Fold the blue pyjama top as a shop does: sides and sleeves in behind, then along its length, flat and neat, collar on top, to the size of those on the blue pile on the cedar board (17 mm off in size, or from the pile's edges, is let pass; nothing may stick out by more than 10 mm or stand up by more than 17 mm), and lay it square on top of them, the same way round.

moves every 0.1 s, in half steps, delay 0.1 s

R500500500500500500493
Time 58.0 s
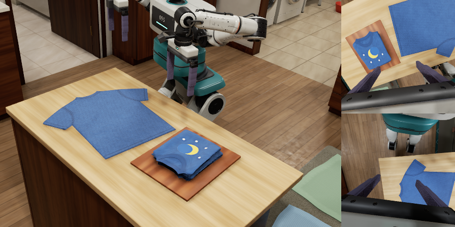C533 R448675673500600500554500416128e427620744 L519683575500600500446500584128e586633603

R499504509500504500500
R500512523500508500483
R501520536500512500500
R500524545500516500487
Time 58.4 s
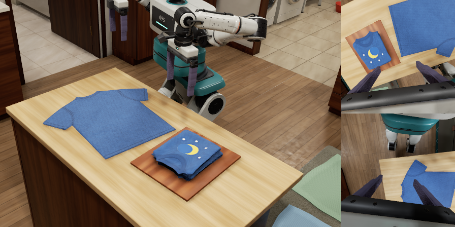C533 R448678678500600500549500413111e425621748 L519683575500600500446500584128e586633603

R499526549500520500500
R499528554500522500487
R500532558502522499500
R501532561502522499487e491506557
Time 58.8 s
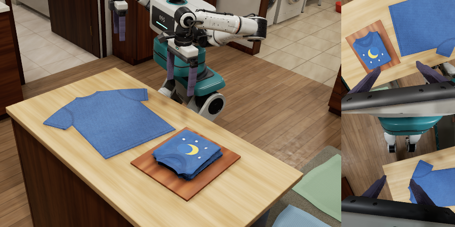C533 R448684690500600500535500406085e421623760 L519683575500600500446500584128e586633603

R499532562500522500500e495506562
R499532562500522500488e495510562
R499534560502522499500e495514557
R500532558502522499489
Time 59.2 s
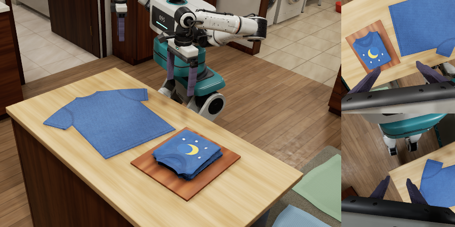C533 R448692703500600500518500402060e420625773 L519683575500600500446500584128e586633603

R501528555502522499500
R500526551500520500493
R500524545500516500500
R499520539502514499500
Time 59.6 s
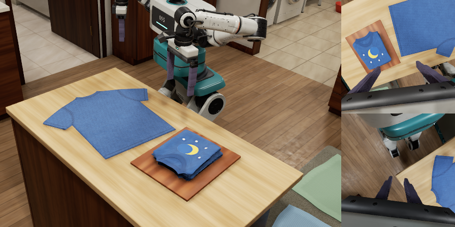C533 R448698715500600499503499400042e420629785 L519683575500600500446500584128e586633603

R500514523502510499500
R501506508
R501500502
hold
hold
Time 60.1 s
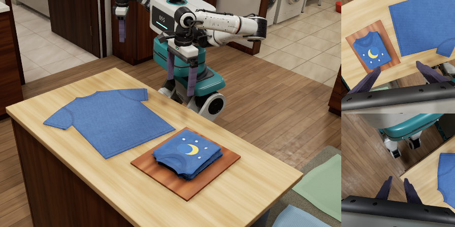C533 R448699718500600500498500400042e420631788 L519683575500600500446500584128e586633603

hold
L502502499501498502500
L503506501503496503500
L505512502503494503500
L505516502506492504500
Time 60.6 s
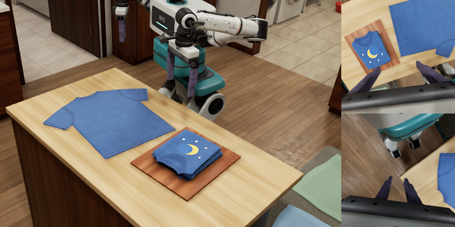C533 R448699718500600500499500400042e420631787 L519684575498600501444498583128e587635603

L505520502509490507500e516524498
L504524505510488509500e518528498
L500528511512486510500e517538494
L494532513512486510500
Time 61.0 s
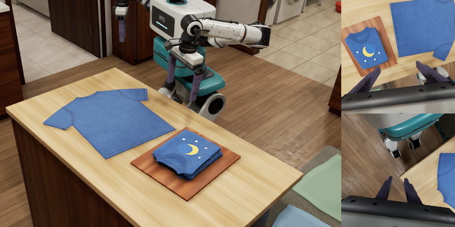C533 R448699718500600500499500400042e420630787 L520689576491599509437488576128e591642602

L487536517515486512500
L479538523517488511500
L470538528519490510500e499558485
L460536536521492509500e491564482
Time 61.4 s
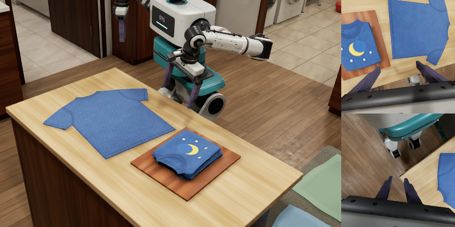C533 R448699718500600500499500400042e420630787 L515698581481596520431473568128e592654600

L449534542521496509500e482564479
L441530549519498510500e473562478
Re499500498 L433524557518500508500e462558478
L428516565517504506500e450550474
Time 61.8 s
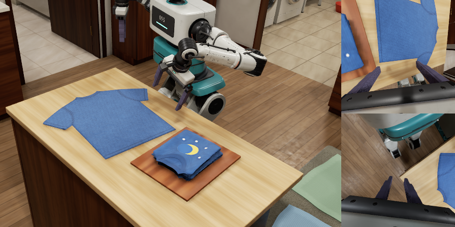C533 R448699718500600500499500400042e420631787 L505704590475592532432460562128e589665596

L417508575517508505500e436544472
L420502578514510503500e426532474
L425496581509512501500e428520478
L431490583504514499500e422508480
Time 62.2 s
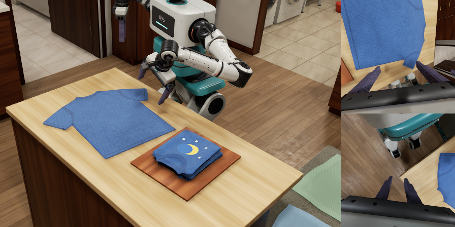C533 R448699718500600500499500400042e420631787 L486705609476587544438452561128e571675589

L438486585499514498500e419492483
L446484584497516497500e419482487
L455484581492516495500e420474491
L464486575489514493500e424464496
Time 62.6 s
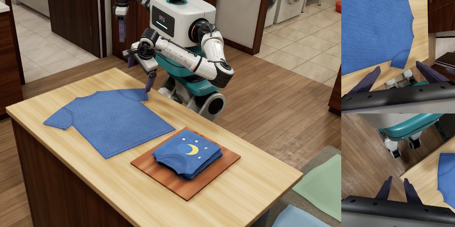C533 R448699718500600500499500400042e420631787 L475702625483588544443455569128e557674586

Re502500499 L472488568485512493500e428456501
L479490559483510494500e436446506
L487492552481508494500e440448511
L492494541478506493500e444442516
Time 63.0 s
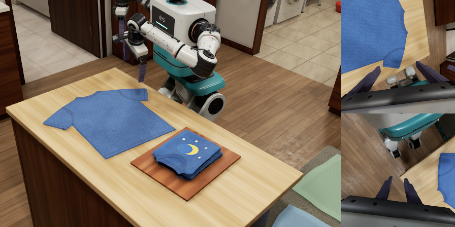C533 R448699718500600500499500400042e420630787 L469700639492594533447468579128e540664587

L495498532476506494500e453444517
L496498525477504496500e462448518
L498500518480502497500e469450520
L500500513482500496500e475452520
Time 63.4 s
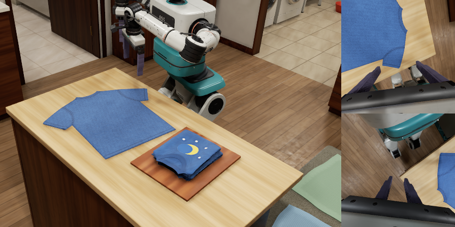C533 R448699718500600500499500400042e420630787 L468699646498599516449485585128e529651591

L503500508482500498500e482458520
L501500504485500499500e485464518
L500500500489498498500
L500500500493498498500e491482510
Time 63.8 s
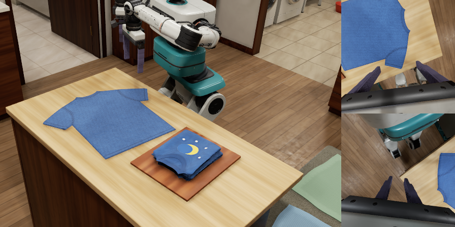C533 R448699718500600500499500400042e420630787 L468699648500600502448498586128e523641596

L502500499496500500500
hold
hold
L498500501500500500500
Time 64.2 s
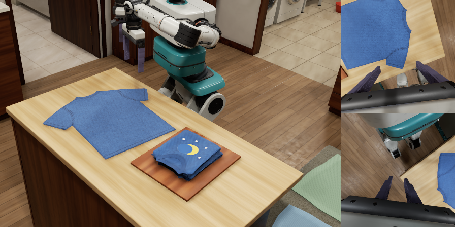C533 R448699718500600500499500400042e420630787 L468699648500600500448500586128e523639596

B500500502
L500500500 B500500507
B500500514
B500500521
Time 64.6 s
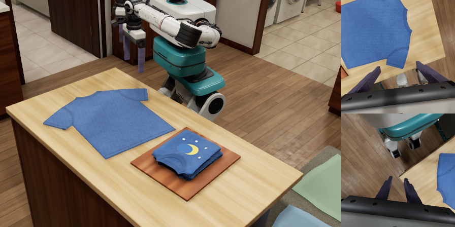C533 R448699716500600500501500400042e419630785 L470699646500600500446500584128e525639596

B500500528
B500500534
L502500499 B500500540
B500500546
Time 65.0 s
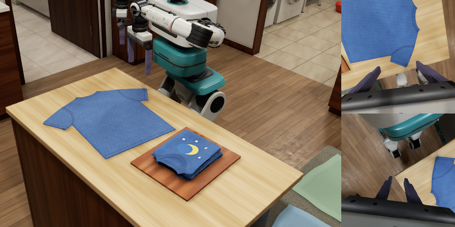C533 R449699708500600500511500401042e413630774 L478699641500600500438500579128e538639597

R500500498 B500500552
B500500557
B500500561
B500500566
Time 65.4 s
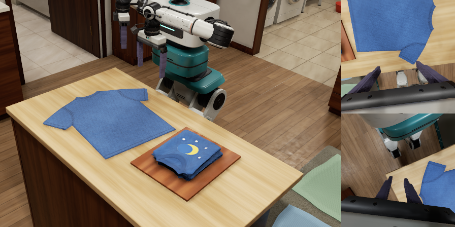C533 R453699694500600500528500404042e406630753 L493699633500600500425500567128e560639600

R502500500 B500500570
B500500573
B500500576
B500500578
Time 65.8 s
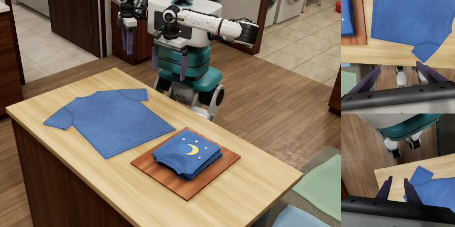C533 R461699678500600500549500413042e402630724 L513699627500600500412500548128e586639610

L502500500500498500500 B500500580
R500500500500498500500 B500500582
B500500583
B500500583
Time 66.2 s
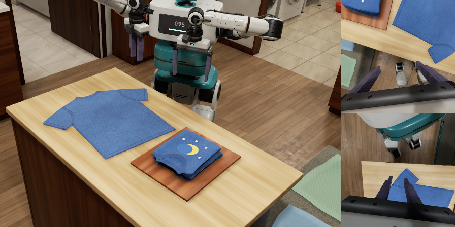C533 R472699664500600500567500426042e403630700 L534699626500600500404500527128e606639623

B500500582
B500500582
B500500581
B500500578
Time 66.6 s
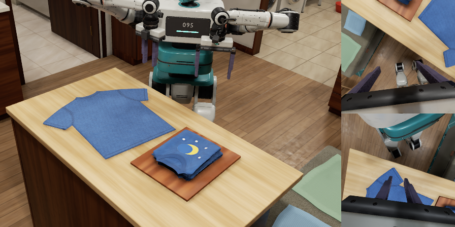C533 R488699652500600500584501446042e413630669 L558699631500600500400500502128e628639646

B500500575
B500500573
B500500570
B500500566
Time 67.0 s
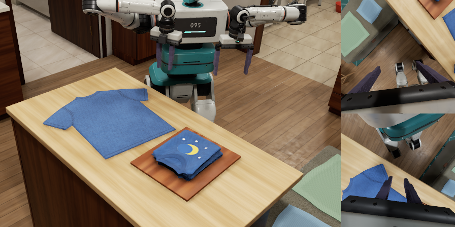C533 R505699644500600500594501466042e428630644 L578699640500600500402500479128e643639672

L499500498 B500500561
B500500556
B500500551
B500500545
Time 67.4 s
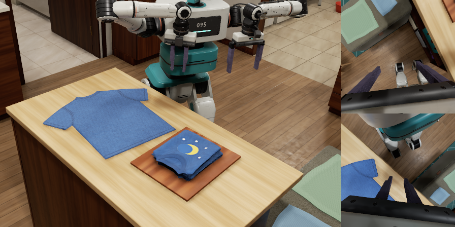C533 R520699641500600500599501484042e445630626 L592699651500600500408500461128e650639694

B500500539
B500500534
R497500499 B500500528
B500500521
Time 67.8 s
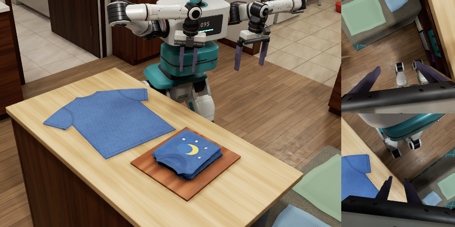C533 R530699641500600500600500497042e459630615 L600700659500600500414500450128e653639713

B500500514
R500500500500502500500 L499500498500502500500 B500500507
B503500502
B513500499
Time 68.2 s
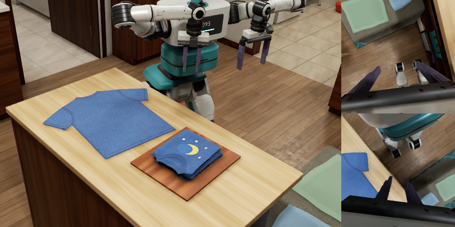C533 R532699641499600500600501499042e462630613 L602699661500600500415500448128e653639716

B526500499
B539500500
B549500500
B556500500
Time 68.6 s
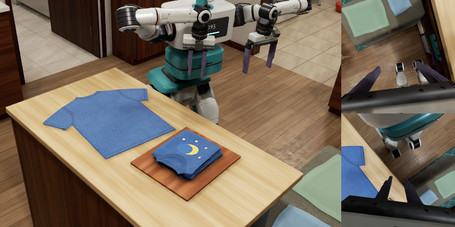C533 R539699630500600500600500499042e468630604 L609699650500600500414500448128e659639707

B560500500
B560500500
B558500499
B552500499
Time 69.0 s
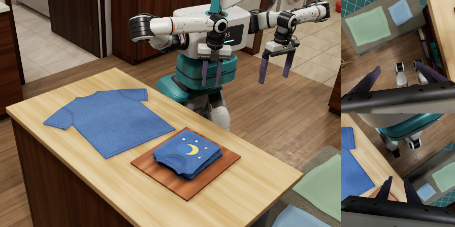C533 R555699605500600500600500498042e485630577 L625700625500600500414500448128e676639680

B544500500
B533500500
B520500500
hold
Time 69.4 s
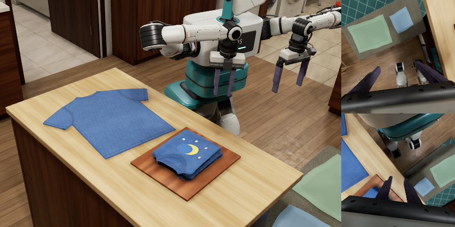C533 R563700592499600500600501498042e493630564 L633700612499600500414500449128e684639666

B500500496
B499500489
B500500482
B501500475
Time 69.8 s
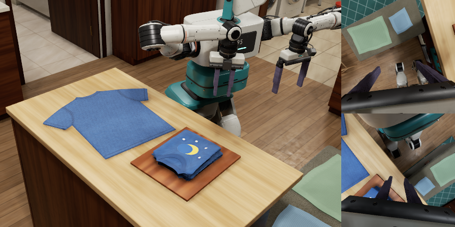C533 R561699592499600500600501496042e492630565 L632700610500600500413500450128e684639665

R498500501 B502500468
B502500461
L499500498 B502500455
B501500449
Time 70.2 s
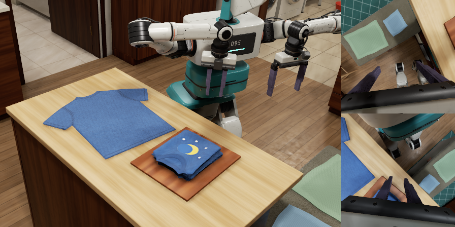C533 R551699592500600500599500484042e478630575 L624700601500600500408500462128e682639648

B502500444
R498500501 L498500501 B502500439
B502500434
B502500430
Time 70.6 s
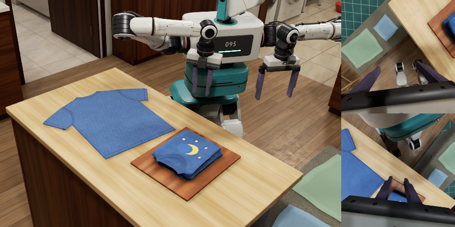C533 R537699594500600500594500466042e462630591 L610700590500600500402500480128e676639624

B502500427
L499500499 B502500424
B503499421
B503499419
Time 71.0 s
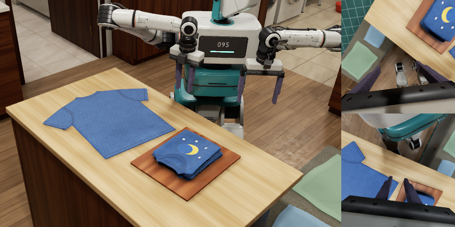C533 R522699600500600500585500447042e450630609 L592699581500600500400500500128e666639604

B502500418
B502500418
B502500418
B503500419
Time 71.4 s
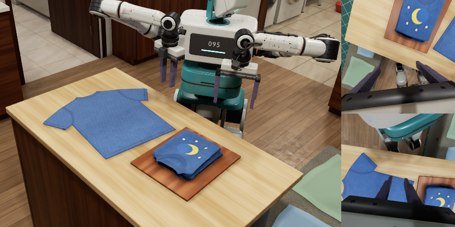C533 R503699613500600500567500425042e436630645 L565699574500600500404500528128e640639573

B503500420
B502500422
B502500425
B502500428
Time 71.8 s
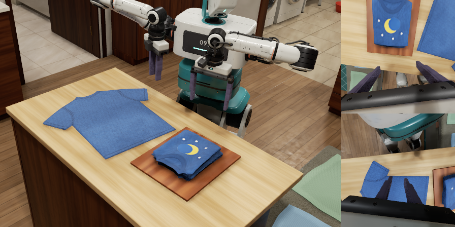C533 R492699625500600500549500413042e433630667 L545700574500600500412500548128e621639559

B502500432
B502500436
B502500441
B502500446
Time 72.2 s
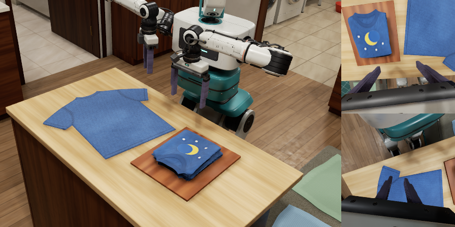C533 R484699639500600500530500405042e435630694 L525699579500600500424500565128e596639548

B502500451
L502500500 B501500457
B501500464
B501500471
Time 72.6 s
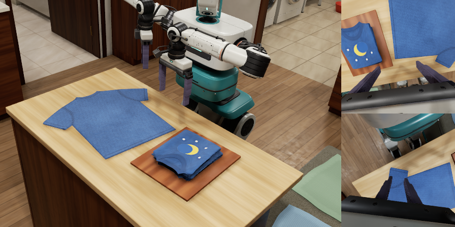C533 R481699650500600500516500401042e440630712 L513700584500600500434500575128e577639543

R500500498 L500500498 B501500477
B500499484
L502500500 B500500492
hold
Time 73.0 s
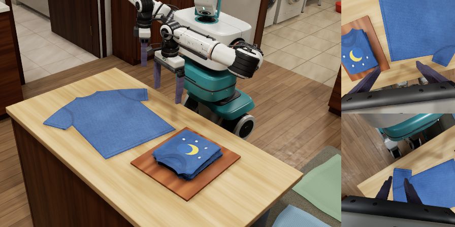C533 R479699655500600500510500400042e444630721 L507699587500600500439500579128e567639542

hold
hold
R500500500
hold
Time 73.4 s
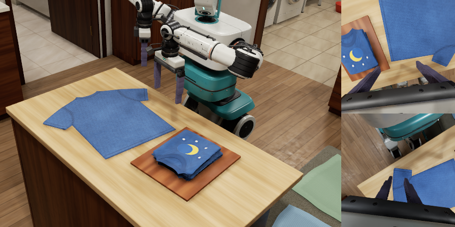C533 R479699654500600500510500400042e444630720 L507699587500600500439500579128e567639542

hold
hold
R500512500 L502512500500500500481
R502524500 L502524500500500500462
R501532498 L502532500
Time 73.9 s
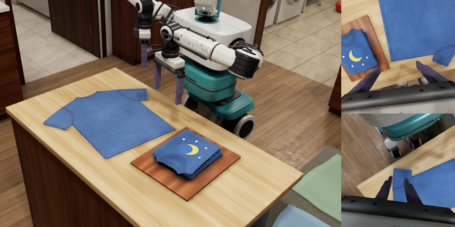C533 R480702654500600501510500400042e443631720 L508702587500600500439500579114e567641541

R501536498 L503536497500498500460
R501540498500498500500 L503540497500498500478
R502542500 L503544497500500500477
R502546500e492512492 L505546497500500500500
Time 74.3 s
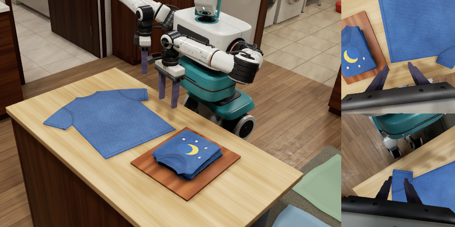C533 R480711654500600501511501401042e441634717 L508711586500600500439500579051e568645540

R501548498498498500500e493512489 L506548499500498500491
R501548498 L504548499
R501548498 L503548497
R501546498 L503546497
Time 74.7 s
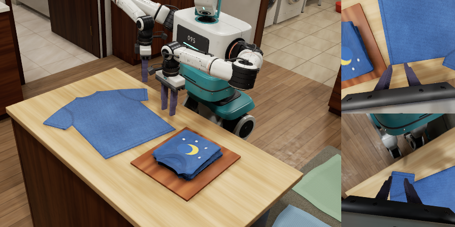C533 R480722653500600500512500401042e439638714 L509722586500600500438500578042e568650538

R503544497 L503544497
R501540498500498500500 L504540499500498500500e500512498
R501538498 L504536499
R502532500 L504532499
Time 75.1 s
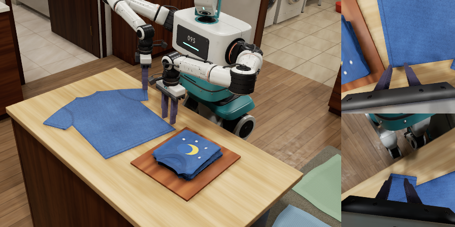C533 R481731653500600500513500401042e437642710 L510731585500600500437500578042e568654538

R502526500e497506488 L504526499
R500514500 L502514500
R500504500 L500504500
hold
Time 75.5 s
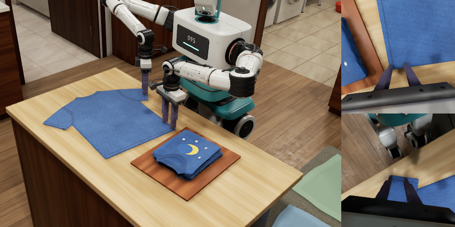C533 R481734653500600500512500401042e437643709 L511734585500600500437500578042e568655538

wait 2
R500500500 L500502500
R500502500 L500504500
R500504500 L500506500
L500506500
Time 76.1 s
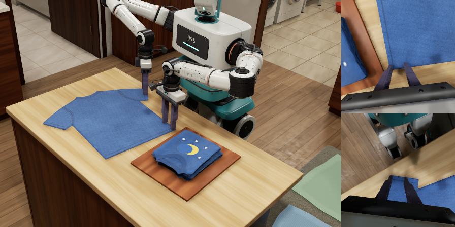C533 R481735653500600500513500401042e437644708 L511735585500600500437500578042e568656537

L500506500
R500502500 L500504500
R500504500 L500504500
R500506500 L500506500
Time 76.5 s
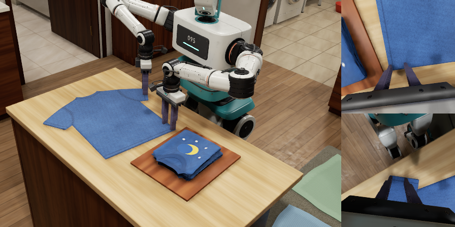C533 R481736653500600500512500401042e437644708 L511736585500600500437500578042e567656537

L500506500
R500504500
hold
hold
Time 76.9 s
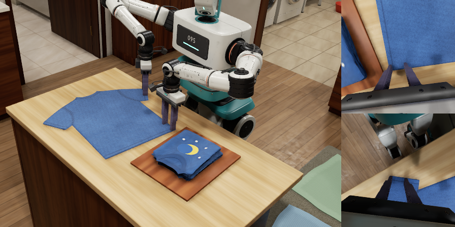C533 R481736653500600500512500401042e437644708 L511736585500600500437500578042e567656537

R500502500 L500504500500500500500
R500504500500500500495 L500504500500500500494
R500504498
R500502498500500500490 L499504502500500500490
R500502498500500500490 L497504503500500500490
R500504498500500500490 L497504503502500500490
R500504498 L497504503
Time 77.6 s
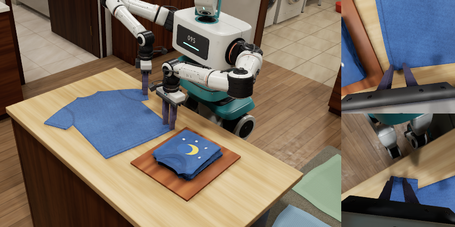C533 R481736652500600500513500401027e437644708 L510736586500600499437501578027e566656538

R500504498500500500497 L497506505500500500497
R501504496
R501504498500500500496 L499504504502500500495
R500504498 L499506504
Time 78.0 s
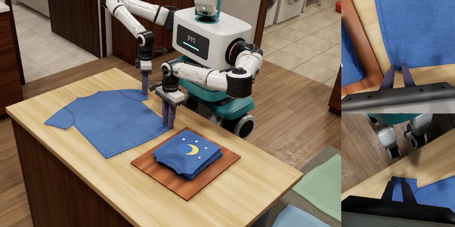C533 R481736652500600500513500401020e437644707 L510736586500600499437501578020e565656538

R500504498502500500495 L497506505500500500496
hold
R500504498500500500496 L499504502502500500495
L497504505
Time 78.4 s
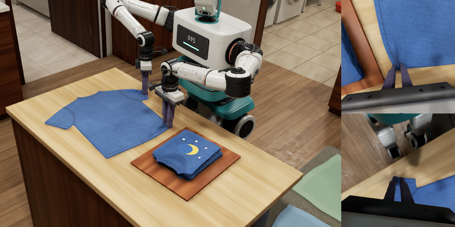C533 R481736651500600500513500401012e437644706 L509736587500600499437501577012e564656538

R500504498500500500497 L497506505500500500497
R499504496
R501504498500500500497 L499504502502502500497
R501504498 L497506505
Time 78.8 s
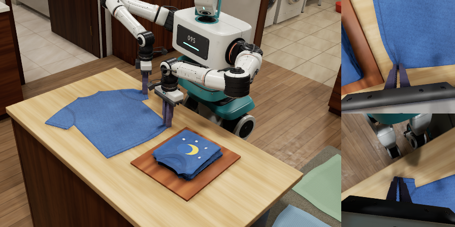C533 R481736651500600500513500401008e437644706 L509736587500600499437501577009e564656538

R500504498 L497506505
R499504496 L497504505
hold
R500504498500500500490 L499506502
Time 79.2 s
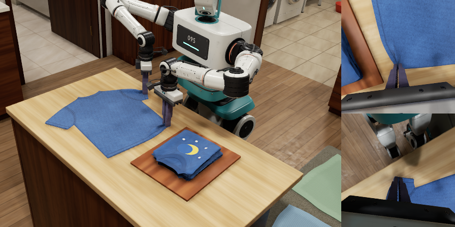C533 R481736650500600500513500401004e437644705 L508736588500600500437500578005e563656539

hold
hold
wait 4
R497490497 L498500500
R492478494501498498500 L496494499502500500500
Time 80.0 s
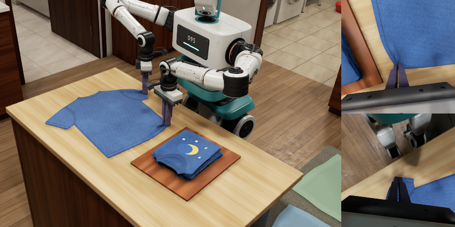C533 R481736650500600500513500401004e437644705 L508736588500600500437500578005e563656539

R487470491501494498500 L495488497
R485468489500492498500 L493486496503500497500
R485468487500492498500 L492484494503500497500
R482468486500490498500 L492486494505500495500
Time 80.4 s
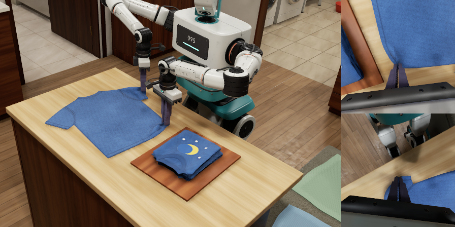C533 R479730649501600500516500401004e437642708 L507734588501600501437500578005e563656539

R480468484501486498500 L492486492505500495500
R477468483501484498500 L490486492505500495500
R475468483501484498500 L489486490504500493500
R473468482500484498500 L489486490504500493500
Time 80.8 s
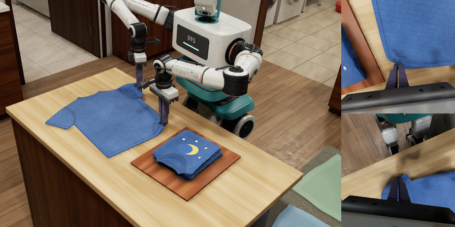C533 R474722645504600501527500404004e438641710 L505731586506600505437500578005e562655539

R472470480501482498500e503490495 L487486491506500492500
R472470478501480498500e502490491 L489488488508500490500
R470472477501478498500e501496487 L487488489508500490500
R465472476501478496500e501498487 L485486489506500492500
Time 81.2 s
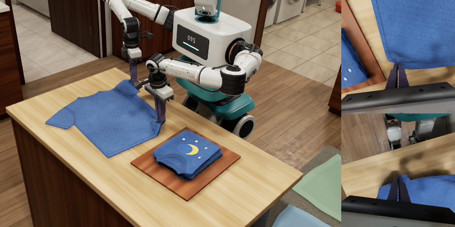C533 R469716641505600502539500408004e438639709 L503728584512599510437500578005e560655540

R463472474501478496500 L485486487506500492500
R460472471501476498500 L484488485508500490500
R457476467503476497500 L482490484508500490500
R455484466503476497500 L481492482508500490500
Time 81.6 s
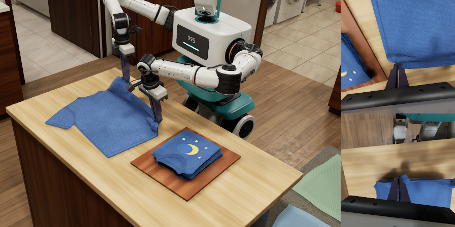C533 R460709635508600505554500416004e438639705 L499725581519597516437500578005e556656542

R455498466501476498500 L482498484508500490500
R457512467501476498500 L485504487508500490500
R460520471502476500500 L487506489508500490500
R463524474502476500500e502510465 L487508489506500492500
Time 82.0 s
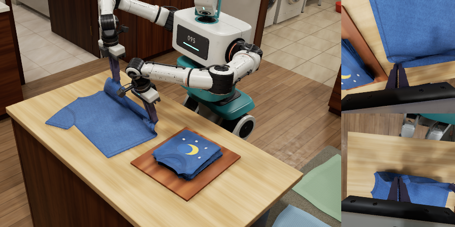C533 R450709627510599509570499429004e438643695 L495724577528593523437500577005e549658545

R465524476501478498500 L489508488506500492500
R468524477501478498500 L489508490508500490500
R470526480504478499500 L489510490508500490500
R472526480504480499500 L492510492506500492500
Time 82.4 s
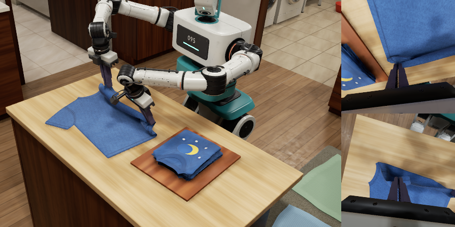C533 R443714622510599512580499440004e438645689 L493726575533590528437500577005e544660547

R475526481502480500500 L492508492504500493500
R477526483502482500500 L492508494504500493500
R478528485502484500500 L492510494506502492500
R478528485502484500500 L492510494505502495500
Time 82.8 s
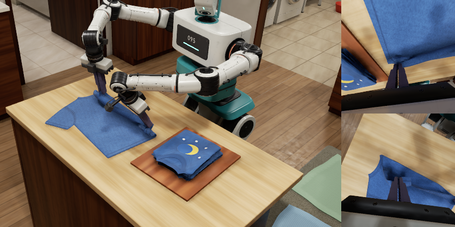C533 R437720618509598516588499453004e439649681 L491728573539586532437500577005e539663551

R480528486502486500500 L493510496503500495500
R482526486502488500500 L495510495503500495500
R485528487500490500500 L495510495503500497500
R487528489500492500500 L495510495503500497500
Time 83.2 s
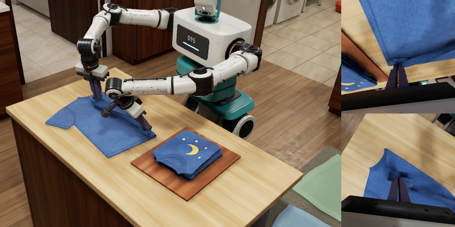C533 R433726615508598519593499463004e441653675 L489730572543583535437500578005e535666554

R490526492500494502500 L497510497
R492524494 L498510499
R497514497
hold
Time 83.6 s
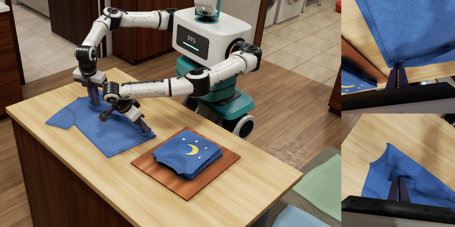C533 R430732613507598520594500467004e441657672 L488732571544582536437500578005e533668556

R500500500
hold
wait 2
R511482510 L502492501
R522464521 L507486504
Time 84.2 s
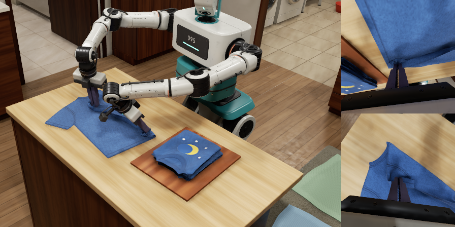C533 R431732613507598520594500467004e441656674 L488732571544582536437500578005e533668556

R525458525 L510484508
R524460523 L508484508
R524462523e497472523 L508486508501500498500e507486494
R524464523 L510486508
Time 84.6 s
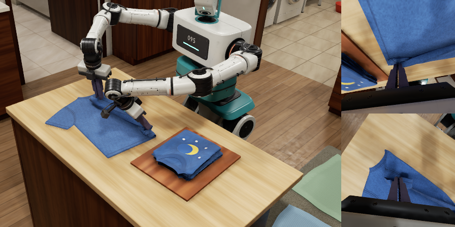C533 R436723618507598519594500467004e439650680 L490728573544582536437500578005e535665554

R522466523 L510486506
R522468521 L508488506
R522470521 L508490506
R522470521 L508488508
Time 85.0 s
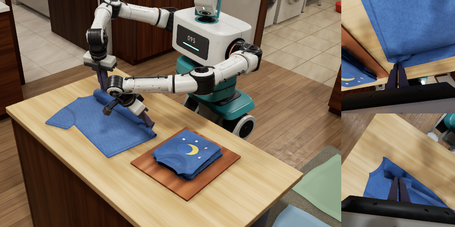C533 R440716622507598519594500467004e439647684 L492726574545582536437500578005e537664553

R521468519501502498500 L508488508
R521468519 L508490506
R519472520500500500500 L508490506
R519476518500500500500 L508490506e509482496
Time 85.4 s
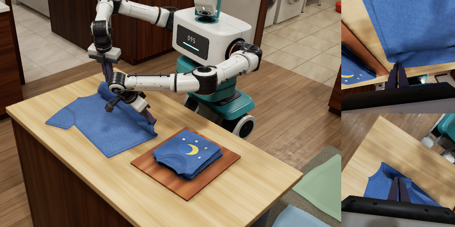C533 R446709628507598520594500466004e439643690 L494723576545582536437500578005e539662551

R519482518 L506494507e508478498
R516488517500502500500 L506498507
R514496515 L508500506
R514500513 L508500506
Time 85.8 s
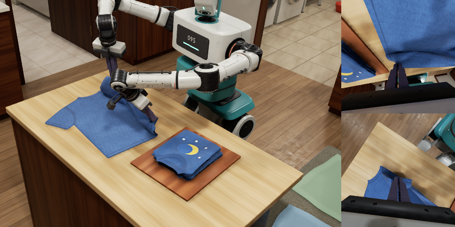C533 R450705631507598519594500465004e439641694 L496722578545582536437500578005e540660550

R515504513 L508502508
R515504513502502500500 L508504508
R511506512 L508506506
R509508510e500496510 L508506506
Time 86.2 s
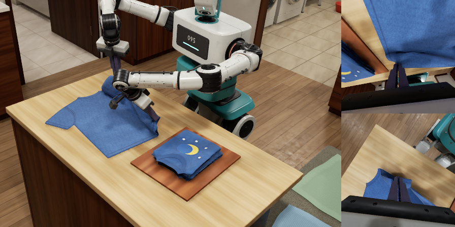C533 R452706634508598520593500464004e438641695 L497722579545582536437500578005e542660549

R508510508 L505506505
R505508503 L503506503
R498512499500502500500 L500506500
R492516494 L500508498
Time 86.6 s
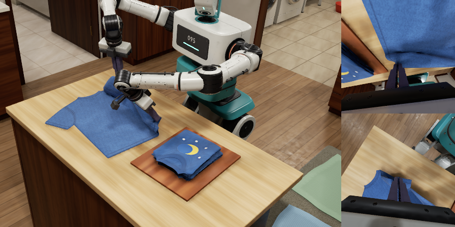C533 R454708635508598520593500464004e438641696 L498724580545582536437500578005e542660549

R487520489 L497508497
R482522484 L495508495
R477526481 L493508496
R474528480498502500500 L493508496
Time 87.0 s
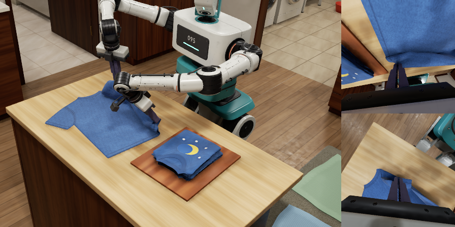C533 R451712633508598520593500463004e438643695 L498725579545582536437500578005e542661549

R474528480 L493508496
R474526480 L495508495
R476526479 L495508495
R476528479 L494508493
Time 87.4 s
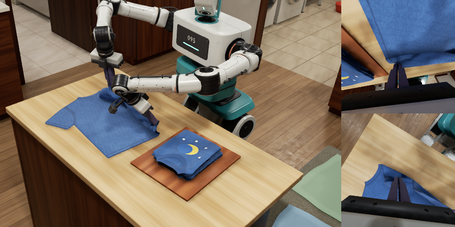C533 R445719628509598519592499462004e437648690 L496727578545582536437500578005e540663550

R477528481 L492508494
R477528481 L493508496
R474528478 L493506496
R472530478 L494506493
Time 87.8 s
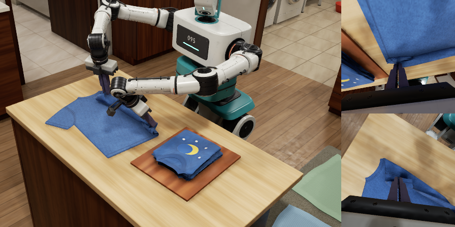C533 R440725624509598519593499462004e438652685 L495729577545582536437500578005e538664551

R472532478 L494508493
R474530478e506514474 L493508496
R484516485500502502500e506504482 L495504497
Re502498493
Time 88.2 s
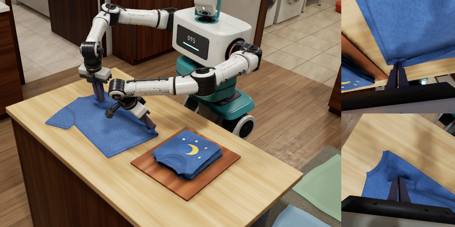C533 R434731619509598519592499462004e439655679 L493731576545582536437500578005e537665552

R498500500
hold
hold
hold
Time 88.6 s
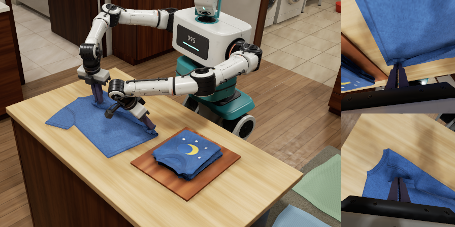C533 R434731619508598519592500461004e439655679 L493731576545582536437500578005e537665552

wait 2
R505496505
R511494510 L502500501
R511492510
R510494508 L503498503
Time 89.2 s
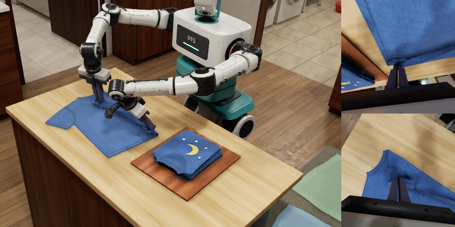C533 R435731620508598519592500461004e438654681 L493731576545582536437500578005e537665552

R508496506
R505498505500500498515 L502500501500500500515
L500500500
hold
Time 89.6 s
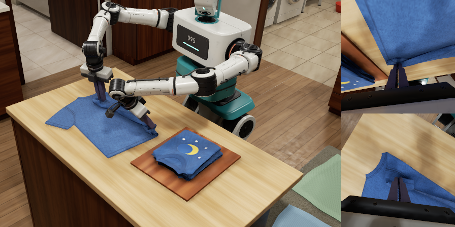C533 R437730621508598519592500461004e438653683 L494730576545582536437500578005e538665552

hold
hold
hold
hold
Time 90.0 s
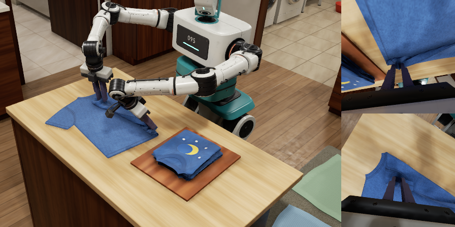C533 R437730621509598519592499461019e438653683 L494730576545582536437500578020e538665552

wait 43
R500500500500500500519 L500500500500500500519
hold
R500502500
hold
hold
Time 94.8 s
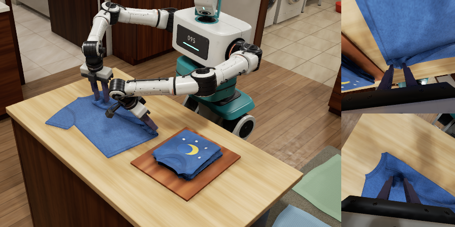C533 R437730621509598519592499461038e438654683 L494730576545582536437500578039e538665552

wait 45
R500500500500500500504 L500500500500500500503
hold
hold
hold
R498502500
R495502497 L497500497
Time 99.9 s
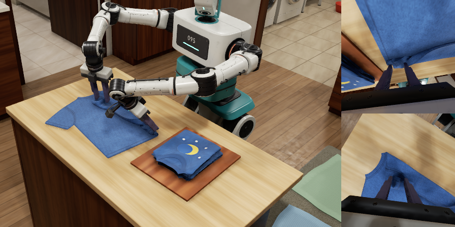C533 R437730621509598519592499461042e438654683 L494730576545582536437500578042e538665552

R492500494 L495500495
R486500487 L490500492
R481500482 L485498487
R476500479 L482498484
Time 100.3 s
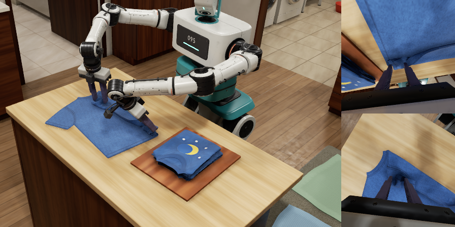C533 R433730619509598519592499461042e439655680 L491730574545582536437500578042e536665554

R474498478 L479498482
R476498479 L479498482
R479498481 L480498484
R479494481 L481496482
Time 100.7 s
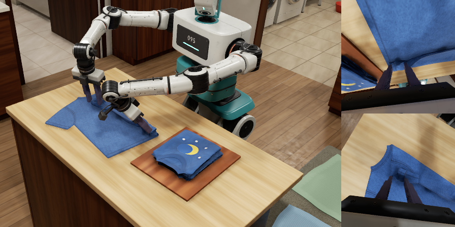C533 R429730615509598519592499461042e440656675 L487730571545582537437500578042e532666558

R479490482 L481492482499500502500
R484486483497510505500 L482486484494500508500
R486482483493520506500 L482482484487500515500e516468480
R486478485491524506500 L481480482484500518500e526462473
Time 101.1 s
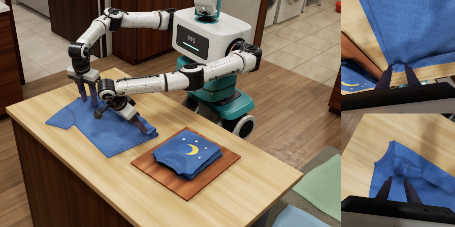C533 R425727611508598517590500456042e443656670 L483727567541584534437500578042e528666562

R488478484493526506500 L481480482486500518500e527466477
R488478486493526506500 L484480483486500518500e527466477
R490476486493524506500 L486478485486500518500
R491474488493524506500 L486476487486500518500
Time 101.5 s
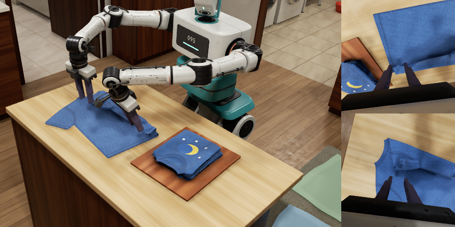C533 R422722608507599510580501440042e442653671 L480723563529593523437500578042e534657556

R490472486493524506500 L485472487486500518500
R491470488491524506500 L484470485486500518500
R491468490491526506500 L486470487486498518500
R491466490493526506500 L489468488486498518500
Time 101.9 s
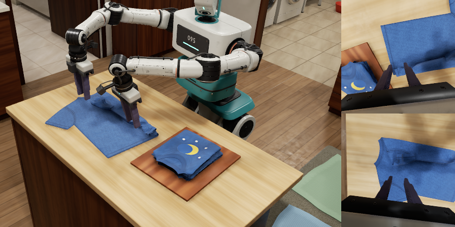C533 R420715605503600503565500424042e442649674 L476716560514598511437500577042e541649551

R494468491495522505500 L489468488487500515500
R499480494497514503500 L492480494492500510500
L498494499
hold
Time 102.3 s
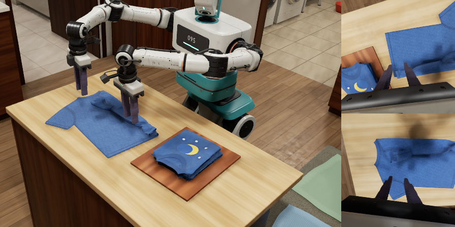C533 R419710603500600500556500417042e442647674 L474712559506600505437500577042e545646550

hold
R513502511500506500496 L516502508500512500496
R526502522498512500492e489486538 L531502517498522500492e528490487
R529500526498514500500e490484542 L536500520499526502500e531488484
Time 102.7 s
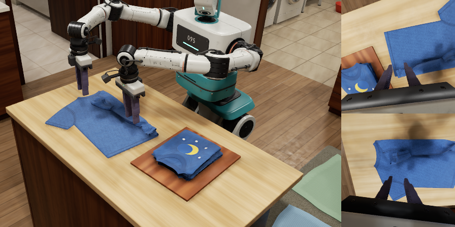C533 R421711605500600500553499415042e442647676 L477712560506600504441500581042e546646549

R527502524498516500491 L535502518499528502488
R526504522498518499500 L533506517498528500500
R526504522498518499496 L531506517498530500496
R526504520498518499500 L529506518498532500500
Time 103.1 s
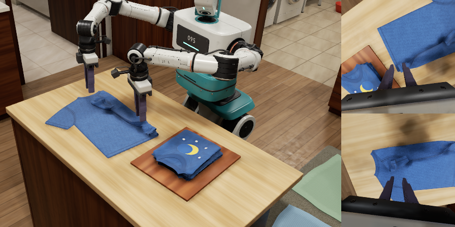C533 R428711611500600497541498409026e439644687 L485713564505600501463501593026e554645545

R526504520500518500496 L529506516499532502496
R524506521500520500500 L527508516499534502500
R521506519498520499496 L525508517498534500496
R519506518498520499500 L522510515498534500500e517498494
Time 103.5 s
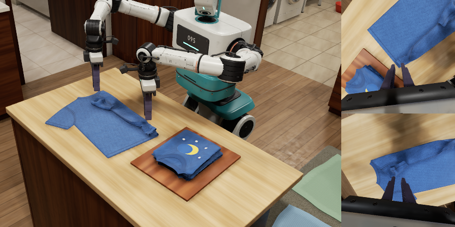C533 R433713615499600496526496404018e438643693 L491714568503600498488502599018e559645543

R521506518498520499496 L520510516497536503496e519498493
R520506516498520500500 L520508514497536503500e515500494
R516506517498522500500 L518508516498536500500
R514508515498522499500 L518510514498536500500
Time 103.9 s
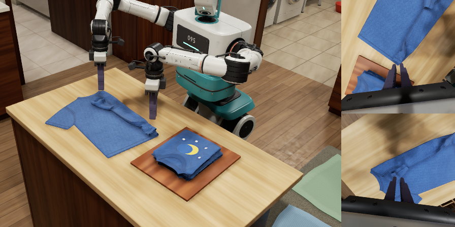C533 R437714619498600494510494401014e438642698 L495716572501600495516505599014e562645541

R514508513498522499500 L518514514499534502500
R513508511498522500500 L516514517499534502500
R513508511498522500500e503492512 L516516517497534503500
R511508512498522499500 L516518517497534503500
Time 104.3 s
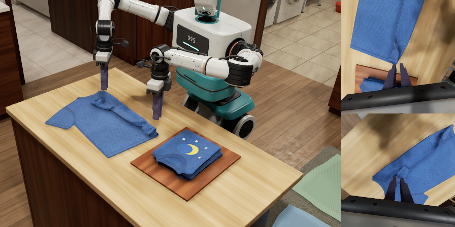C533 R440716622497600493493493401014e438641701 L499720575497600494541507591014e565647540

R509508510498520499500 L516518515499534502500
R506510509498520500500 L514518513498532500500e507504496
R508510508498522500500 L511520512498530500500e507502496
R506510509498522499500 L506520509499528502500
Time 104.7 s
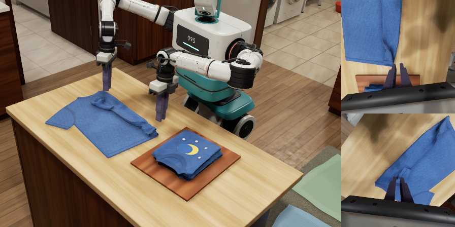C533 R442718624496600491477491403014e438641704 L502724578494600493562509578014e567649539

R504512509498520499500 L503522505499528502500
R506516507498518500500 L499522504498526500500
R506516507500518500500 L496522499498522500500
R504516509500518500500 L493520496499514502500
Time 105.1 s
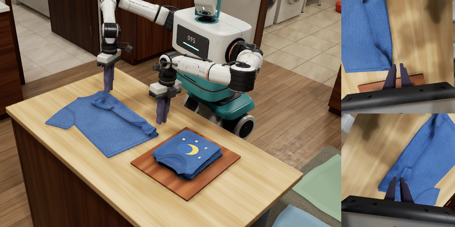C533 R443721625495599491463490408014e437642705 L502729579492599493576511564014e567652538

R504516509498518500500 L492516494
R504516507498518499500 L490508492
R501516506498516499500 L487502491
R501516506498516500500 L485500487
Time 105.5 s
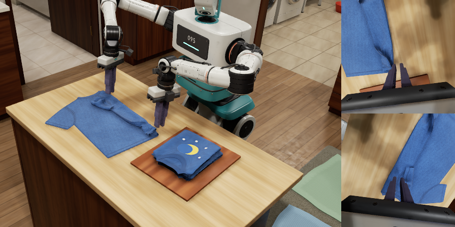C533 R444725627494599490451488414014e437643707 L500731577491599493577512562014e566653538

R501516506498514500500 L482500486
R501514504 L482500486
R500512502500502500500 L482500484
R500512500 L482500486
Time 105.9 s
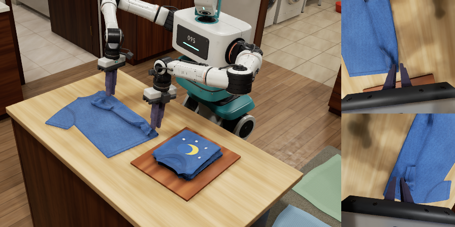C533 R444727628493599490445488417014e437644707 L496731574491599493578512562014e565654538

R500512500 L483500488
R500512500 L487500489
R502512500 L490500492500500500500
R502512500 L493502496
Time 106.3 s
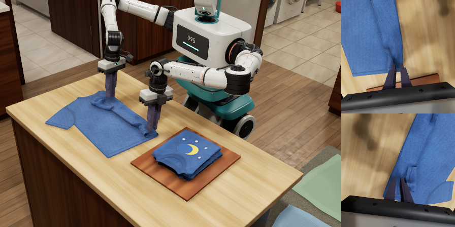C533 R444730628493599490445488417014e436645707 L493731571491599493577512562014e564654539

R500510500
R500510500 L498504499
R500510500e501496496 L498506499
R500510500 L500508498
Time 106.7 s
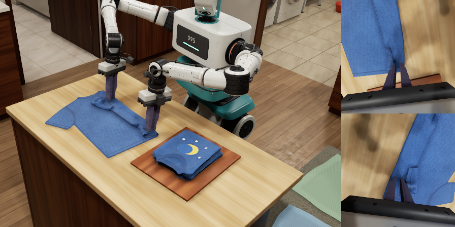C533 R444733628493599490445488417014e436645706 L492732571491599493577512562014e563655539

R500508498 L500510498
R498510500 L500512498
R498510500 L498512500500500500497
R500508500 L498510500
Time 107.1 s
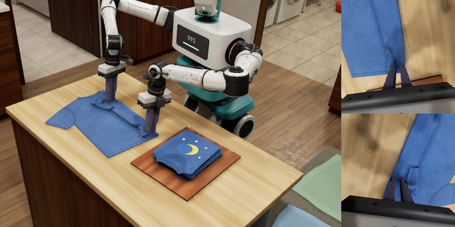C533 R444735628493599490445488417014e436646706 L492734571491599493577511562014e563656539

R500508500 L500510498e500498500
R500506502500500500497
L500502500
hold
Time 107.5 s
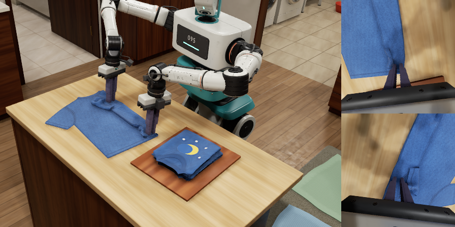C533 R444735628493599490445487417014e436646705 L492735571491599493577512562011e563656539

R500504500500500500496
hold
R500504500500500500503 L500502500500500500503
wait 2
R497504495500500500509 L497502497500500500506
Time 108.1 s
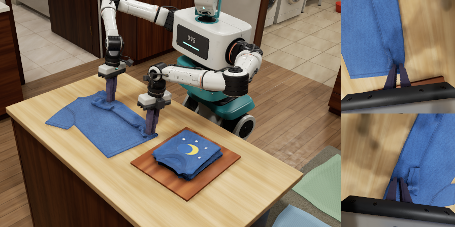C533 R444735628493599490445488417009e436646705 L492735571491599493577512562011e563656539

R494502491500502500518 L495502495500498500509
R494502491 L495502495
R494502491502500500527 L495500497500500500506
R494502491 L495500495
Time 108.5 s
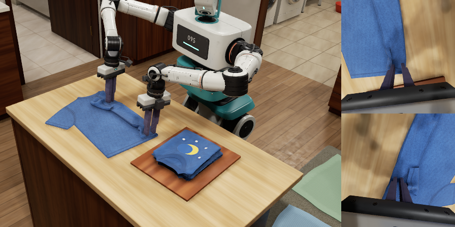C533 R443735626493599490444488418021e436646704 L491735570491599493577512563028e562656539

R496504493503500497513 L495502495500500498506
R494504491503500497500 L493502496501500498500
R494506491503500497509 L493502496501500498506
R494504491503500497500 L495502495501500498500
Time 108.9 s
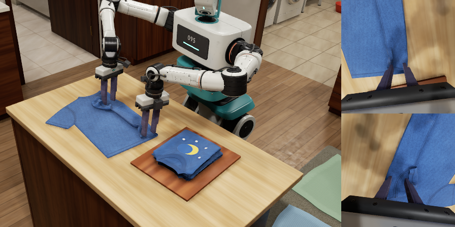C533 R442735624495600493444491417053e436647700 L490735569492599493577511563040e561656539

R494504493504500499509 L495502497501500498505
R493504489 L495502495501500498500
R494504491500500500509 L495502495501500498506
R493504489500500498500 L493502496502500500500
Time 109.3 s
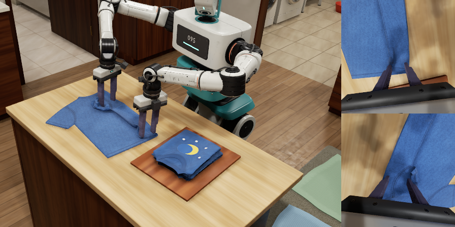C533 R441735623496600495444494417063e436647698 L489735568494600495577508563045e560656540

R494504491500500500509 L495502497502500500506
R491504490500500500500 L495502495
R494504491500500500508 L495502495500500498506
R494504491500500500500 L493502496
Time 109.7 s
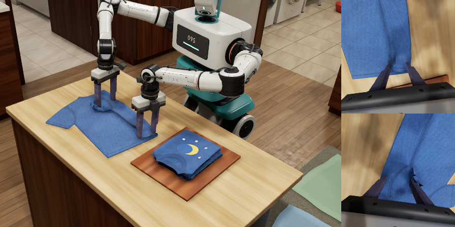C533 R439735621497600496444495417088e436648695 L488735567495600496577507563063e559657540

R494504491500500500509 L495502495502500500505
R493504489 L495500495
R494504491500500500509 L495502495500500500506
R494502491 L493502496
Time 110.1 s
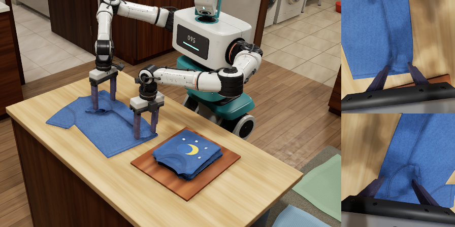C533 R439735619498600497444496417098e436648694 L487735566496600497577505563068e559657540

R494502491500500500509 L495502495500500500506
R493504489 L495502495
R494504491 L495502495
R494502493 L495500497500500500500
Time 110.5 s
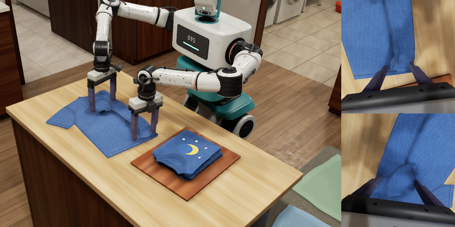C533 R437735617499600498444497417116e437649691 L486735566496600497577505563080e558657541

hold
hold
hold
R498494499496506501500 L500494498
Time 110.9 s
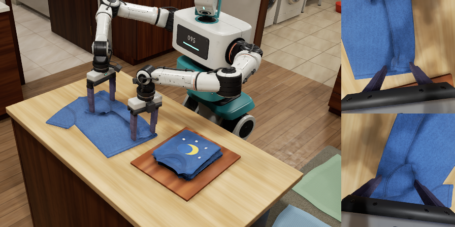C533 R437735617499600498444497417116e437649691 L485735565496600497577505563080e557657541

R497486497494512499500 L500488498500500500500
R497480497493516498500 L500484500
R497478497493518498500 L498482499
R497480497493518498500 L498484499500500498500
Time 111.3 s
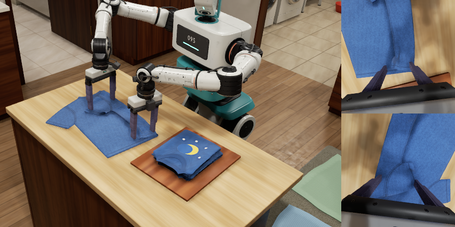C533 R436731616499600493435495424116e437647694 L485732565496600497577505563080e558656541

R497480497493520498484 L498484499500500498491
R492480494493520498500 L497484497
R487478489493520498469 L494482493502500500481
R479476482493522498500 L489480488
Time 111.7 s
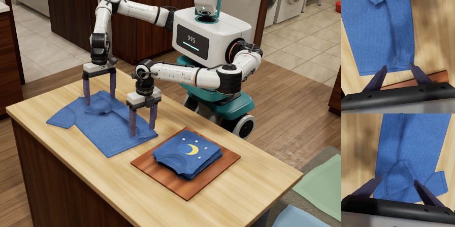C533 R435727615500599488424492436113e436646697 L484728564497600498577504563066e557655541

R470476477491522498460 L484480485500500500486e491486506
R464476470491522496479 L482480484
R459476467493522496482e504496483 L481480480500500500491
R456478463493522498500e506494476 L480482476
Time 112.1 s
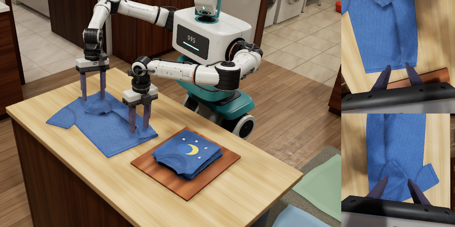C533 R428722610500598483415491448060e437646696 L481724561497600498578504563044e555653542

R454478462491524498485 L477482475500500498491
R454482464491524498500 L475484475
R455484466491522498500 L475488475500500500500
R459488469491522498500 L480492476
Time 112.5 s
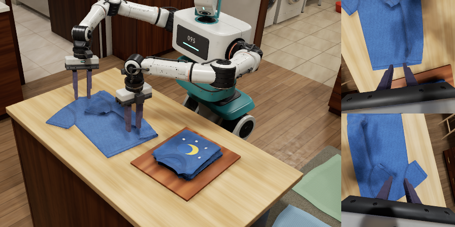C533 R417717601499597476406491467040e438646689 L475720555498600498578502563034e551652545

R464492472491524498500 L480494478500500500500
R469498475491524498500 L479498481
R470500477491524496500 L481500480500500500500
R472500478491524496500 L483500480
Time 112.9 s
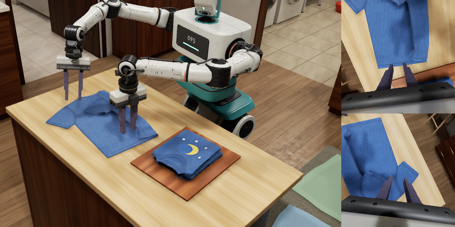C533 R409716595497596471401492485040e438648685 L471720550499600499578502563034e547653547

R474500480491522498500 L481502480500500500500
R474502480491522498500 L481504480
R474504480493522498500 L481504480500500500500
R476506479493522498500 L481502480e479496515
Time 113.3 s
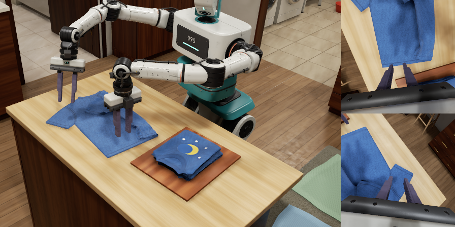C533 R404717590493594466400494503040e439650682 L467720546499600499578501563034e542654550

R477508481493522498500 L481504480500500500500
R479510482491520498500 L481506480
R479510482492518500500 L483510480500500498500
R480514484494518499500 L481510480
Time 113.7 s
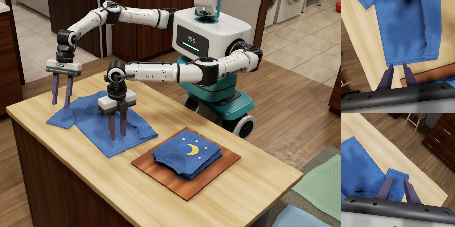C533 R399719586489592462402496519040e439652679 L463721541500600500578500563034e537655554

R482516484495518497500 L481510482500500500500
R484518483495518497500 L481512480
R486518485493514498500 L481514480
R490512492496508499500 L489510488
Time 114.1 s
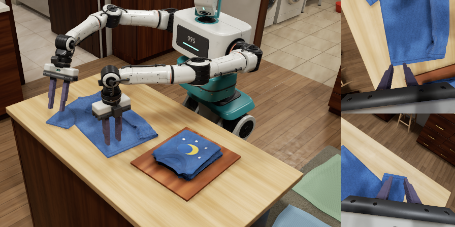C533 R396722583487591460405499530040e440654676 L459724537500600500578500563034e532658558

hold
R502498500
hold
R498502500 L498502500
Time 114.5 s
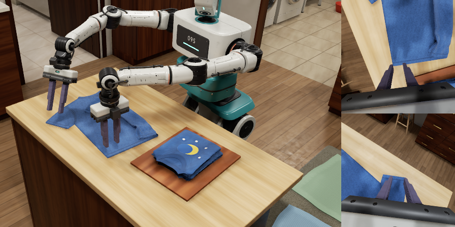C533 R395723583486590459405500532040e440656676 L458724536500600500578500563034e530659560

R498508499 L500508500
R499516494 L500516500
R498524492 L500524498
R496528493500502500500 L500526498
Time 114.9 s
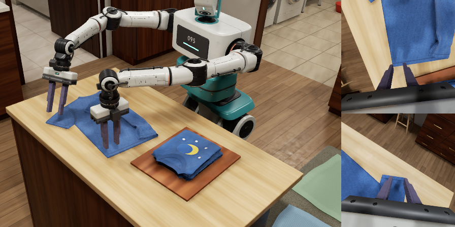C533 R394725582486590459405500532040e440657675 L458727536500600500578500563034e530660560

R494528493 L500526498
R497526495 L500526498
R499524494502500500500 L500524498
R497520495 L500520498
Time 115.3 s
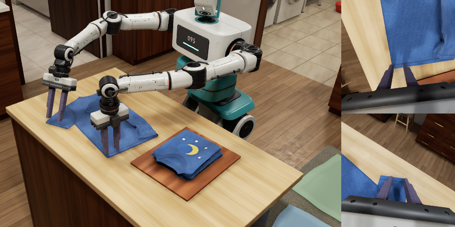C533 R394731580486590460406500533040e441661672 L458733536500600500578500563034e529663560

hold
hold
R498498500
L500500500
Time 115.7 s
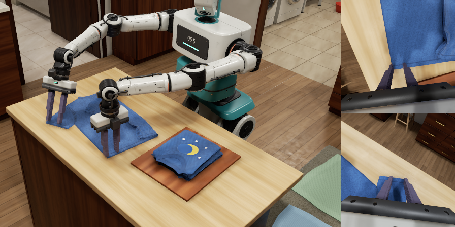C533 R393733580486591460406500533040e442662670 L458735536500600500578500563034e529664560

hold
L500502500
R500504498 L500504500
R500506498 L500504500
R499508496 L500504500
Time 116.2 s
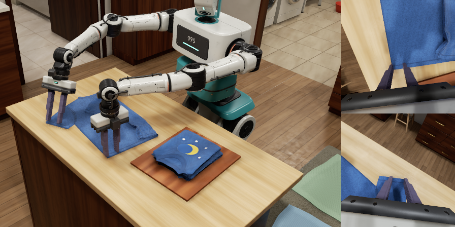C533 R393734580486591460406500533040e442663670 L458735536500600500578500563034e529665560

R499506496
R500504498 L500504500
R500502500 L500504500
R500504498 L500504500
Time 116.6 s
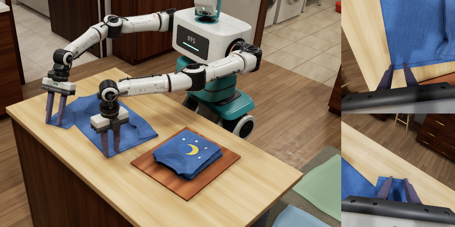C533 R393735579486591460406500533040e443664669 L458736536500600500578500563034e529665560

R500504498 L500504500
L500504500
R500506500 L500504500
R500506498 L500506500
R500506498500500500495 L500506500502500500496
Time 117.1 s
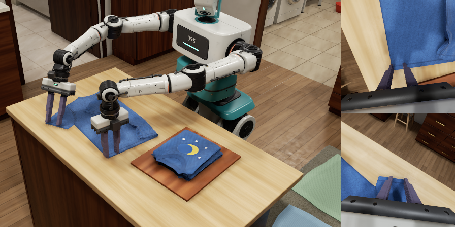C533 R393735579486591460406500533040e443664668 L458736536500600499578500563034e529665560

hold
R500506500500500500490 L500506502500500500490
R500506500500500500490 L503506503500500500490
R500506498500500500490
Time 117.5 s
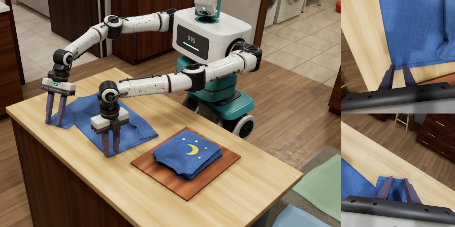C533 R393735579486590460406500533040e443664668 L458736536500600500578500563024e529666560

R500506498500500500497 L502506501
R500508500500500500492 L502508501500500500496
L502508501
R498508500502500500493 L502508501500500500490
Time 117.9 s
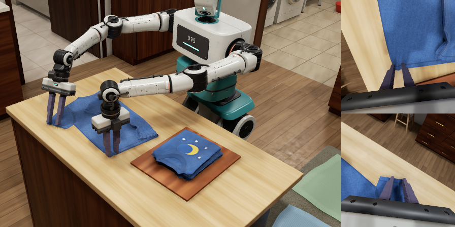C533 R393735579486590459406500533023e442664669 L459736537500600500578500563024e531665559

R498508500 L502508501500500500490
R500508500502500500497 L502508501
L502508501
R498510499500500500495 L502506501501500498496
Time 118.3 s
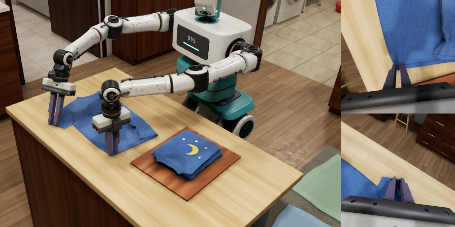C533 R393735579486591460406500533016e443664668 L459736537499600500578501563014e532665558

L502506501
R498508500502500500497 L502508501500500500497
L502508501
R500510500500500500497 L502508501
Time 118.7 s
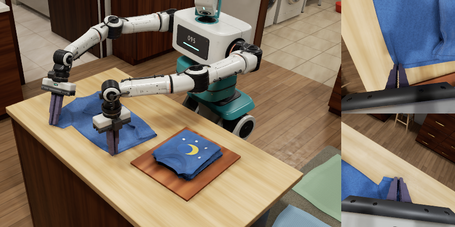C533 R393735578486591460406500533007e443664668 L460736537500600500578500563005e532665557

L505508503
R499508502
L504510501502500500490
R500510500
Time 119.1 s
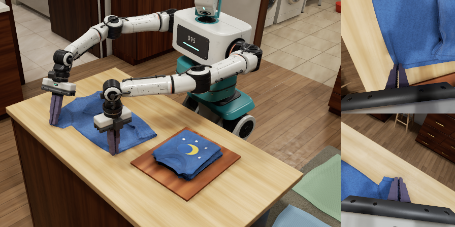C533 R393735579486590460406500533004e443664668 L460736538499600500578501563005e533665556

R500510500502500500490 L502510501500500498500
hold
hold
hold
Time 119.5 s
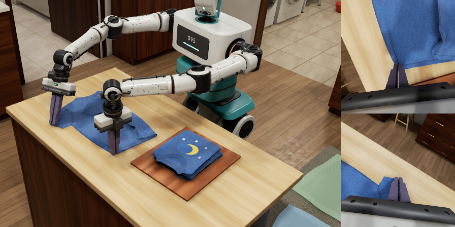C533 R393735578486590460406500533004e443664668 L460736538500600499578501563004e533665556

hold
hold
L502508501
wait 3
R505496505500504500500 L502506500499500502500
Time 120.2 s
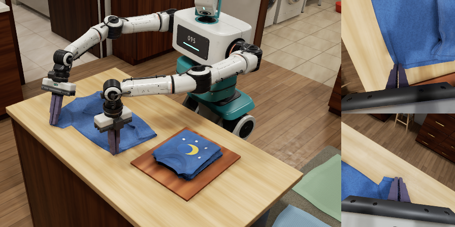C533 R393735578486590460406500533004e443664668 L461736538500600500578500563004e533665556

R511484512500508502500 L502502501497500505500
R514472515499510502500 L505498503497500505500
R516466515497510503500 L505494503495500505500
R517468519497510503500 L505490503493500506500
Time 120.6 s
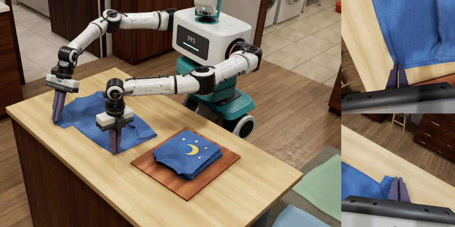C533 R396730581481590460408498540004e440657676 L461736539496600497578505563004e538663552

R519470520497512503500 L505488503494500508500
R519470520499514502500 L507490504496500509500
R521470519499514502500 L507492504494500508500
R524472521497514503500 L505490505494500508500
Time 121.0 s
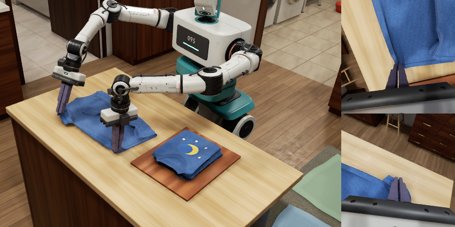C533 R401723586475588460413497548004e439649683 L463734540490599492577513562004e544661547

R522472523497516505500 L508490506492500510500
R522470523497518505500 L508492506492500510500
R522470523497518503500 L510492506492500510500
R525472527497518503500 L508490506492500510500
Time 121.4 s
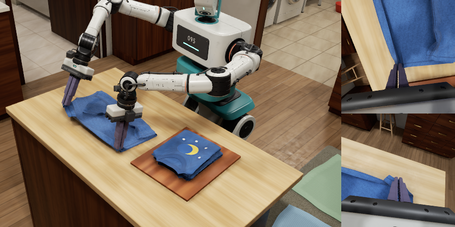C533 R405717590468586461419496558004e439642688 L464732541484598487576521561004e549660545

R528470528497518505500e511460520 L508490508492500510500
R530468530497518505500e515456519 L511492510492500510500
R532468531497518503500 L513494509492500510500
R538470536497518505500 L513494509492500510500e523486492
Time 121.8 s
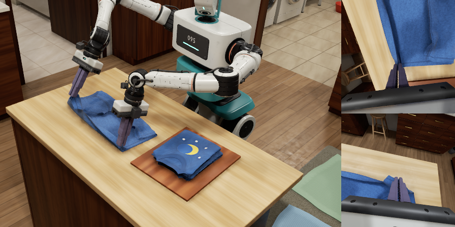C533 R412710597459583463428495570004e443632694 L467730543475595480574532559004e557657541

R540474538497518505500 L513494509492500510500e525486492
R533492533497520503500e503488514 L513498509492500510500
R525514527497520503500e493510504 L508502506490500511500
R522528521497518505500 L505506505490498511500
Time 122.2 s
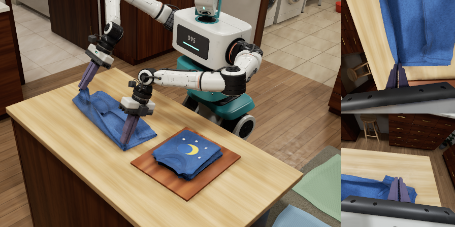C533 R419707604452581467438495578004e444628697 L469729545468591474571541557004e560656540

R519526520495518505500 L507504504492500510500
R517524520495518505500 L507504504492500510500
R517526518497518505500 L505506505492500510500
R514526515497518505500 L505506505492500510500
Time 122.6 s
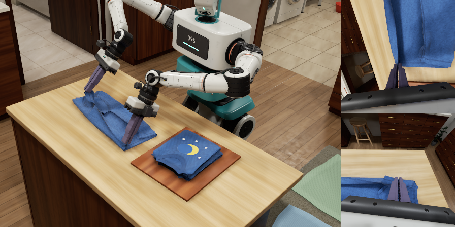C533 R423713609444578471449496586004e444629695 L470730546461586468567550555004e564656538

R514524515497518503500 L505506503492500510500
R512522516497518503500 L505506503492500510500
R512524516497516505500 L503506505492500510500
R512524514497516505500 L505506503492500508500
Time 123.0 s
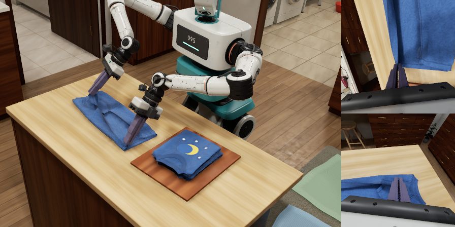C533 R426718612438575477461497592004e444631690 L471731547454581463563559551004e566658538

R512524514497514503500 L504504501492500508500
R514524513499514502500 L502504501494500508500
R514524513499514502500 L503506503494500508500
R511524512497512505500 L503506503496500507500
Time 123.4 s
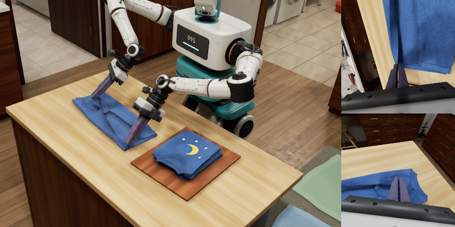C533 R429724615434573483473498596004e444634683 L472732547449575459558566548004e568661537

R509524510497510503500e506510474 L502506501496500507500
R508524508499510502500 L502506501495500505500
R508522508499510502500 L502504501495500505500
R505514505 L500502502
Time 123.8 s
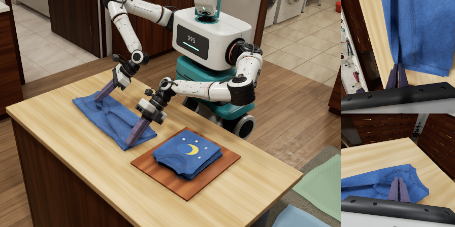C533 R431729617431571487481499598004e445637677 L473733548445571456555570545004e568663537

hold
hold
hold
R500500500500500500514 L497496497500500500510
R500500500500500500532 L492492494500500500520
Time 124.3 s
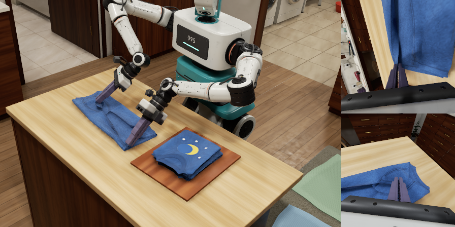C533 R432730617431571487481499598004e445637677 L472733548445571456555570545004e568663537

L492490494
L492492494
L495494497
R500498500 L500498500
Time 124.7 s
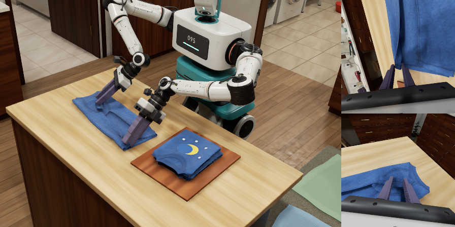C533 R432730617431571487481499598036e445637677 L471731546445571456555570545024e568662537

R505492503 L508496506
R511484503500498500500 L513494509
R513482503503490497500 L515492511e502490501
R511482503509482494500 L513492511
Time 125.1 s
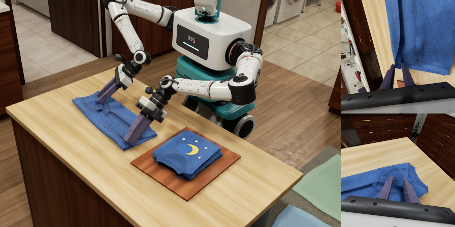C533 R433727618431571486479499598036e445636677 L473730548445571456555570545024e569662537

R507482502510476491500 L511492510503500495500
R506484501510474491500 L510492506506500490500
R502488501510474491500 L507490504510500489500
R498488499510474491500 L503490503510500489500
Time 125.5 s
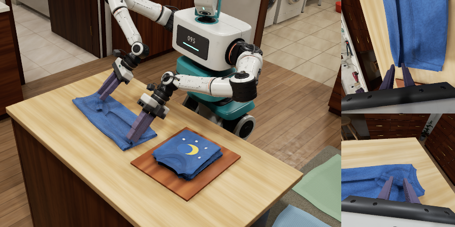C533 R435723618440577479459493591036e444632688 L475728550449576459559565548024e570658537

R495488497512474491500e499486537 L500490502509500487500
R495488497512474491500e499486537 L498488500509500487500
R495488497512472491500e497492538 L498486499509500487500
R493490498512470491500 L496484499510500489500
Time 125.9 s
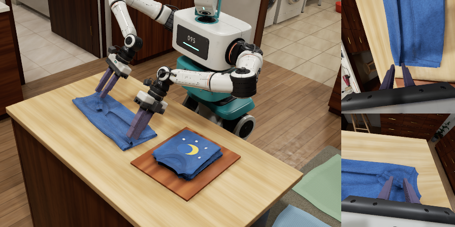C533 R434721618449582475443489582036e443630695 L475726550456582464564557552024e569655537

R491490496512470491500e490512535 L496484499510500489500
R490492494512470491493e486524534 L498486499509500487497
R491494496512470491500e490520525 L495486497511500487500
R491494496512470491486 L495488495511500487500
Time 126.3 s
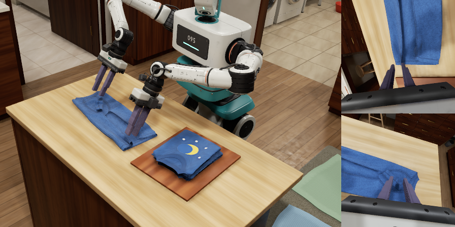C533 R432719617461588473425487565036e441632702 L474723550464588471568547556024e567653538

R493496496512470491500 L495490495509500487495
R493498496514470490489 L495494497509500487494
R493498496514470490500 L493498498511500487500
R493500496512468491500 L495500497511500485500
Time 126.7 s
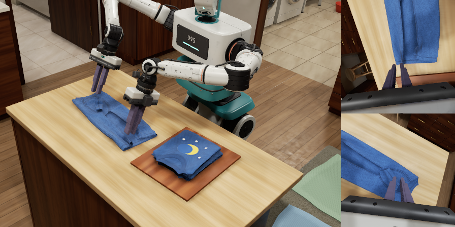C533 R430718616474593475412487545015e440634705 L473721549473594478573535559015e563651540

R493502496512468491500 L495500497511500487500
R491502496512470491500 L495500495509500487500
R493500496512470491500 L493502496509500487500
R493500496514470490500 L493500496511500487500
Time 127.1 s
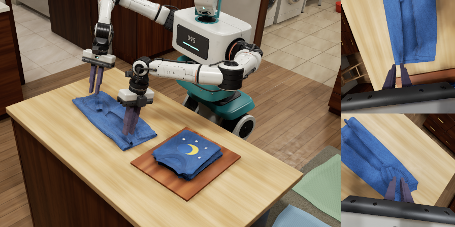C533 R428718615486597479403491522015e439638704 L472721548483598486576522561015e558652541

R493500496512470491500 L495500495511500487500
R493502496512470491500 L493500496509500487500
R493502496512472491500 L493500496507500488500
R493502496512472491500 L492500494509500487500
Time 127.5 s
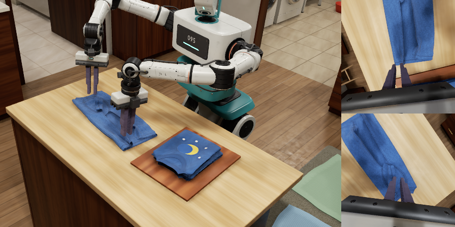C533 R427719614499599488400499497015e438642696 L470721547494600495577508563015e549653545

R492502494511472493500 L492500494510500489500
R492502494511474493500 L493500496510500489500
R493504496511476493500 L492500494507500488500
R491504496511476493500 L490500494508500490500
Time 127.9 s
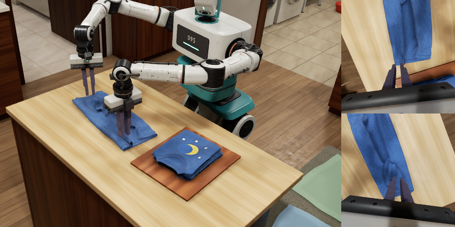C533 R425719613506600496402505479015e438644690 L469721546502600502578497563015e544654549

R490506494510476491500 L490502494508500490500
R492504494509478494500 L492500494508500490500
R495504497505486497500
hold
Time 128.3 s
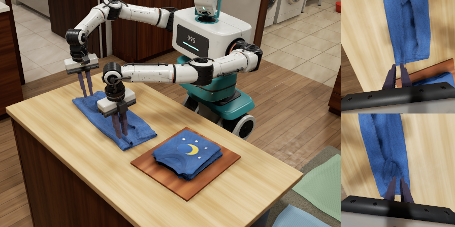C533 R424720612512599504408512463015e440647681 L467721545510599508577487562015e534657556

hold
hold
hold
hold
R497512497 L504512501500500500497
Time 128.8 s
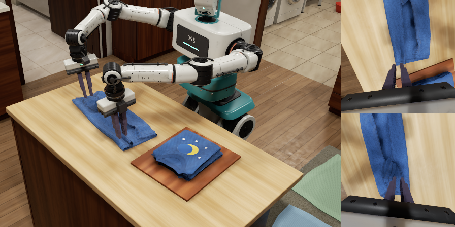C533 R423720612512599504408513463015e440648680 L467721545509599508577488562015e534657556

R495524495 L507526504500500500495
R494530493 L507530504e512506489
R495526495 L507526504e510502491
R497524497 L505522503
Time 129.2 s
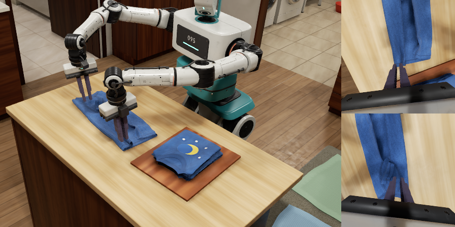C533 R422726611512599505408513463015e440651678 L469726546509599508577488563010e536658554

R497522497 L505522503
R498522499e501502496 L502520501
R500520500 L502518501
R500516500500500502500 L502518501
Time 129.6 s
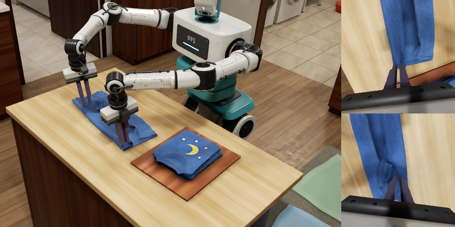C533 R422730610512599505408513463015e440652677 L469730546509599508577488562010e537660553

R500518500 L502518500
R500516500 L500516500
R500514500 L500514500
R500512500 L500512502
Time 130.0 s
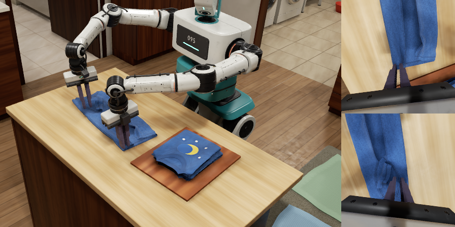C533 R422734610511599505408512463015e440654676 L470734546509599508577488562010e537662553

R500510500 L500510500
R500506500500500500497 L500508500
hold
hold
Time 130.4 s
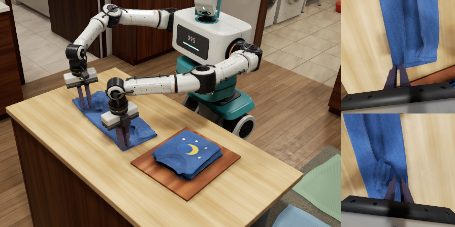C533 R422735610511599505408512463015e440654676 L470736546509599508577488562010e537663553

hold
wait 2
R504502501500500498509 L502502501500500500505
R507502504500500498518 L505502503500500500510
R509500504 L505502503
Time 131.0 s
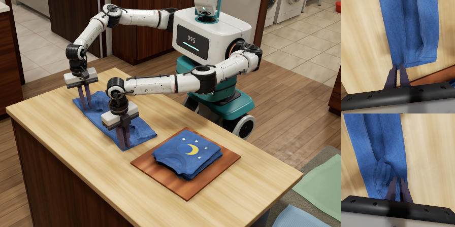C533 R422735610511599504408512463012e440654677 L470735546509599507577488563010e537662552

R511500503500500500527 L505502503500500500510
R511500503 L505502503
R507502504500500502513 L503500503500500500505
R507502504499500502500 L503500503
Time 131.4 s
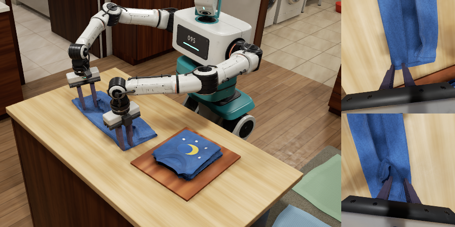C533 R425735611511599504408512463047e439653679 L471736547509599507577488563030e539662551

R509502504499500504510 L505500505499500502505
R509502504499500504500
R509502504499500502509 L505500503499500502505
R509502504 L505500503
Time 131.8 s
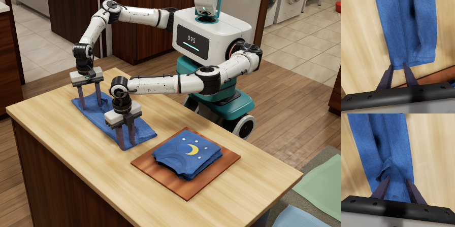C533 R427735612508600503408508462065e439652681 L472736548508599506577490563040e541662550

R509502504500500502509 L503500503499500502505
R509502504 L503502503
R509502504500500502509 L505500503499500502505
R509502504 L505500503
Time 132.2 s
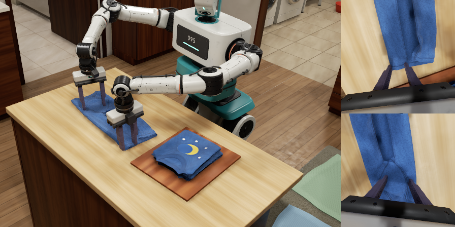C533 R429735613506600503408507462083e438651683 L473736549506600505577492563050e543661548

R510502506500500500509 L505500503498500500505
R510502506 L503500503
R509502504500500500509 L503500505500500500505
R509502504 L505500503500500502500
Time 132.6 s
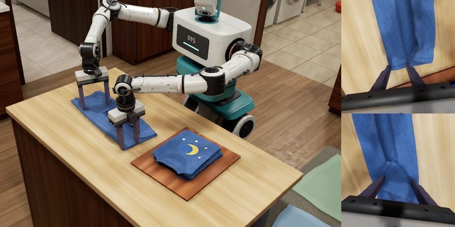C533 R431735614505600502408506462101e438650684 L474736550506600504578493563060e544661547

R509502504500500500509 L505500503499500502505
R509502504 L503500505
R509502504500500500509 L503502505500500500505
R509502504 L505502503
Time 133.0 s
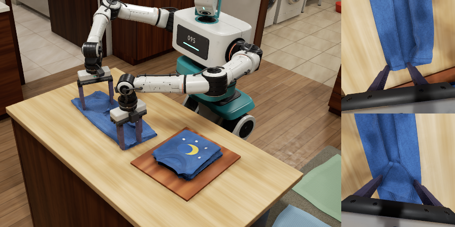C533 R433735615504600502407505462120e438649686 L475736551504600504578494563070e546661546

R509502504500500500500 L504500501
R507502502 L502500501
hold
hold
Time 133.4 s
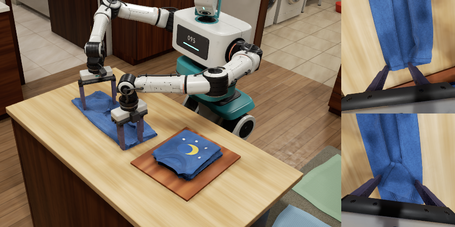C533 R434735615504600501407504462120e438648687 L475736551504600504578494563070e547661546

hold
R500494502500508500500 L500492500499492502500
R500486500498514500500 L500486498499484504500
R498482499496518501500 L498480499499480506500e515482494
R498480499496520501500 L498480499499478506500
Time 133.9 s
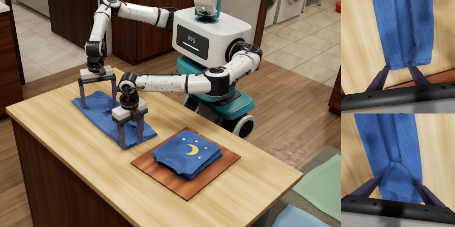C533 R434733615504600500405503469120e438647688 L475734551502600503572496569070e549659545

R498480500496520501500 L498480499499478504500
R498478499496520501484 L498480500499478504494
R495476495496522501500 L496476507499476506500
R491474490496522501467 L495474520499476506488
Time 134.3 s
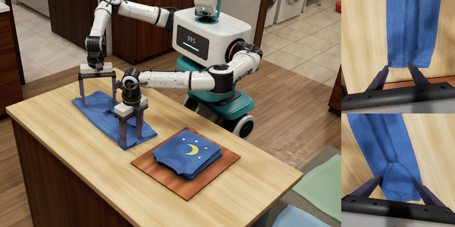C533 R434729615503600497402502482120e438645690 L475730551498600502561499579070e551656544

R486472485495522503500 L491470537499474506500
R483472480495524503461e506482492 L486468553499474506487
R482472476496524501500e509482485 L483468564499474506500
R481472472496524501484 L480470571499474506493
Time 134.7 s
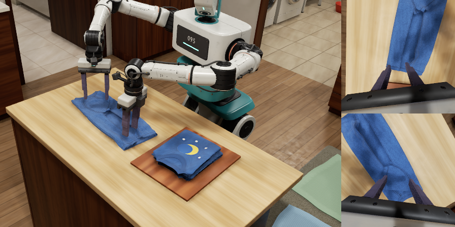C533 R431722611500600493400500502071e439641689 L472722560492600500542503591051e551651545

R479474472495524503500 L479472573499472506500
R479476474495524503483 L476474572500472508494
R484484475494524501500 L477482565500472508500e475478523
R487490479494524501500 L479490557501472506500e473478525
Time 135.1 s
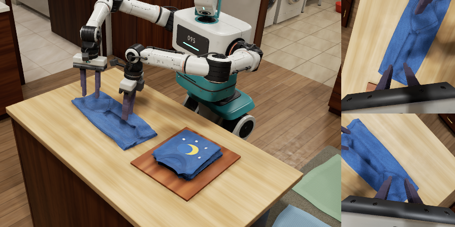C533 R426716605497599490402499521038e441639685 L467716576486599497522506597038e545647550

R488496484496524501500 L481494548501472506500
R491498488497524503500 L481498542500470508500
R493500489495524503500 L482498537500470508500
R494500491495522503500 L482498535499472506500
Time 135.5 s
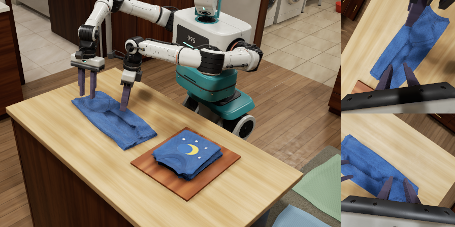C533 R424716602494599487408499539038e442639684 L463715586482598493499507600038e540644554

R494502493496522501500 L481500533499472506500
R496502493496520501500 L483500533500472508500
R496502491496520501500 L485500530500472508500
R496500491497518503500 L485500530498472509500
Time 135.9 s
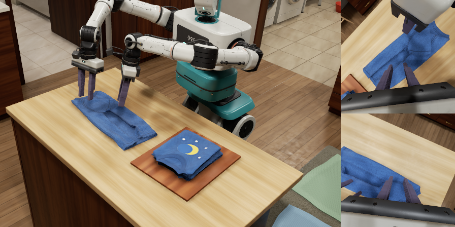C533 R423716600490598485416500554038e442638683 L459715594478597489477506597038e535642560

R496502493497518503500 L482500529498472507500
R497502495496516501500 L482498527499472506500e479486532
R498504492 L483498525499474506500
R498504492500502500500 L483500523499474506500
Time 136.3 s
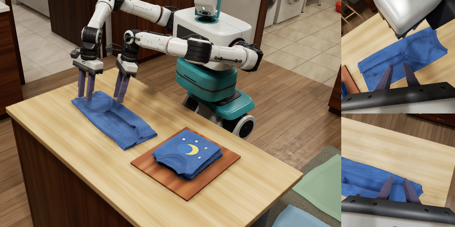C533 R422716599487598484423500563038e443637682 L456715599477596483459506591038e531640565

R500504492 L482500521499474506500
R500502490 L482500521499476506500
R500502490 L482502521499478506500
R500504492 L481504521499478506500
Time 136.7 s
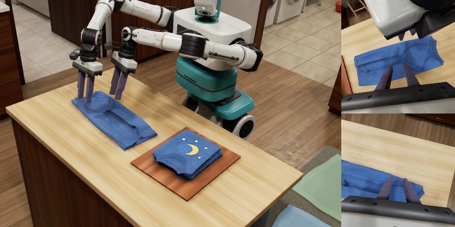C533 R422717597487598485423500564038e443638680 L452715604476595478442504581038e526639572

R500504492 L480506519499478506500
R500504490 L481506517499478506500
R501506489 L481506517499480506500
R502506491 L479506515499484504500
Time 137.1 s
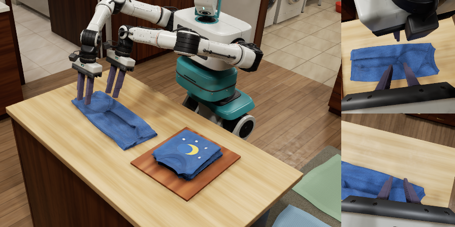C533 R422718594487598485423500564038e444639677 L447716609476593473427501568038e521641581

R502504491 L479508515499490502500
R502504491 L479510515
R502506491 L479510513
R502506491 L480508511e491506521
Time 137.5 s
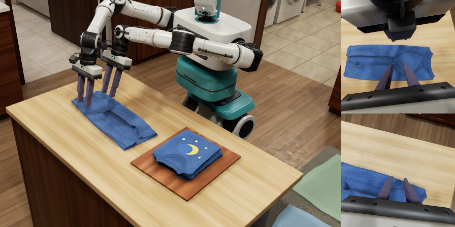C533 R422719593487598485423500564038e444640676 L443718612477593470423501563038e518643586

L487504505
R500500498
L500500500
hold
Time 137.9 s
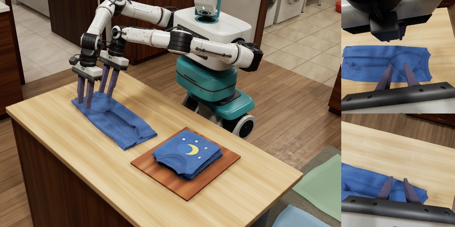C533 R422720592487598484423500564038e444641675 L441719613476593471423501564038e516644589

L500500500 B500500499
B500500489
B500500472
R499500502 L499500502 B500500456
R497500505 L499500504 B500500447
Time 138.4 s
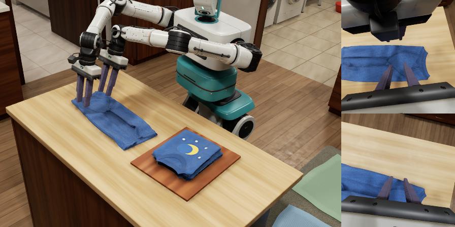C533 R418720599486598485427500568038e445641684 L438719620474593472427500568038e510644593

B500500449
B500500460
R501500497 B500500479
hold
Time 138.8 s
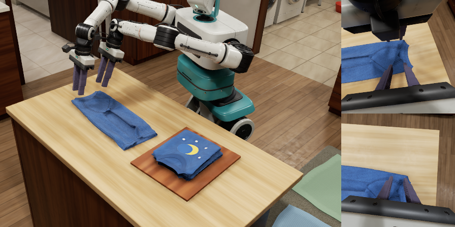C533 R411720619484598487436500577038e448641697 L433719637471593475436501577038e503644599

R502500495 L500500496
hold
hold
hold
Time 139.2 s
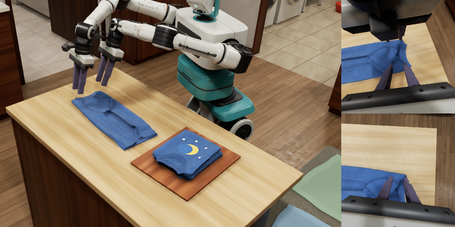C533 R411720619484598487437500578038e448641697 L433719637471593476437500578038e502644599

hold
Le496520491
Le491538486
Le491542486
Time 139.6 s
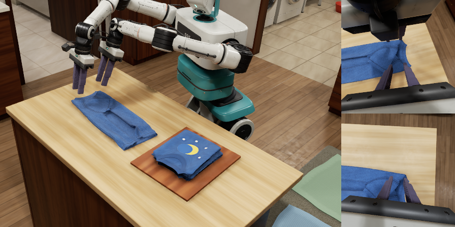C533 R410720619484598487437500578038e448641697 L433719637471593476437500578038e501648597

Le493540490
R499508503 L499508503e493536499
R497516504 L497516504e494528505
R496522506497502499500 L496522506497500499500
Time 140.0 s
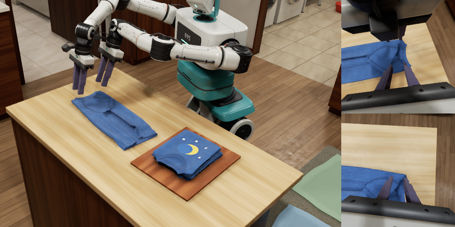C533 R410721620484598487437500578038e448641697 L432720638471593476437500578038e500655596

R495526509 L494526507497502499500
R495528509497500499500 L494528507499502498500
R496528506 L497520504
R497516504 L499508503
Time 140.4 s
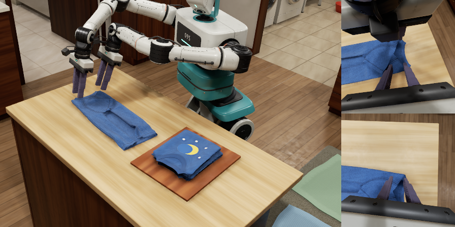C533 R409727621485598486437502578038e447644699 L431726639472593475437502578038e499659599

hold
R500498500500502500500
hold
hold
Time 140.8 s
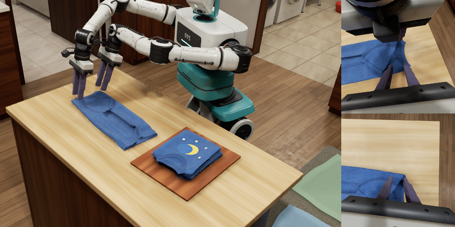C533 R409728622485598486438502579038e446644699 L431726639472593475438502578038e499659599

R500500500
R499504498 L497502499
R499506498
R499508498 L500502500
R500506500 L500504500
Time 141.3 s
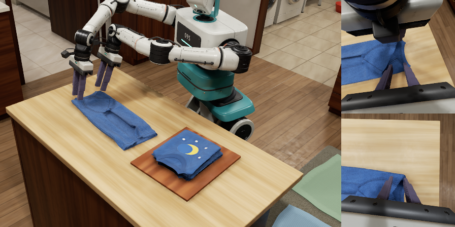C533 R409729621485598486438502579038e446645699 L431726639472593475437502578038e499659599

R500504500 L499504498
R500504500 L499504498
R500504500 L499506498
R499504498 L499506498
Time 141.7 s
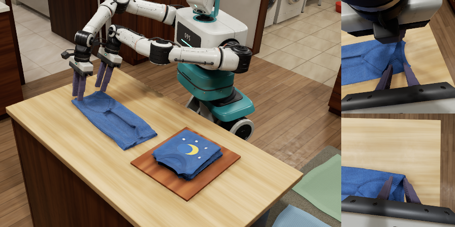C533 R409730621485598486438502579038e446645699 L431727639472593475438502578038e499660599

R499506498 L497506499
L497504499
R498504501 L499504498
L499504498
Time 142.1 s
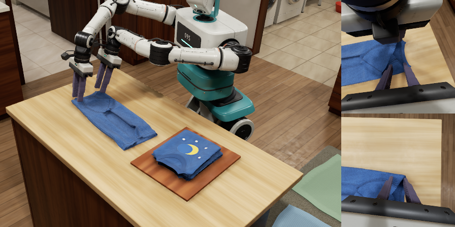C533 R409731621485598486438502579038e446646698 L430728638472593475438502578038e499661599

R500502500
R499502498 L500502500
R499504498 L500502500
R500504500500500500495 L499504498500500500495
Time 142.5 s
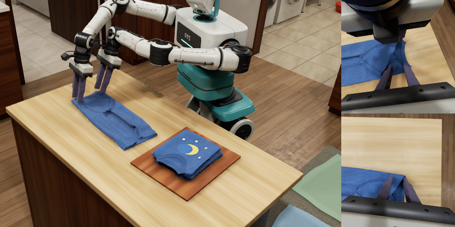C533 R409731621485598486438502579038e446647698 L430729638472593475438502578038e499661599

R500502500
R501502497500500500492 L501502497500500500491
L501500497
R503502496500500500496 L501502497500500500497
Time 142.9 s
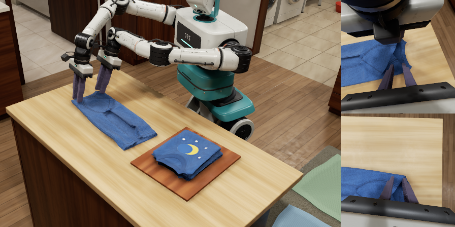C533 R409732621485598486438502579030e446647698 L430730638472593475437502578029e499661599

R503502496 L501502497
R503504496500500500496 L501502497500500500496
R501504497 L501504497
R501502497500500500497 L500504496500500500496
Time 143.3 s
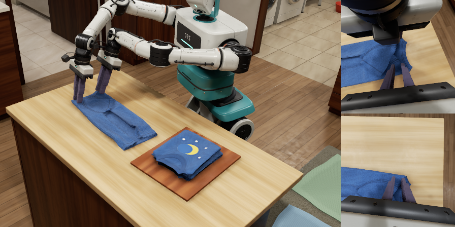C533 R409732620485598486438502579022e446647697 L431730637472593475438502578022e499661598

R501502497 L500504496
R501504497500500500495 L500506496500500500497
R501504497 L501504497
R501502497500500500497 L501502497500500500496
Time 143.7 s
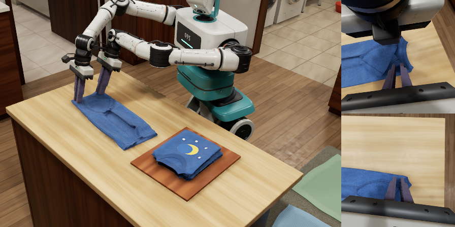C533 R409733619485598486438502579014e446647697 L431731636472593475438502578015e499662597

R503502496 L500504496
R503504496500500500497 L502504495
R501504497
R501502497500500500497 L501502497500500500496
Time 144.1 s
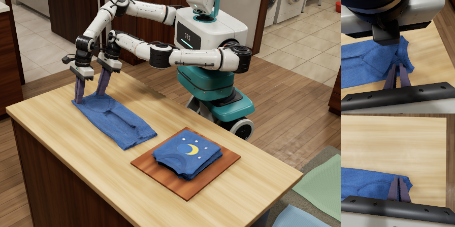C533 R410734619485598486438502579006e446648696 L431732635472593475438502578011e499662596

R501502497 L501502497
R501504497 L501502497500500500495
R503504496 L501504497
R503504496 L501506497
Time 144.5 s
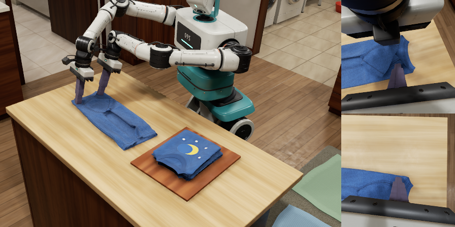C533 R410734618485598486438502579000e446648695 L431732635472593475438502578000e499662595

R501506497 L500506496
R499506498 L498506496
R499508498
R499508498 L499504498
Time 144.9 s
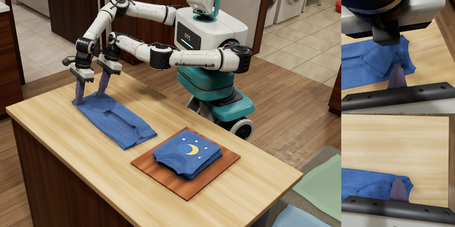C533 R410735618485598486438502579000e446649695 L431733634472593475438502578000e499663595

hold
hold
hold
R500498500 L498494501500502500500
R501488502499500498500 L498486501500506500500
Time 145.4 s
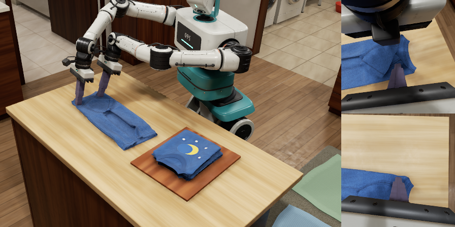C533 R410735617485598486438502579000e446649694 L431734634472593475438502578000e499663595

R501482502 L501484502500508500500
R500482500498500501537 L503486501500508500537
R500486500 L502490504500510500500
R501492502499500498500 L502494504502510499500
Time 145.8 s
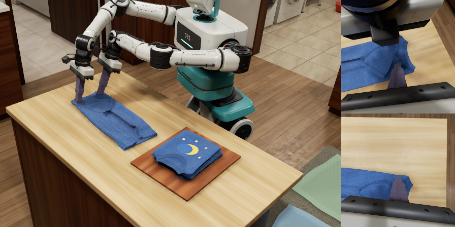C533 R410732618485598485438503578000e446647696 L431731634470593477442502582000e500662593

R498496505 L501496506503510501500
R495500509 L501500511501510502500
R495500513 L499502516500510500500
R493500514 L500502518500508500500
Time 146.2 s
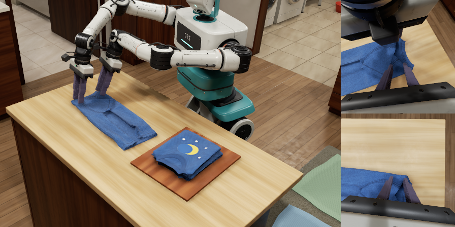C533 R410731619486598485438504579037e446647698 L431730636468593480449501586037e500662592

R493502512 L499500516500508500500
R495502509497500499500 L499502512500508500500
R498502505 L498504505
R498504501500500500500
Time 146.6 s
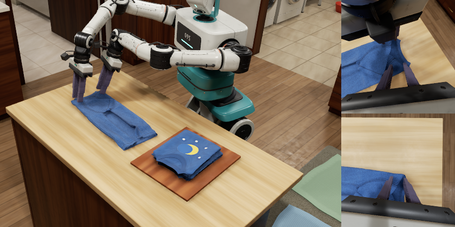C533 R409731622486598483438505579037e445647700 L431730639467593482454501589037e500662593

R500506500 L500506500
R500508500 L500508500
R500510500 L498510501
R499512498 L497510499
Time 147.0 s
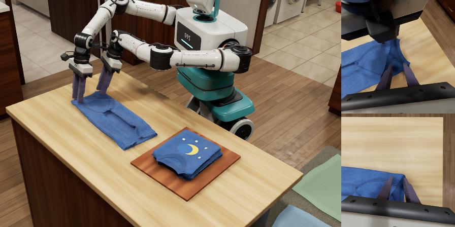C533 R408732622486598484438504578037e445648700 L431732639467593482454501589037e500663593

R499514498 L496512497
R499512498 L496512497
R499506498
R500502500
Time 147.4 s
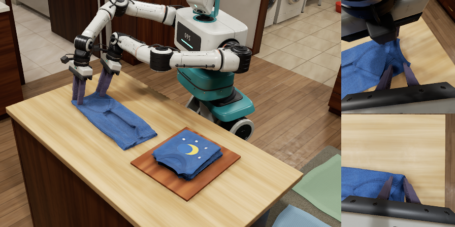C533 R408735621486598484438504578037e445649699 L430734639467593482454501589037e500664593

hold
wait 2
R500504500 L500502500
L498504501
L497504499
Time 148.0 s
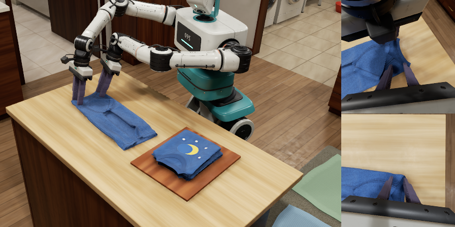C533 R408735621486598484438504578037e445649699 L430734639467593482454501589037e500664593

R499506498 L499504498
hold
L500504500
R500506500 L497506499
hold
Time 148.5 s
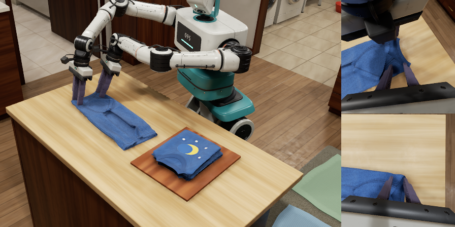C533 R408735621486598484438504578037e445649699 L430735639467593482454501589037e500665593

R500508500
hold
R499508498
hold
R500510500
R500510500500500500495 L499504498500500500495
R499508498 L499506498
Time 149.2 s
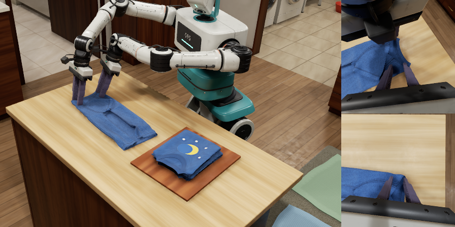C533 R408735621486598484438504579037e445649699 L430735639467593482454501589037e500665593

R501508497499500498490 L498506496500500500490
R501508497 L500504496
R502508499500500500497 L500506496499500498497
R504506498 L502506495
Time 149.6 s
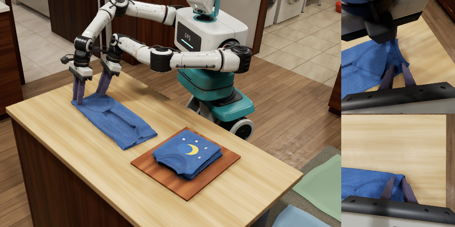C533 R409735621486598483438504578025e445649699 L430735639467593482454501589025e500665593

R504508498502500499497 L502506495500500500496
R503508496
R503508496500500500495 L499506494499500498496
L501506493
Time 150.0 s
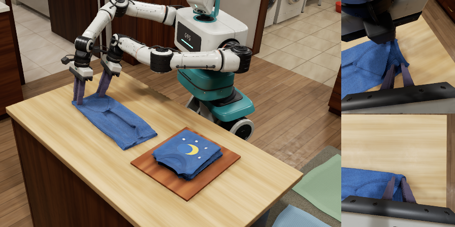C533 R409735620486598484438504579017e445649698 L430735638467593482454501589018e500665592

R502508499502500499497 L502506495500500500495
hold
R502508499499500498495 L500508496499500498496
R501508497499500498500 L500508496
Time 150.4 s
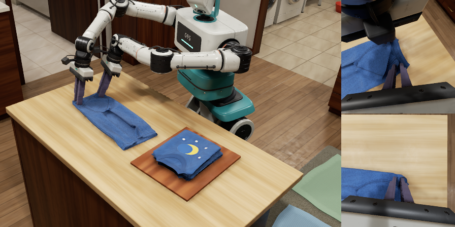C533 R410735619486598483438505579010e445649698 L431735637466593482454500589012e500665591

R502508499502500499497 L502506495499500498497
R501508497
R502510499500500500497 L500508496500500500497
R502508499 L502508495
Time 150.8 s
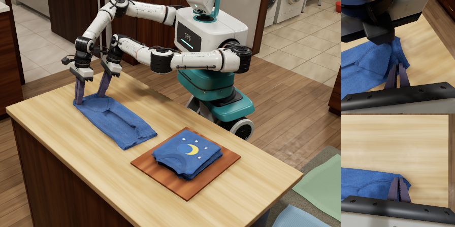C533 R410735619486598483438505579003e445649697 L431735637466592482455501589005e500665590

R502508499 L501508493
R503510496
L502508495
R502508499
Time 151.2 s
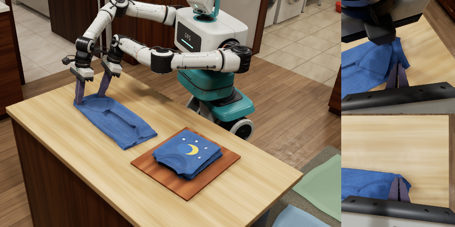C533 R410735619486598483438505579003e446649697 L431735636466592482455500589005e500665590

L500508496
R502508499
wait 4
R506498495 L505500491499498498500
R512490488 L508490485
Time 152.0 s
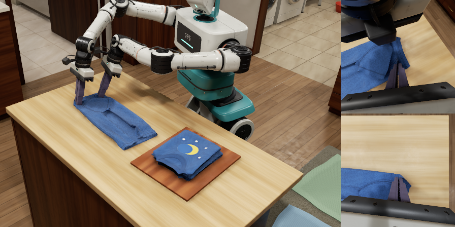C533 R411735618486598483438505579003e446649697 L432735636467593482454501589004e501665589

R513484485 L510482484502498499500
R511478486 L511478486
R511478486 L511478486500498500500
R513478485502500499500 L513478485500498500500
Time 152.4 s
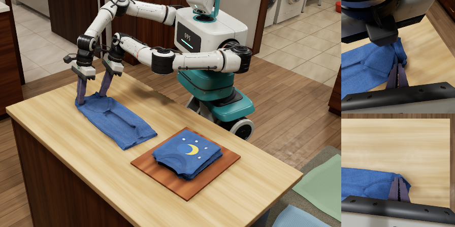C533 R413731615486598484438505579003e446648695 L434731633467593483453500588004e502663586

R512478483 L513478485500498500500
R512478483 L513478485500498500500
R513478485 L513478485500498500500
R515478484 L514478482500498500500
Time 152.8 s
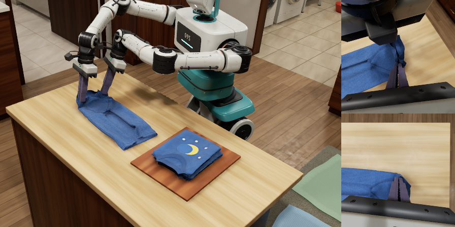C533 R416726612487598484438504579003e448645692 L437725629467593482452500588004e503660580

R514476482501500502500 L516476482500498500500
R516476482 L516476482502498499500
R518474481 L516474482502496499500
R517474479 L517472479e511478482
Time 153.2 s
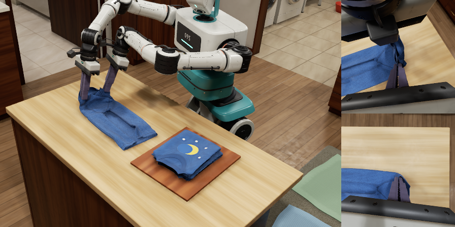C533 R419721608486598485438503579003e450643690 L440721625467593482450499587004e505658577

R517472479 L518472481500498500500
R517472479 L518474478501498502500
R518472481 L518474478501498502500
R518474478 L518474478500496500500
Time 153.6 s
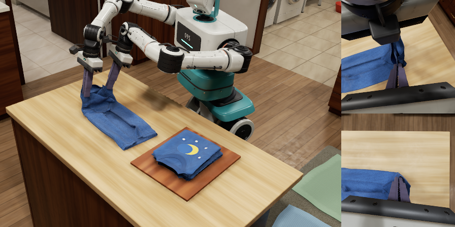C533 R423714603486598485438503579003e452640685 L445714620466593482449498586004e509653570

R518476478 L517474479
R517476479 L517474479
R515476480 L517478479502498499500
R518478481 L516480482502496499500
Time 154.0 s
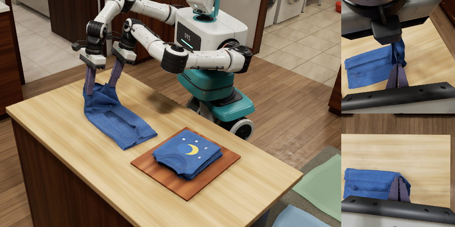C533 R427709598486598485438503579003e455638681 L448708616467593482447497585004e513651565

R516482482 L517480483
R515482484 L515482484500498500500
R513482485503500501500 L514482482500498500500
R513482485 L512482483500496500500
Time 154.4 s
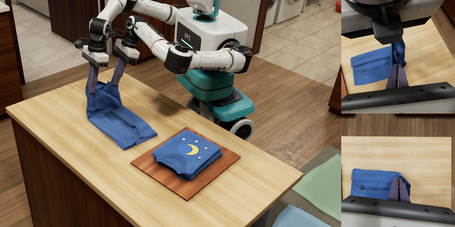C533 R431704595486598485438503579003e458636677 L452704612467593482445497584004e516649562

R515482484 L513482485
R513482485 L514482487500498500500
R512484483 L513484485
R513486485 L513484485502498499500
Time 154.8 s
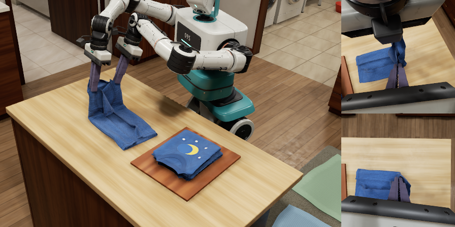C533 R433701592485598486438502579003e460636675 L454700609467593482444497583004e518648560

R513486485 L513486485503496501500
R513486485 L513488485
R513490485 L513490485500498500500e515488489
R511492486 L513490485
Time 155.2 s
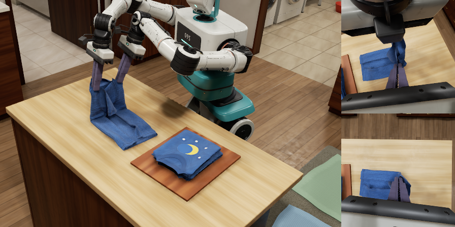C533 R436698588485598486438502579003e463635671 L457697606467593482442495582004e521647557

R511494486 L513494485500498500500
R513496485 L512496483500496500500
R513500485 L513500485
R515504484 L513504485500498500500
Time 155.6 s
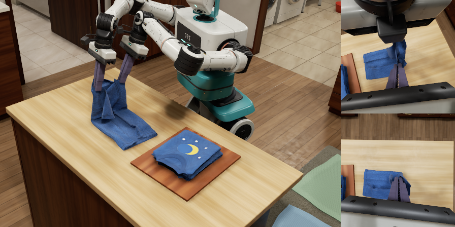C533 R439697585485598486438502579003e465635668 L460696602467593482441495580004e524645554

R513508485 L513508485
R513512485 L513510485502498499500
R513514485501500502500 L512514483
R512516483 L515516484500498500500
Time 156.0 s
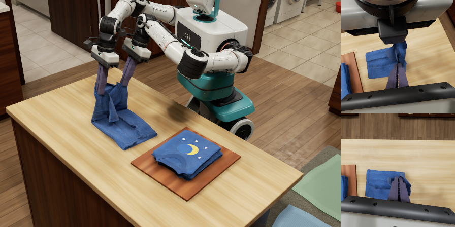C533 R442699581485598486438502579003e468637664 L463698599468593482440494580004e527647550

R512518483 L515520484
R511518486 L513520485500498500500
R509514491 L507512490
hold
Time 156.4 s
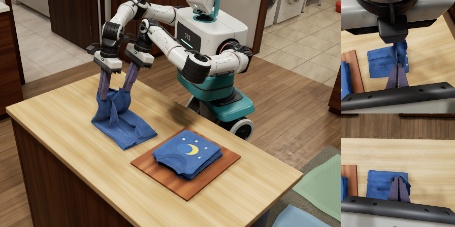C533 R445703578485598486439501579003e469639661 L466702595468593481439494579004e530649547

hold
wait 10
R498500501
B500500501
R499500503 L499500503 B500500503
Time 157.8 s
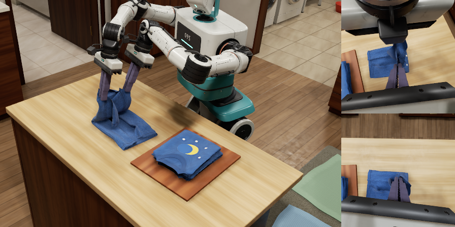C533 R445703578485598486438501579003e469639661 L466702596468593481439494579004e530649547

R497500504 L497500504 B500500505
R495500504500502500500 L497500503500502500500 B500500506
R494500507 L496500506 B500500507
R493500510500502500500 L495500509501504502500 B500500508
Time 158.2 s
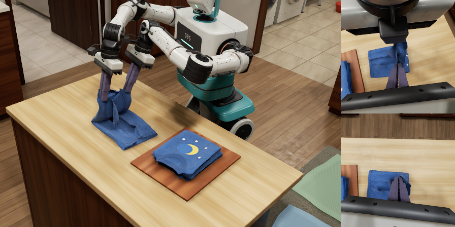C533 R445703578485598486438502578003e469639661 L466702595468593481438495578004e531649547

R492498512500504500500 L493500510 B500500510
R490500513 L491500510500504500500 B500500512
R488500514502504499500 L490500513 B500500513
R485500517500504500500 L489500515500504500500 B500500514
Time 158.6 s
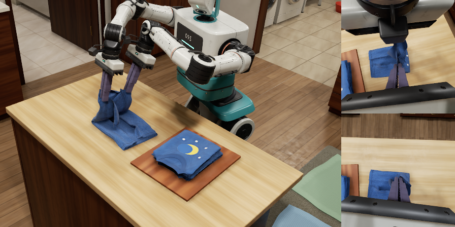C533 R446703576485598486437501578003e467638660 L467702594468593481437494578004e534649548

R483500522500506500500 L487500516500506500500 B500500515
R482500524500506500500 L486500518500506500500 B500500516
R481500524500506500500 L486500520500506500500 B500500518
R481500524500506500500 L484500521500506500500 B500500519
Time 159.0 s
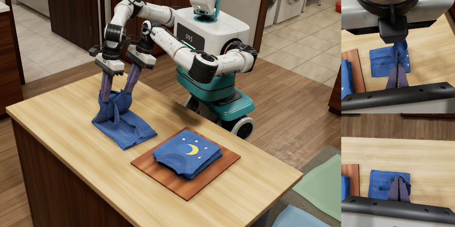C533 R447703576485598486437501577003e464636660 L467702594468593481437494577004e536649549

R479500526500506500500e487486524 L482500521500506500500 B500500519
R476500531500508500500 L481500525500508500500 B500500520
R477500532500508500500 L481500525500508500500 B500500521
R476500530502508499500 L481500527500508500500 B500500522
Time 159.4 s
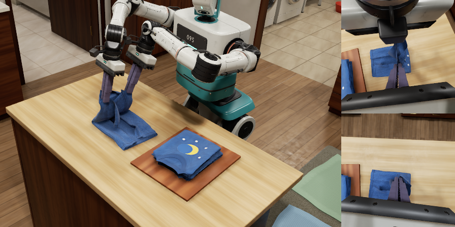C533 R447703575485598486436502577003e461634660 L468702593468593480436494577004e539649550

R474500532502508499500 L480500526500508500500e483494515 B500500523
R472500534500508500500 L478500526501510502500e483496515 B500500523
R471500536500508500500 L478500528500510502500e479498517 B500500523
R471500537500510500500 L476500530500508500500e478496519 B500500524
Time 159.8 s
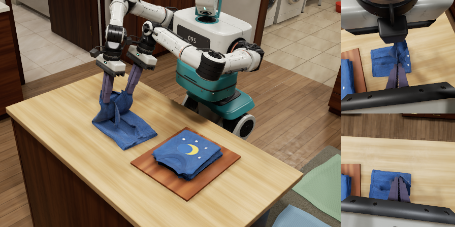C533 R448703574485598486436501577003e457632659 L468702592468593480436494577004e542649553

R471500537500510500500 L476500531500510500500 B500500524
R470498538500510500500 L477500531500510500500 B500500524
R470500539502510500500 L477500530500508500500 B500500524
R471500538502510500500 L476500532500510500500 B500500524
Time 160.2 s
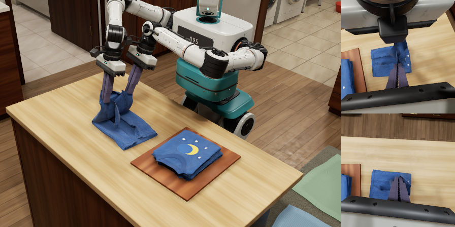C533 R448703574485598486436501577003e452630658 L468702592468593480436495576004e546648557

R470500538500508500500 L476500531500510500500 B500500524
R470500537500508500500 L475500531500510502500 B500500524
R469500537500510500500 L477498530502510502500 B500500523
R470500536500510500500 L476500530502510500500 B500500523
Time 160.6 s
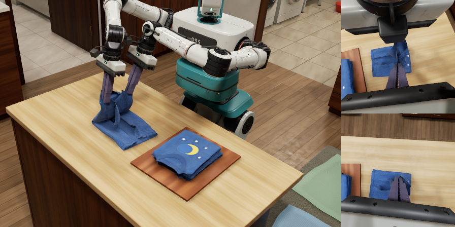C533 R448703574486598486436501576003e449629658 L468702592468593480436494577004e548649559

R472500537502510500500 L475500529500508500500 B500500522
R471500537502510500500 L477500531498508500500 B500500522
R473500534500508500500 L478500528500510500500 B500500521
R474500534500508500500 L478500526500510500500 B500500520
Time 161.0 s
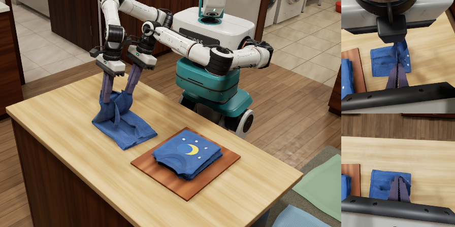C533 R448703575486598486436501577003e444628658 L468702593468593481436494577004e551649563

R473500534500508500500e489490532 L479500528500508500500 B500500519
R473500533500508500500e489492530 L479498527500508502500 B500500518
R476498531500508500500 L481498525500508502500 B500500517
R478500529502508500500 L483500523500508500500 B500500516
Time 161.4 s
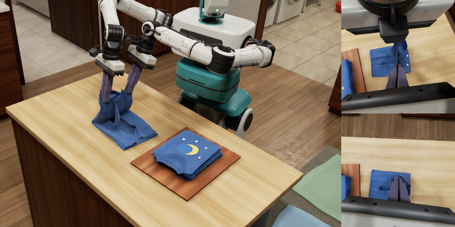C533 R447703575486598486437502577003e442627658 L468702593468593481437494577004e552649567

R478500526502506500500 L482502521500506500500 B500500515
R480500524500506500500 L484500521500506500500 B500500514
R482500524500506500500 L486500519500506500500 B500500512
R483500522500506500500 L486500519500506500500e491494511 B500500511
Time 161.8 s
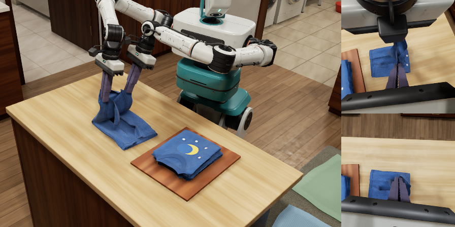C533 R446703576485598486437501578003e440627658 L467702594468593481437494578004e553650569

R484500520500506500500 L486500516500506500500 B500500510
R486500518 L488500515 B500500508
R488500515500504500500 L490500513500502500500 B500500506
R490500513 L492500511500504500500 B500500505
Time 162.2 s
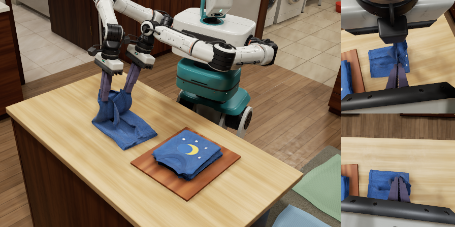C533 R445703577485598486438502578003e438627659 L466702595468593481438494578004e553649572

R492500511500502500500 L495500509 B500500504
R495500509 L495500507
R495500507500502500500 L495500505500502500500
R495500505 L497500504
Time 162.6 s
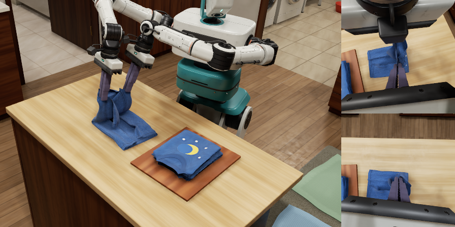C533 R445703579485598486439502579003e437627660 L466702596468593481439494579004e553649573

hold
L500500502
R500500500
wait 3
R505494495502500502500 L505494495502500502500
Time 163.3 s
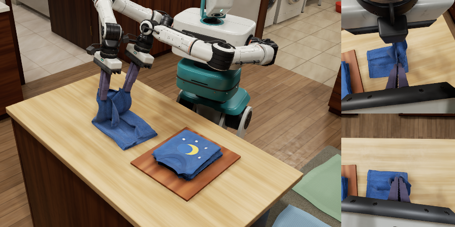C533 R444703579485598486439502579003e437627661 L466702596468593482439494579004e553649573

R510488489504500503500 L510490489504500503500
R515488484505502505500 L515490484504500503500
R512492486507502505500 L514492486503500505500
R512496486507502505500 L513496484505500505500
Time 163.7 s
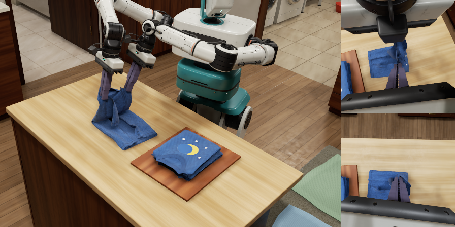C533 R446701577482598490439498580003e441625655 L468700594466593484439491579004e557649569

R515498484505500505500 L513498484505502505500
R515502482505500505500 L515502484505502505500
R515506482505502505500 L517506482505500505500
R517512482507502507500 L517512480505500505500
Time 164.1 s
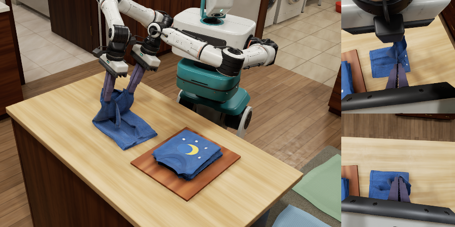C533 R449701573479598495440491580003e445625648 L471700590462592488440486579004e563652564

R517518480507500507500 L515518480505500505500
R517522478507500505500 L517522480505500505500
R515524480507502505500 L517524480505500505500
R515524482507502507500 L515524480505502505500
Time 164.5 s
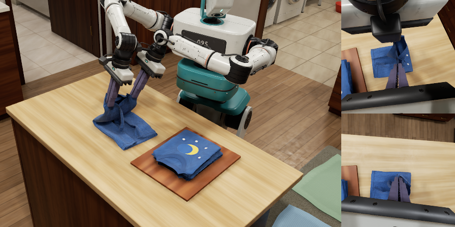C533 R453705569475597501442484580003e451627638 L475704586458590491441480578004e570657558

R515524482507502507500 L515522482505502505500
R515522484507502507500 L515522484505500505500
R514522486507502505500 L515524484505500505500
R512524486505500505500 L512524486505500505500
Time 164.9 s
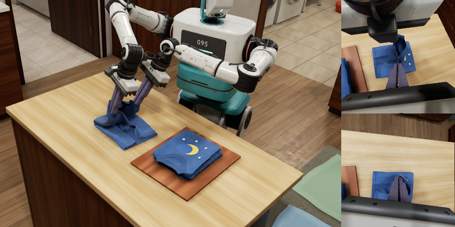C533 R456710565470595506444477579003e456629632 L477709582455589495442475578004e575661556

R512526486507500507500 L512524486505500505500
R512524486507502507500 L512526486505502505500e532520489
R512524488507502507500 L512526486507502507500e532522491
R510524489507502505500 L510524489507500505500e528520492
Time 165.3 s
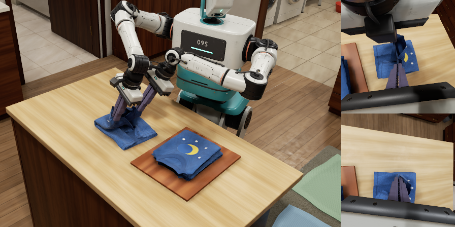C533 R459715562466593511446471579003e462634625 L480714579452587499444470577004e582666553

R508524489507502505500 L507522491505500505500
R505524491507500507500 L507522491505500505500
R505518493507500507500 L507520491505500505500
R507518493507502505500 L507520493505500505500
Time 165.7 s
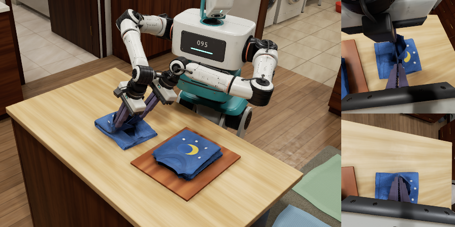C533 R461720560462591517448464577003e468640619 L482720577448585503445464576004e588671551

R507520493505502505500 L505518495505500505500
R505520495505500507500 L505520495505500505500
R503520494505500507500e515534482 L505518493503500505500
R505518495507502505500e519536485 L505518495503502505500
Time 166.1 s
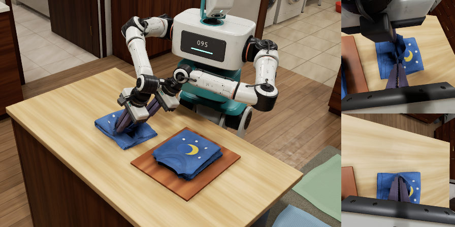C533 R462725558457588522451457576003e474648613 L484725575444583507447458574004e594676551

R505518497505502505500 L503518494505502505500
R503516496505500505500 L503518496505500505500
R502514498506500503500 L502514498
R500508498 L502510500502500502500
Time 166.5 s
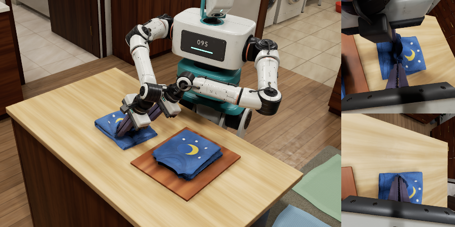C533 R463728557455585526453452574003e478652611 L484728574442581510449454573004e596679551

hold
R500500500
hold
hold
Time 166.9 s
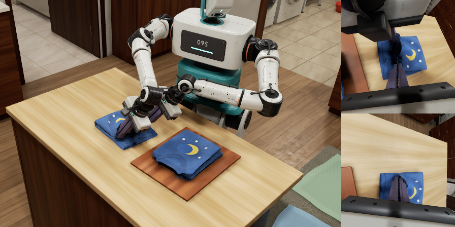C533 R463730557455585527453451574003e479654610 L485729574441580510450453573004e598681551

R497498504500500500510 L497498504500500500508
R495496507500500500521 L495494507500500500520
R493494509 L493494509
R495494507 L495494507
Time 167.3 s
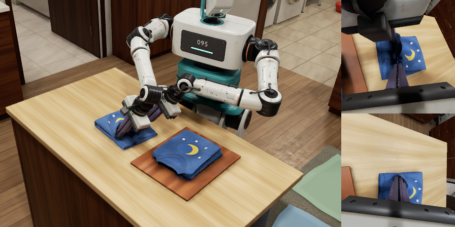C533 R462729558455585527453451574003e477652611 L484728576441580510450453573022e596680551

R497498506 L497498504
R500498502 L500498500
R505496493 L505498493
R512494486 L510496487
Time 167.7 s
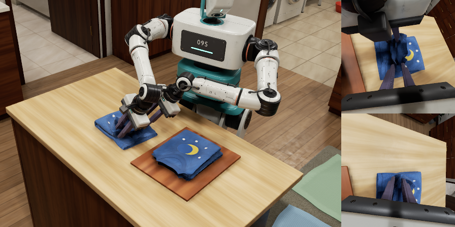C533 R462728558455585527453451574024e477652611 L484728575441580510449454573024e596680551

R514494486 L512494486
R512494488 L510492487
R510492487 L508492487
R508492489 L508492489500500498500
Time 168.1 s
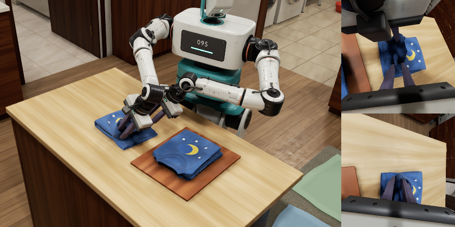C533 R465727556455585527453451574024e481654610 L486726573441580510450453573024e599679551

R505490493499500496500 L507490493499500494500
R503490494495500491500 L505488497495500491500
R500486498494500487500 L500488498494500489500
R500484500494500485500 L500486500494498489500
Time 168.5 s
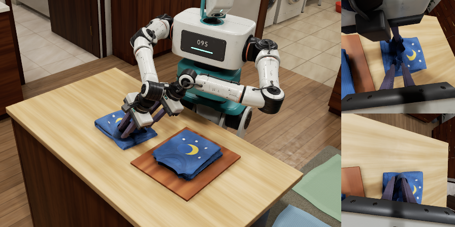C533 R466724554459587526451455575024e482653610 L487724571445583509448457574024e598677550

R500482500494500485500 L500482502494498487500
R500478500494500485500 L500480500492500487500
R500478502494500485500 L498478500492500487500
R500478502494500485500 L498478502494498487500
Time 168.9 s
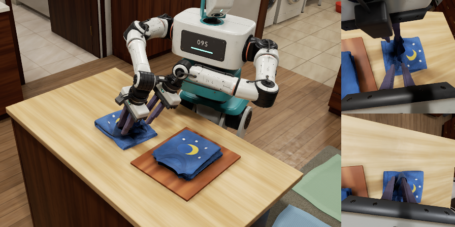C533 R466720554469593522446464576024e475648613 L487720571453588503443467575024e592671551

R500480502494500485500 L500478502494498487500
R500480502492500485497 L500480502492500487497
R500484502493500483500 L498486502492500485500
R498490502494500483500 L498490502494500485500
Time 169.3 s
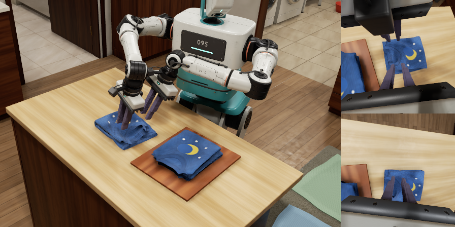C533 R466715555482597516442477578021e466643618 L487715572464593498439478577024e582663553

R498494502494500485497 L498494502494498487500
R497496506492500485493 L497496504492498487493
R495496507493500483500 L495496507492500487500
R493496509494498483500 L492498511492500487500
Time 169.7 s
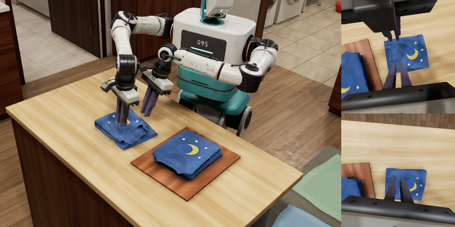C533 R465714556492599511440487579014e460642622 L486714573473596493437488577014e577660555

R492500511494498485500 L492498511492498487500
R492498513494500485500 L492498513494498487500
R490498515494500485500 L490498515494500487500
R487498516494500485500 L488498514494500487500
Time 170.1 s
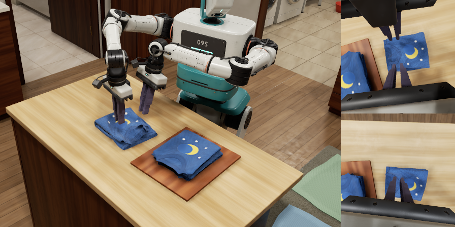C533 R463714559505600506438499579014e450643629 L484713576484598487436500577014e566656561

R487500518494500485500 L487498516494500489500e459480530
R487500518494500485500 L487498518494500489500
R487500518496500487500 L485500520494498489500
R487498518496500489500 L487502518494498489500
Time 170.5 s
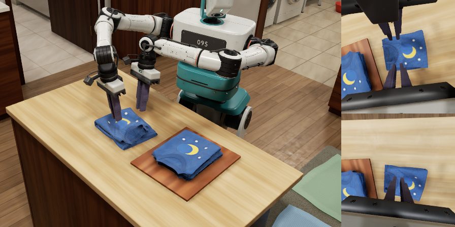C533 R460713563516599502439509579014e443644636 L481713580493598482436509576014e557653568

R492498511497500491500 L492500511
R497500504 L497498504
hold
hold
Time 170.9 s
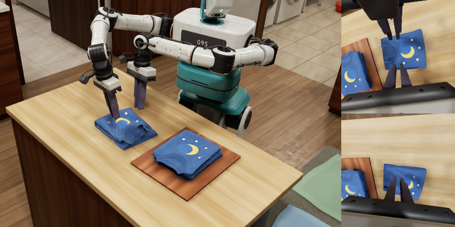C533 R459713564520598500439512578014e440645639 L480713581496598481436512576014e554652571

R504506488502500502507 L498502490499502504500
R512514475503498505514 L495506477499502506500
R515520470505498505500 L496508471499500508500
R514520474505500505521 L496508473497500510500
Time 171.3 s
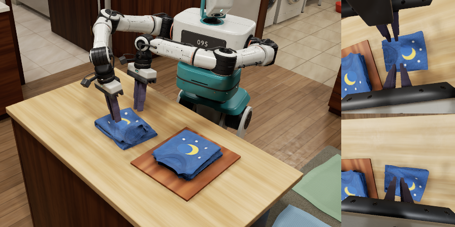C533 R461716560518598503438509578027e445646633 L479714577492598480436510576014e556653569

R512518475505500505500 L498508475497502510500
R512520477507498505507 L497510477499502510500
R511522479507498505500 L497512477499502510500
R509522483505498507500 L497512479497502510500
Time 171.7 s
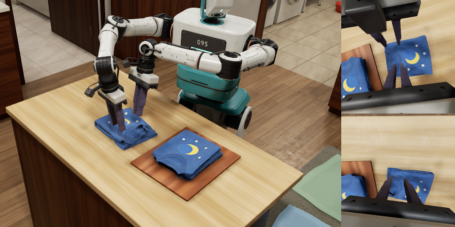C533 R464720555514599508437502578042e453650624 L478716572484596478436507577014e561655565

R506522489505498507500 L497512481497500510500
R505522491505498505500 L498514484499500510500
R505526493505500505500 L498516484499502510500
R505528495505500505500 L498518484497502510500
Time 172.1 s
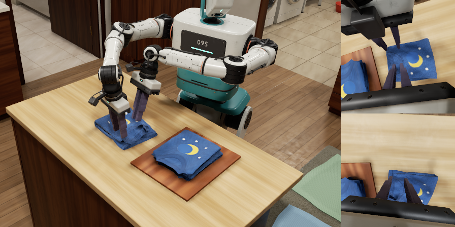C533 R465725553510599512436497577042e458653620 L478719568478595477436504577014e564657562

R504528499503498505500 L500520484497502510500
R502528498503498505500 L500522484499502510500
R502526498 L500524486499500508500e520508489
R502522498 L500524488497500508500
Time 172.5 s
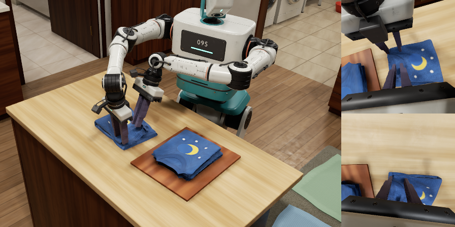C533 R466731552507599516436492577042e462657617 L478724565471592475437501578014e569660559

R500514500 L499522492
R500510500 L501520494
R500510500 L501518496
R500508500 L502518498
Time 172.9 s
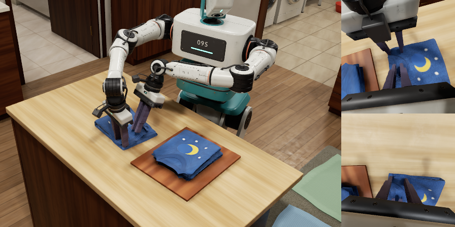C533 R466734552507599515436492577042e463659616 L478728563468591474437500578014e571662558

R500506500 L502516500
L500514500
L498512500
L500508500
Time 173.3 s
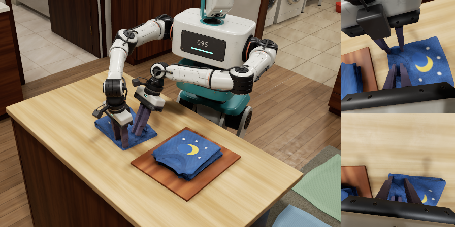C533 R466735552507599515436493577042e463659616 L478732563468591474437500578014e571664557

L504504501
L508502501
L512502502
R500504500 L514502502
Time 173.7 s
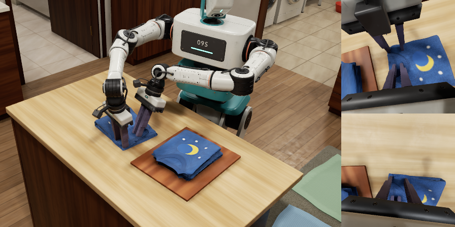C533 R466735552507599515436493577042e463659616 L479733563468591474437500578014e571665557

L516502502
L516500502
L516500502
L518500503
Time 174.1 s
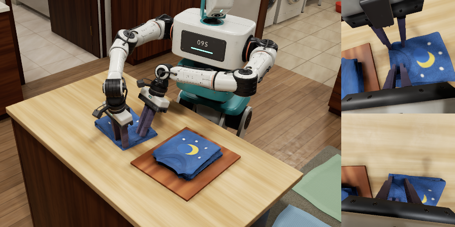C533 R466735552507599515436493577042e463659616 L483733564468591474437500578014e575665556

L518500503
L518500501
L518500501
L520502503
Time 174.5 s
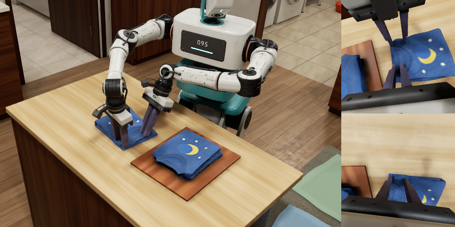C533 R466735552507599515436493577042e463659616 L487733564468591474437500578014e577665555

L519502505
L518500503
L516500502
L516500504
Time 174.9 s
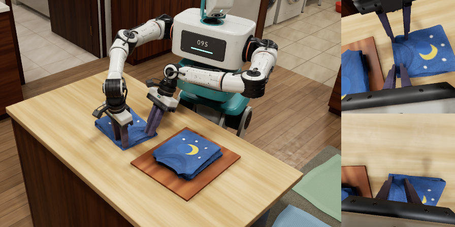C533 R466735552507599515436493577042e463659616 L491733565468591474437500578014e581664553

L516500502
L514500504
L512502504
L510500503
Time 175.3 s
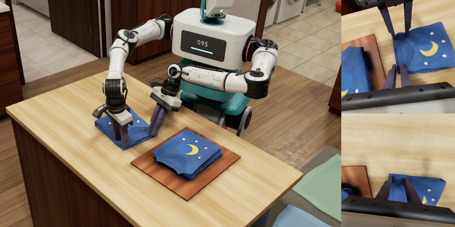C533 R466735552507599515436493577042e463659616 L494733566468591474437500578014e584664552

L507496505
L507490507
L505486507e502482500
L501482506e504484499
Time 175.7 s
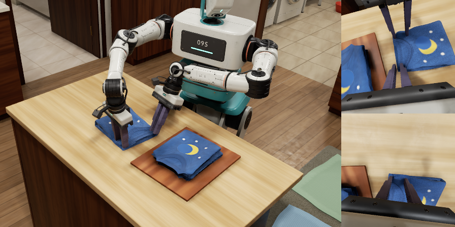C533 R466735552507599515436493577042e463659616 L496731567468591474437500578014e585663552

L499482506e500490500
L497484506e496492501
L493482507e491492503
L491482509e491490503
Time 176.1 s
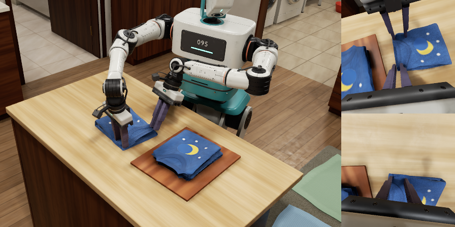C533 R466735552507599515436493577042e463659616 L495727569468591474437500578014e584661552

L488482510e485488506
L488482510e485492506
L491488507e496494501
Le500496500
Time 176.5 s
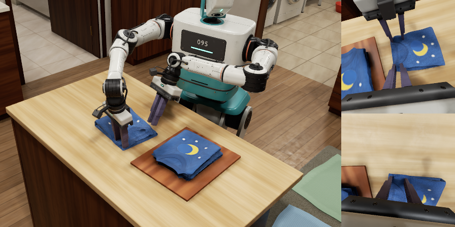C533 R466735552507599515436493577042e463659616 L493723571468591474437500578014e581659554

hold
hold
L496506501505500497516
L491510503509500495528
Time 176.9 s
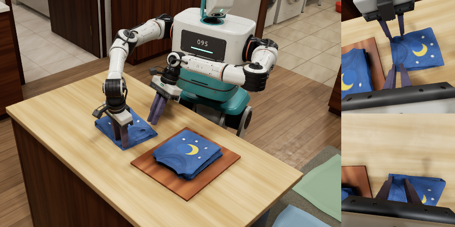C533 R466735552507599515436493577042e463659616 L493724571469592476437500578014e580659554

L490512502511502494500
L491512503511502492500
L493512503514500490500
L493512503514500490500
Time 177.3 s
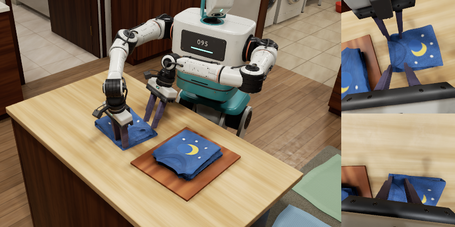C533 R466735552507599515436493577042e463659616 L491726572475596484438497578042e578661555

L494512501512502490500
L496512501511502492500
L498514502511500494500
L498516500509500493500
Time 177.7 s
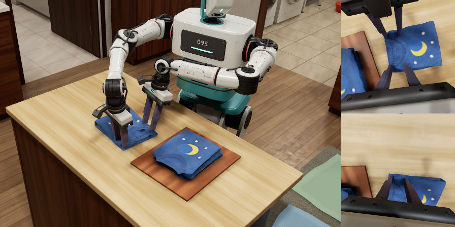C533 R466735552507599515436493577042e463659616 L490728572481598493438494578042e575663556

L498516500
L498516500
L500516498500500500500
L500514498
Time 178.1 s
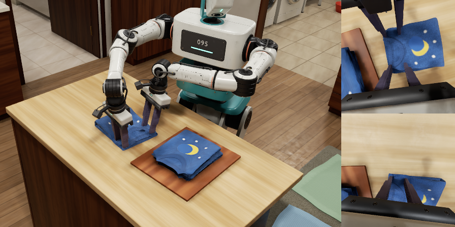C533 R466735552507599515436493577042e463659616 L490732572483599496438493578042e574665556

L498512500
L498510500
L500508500
L500506500
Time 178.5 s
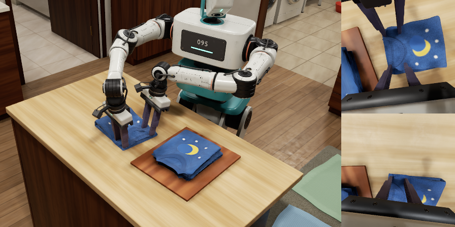C533 R466735552507599515436493577042e463659616 L490734572483599496438493578042e573667556

hold
L500504500
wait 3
R500506500 L500504500
L500506500
R502508500
L500506500
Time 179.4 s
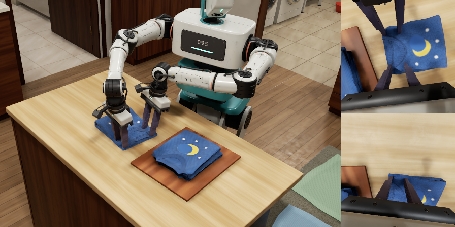C533 R466735552507599515436493577042e463659616 L490735572483598496438493578042e574667556

hold
L498508498
hold
R500508500
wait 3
R500510500500500498495 L500508500500500500496
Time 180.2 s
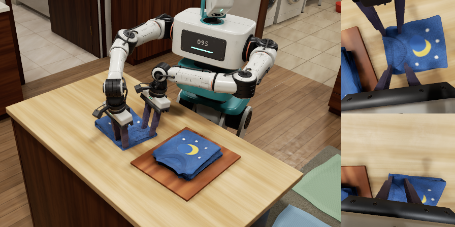C533 R466735552507599515436493577042e463659616 L490735572483598496438493578042e573667556

R500508502 L498508502
R499508504502500500490 L498508502502500500490
R497508504 L497508504502500500490
R497508504502500502497 L495508503
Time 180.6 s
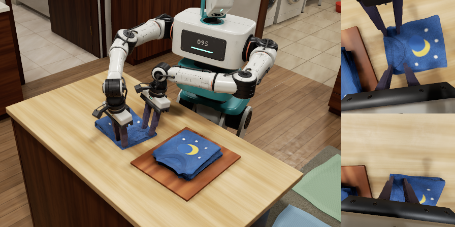C533 R466735553507599515436493577032e462659617 L489735572483598496438492578033e573667556

R495508505 L495508503502500500497
R495506505502500500495 L497508504502502502493
R495506505504500501500 L497508506502502502500
R497508504504500501496 L495508505504500501490
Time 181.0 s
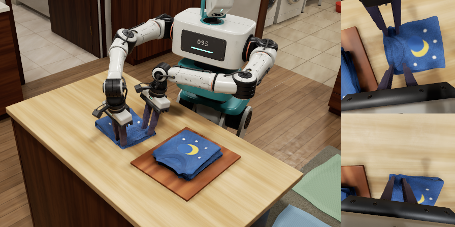C533 R465735553506598516436491576026e462659617 L489735573481598497439491578027e574668556

R495508503 L495508505504500501500
R497508504504500503495 L497508504504500501494
R495506505 L497508504504502503500
R497506506504498503495 L497508504504502503495
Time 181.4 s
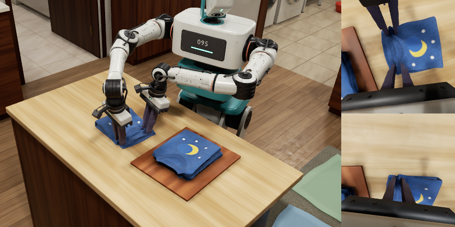C533 R464735554504598518436489576019e463659616 L488735574480598499439488578019e574668556

R495508505504498503500 L495508505
R495508505504500503494 L497510506504500503494
R495508505504500503500 L497508506
R495508505504500503496 L497508504504500501495
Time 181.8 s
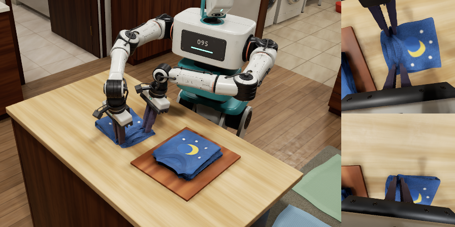C533 R464735555503598520436486576013e464659615 L487735575478598501439486578013e575669556

R495506505504500503500 L497508506504502501500
R495508505502500500494 L497508504502502500496
R495508503502500500495 L497510504
hold
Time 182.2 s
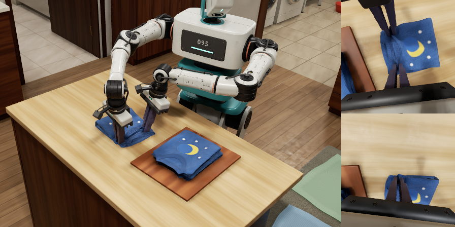C533 R464735555502598521436485575008e465660615 L487735575478597502440485579008e575670556

L500508502
hold
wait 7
R498502502 L498504502
R496498501 L498500502
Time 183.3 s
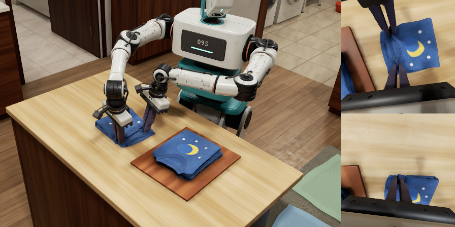C533 R464735555502598522436484575009e465660615 L487735575478597502440485579008e575669556

R496494501 L498496502
R498490502 L500490502
R498486502 L499486504
R497484504 L497484504
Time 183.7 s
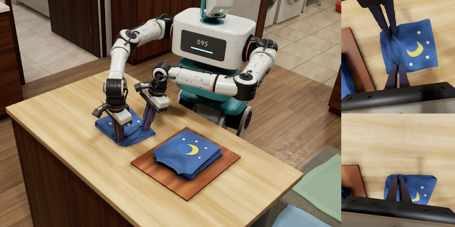C533 R463733556502598522436484575008e464659615 L487733576478598503440484579007e574669556

R497482504 L497482504
R495480503 L497482504
R495478503 L495480503
R495476505 L495476505
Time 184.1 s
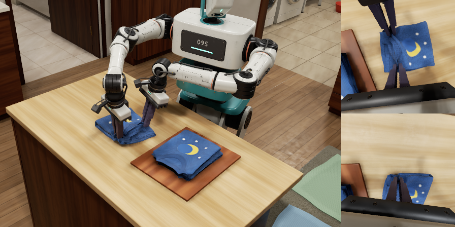C533 R462728557502598522436484575008e463655617 L486728576478598502440484579007e573666556

R495472507 L495472507
R493470509 L493470509
R490468511500502500500 L491468509500502500500
R490466513 L491466509
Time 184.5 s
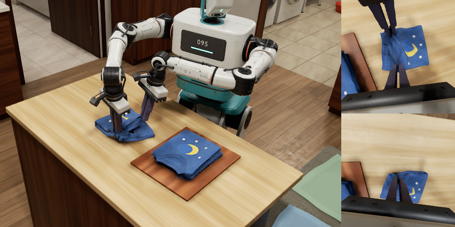C533 R461722559502598522436484576008e460651619 L484722578478598503441485579007e571663557

R490464513500502500500 L492466511500502500500
R490466513500504500500 L492466511500502500500
R490468511 L493466509500504500500
R492468511500502500500 L495468507
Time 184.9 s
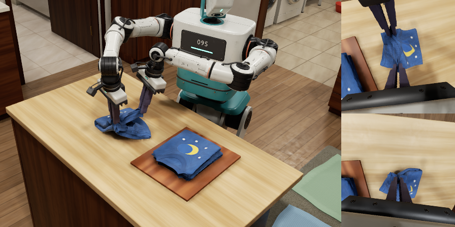C533 R458714561502598522438484577008e458647622 L483714580478598503442485580007e569659559

R495470509500502500500 L495470507500502500500
R495472509502504500500 L495470507500504500500e497478506
R493472509502504500500 L497472506500504500500
R495472509500504500500 L497474504500504500500
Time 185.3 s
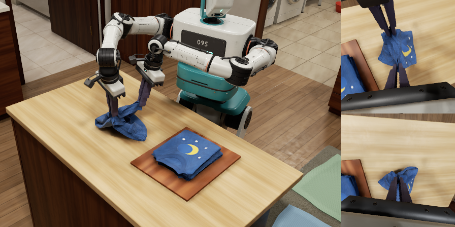C533 R457707563502597522440484578008e457644624 L482707582478598503444485581007e568655560

R495472509500506500500 L497474506502506500500
R495472509500506500500 L497474506500506500500
R495474509500506500500 L497472504500506500500
R495474509500506500500 L499474504500506500500
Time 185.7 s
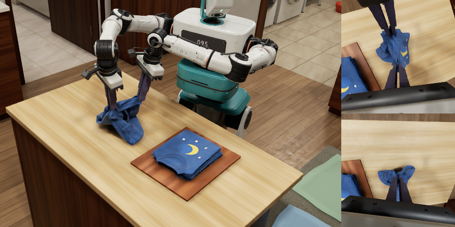C533 R456702565503598522443484581008e456641625 L481702583478598505447484583007e567653561

R495474507500506500500 L500476502500506500500
R495478507500506500500 L500476502500506500500
R497486506 L500486502
R500496502500502500500 L500496502500502500500
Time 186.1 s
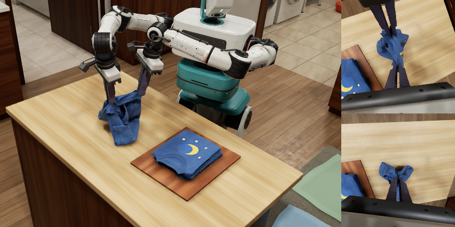C533 R455697567504598521447484583008e455639627 L481697583479598506451484586007e566651562

R500500500
hold
hold
hold
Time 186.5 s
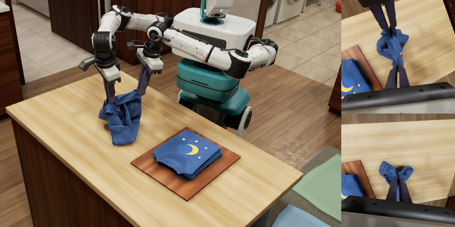C533 R455697567504598521447484583008e455639627 L481697583479598506451484586007e566651562

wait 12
E493499
E471496
E439491
E407485
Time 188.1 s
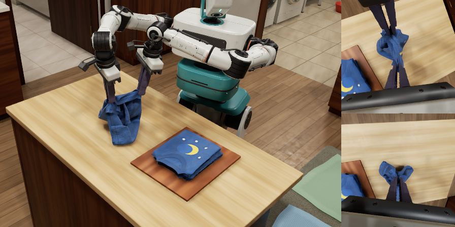C533 R455697567504598521447484583008e455639627 L481697583479598506451484586007e566651562

E384482
E377481
E388483
E415487
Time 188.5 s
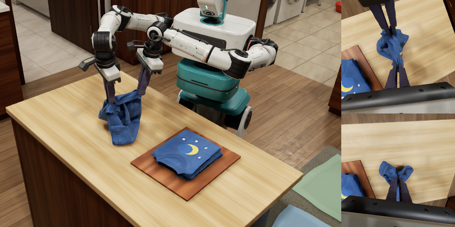C533 R455697567504598521447484583008e455639627 L481697583479598506451484586007e566651562

hold
hold
hold
hold
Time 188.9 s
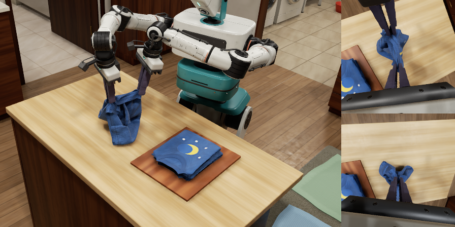C533 R455697567504598521447484583008e455639627 L481697583479598506451484586007e566651562

hold
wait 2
R505490504500502500500 L506490501500502500500
R509480508500504500500 L511480505500504500500
R511476512500506500500 L515476507500506500500
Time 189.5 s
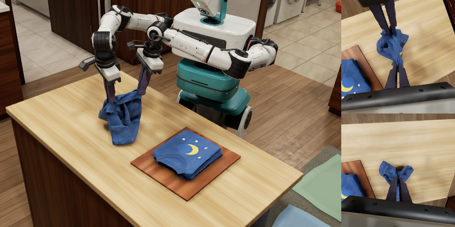C533 R455696567505598521447484584008e455638628 L481696583479598506452484586007e566650562

R514480512500506500500 L518480507500508500500
R515484514500506500500 L519484506500508500500
R516488515500508500500 L520488507500506500500
R517492517502508499500 L522492509500508500500
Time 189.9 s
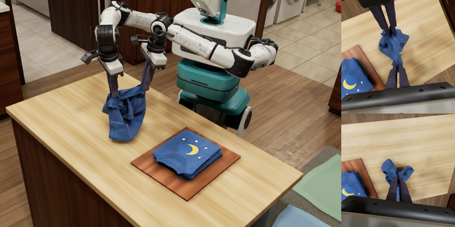C533 R458691570505598521451484586008e453635631 L485692585479597507456484588007e568649561

R520494517502510499500 L524494509500508500500
R523496521500510500500 L528496511500510500500
R523496525500510500500 L529498513502512499500
R526496525500512500500e487482527 L531498515502512499500e520496490
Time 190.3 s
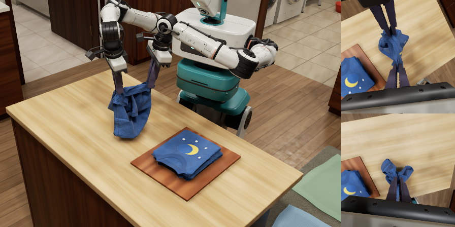C533 R462690574507598521457484589008e450633634 L490690587479597508462484591007e572649559

R526498525500512500500 L532498516500512500500
R529498529502512499500 L532498516500512500500
R527498527500512497500 L532498516502512499500
R526498525499512498500 L531498515499512498500
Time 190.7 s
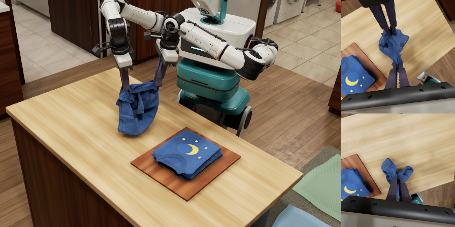C533 R469690581509598520466484593008e447629641 L498690591480597510471484594007e578649557

R526498525500510500500 L531500515499510498500
R529500526500510500500 L532500516502510499500
R531502525500510500500 L533502515502510499500
R529502526502510499500 L533504515500510500500
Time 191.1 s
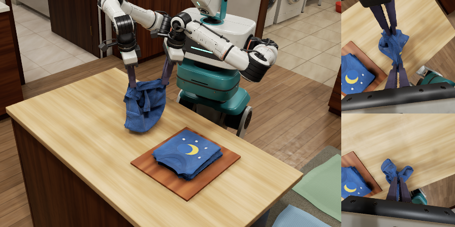C533 R475690587511598518474485595008e445627646 L505690594481597512479484596007e581650555

R530504528502510499500 L533504518500510500500
R529506526500510500500 L531506515500510500500
R525506524500510500500 L527506513500510500500
R517506517502508499500 L520508510502508499500
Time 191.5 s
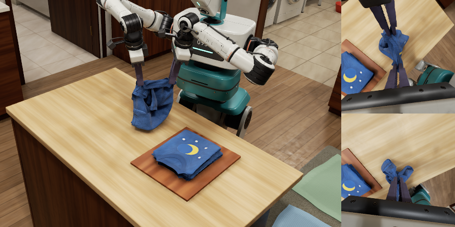C533 R481690592512598518480484597008e444626649 L511691597482597513485484598007e585651554

R511510512502508499500 L512510506500508497500
R504514509500508500500 L506514501499508498500
R498518507500506500500 L499520498500508500500
R494524505500506500500 L495524496500506500500
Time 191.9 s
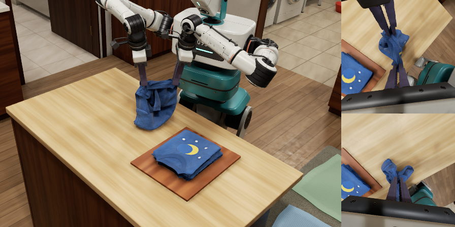C533 R484693595513598518487484598008e442626651 L514693599483598514491485598007e586653553

R492528503500508500500 L492526496500508500500
R488526507500512500500 L486526495500512500500
R480524510500518500500 L481526491500516500500
R472524513500522500500e484504529 L475524489500522500500
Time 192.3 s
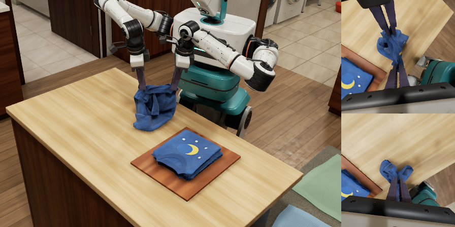C533 R482698596514598517493484598008e440628652 L513699598484598515498484599007e585657553

R468524514500526500500 L467522485501528502500
R466522515500530500500 L463522483500530503500
R463524514500530500500 L461524484498530501500
R466524515500528500500 L459524485500528500500
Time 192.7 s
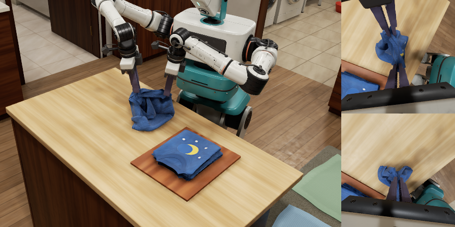C533 R475704599517598514512484598008e436630659 L506704595487597519518484597007e580661554

R469524512500526500500 L461526484500526500500
R470524510500524500500 L465526486498524501500
R474526509501522502500 L468526486498522501500
R476528508501520502500 L468526486498520501500
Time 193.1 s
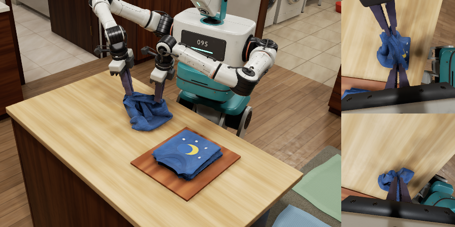C533 R468710602520597509534484593008e431634667 L496710591492597521539484591007e571665558

R478526504500518500500 L469526488498518501500
R485516503500510500500 L481516494
hold
hold
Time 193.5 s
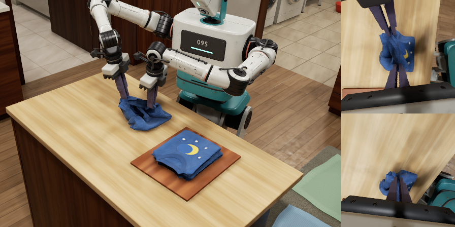C533 R464714603521597508543484589008e430636669 L491715589494598521548484586007e567666560

hold
hold
hold
R500500500500502500500
hold
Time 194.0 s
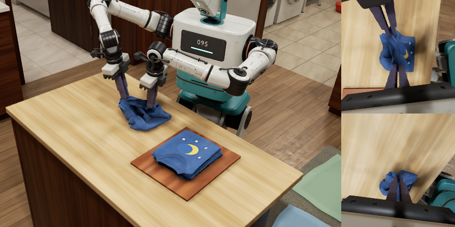C533 R464714603521598507544484589008e430636669 L491714589493598521548485586007e567666560

hold
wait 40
L503500510
L507498522e500496500
L507498527e500496500
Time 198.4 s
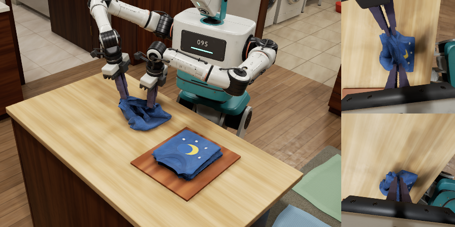C533 R464714603521598507544484588008e430636669 L492714591493598521548485587007e567666559

L505498524e500494500
L504498522
L505498521
L506500518502502499500
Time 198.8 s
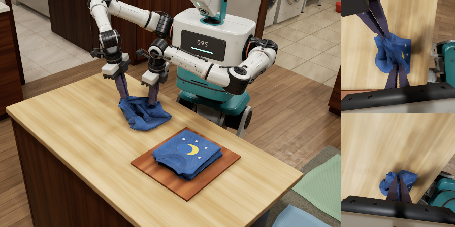C533 R464714603521598507544484588008e430636669 L493714595493598520548485587007e567665560

L502498513
L502498509
L502500506500500500512
L502500503
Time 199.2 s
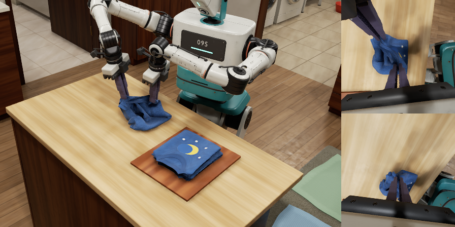C533 R464714603521598507544484588008e430636669 L493714599494598521548484586007e566665560

hold
hold
hold
L500500500500500500497
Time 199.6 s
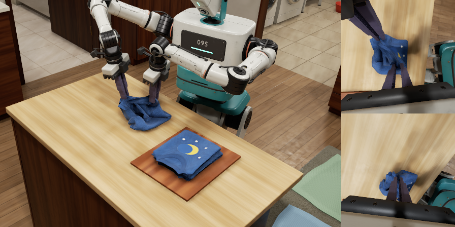C533 R464714603521598507544484588008e430636669 L494714599494598521548484586019e567665560

hold
hold
hold
hold
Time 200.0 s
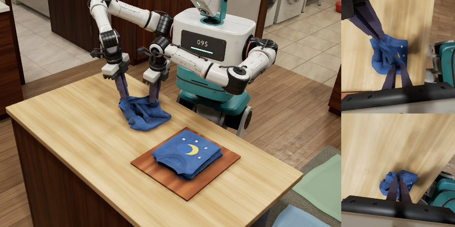C533 R464714603521598507544484588008e430636669 L494714599494598521548484586016e567665560

L500500500500500500520
hold
hold
hold
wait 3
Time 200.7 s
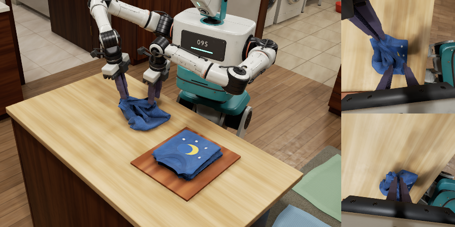C533 R464714603521598507544484588008e430636669 L494714599494598521548484586036e567665560

hold
L500498500
L500494497500502503500
L502486496498504504500
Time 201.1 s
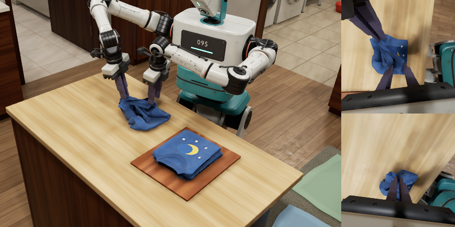C533 R464714603521598507544484588008e430636669 L494713599494598521548485586036e567665560

L502478493498504504500
L504470492497504502503
L503468490495506504500
L502468489496506505500
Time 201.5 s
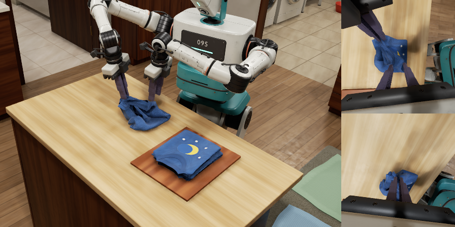C533 R464714603521598507544484588008e430636669 L494708597492598519552488585037e568663559

L502476489498504504500
L501484487498504504500
L496492488498506504500
L492498486495506504500
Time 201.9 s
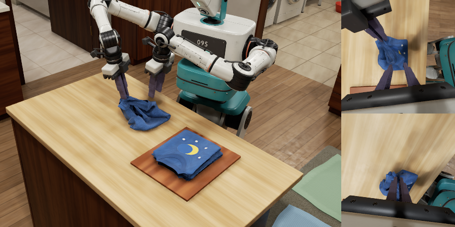C533 R464714603521598507544484588008e430636669 L495703595489598518555492583039e569660559

L489502481495506504500
L485502476498506504500
L483504473498504504500
L479506471496504505500
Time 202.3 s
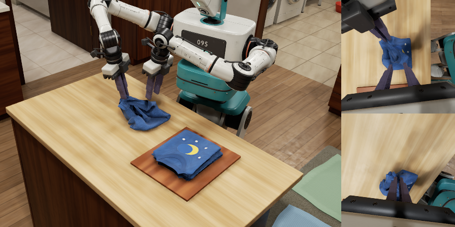C533 R464714603521598507544484588008e430636669 L492703590487598516559495580039e569660559

L475510466496504505500
L473514463497504502500
L470518462497504502500
L471520464498504504500
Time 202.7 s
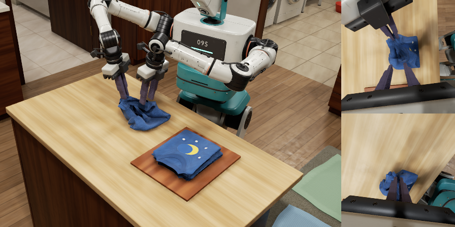C533 R464714603521598507544484588008e430636669 L486706583485598514562498578039e568661559

L482512476
L494504492498500501500
hold
hold
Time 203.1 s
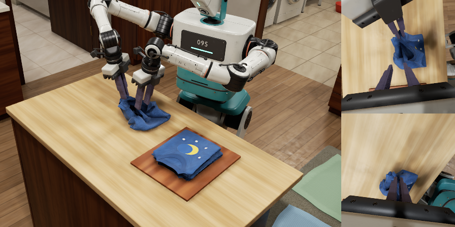C533 R464714603521598507544484588008e430636669 L483708579484598513563500578039e566662560

L488514501500500497497
L476528501502500496500
L474534502504500495500
L477534499502502493500
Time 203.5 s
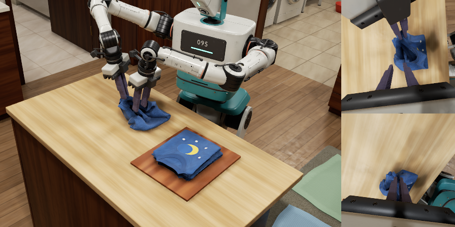C533 R464714603521598507544484588008e430636669 L479713579487598515563497577036e561664563

L483534500502502493500e473502520
L488534501504500495500
L493534500502500496500
L497536502
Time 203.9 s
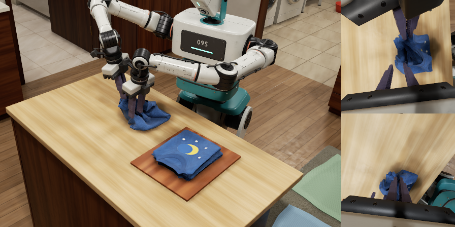C533 R464714603521598507544484588008e430636669 L476721579492598517564492577036e556666567

L498538501
L500536500500500500500
L500532500
L498526501
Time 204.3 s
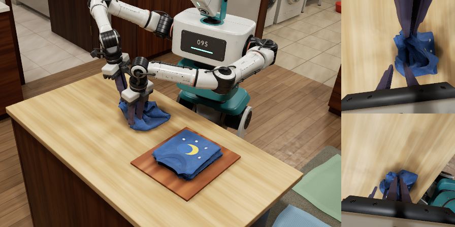C533 R464714603521598507544484588008e430636669 L476728579492598517564492576036e556669567

L500522500
L500518500
L500516500
L500514500
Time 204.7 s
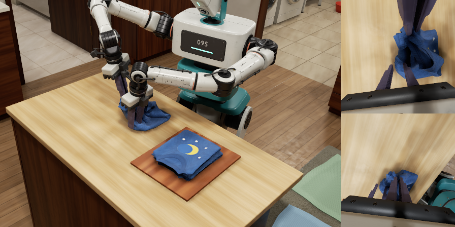C533 R464714603521598507544484588008e430636669 L476732579492598517564492576036e556672567

L500510500
L500506500
hold
hold
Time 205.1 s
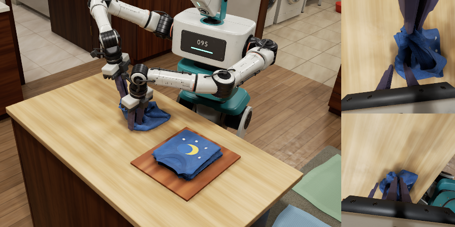C533 R464714603521598507544484588008e430636669 L476734579492598517564492576036e556673567

hold
L500502500
L500504500
hold
L500504500
L500504500
L500506500
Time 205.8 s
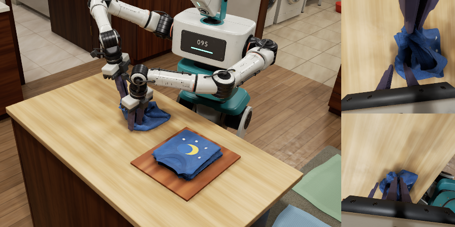C533 R464714603521598507544484588008e430636669 L476735579492598518564492576036e556674567

hold
hold
L498506501
hold
hold
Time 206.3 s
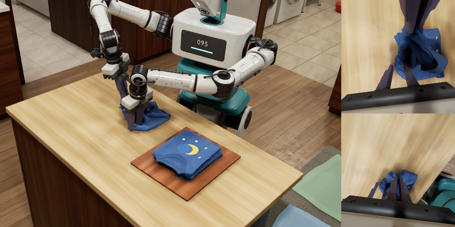C533 R464714603521598507544484588008e430636669 L476735579492598518564491576036e556674568

L500504500
L501504502500500500494
hold
L502506503502500499491
L502506503
L502504503502500499494
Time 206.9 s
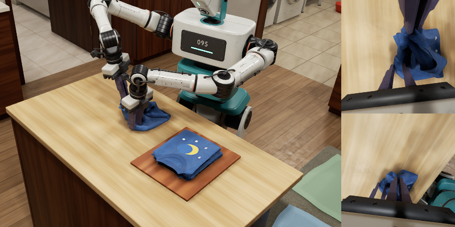C533 R464714603521598507544484588008e430636669 L476735580493598519564490576027e556674568

L502504503503500498500
L502506503503500498497
L502506503
L502506503502502499495
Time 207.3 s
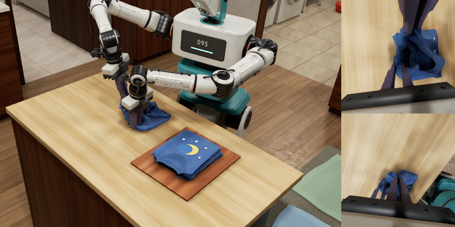C533 R464714603521598507544484588008e430636669 L477735581494598520564488576019e556674568

L504506505502502496500
L504508505502500496496
L504506505503500498500
L502506503503500498496
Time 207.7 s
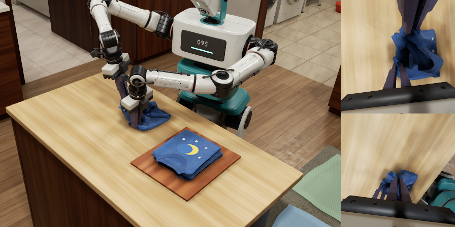C533 R464714603521598507544484588008e430636669 L477735581496597522564486576012e555674569

L504506505
L504506505500500500497
L502506503
hold
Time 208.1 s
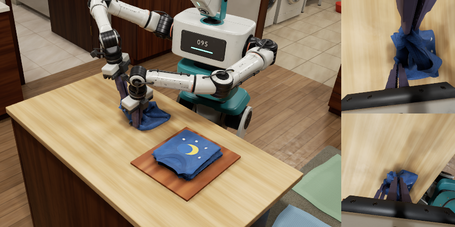C533 R464714603521598507544484588008e430636669 L478735582496597523564485575005e555674568

hold
hold
L502506503500500500490
hold
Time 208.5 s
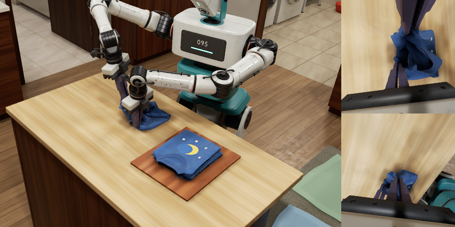C533 R464714603521598507544484588008e430636669 L478735582496597523564485575005e555674568

hold
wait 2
L500508503
hold
hold
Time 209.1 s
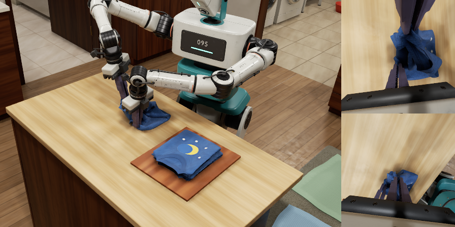C533 R464714603521598507544484588008e430636669 L478735582496597523564485576004e555675568

R499502498 L502502499
R498506497500502500500 L501496494
R496508495 L501492492500498500500
R496506495500504500500 L501490492500494500500
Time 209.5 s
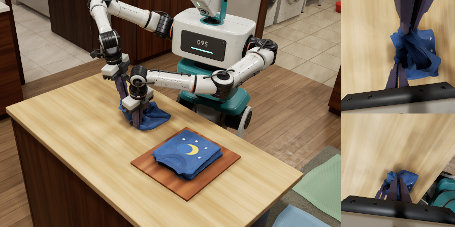C533 R463715602521598507544484588008e430636669 L478734581496597523563485576004e556674568

R498506494 L503490490502488499500
R498508494 L503490490500482497500
R496508495498504501500 L503492490500478497500
R496508495 L501494492502478499500
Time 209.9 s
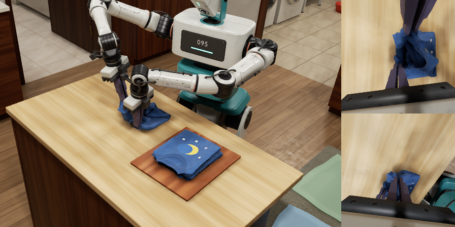C533 R463717601521598506547484587008e430637668 L479732579495597523553483583004e557673567

R496508495500504500500 L500498490502476499500
R497510492500504500500 L502500489500474497500
R497512492500504500500 L502500489500474497500
R495512494 L501498487502474499500
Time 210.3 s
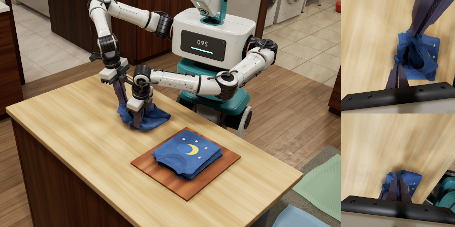C533 R462719600521598506549484586008e430638668 L479732577492597522539482591004e559674565

R495512494500504500500 L501498487502474499500
R497512492 L501500487500474497500
R497514492500504500500 L501500487500472497500
R495514494500504500500 L501500487500472497500e510494493
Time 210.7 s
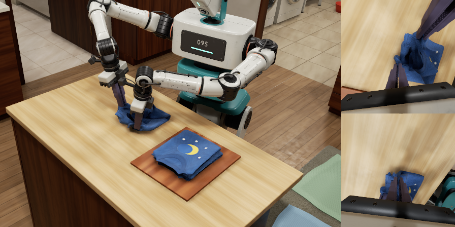C533 R461721598521598505551484585008e430639666 L479731574489597521519481596004e561674564

R496514495498504501500 L501500487500472497500
R498512494497504500500 L502498486500472497500
R498512494499504498500 L502500489502472499500
R496514495500504500500 L501500492502472499500
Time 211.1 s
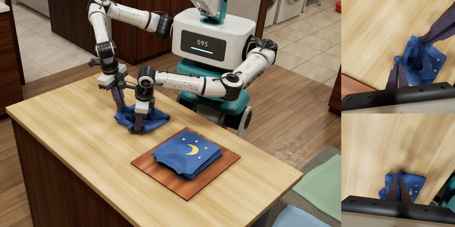C533 R461724597522598504553485583008e429640665 L479731571486597519498480598004e563673562

R498514497500504500500 L501500492500472497500
R498512497500504500500 L501502492500472497500
R498512497500504500500e496512498 L501502492502474499500
R498512497e494516499 L504504492502474499500
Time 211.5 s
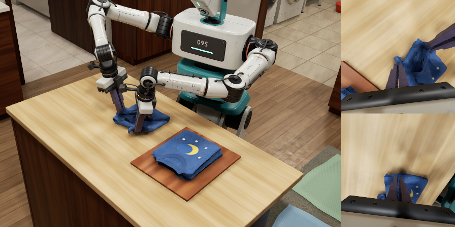C533 R460727596522598504556485582008e429641665 L480731570484597517477480595004e565674561

R498512497500504500500e496512498 L502504493500474497500
R498512497 L501504494500476497500
R498512497500504500500 L501504494502476499500
R499512498 L502506493502478499500
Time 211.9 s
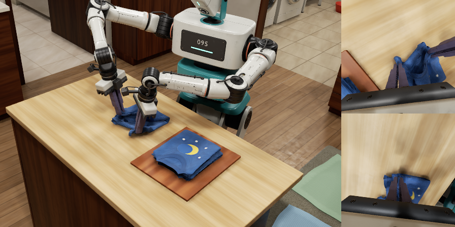C533 R460730596522598503558484580008e428644664 L480732568482597514456479588004e567675560

R499512498500502500500 L502506493500480497500
R499512498500504500500 L501506494500480497500
R499512498 L502508496500486500500
R502512499 L504508495500494500500
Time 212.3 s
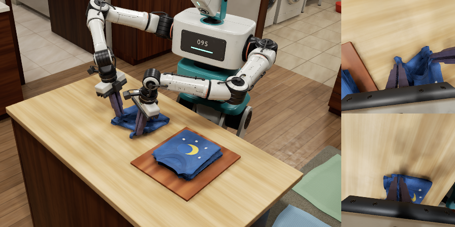C533 R459732595522597503560484579008e428645664 L480733567481597512445479581004e567675560

R500508500
hold
hold
R500502500
hold
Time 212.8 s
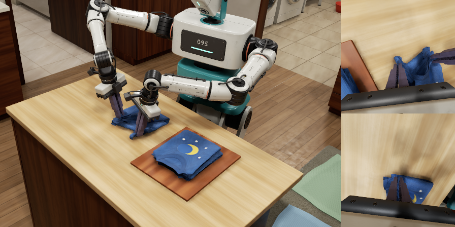C533 R459733595522597502560484579008e428645663 L481734566481597512444479580004e568676559

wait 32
R500498500498502501500 L500496500502500499500
R500492500 L500492500502500496500
R500488500498500501500 L501486502502500496500
R503484500 L502484503502500496500
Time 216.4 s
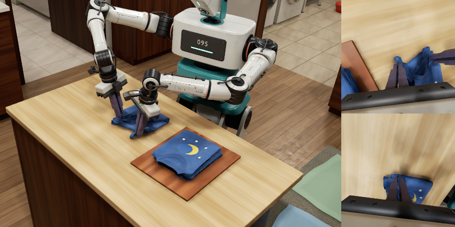C533 R459732595522598501560486579008e428645664 L481732567483598513444479580004e567675560

R503482500 L504482502502498496500
R501478502498498501500 L504480502502498496500
R502476503 L504476502503500498500
R505476504 L505474504503500498500e497482500
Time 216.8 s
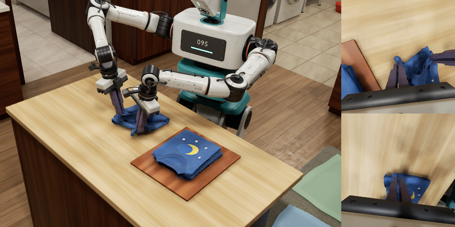C533 R460728595521598501559487579008e428643665 L482729567485598515443480580004e566673560

R507472502500498500500 L506472505502498496500e500480500
R508466504 L510468507502498496500e502482499
R510462507498498501500 L514462512502498496500e503480498
R513458511500496503500 L517458513502498496500e506478495
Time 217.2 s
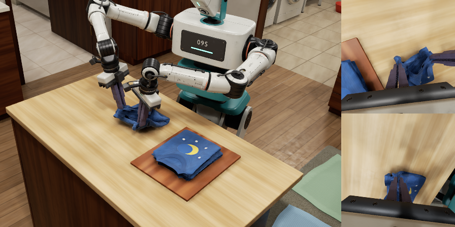C533 R461721596521598501559487580008e428641667 L484722568487598516442479579004e566669560

R517456513 L521454515504496495500
R518454511500496500500 L521454515
R517454513498496501500 L521454515503498498500
R517456513498496501500 L521458515504498495500
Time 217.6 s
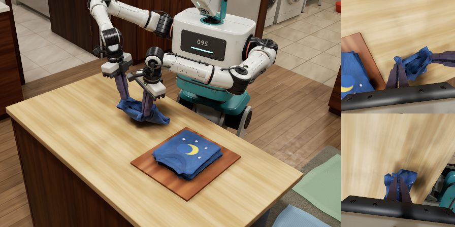C533 R465711599519598501556488582008e429637669 L488712572489598518440480577004e568664559

R520458510 L521458515504496495500
R519460509500498500500 L521460512502496496500
R519460506500496500500 L524460509503498498500
R521460505500496500500 L523460508503498498500
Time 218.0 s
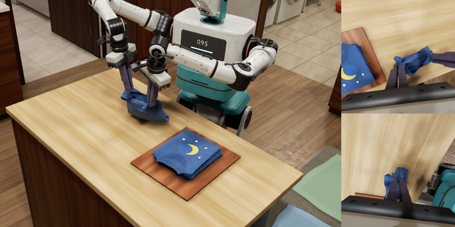C533 R470701601519598500554490584008e431633672 L493701575492598520437479575004e570659558

R521464505500496500500 L525462507504496495500e513470498
R521464502498496501500 L526464505e522458496
R523466501 L525466504502498496500e520466497
R524468499500498500500 L524470502505498496500e516470498
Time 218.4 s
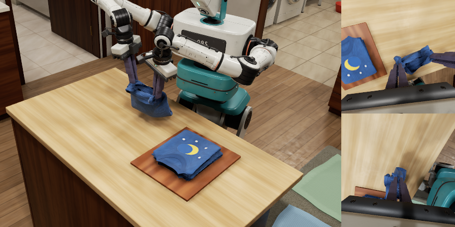C533 R474694602518598500552491585008e432630671 L498694576493598521436480574004e573654558

R520472497497498500500 L523474501505498496500e519470499
R520476497 L524474499502500496500e517474500
R524476495500498500500 L525476497502500496500e517476500
R524476492500498500500 L525476494505500496500e520472500
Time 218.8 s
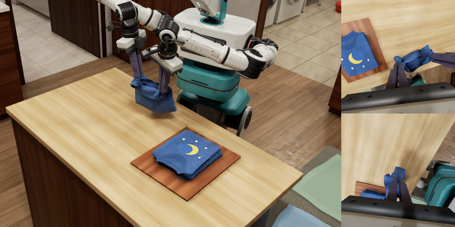C533 R479687601518598499551492586008e435626670 L504688576496597524434480573004e578646557

R525480489498498501500 L526478491505498496500
R525480487 L526480488502498496500
R527482485e519480486 L525482487502500496500e519484499
R525486487497500500500 L525486487e521474502
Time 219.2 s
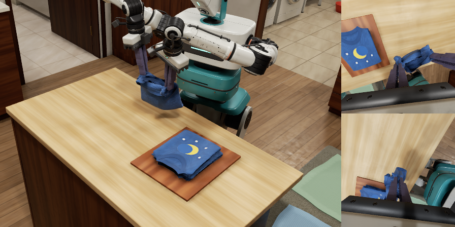C533 R485683599517598499550492586008e439622666 L510683573498596526433479572004e582642557

R516492491 L516492491502500499500
hold
hold
hold
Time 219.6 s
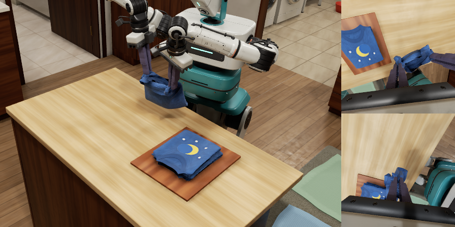C533 R487682597517598498550493586008e440621665 L512682572499596527433479572004e584640557

hold
hold
hold
hold
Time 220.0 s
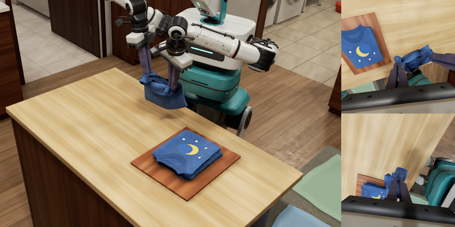C533 R487682597517598497550493586008e440621665 L512682572499596527433479572004e584640557

hold
hold
hold
hold
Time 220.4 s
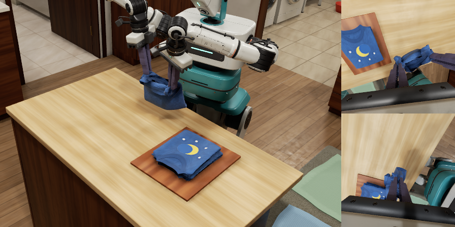C533 R487682597517598497550493586008e440621665 L512682572499596527433479572004e584640557

hold
hold
hold
hold
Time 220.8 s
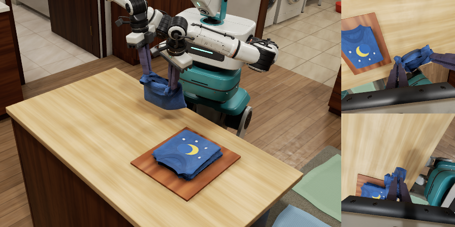C533 R487682597517598497550493586008e440621665 L512682572499596527433479572004e584640557

hold
hold
hold
hold
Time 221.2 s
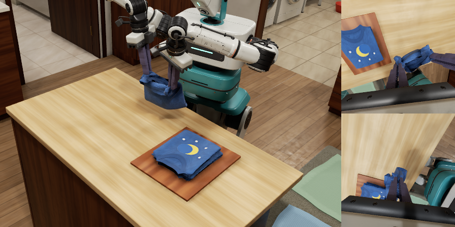C533 R487682597517598497550493586008e440621665 L512682572499596527433479572004e584640557

hold
hold
hold
hold
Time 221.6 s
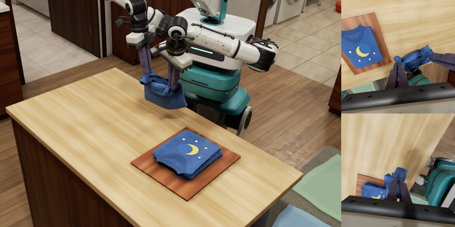C533 R487682597517598497550493586008e440621665 L512682572499596527433479572004e584640557

hold
hold
hold
hold
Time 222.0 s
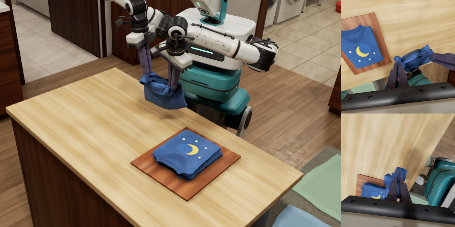C533 R487682597517598497550493586008e440621665 L512682572499596527433479572004e584640557

hold
R513496488 L516496488
R529494476 L529494476
R539494469501500502500 L536494468e534490495
R538496467 L538496470e535484497
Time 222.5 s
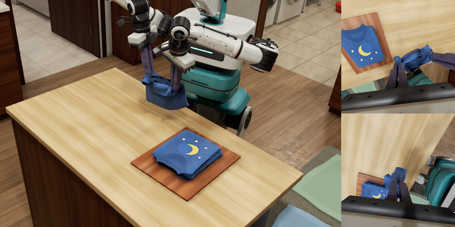C533 R490681595517598498550493586008e442620662 L515681570499596527433479572004e587640556

R538498470 L539496469e536488496
R539498469 L540498466
R543498464 L543500464e536498496
R548500460 L548500460e540490500
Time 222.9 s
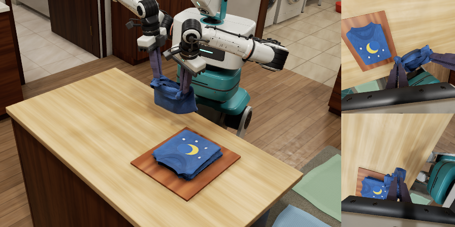C533 R500680587517599498550493586008e450617651 L525681561499596527433479572004e597638555

R551500458 L552500459499500498500e543492501
R552500457 L554500458e540500498
R552502457 L552500457e539500499
R551502458 L550500456e535492504
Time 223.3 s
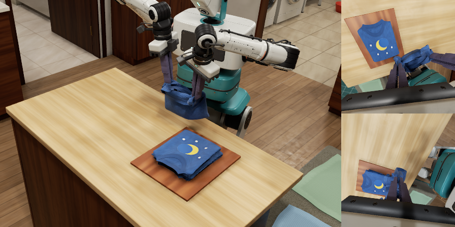C533 R511680578517599498550493586008e460616640 L536681552499596527433479572004e607638555

R544502462 L543500461e531492505
R538502467 L538502467e523500501
R532504469 L532504469e517504500
R527506473 L529506471e514504499
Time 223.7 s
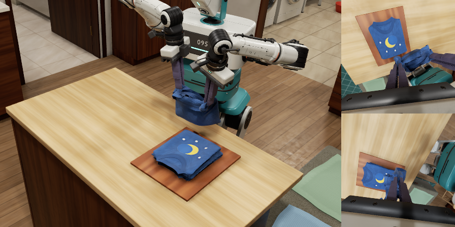C533 R520681570517599498550493586008e467617634 L544681545499596527433479572004e611637555

R524508475 L524508475e514498502
R522510476 L523512478e515494504
R519514479 L520512480e512498503
R519516481 L519514481e510504500
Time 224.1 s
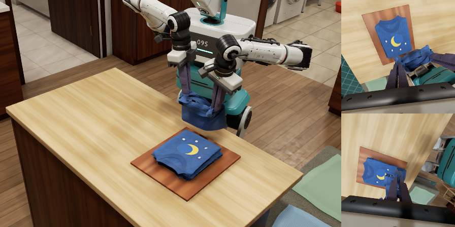C533 R525683565517599498550493586008e473619629 L550683539499596527433480572004e615637555

R514516485 L513516483
R509516486 L509516486
R503516488 L505516486
R499516488 L501516487498500501500
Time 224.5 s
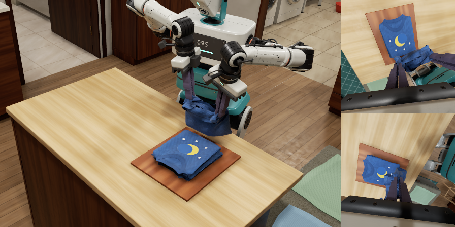C533 R529686561517599498550493586008e477621625 L553686535499596527433480572004e617638555

R492516486 L492518486497500502500
R487518482497500500500 L487520485497498502500
R483520480 L483520483497498502500
R480520483 L481520481498500504500
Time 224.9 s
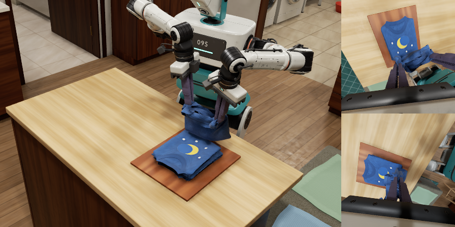C533 R527690558517599497550494586008e477624623 L552690532498597525433480572004e616640554

R481520481 L481520481498500504500
R481520481 L481520481
R485520483 L483518483497498502500
R485518483498502501500 L484518482497498502500
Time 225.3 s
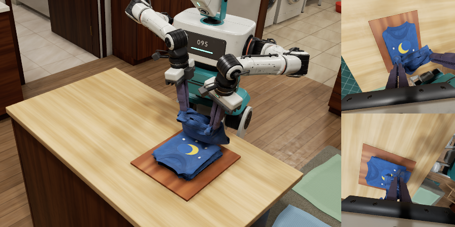C533 R523695554517598497550494586008e476627621 L548695528496597524434479572004e612642553

R485518483 L487518482497498502500
R486518481 L486520481
R486518481 L484520482497500502500
R485520483 L485520483
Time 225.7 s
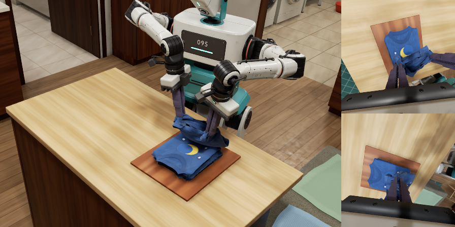C533 R520699550517599497551494586008e476631620 L545699524494597522433480572004e609644552

R485520483498500501500 L487518482497498502500e489504498
R487518482 L487518482497498502500e489502498
R488520484 L487520485498500504500e488506497
R487520485 L487520485498500504500
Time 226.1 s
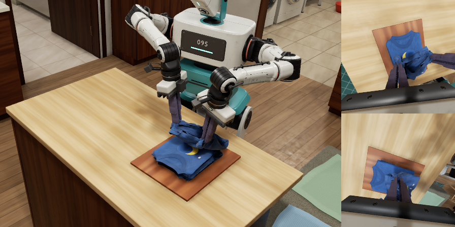C533 R517704545516599496551495586008e477635617 L541704520492598520433480572004e606646552

R487520485 L488520484
R488520484498500501500 L488520484497498502500
R488522484 L488522487
R488520487 L489520485497498502500
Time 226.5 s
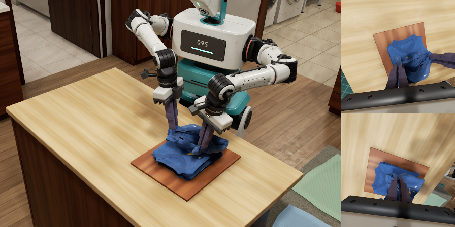C533 R514708542516599496551495586008e477638616 L539708517490598519434479572004e604648551

R489518488 L489518485
R492516489 L489516488497500502500
R492516489 L490514490
R493514490498500501500 L493514490498498504500
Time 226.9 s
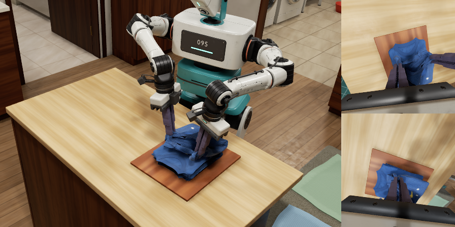C533 R512712540516599496551495586008e478641614 L537712514488598517434480572004e602650551

R493514490 L493514490
R493512490 L494512492497498502500
R491512492 L494512492
R492512493 L494512492498500501500
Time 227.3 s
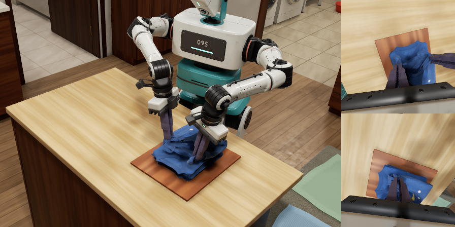C533 R510715537516599495551496586008e479645613 L535715512486598515433480572004e601652551

R494512492 L492512493498500504500
R494510492498500501500 L494510492
R496508495 L496508495497498502500
R496508495 L495506496
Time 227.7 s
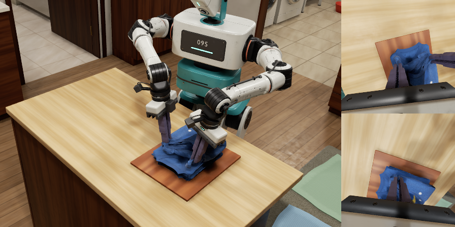C533 R509717536515599495551497586008e479646612 L534718510484598514434479572004e601654550

L498504497
hold
hold
hold
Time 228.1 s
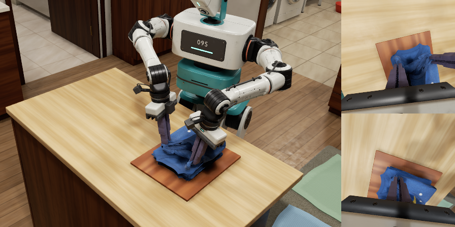C533 R508718535515599495551497586008e480647612 L533718510484598513433480572004e601654550

R498494501494500505500 L501494502495500504500
R498490504489500508500 L500488503490500510500
R498486504487500512500 L499484506487500512500
R498486504487500512500 L499486506487500512500
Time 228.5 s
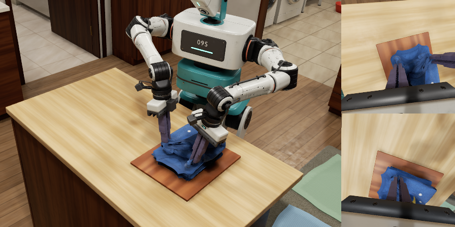C533 R508716536510599488550506586008e477641614 L533716511478597506435481573004e608653550

R498486504484500512500 L501486504485500513500
R499486506484500512500 L499486506485500513500
R499486506484500512500 L499486506485500513500
R498486504487500512500 L499486506487500512500
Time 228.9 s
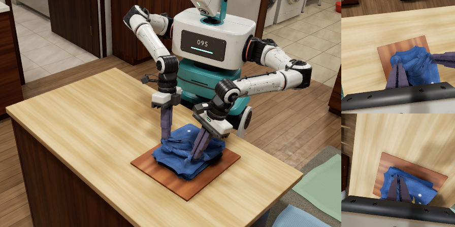C533 R508713537501597476549521585007e474633619 L533713512469595495436483575004e620652552

R498486504488500511500 L501486504485500511500
R500488503489500508500 L500488503487500509500
R500492503492500506500 L500494503
hold
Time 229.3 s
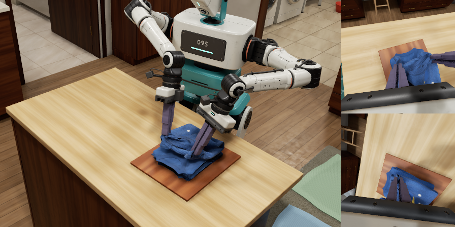C533 R508711538494595468547531582007e475627622 L533711513463592487438485577004e626652553

hold
hold
L500500500
R500502500 L500502500
R498508501 L500506503
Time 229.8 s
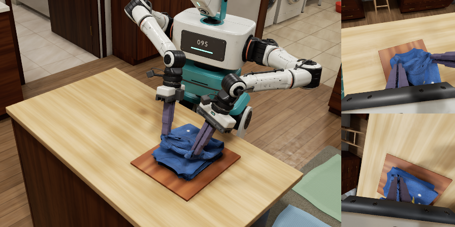C533 R508711538494595468547531582007e475627622 L533711513463592487438485577004e626652553

R498512501 L501512504
R500512503 L501512504
R500512503 L500512507
R498510504 L502512509
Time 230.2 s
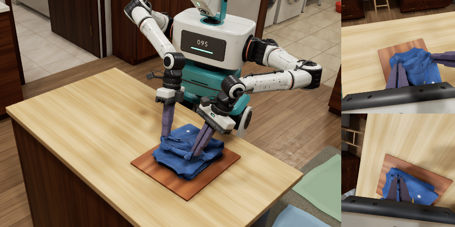C533 R508714538494595468547531583007e475628622 L533713514463592487438485577004e627653553

R499510506 L504512509
R502510509 L505512511
R504512512 L505512514
R504510512 L505510514
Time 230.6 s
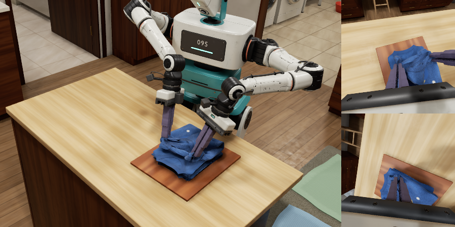C533 R508716540494595468547531582007e474628622 L534716516463592487438485577004e628654553

R505510514 L508510514
R507510512 L508512514
R507510512 L508512514
R505508511 L507510512
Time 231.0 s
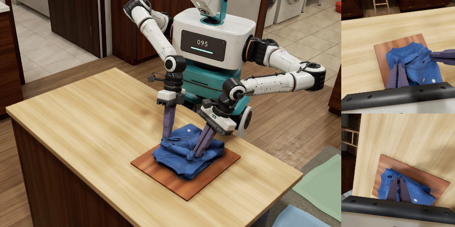C533 R509718543494595468547531582007e474627623 L535718519463592487438485577004e631655554

R505508511 L507508512e511496505
R505508511 L507508512
R505508511 L507508512
R505508511 L505510511
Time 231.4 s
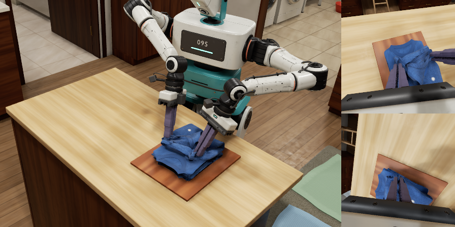C533 R510720545494594468547531582007e474626623 L537720522462592487438485577004e633655555

R504508509 L505510511
R504508509 L508510511
R504508509 L508512511
hold
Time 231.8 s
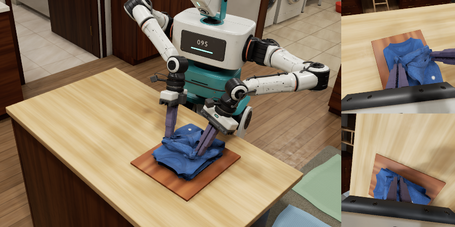C533 R511721547494594467547532582008e475625624 L538720524462591486438485577004e635655556

R502506503
hold
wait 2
R500502500 L501506502
R500500497 L502502499
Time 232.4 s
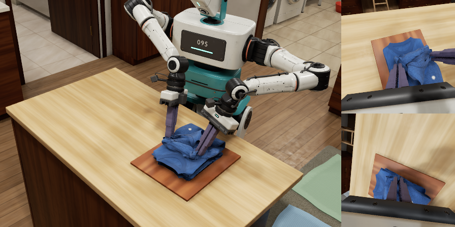C533 R511720547494594467547532582008e475625624 L538720524462591487438485577004e635655556

R499500496 L499502496
R498500494 L500500493
R497500490 L498502491
R496502488 L496502488
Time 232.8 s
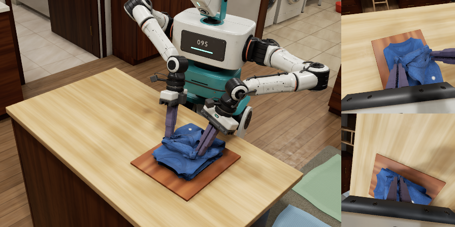C533 R511720546494594468547531582007e475625623 L538720523462592487438485577004e634655555

R497502485 L495502486
R495502484502500499500 L495502486
R495504484503500498500 L497502485502500499500
R495502484506502495500 L497502485505498496500
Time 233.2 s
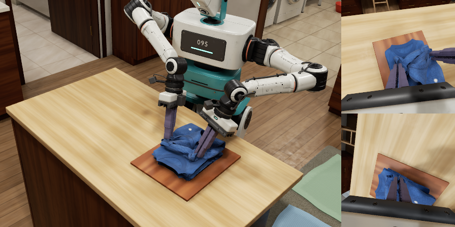C533 R510720543495595469547530583007e475627622 L537720520463592488438485577004e633656555

R495502484506502495500 L495502486505498494500
R495502486508500494500 L495502486505500494500
R495502486507500492500 L496502488508500494500
R496504488507500492500 L496504491508500494500
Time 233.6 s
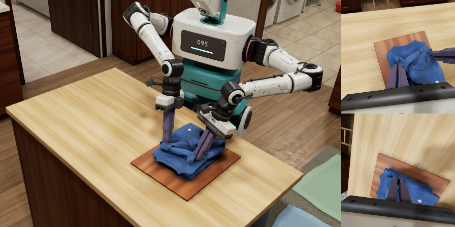C533 R509720540499597475549522584007e474633619 L536721517467594493436484576004e626655553

R495502489508500494500 L496504491507500492500
R495502489508500494500 L497502490507500492500
R496504491510500493500 L497502492508500494500
R496504491510500493500 L497504492506500495500
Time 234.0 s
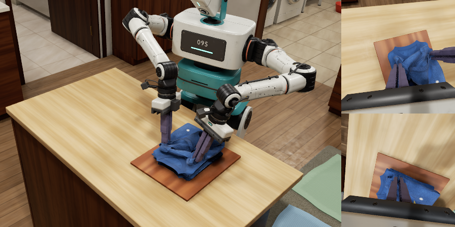C533 R508721538505598482550513586007e474639616 L535721515472596499436482575004e620655551

R496504491508500494500 L497504492506500495500
R496504491506500495500 L497504492506498495500
R497504492506500495500 L497504492505498494500
R497504492506500495500 L498504494504500495500
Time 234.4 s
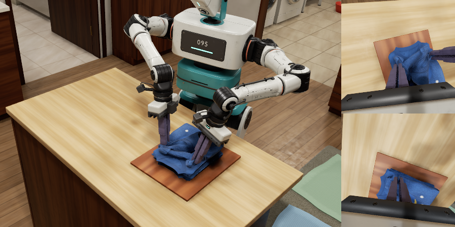C533 R507721536509599488550506586007e476643614 L535722514476597503435481573004e615656550

L499502496503500498500
R498504497500502500500 L499502498
hold
hold
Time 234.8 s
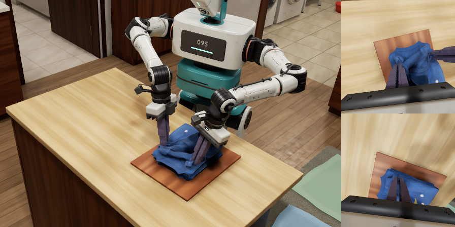C533 R507721536511599490551503586007e476645613 L534722513477597505435481573004e613656550

L498500497
L495500494
L494500492
L495502494e493494500
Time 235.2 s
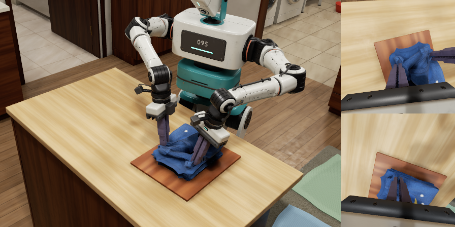C533 R507721536511599490551503586007e476645613 L534722513477597505435481573004e613656550

L495502494
L495500494500500500510
hold
hold
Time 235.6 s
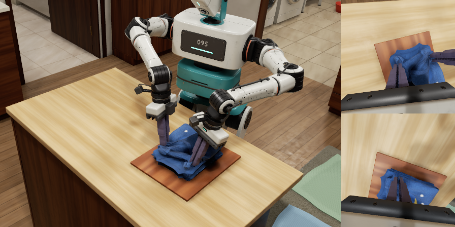C533 R507721536511599490551503586007e476645613 L533722512477597505435481573004e611655550

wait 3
L499500498
hold
R499504498500500500500
hold
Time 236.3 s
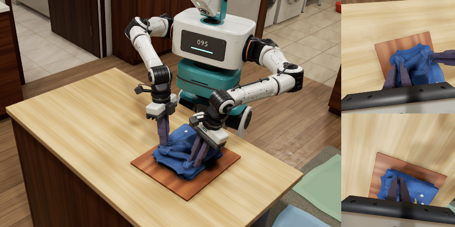C533 R507721536511599490551503586007e476645613 L533722511477597505435481573014e611655550

hold
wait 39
L500500500500500500510
hold
hold
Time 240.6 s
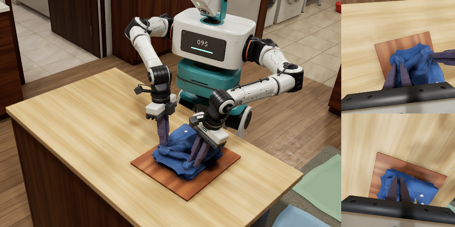C533 R507721536511599490551503586007e476645613 L533722511477597505435481573014e611655550

hold
L500502500500500500504
hold
hold
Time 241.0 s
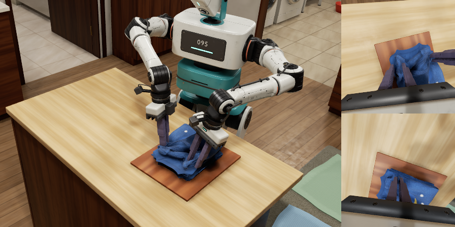C533 R507721536511599490551503586007e476645613 L533722511477597505435481573028e611655550

L502498499
L502496499
L500490497
L502482496500502500500
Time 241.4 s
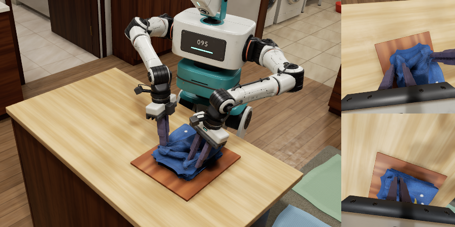C533 R507721536511599490551503586007e476645613 L533721511477597505435481573028e611655550

L503480498500508500500
L504480499498514501500
L503480500497522502500
L503480500495528504503
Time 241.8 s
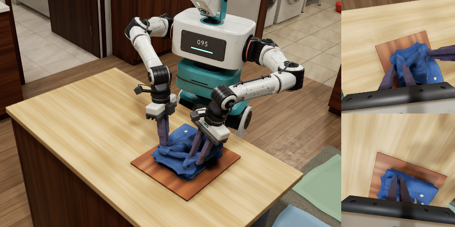C533 R507721536511599490551503586007e476645613 L534716511476597506443481580028e611654550

L501482502494530502500
L501480504496530501504
L499478508497532502500
L500478510495532504500e501488502
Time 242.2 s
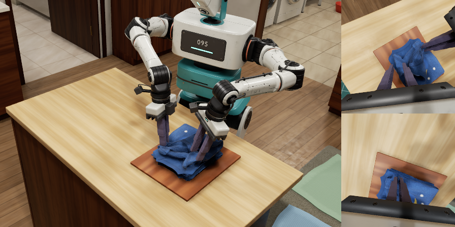C533 R507721536511599489551503586007e476645613 L534711512476597508464483592032e611653550

L501480512495530504500
L499482513494530502505
L499488513496532501500
L499490513497532502500
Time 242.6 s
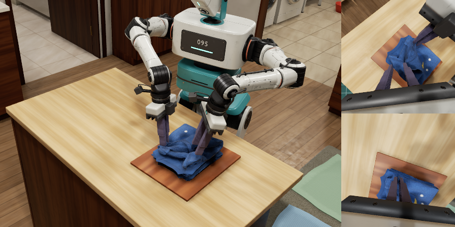C533 R507721536511599489551503586007e476645613 L534707515477597510488487598037e611651551

L498492511495530504500
L498494511495530504504
L498496511497532502500
L497498512497532502500
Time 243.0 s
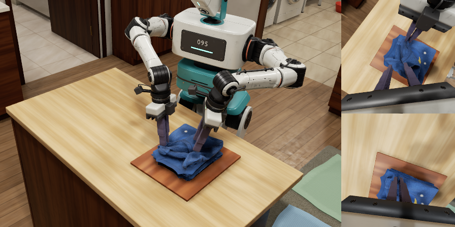C533 R507721536511599489551503586007e476645613 L534706518477597512512490599041e611652551

L497498512495530504500e497494500
L497496512495530504504
L497496512495532504500
L495498511494532502503
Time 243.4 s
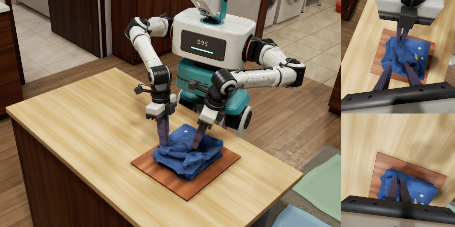C533 R507721536511599489551503586007e476645613 L533705520477596514532494594045e611651551

L495500511496530501500
L495500514497530502500
L495500514495532504500
L497500512495530504500
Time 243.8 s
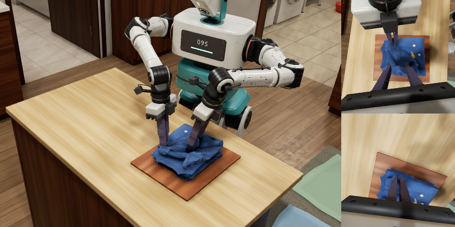C533 R507721536511599489551503586007e476645613 L532705523480597516557499582048e609652551

L498500507498516501500
L498500501500504500503
hold
L500500500500500500500
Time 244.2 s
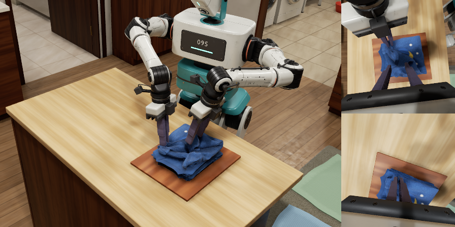C533 R507721536511599489551503586007e476645613 L532705524480597516563500578051e609652550

hold
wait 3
L498506501499500498505
L498514504498498497511
L499518506498498497500
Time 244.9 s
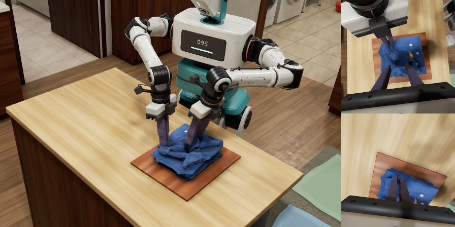C533 R507721536511599489551503586007e476645613 L532706525481597515563500578054e609652550

L501516504498498497514
L499516506496498495500
L499518506496496495500e501494502
L499518506496496495500
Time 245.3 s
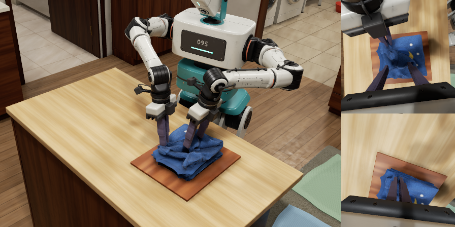C533 R507721536511599489551503586007e476645613 L532710526484598513561500579068e609652550

L498516504496498495500
L498516504496498495500
L499516506496498495500
L499516506498498497500
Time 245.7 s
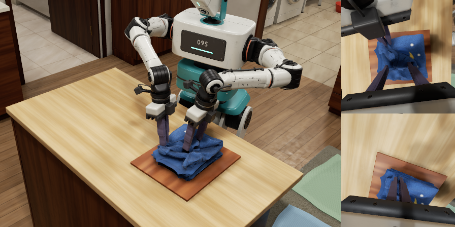C533 R507721535511599489551503586007e476645613 L531713527487599510560500580068e608652550

L499516506498498497500
L500510503
hold
hold
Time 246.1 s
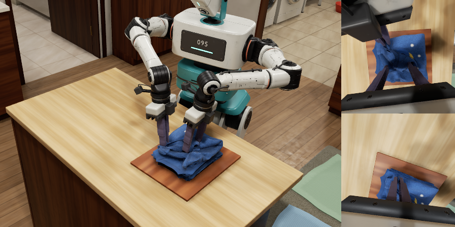C533 R507721536511599489551503586007e476645613 L531715528489599508559500581068e608653550

hold
L500506500503500498500
L500510500506500495500
L499512498506500495500
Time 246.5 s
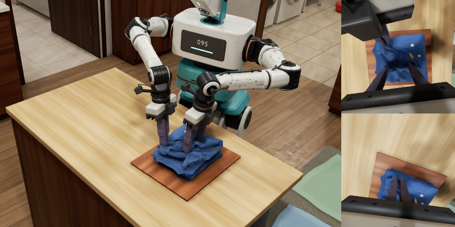C533 R507721535511599489551503586007e476645613 L531716528491599511559497581068e606654550

L499512498506502495500
L500510500506502495500
L500510500506502495500
L499508498505500496500
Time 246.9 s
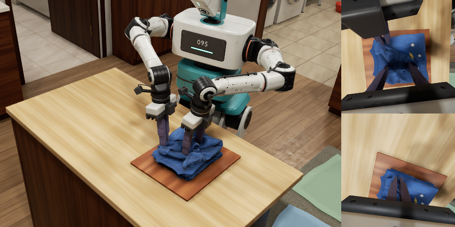C533 R507721536511599489551503586007e476645613 L531718528494599516560491580068e602655550

L499506498505500496500
L500504500
hold
hold
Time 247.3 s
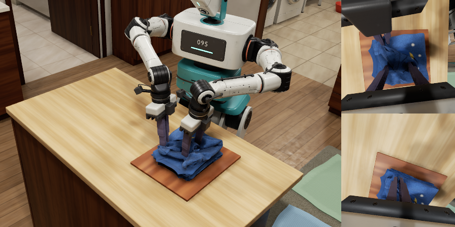C533 R507721536511599489551503586007e476645613 L531719528496598518560488579068e600656550

hold
L500504500500500500492
L501508502500500500490
L502506503
L505504504502500499500
L504502505
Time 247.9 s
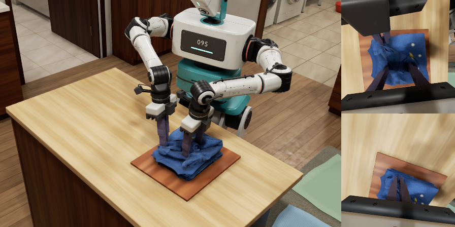C533 R507721535511599489551503586007e476645613 L531720528496598518559488580068e601656550

L502502503502500499490
L502500503502500499490
L502500503502502499490
L502502503
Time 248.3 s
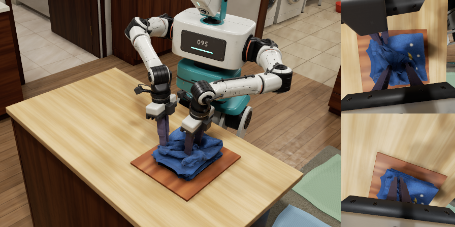C533 R507721536511599489551503586007e476645613 L532720529497598520559486579040e601656550

L502502503500500500494
hold
L504500502502500499493
L502500503
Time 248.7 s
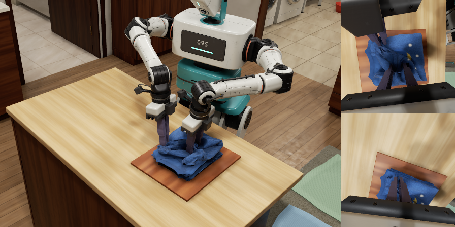C533 R507721536511599489551503586007e476645613 L533720530497598520560486579027e602656550

L502500503502500499495
L502502503
L502502503502500499493
L504500505
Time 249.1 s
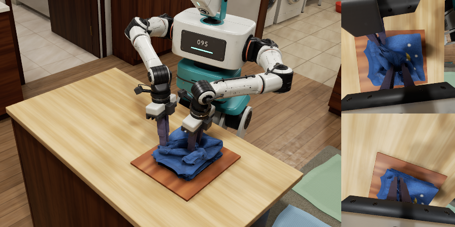C533 R507721536511599489551503586007e476645613 L533720530498598521560485579023e602656550

L504500505502500499493
hold
L504502502502500499493
hold
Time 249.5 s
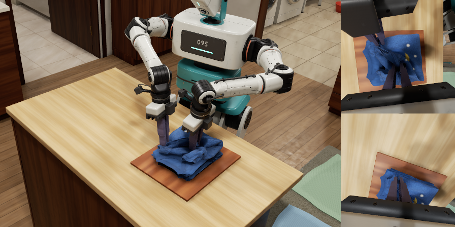C533 R507721536511599489551503586007e476645613 L534719531498598522560484579014e602656550

L501502502500500497495
L501502502502500496495
L500504500503500498495
hold
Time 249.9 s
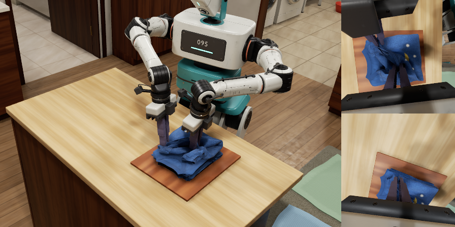C533 R507721536511599489551503586007e476645613 L534719532500597523559482578010e601656550

hold
hold
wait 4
L499494496498506501500
L498486491497512502500
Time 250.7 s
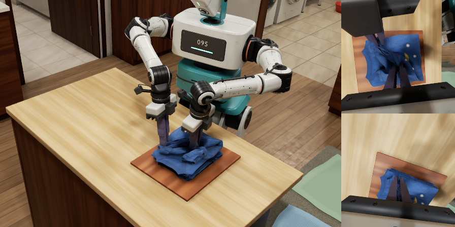C533 R507721536511599489551503586007e476645613 L534719531500597523561482577010e601656550

L497484490497514502500
L497486490497514502500
L497488490495514504500
L496490488495516504500e497488502
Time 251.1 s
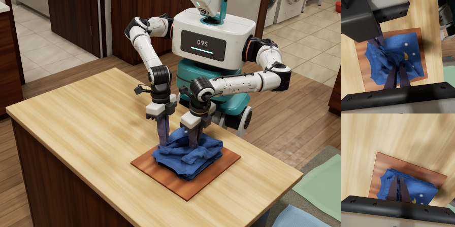C533 R507721536511599489551503586007e476645613 L533716529500598521568485572010e600655550

L498492487496516505500
L497494485496516505500
L498496484495516504500
L498496484497516502500
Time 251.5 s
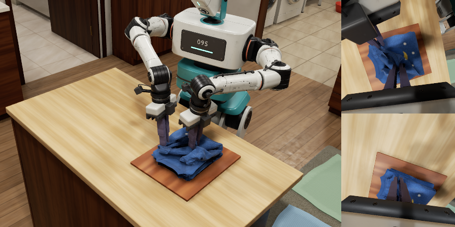C533 R507721535511599489551503586007e476645613 L532714526499599517578490562010e599654550

R498504501 L498496484498516504500
L497498482496516505500
L497498482495514504500
L499498481497510502500
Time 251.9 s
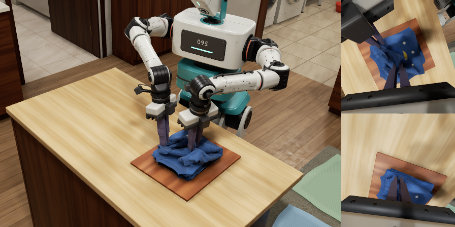C533 R507721536511599489551503586007e476644613 L532714522498599515585494553010e598654551

L499500488498506501500
hold
hold
hold
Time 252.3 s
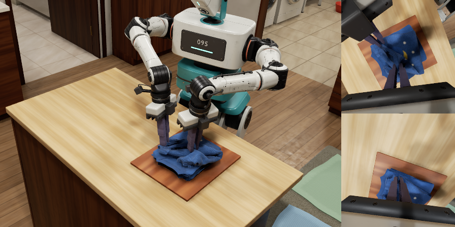C533 R507721536511599489551503586007e476644613 L531714521497599515586495551010e597654551

hold
L504498505500494500500
L505498514502488499500
L505500516503486498500
L506500515502484496500
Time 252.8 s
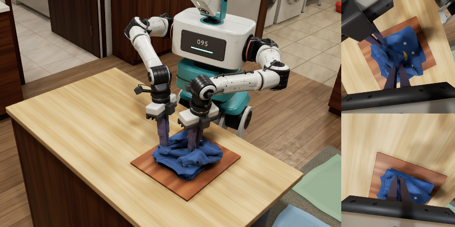C533 R507721536511599489551503586007e476644613 L532714523497599515583494556010e599654550

L506500515502482496500
L503498515503480498500
L503500515503480498500
L505502516503480498500e510490500
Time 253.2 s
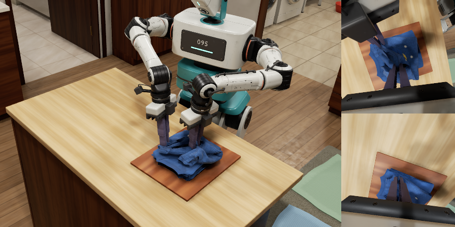C533 R507721536511599489551503586007e476644613 L533713526497599516574492567010e602654550

L503502515503480498500e511490502
L502500516503480498500e510498500
L503502515503482498500
L503504515503482498500
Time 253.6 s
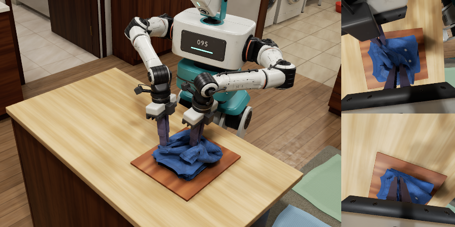C533 R507721536511599489551503586007e476645613 L533714530496598517563489577010e604653550

L503504515503484498500
L502504513503486498500
L502504509
hold
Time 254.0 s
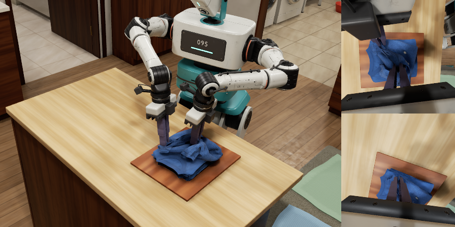C533 R507721536512599489551503586007e476645613 L534715533495598518553487584010e606653550

hold
hold
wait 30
L497500490500504497500
L496500481500508497500
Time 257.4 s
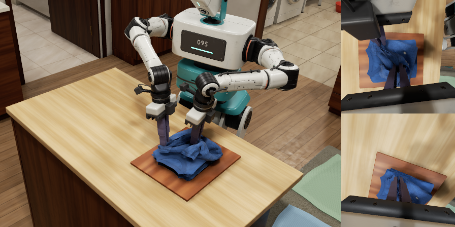C533 R507721536512599489551503586007e476645613 L534715532495598519554487583010e605653550

L495502476502512499500
L495502476502512499500
L495502479502514499500
L496502481499514498500
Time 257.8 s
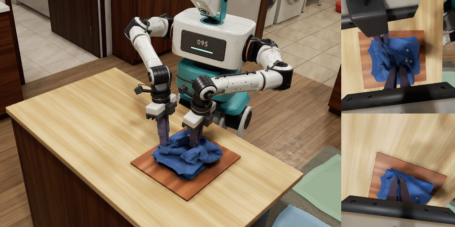C533 R507721536511599489551503586007e476645613 L533715528498598520560485579009e600654550

L496502481499514498500
L496504481502516499500
L495506484502516499500
L496508488502514499500
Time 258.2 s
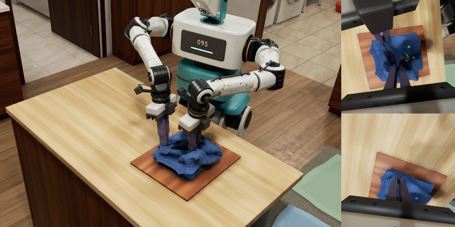C533 R507721536511599489551503586007e476645613 L532716523501598521570484570009e592655551

L498508491500514497500
L498510494499514498500
L500512500500512500500
R498504501500500500504 L501514502500510500510
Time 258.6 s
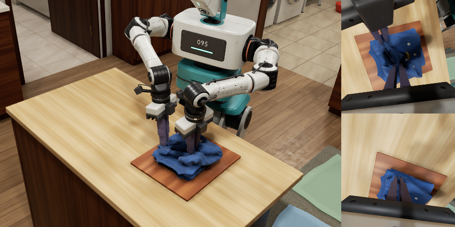C533 R507721536511599489551503586007e476645613 L531717522505598521576483562009e589656552

R499506498500502500500 L500510500500506500506
R498506497500504500508 L496506498500502500511
R496506495501504502500 L495506496
R495504496501504502504 L495504496500500500507
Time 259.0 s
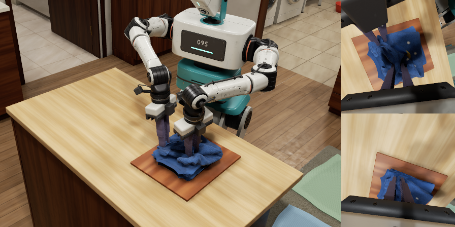C533 R507721535512599489552503585016e476645613 L531719522505598521579483559020e588657552

R496502495502504499500 L495502496498500501500
R496502495502504499504 L494502495498500501506
R498502497500504500500 L494502495
R496502498500504500504 L493502498500500503505
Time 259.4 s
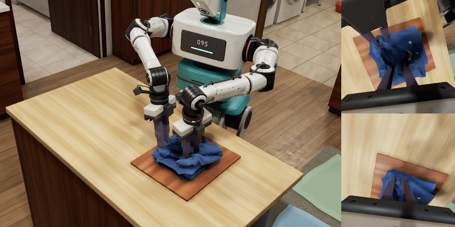C533 R506722534512599490555502584023e477646613 L530719521505598521579483560033e586657552

R495502496500504500500 L495500496
R496502495503504500504 L495502494498500501506
R496502495503504500500 L494502495
R498502497500504500505 L495502496498500501506
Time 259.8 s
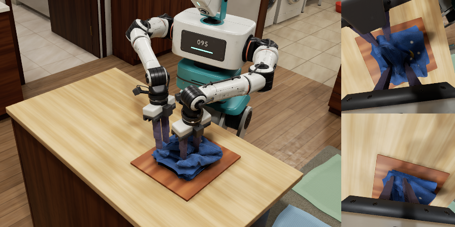C533 R505721534512599491557501582031e478647612 L529719520504598520579485560044e585657552

R496502495500504500500 L495502496
R496502495502504499504 L495500496500500500505
R498504497502504499500 L494500495500500500500
R496502498500504500504 L494502495498500501506
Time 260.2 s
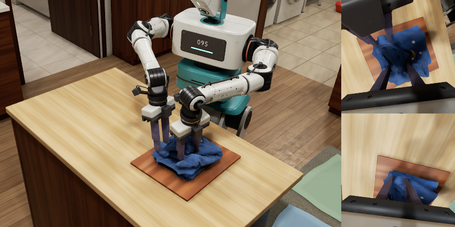C533 R504722533512599491560500580040e479648612 L528719519503598520579485560055e584658553

R495502496500504500500 L495502496
R496502495502504499504 L495502496498500501506
R496502495 L494500495
R498502497500502500500 L496500495500500503500
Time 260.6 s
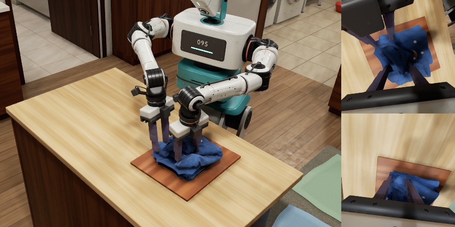C533 R504722532513599491562499579048e479649611 L527720519503598519579486560067e583658553

R499502498500502500500
R499502498 L499502498500500500497
L497502500500500500496
L500502500500500500509
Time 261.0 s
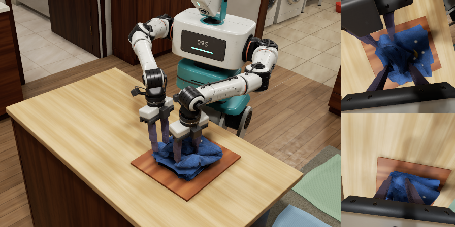C533 R504722532513599492563499578048e480649611 L526720518502598519579487560067e583658553

L500500500
hold
hold
hold
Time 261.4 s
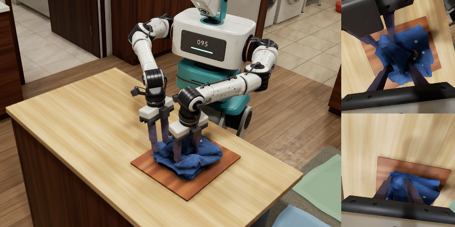C533 R503722532513599492563499578048e480649611 L526720518502598519579487560066e583658553

R500488500 L502486499
R501476502 L502474499
R504470502 L503470498e501478504
R505472504 L504472499
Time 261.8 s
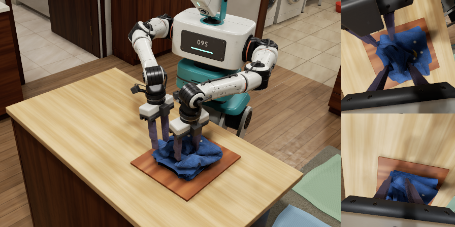C533 R504719532513599492563499578048e480648611 L526716518502598519579487560066e583656553

R506476505498500501500 L507474500497500502500
R509478508496500501500 L510478500496498505496
R515478511496498501500 L514478499496498508500
R521478515496498501500 L520482503496500508493
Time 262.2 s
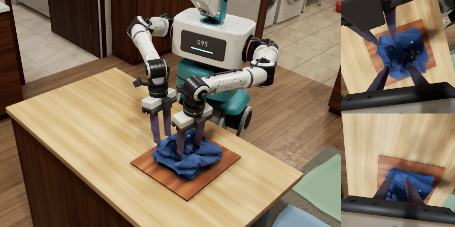C533 R505713534512599489563501578048e478643613 L528711518499599517579491561066e586653553

R530480520494496502500 L528484507496500508500
R536482526494496502500 L533484508494498509489
R541484529494498502500 L537486510494498509500
R542488531494498502500 L538490512494500509497
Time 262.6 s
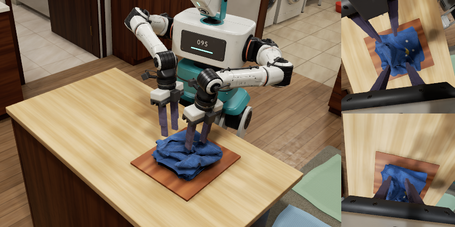C533 R512709539511598485561505579048e476636617 L534707519492599512579499561055e600651551

R540494530494498502500e503466515 L537494513494500509500
R537498527496496501500e508470514 L531498512494498509496
R538502524496496501500e507478510 L529502513494498509500
R537504523496498501500 L527506513496500508500
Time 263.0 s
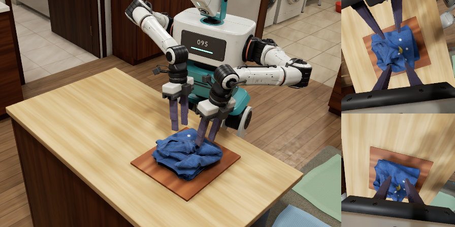C533 R522708546509598480559511580048e476628621 L543706522484599506578509562048e620652552

R537506523494498502500 L527510513496500508500
R537508523494498502500 L527516513496500508500
R538512522496498501500 L527520513495500506500
R534514520497498500500 L522520513496500505500
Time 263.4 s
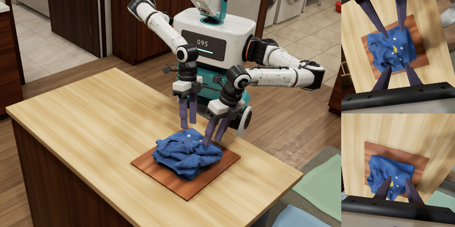C533 R530710551508597476557515581048e479624623 L549709525478598502577516561048e631654554

R518510511498498501500 L514512509
L505504504
L500500500500500500500
R500500500
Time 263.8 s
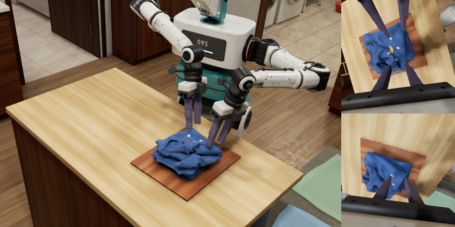C533 R533711552508597475557516581048e481623623 L550711527477597501577517561048e634656555

R503500500500500500497 L500500500500500500496
R504504502 L501504504500500503500
R505508504498500501493 L504508509496502505493
R506510505498498501500 L505510511496502505500
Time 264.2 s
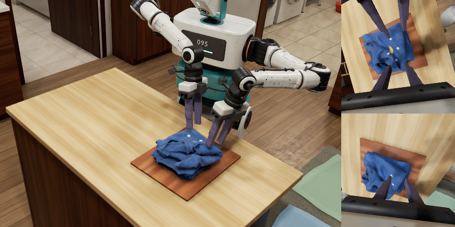C533 R534712552508597475556516581047e481623623 L551712527475597500577520561045e636656556

R508510507498498501491e515490504 L505512511496502505492
R506512505e521486505 L505514511498502507500e524502512
R508512507500500503497e522488503 L507514512498502507496
R508514507e521490502 L505514511496504505500
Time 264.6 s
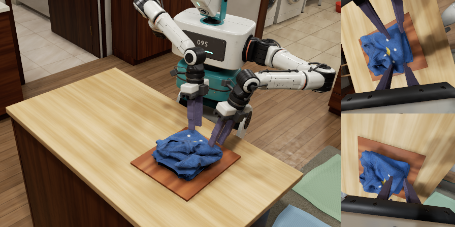C533 R535714554507596475556518581035e485621623 L552714530471596498577525559033e641657558

R506516505498500501500e520490503 L504516509496502505500
R504518502e514496499 L502518506
R501520502e510502497 L502520503
R497520500e508504497 L500520500
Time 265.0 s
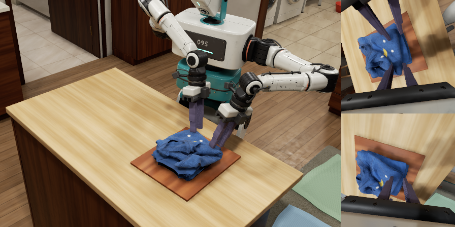C533 R536718555506596474556519581035e488619623 L553718531468595497577528558033e644659560

R500518500e508502497 L500518500
R500514500e506502495 L500516500
R500514500e505504496 L500514500
R500512500e505504496 L498512501
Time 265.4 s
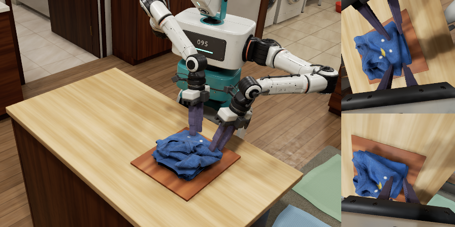C533 R536721554506596474555519581035e489620623 L553722531468595497577527558033e644660560

R500510500e505502496 L498510501
R500510500e503502498 L500508500
R500510500e503504498 L500510500
hold
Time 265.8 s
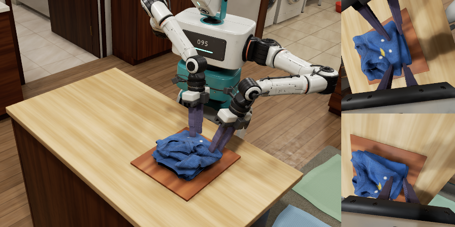C533 R536723554506596473555519581035e491620622 L553723531468595497577528558033e645661560

hold
hold
hold
R500506500500498500495 L499504498500500503496
R500506500500498500491 L496504498496500505492
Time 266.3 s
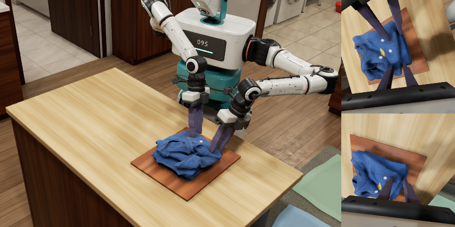C533 R536723554506596473555519581035e491620622 L553723531467594496576529558033e645661560

L495504496493500508500
R500506500502500499487 L495504496494498509488
L496504498496498508500
R498506501503500500482 L496504498498498507494
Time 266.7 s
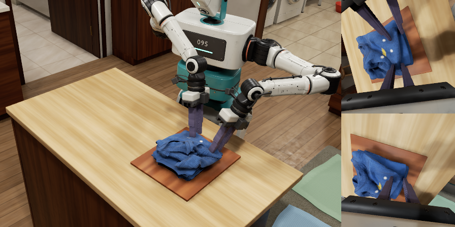C533 R536723554506596473555520581035e491620622 L552723531462592491574536557021e648662562

L495504496498500504500
R501506502500500500481 L496504495500500503495
R501508502502500499500 L495504496
L498504497500500500500
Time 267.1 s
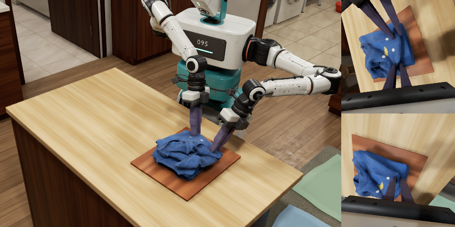C533 R536722554506596472555521581016e491620623 L551722530459591490573539557012e649662562

R498510501 L498506497
R500510503503500500497
R500510503503500500492 L499506498502500499496
R501510502502500499492
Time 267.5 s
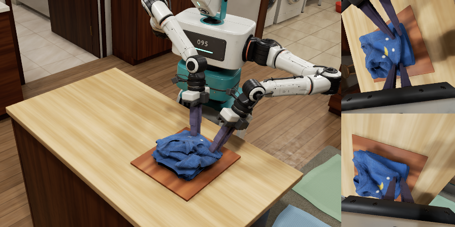C533 R536722554505596472555520581009e491620623 L551722530459591490573539556010e649662562

R500512503
L499506498500500500496
R500512503504500499497
R498512504504500499504 L499508498
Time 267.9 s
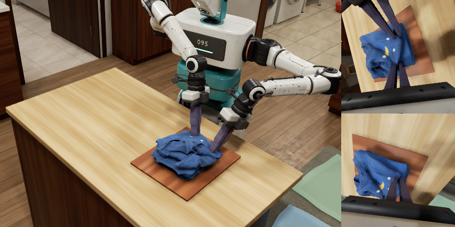C533 R536722553506596472555520581008e491620623 L551722530459590489573540556008e649662562

R498514504503500500490
hold
hold
hold
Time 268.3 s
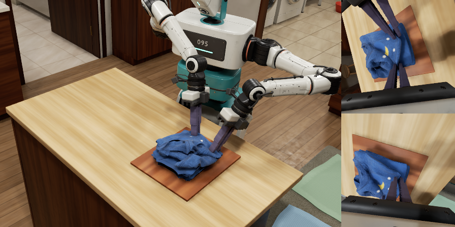C533 R536722553506596472555520581007e491620623 L551722530459590489573540556008e649662562

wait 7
R498508504 L499502498503498498500
R498502504504498499500 L499498498504498495500
R497498502 L498494497
R496492501503498500500 L496488495502498496500
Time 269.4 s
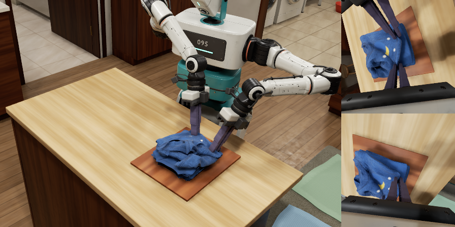C533 R536721554506596473555519581006e490620623 L550721530460591490573538557007e648662561

R494488499 L496486495504498495500
R493484498500498500500 L495484496505498496500
R491482494 L494480495503498498500
R490480493500498500500 L492478493502498496500
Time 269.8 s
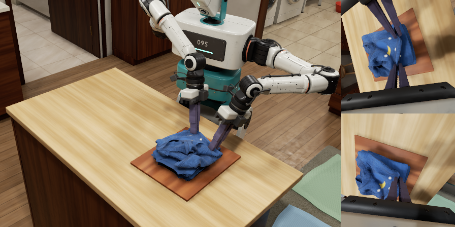C533 R535719553507596473554519582006e488619623 L550719529463593492573534559006e645661560

R487478492 L491476492502498496500
R485476489500498500500 L488476491502498496500
R483474487 L488474491502498496500
R482478489 L488476491
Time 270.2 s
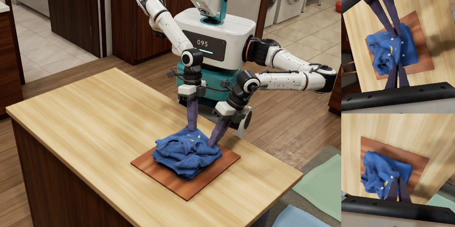C533 R531713551507596473553519583006e485619625 L547713527466594494573531561006e640658557

R487486492 L492484496
hold
hold
hold
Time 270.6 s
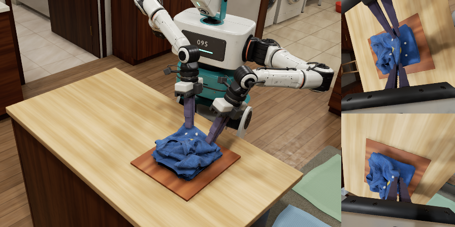C533 R529711550507596473553519583006e484619625 L546710527467594494573530561006e638657557

R495488496 L496490495500498500500
R487476492498498501500 L492478493500496500500
R483470490 L488472494498494501500
R485470489497500502500 L488472494
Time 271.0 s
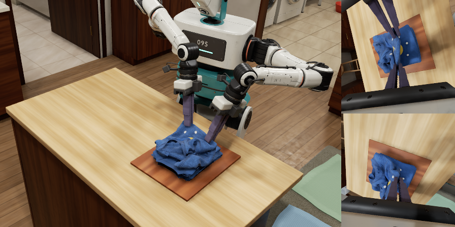C533 R527706548507596473552520583006e483618626 L544706526466594492571531563006e637655556

R485472489 L488474491498496501500e489482498
R485472489497500502500 L488474491497494502500
R482472489497500502500 L487474492497494502500
R483472487497500502500 L487472492498494501500
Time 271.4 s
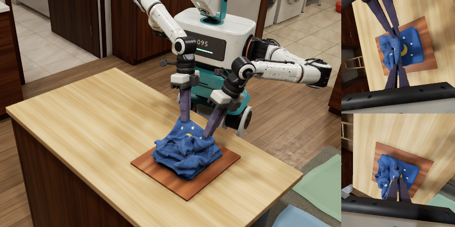C533 R523700546505595470552523583006e482616628 L542700524466593490569533565006e634652556

R483472487497500502500 L488472491498494501500
R483472487497500502500 L488474491498494501500
R483472487497500502500 L487474489497494502500
R483474487497500502500 L485472489497494502500
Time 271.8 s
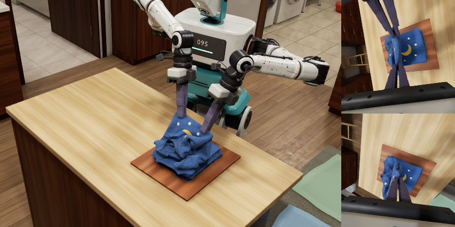C533 R520694543504595468551525582006e481616628 L539695522465593487566534567006e632650555

R482474486495500504500 L485472489498494504500
R482472486 L485474489500494503500
R481472484497500502500 L485474489498494501500
R479474485497500502500 L485472489497492502500
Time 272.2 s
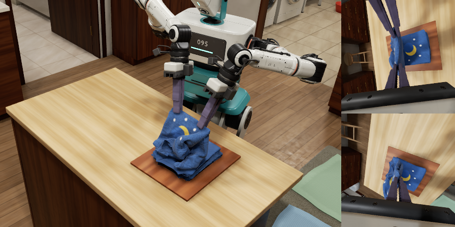C533 R516688540502594466551528581006e480615629 L536689520464592485562536570006e628648555

R481474484494500502500 L483472487497492502500
R481472484494500502500 L485472486497494502500
R481472484497500502500 L485474486497494502500e481480501
R481474484497500502500 L484474485497494502500
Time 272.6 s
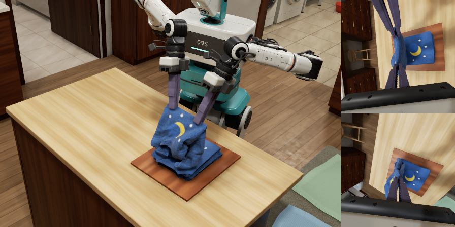C533 R511681536501593462550532580006e480615630 L532682516464591480557538573006e623644555

R482476486495498504500 L483474487498494501500
R482476486 L483476487498494501500
R483476483497500502500 L485476486497494502500
R484480482497500502500 L487478485497494502500
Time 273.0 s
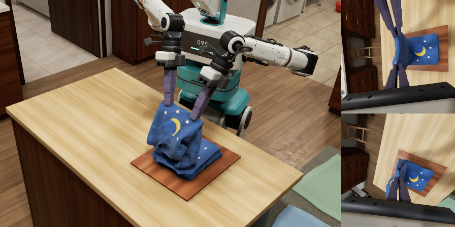C533 R508677533500592460549535580006e480615630 L529677514464590478554540574006e620642555

R484480485495500504500 L485480486497494502500
R484480485 L485480486498494501500
R484480485497500502500 L485480486498494501500
R485482486497500502500 L485480486497496502500
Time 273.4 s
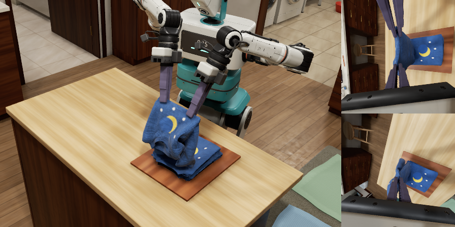C533 R504672530498591458549537579006e480615629 L526672511464590475550541576006e615639555

R485482486497500502500 L486482488497496502500
R487482485 L488482487498496501500
R493490490498500501500 L491490492
hold
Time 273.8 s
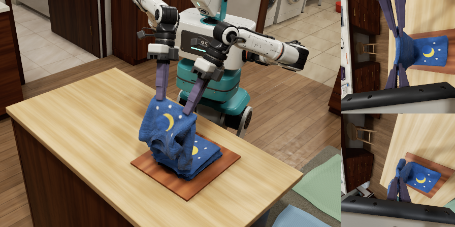C533 R501668527497590457548539578006e481617627 L522668508463589473547543577006e610637555

hold
hold
hold
hold
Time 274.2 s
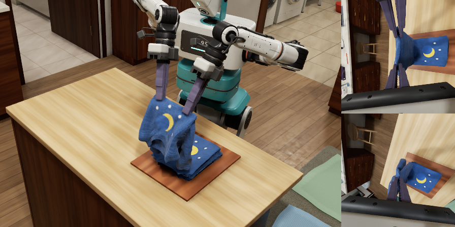C533 R501668527497590456548540578006e481617628 L522668508463589473547543577006e610637555

hold
hold
hold
hold
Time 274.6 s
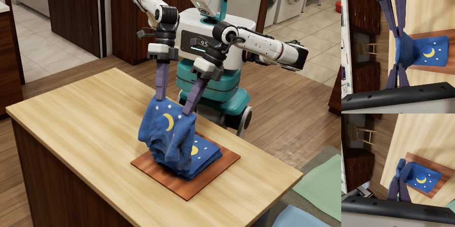C533 R501668527497590456548540578006e481617628 L523669508463589473547543577006e610637555

hold
hold
hold
hold
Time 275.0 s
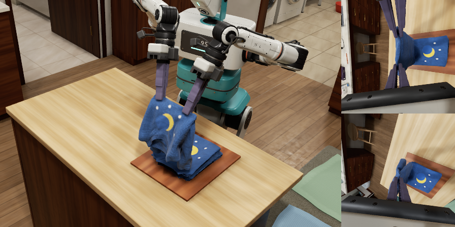C533 R501668527497590456548540578006e481617628 L523669508463589473547543577006e610637555

hold
hold
hold
hold
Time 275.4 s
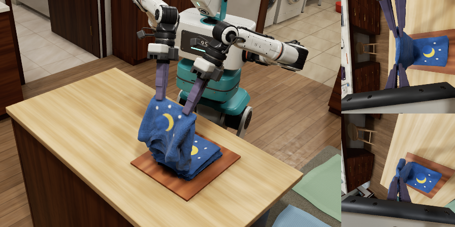C533 R501668527497590456548540578006e481617628 L523669508463589473547543577006e610637555

hold
hold
hold
hold
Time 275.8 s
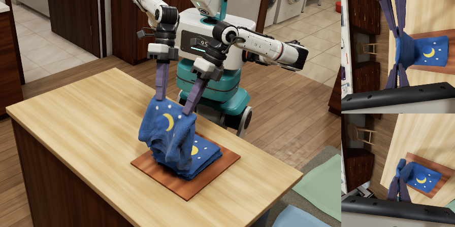C533 R501668527497590456548540578006e481617628 L523669508463589473547543577006e610637555

hold
hold
R498500497 L499500498
R493506488 L495506486
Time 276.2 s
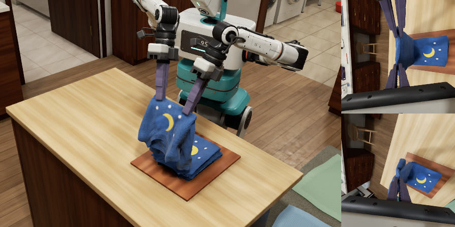C533 R501668527497590456548540578006e481617628 L523668508463589473547543577006e610637555

R489512478 L491512477
R488516477500498500500 L488514477
R491514482500498500500 L491514482
R495514489500498500500 L496514491
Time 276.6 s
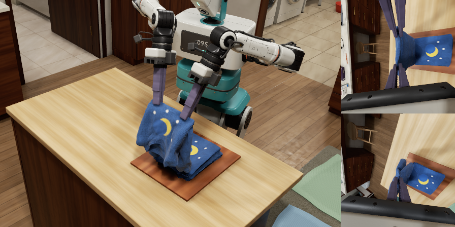C533 R499671522498590457547539579006e482621624 L520671503463589473548543577006e607639554

R499516496502498499500 L500516497
R502516503 L502516503
R505516506 L505516506501500502500e513502498
R507514510500498500500 L509516508e516500498
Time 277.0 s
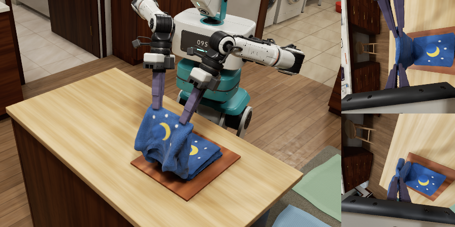C533 R499675522499590457547538580006e482622623 L520675503463589473548543577006e608640554

R508514511502498499500 L511514512
R511512515503498500500 L511512515502502499500
R513512518503498500500 L512512516
R513512518502498499500 L514512519
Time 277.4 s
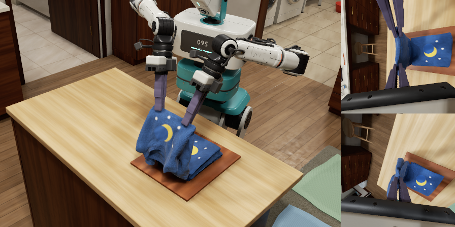C533 R501678525500591458546537581006e480621624 L523678506463589474548542577006e612641554

R514512519 L517512520
R517516520502498499500 L517516520
R517520520 L517520520
R517524520502498499500 L517524520502502499500
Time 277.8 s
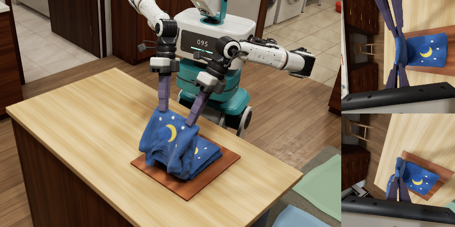C533 R505682529501591459545536582006e478618627 L527682511463589474548542577006e619643554

R517524523502496499500 L517524523
R518526524 L519526523
R519528523503498500500 L519528523
R519530523503498500500 L519530523
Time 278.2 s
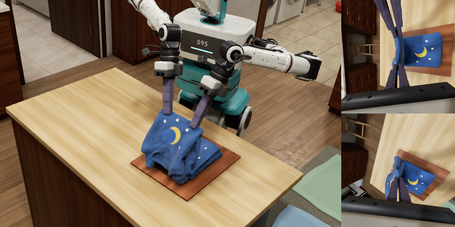C533 R509687534502592460544535583006e476617629 L530687515463589475549542576006e623645554

R519530523502498499500 L519530523
R518528524502498499500 L519528523e528506507
R518526524502498499500 L517528523502502499500
R518526521502498499500e506492505 L517526523
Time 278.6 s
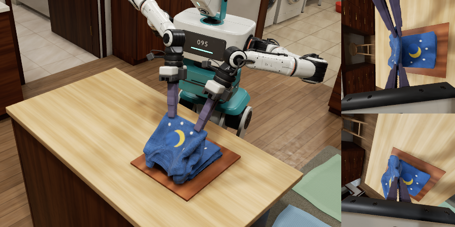C533 R513693539503592461543534584006e476616630 L534693520463590475549542576006e630648555

R517526520502498499500 L518528521
R517526520503498500500 L517526520
R515526521503498500500 L515526521
R515526521 L515526521
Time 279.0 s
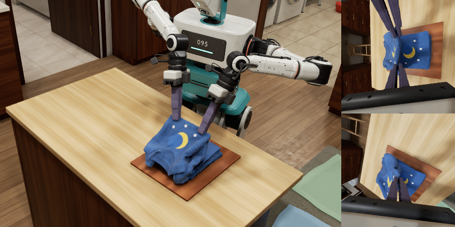C533 R517700544504593463542532585006e478615631 L539700526463590475550541576006e636651557

R517524520502498499500 L517524520502500499500
R517524520 L517524520
R515526521502498499500 L515526521502502499500
R515526521 L514526519
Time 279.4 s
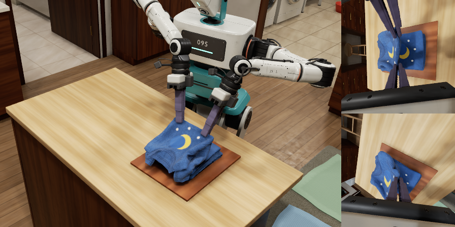C533 R520705548505593464541531586006e478614631 L542705530464590476550541576006e639653558

R516526518500498500500 L516524518
R516524518500496500500 L516524518
R514522519502498499500 L514524519
R508514511 L508516511
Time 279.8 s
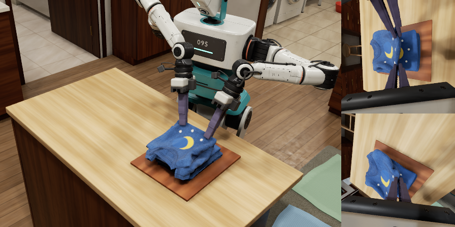C533 R524711553506593464540531586006e480613631 L545711535464590477551540576006e644656560

hold
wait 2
R500500500
hold
R502504503 L504502505
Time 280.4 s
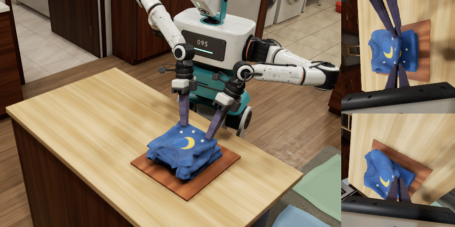C533 R524711553506593464540530586006e481614631 L546712535464590477551540576006e644657560

R507510510 L508508511
R511514515 L512512513
R512514516 L512514513
R512512513 L511514515
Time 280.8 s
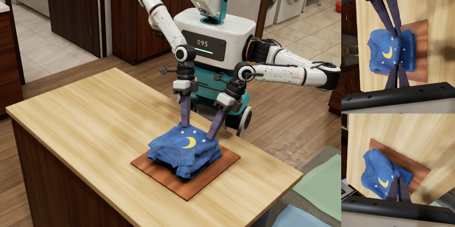C533 R526714555506593464540531586006e482613631 L548713537464590477551540576006e646657561

R511514515 L509514513
R509514513 L511514512
R508512511 L510512510
R510512510 L507512510
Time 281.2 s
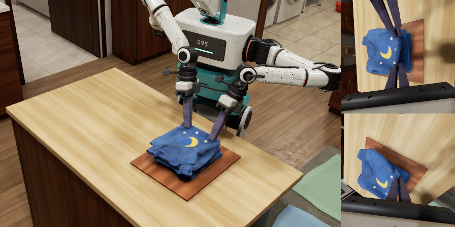C533 R529717558506593464540531586006e485612631 L550717540464590477551540576006e649659563

R509512508 L507512510
R507510510 L507512510
R507510510 L509510508
R506510508 L509510508e510496507
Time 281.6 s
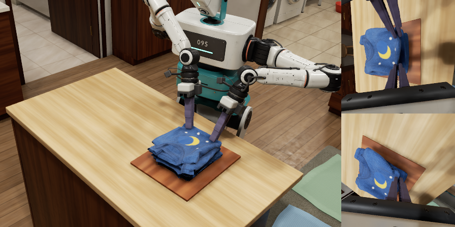C533 R530719560506593464540531586006e487611631 L552719542464590477551540576006e651660564

R506510508 L506512508
R505508506e512496499 L504508505
hold
hold
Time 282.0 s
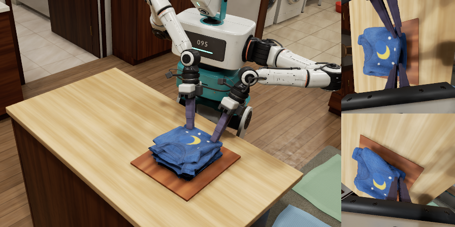C533 R531721561506593464540531586006e489611631 L552721543464590476551541576007e652660565

L501504502
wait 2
R501500502 L502500503
R502498503 L505498504
R504498505 L505498504
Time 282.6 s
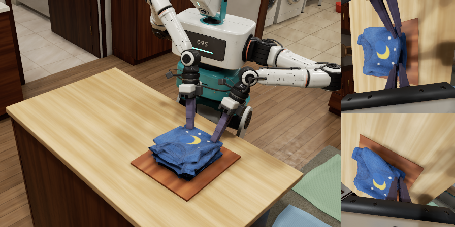C533 R531721562506593464540531586006e490611631 L553721543464590476551540576007e652660565

R504498505501498502500 L504498505
R505500504 L504500505
R505502504 L502502503
R504504505 L504504502
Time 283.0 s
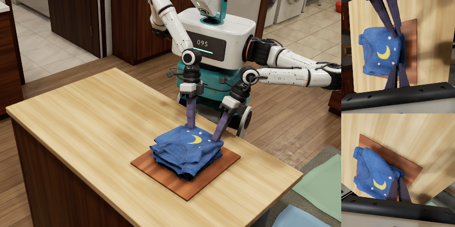C533 R532720563506593465539531587006e490610631 L554720544464590476551540576007e653660565

R504504505502500499510 L505506504500500500505
R504504505502500499505e507498502 L504506505
R504504505500500500509e510496503 L504504505503500500509
R502504506e508496501 L502502503
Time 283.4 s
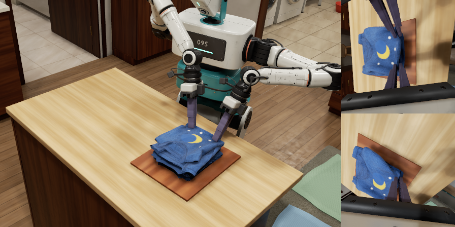C533 R533721564506593465539530587008e492610632 L554721545464590477551540576016e654660566

R501502504500498500504e507496502 L502502503500500500505
R501502504e507498502
R502502503500500500505e507498502 L502502503500500500505
R502502503e507498502 L502502503
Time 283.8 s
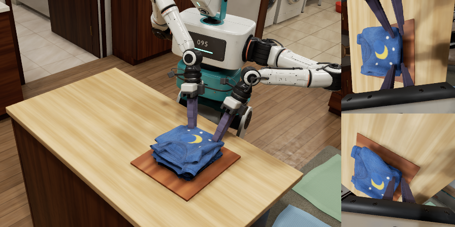C533 R533721565506593465539530587020e493609632 L555722546463590477551540576021e654660567

R504500505502500499505e507496502 L504502505500500500504
R502502506e507496502 L504502505
R501502504e506498501 L502502503
R501500502e501498502 L501500502
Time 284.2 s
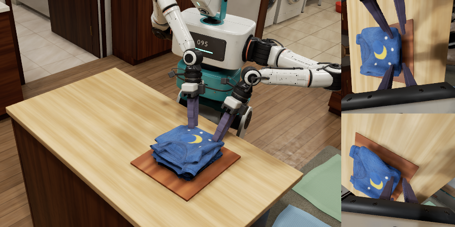C533 R534722566506594465539530587030e495608633 L556722547463590477551540576030e655661567

R501494502e500498503 L501496502
R501488502e495496506 L500488500
R500482500e490496507 L500482500
R499478498e489494508 L498476501
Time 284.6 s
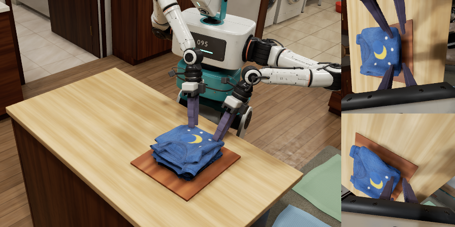C533 R534720566506594465539530587030e494607634 L556720547463590477551540576030e655660567

R499474498e486494508 L499472498
R494470495500494503500e475498506 L497470492503492500500
R488468487498486504500 L493468483507482500503
R481472481501480504500 L489470478512478499500
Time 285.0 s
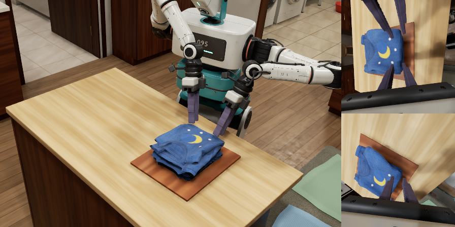C533 R533714565506593465536531588030e489607636 L555714546464590477547539579030e653658566

R479474481501478504503 L486472478512476499500
R479478481499478506500 L488476477510476500500
R480480483499478506500 L488480477510474500500
R477484482499478506500 L487484475512474499500
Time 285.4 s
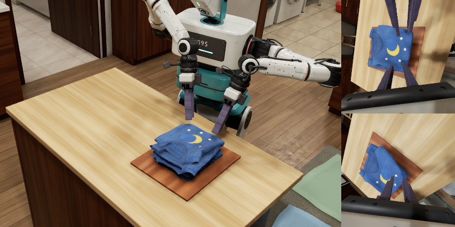C533 R528708561508594466519532593030e480610635 L553708541469593479532532589033e647654562

R474488482499478506500 L484488475512474499500
R473490483499476506500 L485490473513472501500
R473490483499476506500 L486492471513472501503
R470492482499476506500 L485492469512472499500
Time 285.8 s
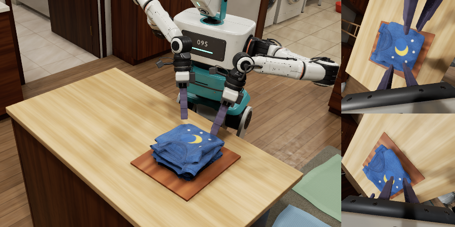C533 R523706558510594467503532595033e474613634 L550706536473594481515523596033e642652559

R468494484499476506503 L483492470512472499500
R469494485499474506500 L483494473514472499500
R471494484499474506504 L483496473513472501500
R473496483499476506500 L483498473513470501500
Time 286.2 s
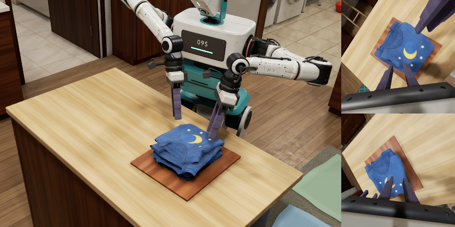C533 R517704554512594469483533593033e467617633 L546704529477596486494513599036e634651556

R475498483500476507500 L484498475512470499500
R478500484500474507500 L483498477512472499500e467490492
R481502484499474506500 L483500480513472501503e468490494
R481500484499476506500 L483500480513472501500
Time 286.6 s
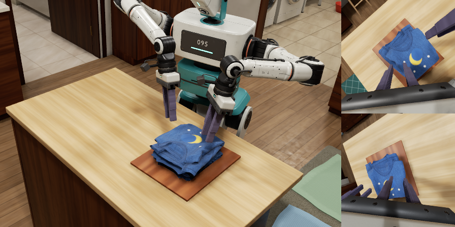C533 R511704551513595472464531588037e463622632 L542704524480598491472503596036e626649554

R481502484499476506503 L484502482512472499504
R482502486499476506500 L486502481512472499500
R482504486499476506500 L486502481513472501500
R485504486499478506500 L484502482513474501500
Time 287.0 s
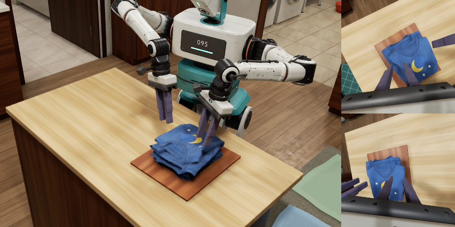C533 R506704547515596474445529578040e461628629 L538704519482598497449493586040e617649552

R485506486499478506500 L485504483512474499500
R485506486499478506500 L485506483510474500500
R488506487499478506500 L487506485510476500500
R489508488499480506500 L487506485510478500503
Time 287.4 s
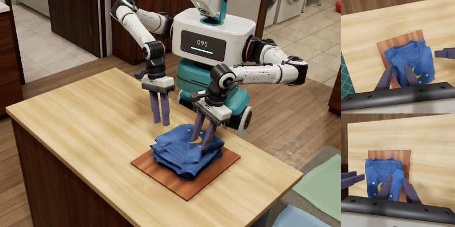C533 R503705544515596477431527567040e461632627 L535705515482598503433486573040e610650551

R489510488498482504503 L488508487510478500500
R491508492500488503500 L491506492507486500500
L495502496502494499500
hold
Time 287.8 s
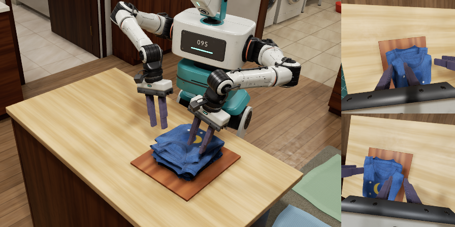C533 R501707542515596478423525559040e461634625 L533706513482598507424482563043e606651551

R501498502500500500503
hold
hold
R493504490498500501488 L502506489500500500489
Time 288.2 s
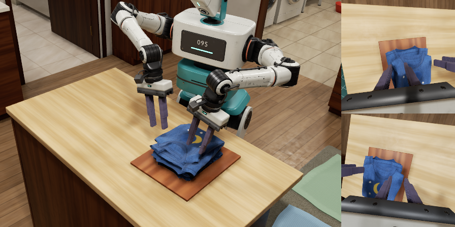C533 R501707542515596478423525559043e461634625 L533706513482598506424482563043e606650551

R487510479498502501478 L502512476501500502478
R486514478501502502500 L503516473
R489514481501500502489 L502514476503502500468
R490512483501500502500 L500514480
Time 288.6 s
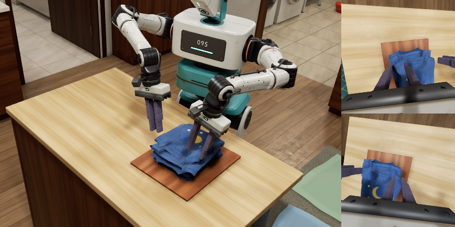C533 R499709538514597478423524559012e462636623 L533709508482598507424481562043e604652551

R490514483501500502490 L499516481500500500460
R493516483501500502500 L498516484500500500460
R492514486501502504500 L499516486503500500460
R496514488 L499514488503500500476
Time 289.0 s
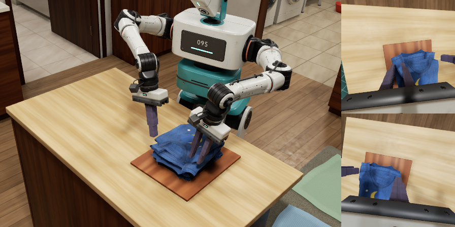C533 R497712534513597479423523559000e465640620 L533712504482598509425480563013e600654550

R497514490 L498516491
R500514493 L499516496e497500500
R501514494501500502500 L498516497500500500500
R504516495 L497516500
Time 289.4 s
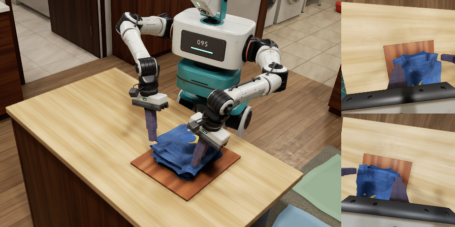C533 R496715532511597479423522560000e467642618 L533716503482598510425479563000e597656550

R504518495 L497520502
R504516495 L495518504
R505516496 L494516505
R505516496 L494516505
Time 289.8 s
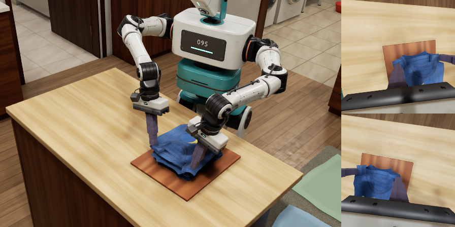C533 R497719531511597480423521560000e469644617 L532720503482598510425479562000e597657550

R505514496 L492514506
R505512496 L490510507
R506510495 L492508509
R505508494 L492508509
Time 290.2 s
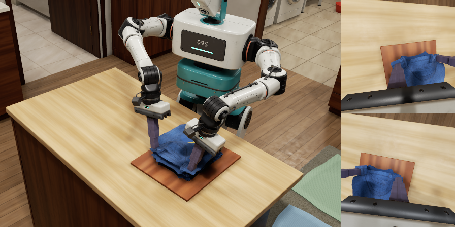C533 R498722531511597480423521560000e469646616 L530722505482598510425479563000e597659550

R505506494 L492506506
R506504495 L490506507
R506504495 L489508508
R506506495 L489508508
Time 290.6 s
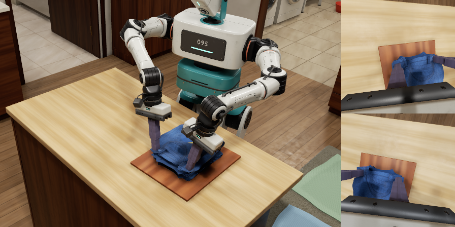C533 R500723529510597480423521560000e471647614 L529723506482598509425480562000e597659550

R506506495 L487508509
R508506494 L487508509
R508506494 L490508510
R508506497
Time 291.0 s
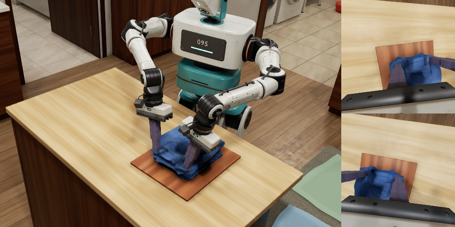C533 R500723529510597480423520560000e473648614 L526723508482598509425480563000e596659550

L497508502
hold
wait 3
R502498499 L498500501
R502488499 L498490501
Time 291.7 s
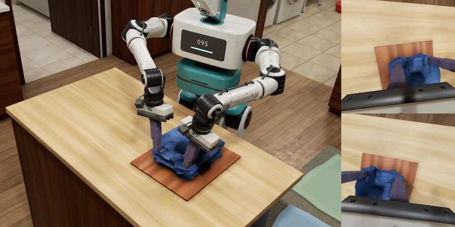C533 R501723529510597480423521560000e473648614 L526723508481598509425480563000e596659550

R500482500 L499484498
R498478501499500498510 L500478497500500500510
R498478504 L502476499
R496478505500502500518 L503478500500500500518
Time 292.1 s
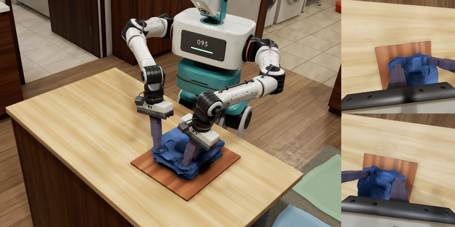C533 R501719529511597480423521560000e473646614 L526719508482598510425479563000e595658550

R497478512502504499500 L506476501499500498500
R499478518500504497508 L508474504499500498526e503478500
R499480523500504497500 L510474507499500496500
R503482525500504497509 L513480511499498496509
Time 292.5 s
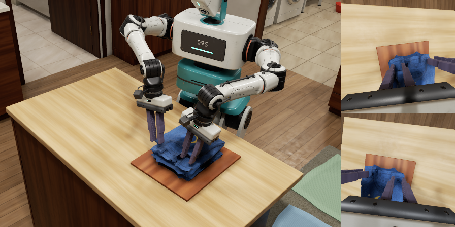C533 R500714532512597479425522562026e469641617 L527713509483598509425481563026e596653551

R503490525500504497500 L513488511
R504496522500504497509 L511496512499500498509
R507500522502504496500 L509498513498500497500
R506502525502504496500 L511500515498500497500
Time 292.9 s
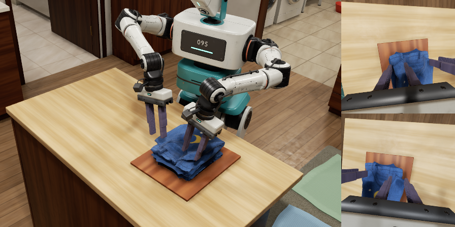C533 R501712537513597479427524564044e465638621 L530711511485599508424483562044e600652551

R509504526e486486515 L512502516
R509506523500502497500e491484514 L513504515500500497500
R506504515e494490509 L508502511
Re497498502
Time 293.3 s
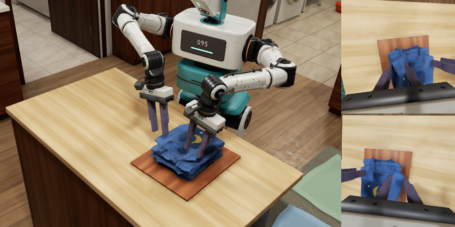C533 R503713542515597479429525566044e462635624 L532711514487599507423485563044e604651551

L500500500500500500500
hold
hold
R500506500500502500497 L500504497500498500497
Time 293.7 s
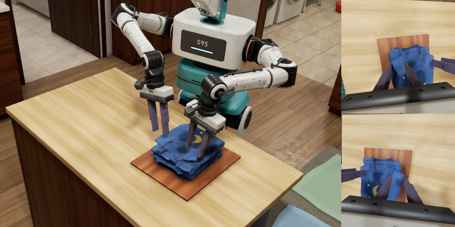C533 R503713542515597479429525566044e462635624 L533711515487599507423485562044e604651551

R498510501501504502500 L501510494500494500495
R497514502501506502500 L501514492500494500500
R497516502502506499500 L502516493499494498500
R496520501502504499493 L501516494500494497497
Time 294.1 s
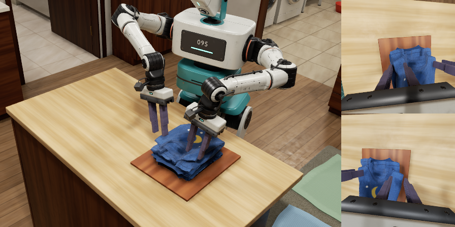C533 R503715543514597480431524569041e462636624 L533714513487599507421486560039e604652550

R496522501502504499500 L500518493502494499500
R498522501500504500500 L501518494
R500522500 L500518500
R500518500 L498516501
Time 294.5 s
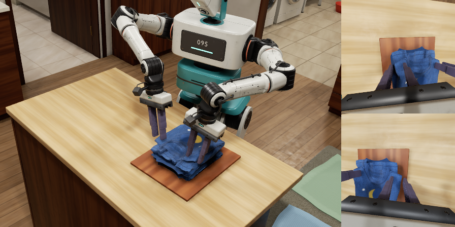C533 R502720543514597480433524571034e462637623 L533717512488599507419486557036e603654550

R500516500 L500514500
R500512500 L500510500
R500508500 L500508500
R500506500 L500506500
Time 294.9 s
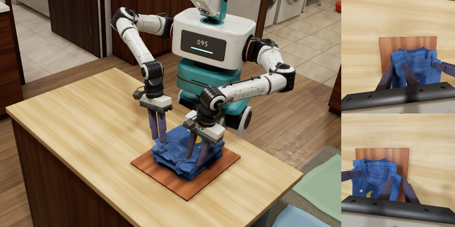C533 R502723543514597480433524571034e462639622 L533720512488599507419486557036e604656550

L500504500
R498504501
hold
hold
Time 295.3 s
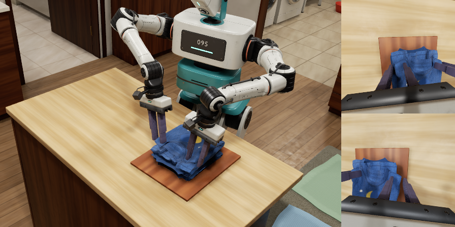C533 R502723543514597479434525571034e461639622 L533721512488599507419486557036e604656550

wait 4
R502504499499500498495 L502502499500500500494
R503502498496500495491 L502502499500500500490
R503502498494498495500
R504502495494498495490 L500502500500500500492
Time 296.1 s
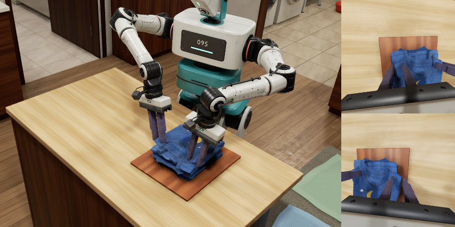C533 R502723542517596477434529569025e459639624 L533721512487599507419486557026e604656550

R503502498495500494500 L502502499
R503502498495500494494 L500500497500500500497
R505502496 L500500497
R505502496497500500496 L500500500500500500495
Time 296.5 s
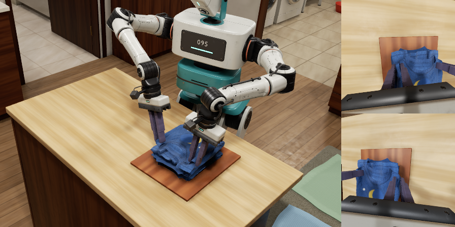C533 R503723542520594473435533568016e457640625 L533721512487599507419486557018e604656550

R505502496 L502502499
R503502498500500500496 L503500498500500500496
R504502495 L503500498
R505502496500500500497 L503502498500500500497
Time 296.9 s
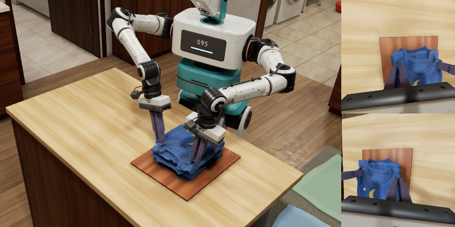C533 R504723541521594472435534568008e457640624 L534721512487599507419486557009e604656550

R503502498 L503502498
R502502499500500500503 L503502498
R502502499500500500495
hold
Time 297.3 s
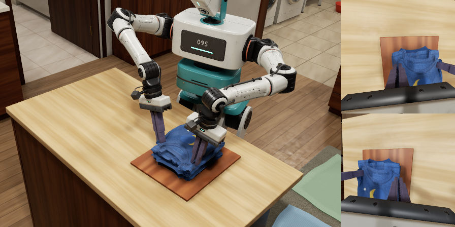C533 R504723541520594472435534568004e458640624 L534721512487599507419486557006e604656550

L502502499499500498490
hold
hold
hold
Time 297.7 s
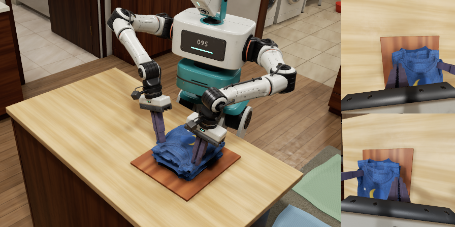C533 R504723541520594472435534568004e458640624 L534721512488599506419487557005e604656550

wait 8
R502494499503498500500 L498494501
R502486499504496502500 L498488501500502500500
R500484497504496505500 L500486500500504500500
R503484498504496505500 L500488500499504498500
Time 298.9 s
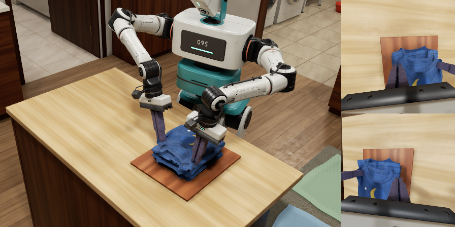C533 R504721540519595475433531567004e459640623 L534719512488599506420487558005e604655550

R502486496505496504500 L498490501
R500488497506496505500 L498492501499504498500
R501490494506496505500 L499492498
R500492493504496505500 L499492498500504500500
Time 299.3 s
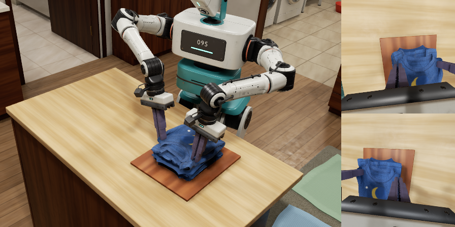C533 R505718540517596480430526567004e463639621 L534717512489599506421488560005e603654550

R497494490504496505500 L498494497499504498500
R496494488504496505500 L496496495
R498496484504496505500 L494496495499502498500
R498496484504496505500 L492498493
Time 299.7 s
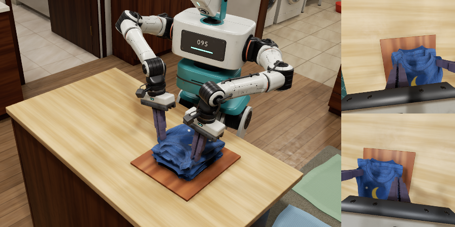C533 R504717537514597482428522565004e467640619 L533716511490599506422489562005e602654550

R498498491 L495498494498502501500
L499500498
hold
hold
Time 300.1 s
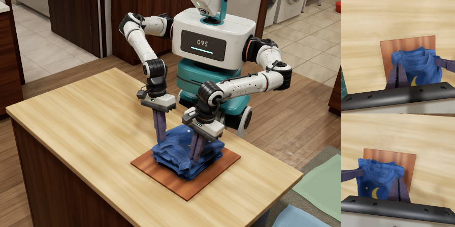C533 R504716536513598484426520564004e470642617 L533716510490599505423489563005e600654550

R499500498
R498500497 L501504502e500494500
R498500494 L501508502
R498500494 L501508502
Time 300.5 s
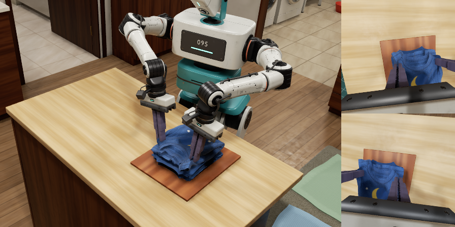C533 R503716535513598484426520564004e470642617 L533717510490599505423489563005e601653550

R498502494 L501510502
R498502494 L501508502
R498502494 L501508502
L501508502
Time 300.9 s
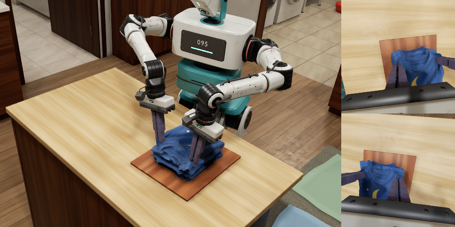C533 R503716534513598484426520565004e471643616 L533719511490599505423489563005e601654550

R498500497 L501510502
R498502497 L501510502
R499504496 L500508503502500499510
L500504503500500500509
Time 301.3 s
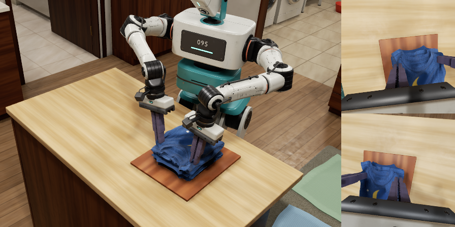C533 R503717533513598484426521564004e471644616 L533720511490599505423489563005e602655550

R499504498 L500502500500500500515
R499504498
R498504497
R499506498
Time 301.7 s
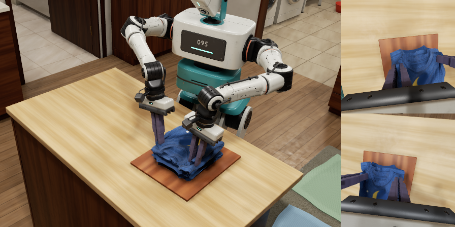C533 R503718532513598484426520564004e472644615 L533721511490599505423489562015e602655550

R499506498
L500496500
L500494500
L500492500
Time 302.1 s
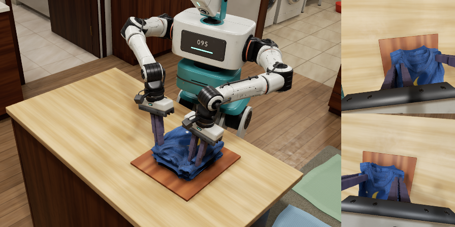C533 R502718532513598484426520564004e472645615 L533720511490599505423489562020e602655550

L500494500
L500496500
hold
L500500500500500500493
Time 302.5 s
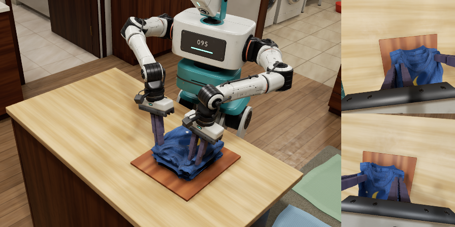C533 R502718532513598484426520564004e472645615 L533719511490599505423489562020e602654550

L500500500
hold
hold
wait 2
L500500500500500500494
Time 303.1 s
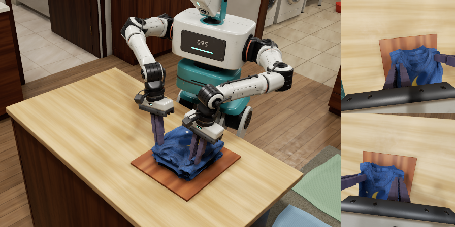C533 R502718532513598484426520564004e472645615 L533719511490599505423489562013e602654550

hold
L500500500500500500503
hold
L500500500500500500495
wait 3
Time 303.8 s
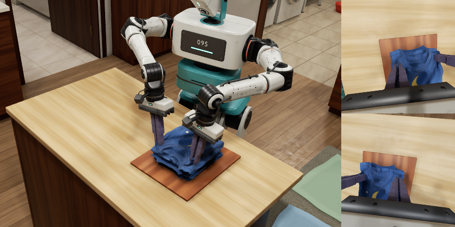C533 R502718532513598484426520564004e472645615 L533719511490599505423489562004e602654550

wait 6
L500498500
L500492500
L500488500
L500488500
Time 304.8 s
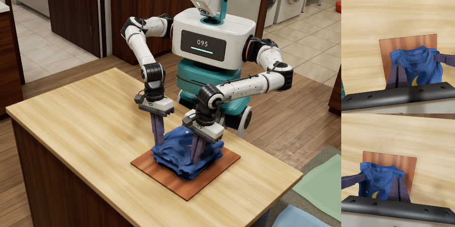C533 R502718532513598484426520564004e472645615 L533718511490599505423489562004e602654550

L500492500
hold
hold
hold
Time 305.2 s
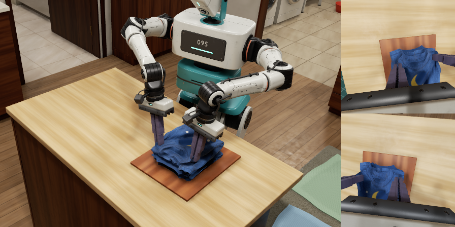C533 R502718532513598484426520564004e472645615 L533717511490599505423489562004e601653550

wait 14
R501500502501500502500 L498500497
R501502502504498502500 L495500494499500498500
R500504500505498504500 L495502494
R501504502504498505500 L496504495498500497500
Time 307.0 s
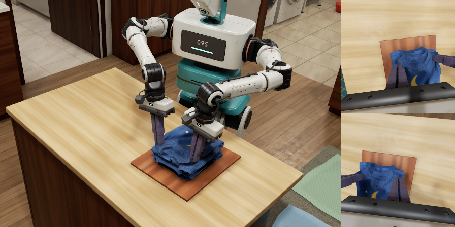C533 R502719532512598486426518564004e474646614 L532717510491599505423490563004e600654550

R501504502504498505500 L496504495
R500504500504498505500 L496502495499500498500
R500506500504498505500 L498504497499500498500
R500506500504498505500 L498506497496500498500
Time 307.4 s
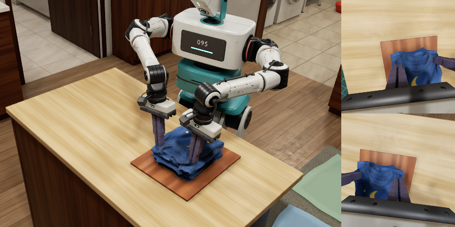C533 R503719532509599488424514564004e477646613 L532717509493600504423492563004e598654551

R500506500504498505500 L498508497
R500508500504498505500 L499510498499500498500
R500508500502498503500 L499512498499500498500
R500508500502498503510 L499510498498500497510
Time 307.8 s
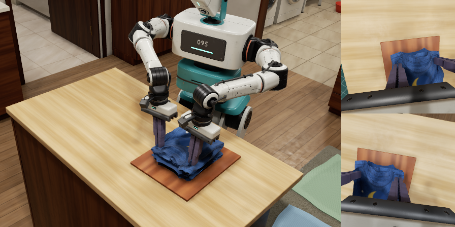C533 R503721532506599491423510563004e480648611 L531720509494600502422494563004e597654551

R497506502502498503506 L502506499498500497506
R495504504502500503510 L503502498498500497510
R494504505504500505500 L504500495498500497500
R495502504504500505507 L504500495498500497506
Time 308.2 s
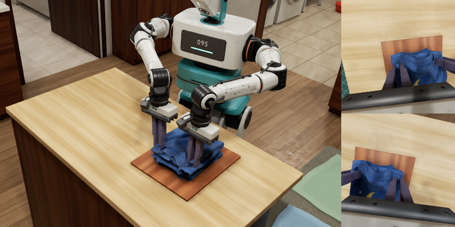C533 R502722533503600493422507563014e482649611 L532720508497600500422497563010e596654551

R496500505504500505500 L505500496498500497500
R495500504504500502505 L505498496498500497515
R495500504504500502500 L505498496496500495500
R497502502502500503505 L505500496496500495505
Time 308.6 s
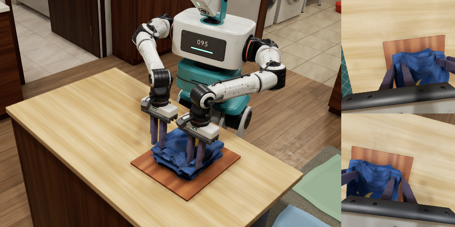C533 R501721534501600496422504563025e483649610 L533720508499600499422500563025e596654551

R495500504504500505500 L505500496498500497500
R496500505 L505500496498500497500
R497502502501500502500
hold
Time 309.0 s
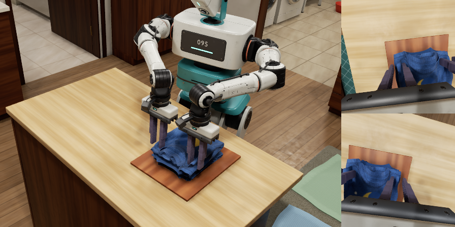C533 R500721535499600497422501563030e485650610 L534720507502600496422504563030e595654551

hold
R500500500
hold
L500498500
R500490500 L500490500
R500480500 L500480500
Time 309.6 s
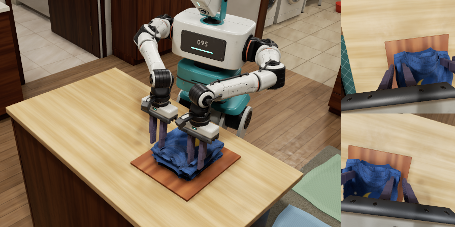C533 R500721535499600498422500563030e485650610 L534719507502600496422504563030e595653551

R500476500 L500476500e498482504
R500476500 L500476500
R500478500497500500500 L500478500501500502500
R500480500496500498493 L500482500504500505492
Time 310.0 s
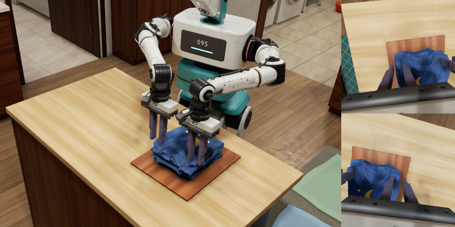C533 R500715535499600497422501563030e485647610 L534714507501600497422503563030e595650552

R498482501496500495500 L500484497506500505500
R498484501496500495485 L502486496508500507485
R495486504494500495500 L503488498508500507500
R496488505494500495479 L506488495508500507479
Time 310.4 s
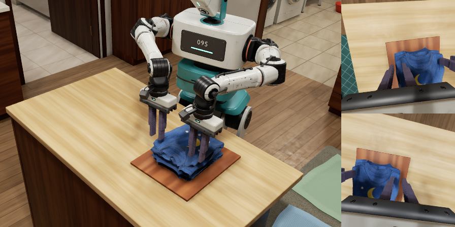C533 R500712535502600493422506563015e480643613 L534711506496600502422496563015e596650552

R494488505494500495500 L508488494506500508500
R495490506494500495493 L510490490506500508492
R493490508494500495500 L512492489508500507500
R493492508496500495500 L511494492506500505500
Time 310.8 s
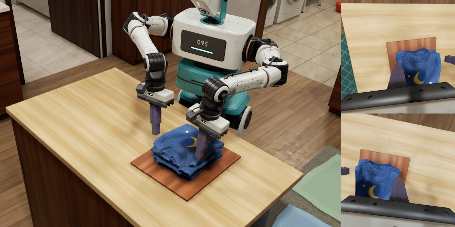C533 R498709536506599488422512562000e473639617 L536709504490599507423488562000e597651551

R496496505498500497500 L508498494
L503500498501500502500
hold
hold
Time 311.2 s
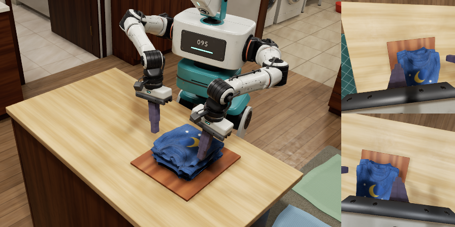C533 R498709537507599487423514562000e471639618 L537708504489599509423486562000e597651551

R508508494 L485502489497500500500
R516516488 L469506478494500499500
R516520488 L463512477493500500500
R514520492 L467512479491500502500
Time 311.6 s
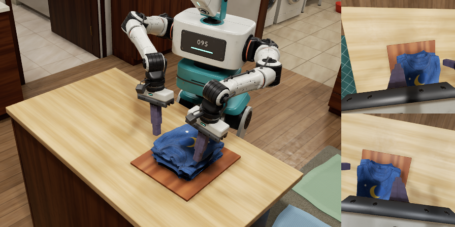C533 R500712535507599487423514562000e473641616 L532710500489599506423488563000e589652552

R512518493 L471514481491500502500
R508520494 L474516485491500502500
R505524496 L478518487491500502500
R504524499 L480520490492500503500
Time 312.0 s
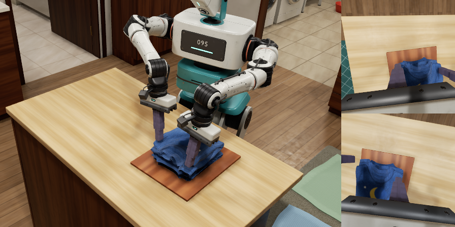C533 R502716534507599487423514562000e475643615 L527712497488599500423490563000e585654553

R504520499 L484526492496500501500
R503518498 L487530492
R502516499 L486532495
R500514500 L490530497498498501500
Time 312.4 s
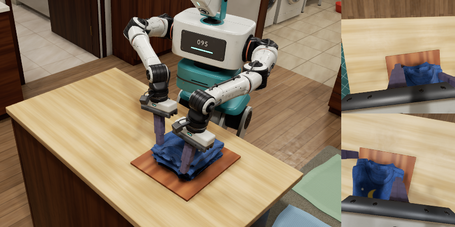C533 R503720534507599487423514562000e475645614 L523718495487599498423492564000e581657554

R500510500 L496528498
R500508500 L500526500
R500508500 L501524502
R502508499 L500520500
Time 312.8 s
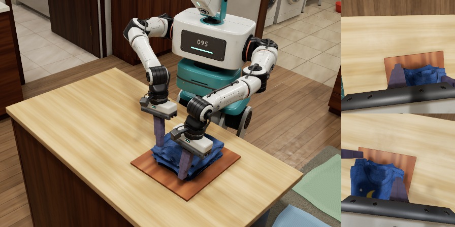C533 R503722534507599487423514562000e475646614 L523725495487599497423492563000e582660553

L500512500
L498506501
L500504503
L501502504e509492498
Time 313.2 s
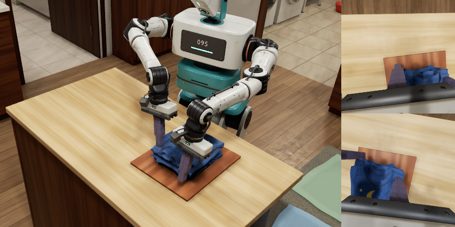C533 R503722534507599487423514562000e475646613 L523727496487599497423492563000e583661553

L504500505
L504498505
L502500506
L503502508
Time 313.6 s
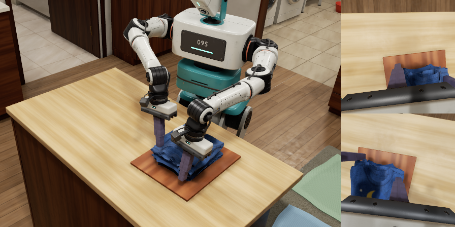C533 R503722534507599487423514562000e475646613 L523727497487599496423492563000e585660552

L504502512
L505502514
L503502515
R502506499 L502500516
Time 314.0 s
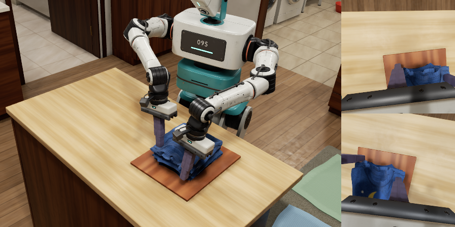C533 R503722534507599487423514562000e475646613 L525727498487599496423492563000e589659551

hold
L496500508503502500500
hold
hold
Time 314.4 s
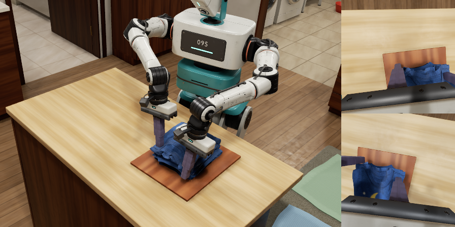C533 R503722534507599487423513562000e475646613 L525727499487599496423493563000e590659551

hold
L495502506
L495500506
R503500500 L496494501
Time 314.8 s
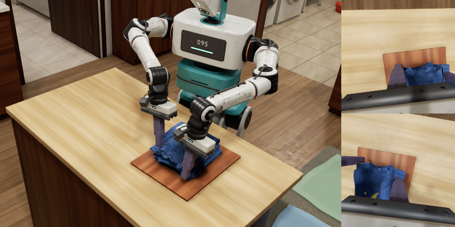C533 R503722534507599487423513562000e475646613 L525727499487599496423493563000e590659551

R503496500 L496486495
R500492500 L500478493
R500486500 L505476494
R498484501 L508472494
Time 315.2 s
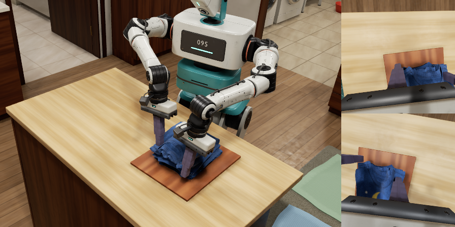C533 R503720534507599487423514562000e475645614 L525723498487599497423492563000e589658551

R497482502499498498500 L510466497503498500500
R495480506 L513464501506498501500
R493478510498498497500 L512466503507498500500
R493478515498498497500 L511472505507498500500
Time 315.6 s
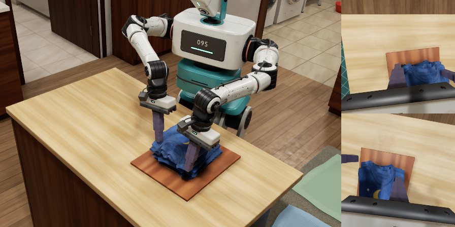C533 R502716535509599486422515561000e472642616 L528715498487599500422489562000e588655552

R490478517499496496500e479476518 L510478507507498500500
R491480519499496496500e477478519 L514480509508498501500
R491482519498498497500 L519480513508498501500
R494486522498498497500 L520484517507498500500
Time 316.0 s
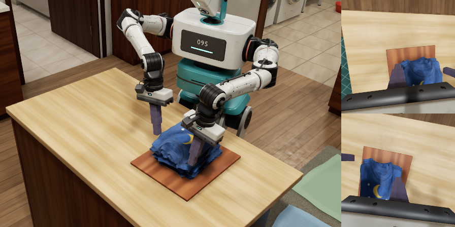C533 R500712539511598485421518559000e468639619 L531711499486599505422485560000e588653552

R495488524498496497500 L521486519507498500500
R496492525 L522488523507498500500
R497496522500498497500 L522492523507498500500e536490498
R498498514 L515496514
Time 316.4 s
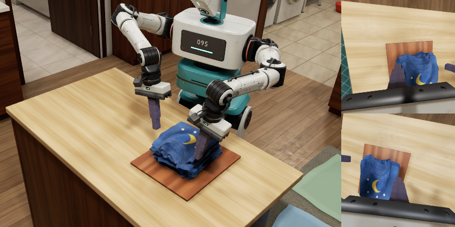C533 R499709545514598483420521557000e461635625 L536708505486598511421482558000e597651551

hold
hold
R499502498 L498502504
R492506493501500502500 L493506525
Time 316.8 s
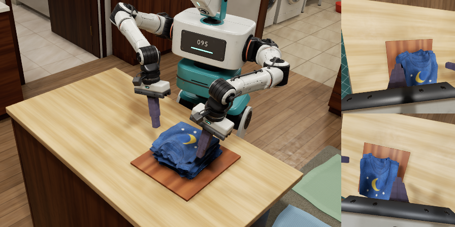C533 R499709545514598484420521557000e460635625 L536708506486598511420482558000e598651551

R483512487502500503500 L489512545499500498500
R479516485504500505500 L488514551498500497500
R479516485502500506500 L487514547498500497500
R483518487502500506500 L490514540
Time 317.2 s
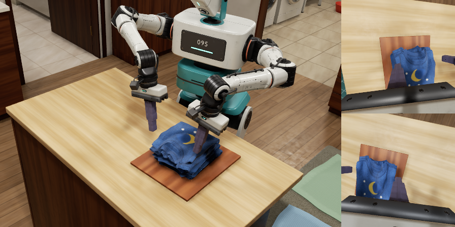C533 R495712543512598486420518557000e462637623 L534710515488599510420484558000e603651551

R486520488504500505500 L492514536499500498500
R490520490504500505500 L493516528498500497500
R492522493505500506500 L496516518498500497500
R496526495503500508500 L497516512498500497500
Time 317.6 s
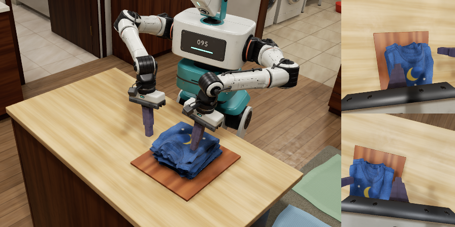C533 R492717540507599489419512557000e466641619 L532714522490599508420487558000e606652550

R498528494502500506500 L499518508
R501530494 L498518507499500498500
R501528494501500502500 L500518503
R502522496 L498514501e500500500
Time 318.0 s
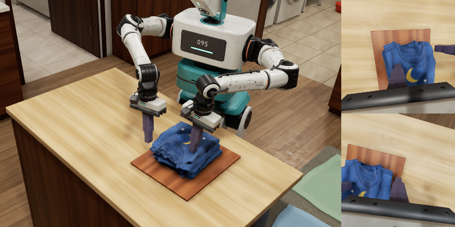C533 R492723539504599490419509557000e468645617 L532718523491599506420489558000e606653550

R503514498 L502512499e500498500
R503508498 L503508498
R505504496 L505508496
R505502496 L505504496
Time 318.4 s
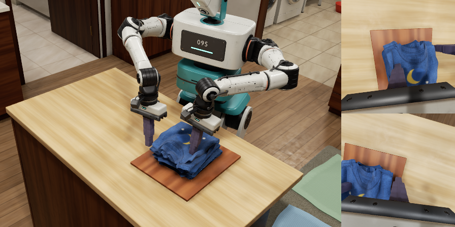C533 R493725538504599491419509557000e469646616 L532720523491599506420489558000e606653550

R505500496 L505502496
R505500496 L505500496
R506500498 L506500495
R506500498 L506500495
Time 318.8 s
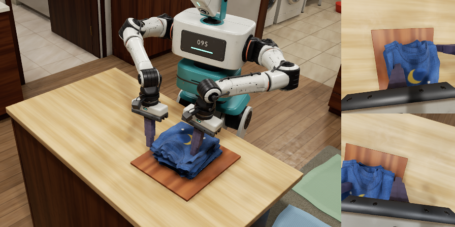C533 R494725538504599491419509557000e470646615 L534720522491599507420489559000e607653550

R506500495 L505500496
R506500495 L505500496
R505500496 L505500496
R503500498 L506500495
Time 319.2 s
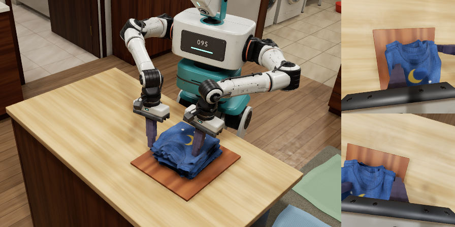C533 R495725537504599491419509557000e471647615 L535720521491599507420489558000e608654550

R505500496 L506500495
R505500496 L505500496
R505500496 L505500496
hold
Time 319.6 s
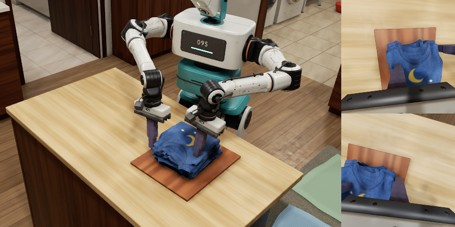C533 R496725536504599491419509558000e473647614 L536720521491599507420489559000e609654550

hold
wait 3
R497496502 L500496500
R494494505500500497500 L502490499
R492492506 L502486499500498500500
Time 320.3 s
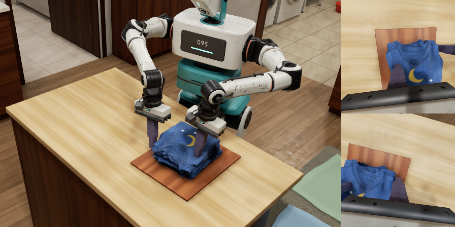C533 R496725536504599491419509557000e472647614 L536719520491599507420489558000e609653550

R492490506500500497500 L502486499
R494488505500500497500 L500486497501500502500
R495488504499500496500 L500486497501500502518
R498486504 L500486497
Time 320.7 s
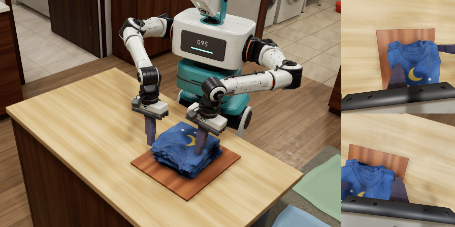C533 R494723538507599491419511557000e469646616 L536716520490599507419488558000e609652550

R499482506499500496523 L501484494500500500536
R502478506 L503484490
R503478508500500497540 L503484488501500502540
R506476508500500497540 L504484482501500502540
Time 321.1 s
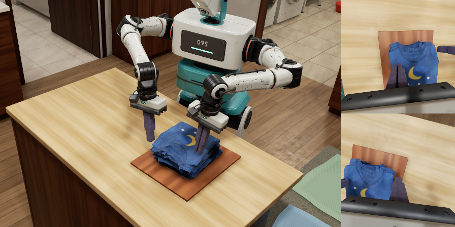C533 R494718539509599490419514557001e467643617 L537713518490599507419488558025e608651551

R504472509499500496540 L505482479500500500536
R505468511499500496534 L506482478500500500500
R507468512500500497538 L507480475501500502518
R509466513500500497500 L507480472
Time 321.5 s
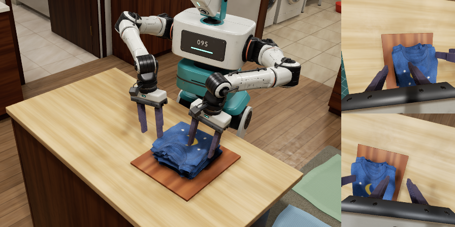C533 R495713541512599490420516557068e466641619 L538709514490599508419487558072e607651551

R509466513500500497500 L507482472
R506480508 L503488483
R501494502
hold
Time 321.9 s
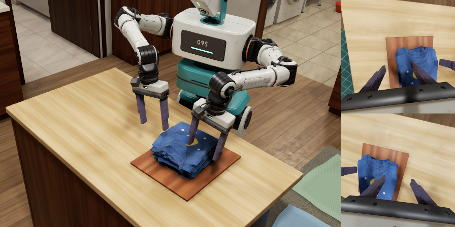C533 R497706543513599490420517557090e465637621 L539706509489599509419486558090e604650551

hold
R508506497500500500477 L496506508500498500478
R516510491500500500460 L492514513500498500460
R517512490500500500460 L492516516500500500460e511500502
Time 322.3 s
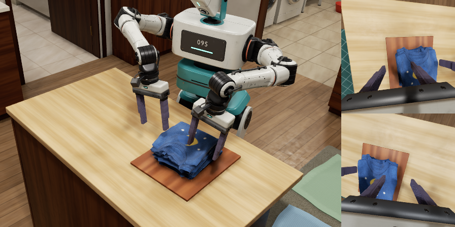C533 R498707542514599490420517557090e466638620 L538707510489599508419486557087e604650551

R516512491500500500460 L492516516501500502460e507498500
R513512491500500500460 L491514514501500502468
R513514491501500502460 L491516512500500500460
R511514492501500502460 L494518509500500500460
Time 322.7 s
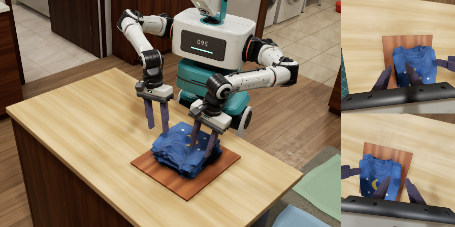C533 R501709540514599490420517557050e468639618 L537710513488599509419486557045e605650551

R510514493500500500468 L494518509501500502477
R506516495 L496516508
R505518496 L496518505
R505518496 L497520502
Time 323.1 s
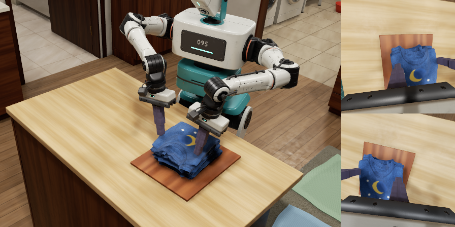C533 R503713539513599491420516558000e471642616 L535713515488599509419485557000e606652550

R505518496 L500520503
R505518496501500502500 L500518503
R503518498 L498518501
R500518497 L499516498
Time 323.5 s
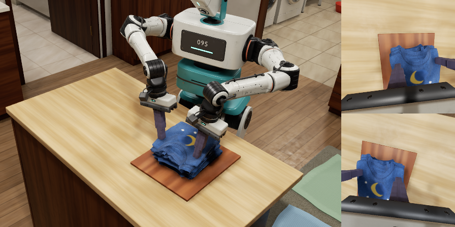C533 R505717538513599491420515557000e472644615 L535718516488599509419485557000e607654550

R500518497 L499514498
R500512497 L499508498
L499504498
R498502497 L499502498
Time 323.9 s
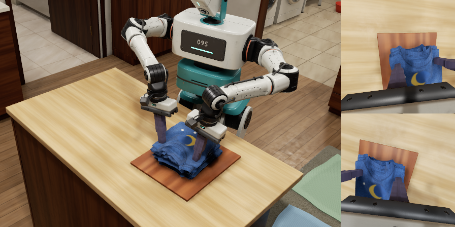C533 R505720538513599491420515558000e472646614 L535721515488599509419485557000e606655550

L498502497
R499502496 L498500497
R498502494 L498500497
R496500495 L496500495
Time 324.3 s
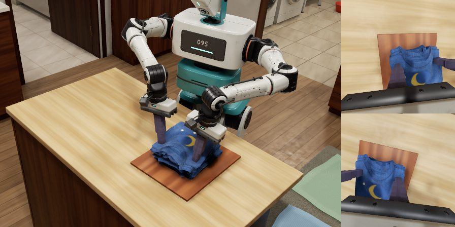C533 R504721537513599491420515558000e473647614 L534721515488599509419485557000e605656550

R496500495 L496500495
R498500494 L496500495
R497502492 L495502494
R495502494 L494502492
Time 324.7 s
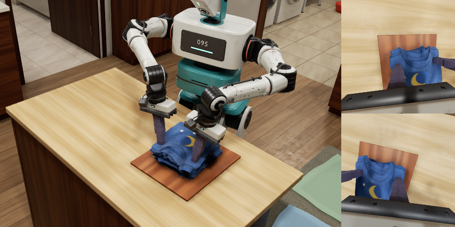C533 R504721536513599491420515558000e474647613 L534721514488599509419485557000e604656550

R494500492 L495500494
R494500492 L495500494
R497500492 L494500492
hold
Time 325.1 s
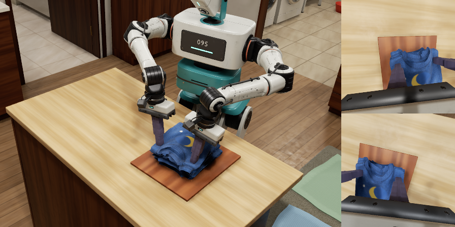C533 R503721534513599491420515558000e475649613 L532721512488599509419485557000e601656550

R499500498
hold
hold
R499504498 L499504498
R499506498 L499506498
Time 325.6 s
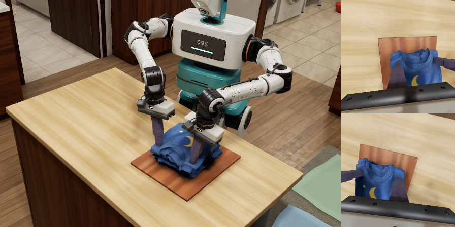C533 R502721534513599491420515558000e476649612 L532721512488599509419485557000e601656550

hold
R499504498
L499502498
R498502497 L498502497
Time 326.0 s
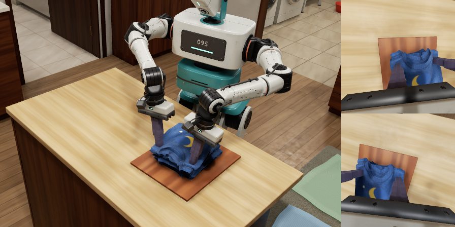C533 R502721534513599491420515558000e476649612 L532721512488599509419485557000e601656550

R496502495 L496502495
R496502495 L495502494
R495502494 L495502494
R494502492 L495502494
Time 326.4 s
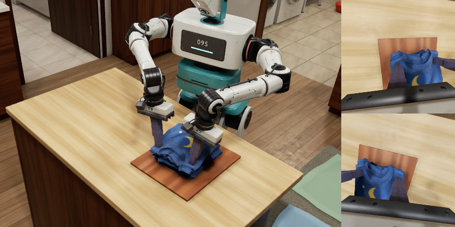C533 R502721533513599491420515558000e477650612 L531721511488599509419485557000e599657550

R496502491 L494502492
R496502491 L494502492
L496502495
hold
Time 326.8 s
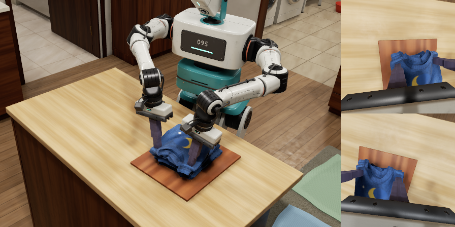C533 R501721531513599491420515558000e478651611 L530721510488599509419485557000e597657550

L499502498
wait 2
R499504498 L500504500
R499506498 L500508500
hold
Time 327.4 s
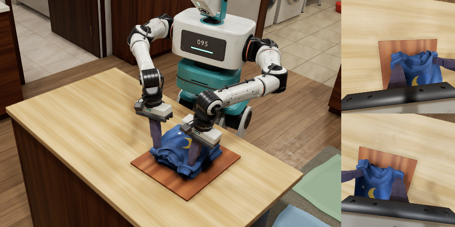C533 R501722531513599491420515558000e478652611 L530722510488599509419485557000e597657550

R499506498
R500506500 L500506500
L501506502
R501506502 L504506502
R502506503 L505506504
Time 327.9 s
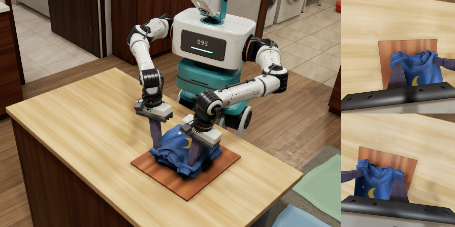C533 R501722531513599491420516558000e478651611 L530722510488599508419485557000e598657550

R502504503 L504506505500500500500
R504506505502500499500 L505506506
R506506508 L506506508
R507506510 L506506508
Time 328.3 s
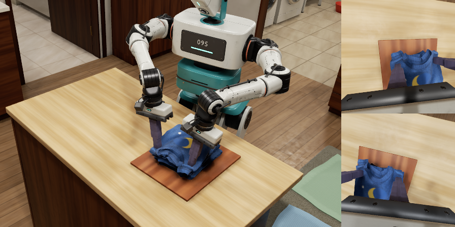C533 R501722532513599491420516558000e477651611 L531722511487599508419485557000e600657550

R509504508 L509506508
R509504508 L509506508
R507504510 L507506510
R508506511 L507506510e511492502
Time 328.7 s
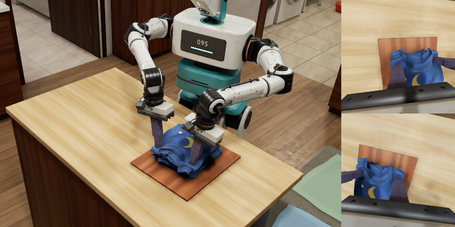C533 R502722534513599491420516558000e475649612 L532722512487599508419485557000e603657550

Le506494501
hold
L504506502
hold
R504504502
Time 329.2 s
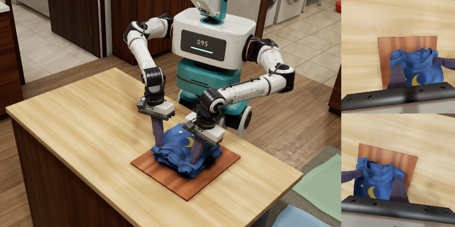C533 R503722534513599491420516558000e474649613 L532722513487599508419485557000e603656550

R504498502 L504498502
R504492502 L504492502503500500500
R503486500499498498500 L503488500
R502484499499500498510 L500486497503500500510
R499486498499500498509 L499486498503502500509
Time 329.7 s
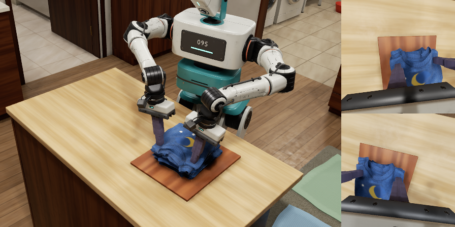C533 R503720535513599491420516557000e474648613 L533720513487599509419484557000e603655550

R499488498499500498517 L500490497501502502517
R497490500499500498500 L502490496501500502500
R494490499499500498516 L504490495503500500525
R493490500 L505492494
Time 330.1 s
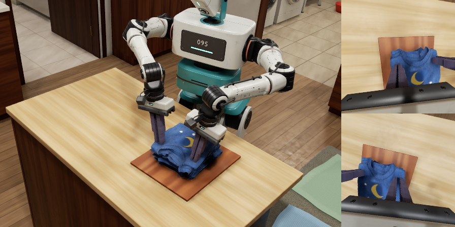C533 R503717534514598490420518557009e474647614 L533718512486598510420482557009e603655550

R491492502499500498516 L507494492501500502509
R492494503 L507494490
R492496503 L507494490
R496498501
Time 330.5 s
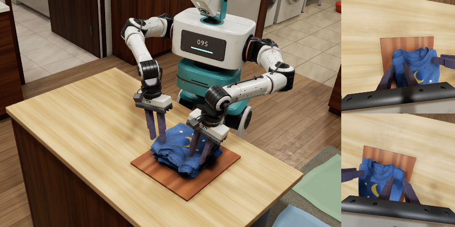C533 R501715535515598489420519557034e471646615 L535716510485598512420481557034e603655550

R497498500
L502500499
hold
hold
hold
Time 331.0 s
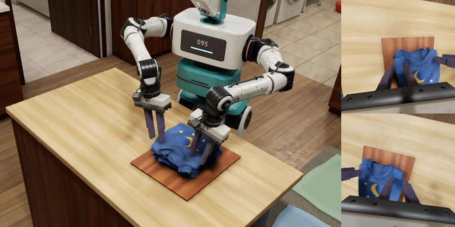C533 R500715535515598489420519557034e471646615 L535716510485598512420481557034e603655550

R498504501 L500502500500500500497
R498506501500500500497 L502506499499500498496
R497510502501500502500 L503508498
R498512504e503498498 L503510498499500498500
R498514504 L504512499498500497500
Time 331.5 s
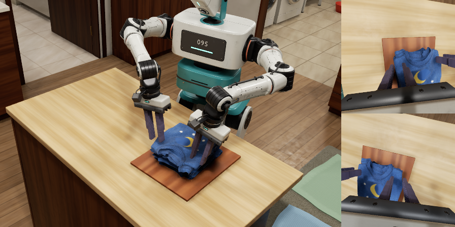C533 R500716535515598489420518557031e471646615 L536717509486598511420482557030e603655550

R497512502 L504514499
R498514501 L502514499
R500516500501500502500 L502516499500500500497
R500516500501500502497 L500512500
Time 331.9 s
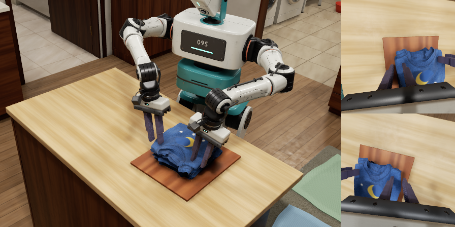C533 R499719536515598490420518557031e471646615 L536719509487599510420484557030e603656550

R500512500 L500508500
R500508500 L500506500
R500504500 L500504500500500500497
R502502499499500498493 L498502501
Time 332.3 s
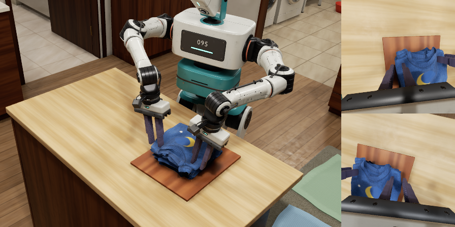C533 R499722536514598490420517557028e471648614 L536722509487599510420484557024e603657550

R503502498499500498490 L497500502501500502496
R503502498499500498500 L495500504
R503500498499500498497 L497500502501500502494
R503500498498500497500 L497500502
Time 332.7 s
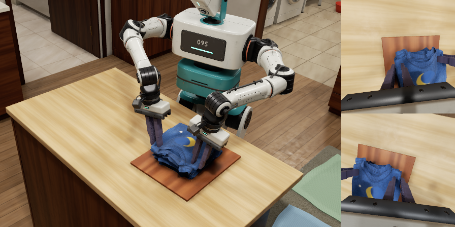C533 R500722535515598489420519557018e471648615 L536722510486599511420483557020e603657550

R503500498498500497496 L497500502501500502497
R505500496 L495500504
R505500496499500498497 L497500502501500502497
R505500496 L494500502
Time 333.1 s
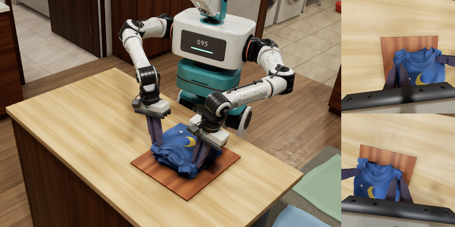C533 R501722535517598488420521557008e470648615 L535721510485598511420481557007e603657550

R503502498499500498497 L496500501501500502497
R503502498 L497500502
R503500498499500498503 L497500502500500500503
hold
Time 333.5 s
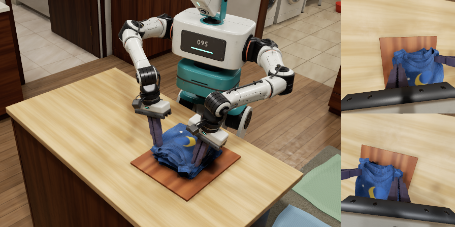C533 R501722534518597487421522557004e470648615 L534721511484598512420480557004e603658550

hold
L500502500500500500495
R500500500500500500495
hold
hold
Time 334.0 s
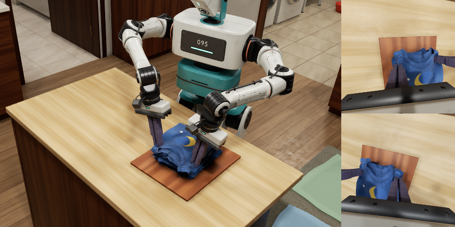C533 R502722534519597487421523557005e470648615 L534721511485598512420481557005e603658550

hold
L500500500
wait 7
R502498499 L500498500
R500496497 L500494500
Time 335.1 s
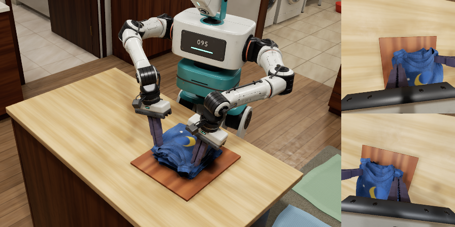C533 R502721534519597487421523557003e470648615 L534721511485598512420481557004e603658550

R499494498 L499492498
R498492497 L498492497
R496490495 L496492495
R496490495 L496490495
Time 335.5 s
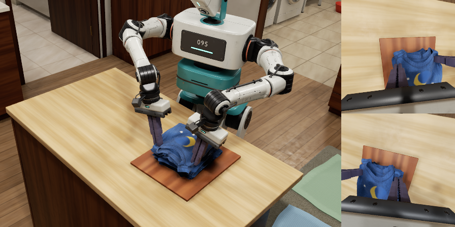C533 R501720533519597487421523557003e470648615 L534720510485598512420481557003e602657550

R496492495 L496492495
R496494495 L496494495
R498496497 L498496497
L499498498
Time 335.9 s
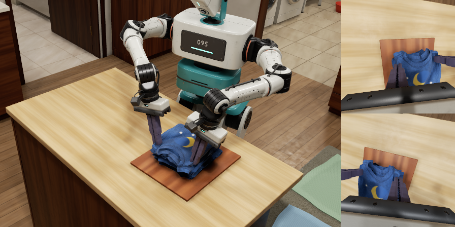C533 R501718532519597487421523556003e471648614 L533718509485598512420481557003e600656550

hold
hold
R496496495 L498498497
R495494494 L495494494
R495494494 L492492493
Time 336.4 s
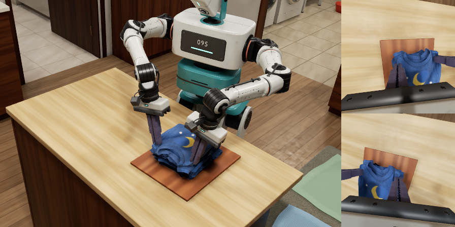C533 R500717532519597487421523557003e472648614 L532718509485598512420481557003e599656550

R495494494 L494494495
R497494492 L495496494
R497496492 L495496494
R494498492 L494498492
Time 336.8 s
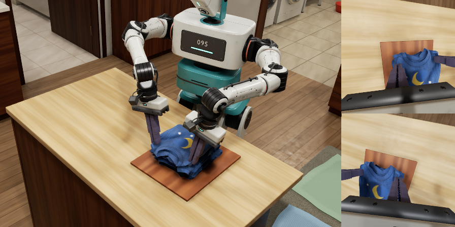C533 R499716530519597487421523556003e474649613 L531716507485598512420481557003e596656550

R494500492 L494500492
R494502492 L495502494
R495502494 L495502494
R495502494 L494502492
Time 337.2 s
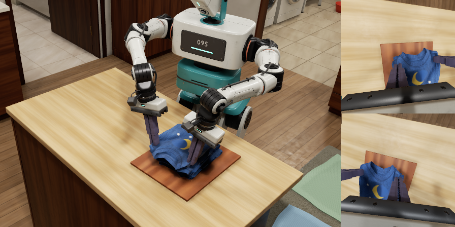C533 R498716529519597487421523557003e476650612 L530716506485598512420481557003e594656551

R494502492 L494502492
R494504492 L492504493
R495506494 L495504494
hold
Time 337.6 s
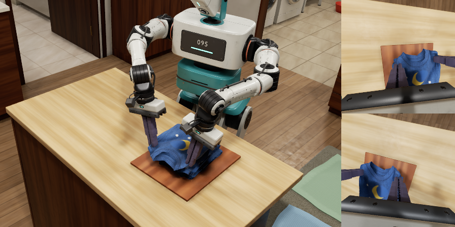C533 R497717527519597487421523556003e478652611 L529717504485598512420481557003e590657551

L499502498
hold
R499500498 L500500500
hold
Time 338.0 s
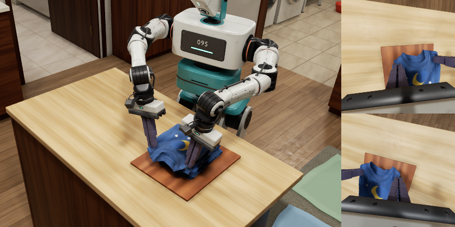C533 R497717527519597487421523557003e479653611 L528717504485598512420481557003e589657552

hold
hold
hold
R502504499501500502500 L500504500499500498500
R502506499501500504500 L500506500498500497500
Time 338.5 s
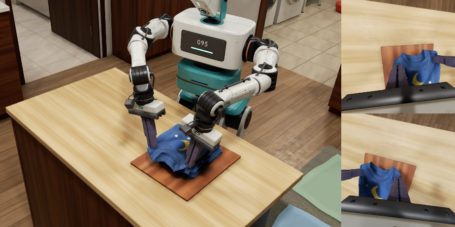C533 R497717527518597487421522557003e480653610 L528717504485598511420481557003e589657552

R502508499500500507500 L500508500496500495500
R500506500500500507500 L497508500494500495500
R502506499499500506500 L497506500494500495500e498490501
R502506499499500506500 L500506500495498494500
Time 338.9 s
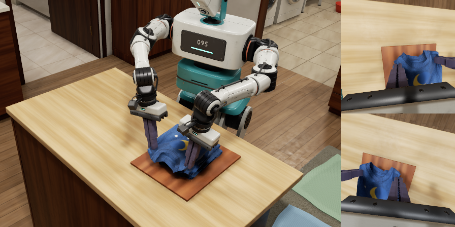C533 R497719526514598487420519557003e481653610 L528719504488599508420486558003e589657552

R502508499500500507500 L500506500495500494500
R502508499499500506510 L500508500496500495510
R498506501501500504506 L502504499498500497506
R494502502502502503511 L503502498498500497511
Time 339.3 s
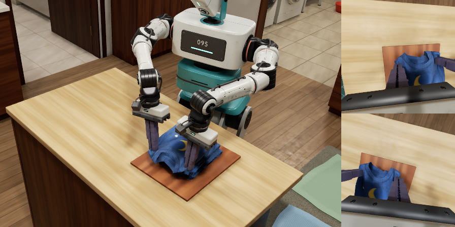C533 R497720526509599487419515557013e482653610 L528720504493600505419491558003e588656552

R497502502 L505500496
R495500504501500502507 L505500496499500498511
R495500504 L504500495498500497500
R495500504502500503516 L505500496498500497505
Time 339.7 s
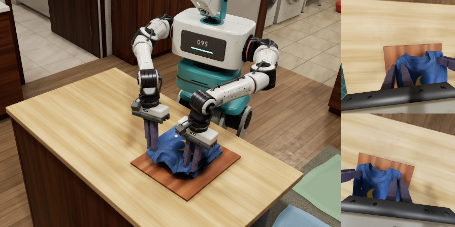C533 R496721527508599488419513557019e482653610 L529720503495600504419493558020e588656552

R495500504 L505500496
R495500504501500502505 L505500496499500498505
R494500502501500502500 L505500496
R495498504502500503500 L503498498499500498500
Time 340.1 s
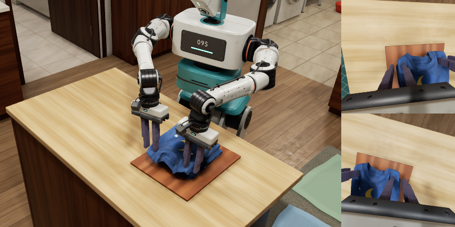C533 R495720528506599489419511557030e483653610 L530720502496600503419495558030e588655552

R498488504501500502500 L503488498
R498478501 L503478500
R500474503500500497500 L501474502501500502500
R502476503 L503478500
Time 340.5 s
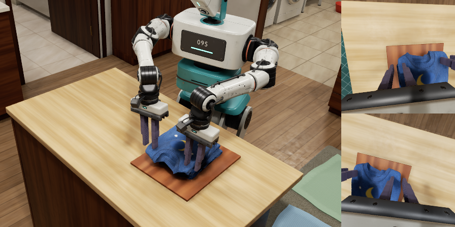C533 R494717528506599490419511557030e483652610 L531717502496600502419496558030e588654552

R502478503 L501480502502500503500
R504480505500500497495 L501482504502500503495
R507482510 L505484511
R512484516502500499490 L510486517501500502490
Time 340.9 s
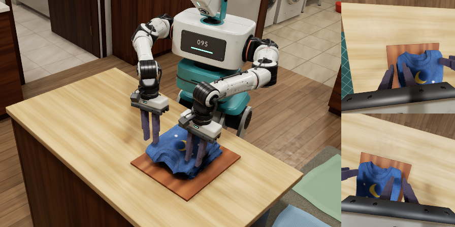C533 R495712530508599490419512557030e482648611 L531712503494600504419493558030e590652552

R519484523 L515486527502500503500
R525486527500500497493 L516486533502500503486
R526488528 L517488537502500503500e550486498
R525488531500500497495 L518490539504500502495
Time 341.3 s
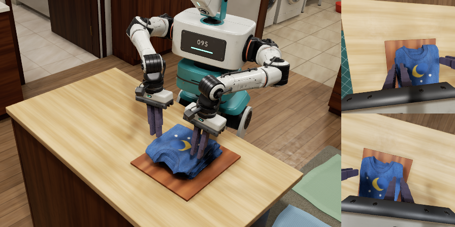C533 R500709534509599491419512558015e478644613 L534710509492600505419491558015e598651551

R528490531 L521492539504500502500
R528496531500500497497e485472516 L518496539
R527500530 L517498537502500503500
R524500529500500497495 L517500537502500503491
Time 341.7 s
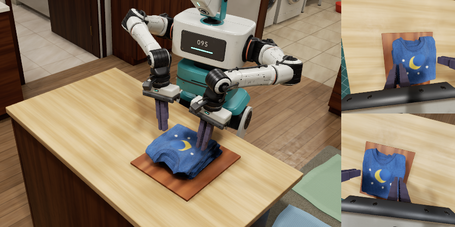C533 R506708541510599490419514557004e473638617 L539708518491599506419489558009e608649551

R528502531 L519502536504500502500
R528502531 L518504539
R531504532502500499500 L520506540502500503500
R532506534 L521506542
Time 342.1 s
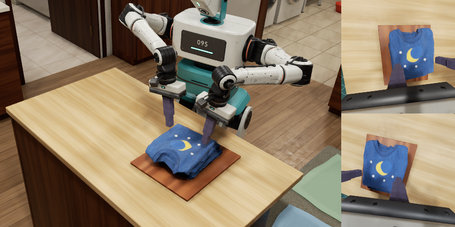C533 R513708549511599491420515558000e470633621 L543709527488599508419486557000e620650552

R532508534500500497500 L521508542e536498508
R529510533 L520510540503500500500e530498508
R518506521502500499500 L512506526
L503502508
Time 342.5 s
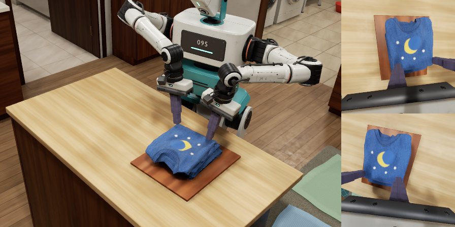C533 R519710555512599491420515558000e469630623 L547711535487599508419485557000e626650554

hold
hold
R502512499 L499510498
R500524497 L496520498
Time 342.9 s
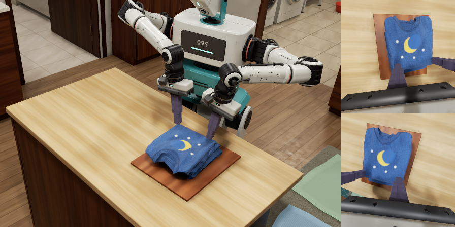C533 R519711555512599491420515558000e469631622 L547711535487599509419484557000e626650554

R499526496 L495524496
R499522496 L496522498
R498522497 L497520500501502502500
R498522497 L499520498
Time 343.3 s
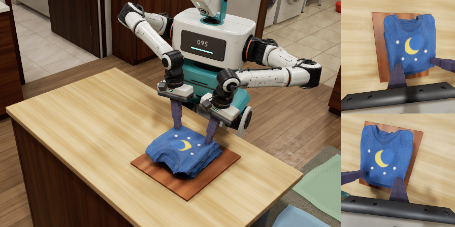C533 R519716554512599491420515558000e469634621 L546716535487599509420484558000e626652553

R498520497499498498500 L499520496500500500500
R498518497 L498518497
R499514498 L497514500
R500512500 L500512500
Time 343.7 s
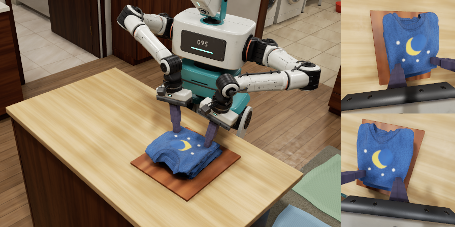C533 R518720554513599491419516557000e468636620 L545720534487599509420484558000e625654553

R500510500 L502510499
R500508500 L500508500
R500508500 L500506500
R500508500 L500506500
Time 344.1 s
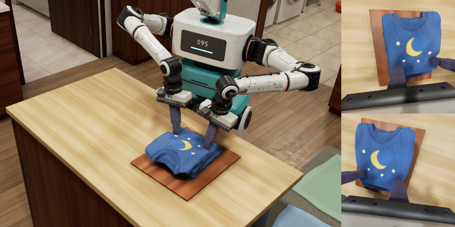C533 R518721554513599491419516557000e468636620 L546721534487599509420484558000e625655552

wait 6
R501506502 L501504502
R502506503 L502504503
R504506505 L505504504
R504506505 L505504504
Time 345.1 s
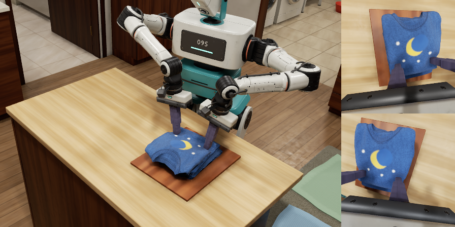C533 R518722554513599491419516557000e468636620 L546722534487599509420484558000e626655553

R506506505 L505504506
R508506507 L506504508
R507506510 L508504507
R507506510 L506504505
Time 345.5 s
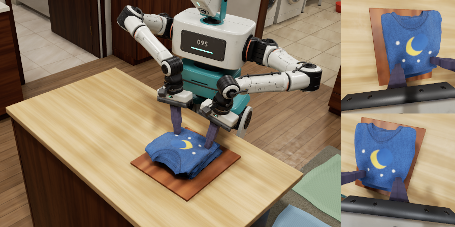C533 R519722555513599490419516557000e468636620 L547722535487599509420484558000e627655553

R507506510 L505504506
R509506508 L506504508
R509504508 L508504507
R509504508 L508504507
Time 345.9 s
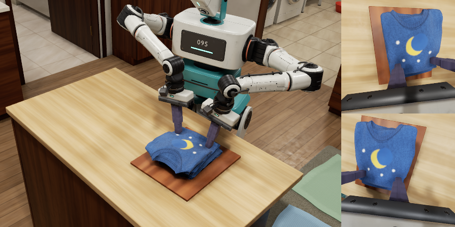C533 R520722556513599490419516557000e468635621 L548722536487599509420484558000e628655553

R506506508 L508504507
R506506508 L506504505
R506504508 L505504506
hold
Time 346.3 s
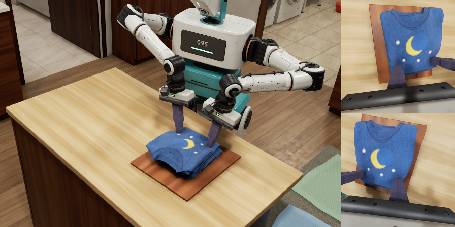C533 R521722557513599490419516557000e468635621 L549722537486599509420484558000e630655554

R505506504
hold
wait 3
R504504505 L505504504
R505504506 L506504505
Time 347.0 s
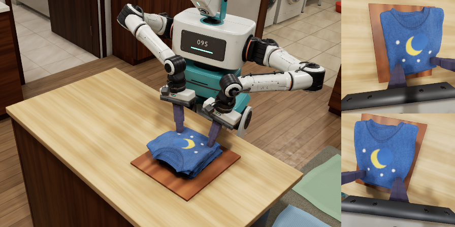C533 R521722557513599490419516557000e468635621 L549722538487599509420484558000e630655554

R508504507 L505502506
R508504507 L505502506
R508504507 L505504506
R506504508 L505504506
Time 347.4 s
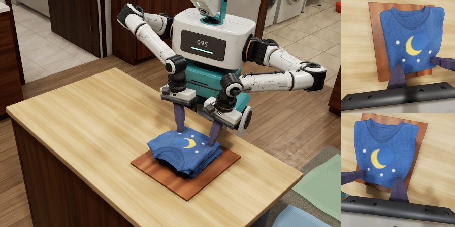C533 R522722558513599490419516557000e468634621 L550722539487599509420484558000e631655554

R506504508 L506504508e504494502
R506504508 L506504508
R509504508 L506502508
R508504507 L506502508
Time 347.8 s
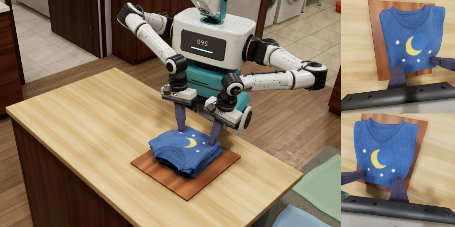C533 R523722559513599490419516557000e468633621 L551722540487599509420484558000e632654555

R506504508 L506504508
R506504508 L506504505
R508504507 L506502505
R508504507 L505502506
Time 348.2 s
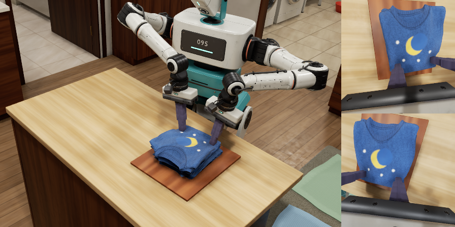C533 R524722560513599490419516557000e468633621 L552722541487599509420484558000e633655555

R508504507 L505504506
R505504506
L504502505
L502502503
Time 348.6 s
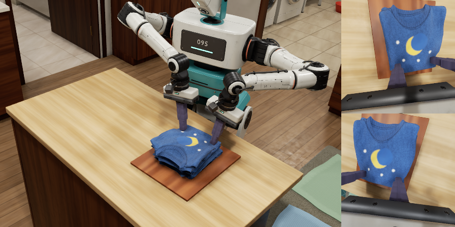C533 R524722561513599490419516557000e468633621 L552722542487599509420484558000e634655555

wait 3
L501504502
R502506503 L501506502
hold
L502504503
L505504506
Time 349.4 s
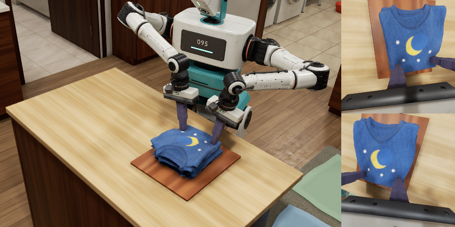C533 R524722561513599490419516557000e468633621 L552722542487599509420484558000e634655555

L505504506
L505504506
L505504506
L505504506
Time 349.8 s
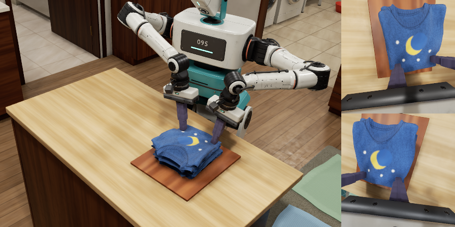C533 R524722561513599490419516557000e468633621 L553722543486599509420484558000e635655556

L505504506
L505504506
hold
hold
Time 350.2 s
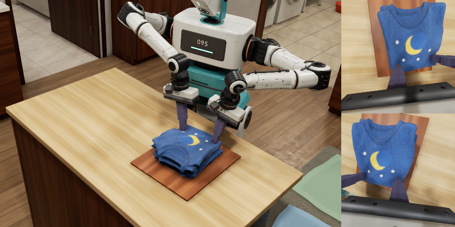C533 R525722561513599490419516557000e468633621 L553722543486599509420484558000e635655556

L502504503
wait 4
R501496502 L502494503
R501486502 L501486502
R501480502 L500480500
R500478500 L499478498
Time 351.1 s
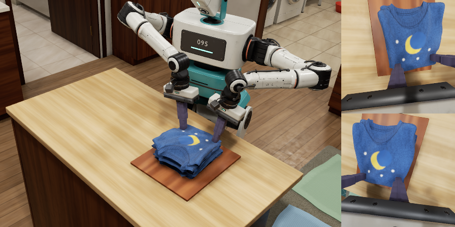C533 R525720561513599491419516557000e468632622 L554720544487599509420484557000e636654556

R497478500 L499480498
R496480498 L498480497
R492482496 L497480490
R485482493 L496480481
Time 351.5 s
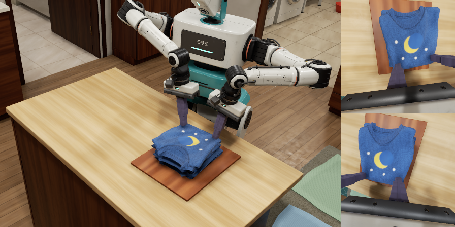C533 R524715561513599491419516557000e468630623 L553715543487599509420484558000e635653556

R476482488 L490482470503500500500
R467482485500500497500 L486482461
R460484480 L484484452e470488492
R456486478 L484486447e467488492
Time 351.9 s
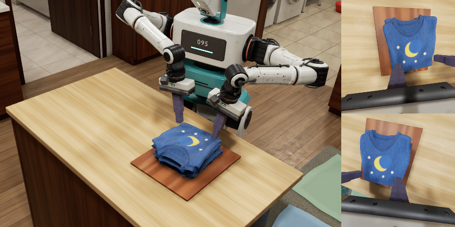C533 R519711559514599491420517557000e466630624 L552711537487599511420483557000e631652555

R459490478 L482490449e464492492
R462494478 L482494451
R465498479 L481498454
R467500479 L482500456
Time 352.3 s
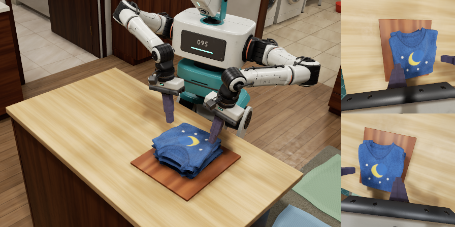C533 R509709553515599491420517557000e463633624 L547709525487598511420483557000e621650552

R469502481 L482502459
R470502480 L482502459
R470504480500502500500 L479504458
R476506481 L482506461500500500500
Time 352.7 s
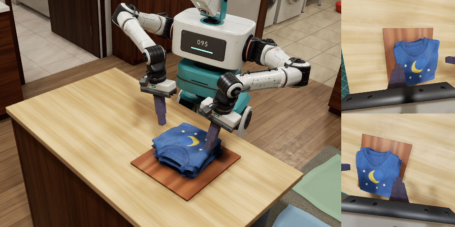C533 R502709549515599491420517557000e462636623 L543709515487599511420483557000e612651551

R485504486 L488504477
R495500496
hold
hold
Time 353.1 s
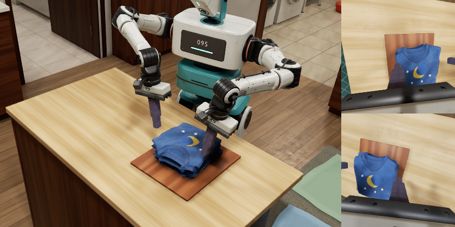C533 R500710547515599491420517558000e463637623 L541710511487598511420483558000e608652551

R496502498500508497500 L504500499498508504500
R493502498502518493500 L509502498496518508500
R493502498505522489500 L512502499495522511500
R493502498505524489500 L510502500495524511500
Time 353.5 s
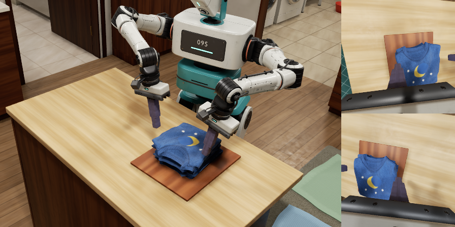C533 R499710547517598491426519565000e461638623 L542710511484598511426481565000e612653551

R492502499505524489500 L512502499495524511500e530504503
R493502500505526489500 L512502499494526512500e526500501
R494502499505528489500 L509500498494528512500
R494502499506528488510 L507502500494528512510
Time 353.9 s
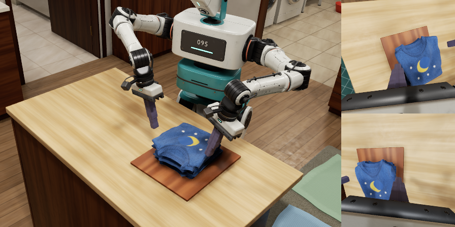C533 R497710546524597490442522578000e458639624 L545710511477597510442478579000e618654551

R494502499506528488507 L509504498494528512507
R493504500506528488509 L509504498495528514509
R494504502505530486500e485498511 L509504498495530514500
R496504501505530486500 L506504498494530512500
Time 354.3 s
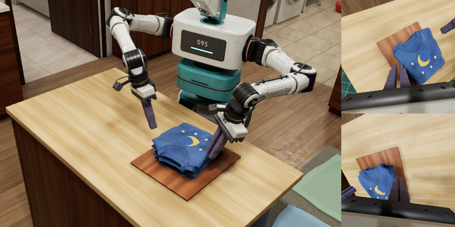C533 R496711546530595489463523590010e455640626 L547711511470595512463477590009e623657552

R496502501505530486500 L506502498494530512505
R496504501508530487509 L506504498493530515509
R496506501508530487500 L505504496493530515500
R498506501505532486504 L505504496495530514504
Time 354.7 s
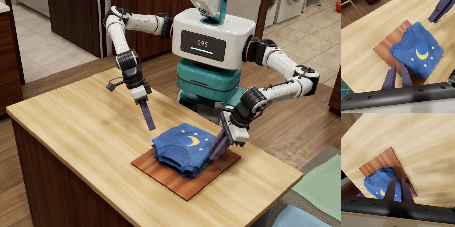C533 R495712546536592486484521596017e452640628 L548712510465592514484479597017e625659552

R497504502505532486500 L503504498495532514500
R500502503506530488504 L504504499492532513504
R501504502506528488500 L503506498492530513500e499504498
R500506503506528488504 L503506498494528512504
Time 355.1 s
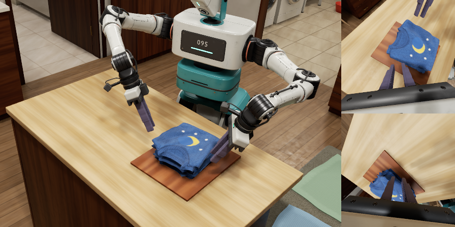C533 R494713547541589480510517598025e449640632 L549713510459589519510483598025e626662552

R497510502506530488500 L502508499494528512500
R500510500505528486504 L502510499494528512504
R501510502503526488500 L502512496494526512500
R500514503505526489505 L502514496494526512505
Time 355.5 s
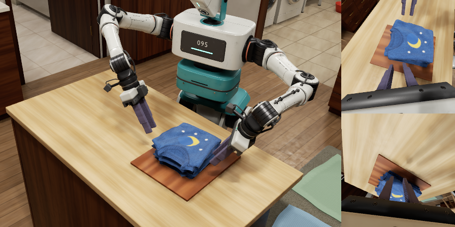C533 R494714547545586475533511594033e445641635 L549714509456586525533490594033e625664552

R500514503506524491500 L502516499495526511500
R500516500506522491504 L502516499495524511504
R500516500505522489500 L502516499497522510500
R501516502503520490504 L500516497496518508504
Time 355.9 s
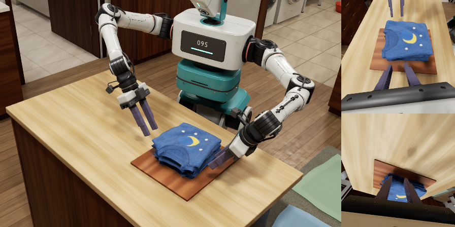C533 R494718547546583469550504586042e443641638 L550718509454583531551497586042e622667551

R501518502 L500518500496510505500
R500516500 L502516499
L502510499
R500502500500500500500
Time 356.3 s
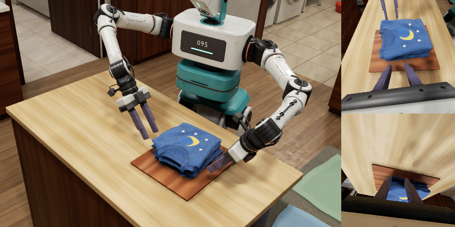C533 R494722548547582466558501582046e442642639 L550721508453582533558501581046e620670550

hold
hold
R504506499 L497502502
R508510497 L492506506
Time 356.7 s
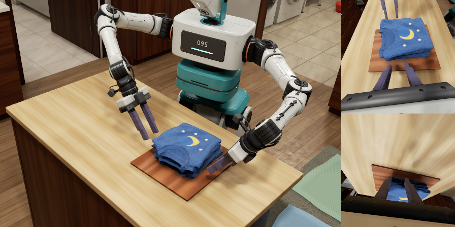C533 R495722548547582466558501581046e442642638 L550722509453582533558501581046e620670551

R509510496 L492510506
R508510497 L492508506
R508508497 L493504508
R508506497 L493504508
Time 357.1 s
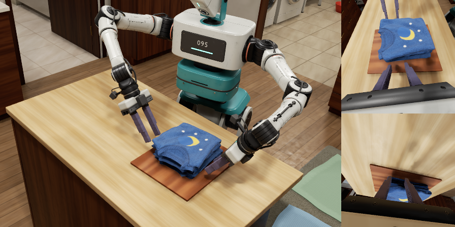C533 R497724547547582466558501581046e443643637 L548724510453582533558501581046e621671551

R506502495 L494502505
R506502495 L491500504
R506500495 L491500504
R505500494 L492502506
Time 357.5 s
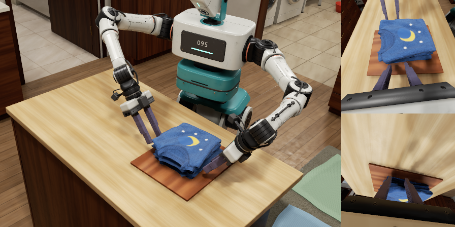C533 R498725546547582466558501582046e444643635 L546724511453582533558501581046e621671551

R507500492 L494500505e499490498
R506500495 L494500505e499490498
R508500497 L494500505e499496498
R506502495 L495502506e503504500
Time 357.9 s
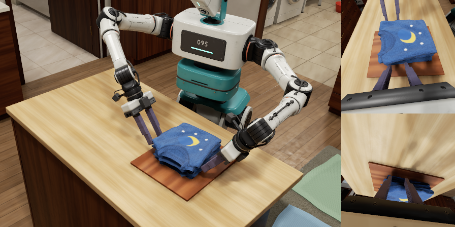C533 R500725545547582466558501581046e445643634 L545724512453582533558501581046e621670551

R506500495 L494500505
R506498495 L494500505
R506498495 L494498505
R506500495 L494500505
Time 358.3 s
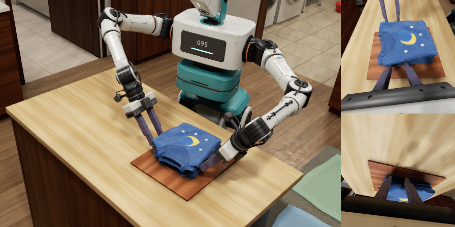C533 R501725544547582466558501581046e446644633 L543724513453582533558501581046e621670551

R506500495 L494500505
R506500495 L494502505
R506500495 L495500504
R506500495 L495500504
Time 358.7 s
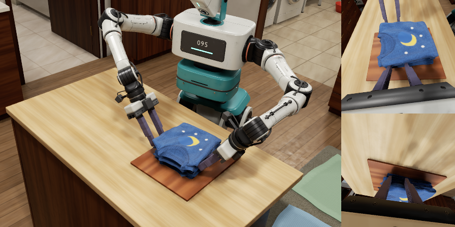C533 R502725543547582466558501581046e447644632 L542724514453582533558501581046e621670551

R506500495 L495500504
R506502495 L495500504
L497500502
hold
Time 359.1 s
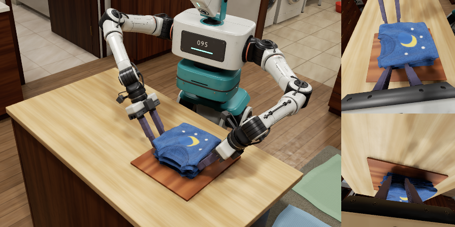C533 R503725542547582466558501581046e448644631 L541724515453582533558501581046e621670551

hold
R503500500
hold
hold
R500498500502500503500
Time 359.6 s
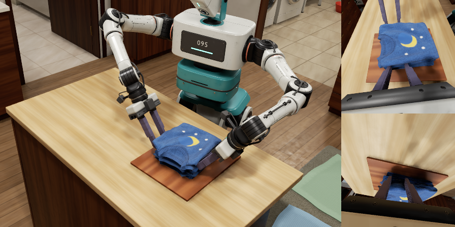C533 R504725542546582466558501581046e448644631 L541724515453582533558501581046e621670551

R498494501506500505500
R498494501506500505500
R497494500505500506500
R500496500506500508500
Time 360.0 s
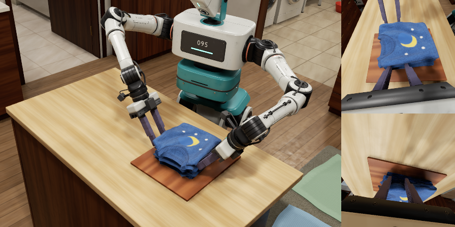C533 R503723542543585469558500581046e451641630 L541724515453582533558501581046e621670551

R502496499506500508500
R502496496505500506500
R503498498504500505500
R503498498
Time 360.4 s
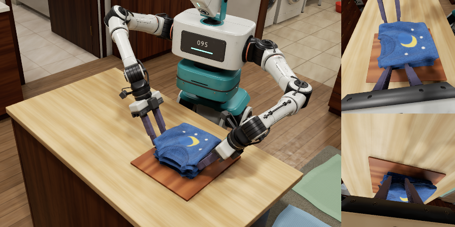C533 R504723542539588473558500581046e455639627 L541724515453582533558501581046e621670551

R505500496501500502500
R505500496
R506500498
R505500496
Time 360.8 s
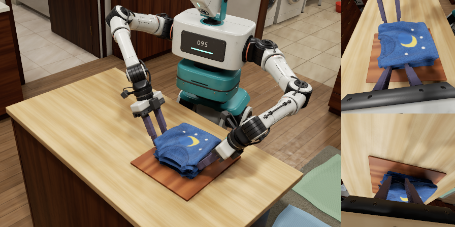C533 R505723541538589473558500581046e456639626 L541724515453582533558501581046e621670551

R505500496
R503500498
R505500496
R505500496
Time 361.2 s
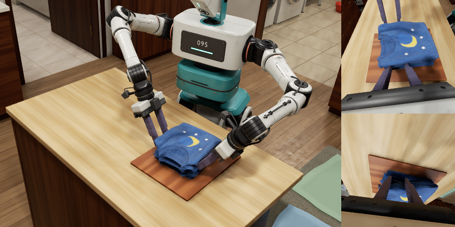C533 R506722540538589473558500581046e457639626 L541724515453582533558501581046e621670551

R505500496
R505500496
R505500496
hold
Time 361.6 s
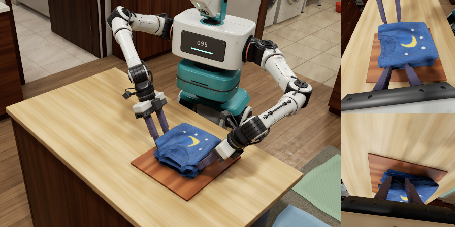C533 R507722540538589473558500581046e458639625 L541724515453582533558501581046e621670551

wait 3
R502502499
R502504499
R503504498
R503504498
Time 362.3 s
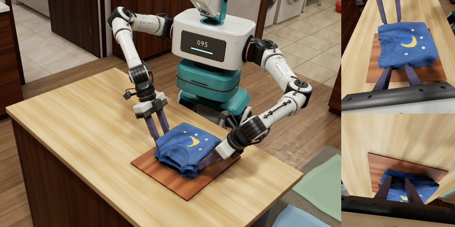C533 R507723539538588473558500581046e458639625 L541724515453582533558501581046e621670551

R505504496
R505502496
R505502496
R505502496
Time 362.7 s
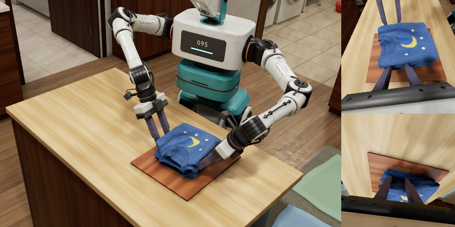C533 R508723539538589473558500581046e459640624 L541724515453582533558501581046e621670551

hold
hold
R498498501
R495498504
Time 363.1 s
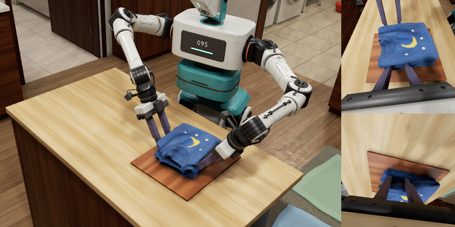C533 R508723538538589473558500581046e459640624 L541724515453582533558501581046e621670551

R494498505
R492496506
R490496507
R489498508
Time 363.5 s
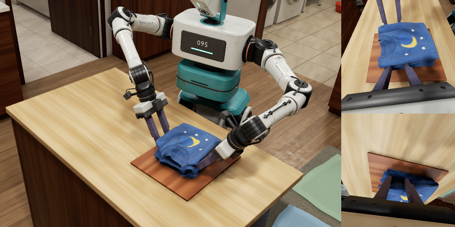C533 R507722540538588473558500581046e457639625 L541724515453582533558501581046e621670551

R488498507
R486496508
R487496509
R487498509
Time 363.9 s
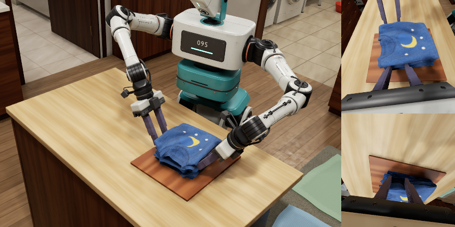C533 R504722541538588473558500581046e456638627 L541724515453582533558501581046e621670551

R487496509
R485494511
R485494511
R485496511
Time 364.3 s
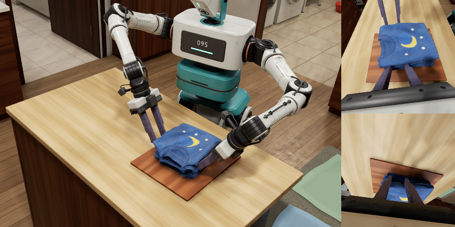C533 R501721544538588473558500581046e453637630 L541724515453582533558501581046e621670551

R485494511
R484494512
R484494512
R485492511
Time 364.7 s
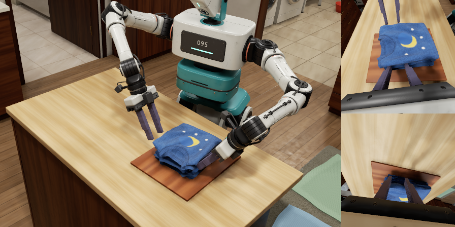C533 R498719546538588473558500581046e450636633 L541724515453582533558501581046e621670551

R489494505
hold
hold
hold
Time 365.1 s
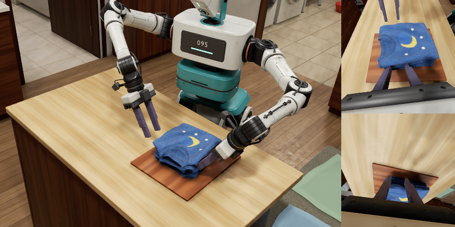C533 R496718547538588473558500581046e449636634 L541724515453582533558501581046e621670551

L500498500497500492500
L500498500491500484500
L500496500487500482500
L502496499486500481500
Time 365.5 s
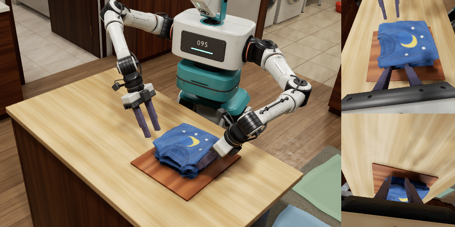C533 R496719547538588473558500581046e449636634 L541724515459587529558500581046e620669550

L500496497485500479500
L499496498486500478500
L500496500487500479500
L500498500488500484500
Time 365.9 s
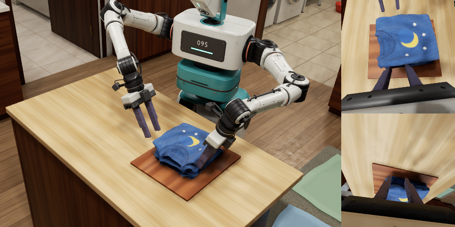C533 R496719547538588473558500581046e449636634 L541723515475595518558500581046e616663550

L497498502492500489500
L495500504
R500498500 L496500501499502498500
L497500500
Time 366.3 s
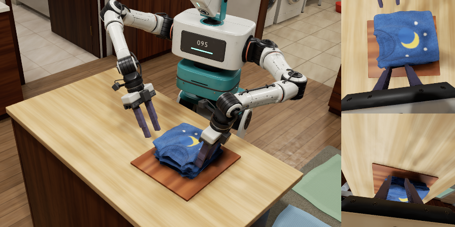C533 R496718547538589473558500581046e449636634 L540722515480597514558500581046e614662550

L500498500500500500500
R500500503 L502498499
L505498496
L508498494
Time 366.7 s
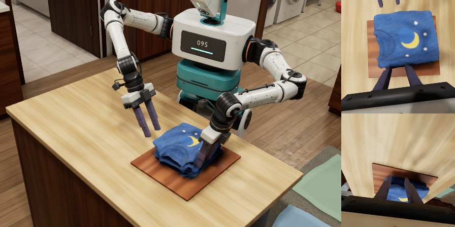C533 R496718548538588473558500581046e449636634 L541722515480597514558500581046e614662550

R500500500 L513498491
R500498500 L516498491
L516498491e504492499
R500498500501500502500 L515496489
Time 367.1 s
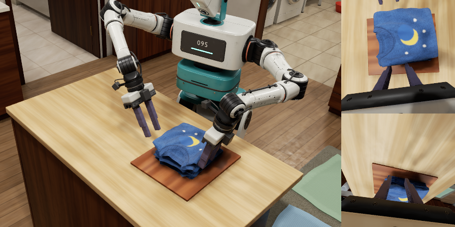C533 R496718548538588473558500581046e449636634 L543722513480597514558500581046e615662550

R500500500504500505500 L513494491
R501498502505500506509 L512496493500500500509
R501494502505500506500 L511494495
R498494501505500506518 L506492495500500500518
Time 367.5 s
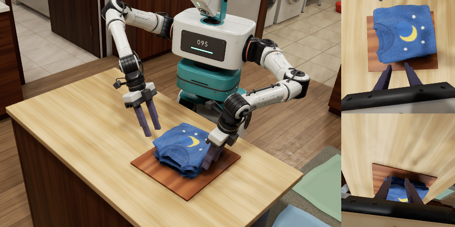C533 R496717548534591476558500581046e452633633 L547720511480597514558500581046e617661550

R498494501506500508500 L505492496
R501492502506500508517 L505492496500500500515
R501490502503500508500 L508488497
R501492502505500506509 L508486497500500500509
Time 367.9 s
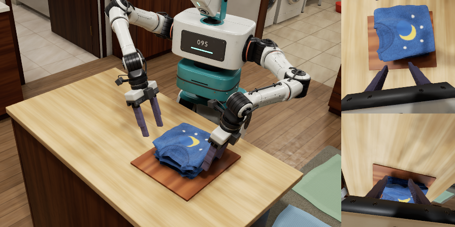C533 R496716548529593479558500581073e455631631 L548718510480597514558500581073e617660550

R500492503506500508500 L506486498
R501490502506500508509 L503486498500500500509
R501488502505500506500 L503484498
R500490503505500506509 L504482499500500500509
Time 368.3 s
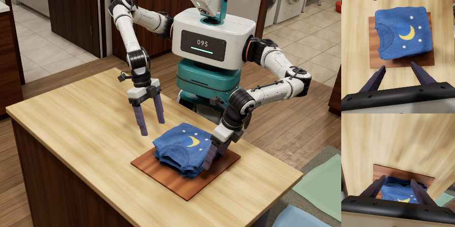C533 R496713549524596483558500581091e459629629 L549715510480597514558500581091e617659550

R500490503505500506500 L503482500
R501490502504500505500 L503482500
R501494502502500503500 L500488500
R500498500
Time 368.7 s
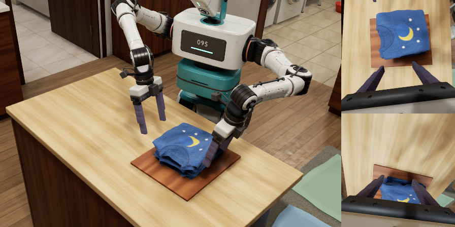C533 R496712549520597486558500581100e462628629 L550712510480597514558500581100e617657550

hold
hold
R514498495501504502490 L498508497498500497489
R526494488502506503481 L495516494494500492477
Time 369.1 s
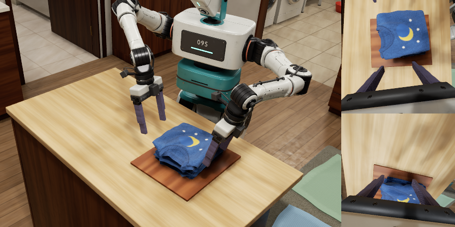C533 R496711549520597486559500581100e462627628 L549711510480597514558500581100e617657551

R531492485504508505500 L494520492495498489500
R529494486504510505483 L494518492493498490466
R526496488504510505500 L495516494493498490500
R525496489506510505490 L495514496492498489488
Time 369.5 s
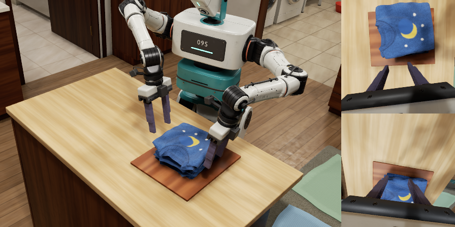C533 R504710546515598488565500576071e471627624 L548716508489599509557500582066e613657550

R523498491506510505500 L495514496492498489500
R521500492505510506491 L496512495492500489488
R518500491504510505500 L496512495492500489500
R517498493505510504490 L496510498492498489489e483490500
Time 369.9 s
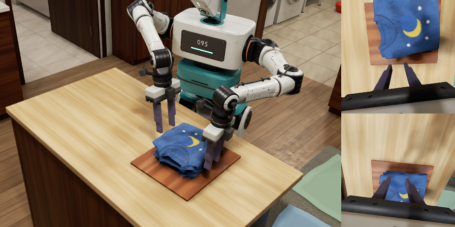C533 R508709544510599491570500571052e479628620 L547719507497600502557500582043e609657550

R516500495506508505500 L494510499493498490500
R515500497505508506500 L496508501493498490500
R514502495504510505500 L497508500494498492500
R510506497504508505500 L497506500495500494500
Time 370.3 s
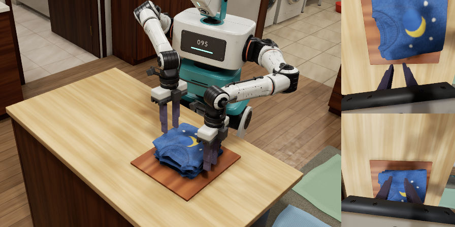C533 R511709543506600494575500567042e484629618 L546721507504600497555500583032e607656550

R509512498502506503500e510514490 L497508502
R509514498501504502500e501514492 L495508504
R507514500e501510494 L494506505
R506512498e502506496 L494502505
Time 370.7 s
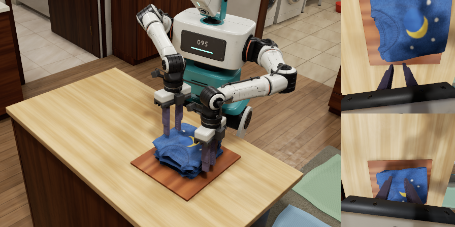C533 R513712542504600496577500563042e487632616 L545722507506600496555500583032e605656550

R504510499e500506497 L494502505
R502508499 L492500503
R500510500 L494500505
R500508500 L494500505
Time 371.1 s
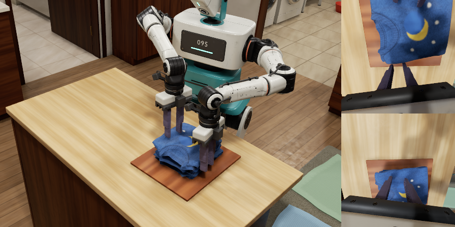C533 R514715542504600496577500563042e487634615 L544722508506600496555500583032e604656550

R500508500 L494500505
R500508500 L494500505
R500508500 L494500505
R500506500 L492500506
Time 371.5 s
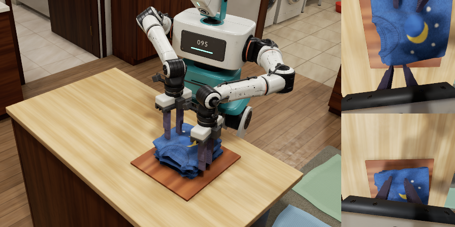C533 R514716542504600496577500563042e487634615 L542722509506600496556500583032e603656550

R500506500 L492500506
R500506500 L492500506
R500506500e492510496 L492500506
R500504500e489512495 L492500506
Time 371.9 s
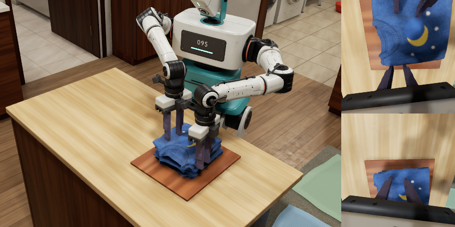C533 R514718542504600496577500564042e486635614 L540722511506600496555500583032e602656550

R499504498
L498500501
R500500500
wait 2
R500492500 L503500498
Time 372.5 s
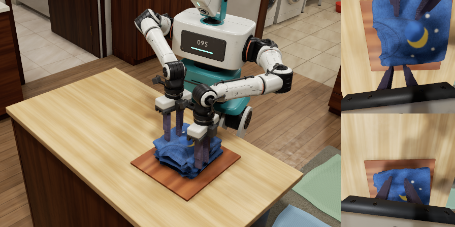C533 R514718542504600496577500563042e486636614 L540722511506600496556500583032e602656550

R501484502 L506500495
R501482502 L510500493
R500484503 L508500494
R498484501 L508498494
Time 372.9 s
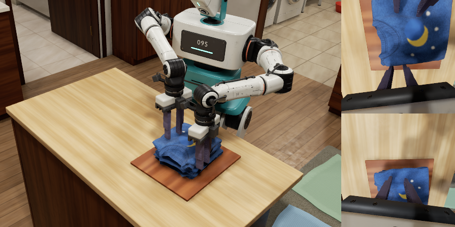C533 R514715542504600496577500563042e486635615 L541722510506600496556500583032e603656550

R498486501500500500509 L508498494
R497488502498498497500 L510498493504500505500
R495492504494496492518 L510498493507500510511
R491492504491494492500 L508498494509500513500
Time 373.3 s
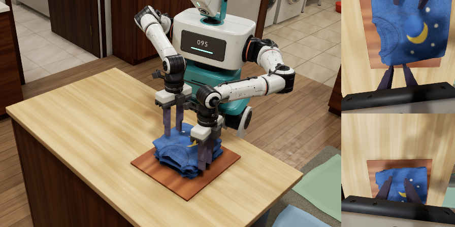C533 R514712543505600494577500564054e483632617 L543722509504600498556500583032e605657550

R486492508490492490508 L506500495511500515522
R480494510490492490500 L508500494511500515500
R478494511489492488509 L508498497512502516511
R478494514489492488500 L509496496510502517500
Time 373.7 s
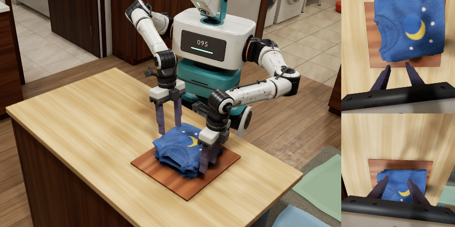C533 R511711544512599488573499568068e475630621 L545722508494600505556499583054e608659550

R473496515491492487508 L509496496510500517511e523502501
R473498515491492487500 L510498497513500518500
R475500513488492487509 L510496497513502518511
R478502511489492488500 L512496499512502516500
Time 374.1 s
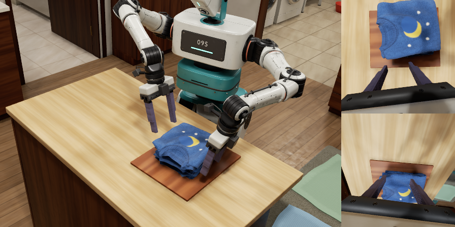C533 R505710548524595480568498573093e459629630 L547721507479597515557499582085e614661550

R478506511489492488509 L510494500510500517511
R479510513489492488500 L512494499512500516500
R479510513489492488508 L512494499512502516511
R478512511491492487500 L510492500510502517500
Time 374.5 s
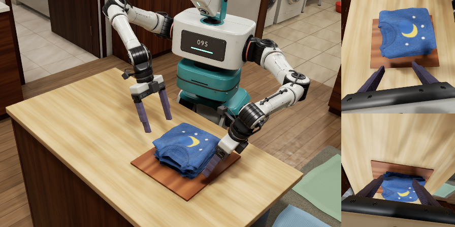C533 R501711550533591474564499577103e451632635 L549720507469592522557499582098e617663550

R478518511492492489509 L513492501509500516511
R479520513491494492500 L513492501509500513500
R481518511491494492500 L511492502508500511500
R489512508 L506494501506500508500
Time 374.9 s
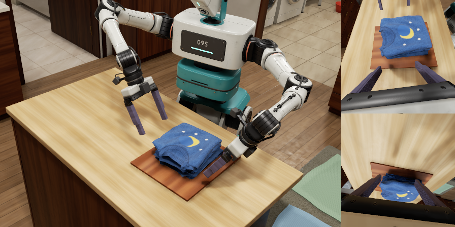C533 R495715553542585469559500581120e440639642 L552718507458585530558500582120e620666550

L503498500
R500500500
hold
R500500500500500500483
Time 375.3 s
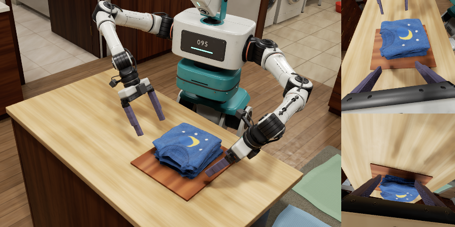C533 R494716553544584468558500581120e439640643 L553717507455584532558500581120e620667550

R502504496504500505500
R504508495508500511465
R505508494512500516500
R505508494513500518467
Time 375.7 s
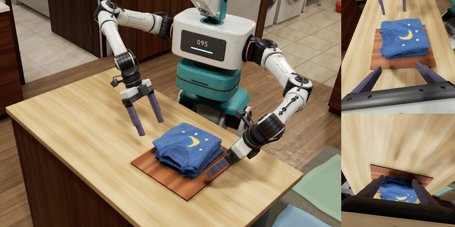C533 R495717553539588472558500581091e442639640 L553717507455584532558500582120e620667550

R505508494514500519500
R505508494515500521482
R507506492514500522500
R507508492514500522483
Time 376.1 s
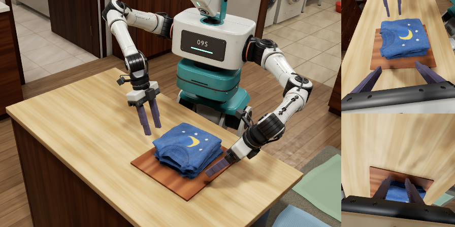C533 R496719551525595482558500581050e452635632 L553717507456584532558500582120e620666550

R508508494515500521500
R508508494514500519483
R510508493514500519500
R510510493514500519500
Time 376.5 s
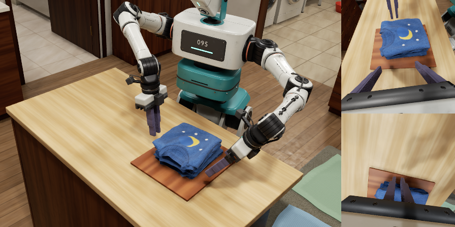C533 R498721550508600495558499581016e468634621 L553717507456584532558500582120e620666550

R511508492511500519500
R511508492509500516500
R511506492507500510500
R510504493504500505500
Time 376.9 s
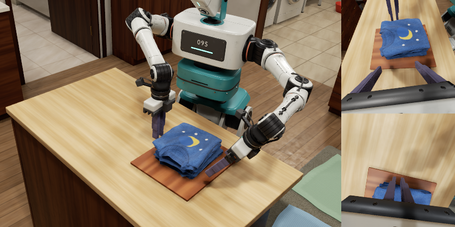C533 R501722548497600503558499581016e479638615 L553717507455584532558500582120e620666550

R510500493
R510500493
R510500493
R510500493
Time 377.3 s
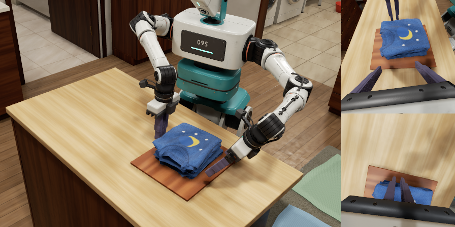C533 R503722546496600503558500581016e482639614 L553717507455584532558500582120e620666550

R510500493e504514492
R508500494e500516493
R506500495
R506500495
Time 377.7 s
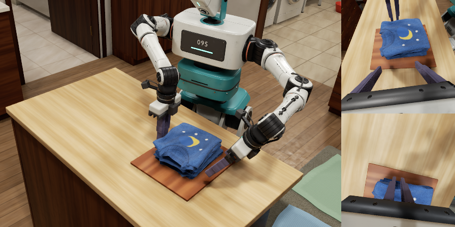C533 R504722545496600503558500581016e482642613 L553717507455584532558500582120e620667550

R506500495
hold
hold
R498500501
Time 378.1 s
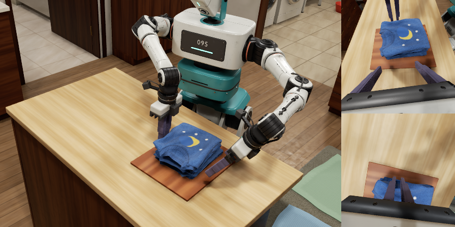C533 R505722544496600503558500581016e483642612 L553717507455584532558500582120e620667550

R497500502
R495498504
R494498505
R492498506
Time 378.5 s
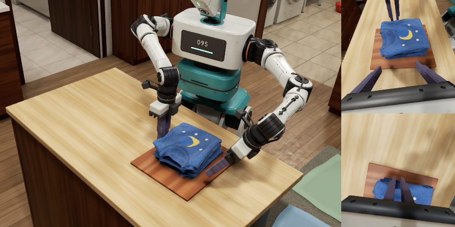C533 R504722545496600503558500581016e482641613 L553717507455584532558500582120e620667550

R489498508
R487498509
R485496511
R485496511
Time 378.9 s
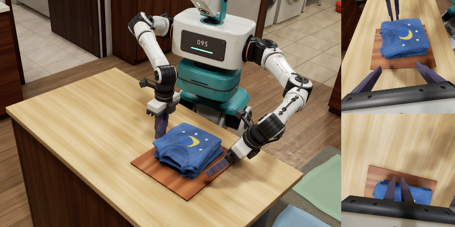C533 R502722547496600503558500581016e480640614 L553717507455584532558500582120e620667550

R489498505
R497500502
hold
hold
R498492501501500502500 L498494501496500495500
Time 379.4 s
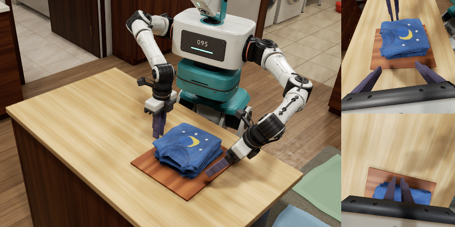C533 R500721548496600503558500581016e477639615 L553717507455584532558500582120e620667550

R497486502 L497490502492500489500
R495482504501500502500 L495486504491500487500
R495480504 L495486504491500487500
R498480501501500502500 L495486504489500485500
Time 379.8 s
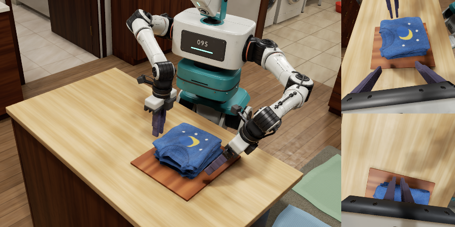C533 R500719549495600504558500581016e478637616 L552716507461588528558500582120e620664550

R498480501502500503515 L496484505490500483500
R500480503502500503500 L496482505490500483500
R500480503501500502529 L496484505488500484500
R501480502501500502500 L495484506488502484500e487474499
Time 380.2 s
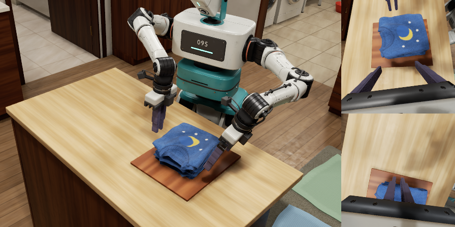C533 R499714549494600505558500581019e479636616 L551712508472594520558499582120e619660550

R501478502502500503519 L494482505487502482500e483472500
R501478502 L495480504487500482500e484474502
R502478499501500502515 L495480506488500484500
R503478500502500503500 L495480506488500484500
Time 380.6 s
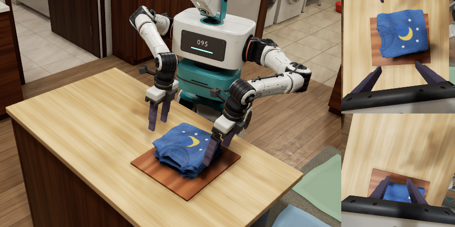C533 R499709549492599506558500581070e481634616 L550707509486599510558500581120e615653551

R503476500502500503515 L496480508488500484500
R504476499 L496480508488500484500
R506476501501500502515 L498478507490500483500
R507474500 L496476508491500484500
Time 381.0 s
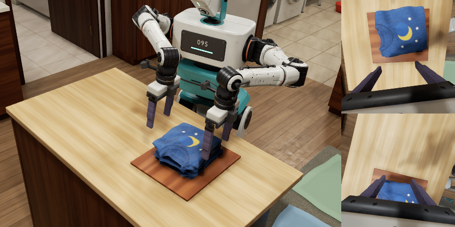C533 R500704549490599507558500581100e484633616 L549703511499600501558500581120e611649551

R508474497501500502514 L496476508489500485500
R509474498 L496476508491500487500
R507476500501500502500 L498478507492500489500
R504486499 L496486505495500494500
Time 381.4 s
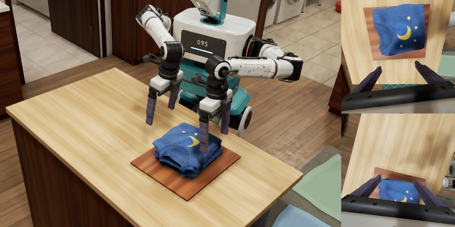C533 R502698549489599508558500581120e487632615 L548698513509599494558500581120e607646552

L500496503
R499500498
hold
L497502500500500500484
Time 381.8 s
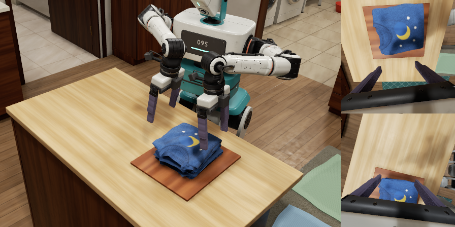C533 R502696549489599508558500581120e489632615 L548696513512599492558500581120e606644552

L486514498501500502500
L478528497502500503467
L475532496502500503500
L475530496504500505460
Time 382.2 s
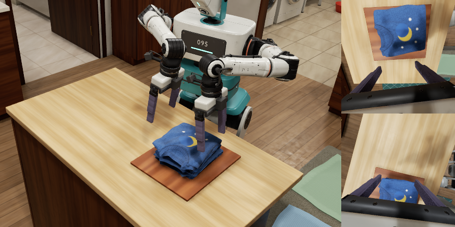C533 R502697549489599508558500581120e489632615 L545700513510599493558500582110e603647552

L476528498504502505472e487506499
L479528498504500505475e489510498
L482526499504500505500e494512499
L484528499504500505483e496514498
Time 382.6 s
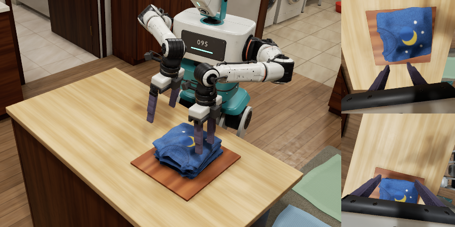C533 R502697549489599508558500581120e489632615 L540706512507600495558500581055e601649551

L486526501504500505500
L487524502502500506484
L488524501502500506500
L493524500504500505500
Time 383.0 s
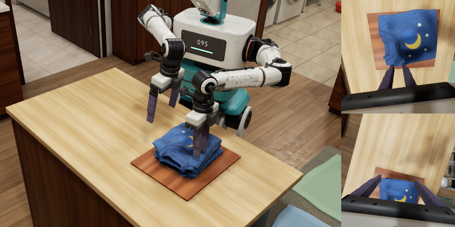C533 R502697549489599508558500581120e489632615 L537712513503600498558500581022e600652551

L493522500504500505500
L494520502
L496518501
L498518501
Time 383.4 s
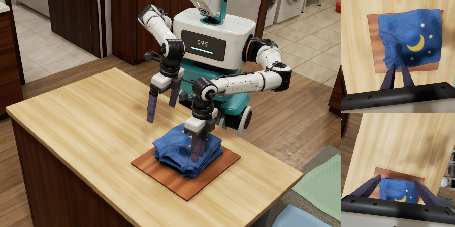C533 R502697549489599508558500581120e489632615 L535717513500600500558500581022e600655550

L498516501
L498514501
L498512501
L498510501
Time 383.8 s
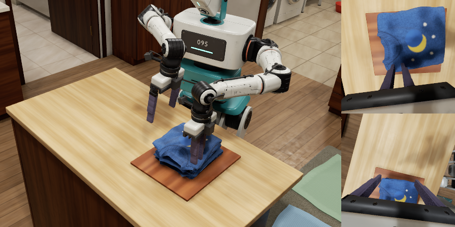C533 R502697549489599508558500581120e489632615 L535720513500600500558500581022e600657550

L500508500
L500506500
L498504501
hold
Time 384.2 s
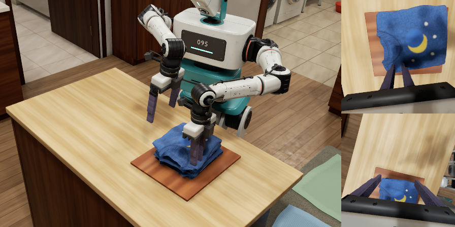C533 R502697549489599508558500581120e489632615 L535722513500600500558500581022e600657550

R500500500
L497502502
L495502504
L495502504
L495502504
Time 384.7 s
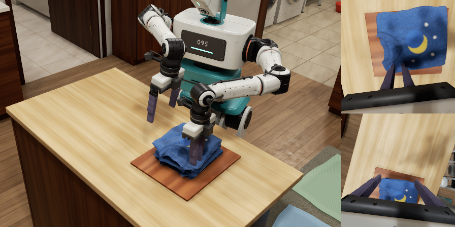C533 R502697549489599508558500581120e489632615 L534722513500600500558500581022e600657550

L495502504
L494502505
R500500500 L494502505
L494502505
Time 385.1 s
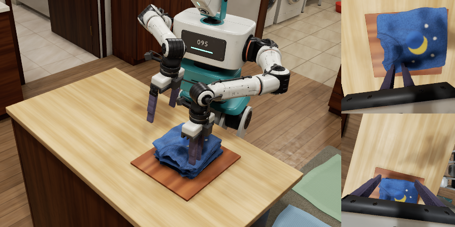C533 R502696549489599508558500581120e488632615 L533722514500600500558500581022e599657550

L494502505
L492504506
L492504506
L492502506
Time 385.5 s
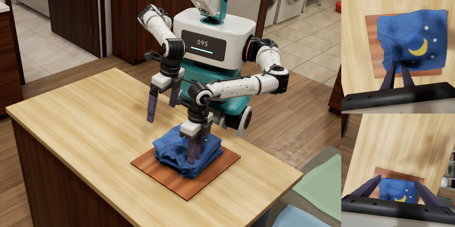C533 R502696549489599508558500581120e488632615 L532722515501600500558500581022e598657550

L492502506
hold
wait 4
L498500501
L498498501
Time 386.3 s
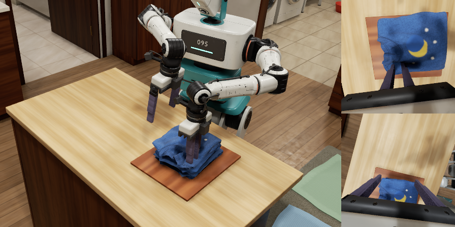C533 R502696549489599508558500581120e488632615 L531722516501600500558500581022e598657550

L498496501
L500492500
L502490499
L502488499
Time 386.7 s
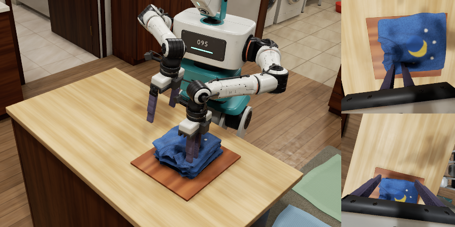C533 R502696549489599508558500581120e488632615 L531720516500600500558500581022e598657550

L502486499
L503484498
L503480498
L503478498500500500514e502484503
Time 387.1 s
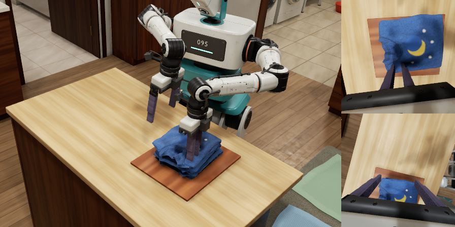C533 R502696549489599508558500581120e488632615 L532717515500600500558500581022e598655550

L506478498e498482501
L506478498499500498528
L508476497498500497500
L509478498498500497526
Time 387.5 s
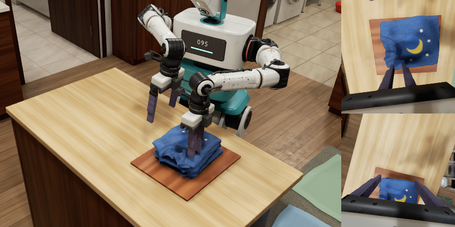C533 R502696549489599508558500581120e489632615 L533713515501600500558500581038e598652551

L512478499496500495500
L514478499496500495514
L516478498496500495500
L519478499496500495514
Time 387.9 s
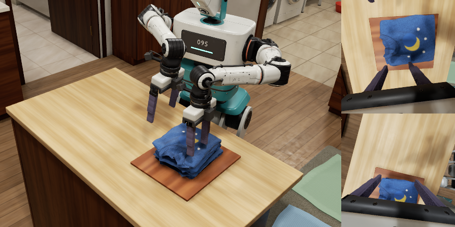C533 R502696549489599508558500581120e488632615 L535708515504600497558500581079e599650551

L522478499498500494500
L522478499498500494513
L523478501496500495500
L526478501496500495515
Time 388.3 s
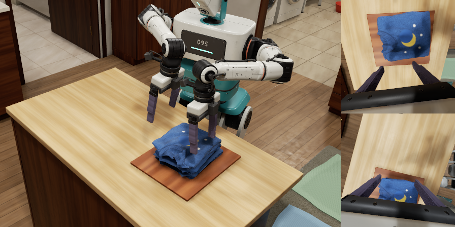C533 R502697549489599508558500581120e488632615 L540703514508600495558500581106e600647552

L527478500
L527478500498500497500
L517486500
hold
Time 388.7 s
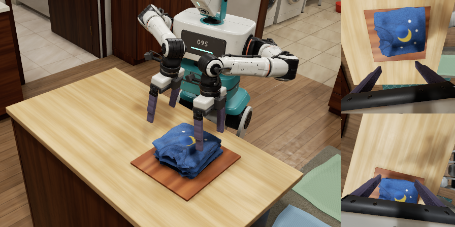C533 R502697549489599508558500581120e488632615 L546698514510599493558500581121e605645552

hold
hold
hold
R492502506496500495500 L509502496504500505500
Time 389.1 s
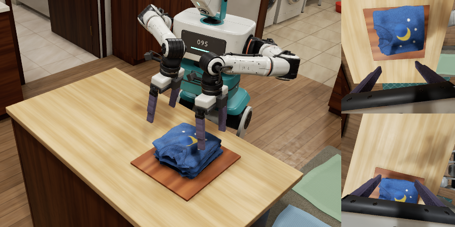C533 R502697549489599508558500581120e488632615 L546697514511599492558500581121e605645552

R485506513493500490500 L518504491507500510500
R480504517491502487500 L523504491509500513500
R483504517489500485500 L523504491511500515500
R483506517489500485500 L522506489511500515500e533508501
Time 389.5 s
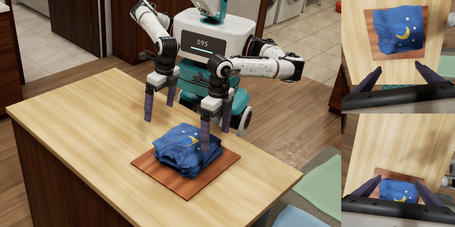C533 R500697551495600504558500581120e479628620 L550698513505600497558500581121e610647552

R482506516489500485500 L522506489511500515500e531508502
R482506516488500484500 L522506489512500516500e531512502
R482506516487500482500 L522506489512500516500
R483506517490500483500 L522506489512498516500
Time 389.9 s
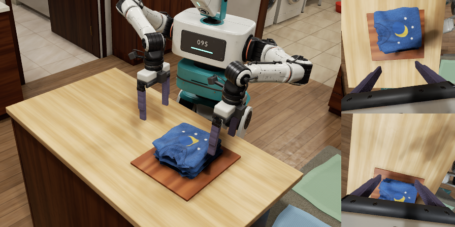C533 R495699555508599493558501581120e461625631 L555699510491599507559500581121e618650552

R483506517490500483500 L520504490512500516500
R485506516490500483500 L523504491512500516500
R482506516488500484500 L523506491512500516500
R482506516489500485500 L520506490511500515500
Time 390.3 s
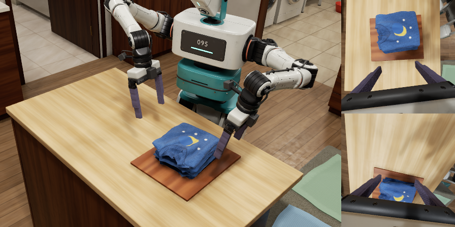C533 R492700559519597486558500581120e452626638 L559700508481597515558499581121e622652552

R482506516489500485500 L520506490509500513500
R482506516491500487500 L522504489508500514500
R483506515493500488500 L520504490508498511500
R492504509 L514504495505498506500
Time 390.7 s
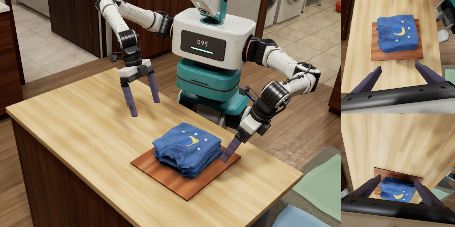C533 R487701563530592477559501581120e440631649 L565702506469592522558500581121e625656552

R497502502499500498500 L504502499501500502500
hold
hold
hold
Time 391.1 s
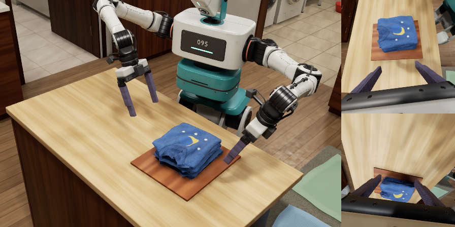C533 R487702563532591476559501581120e439632650 L566702506467591524558500581121e626657552

hold
hold
hold
hold
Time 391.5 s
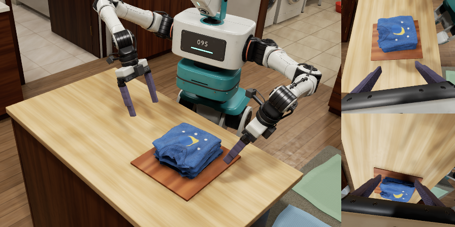C533 R487702563532592476559501581120e439632650 L566702506467591524558500581121e626657552

hold
hold
hold
hold
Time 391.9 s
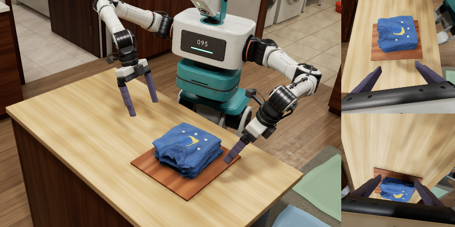C533 R487702563532592476559501581120e440632650 L566702506467591524558500581121e626657552

done
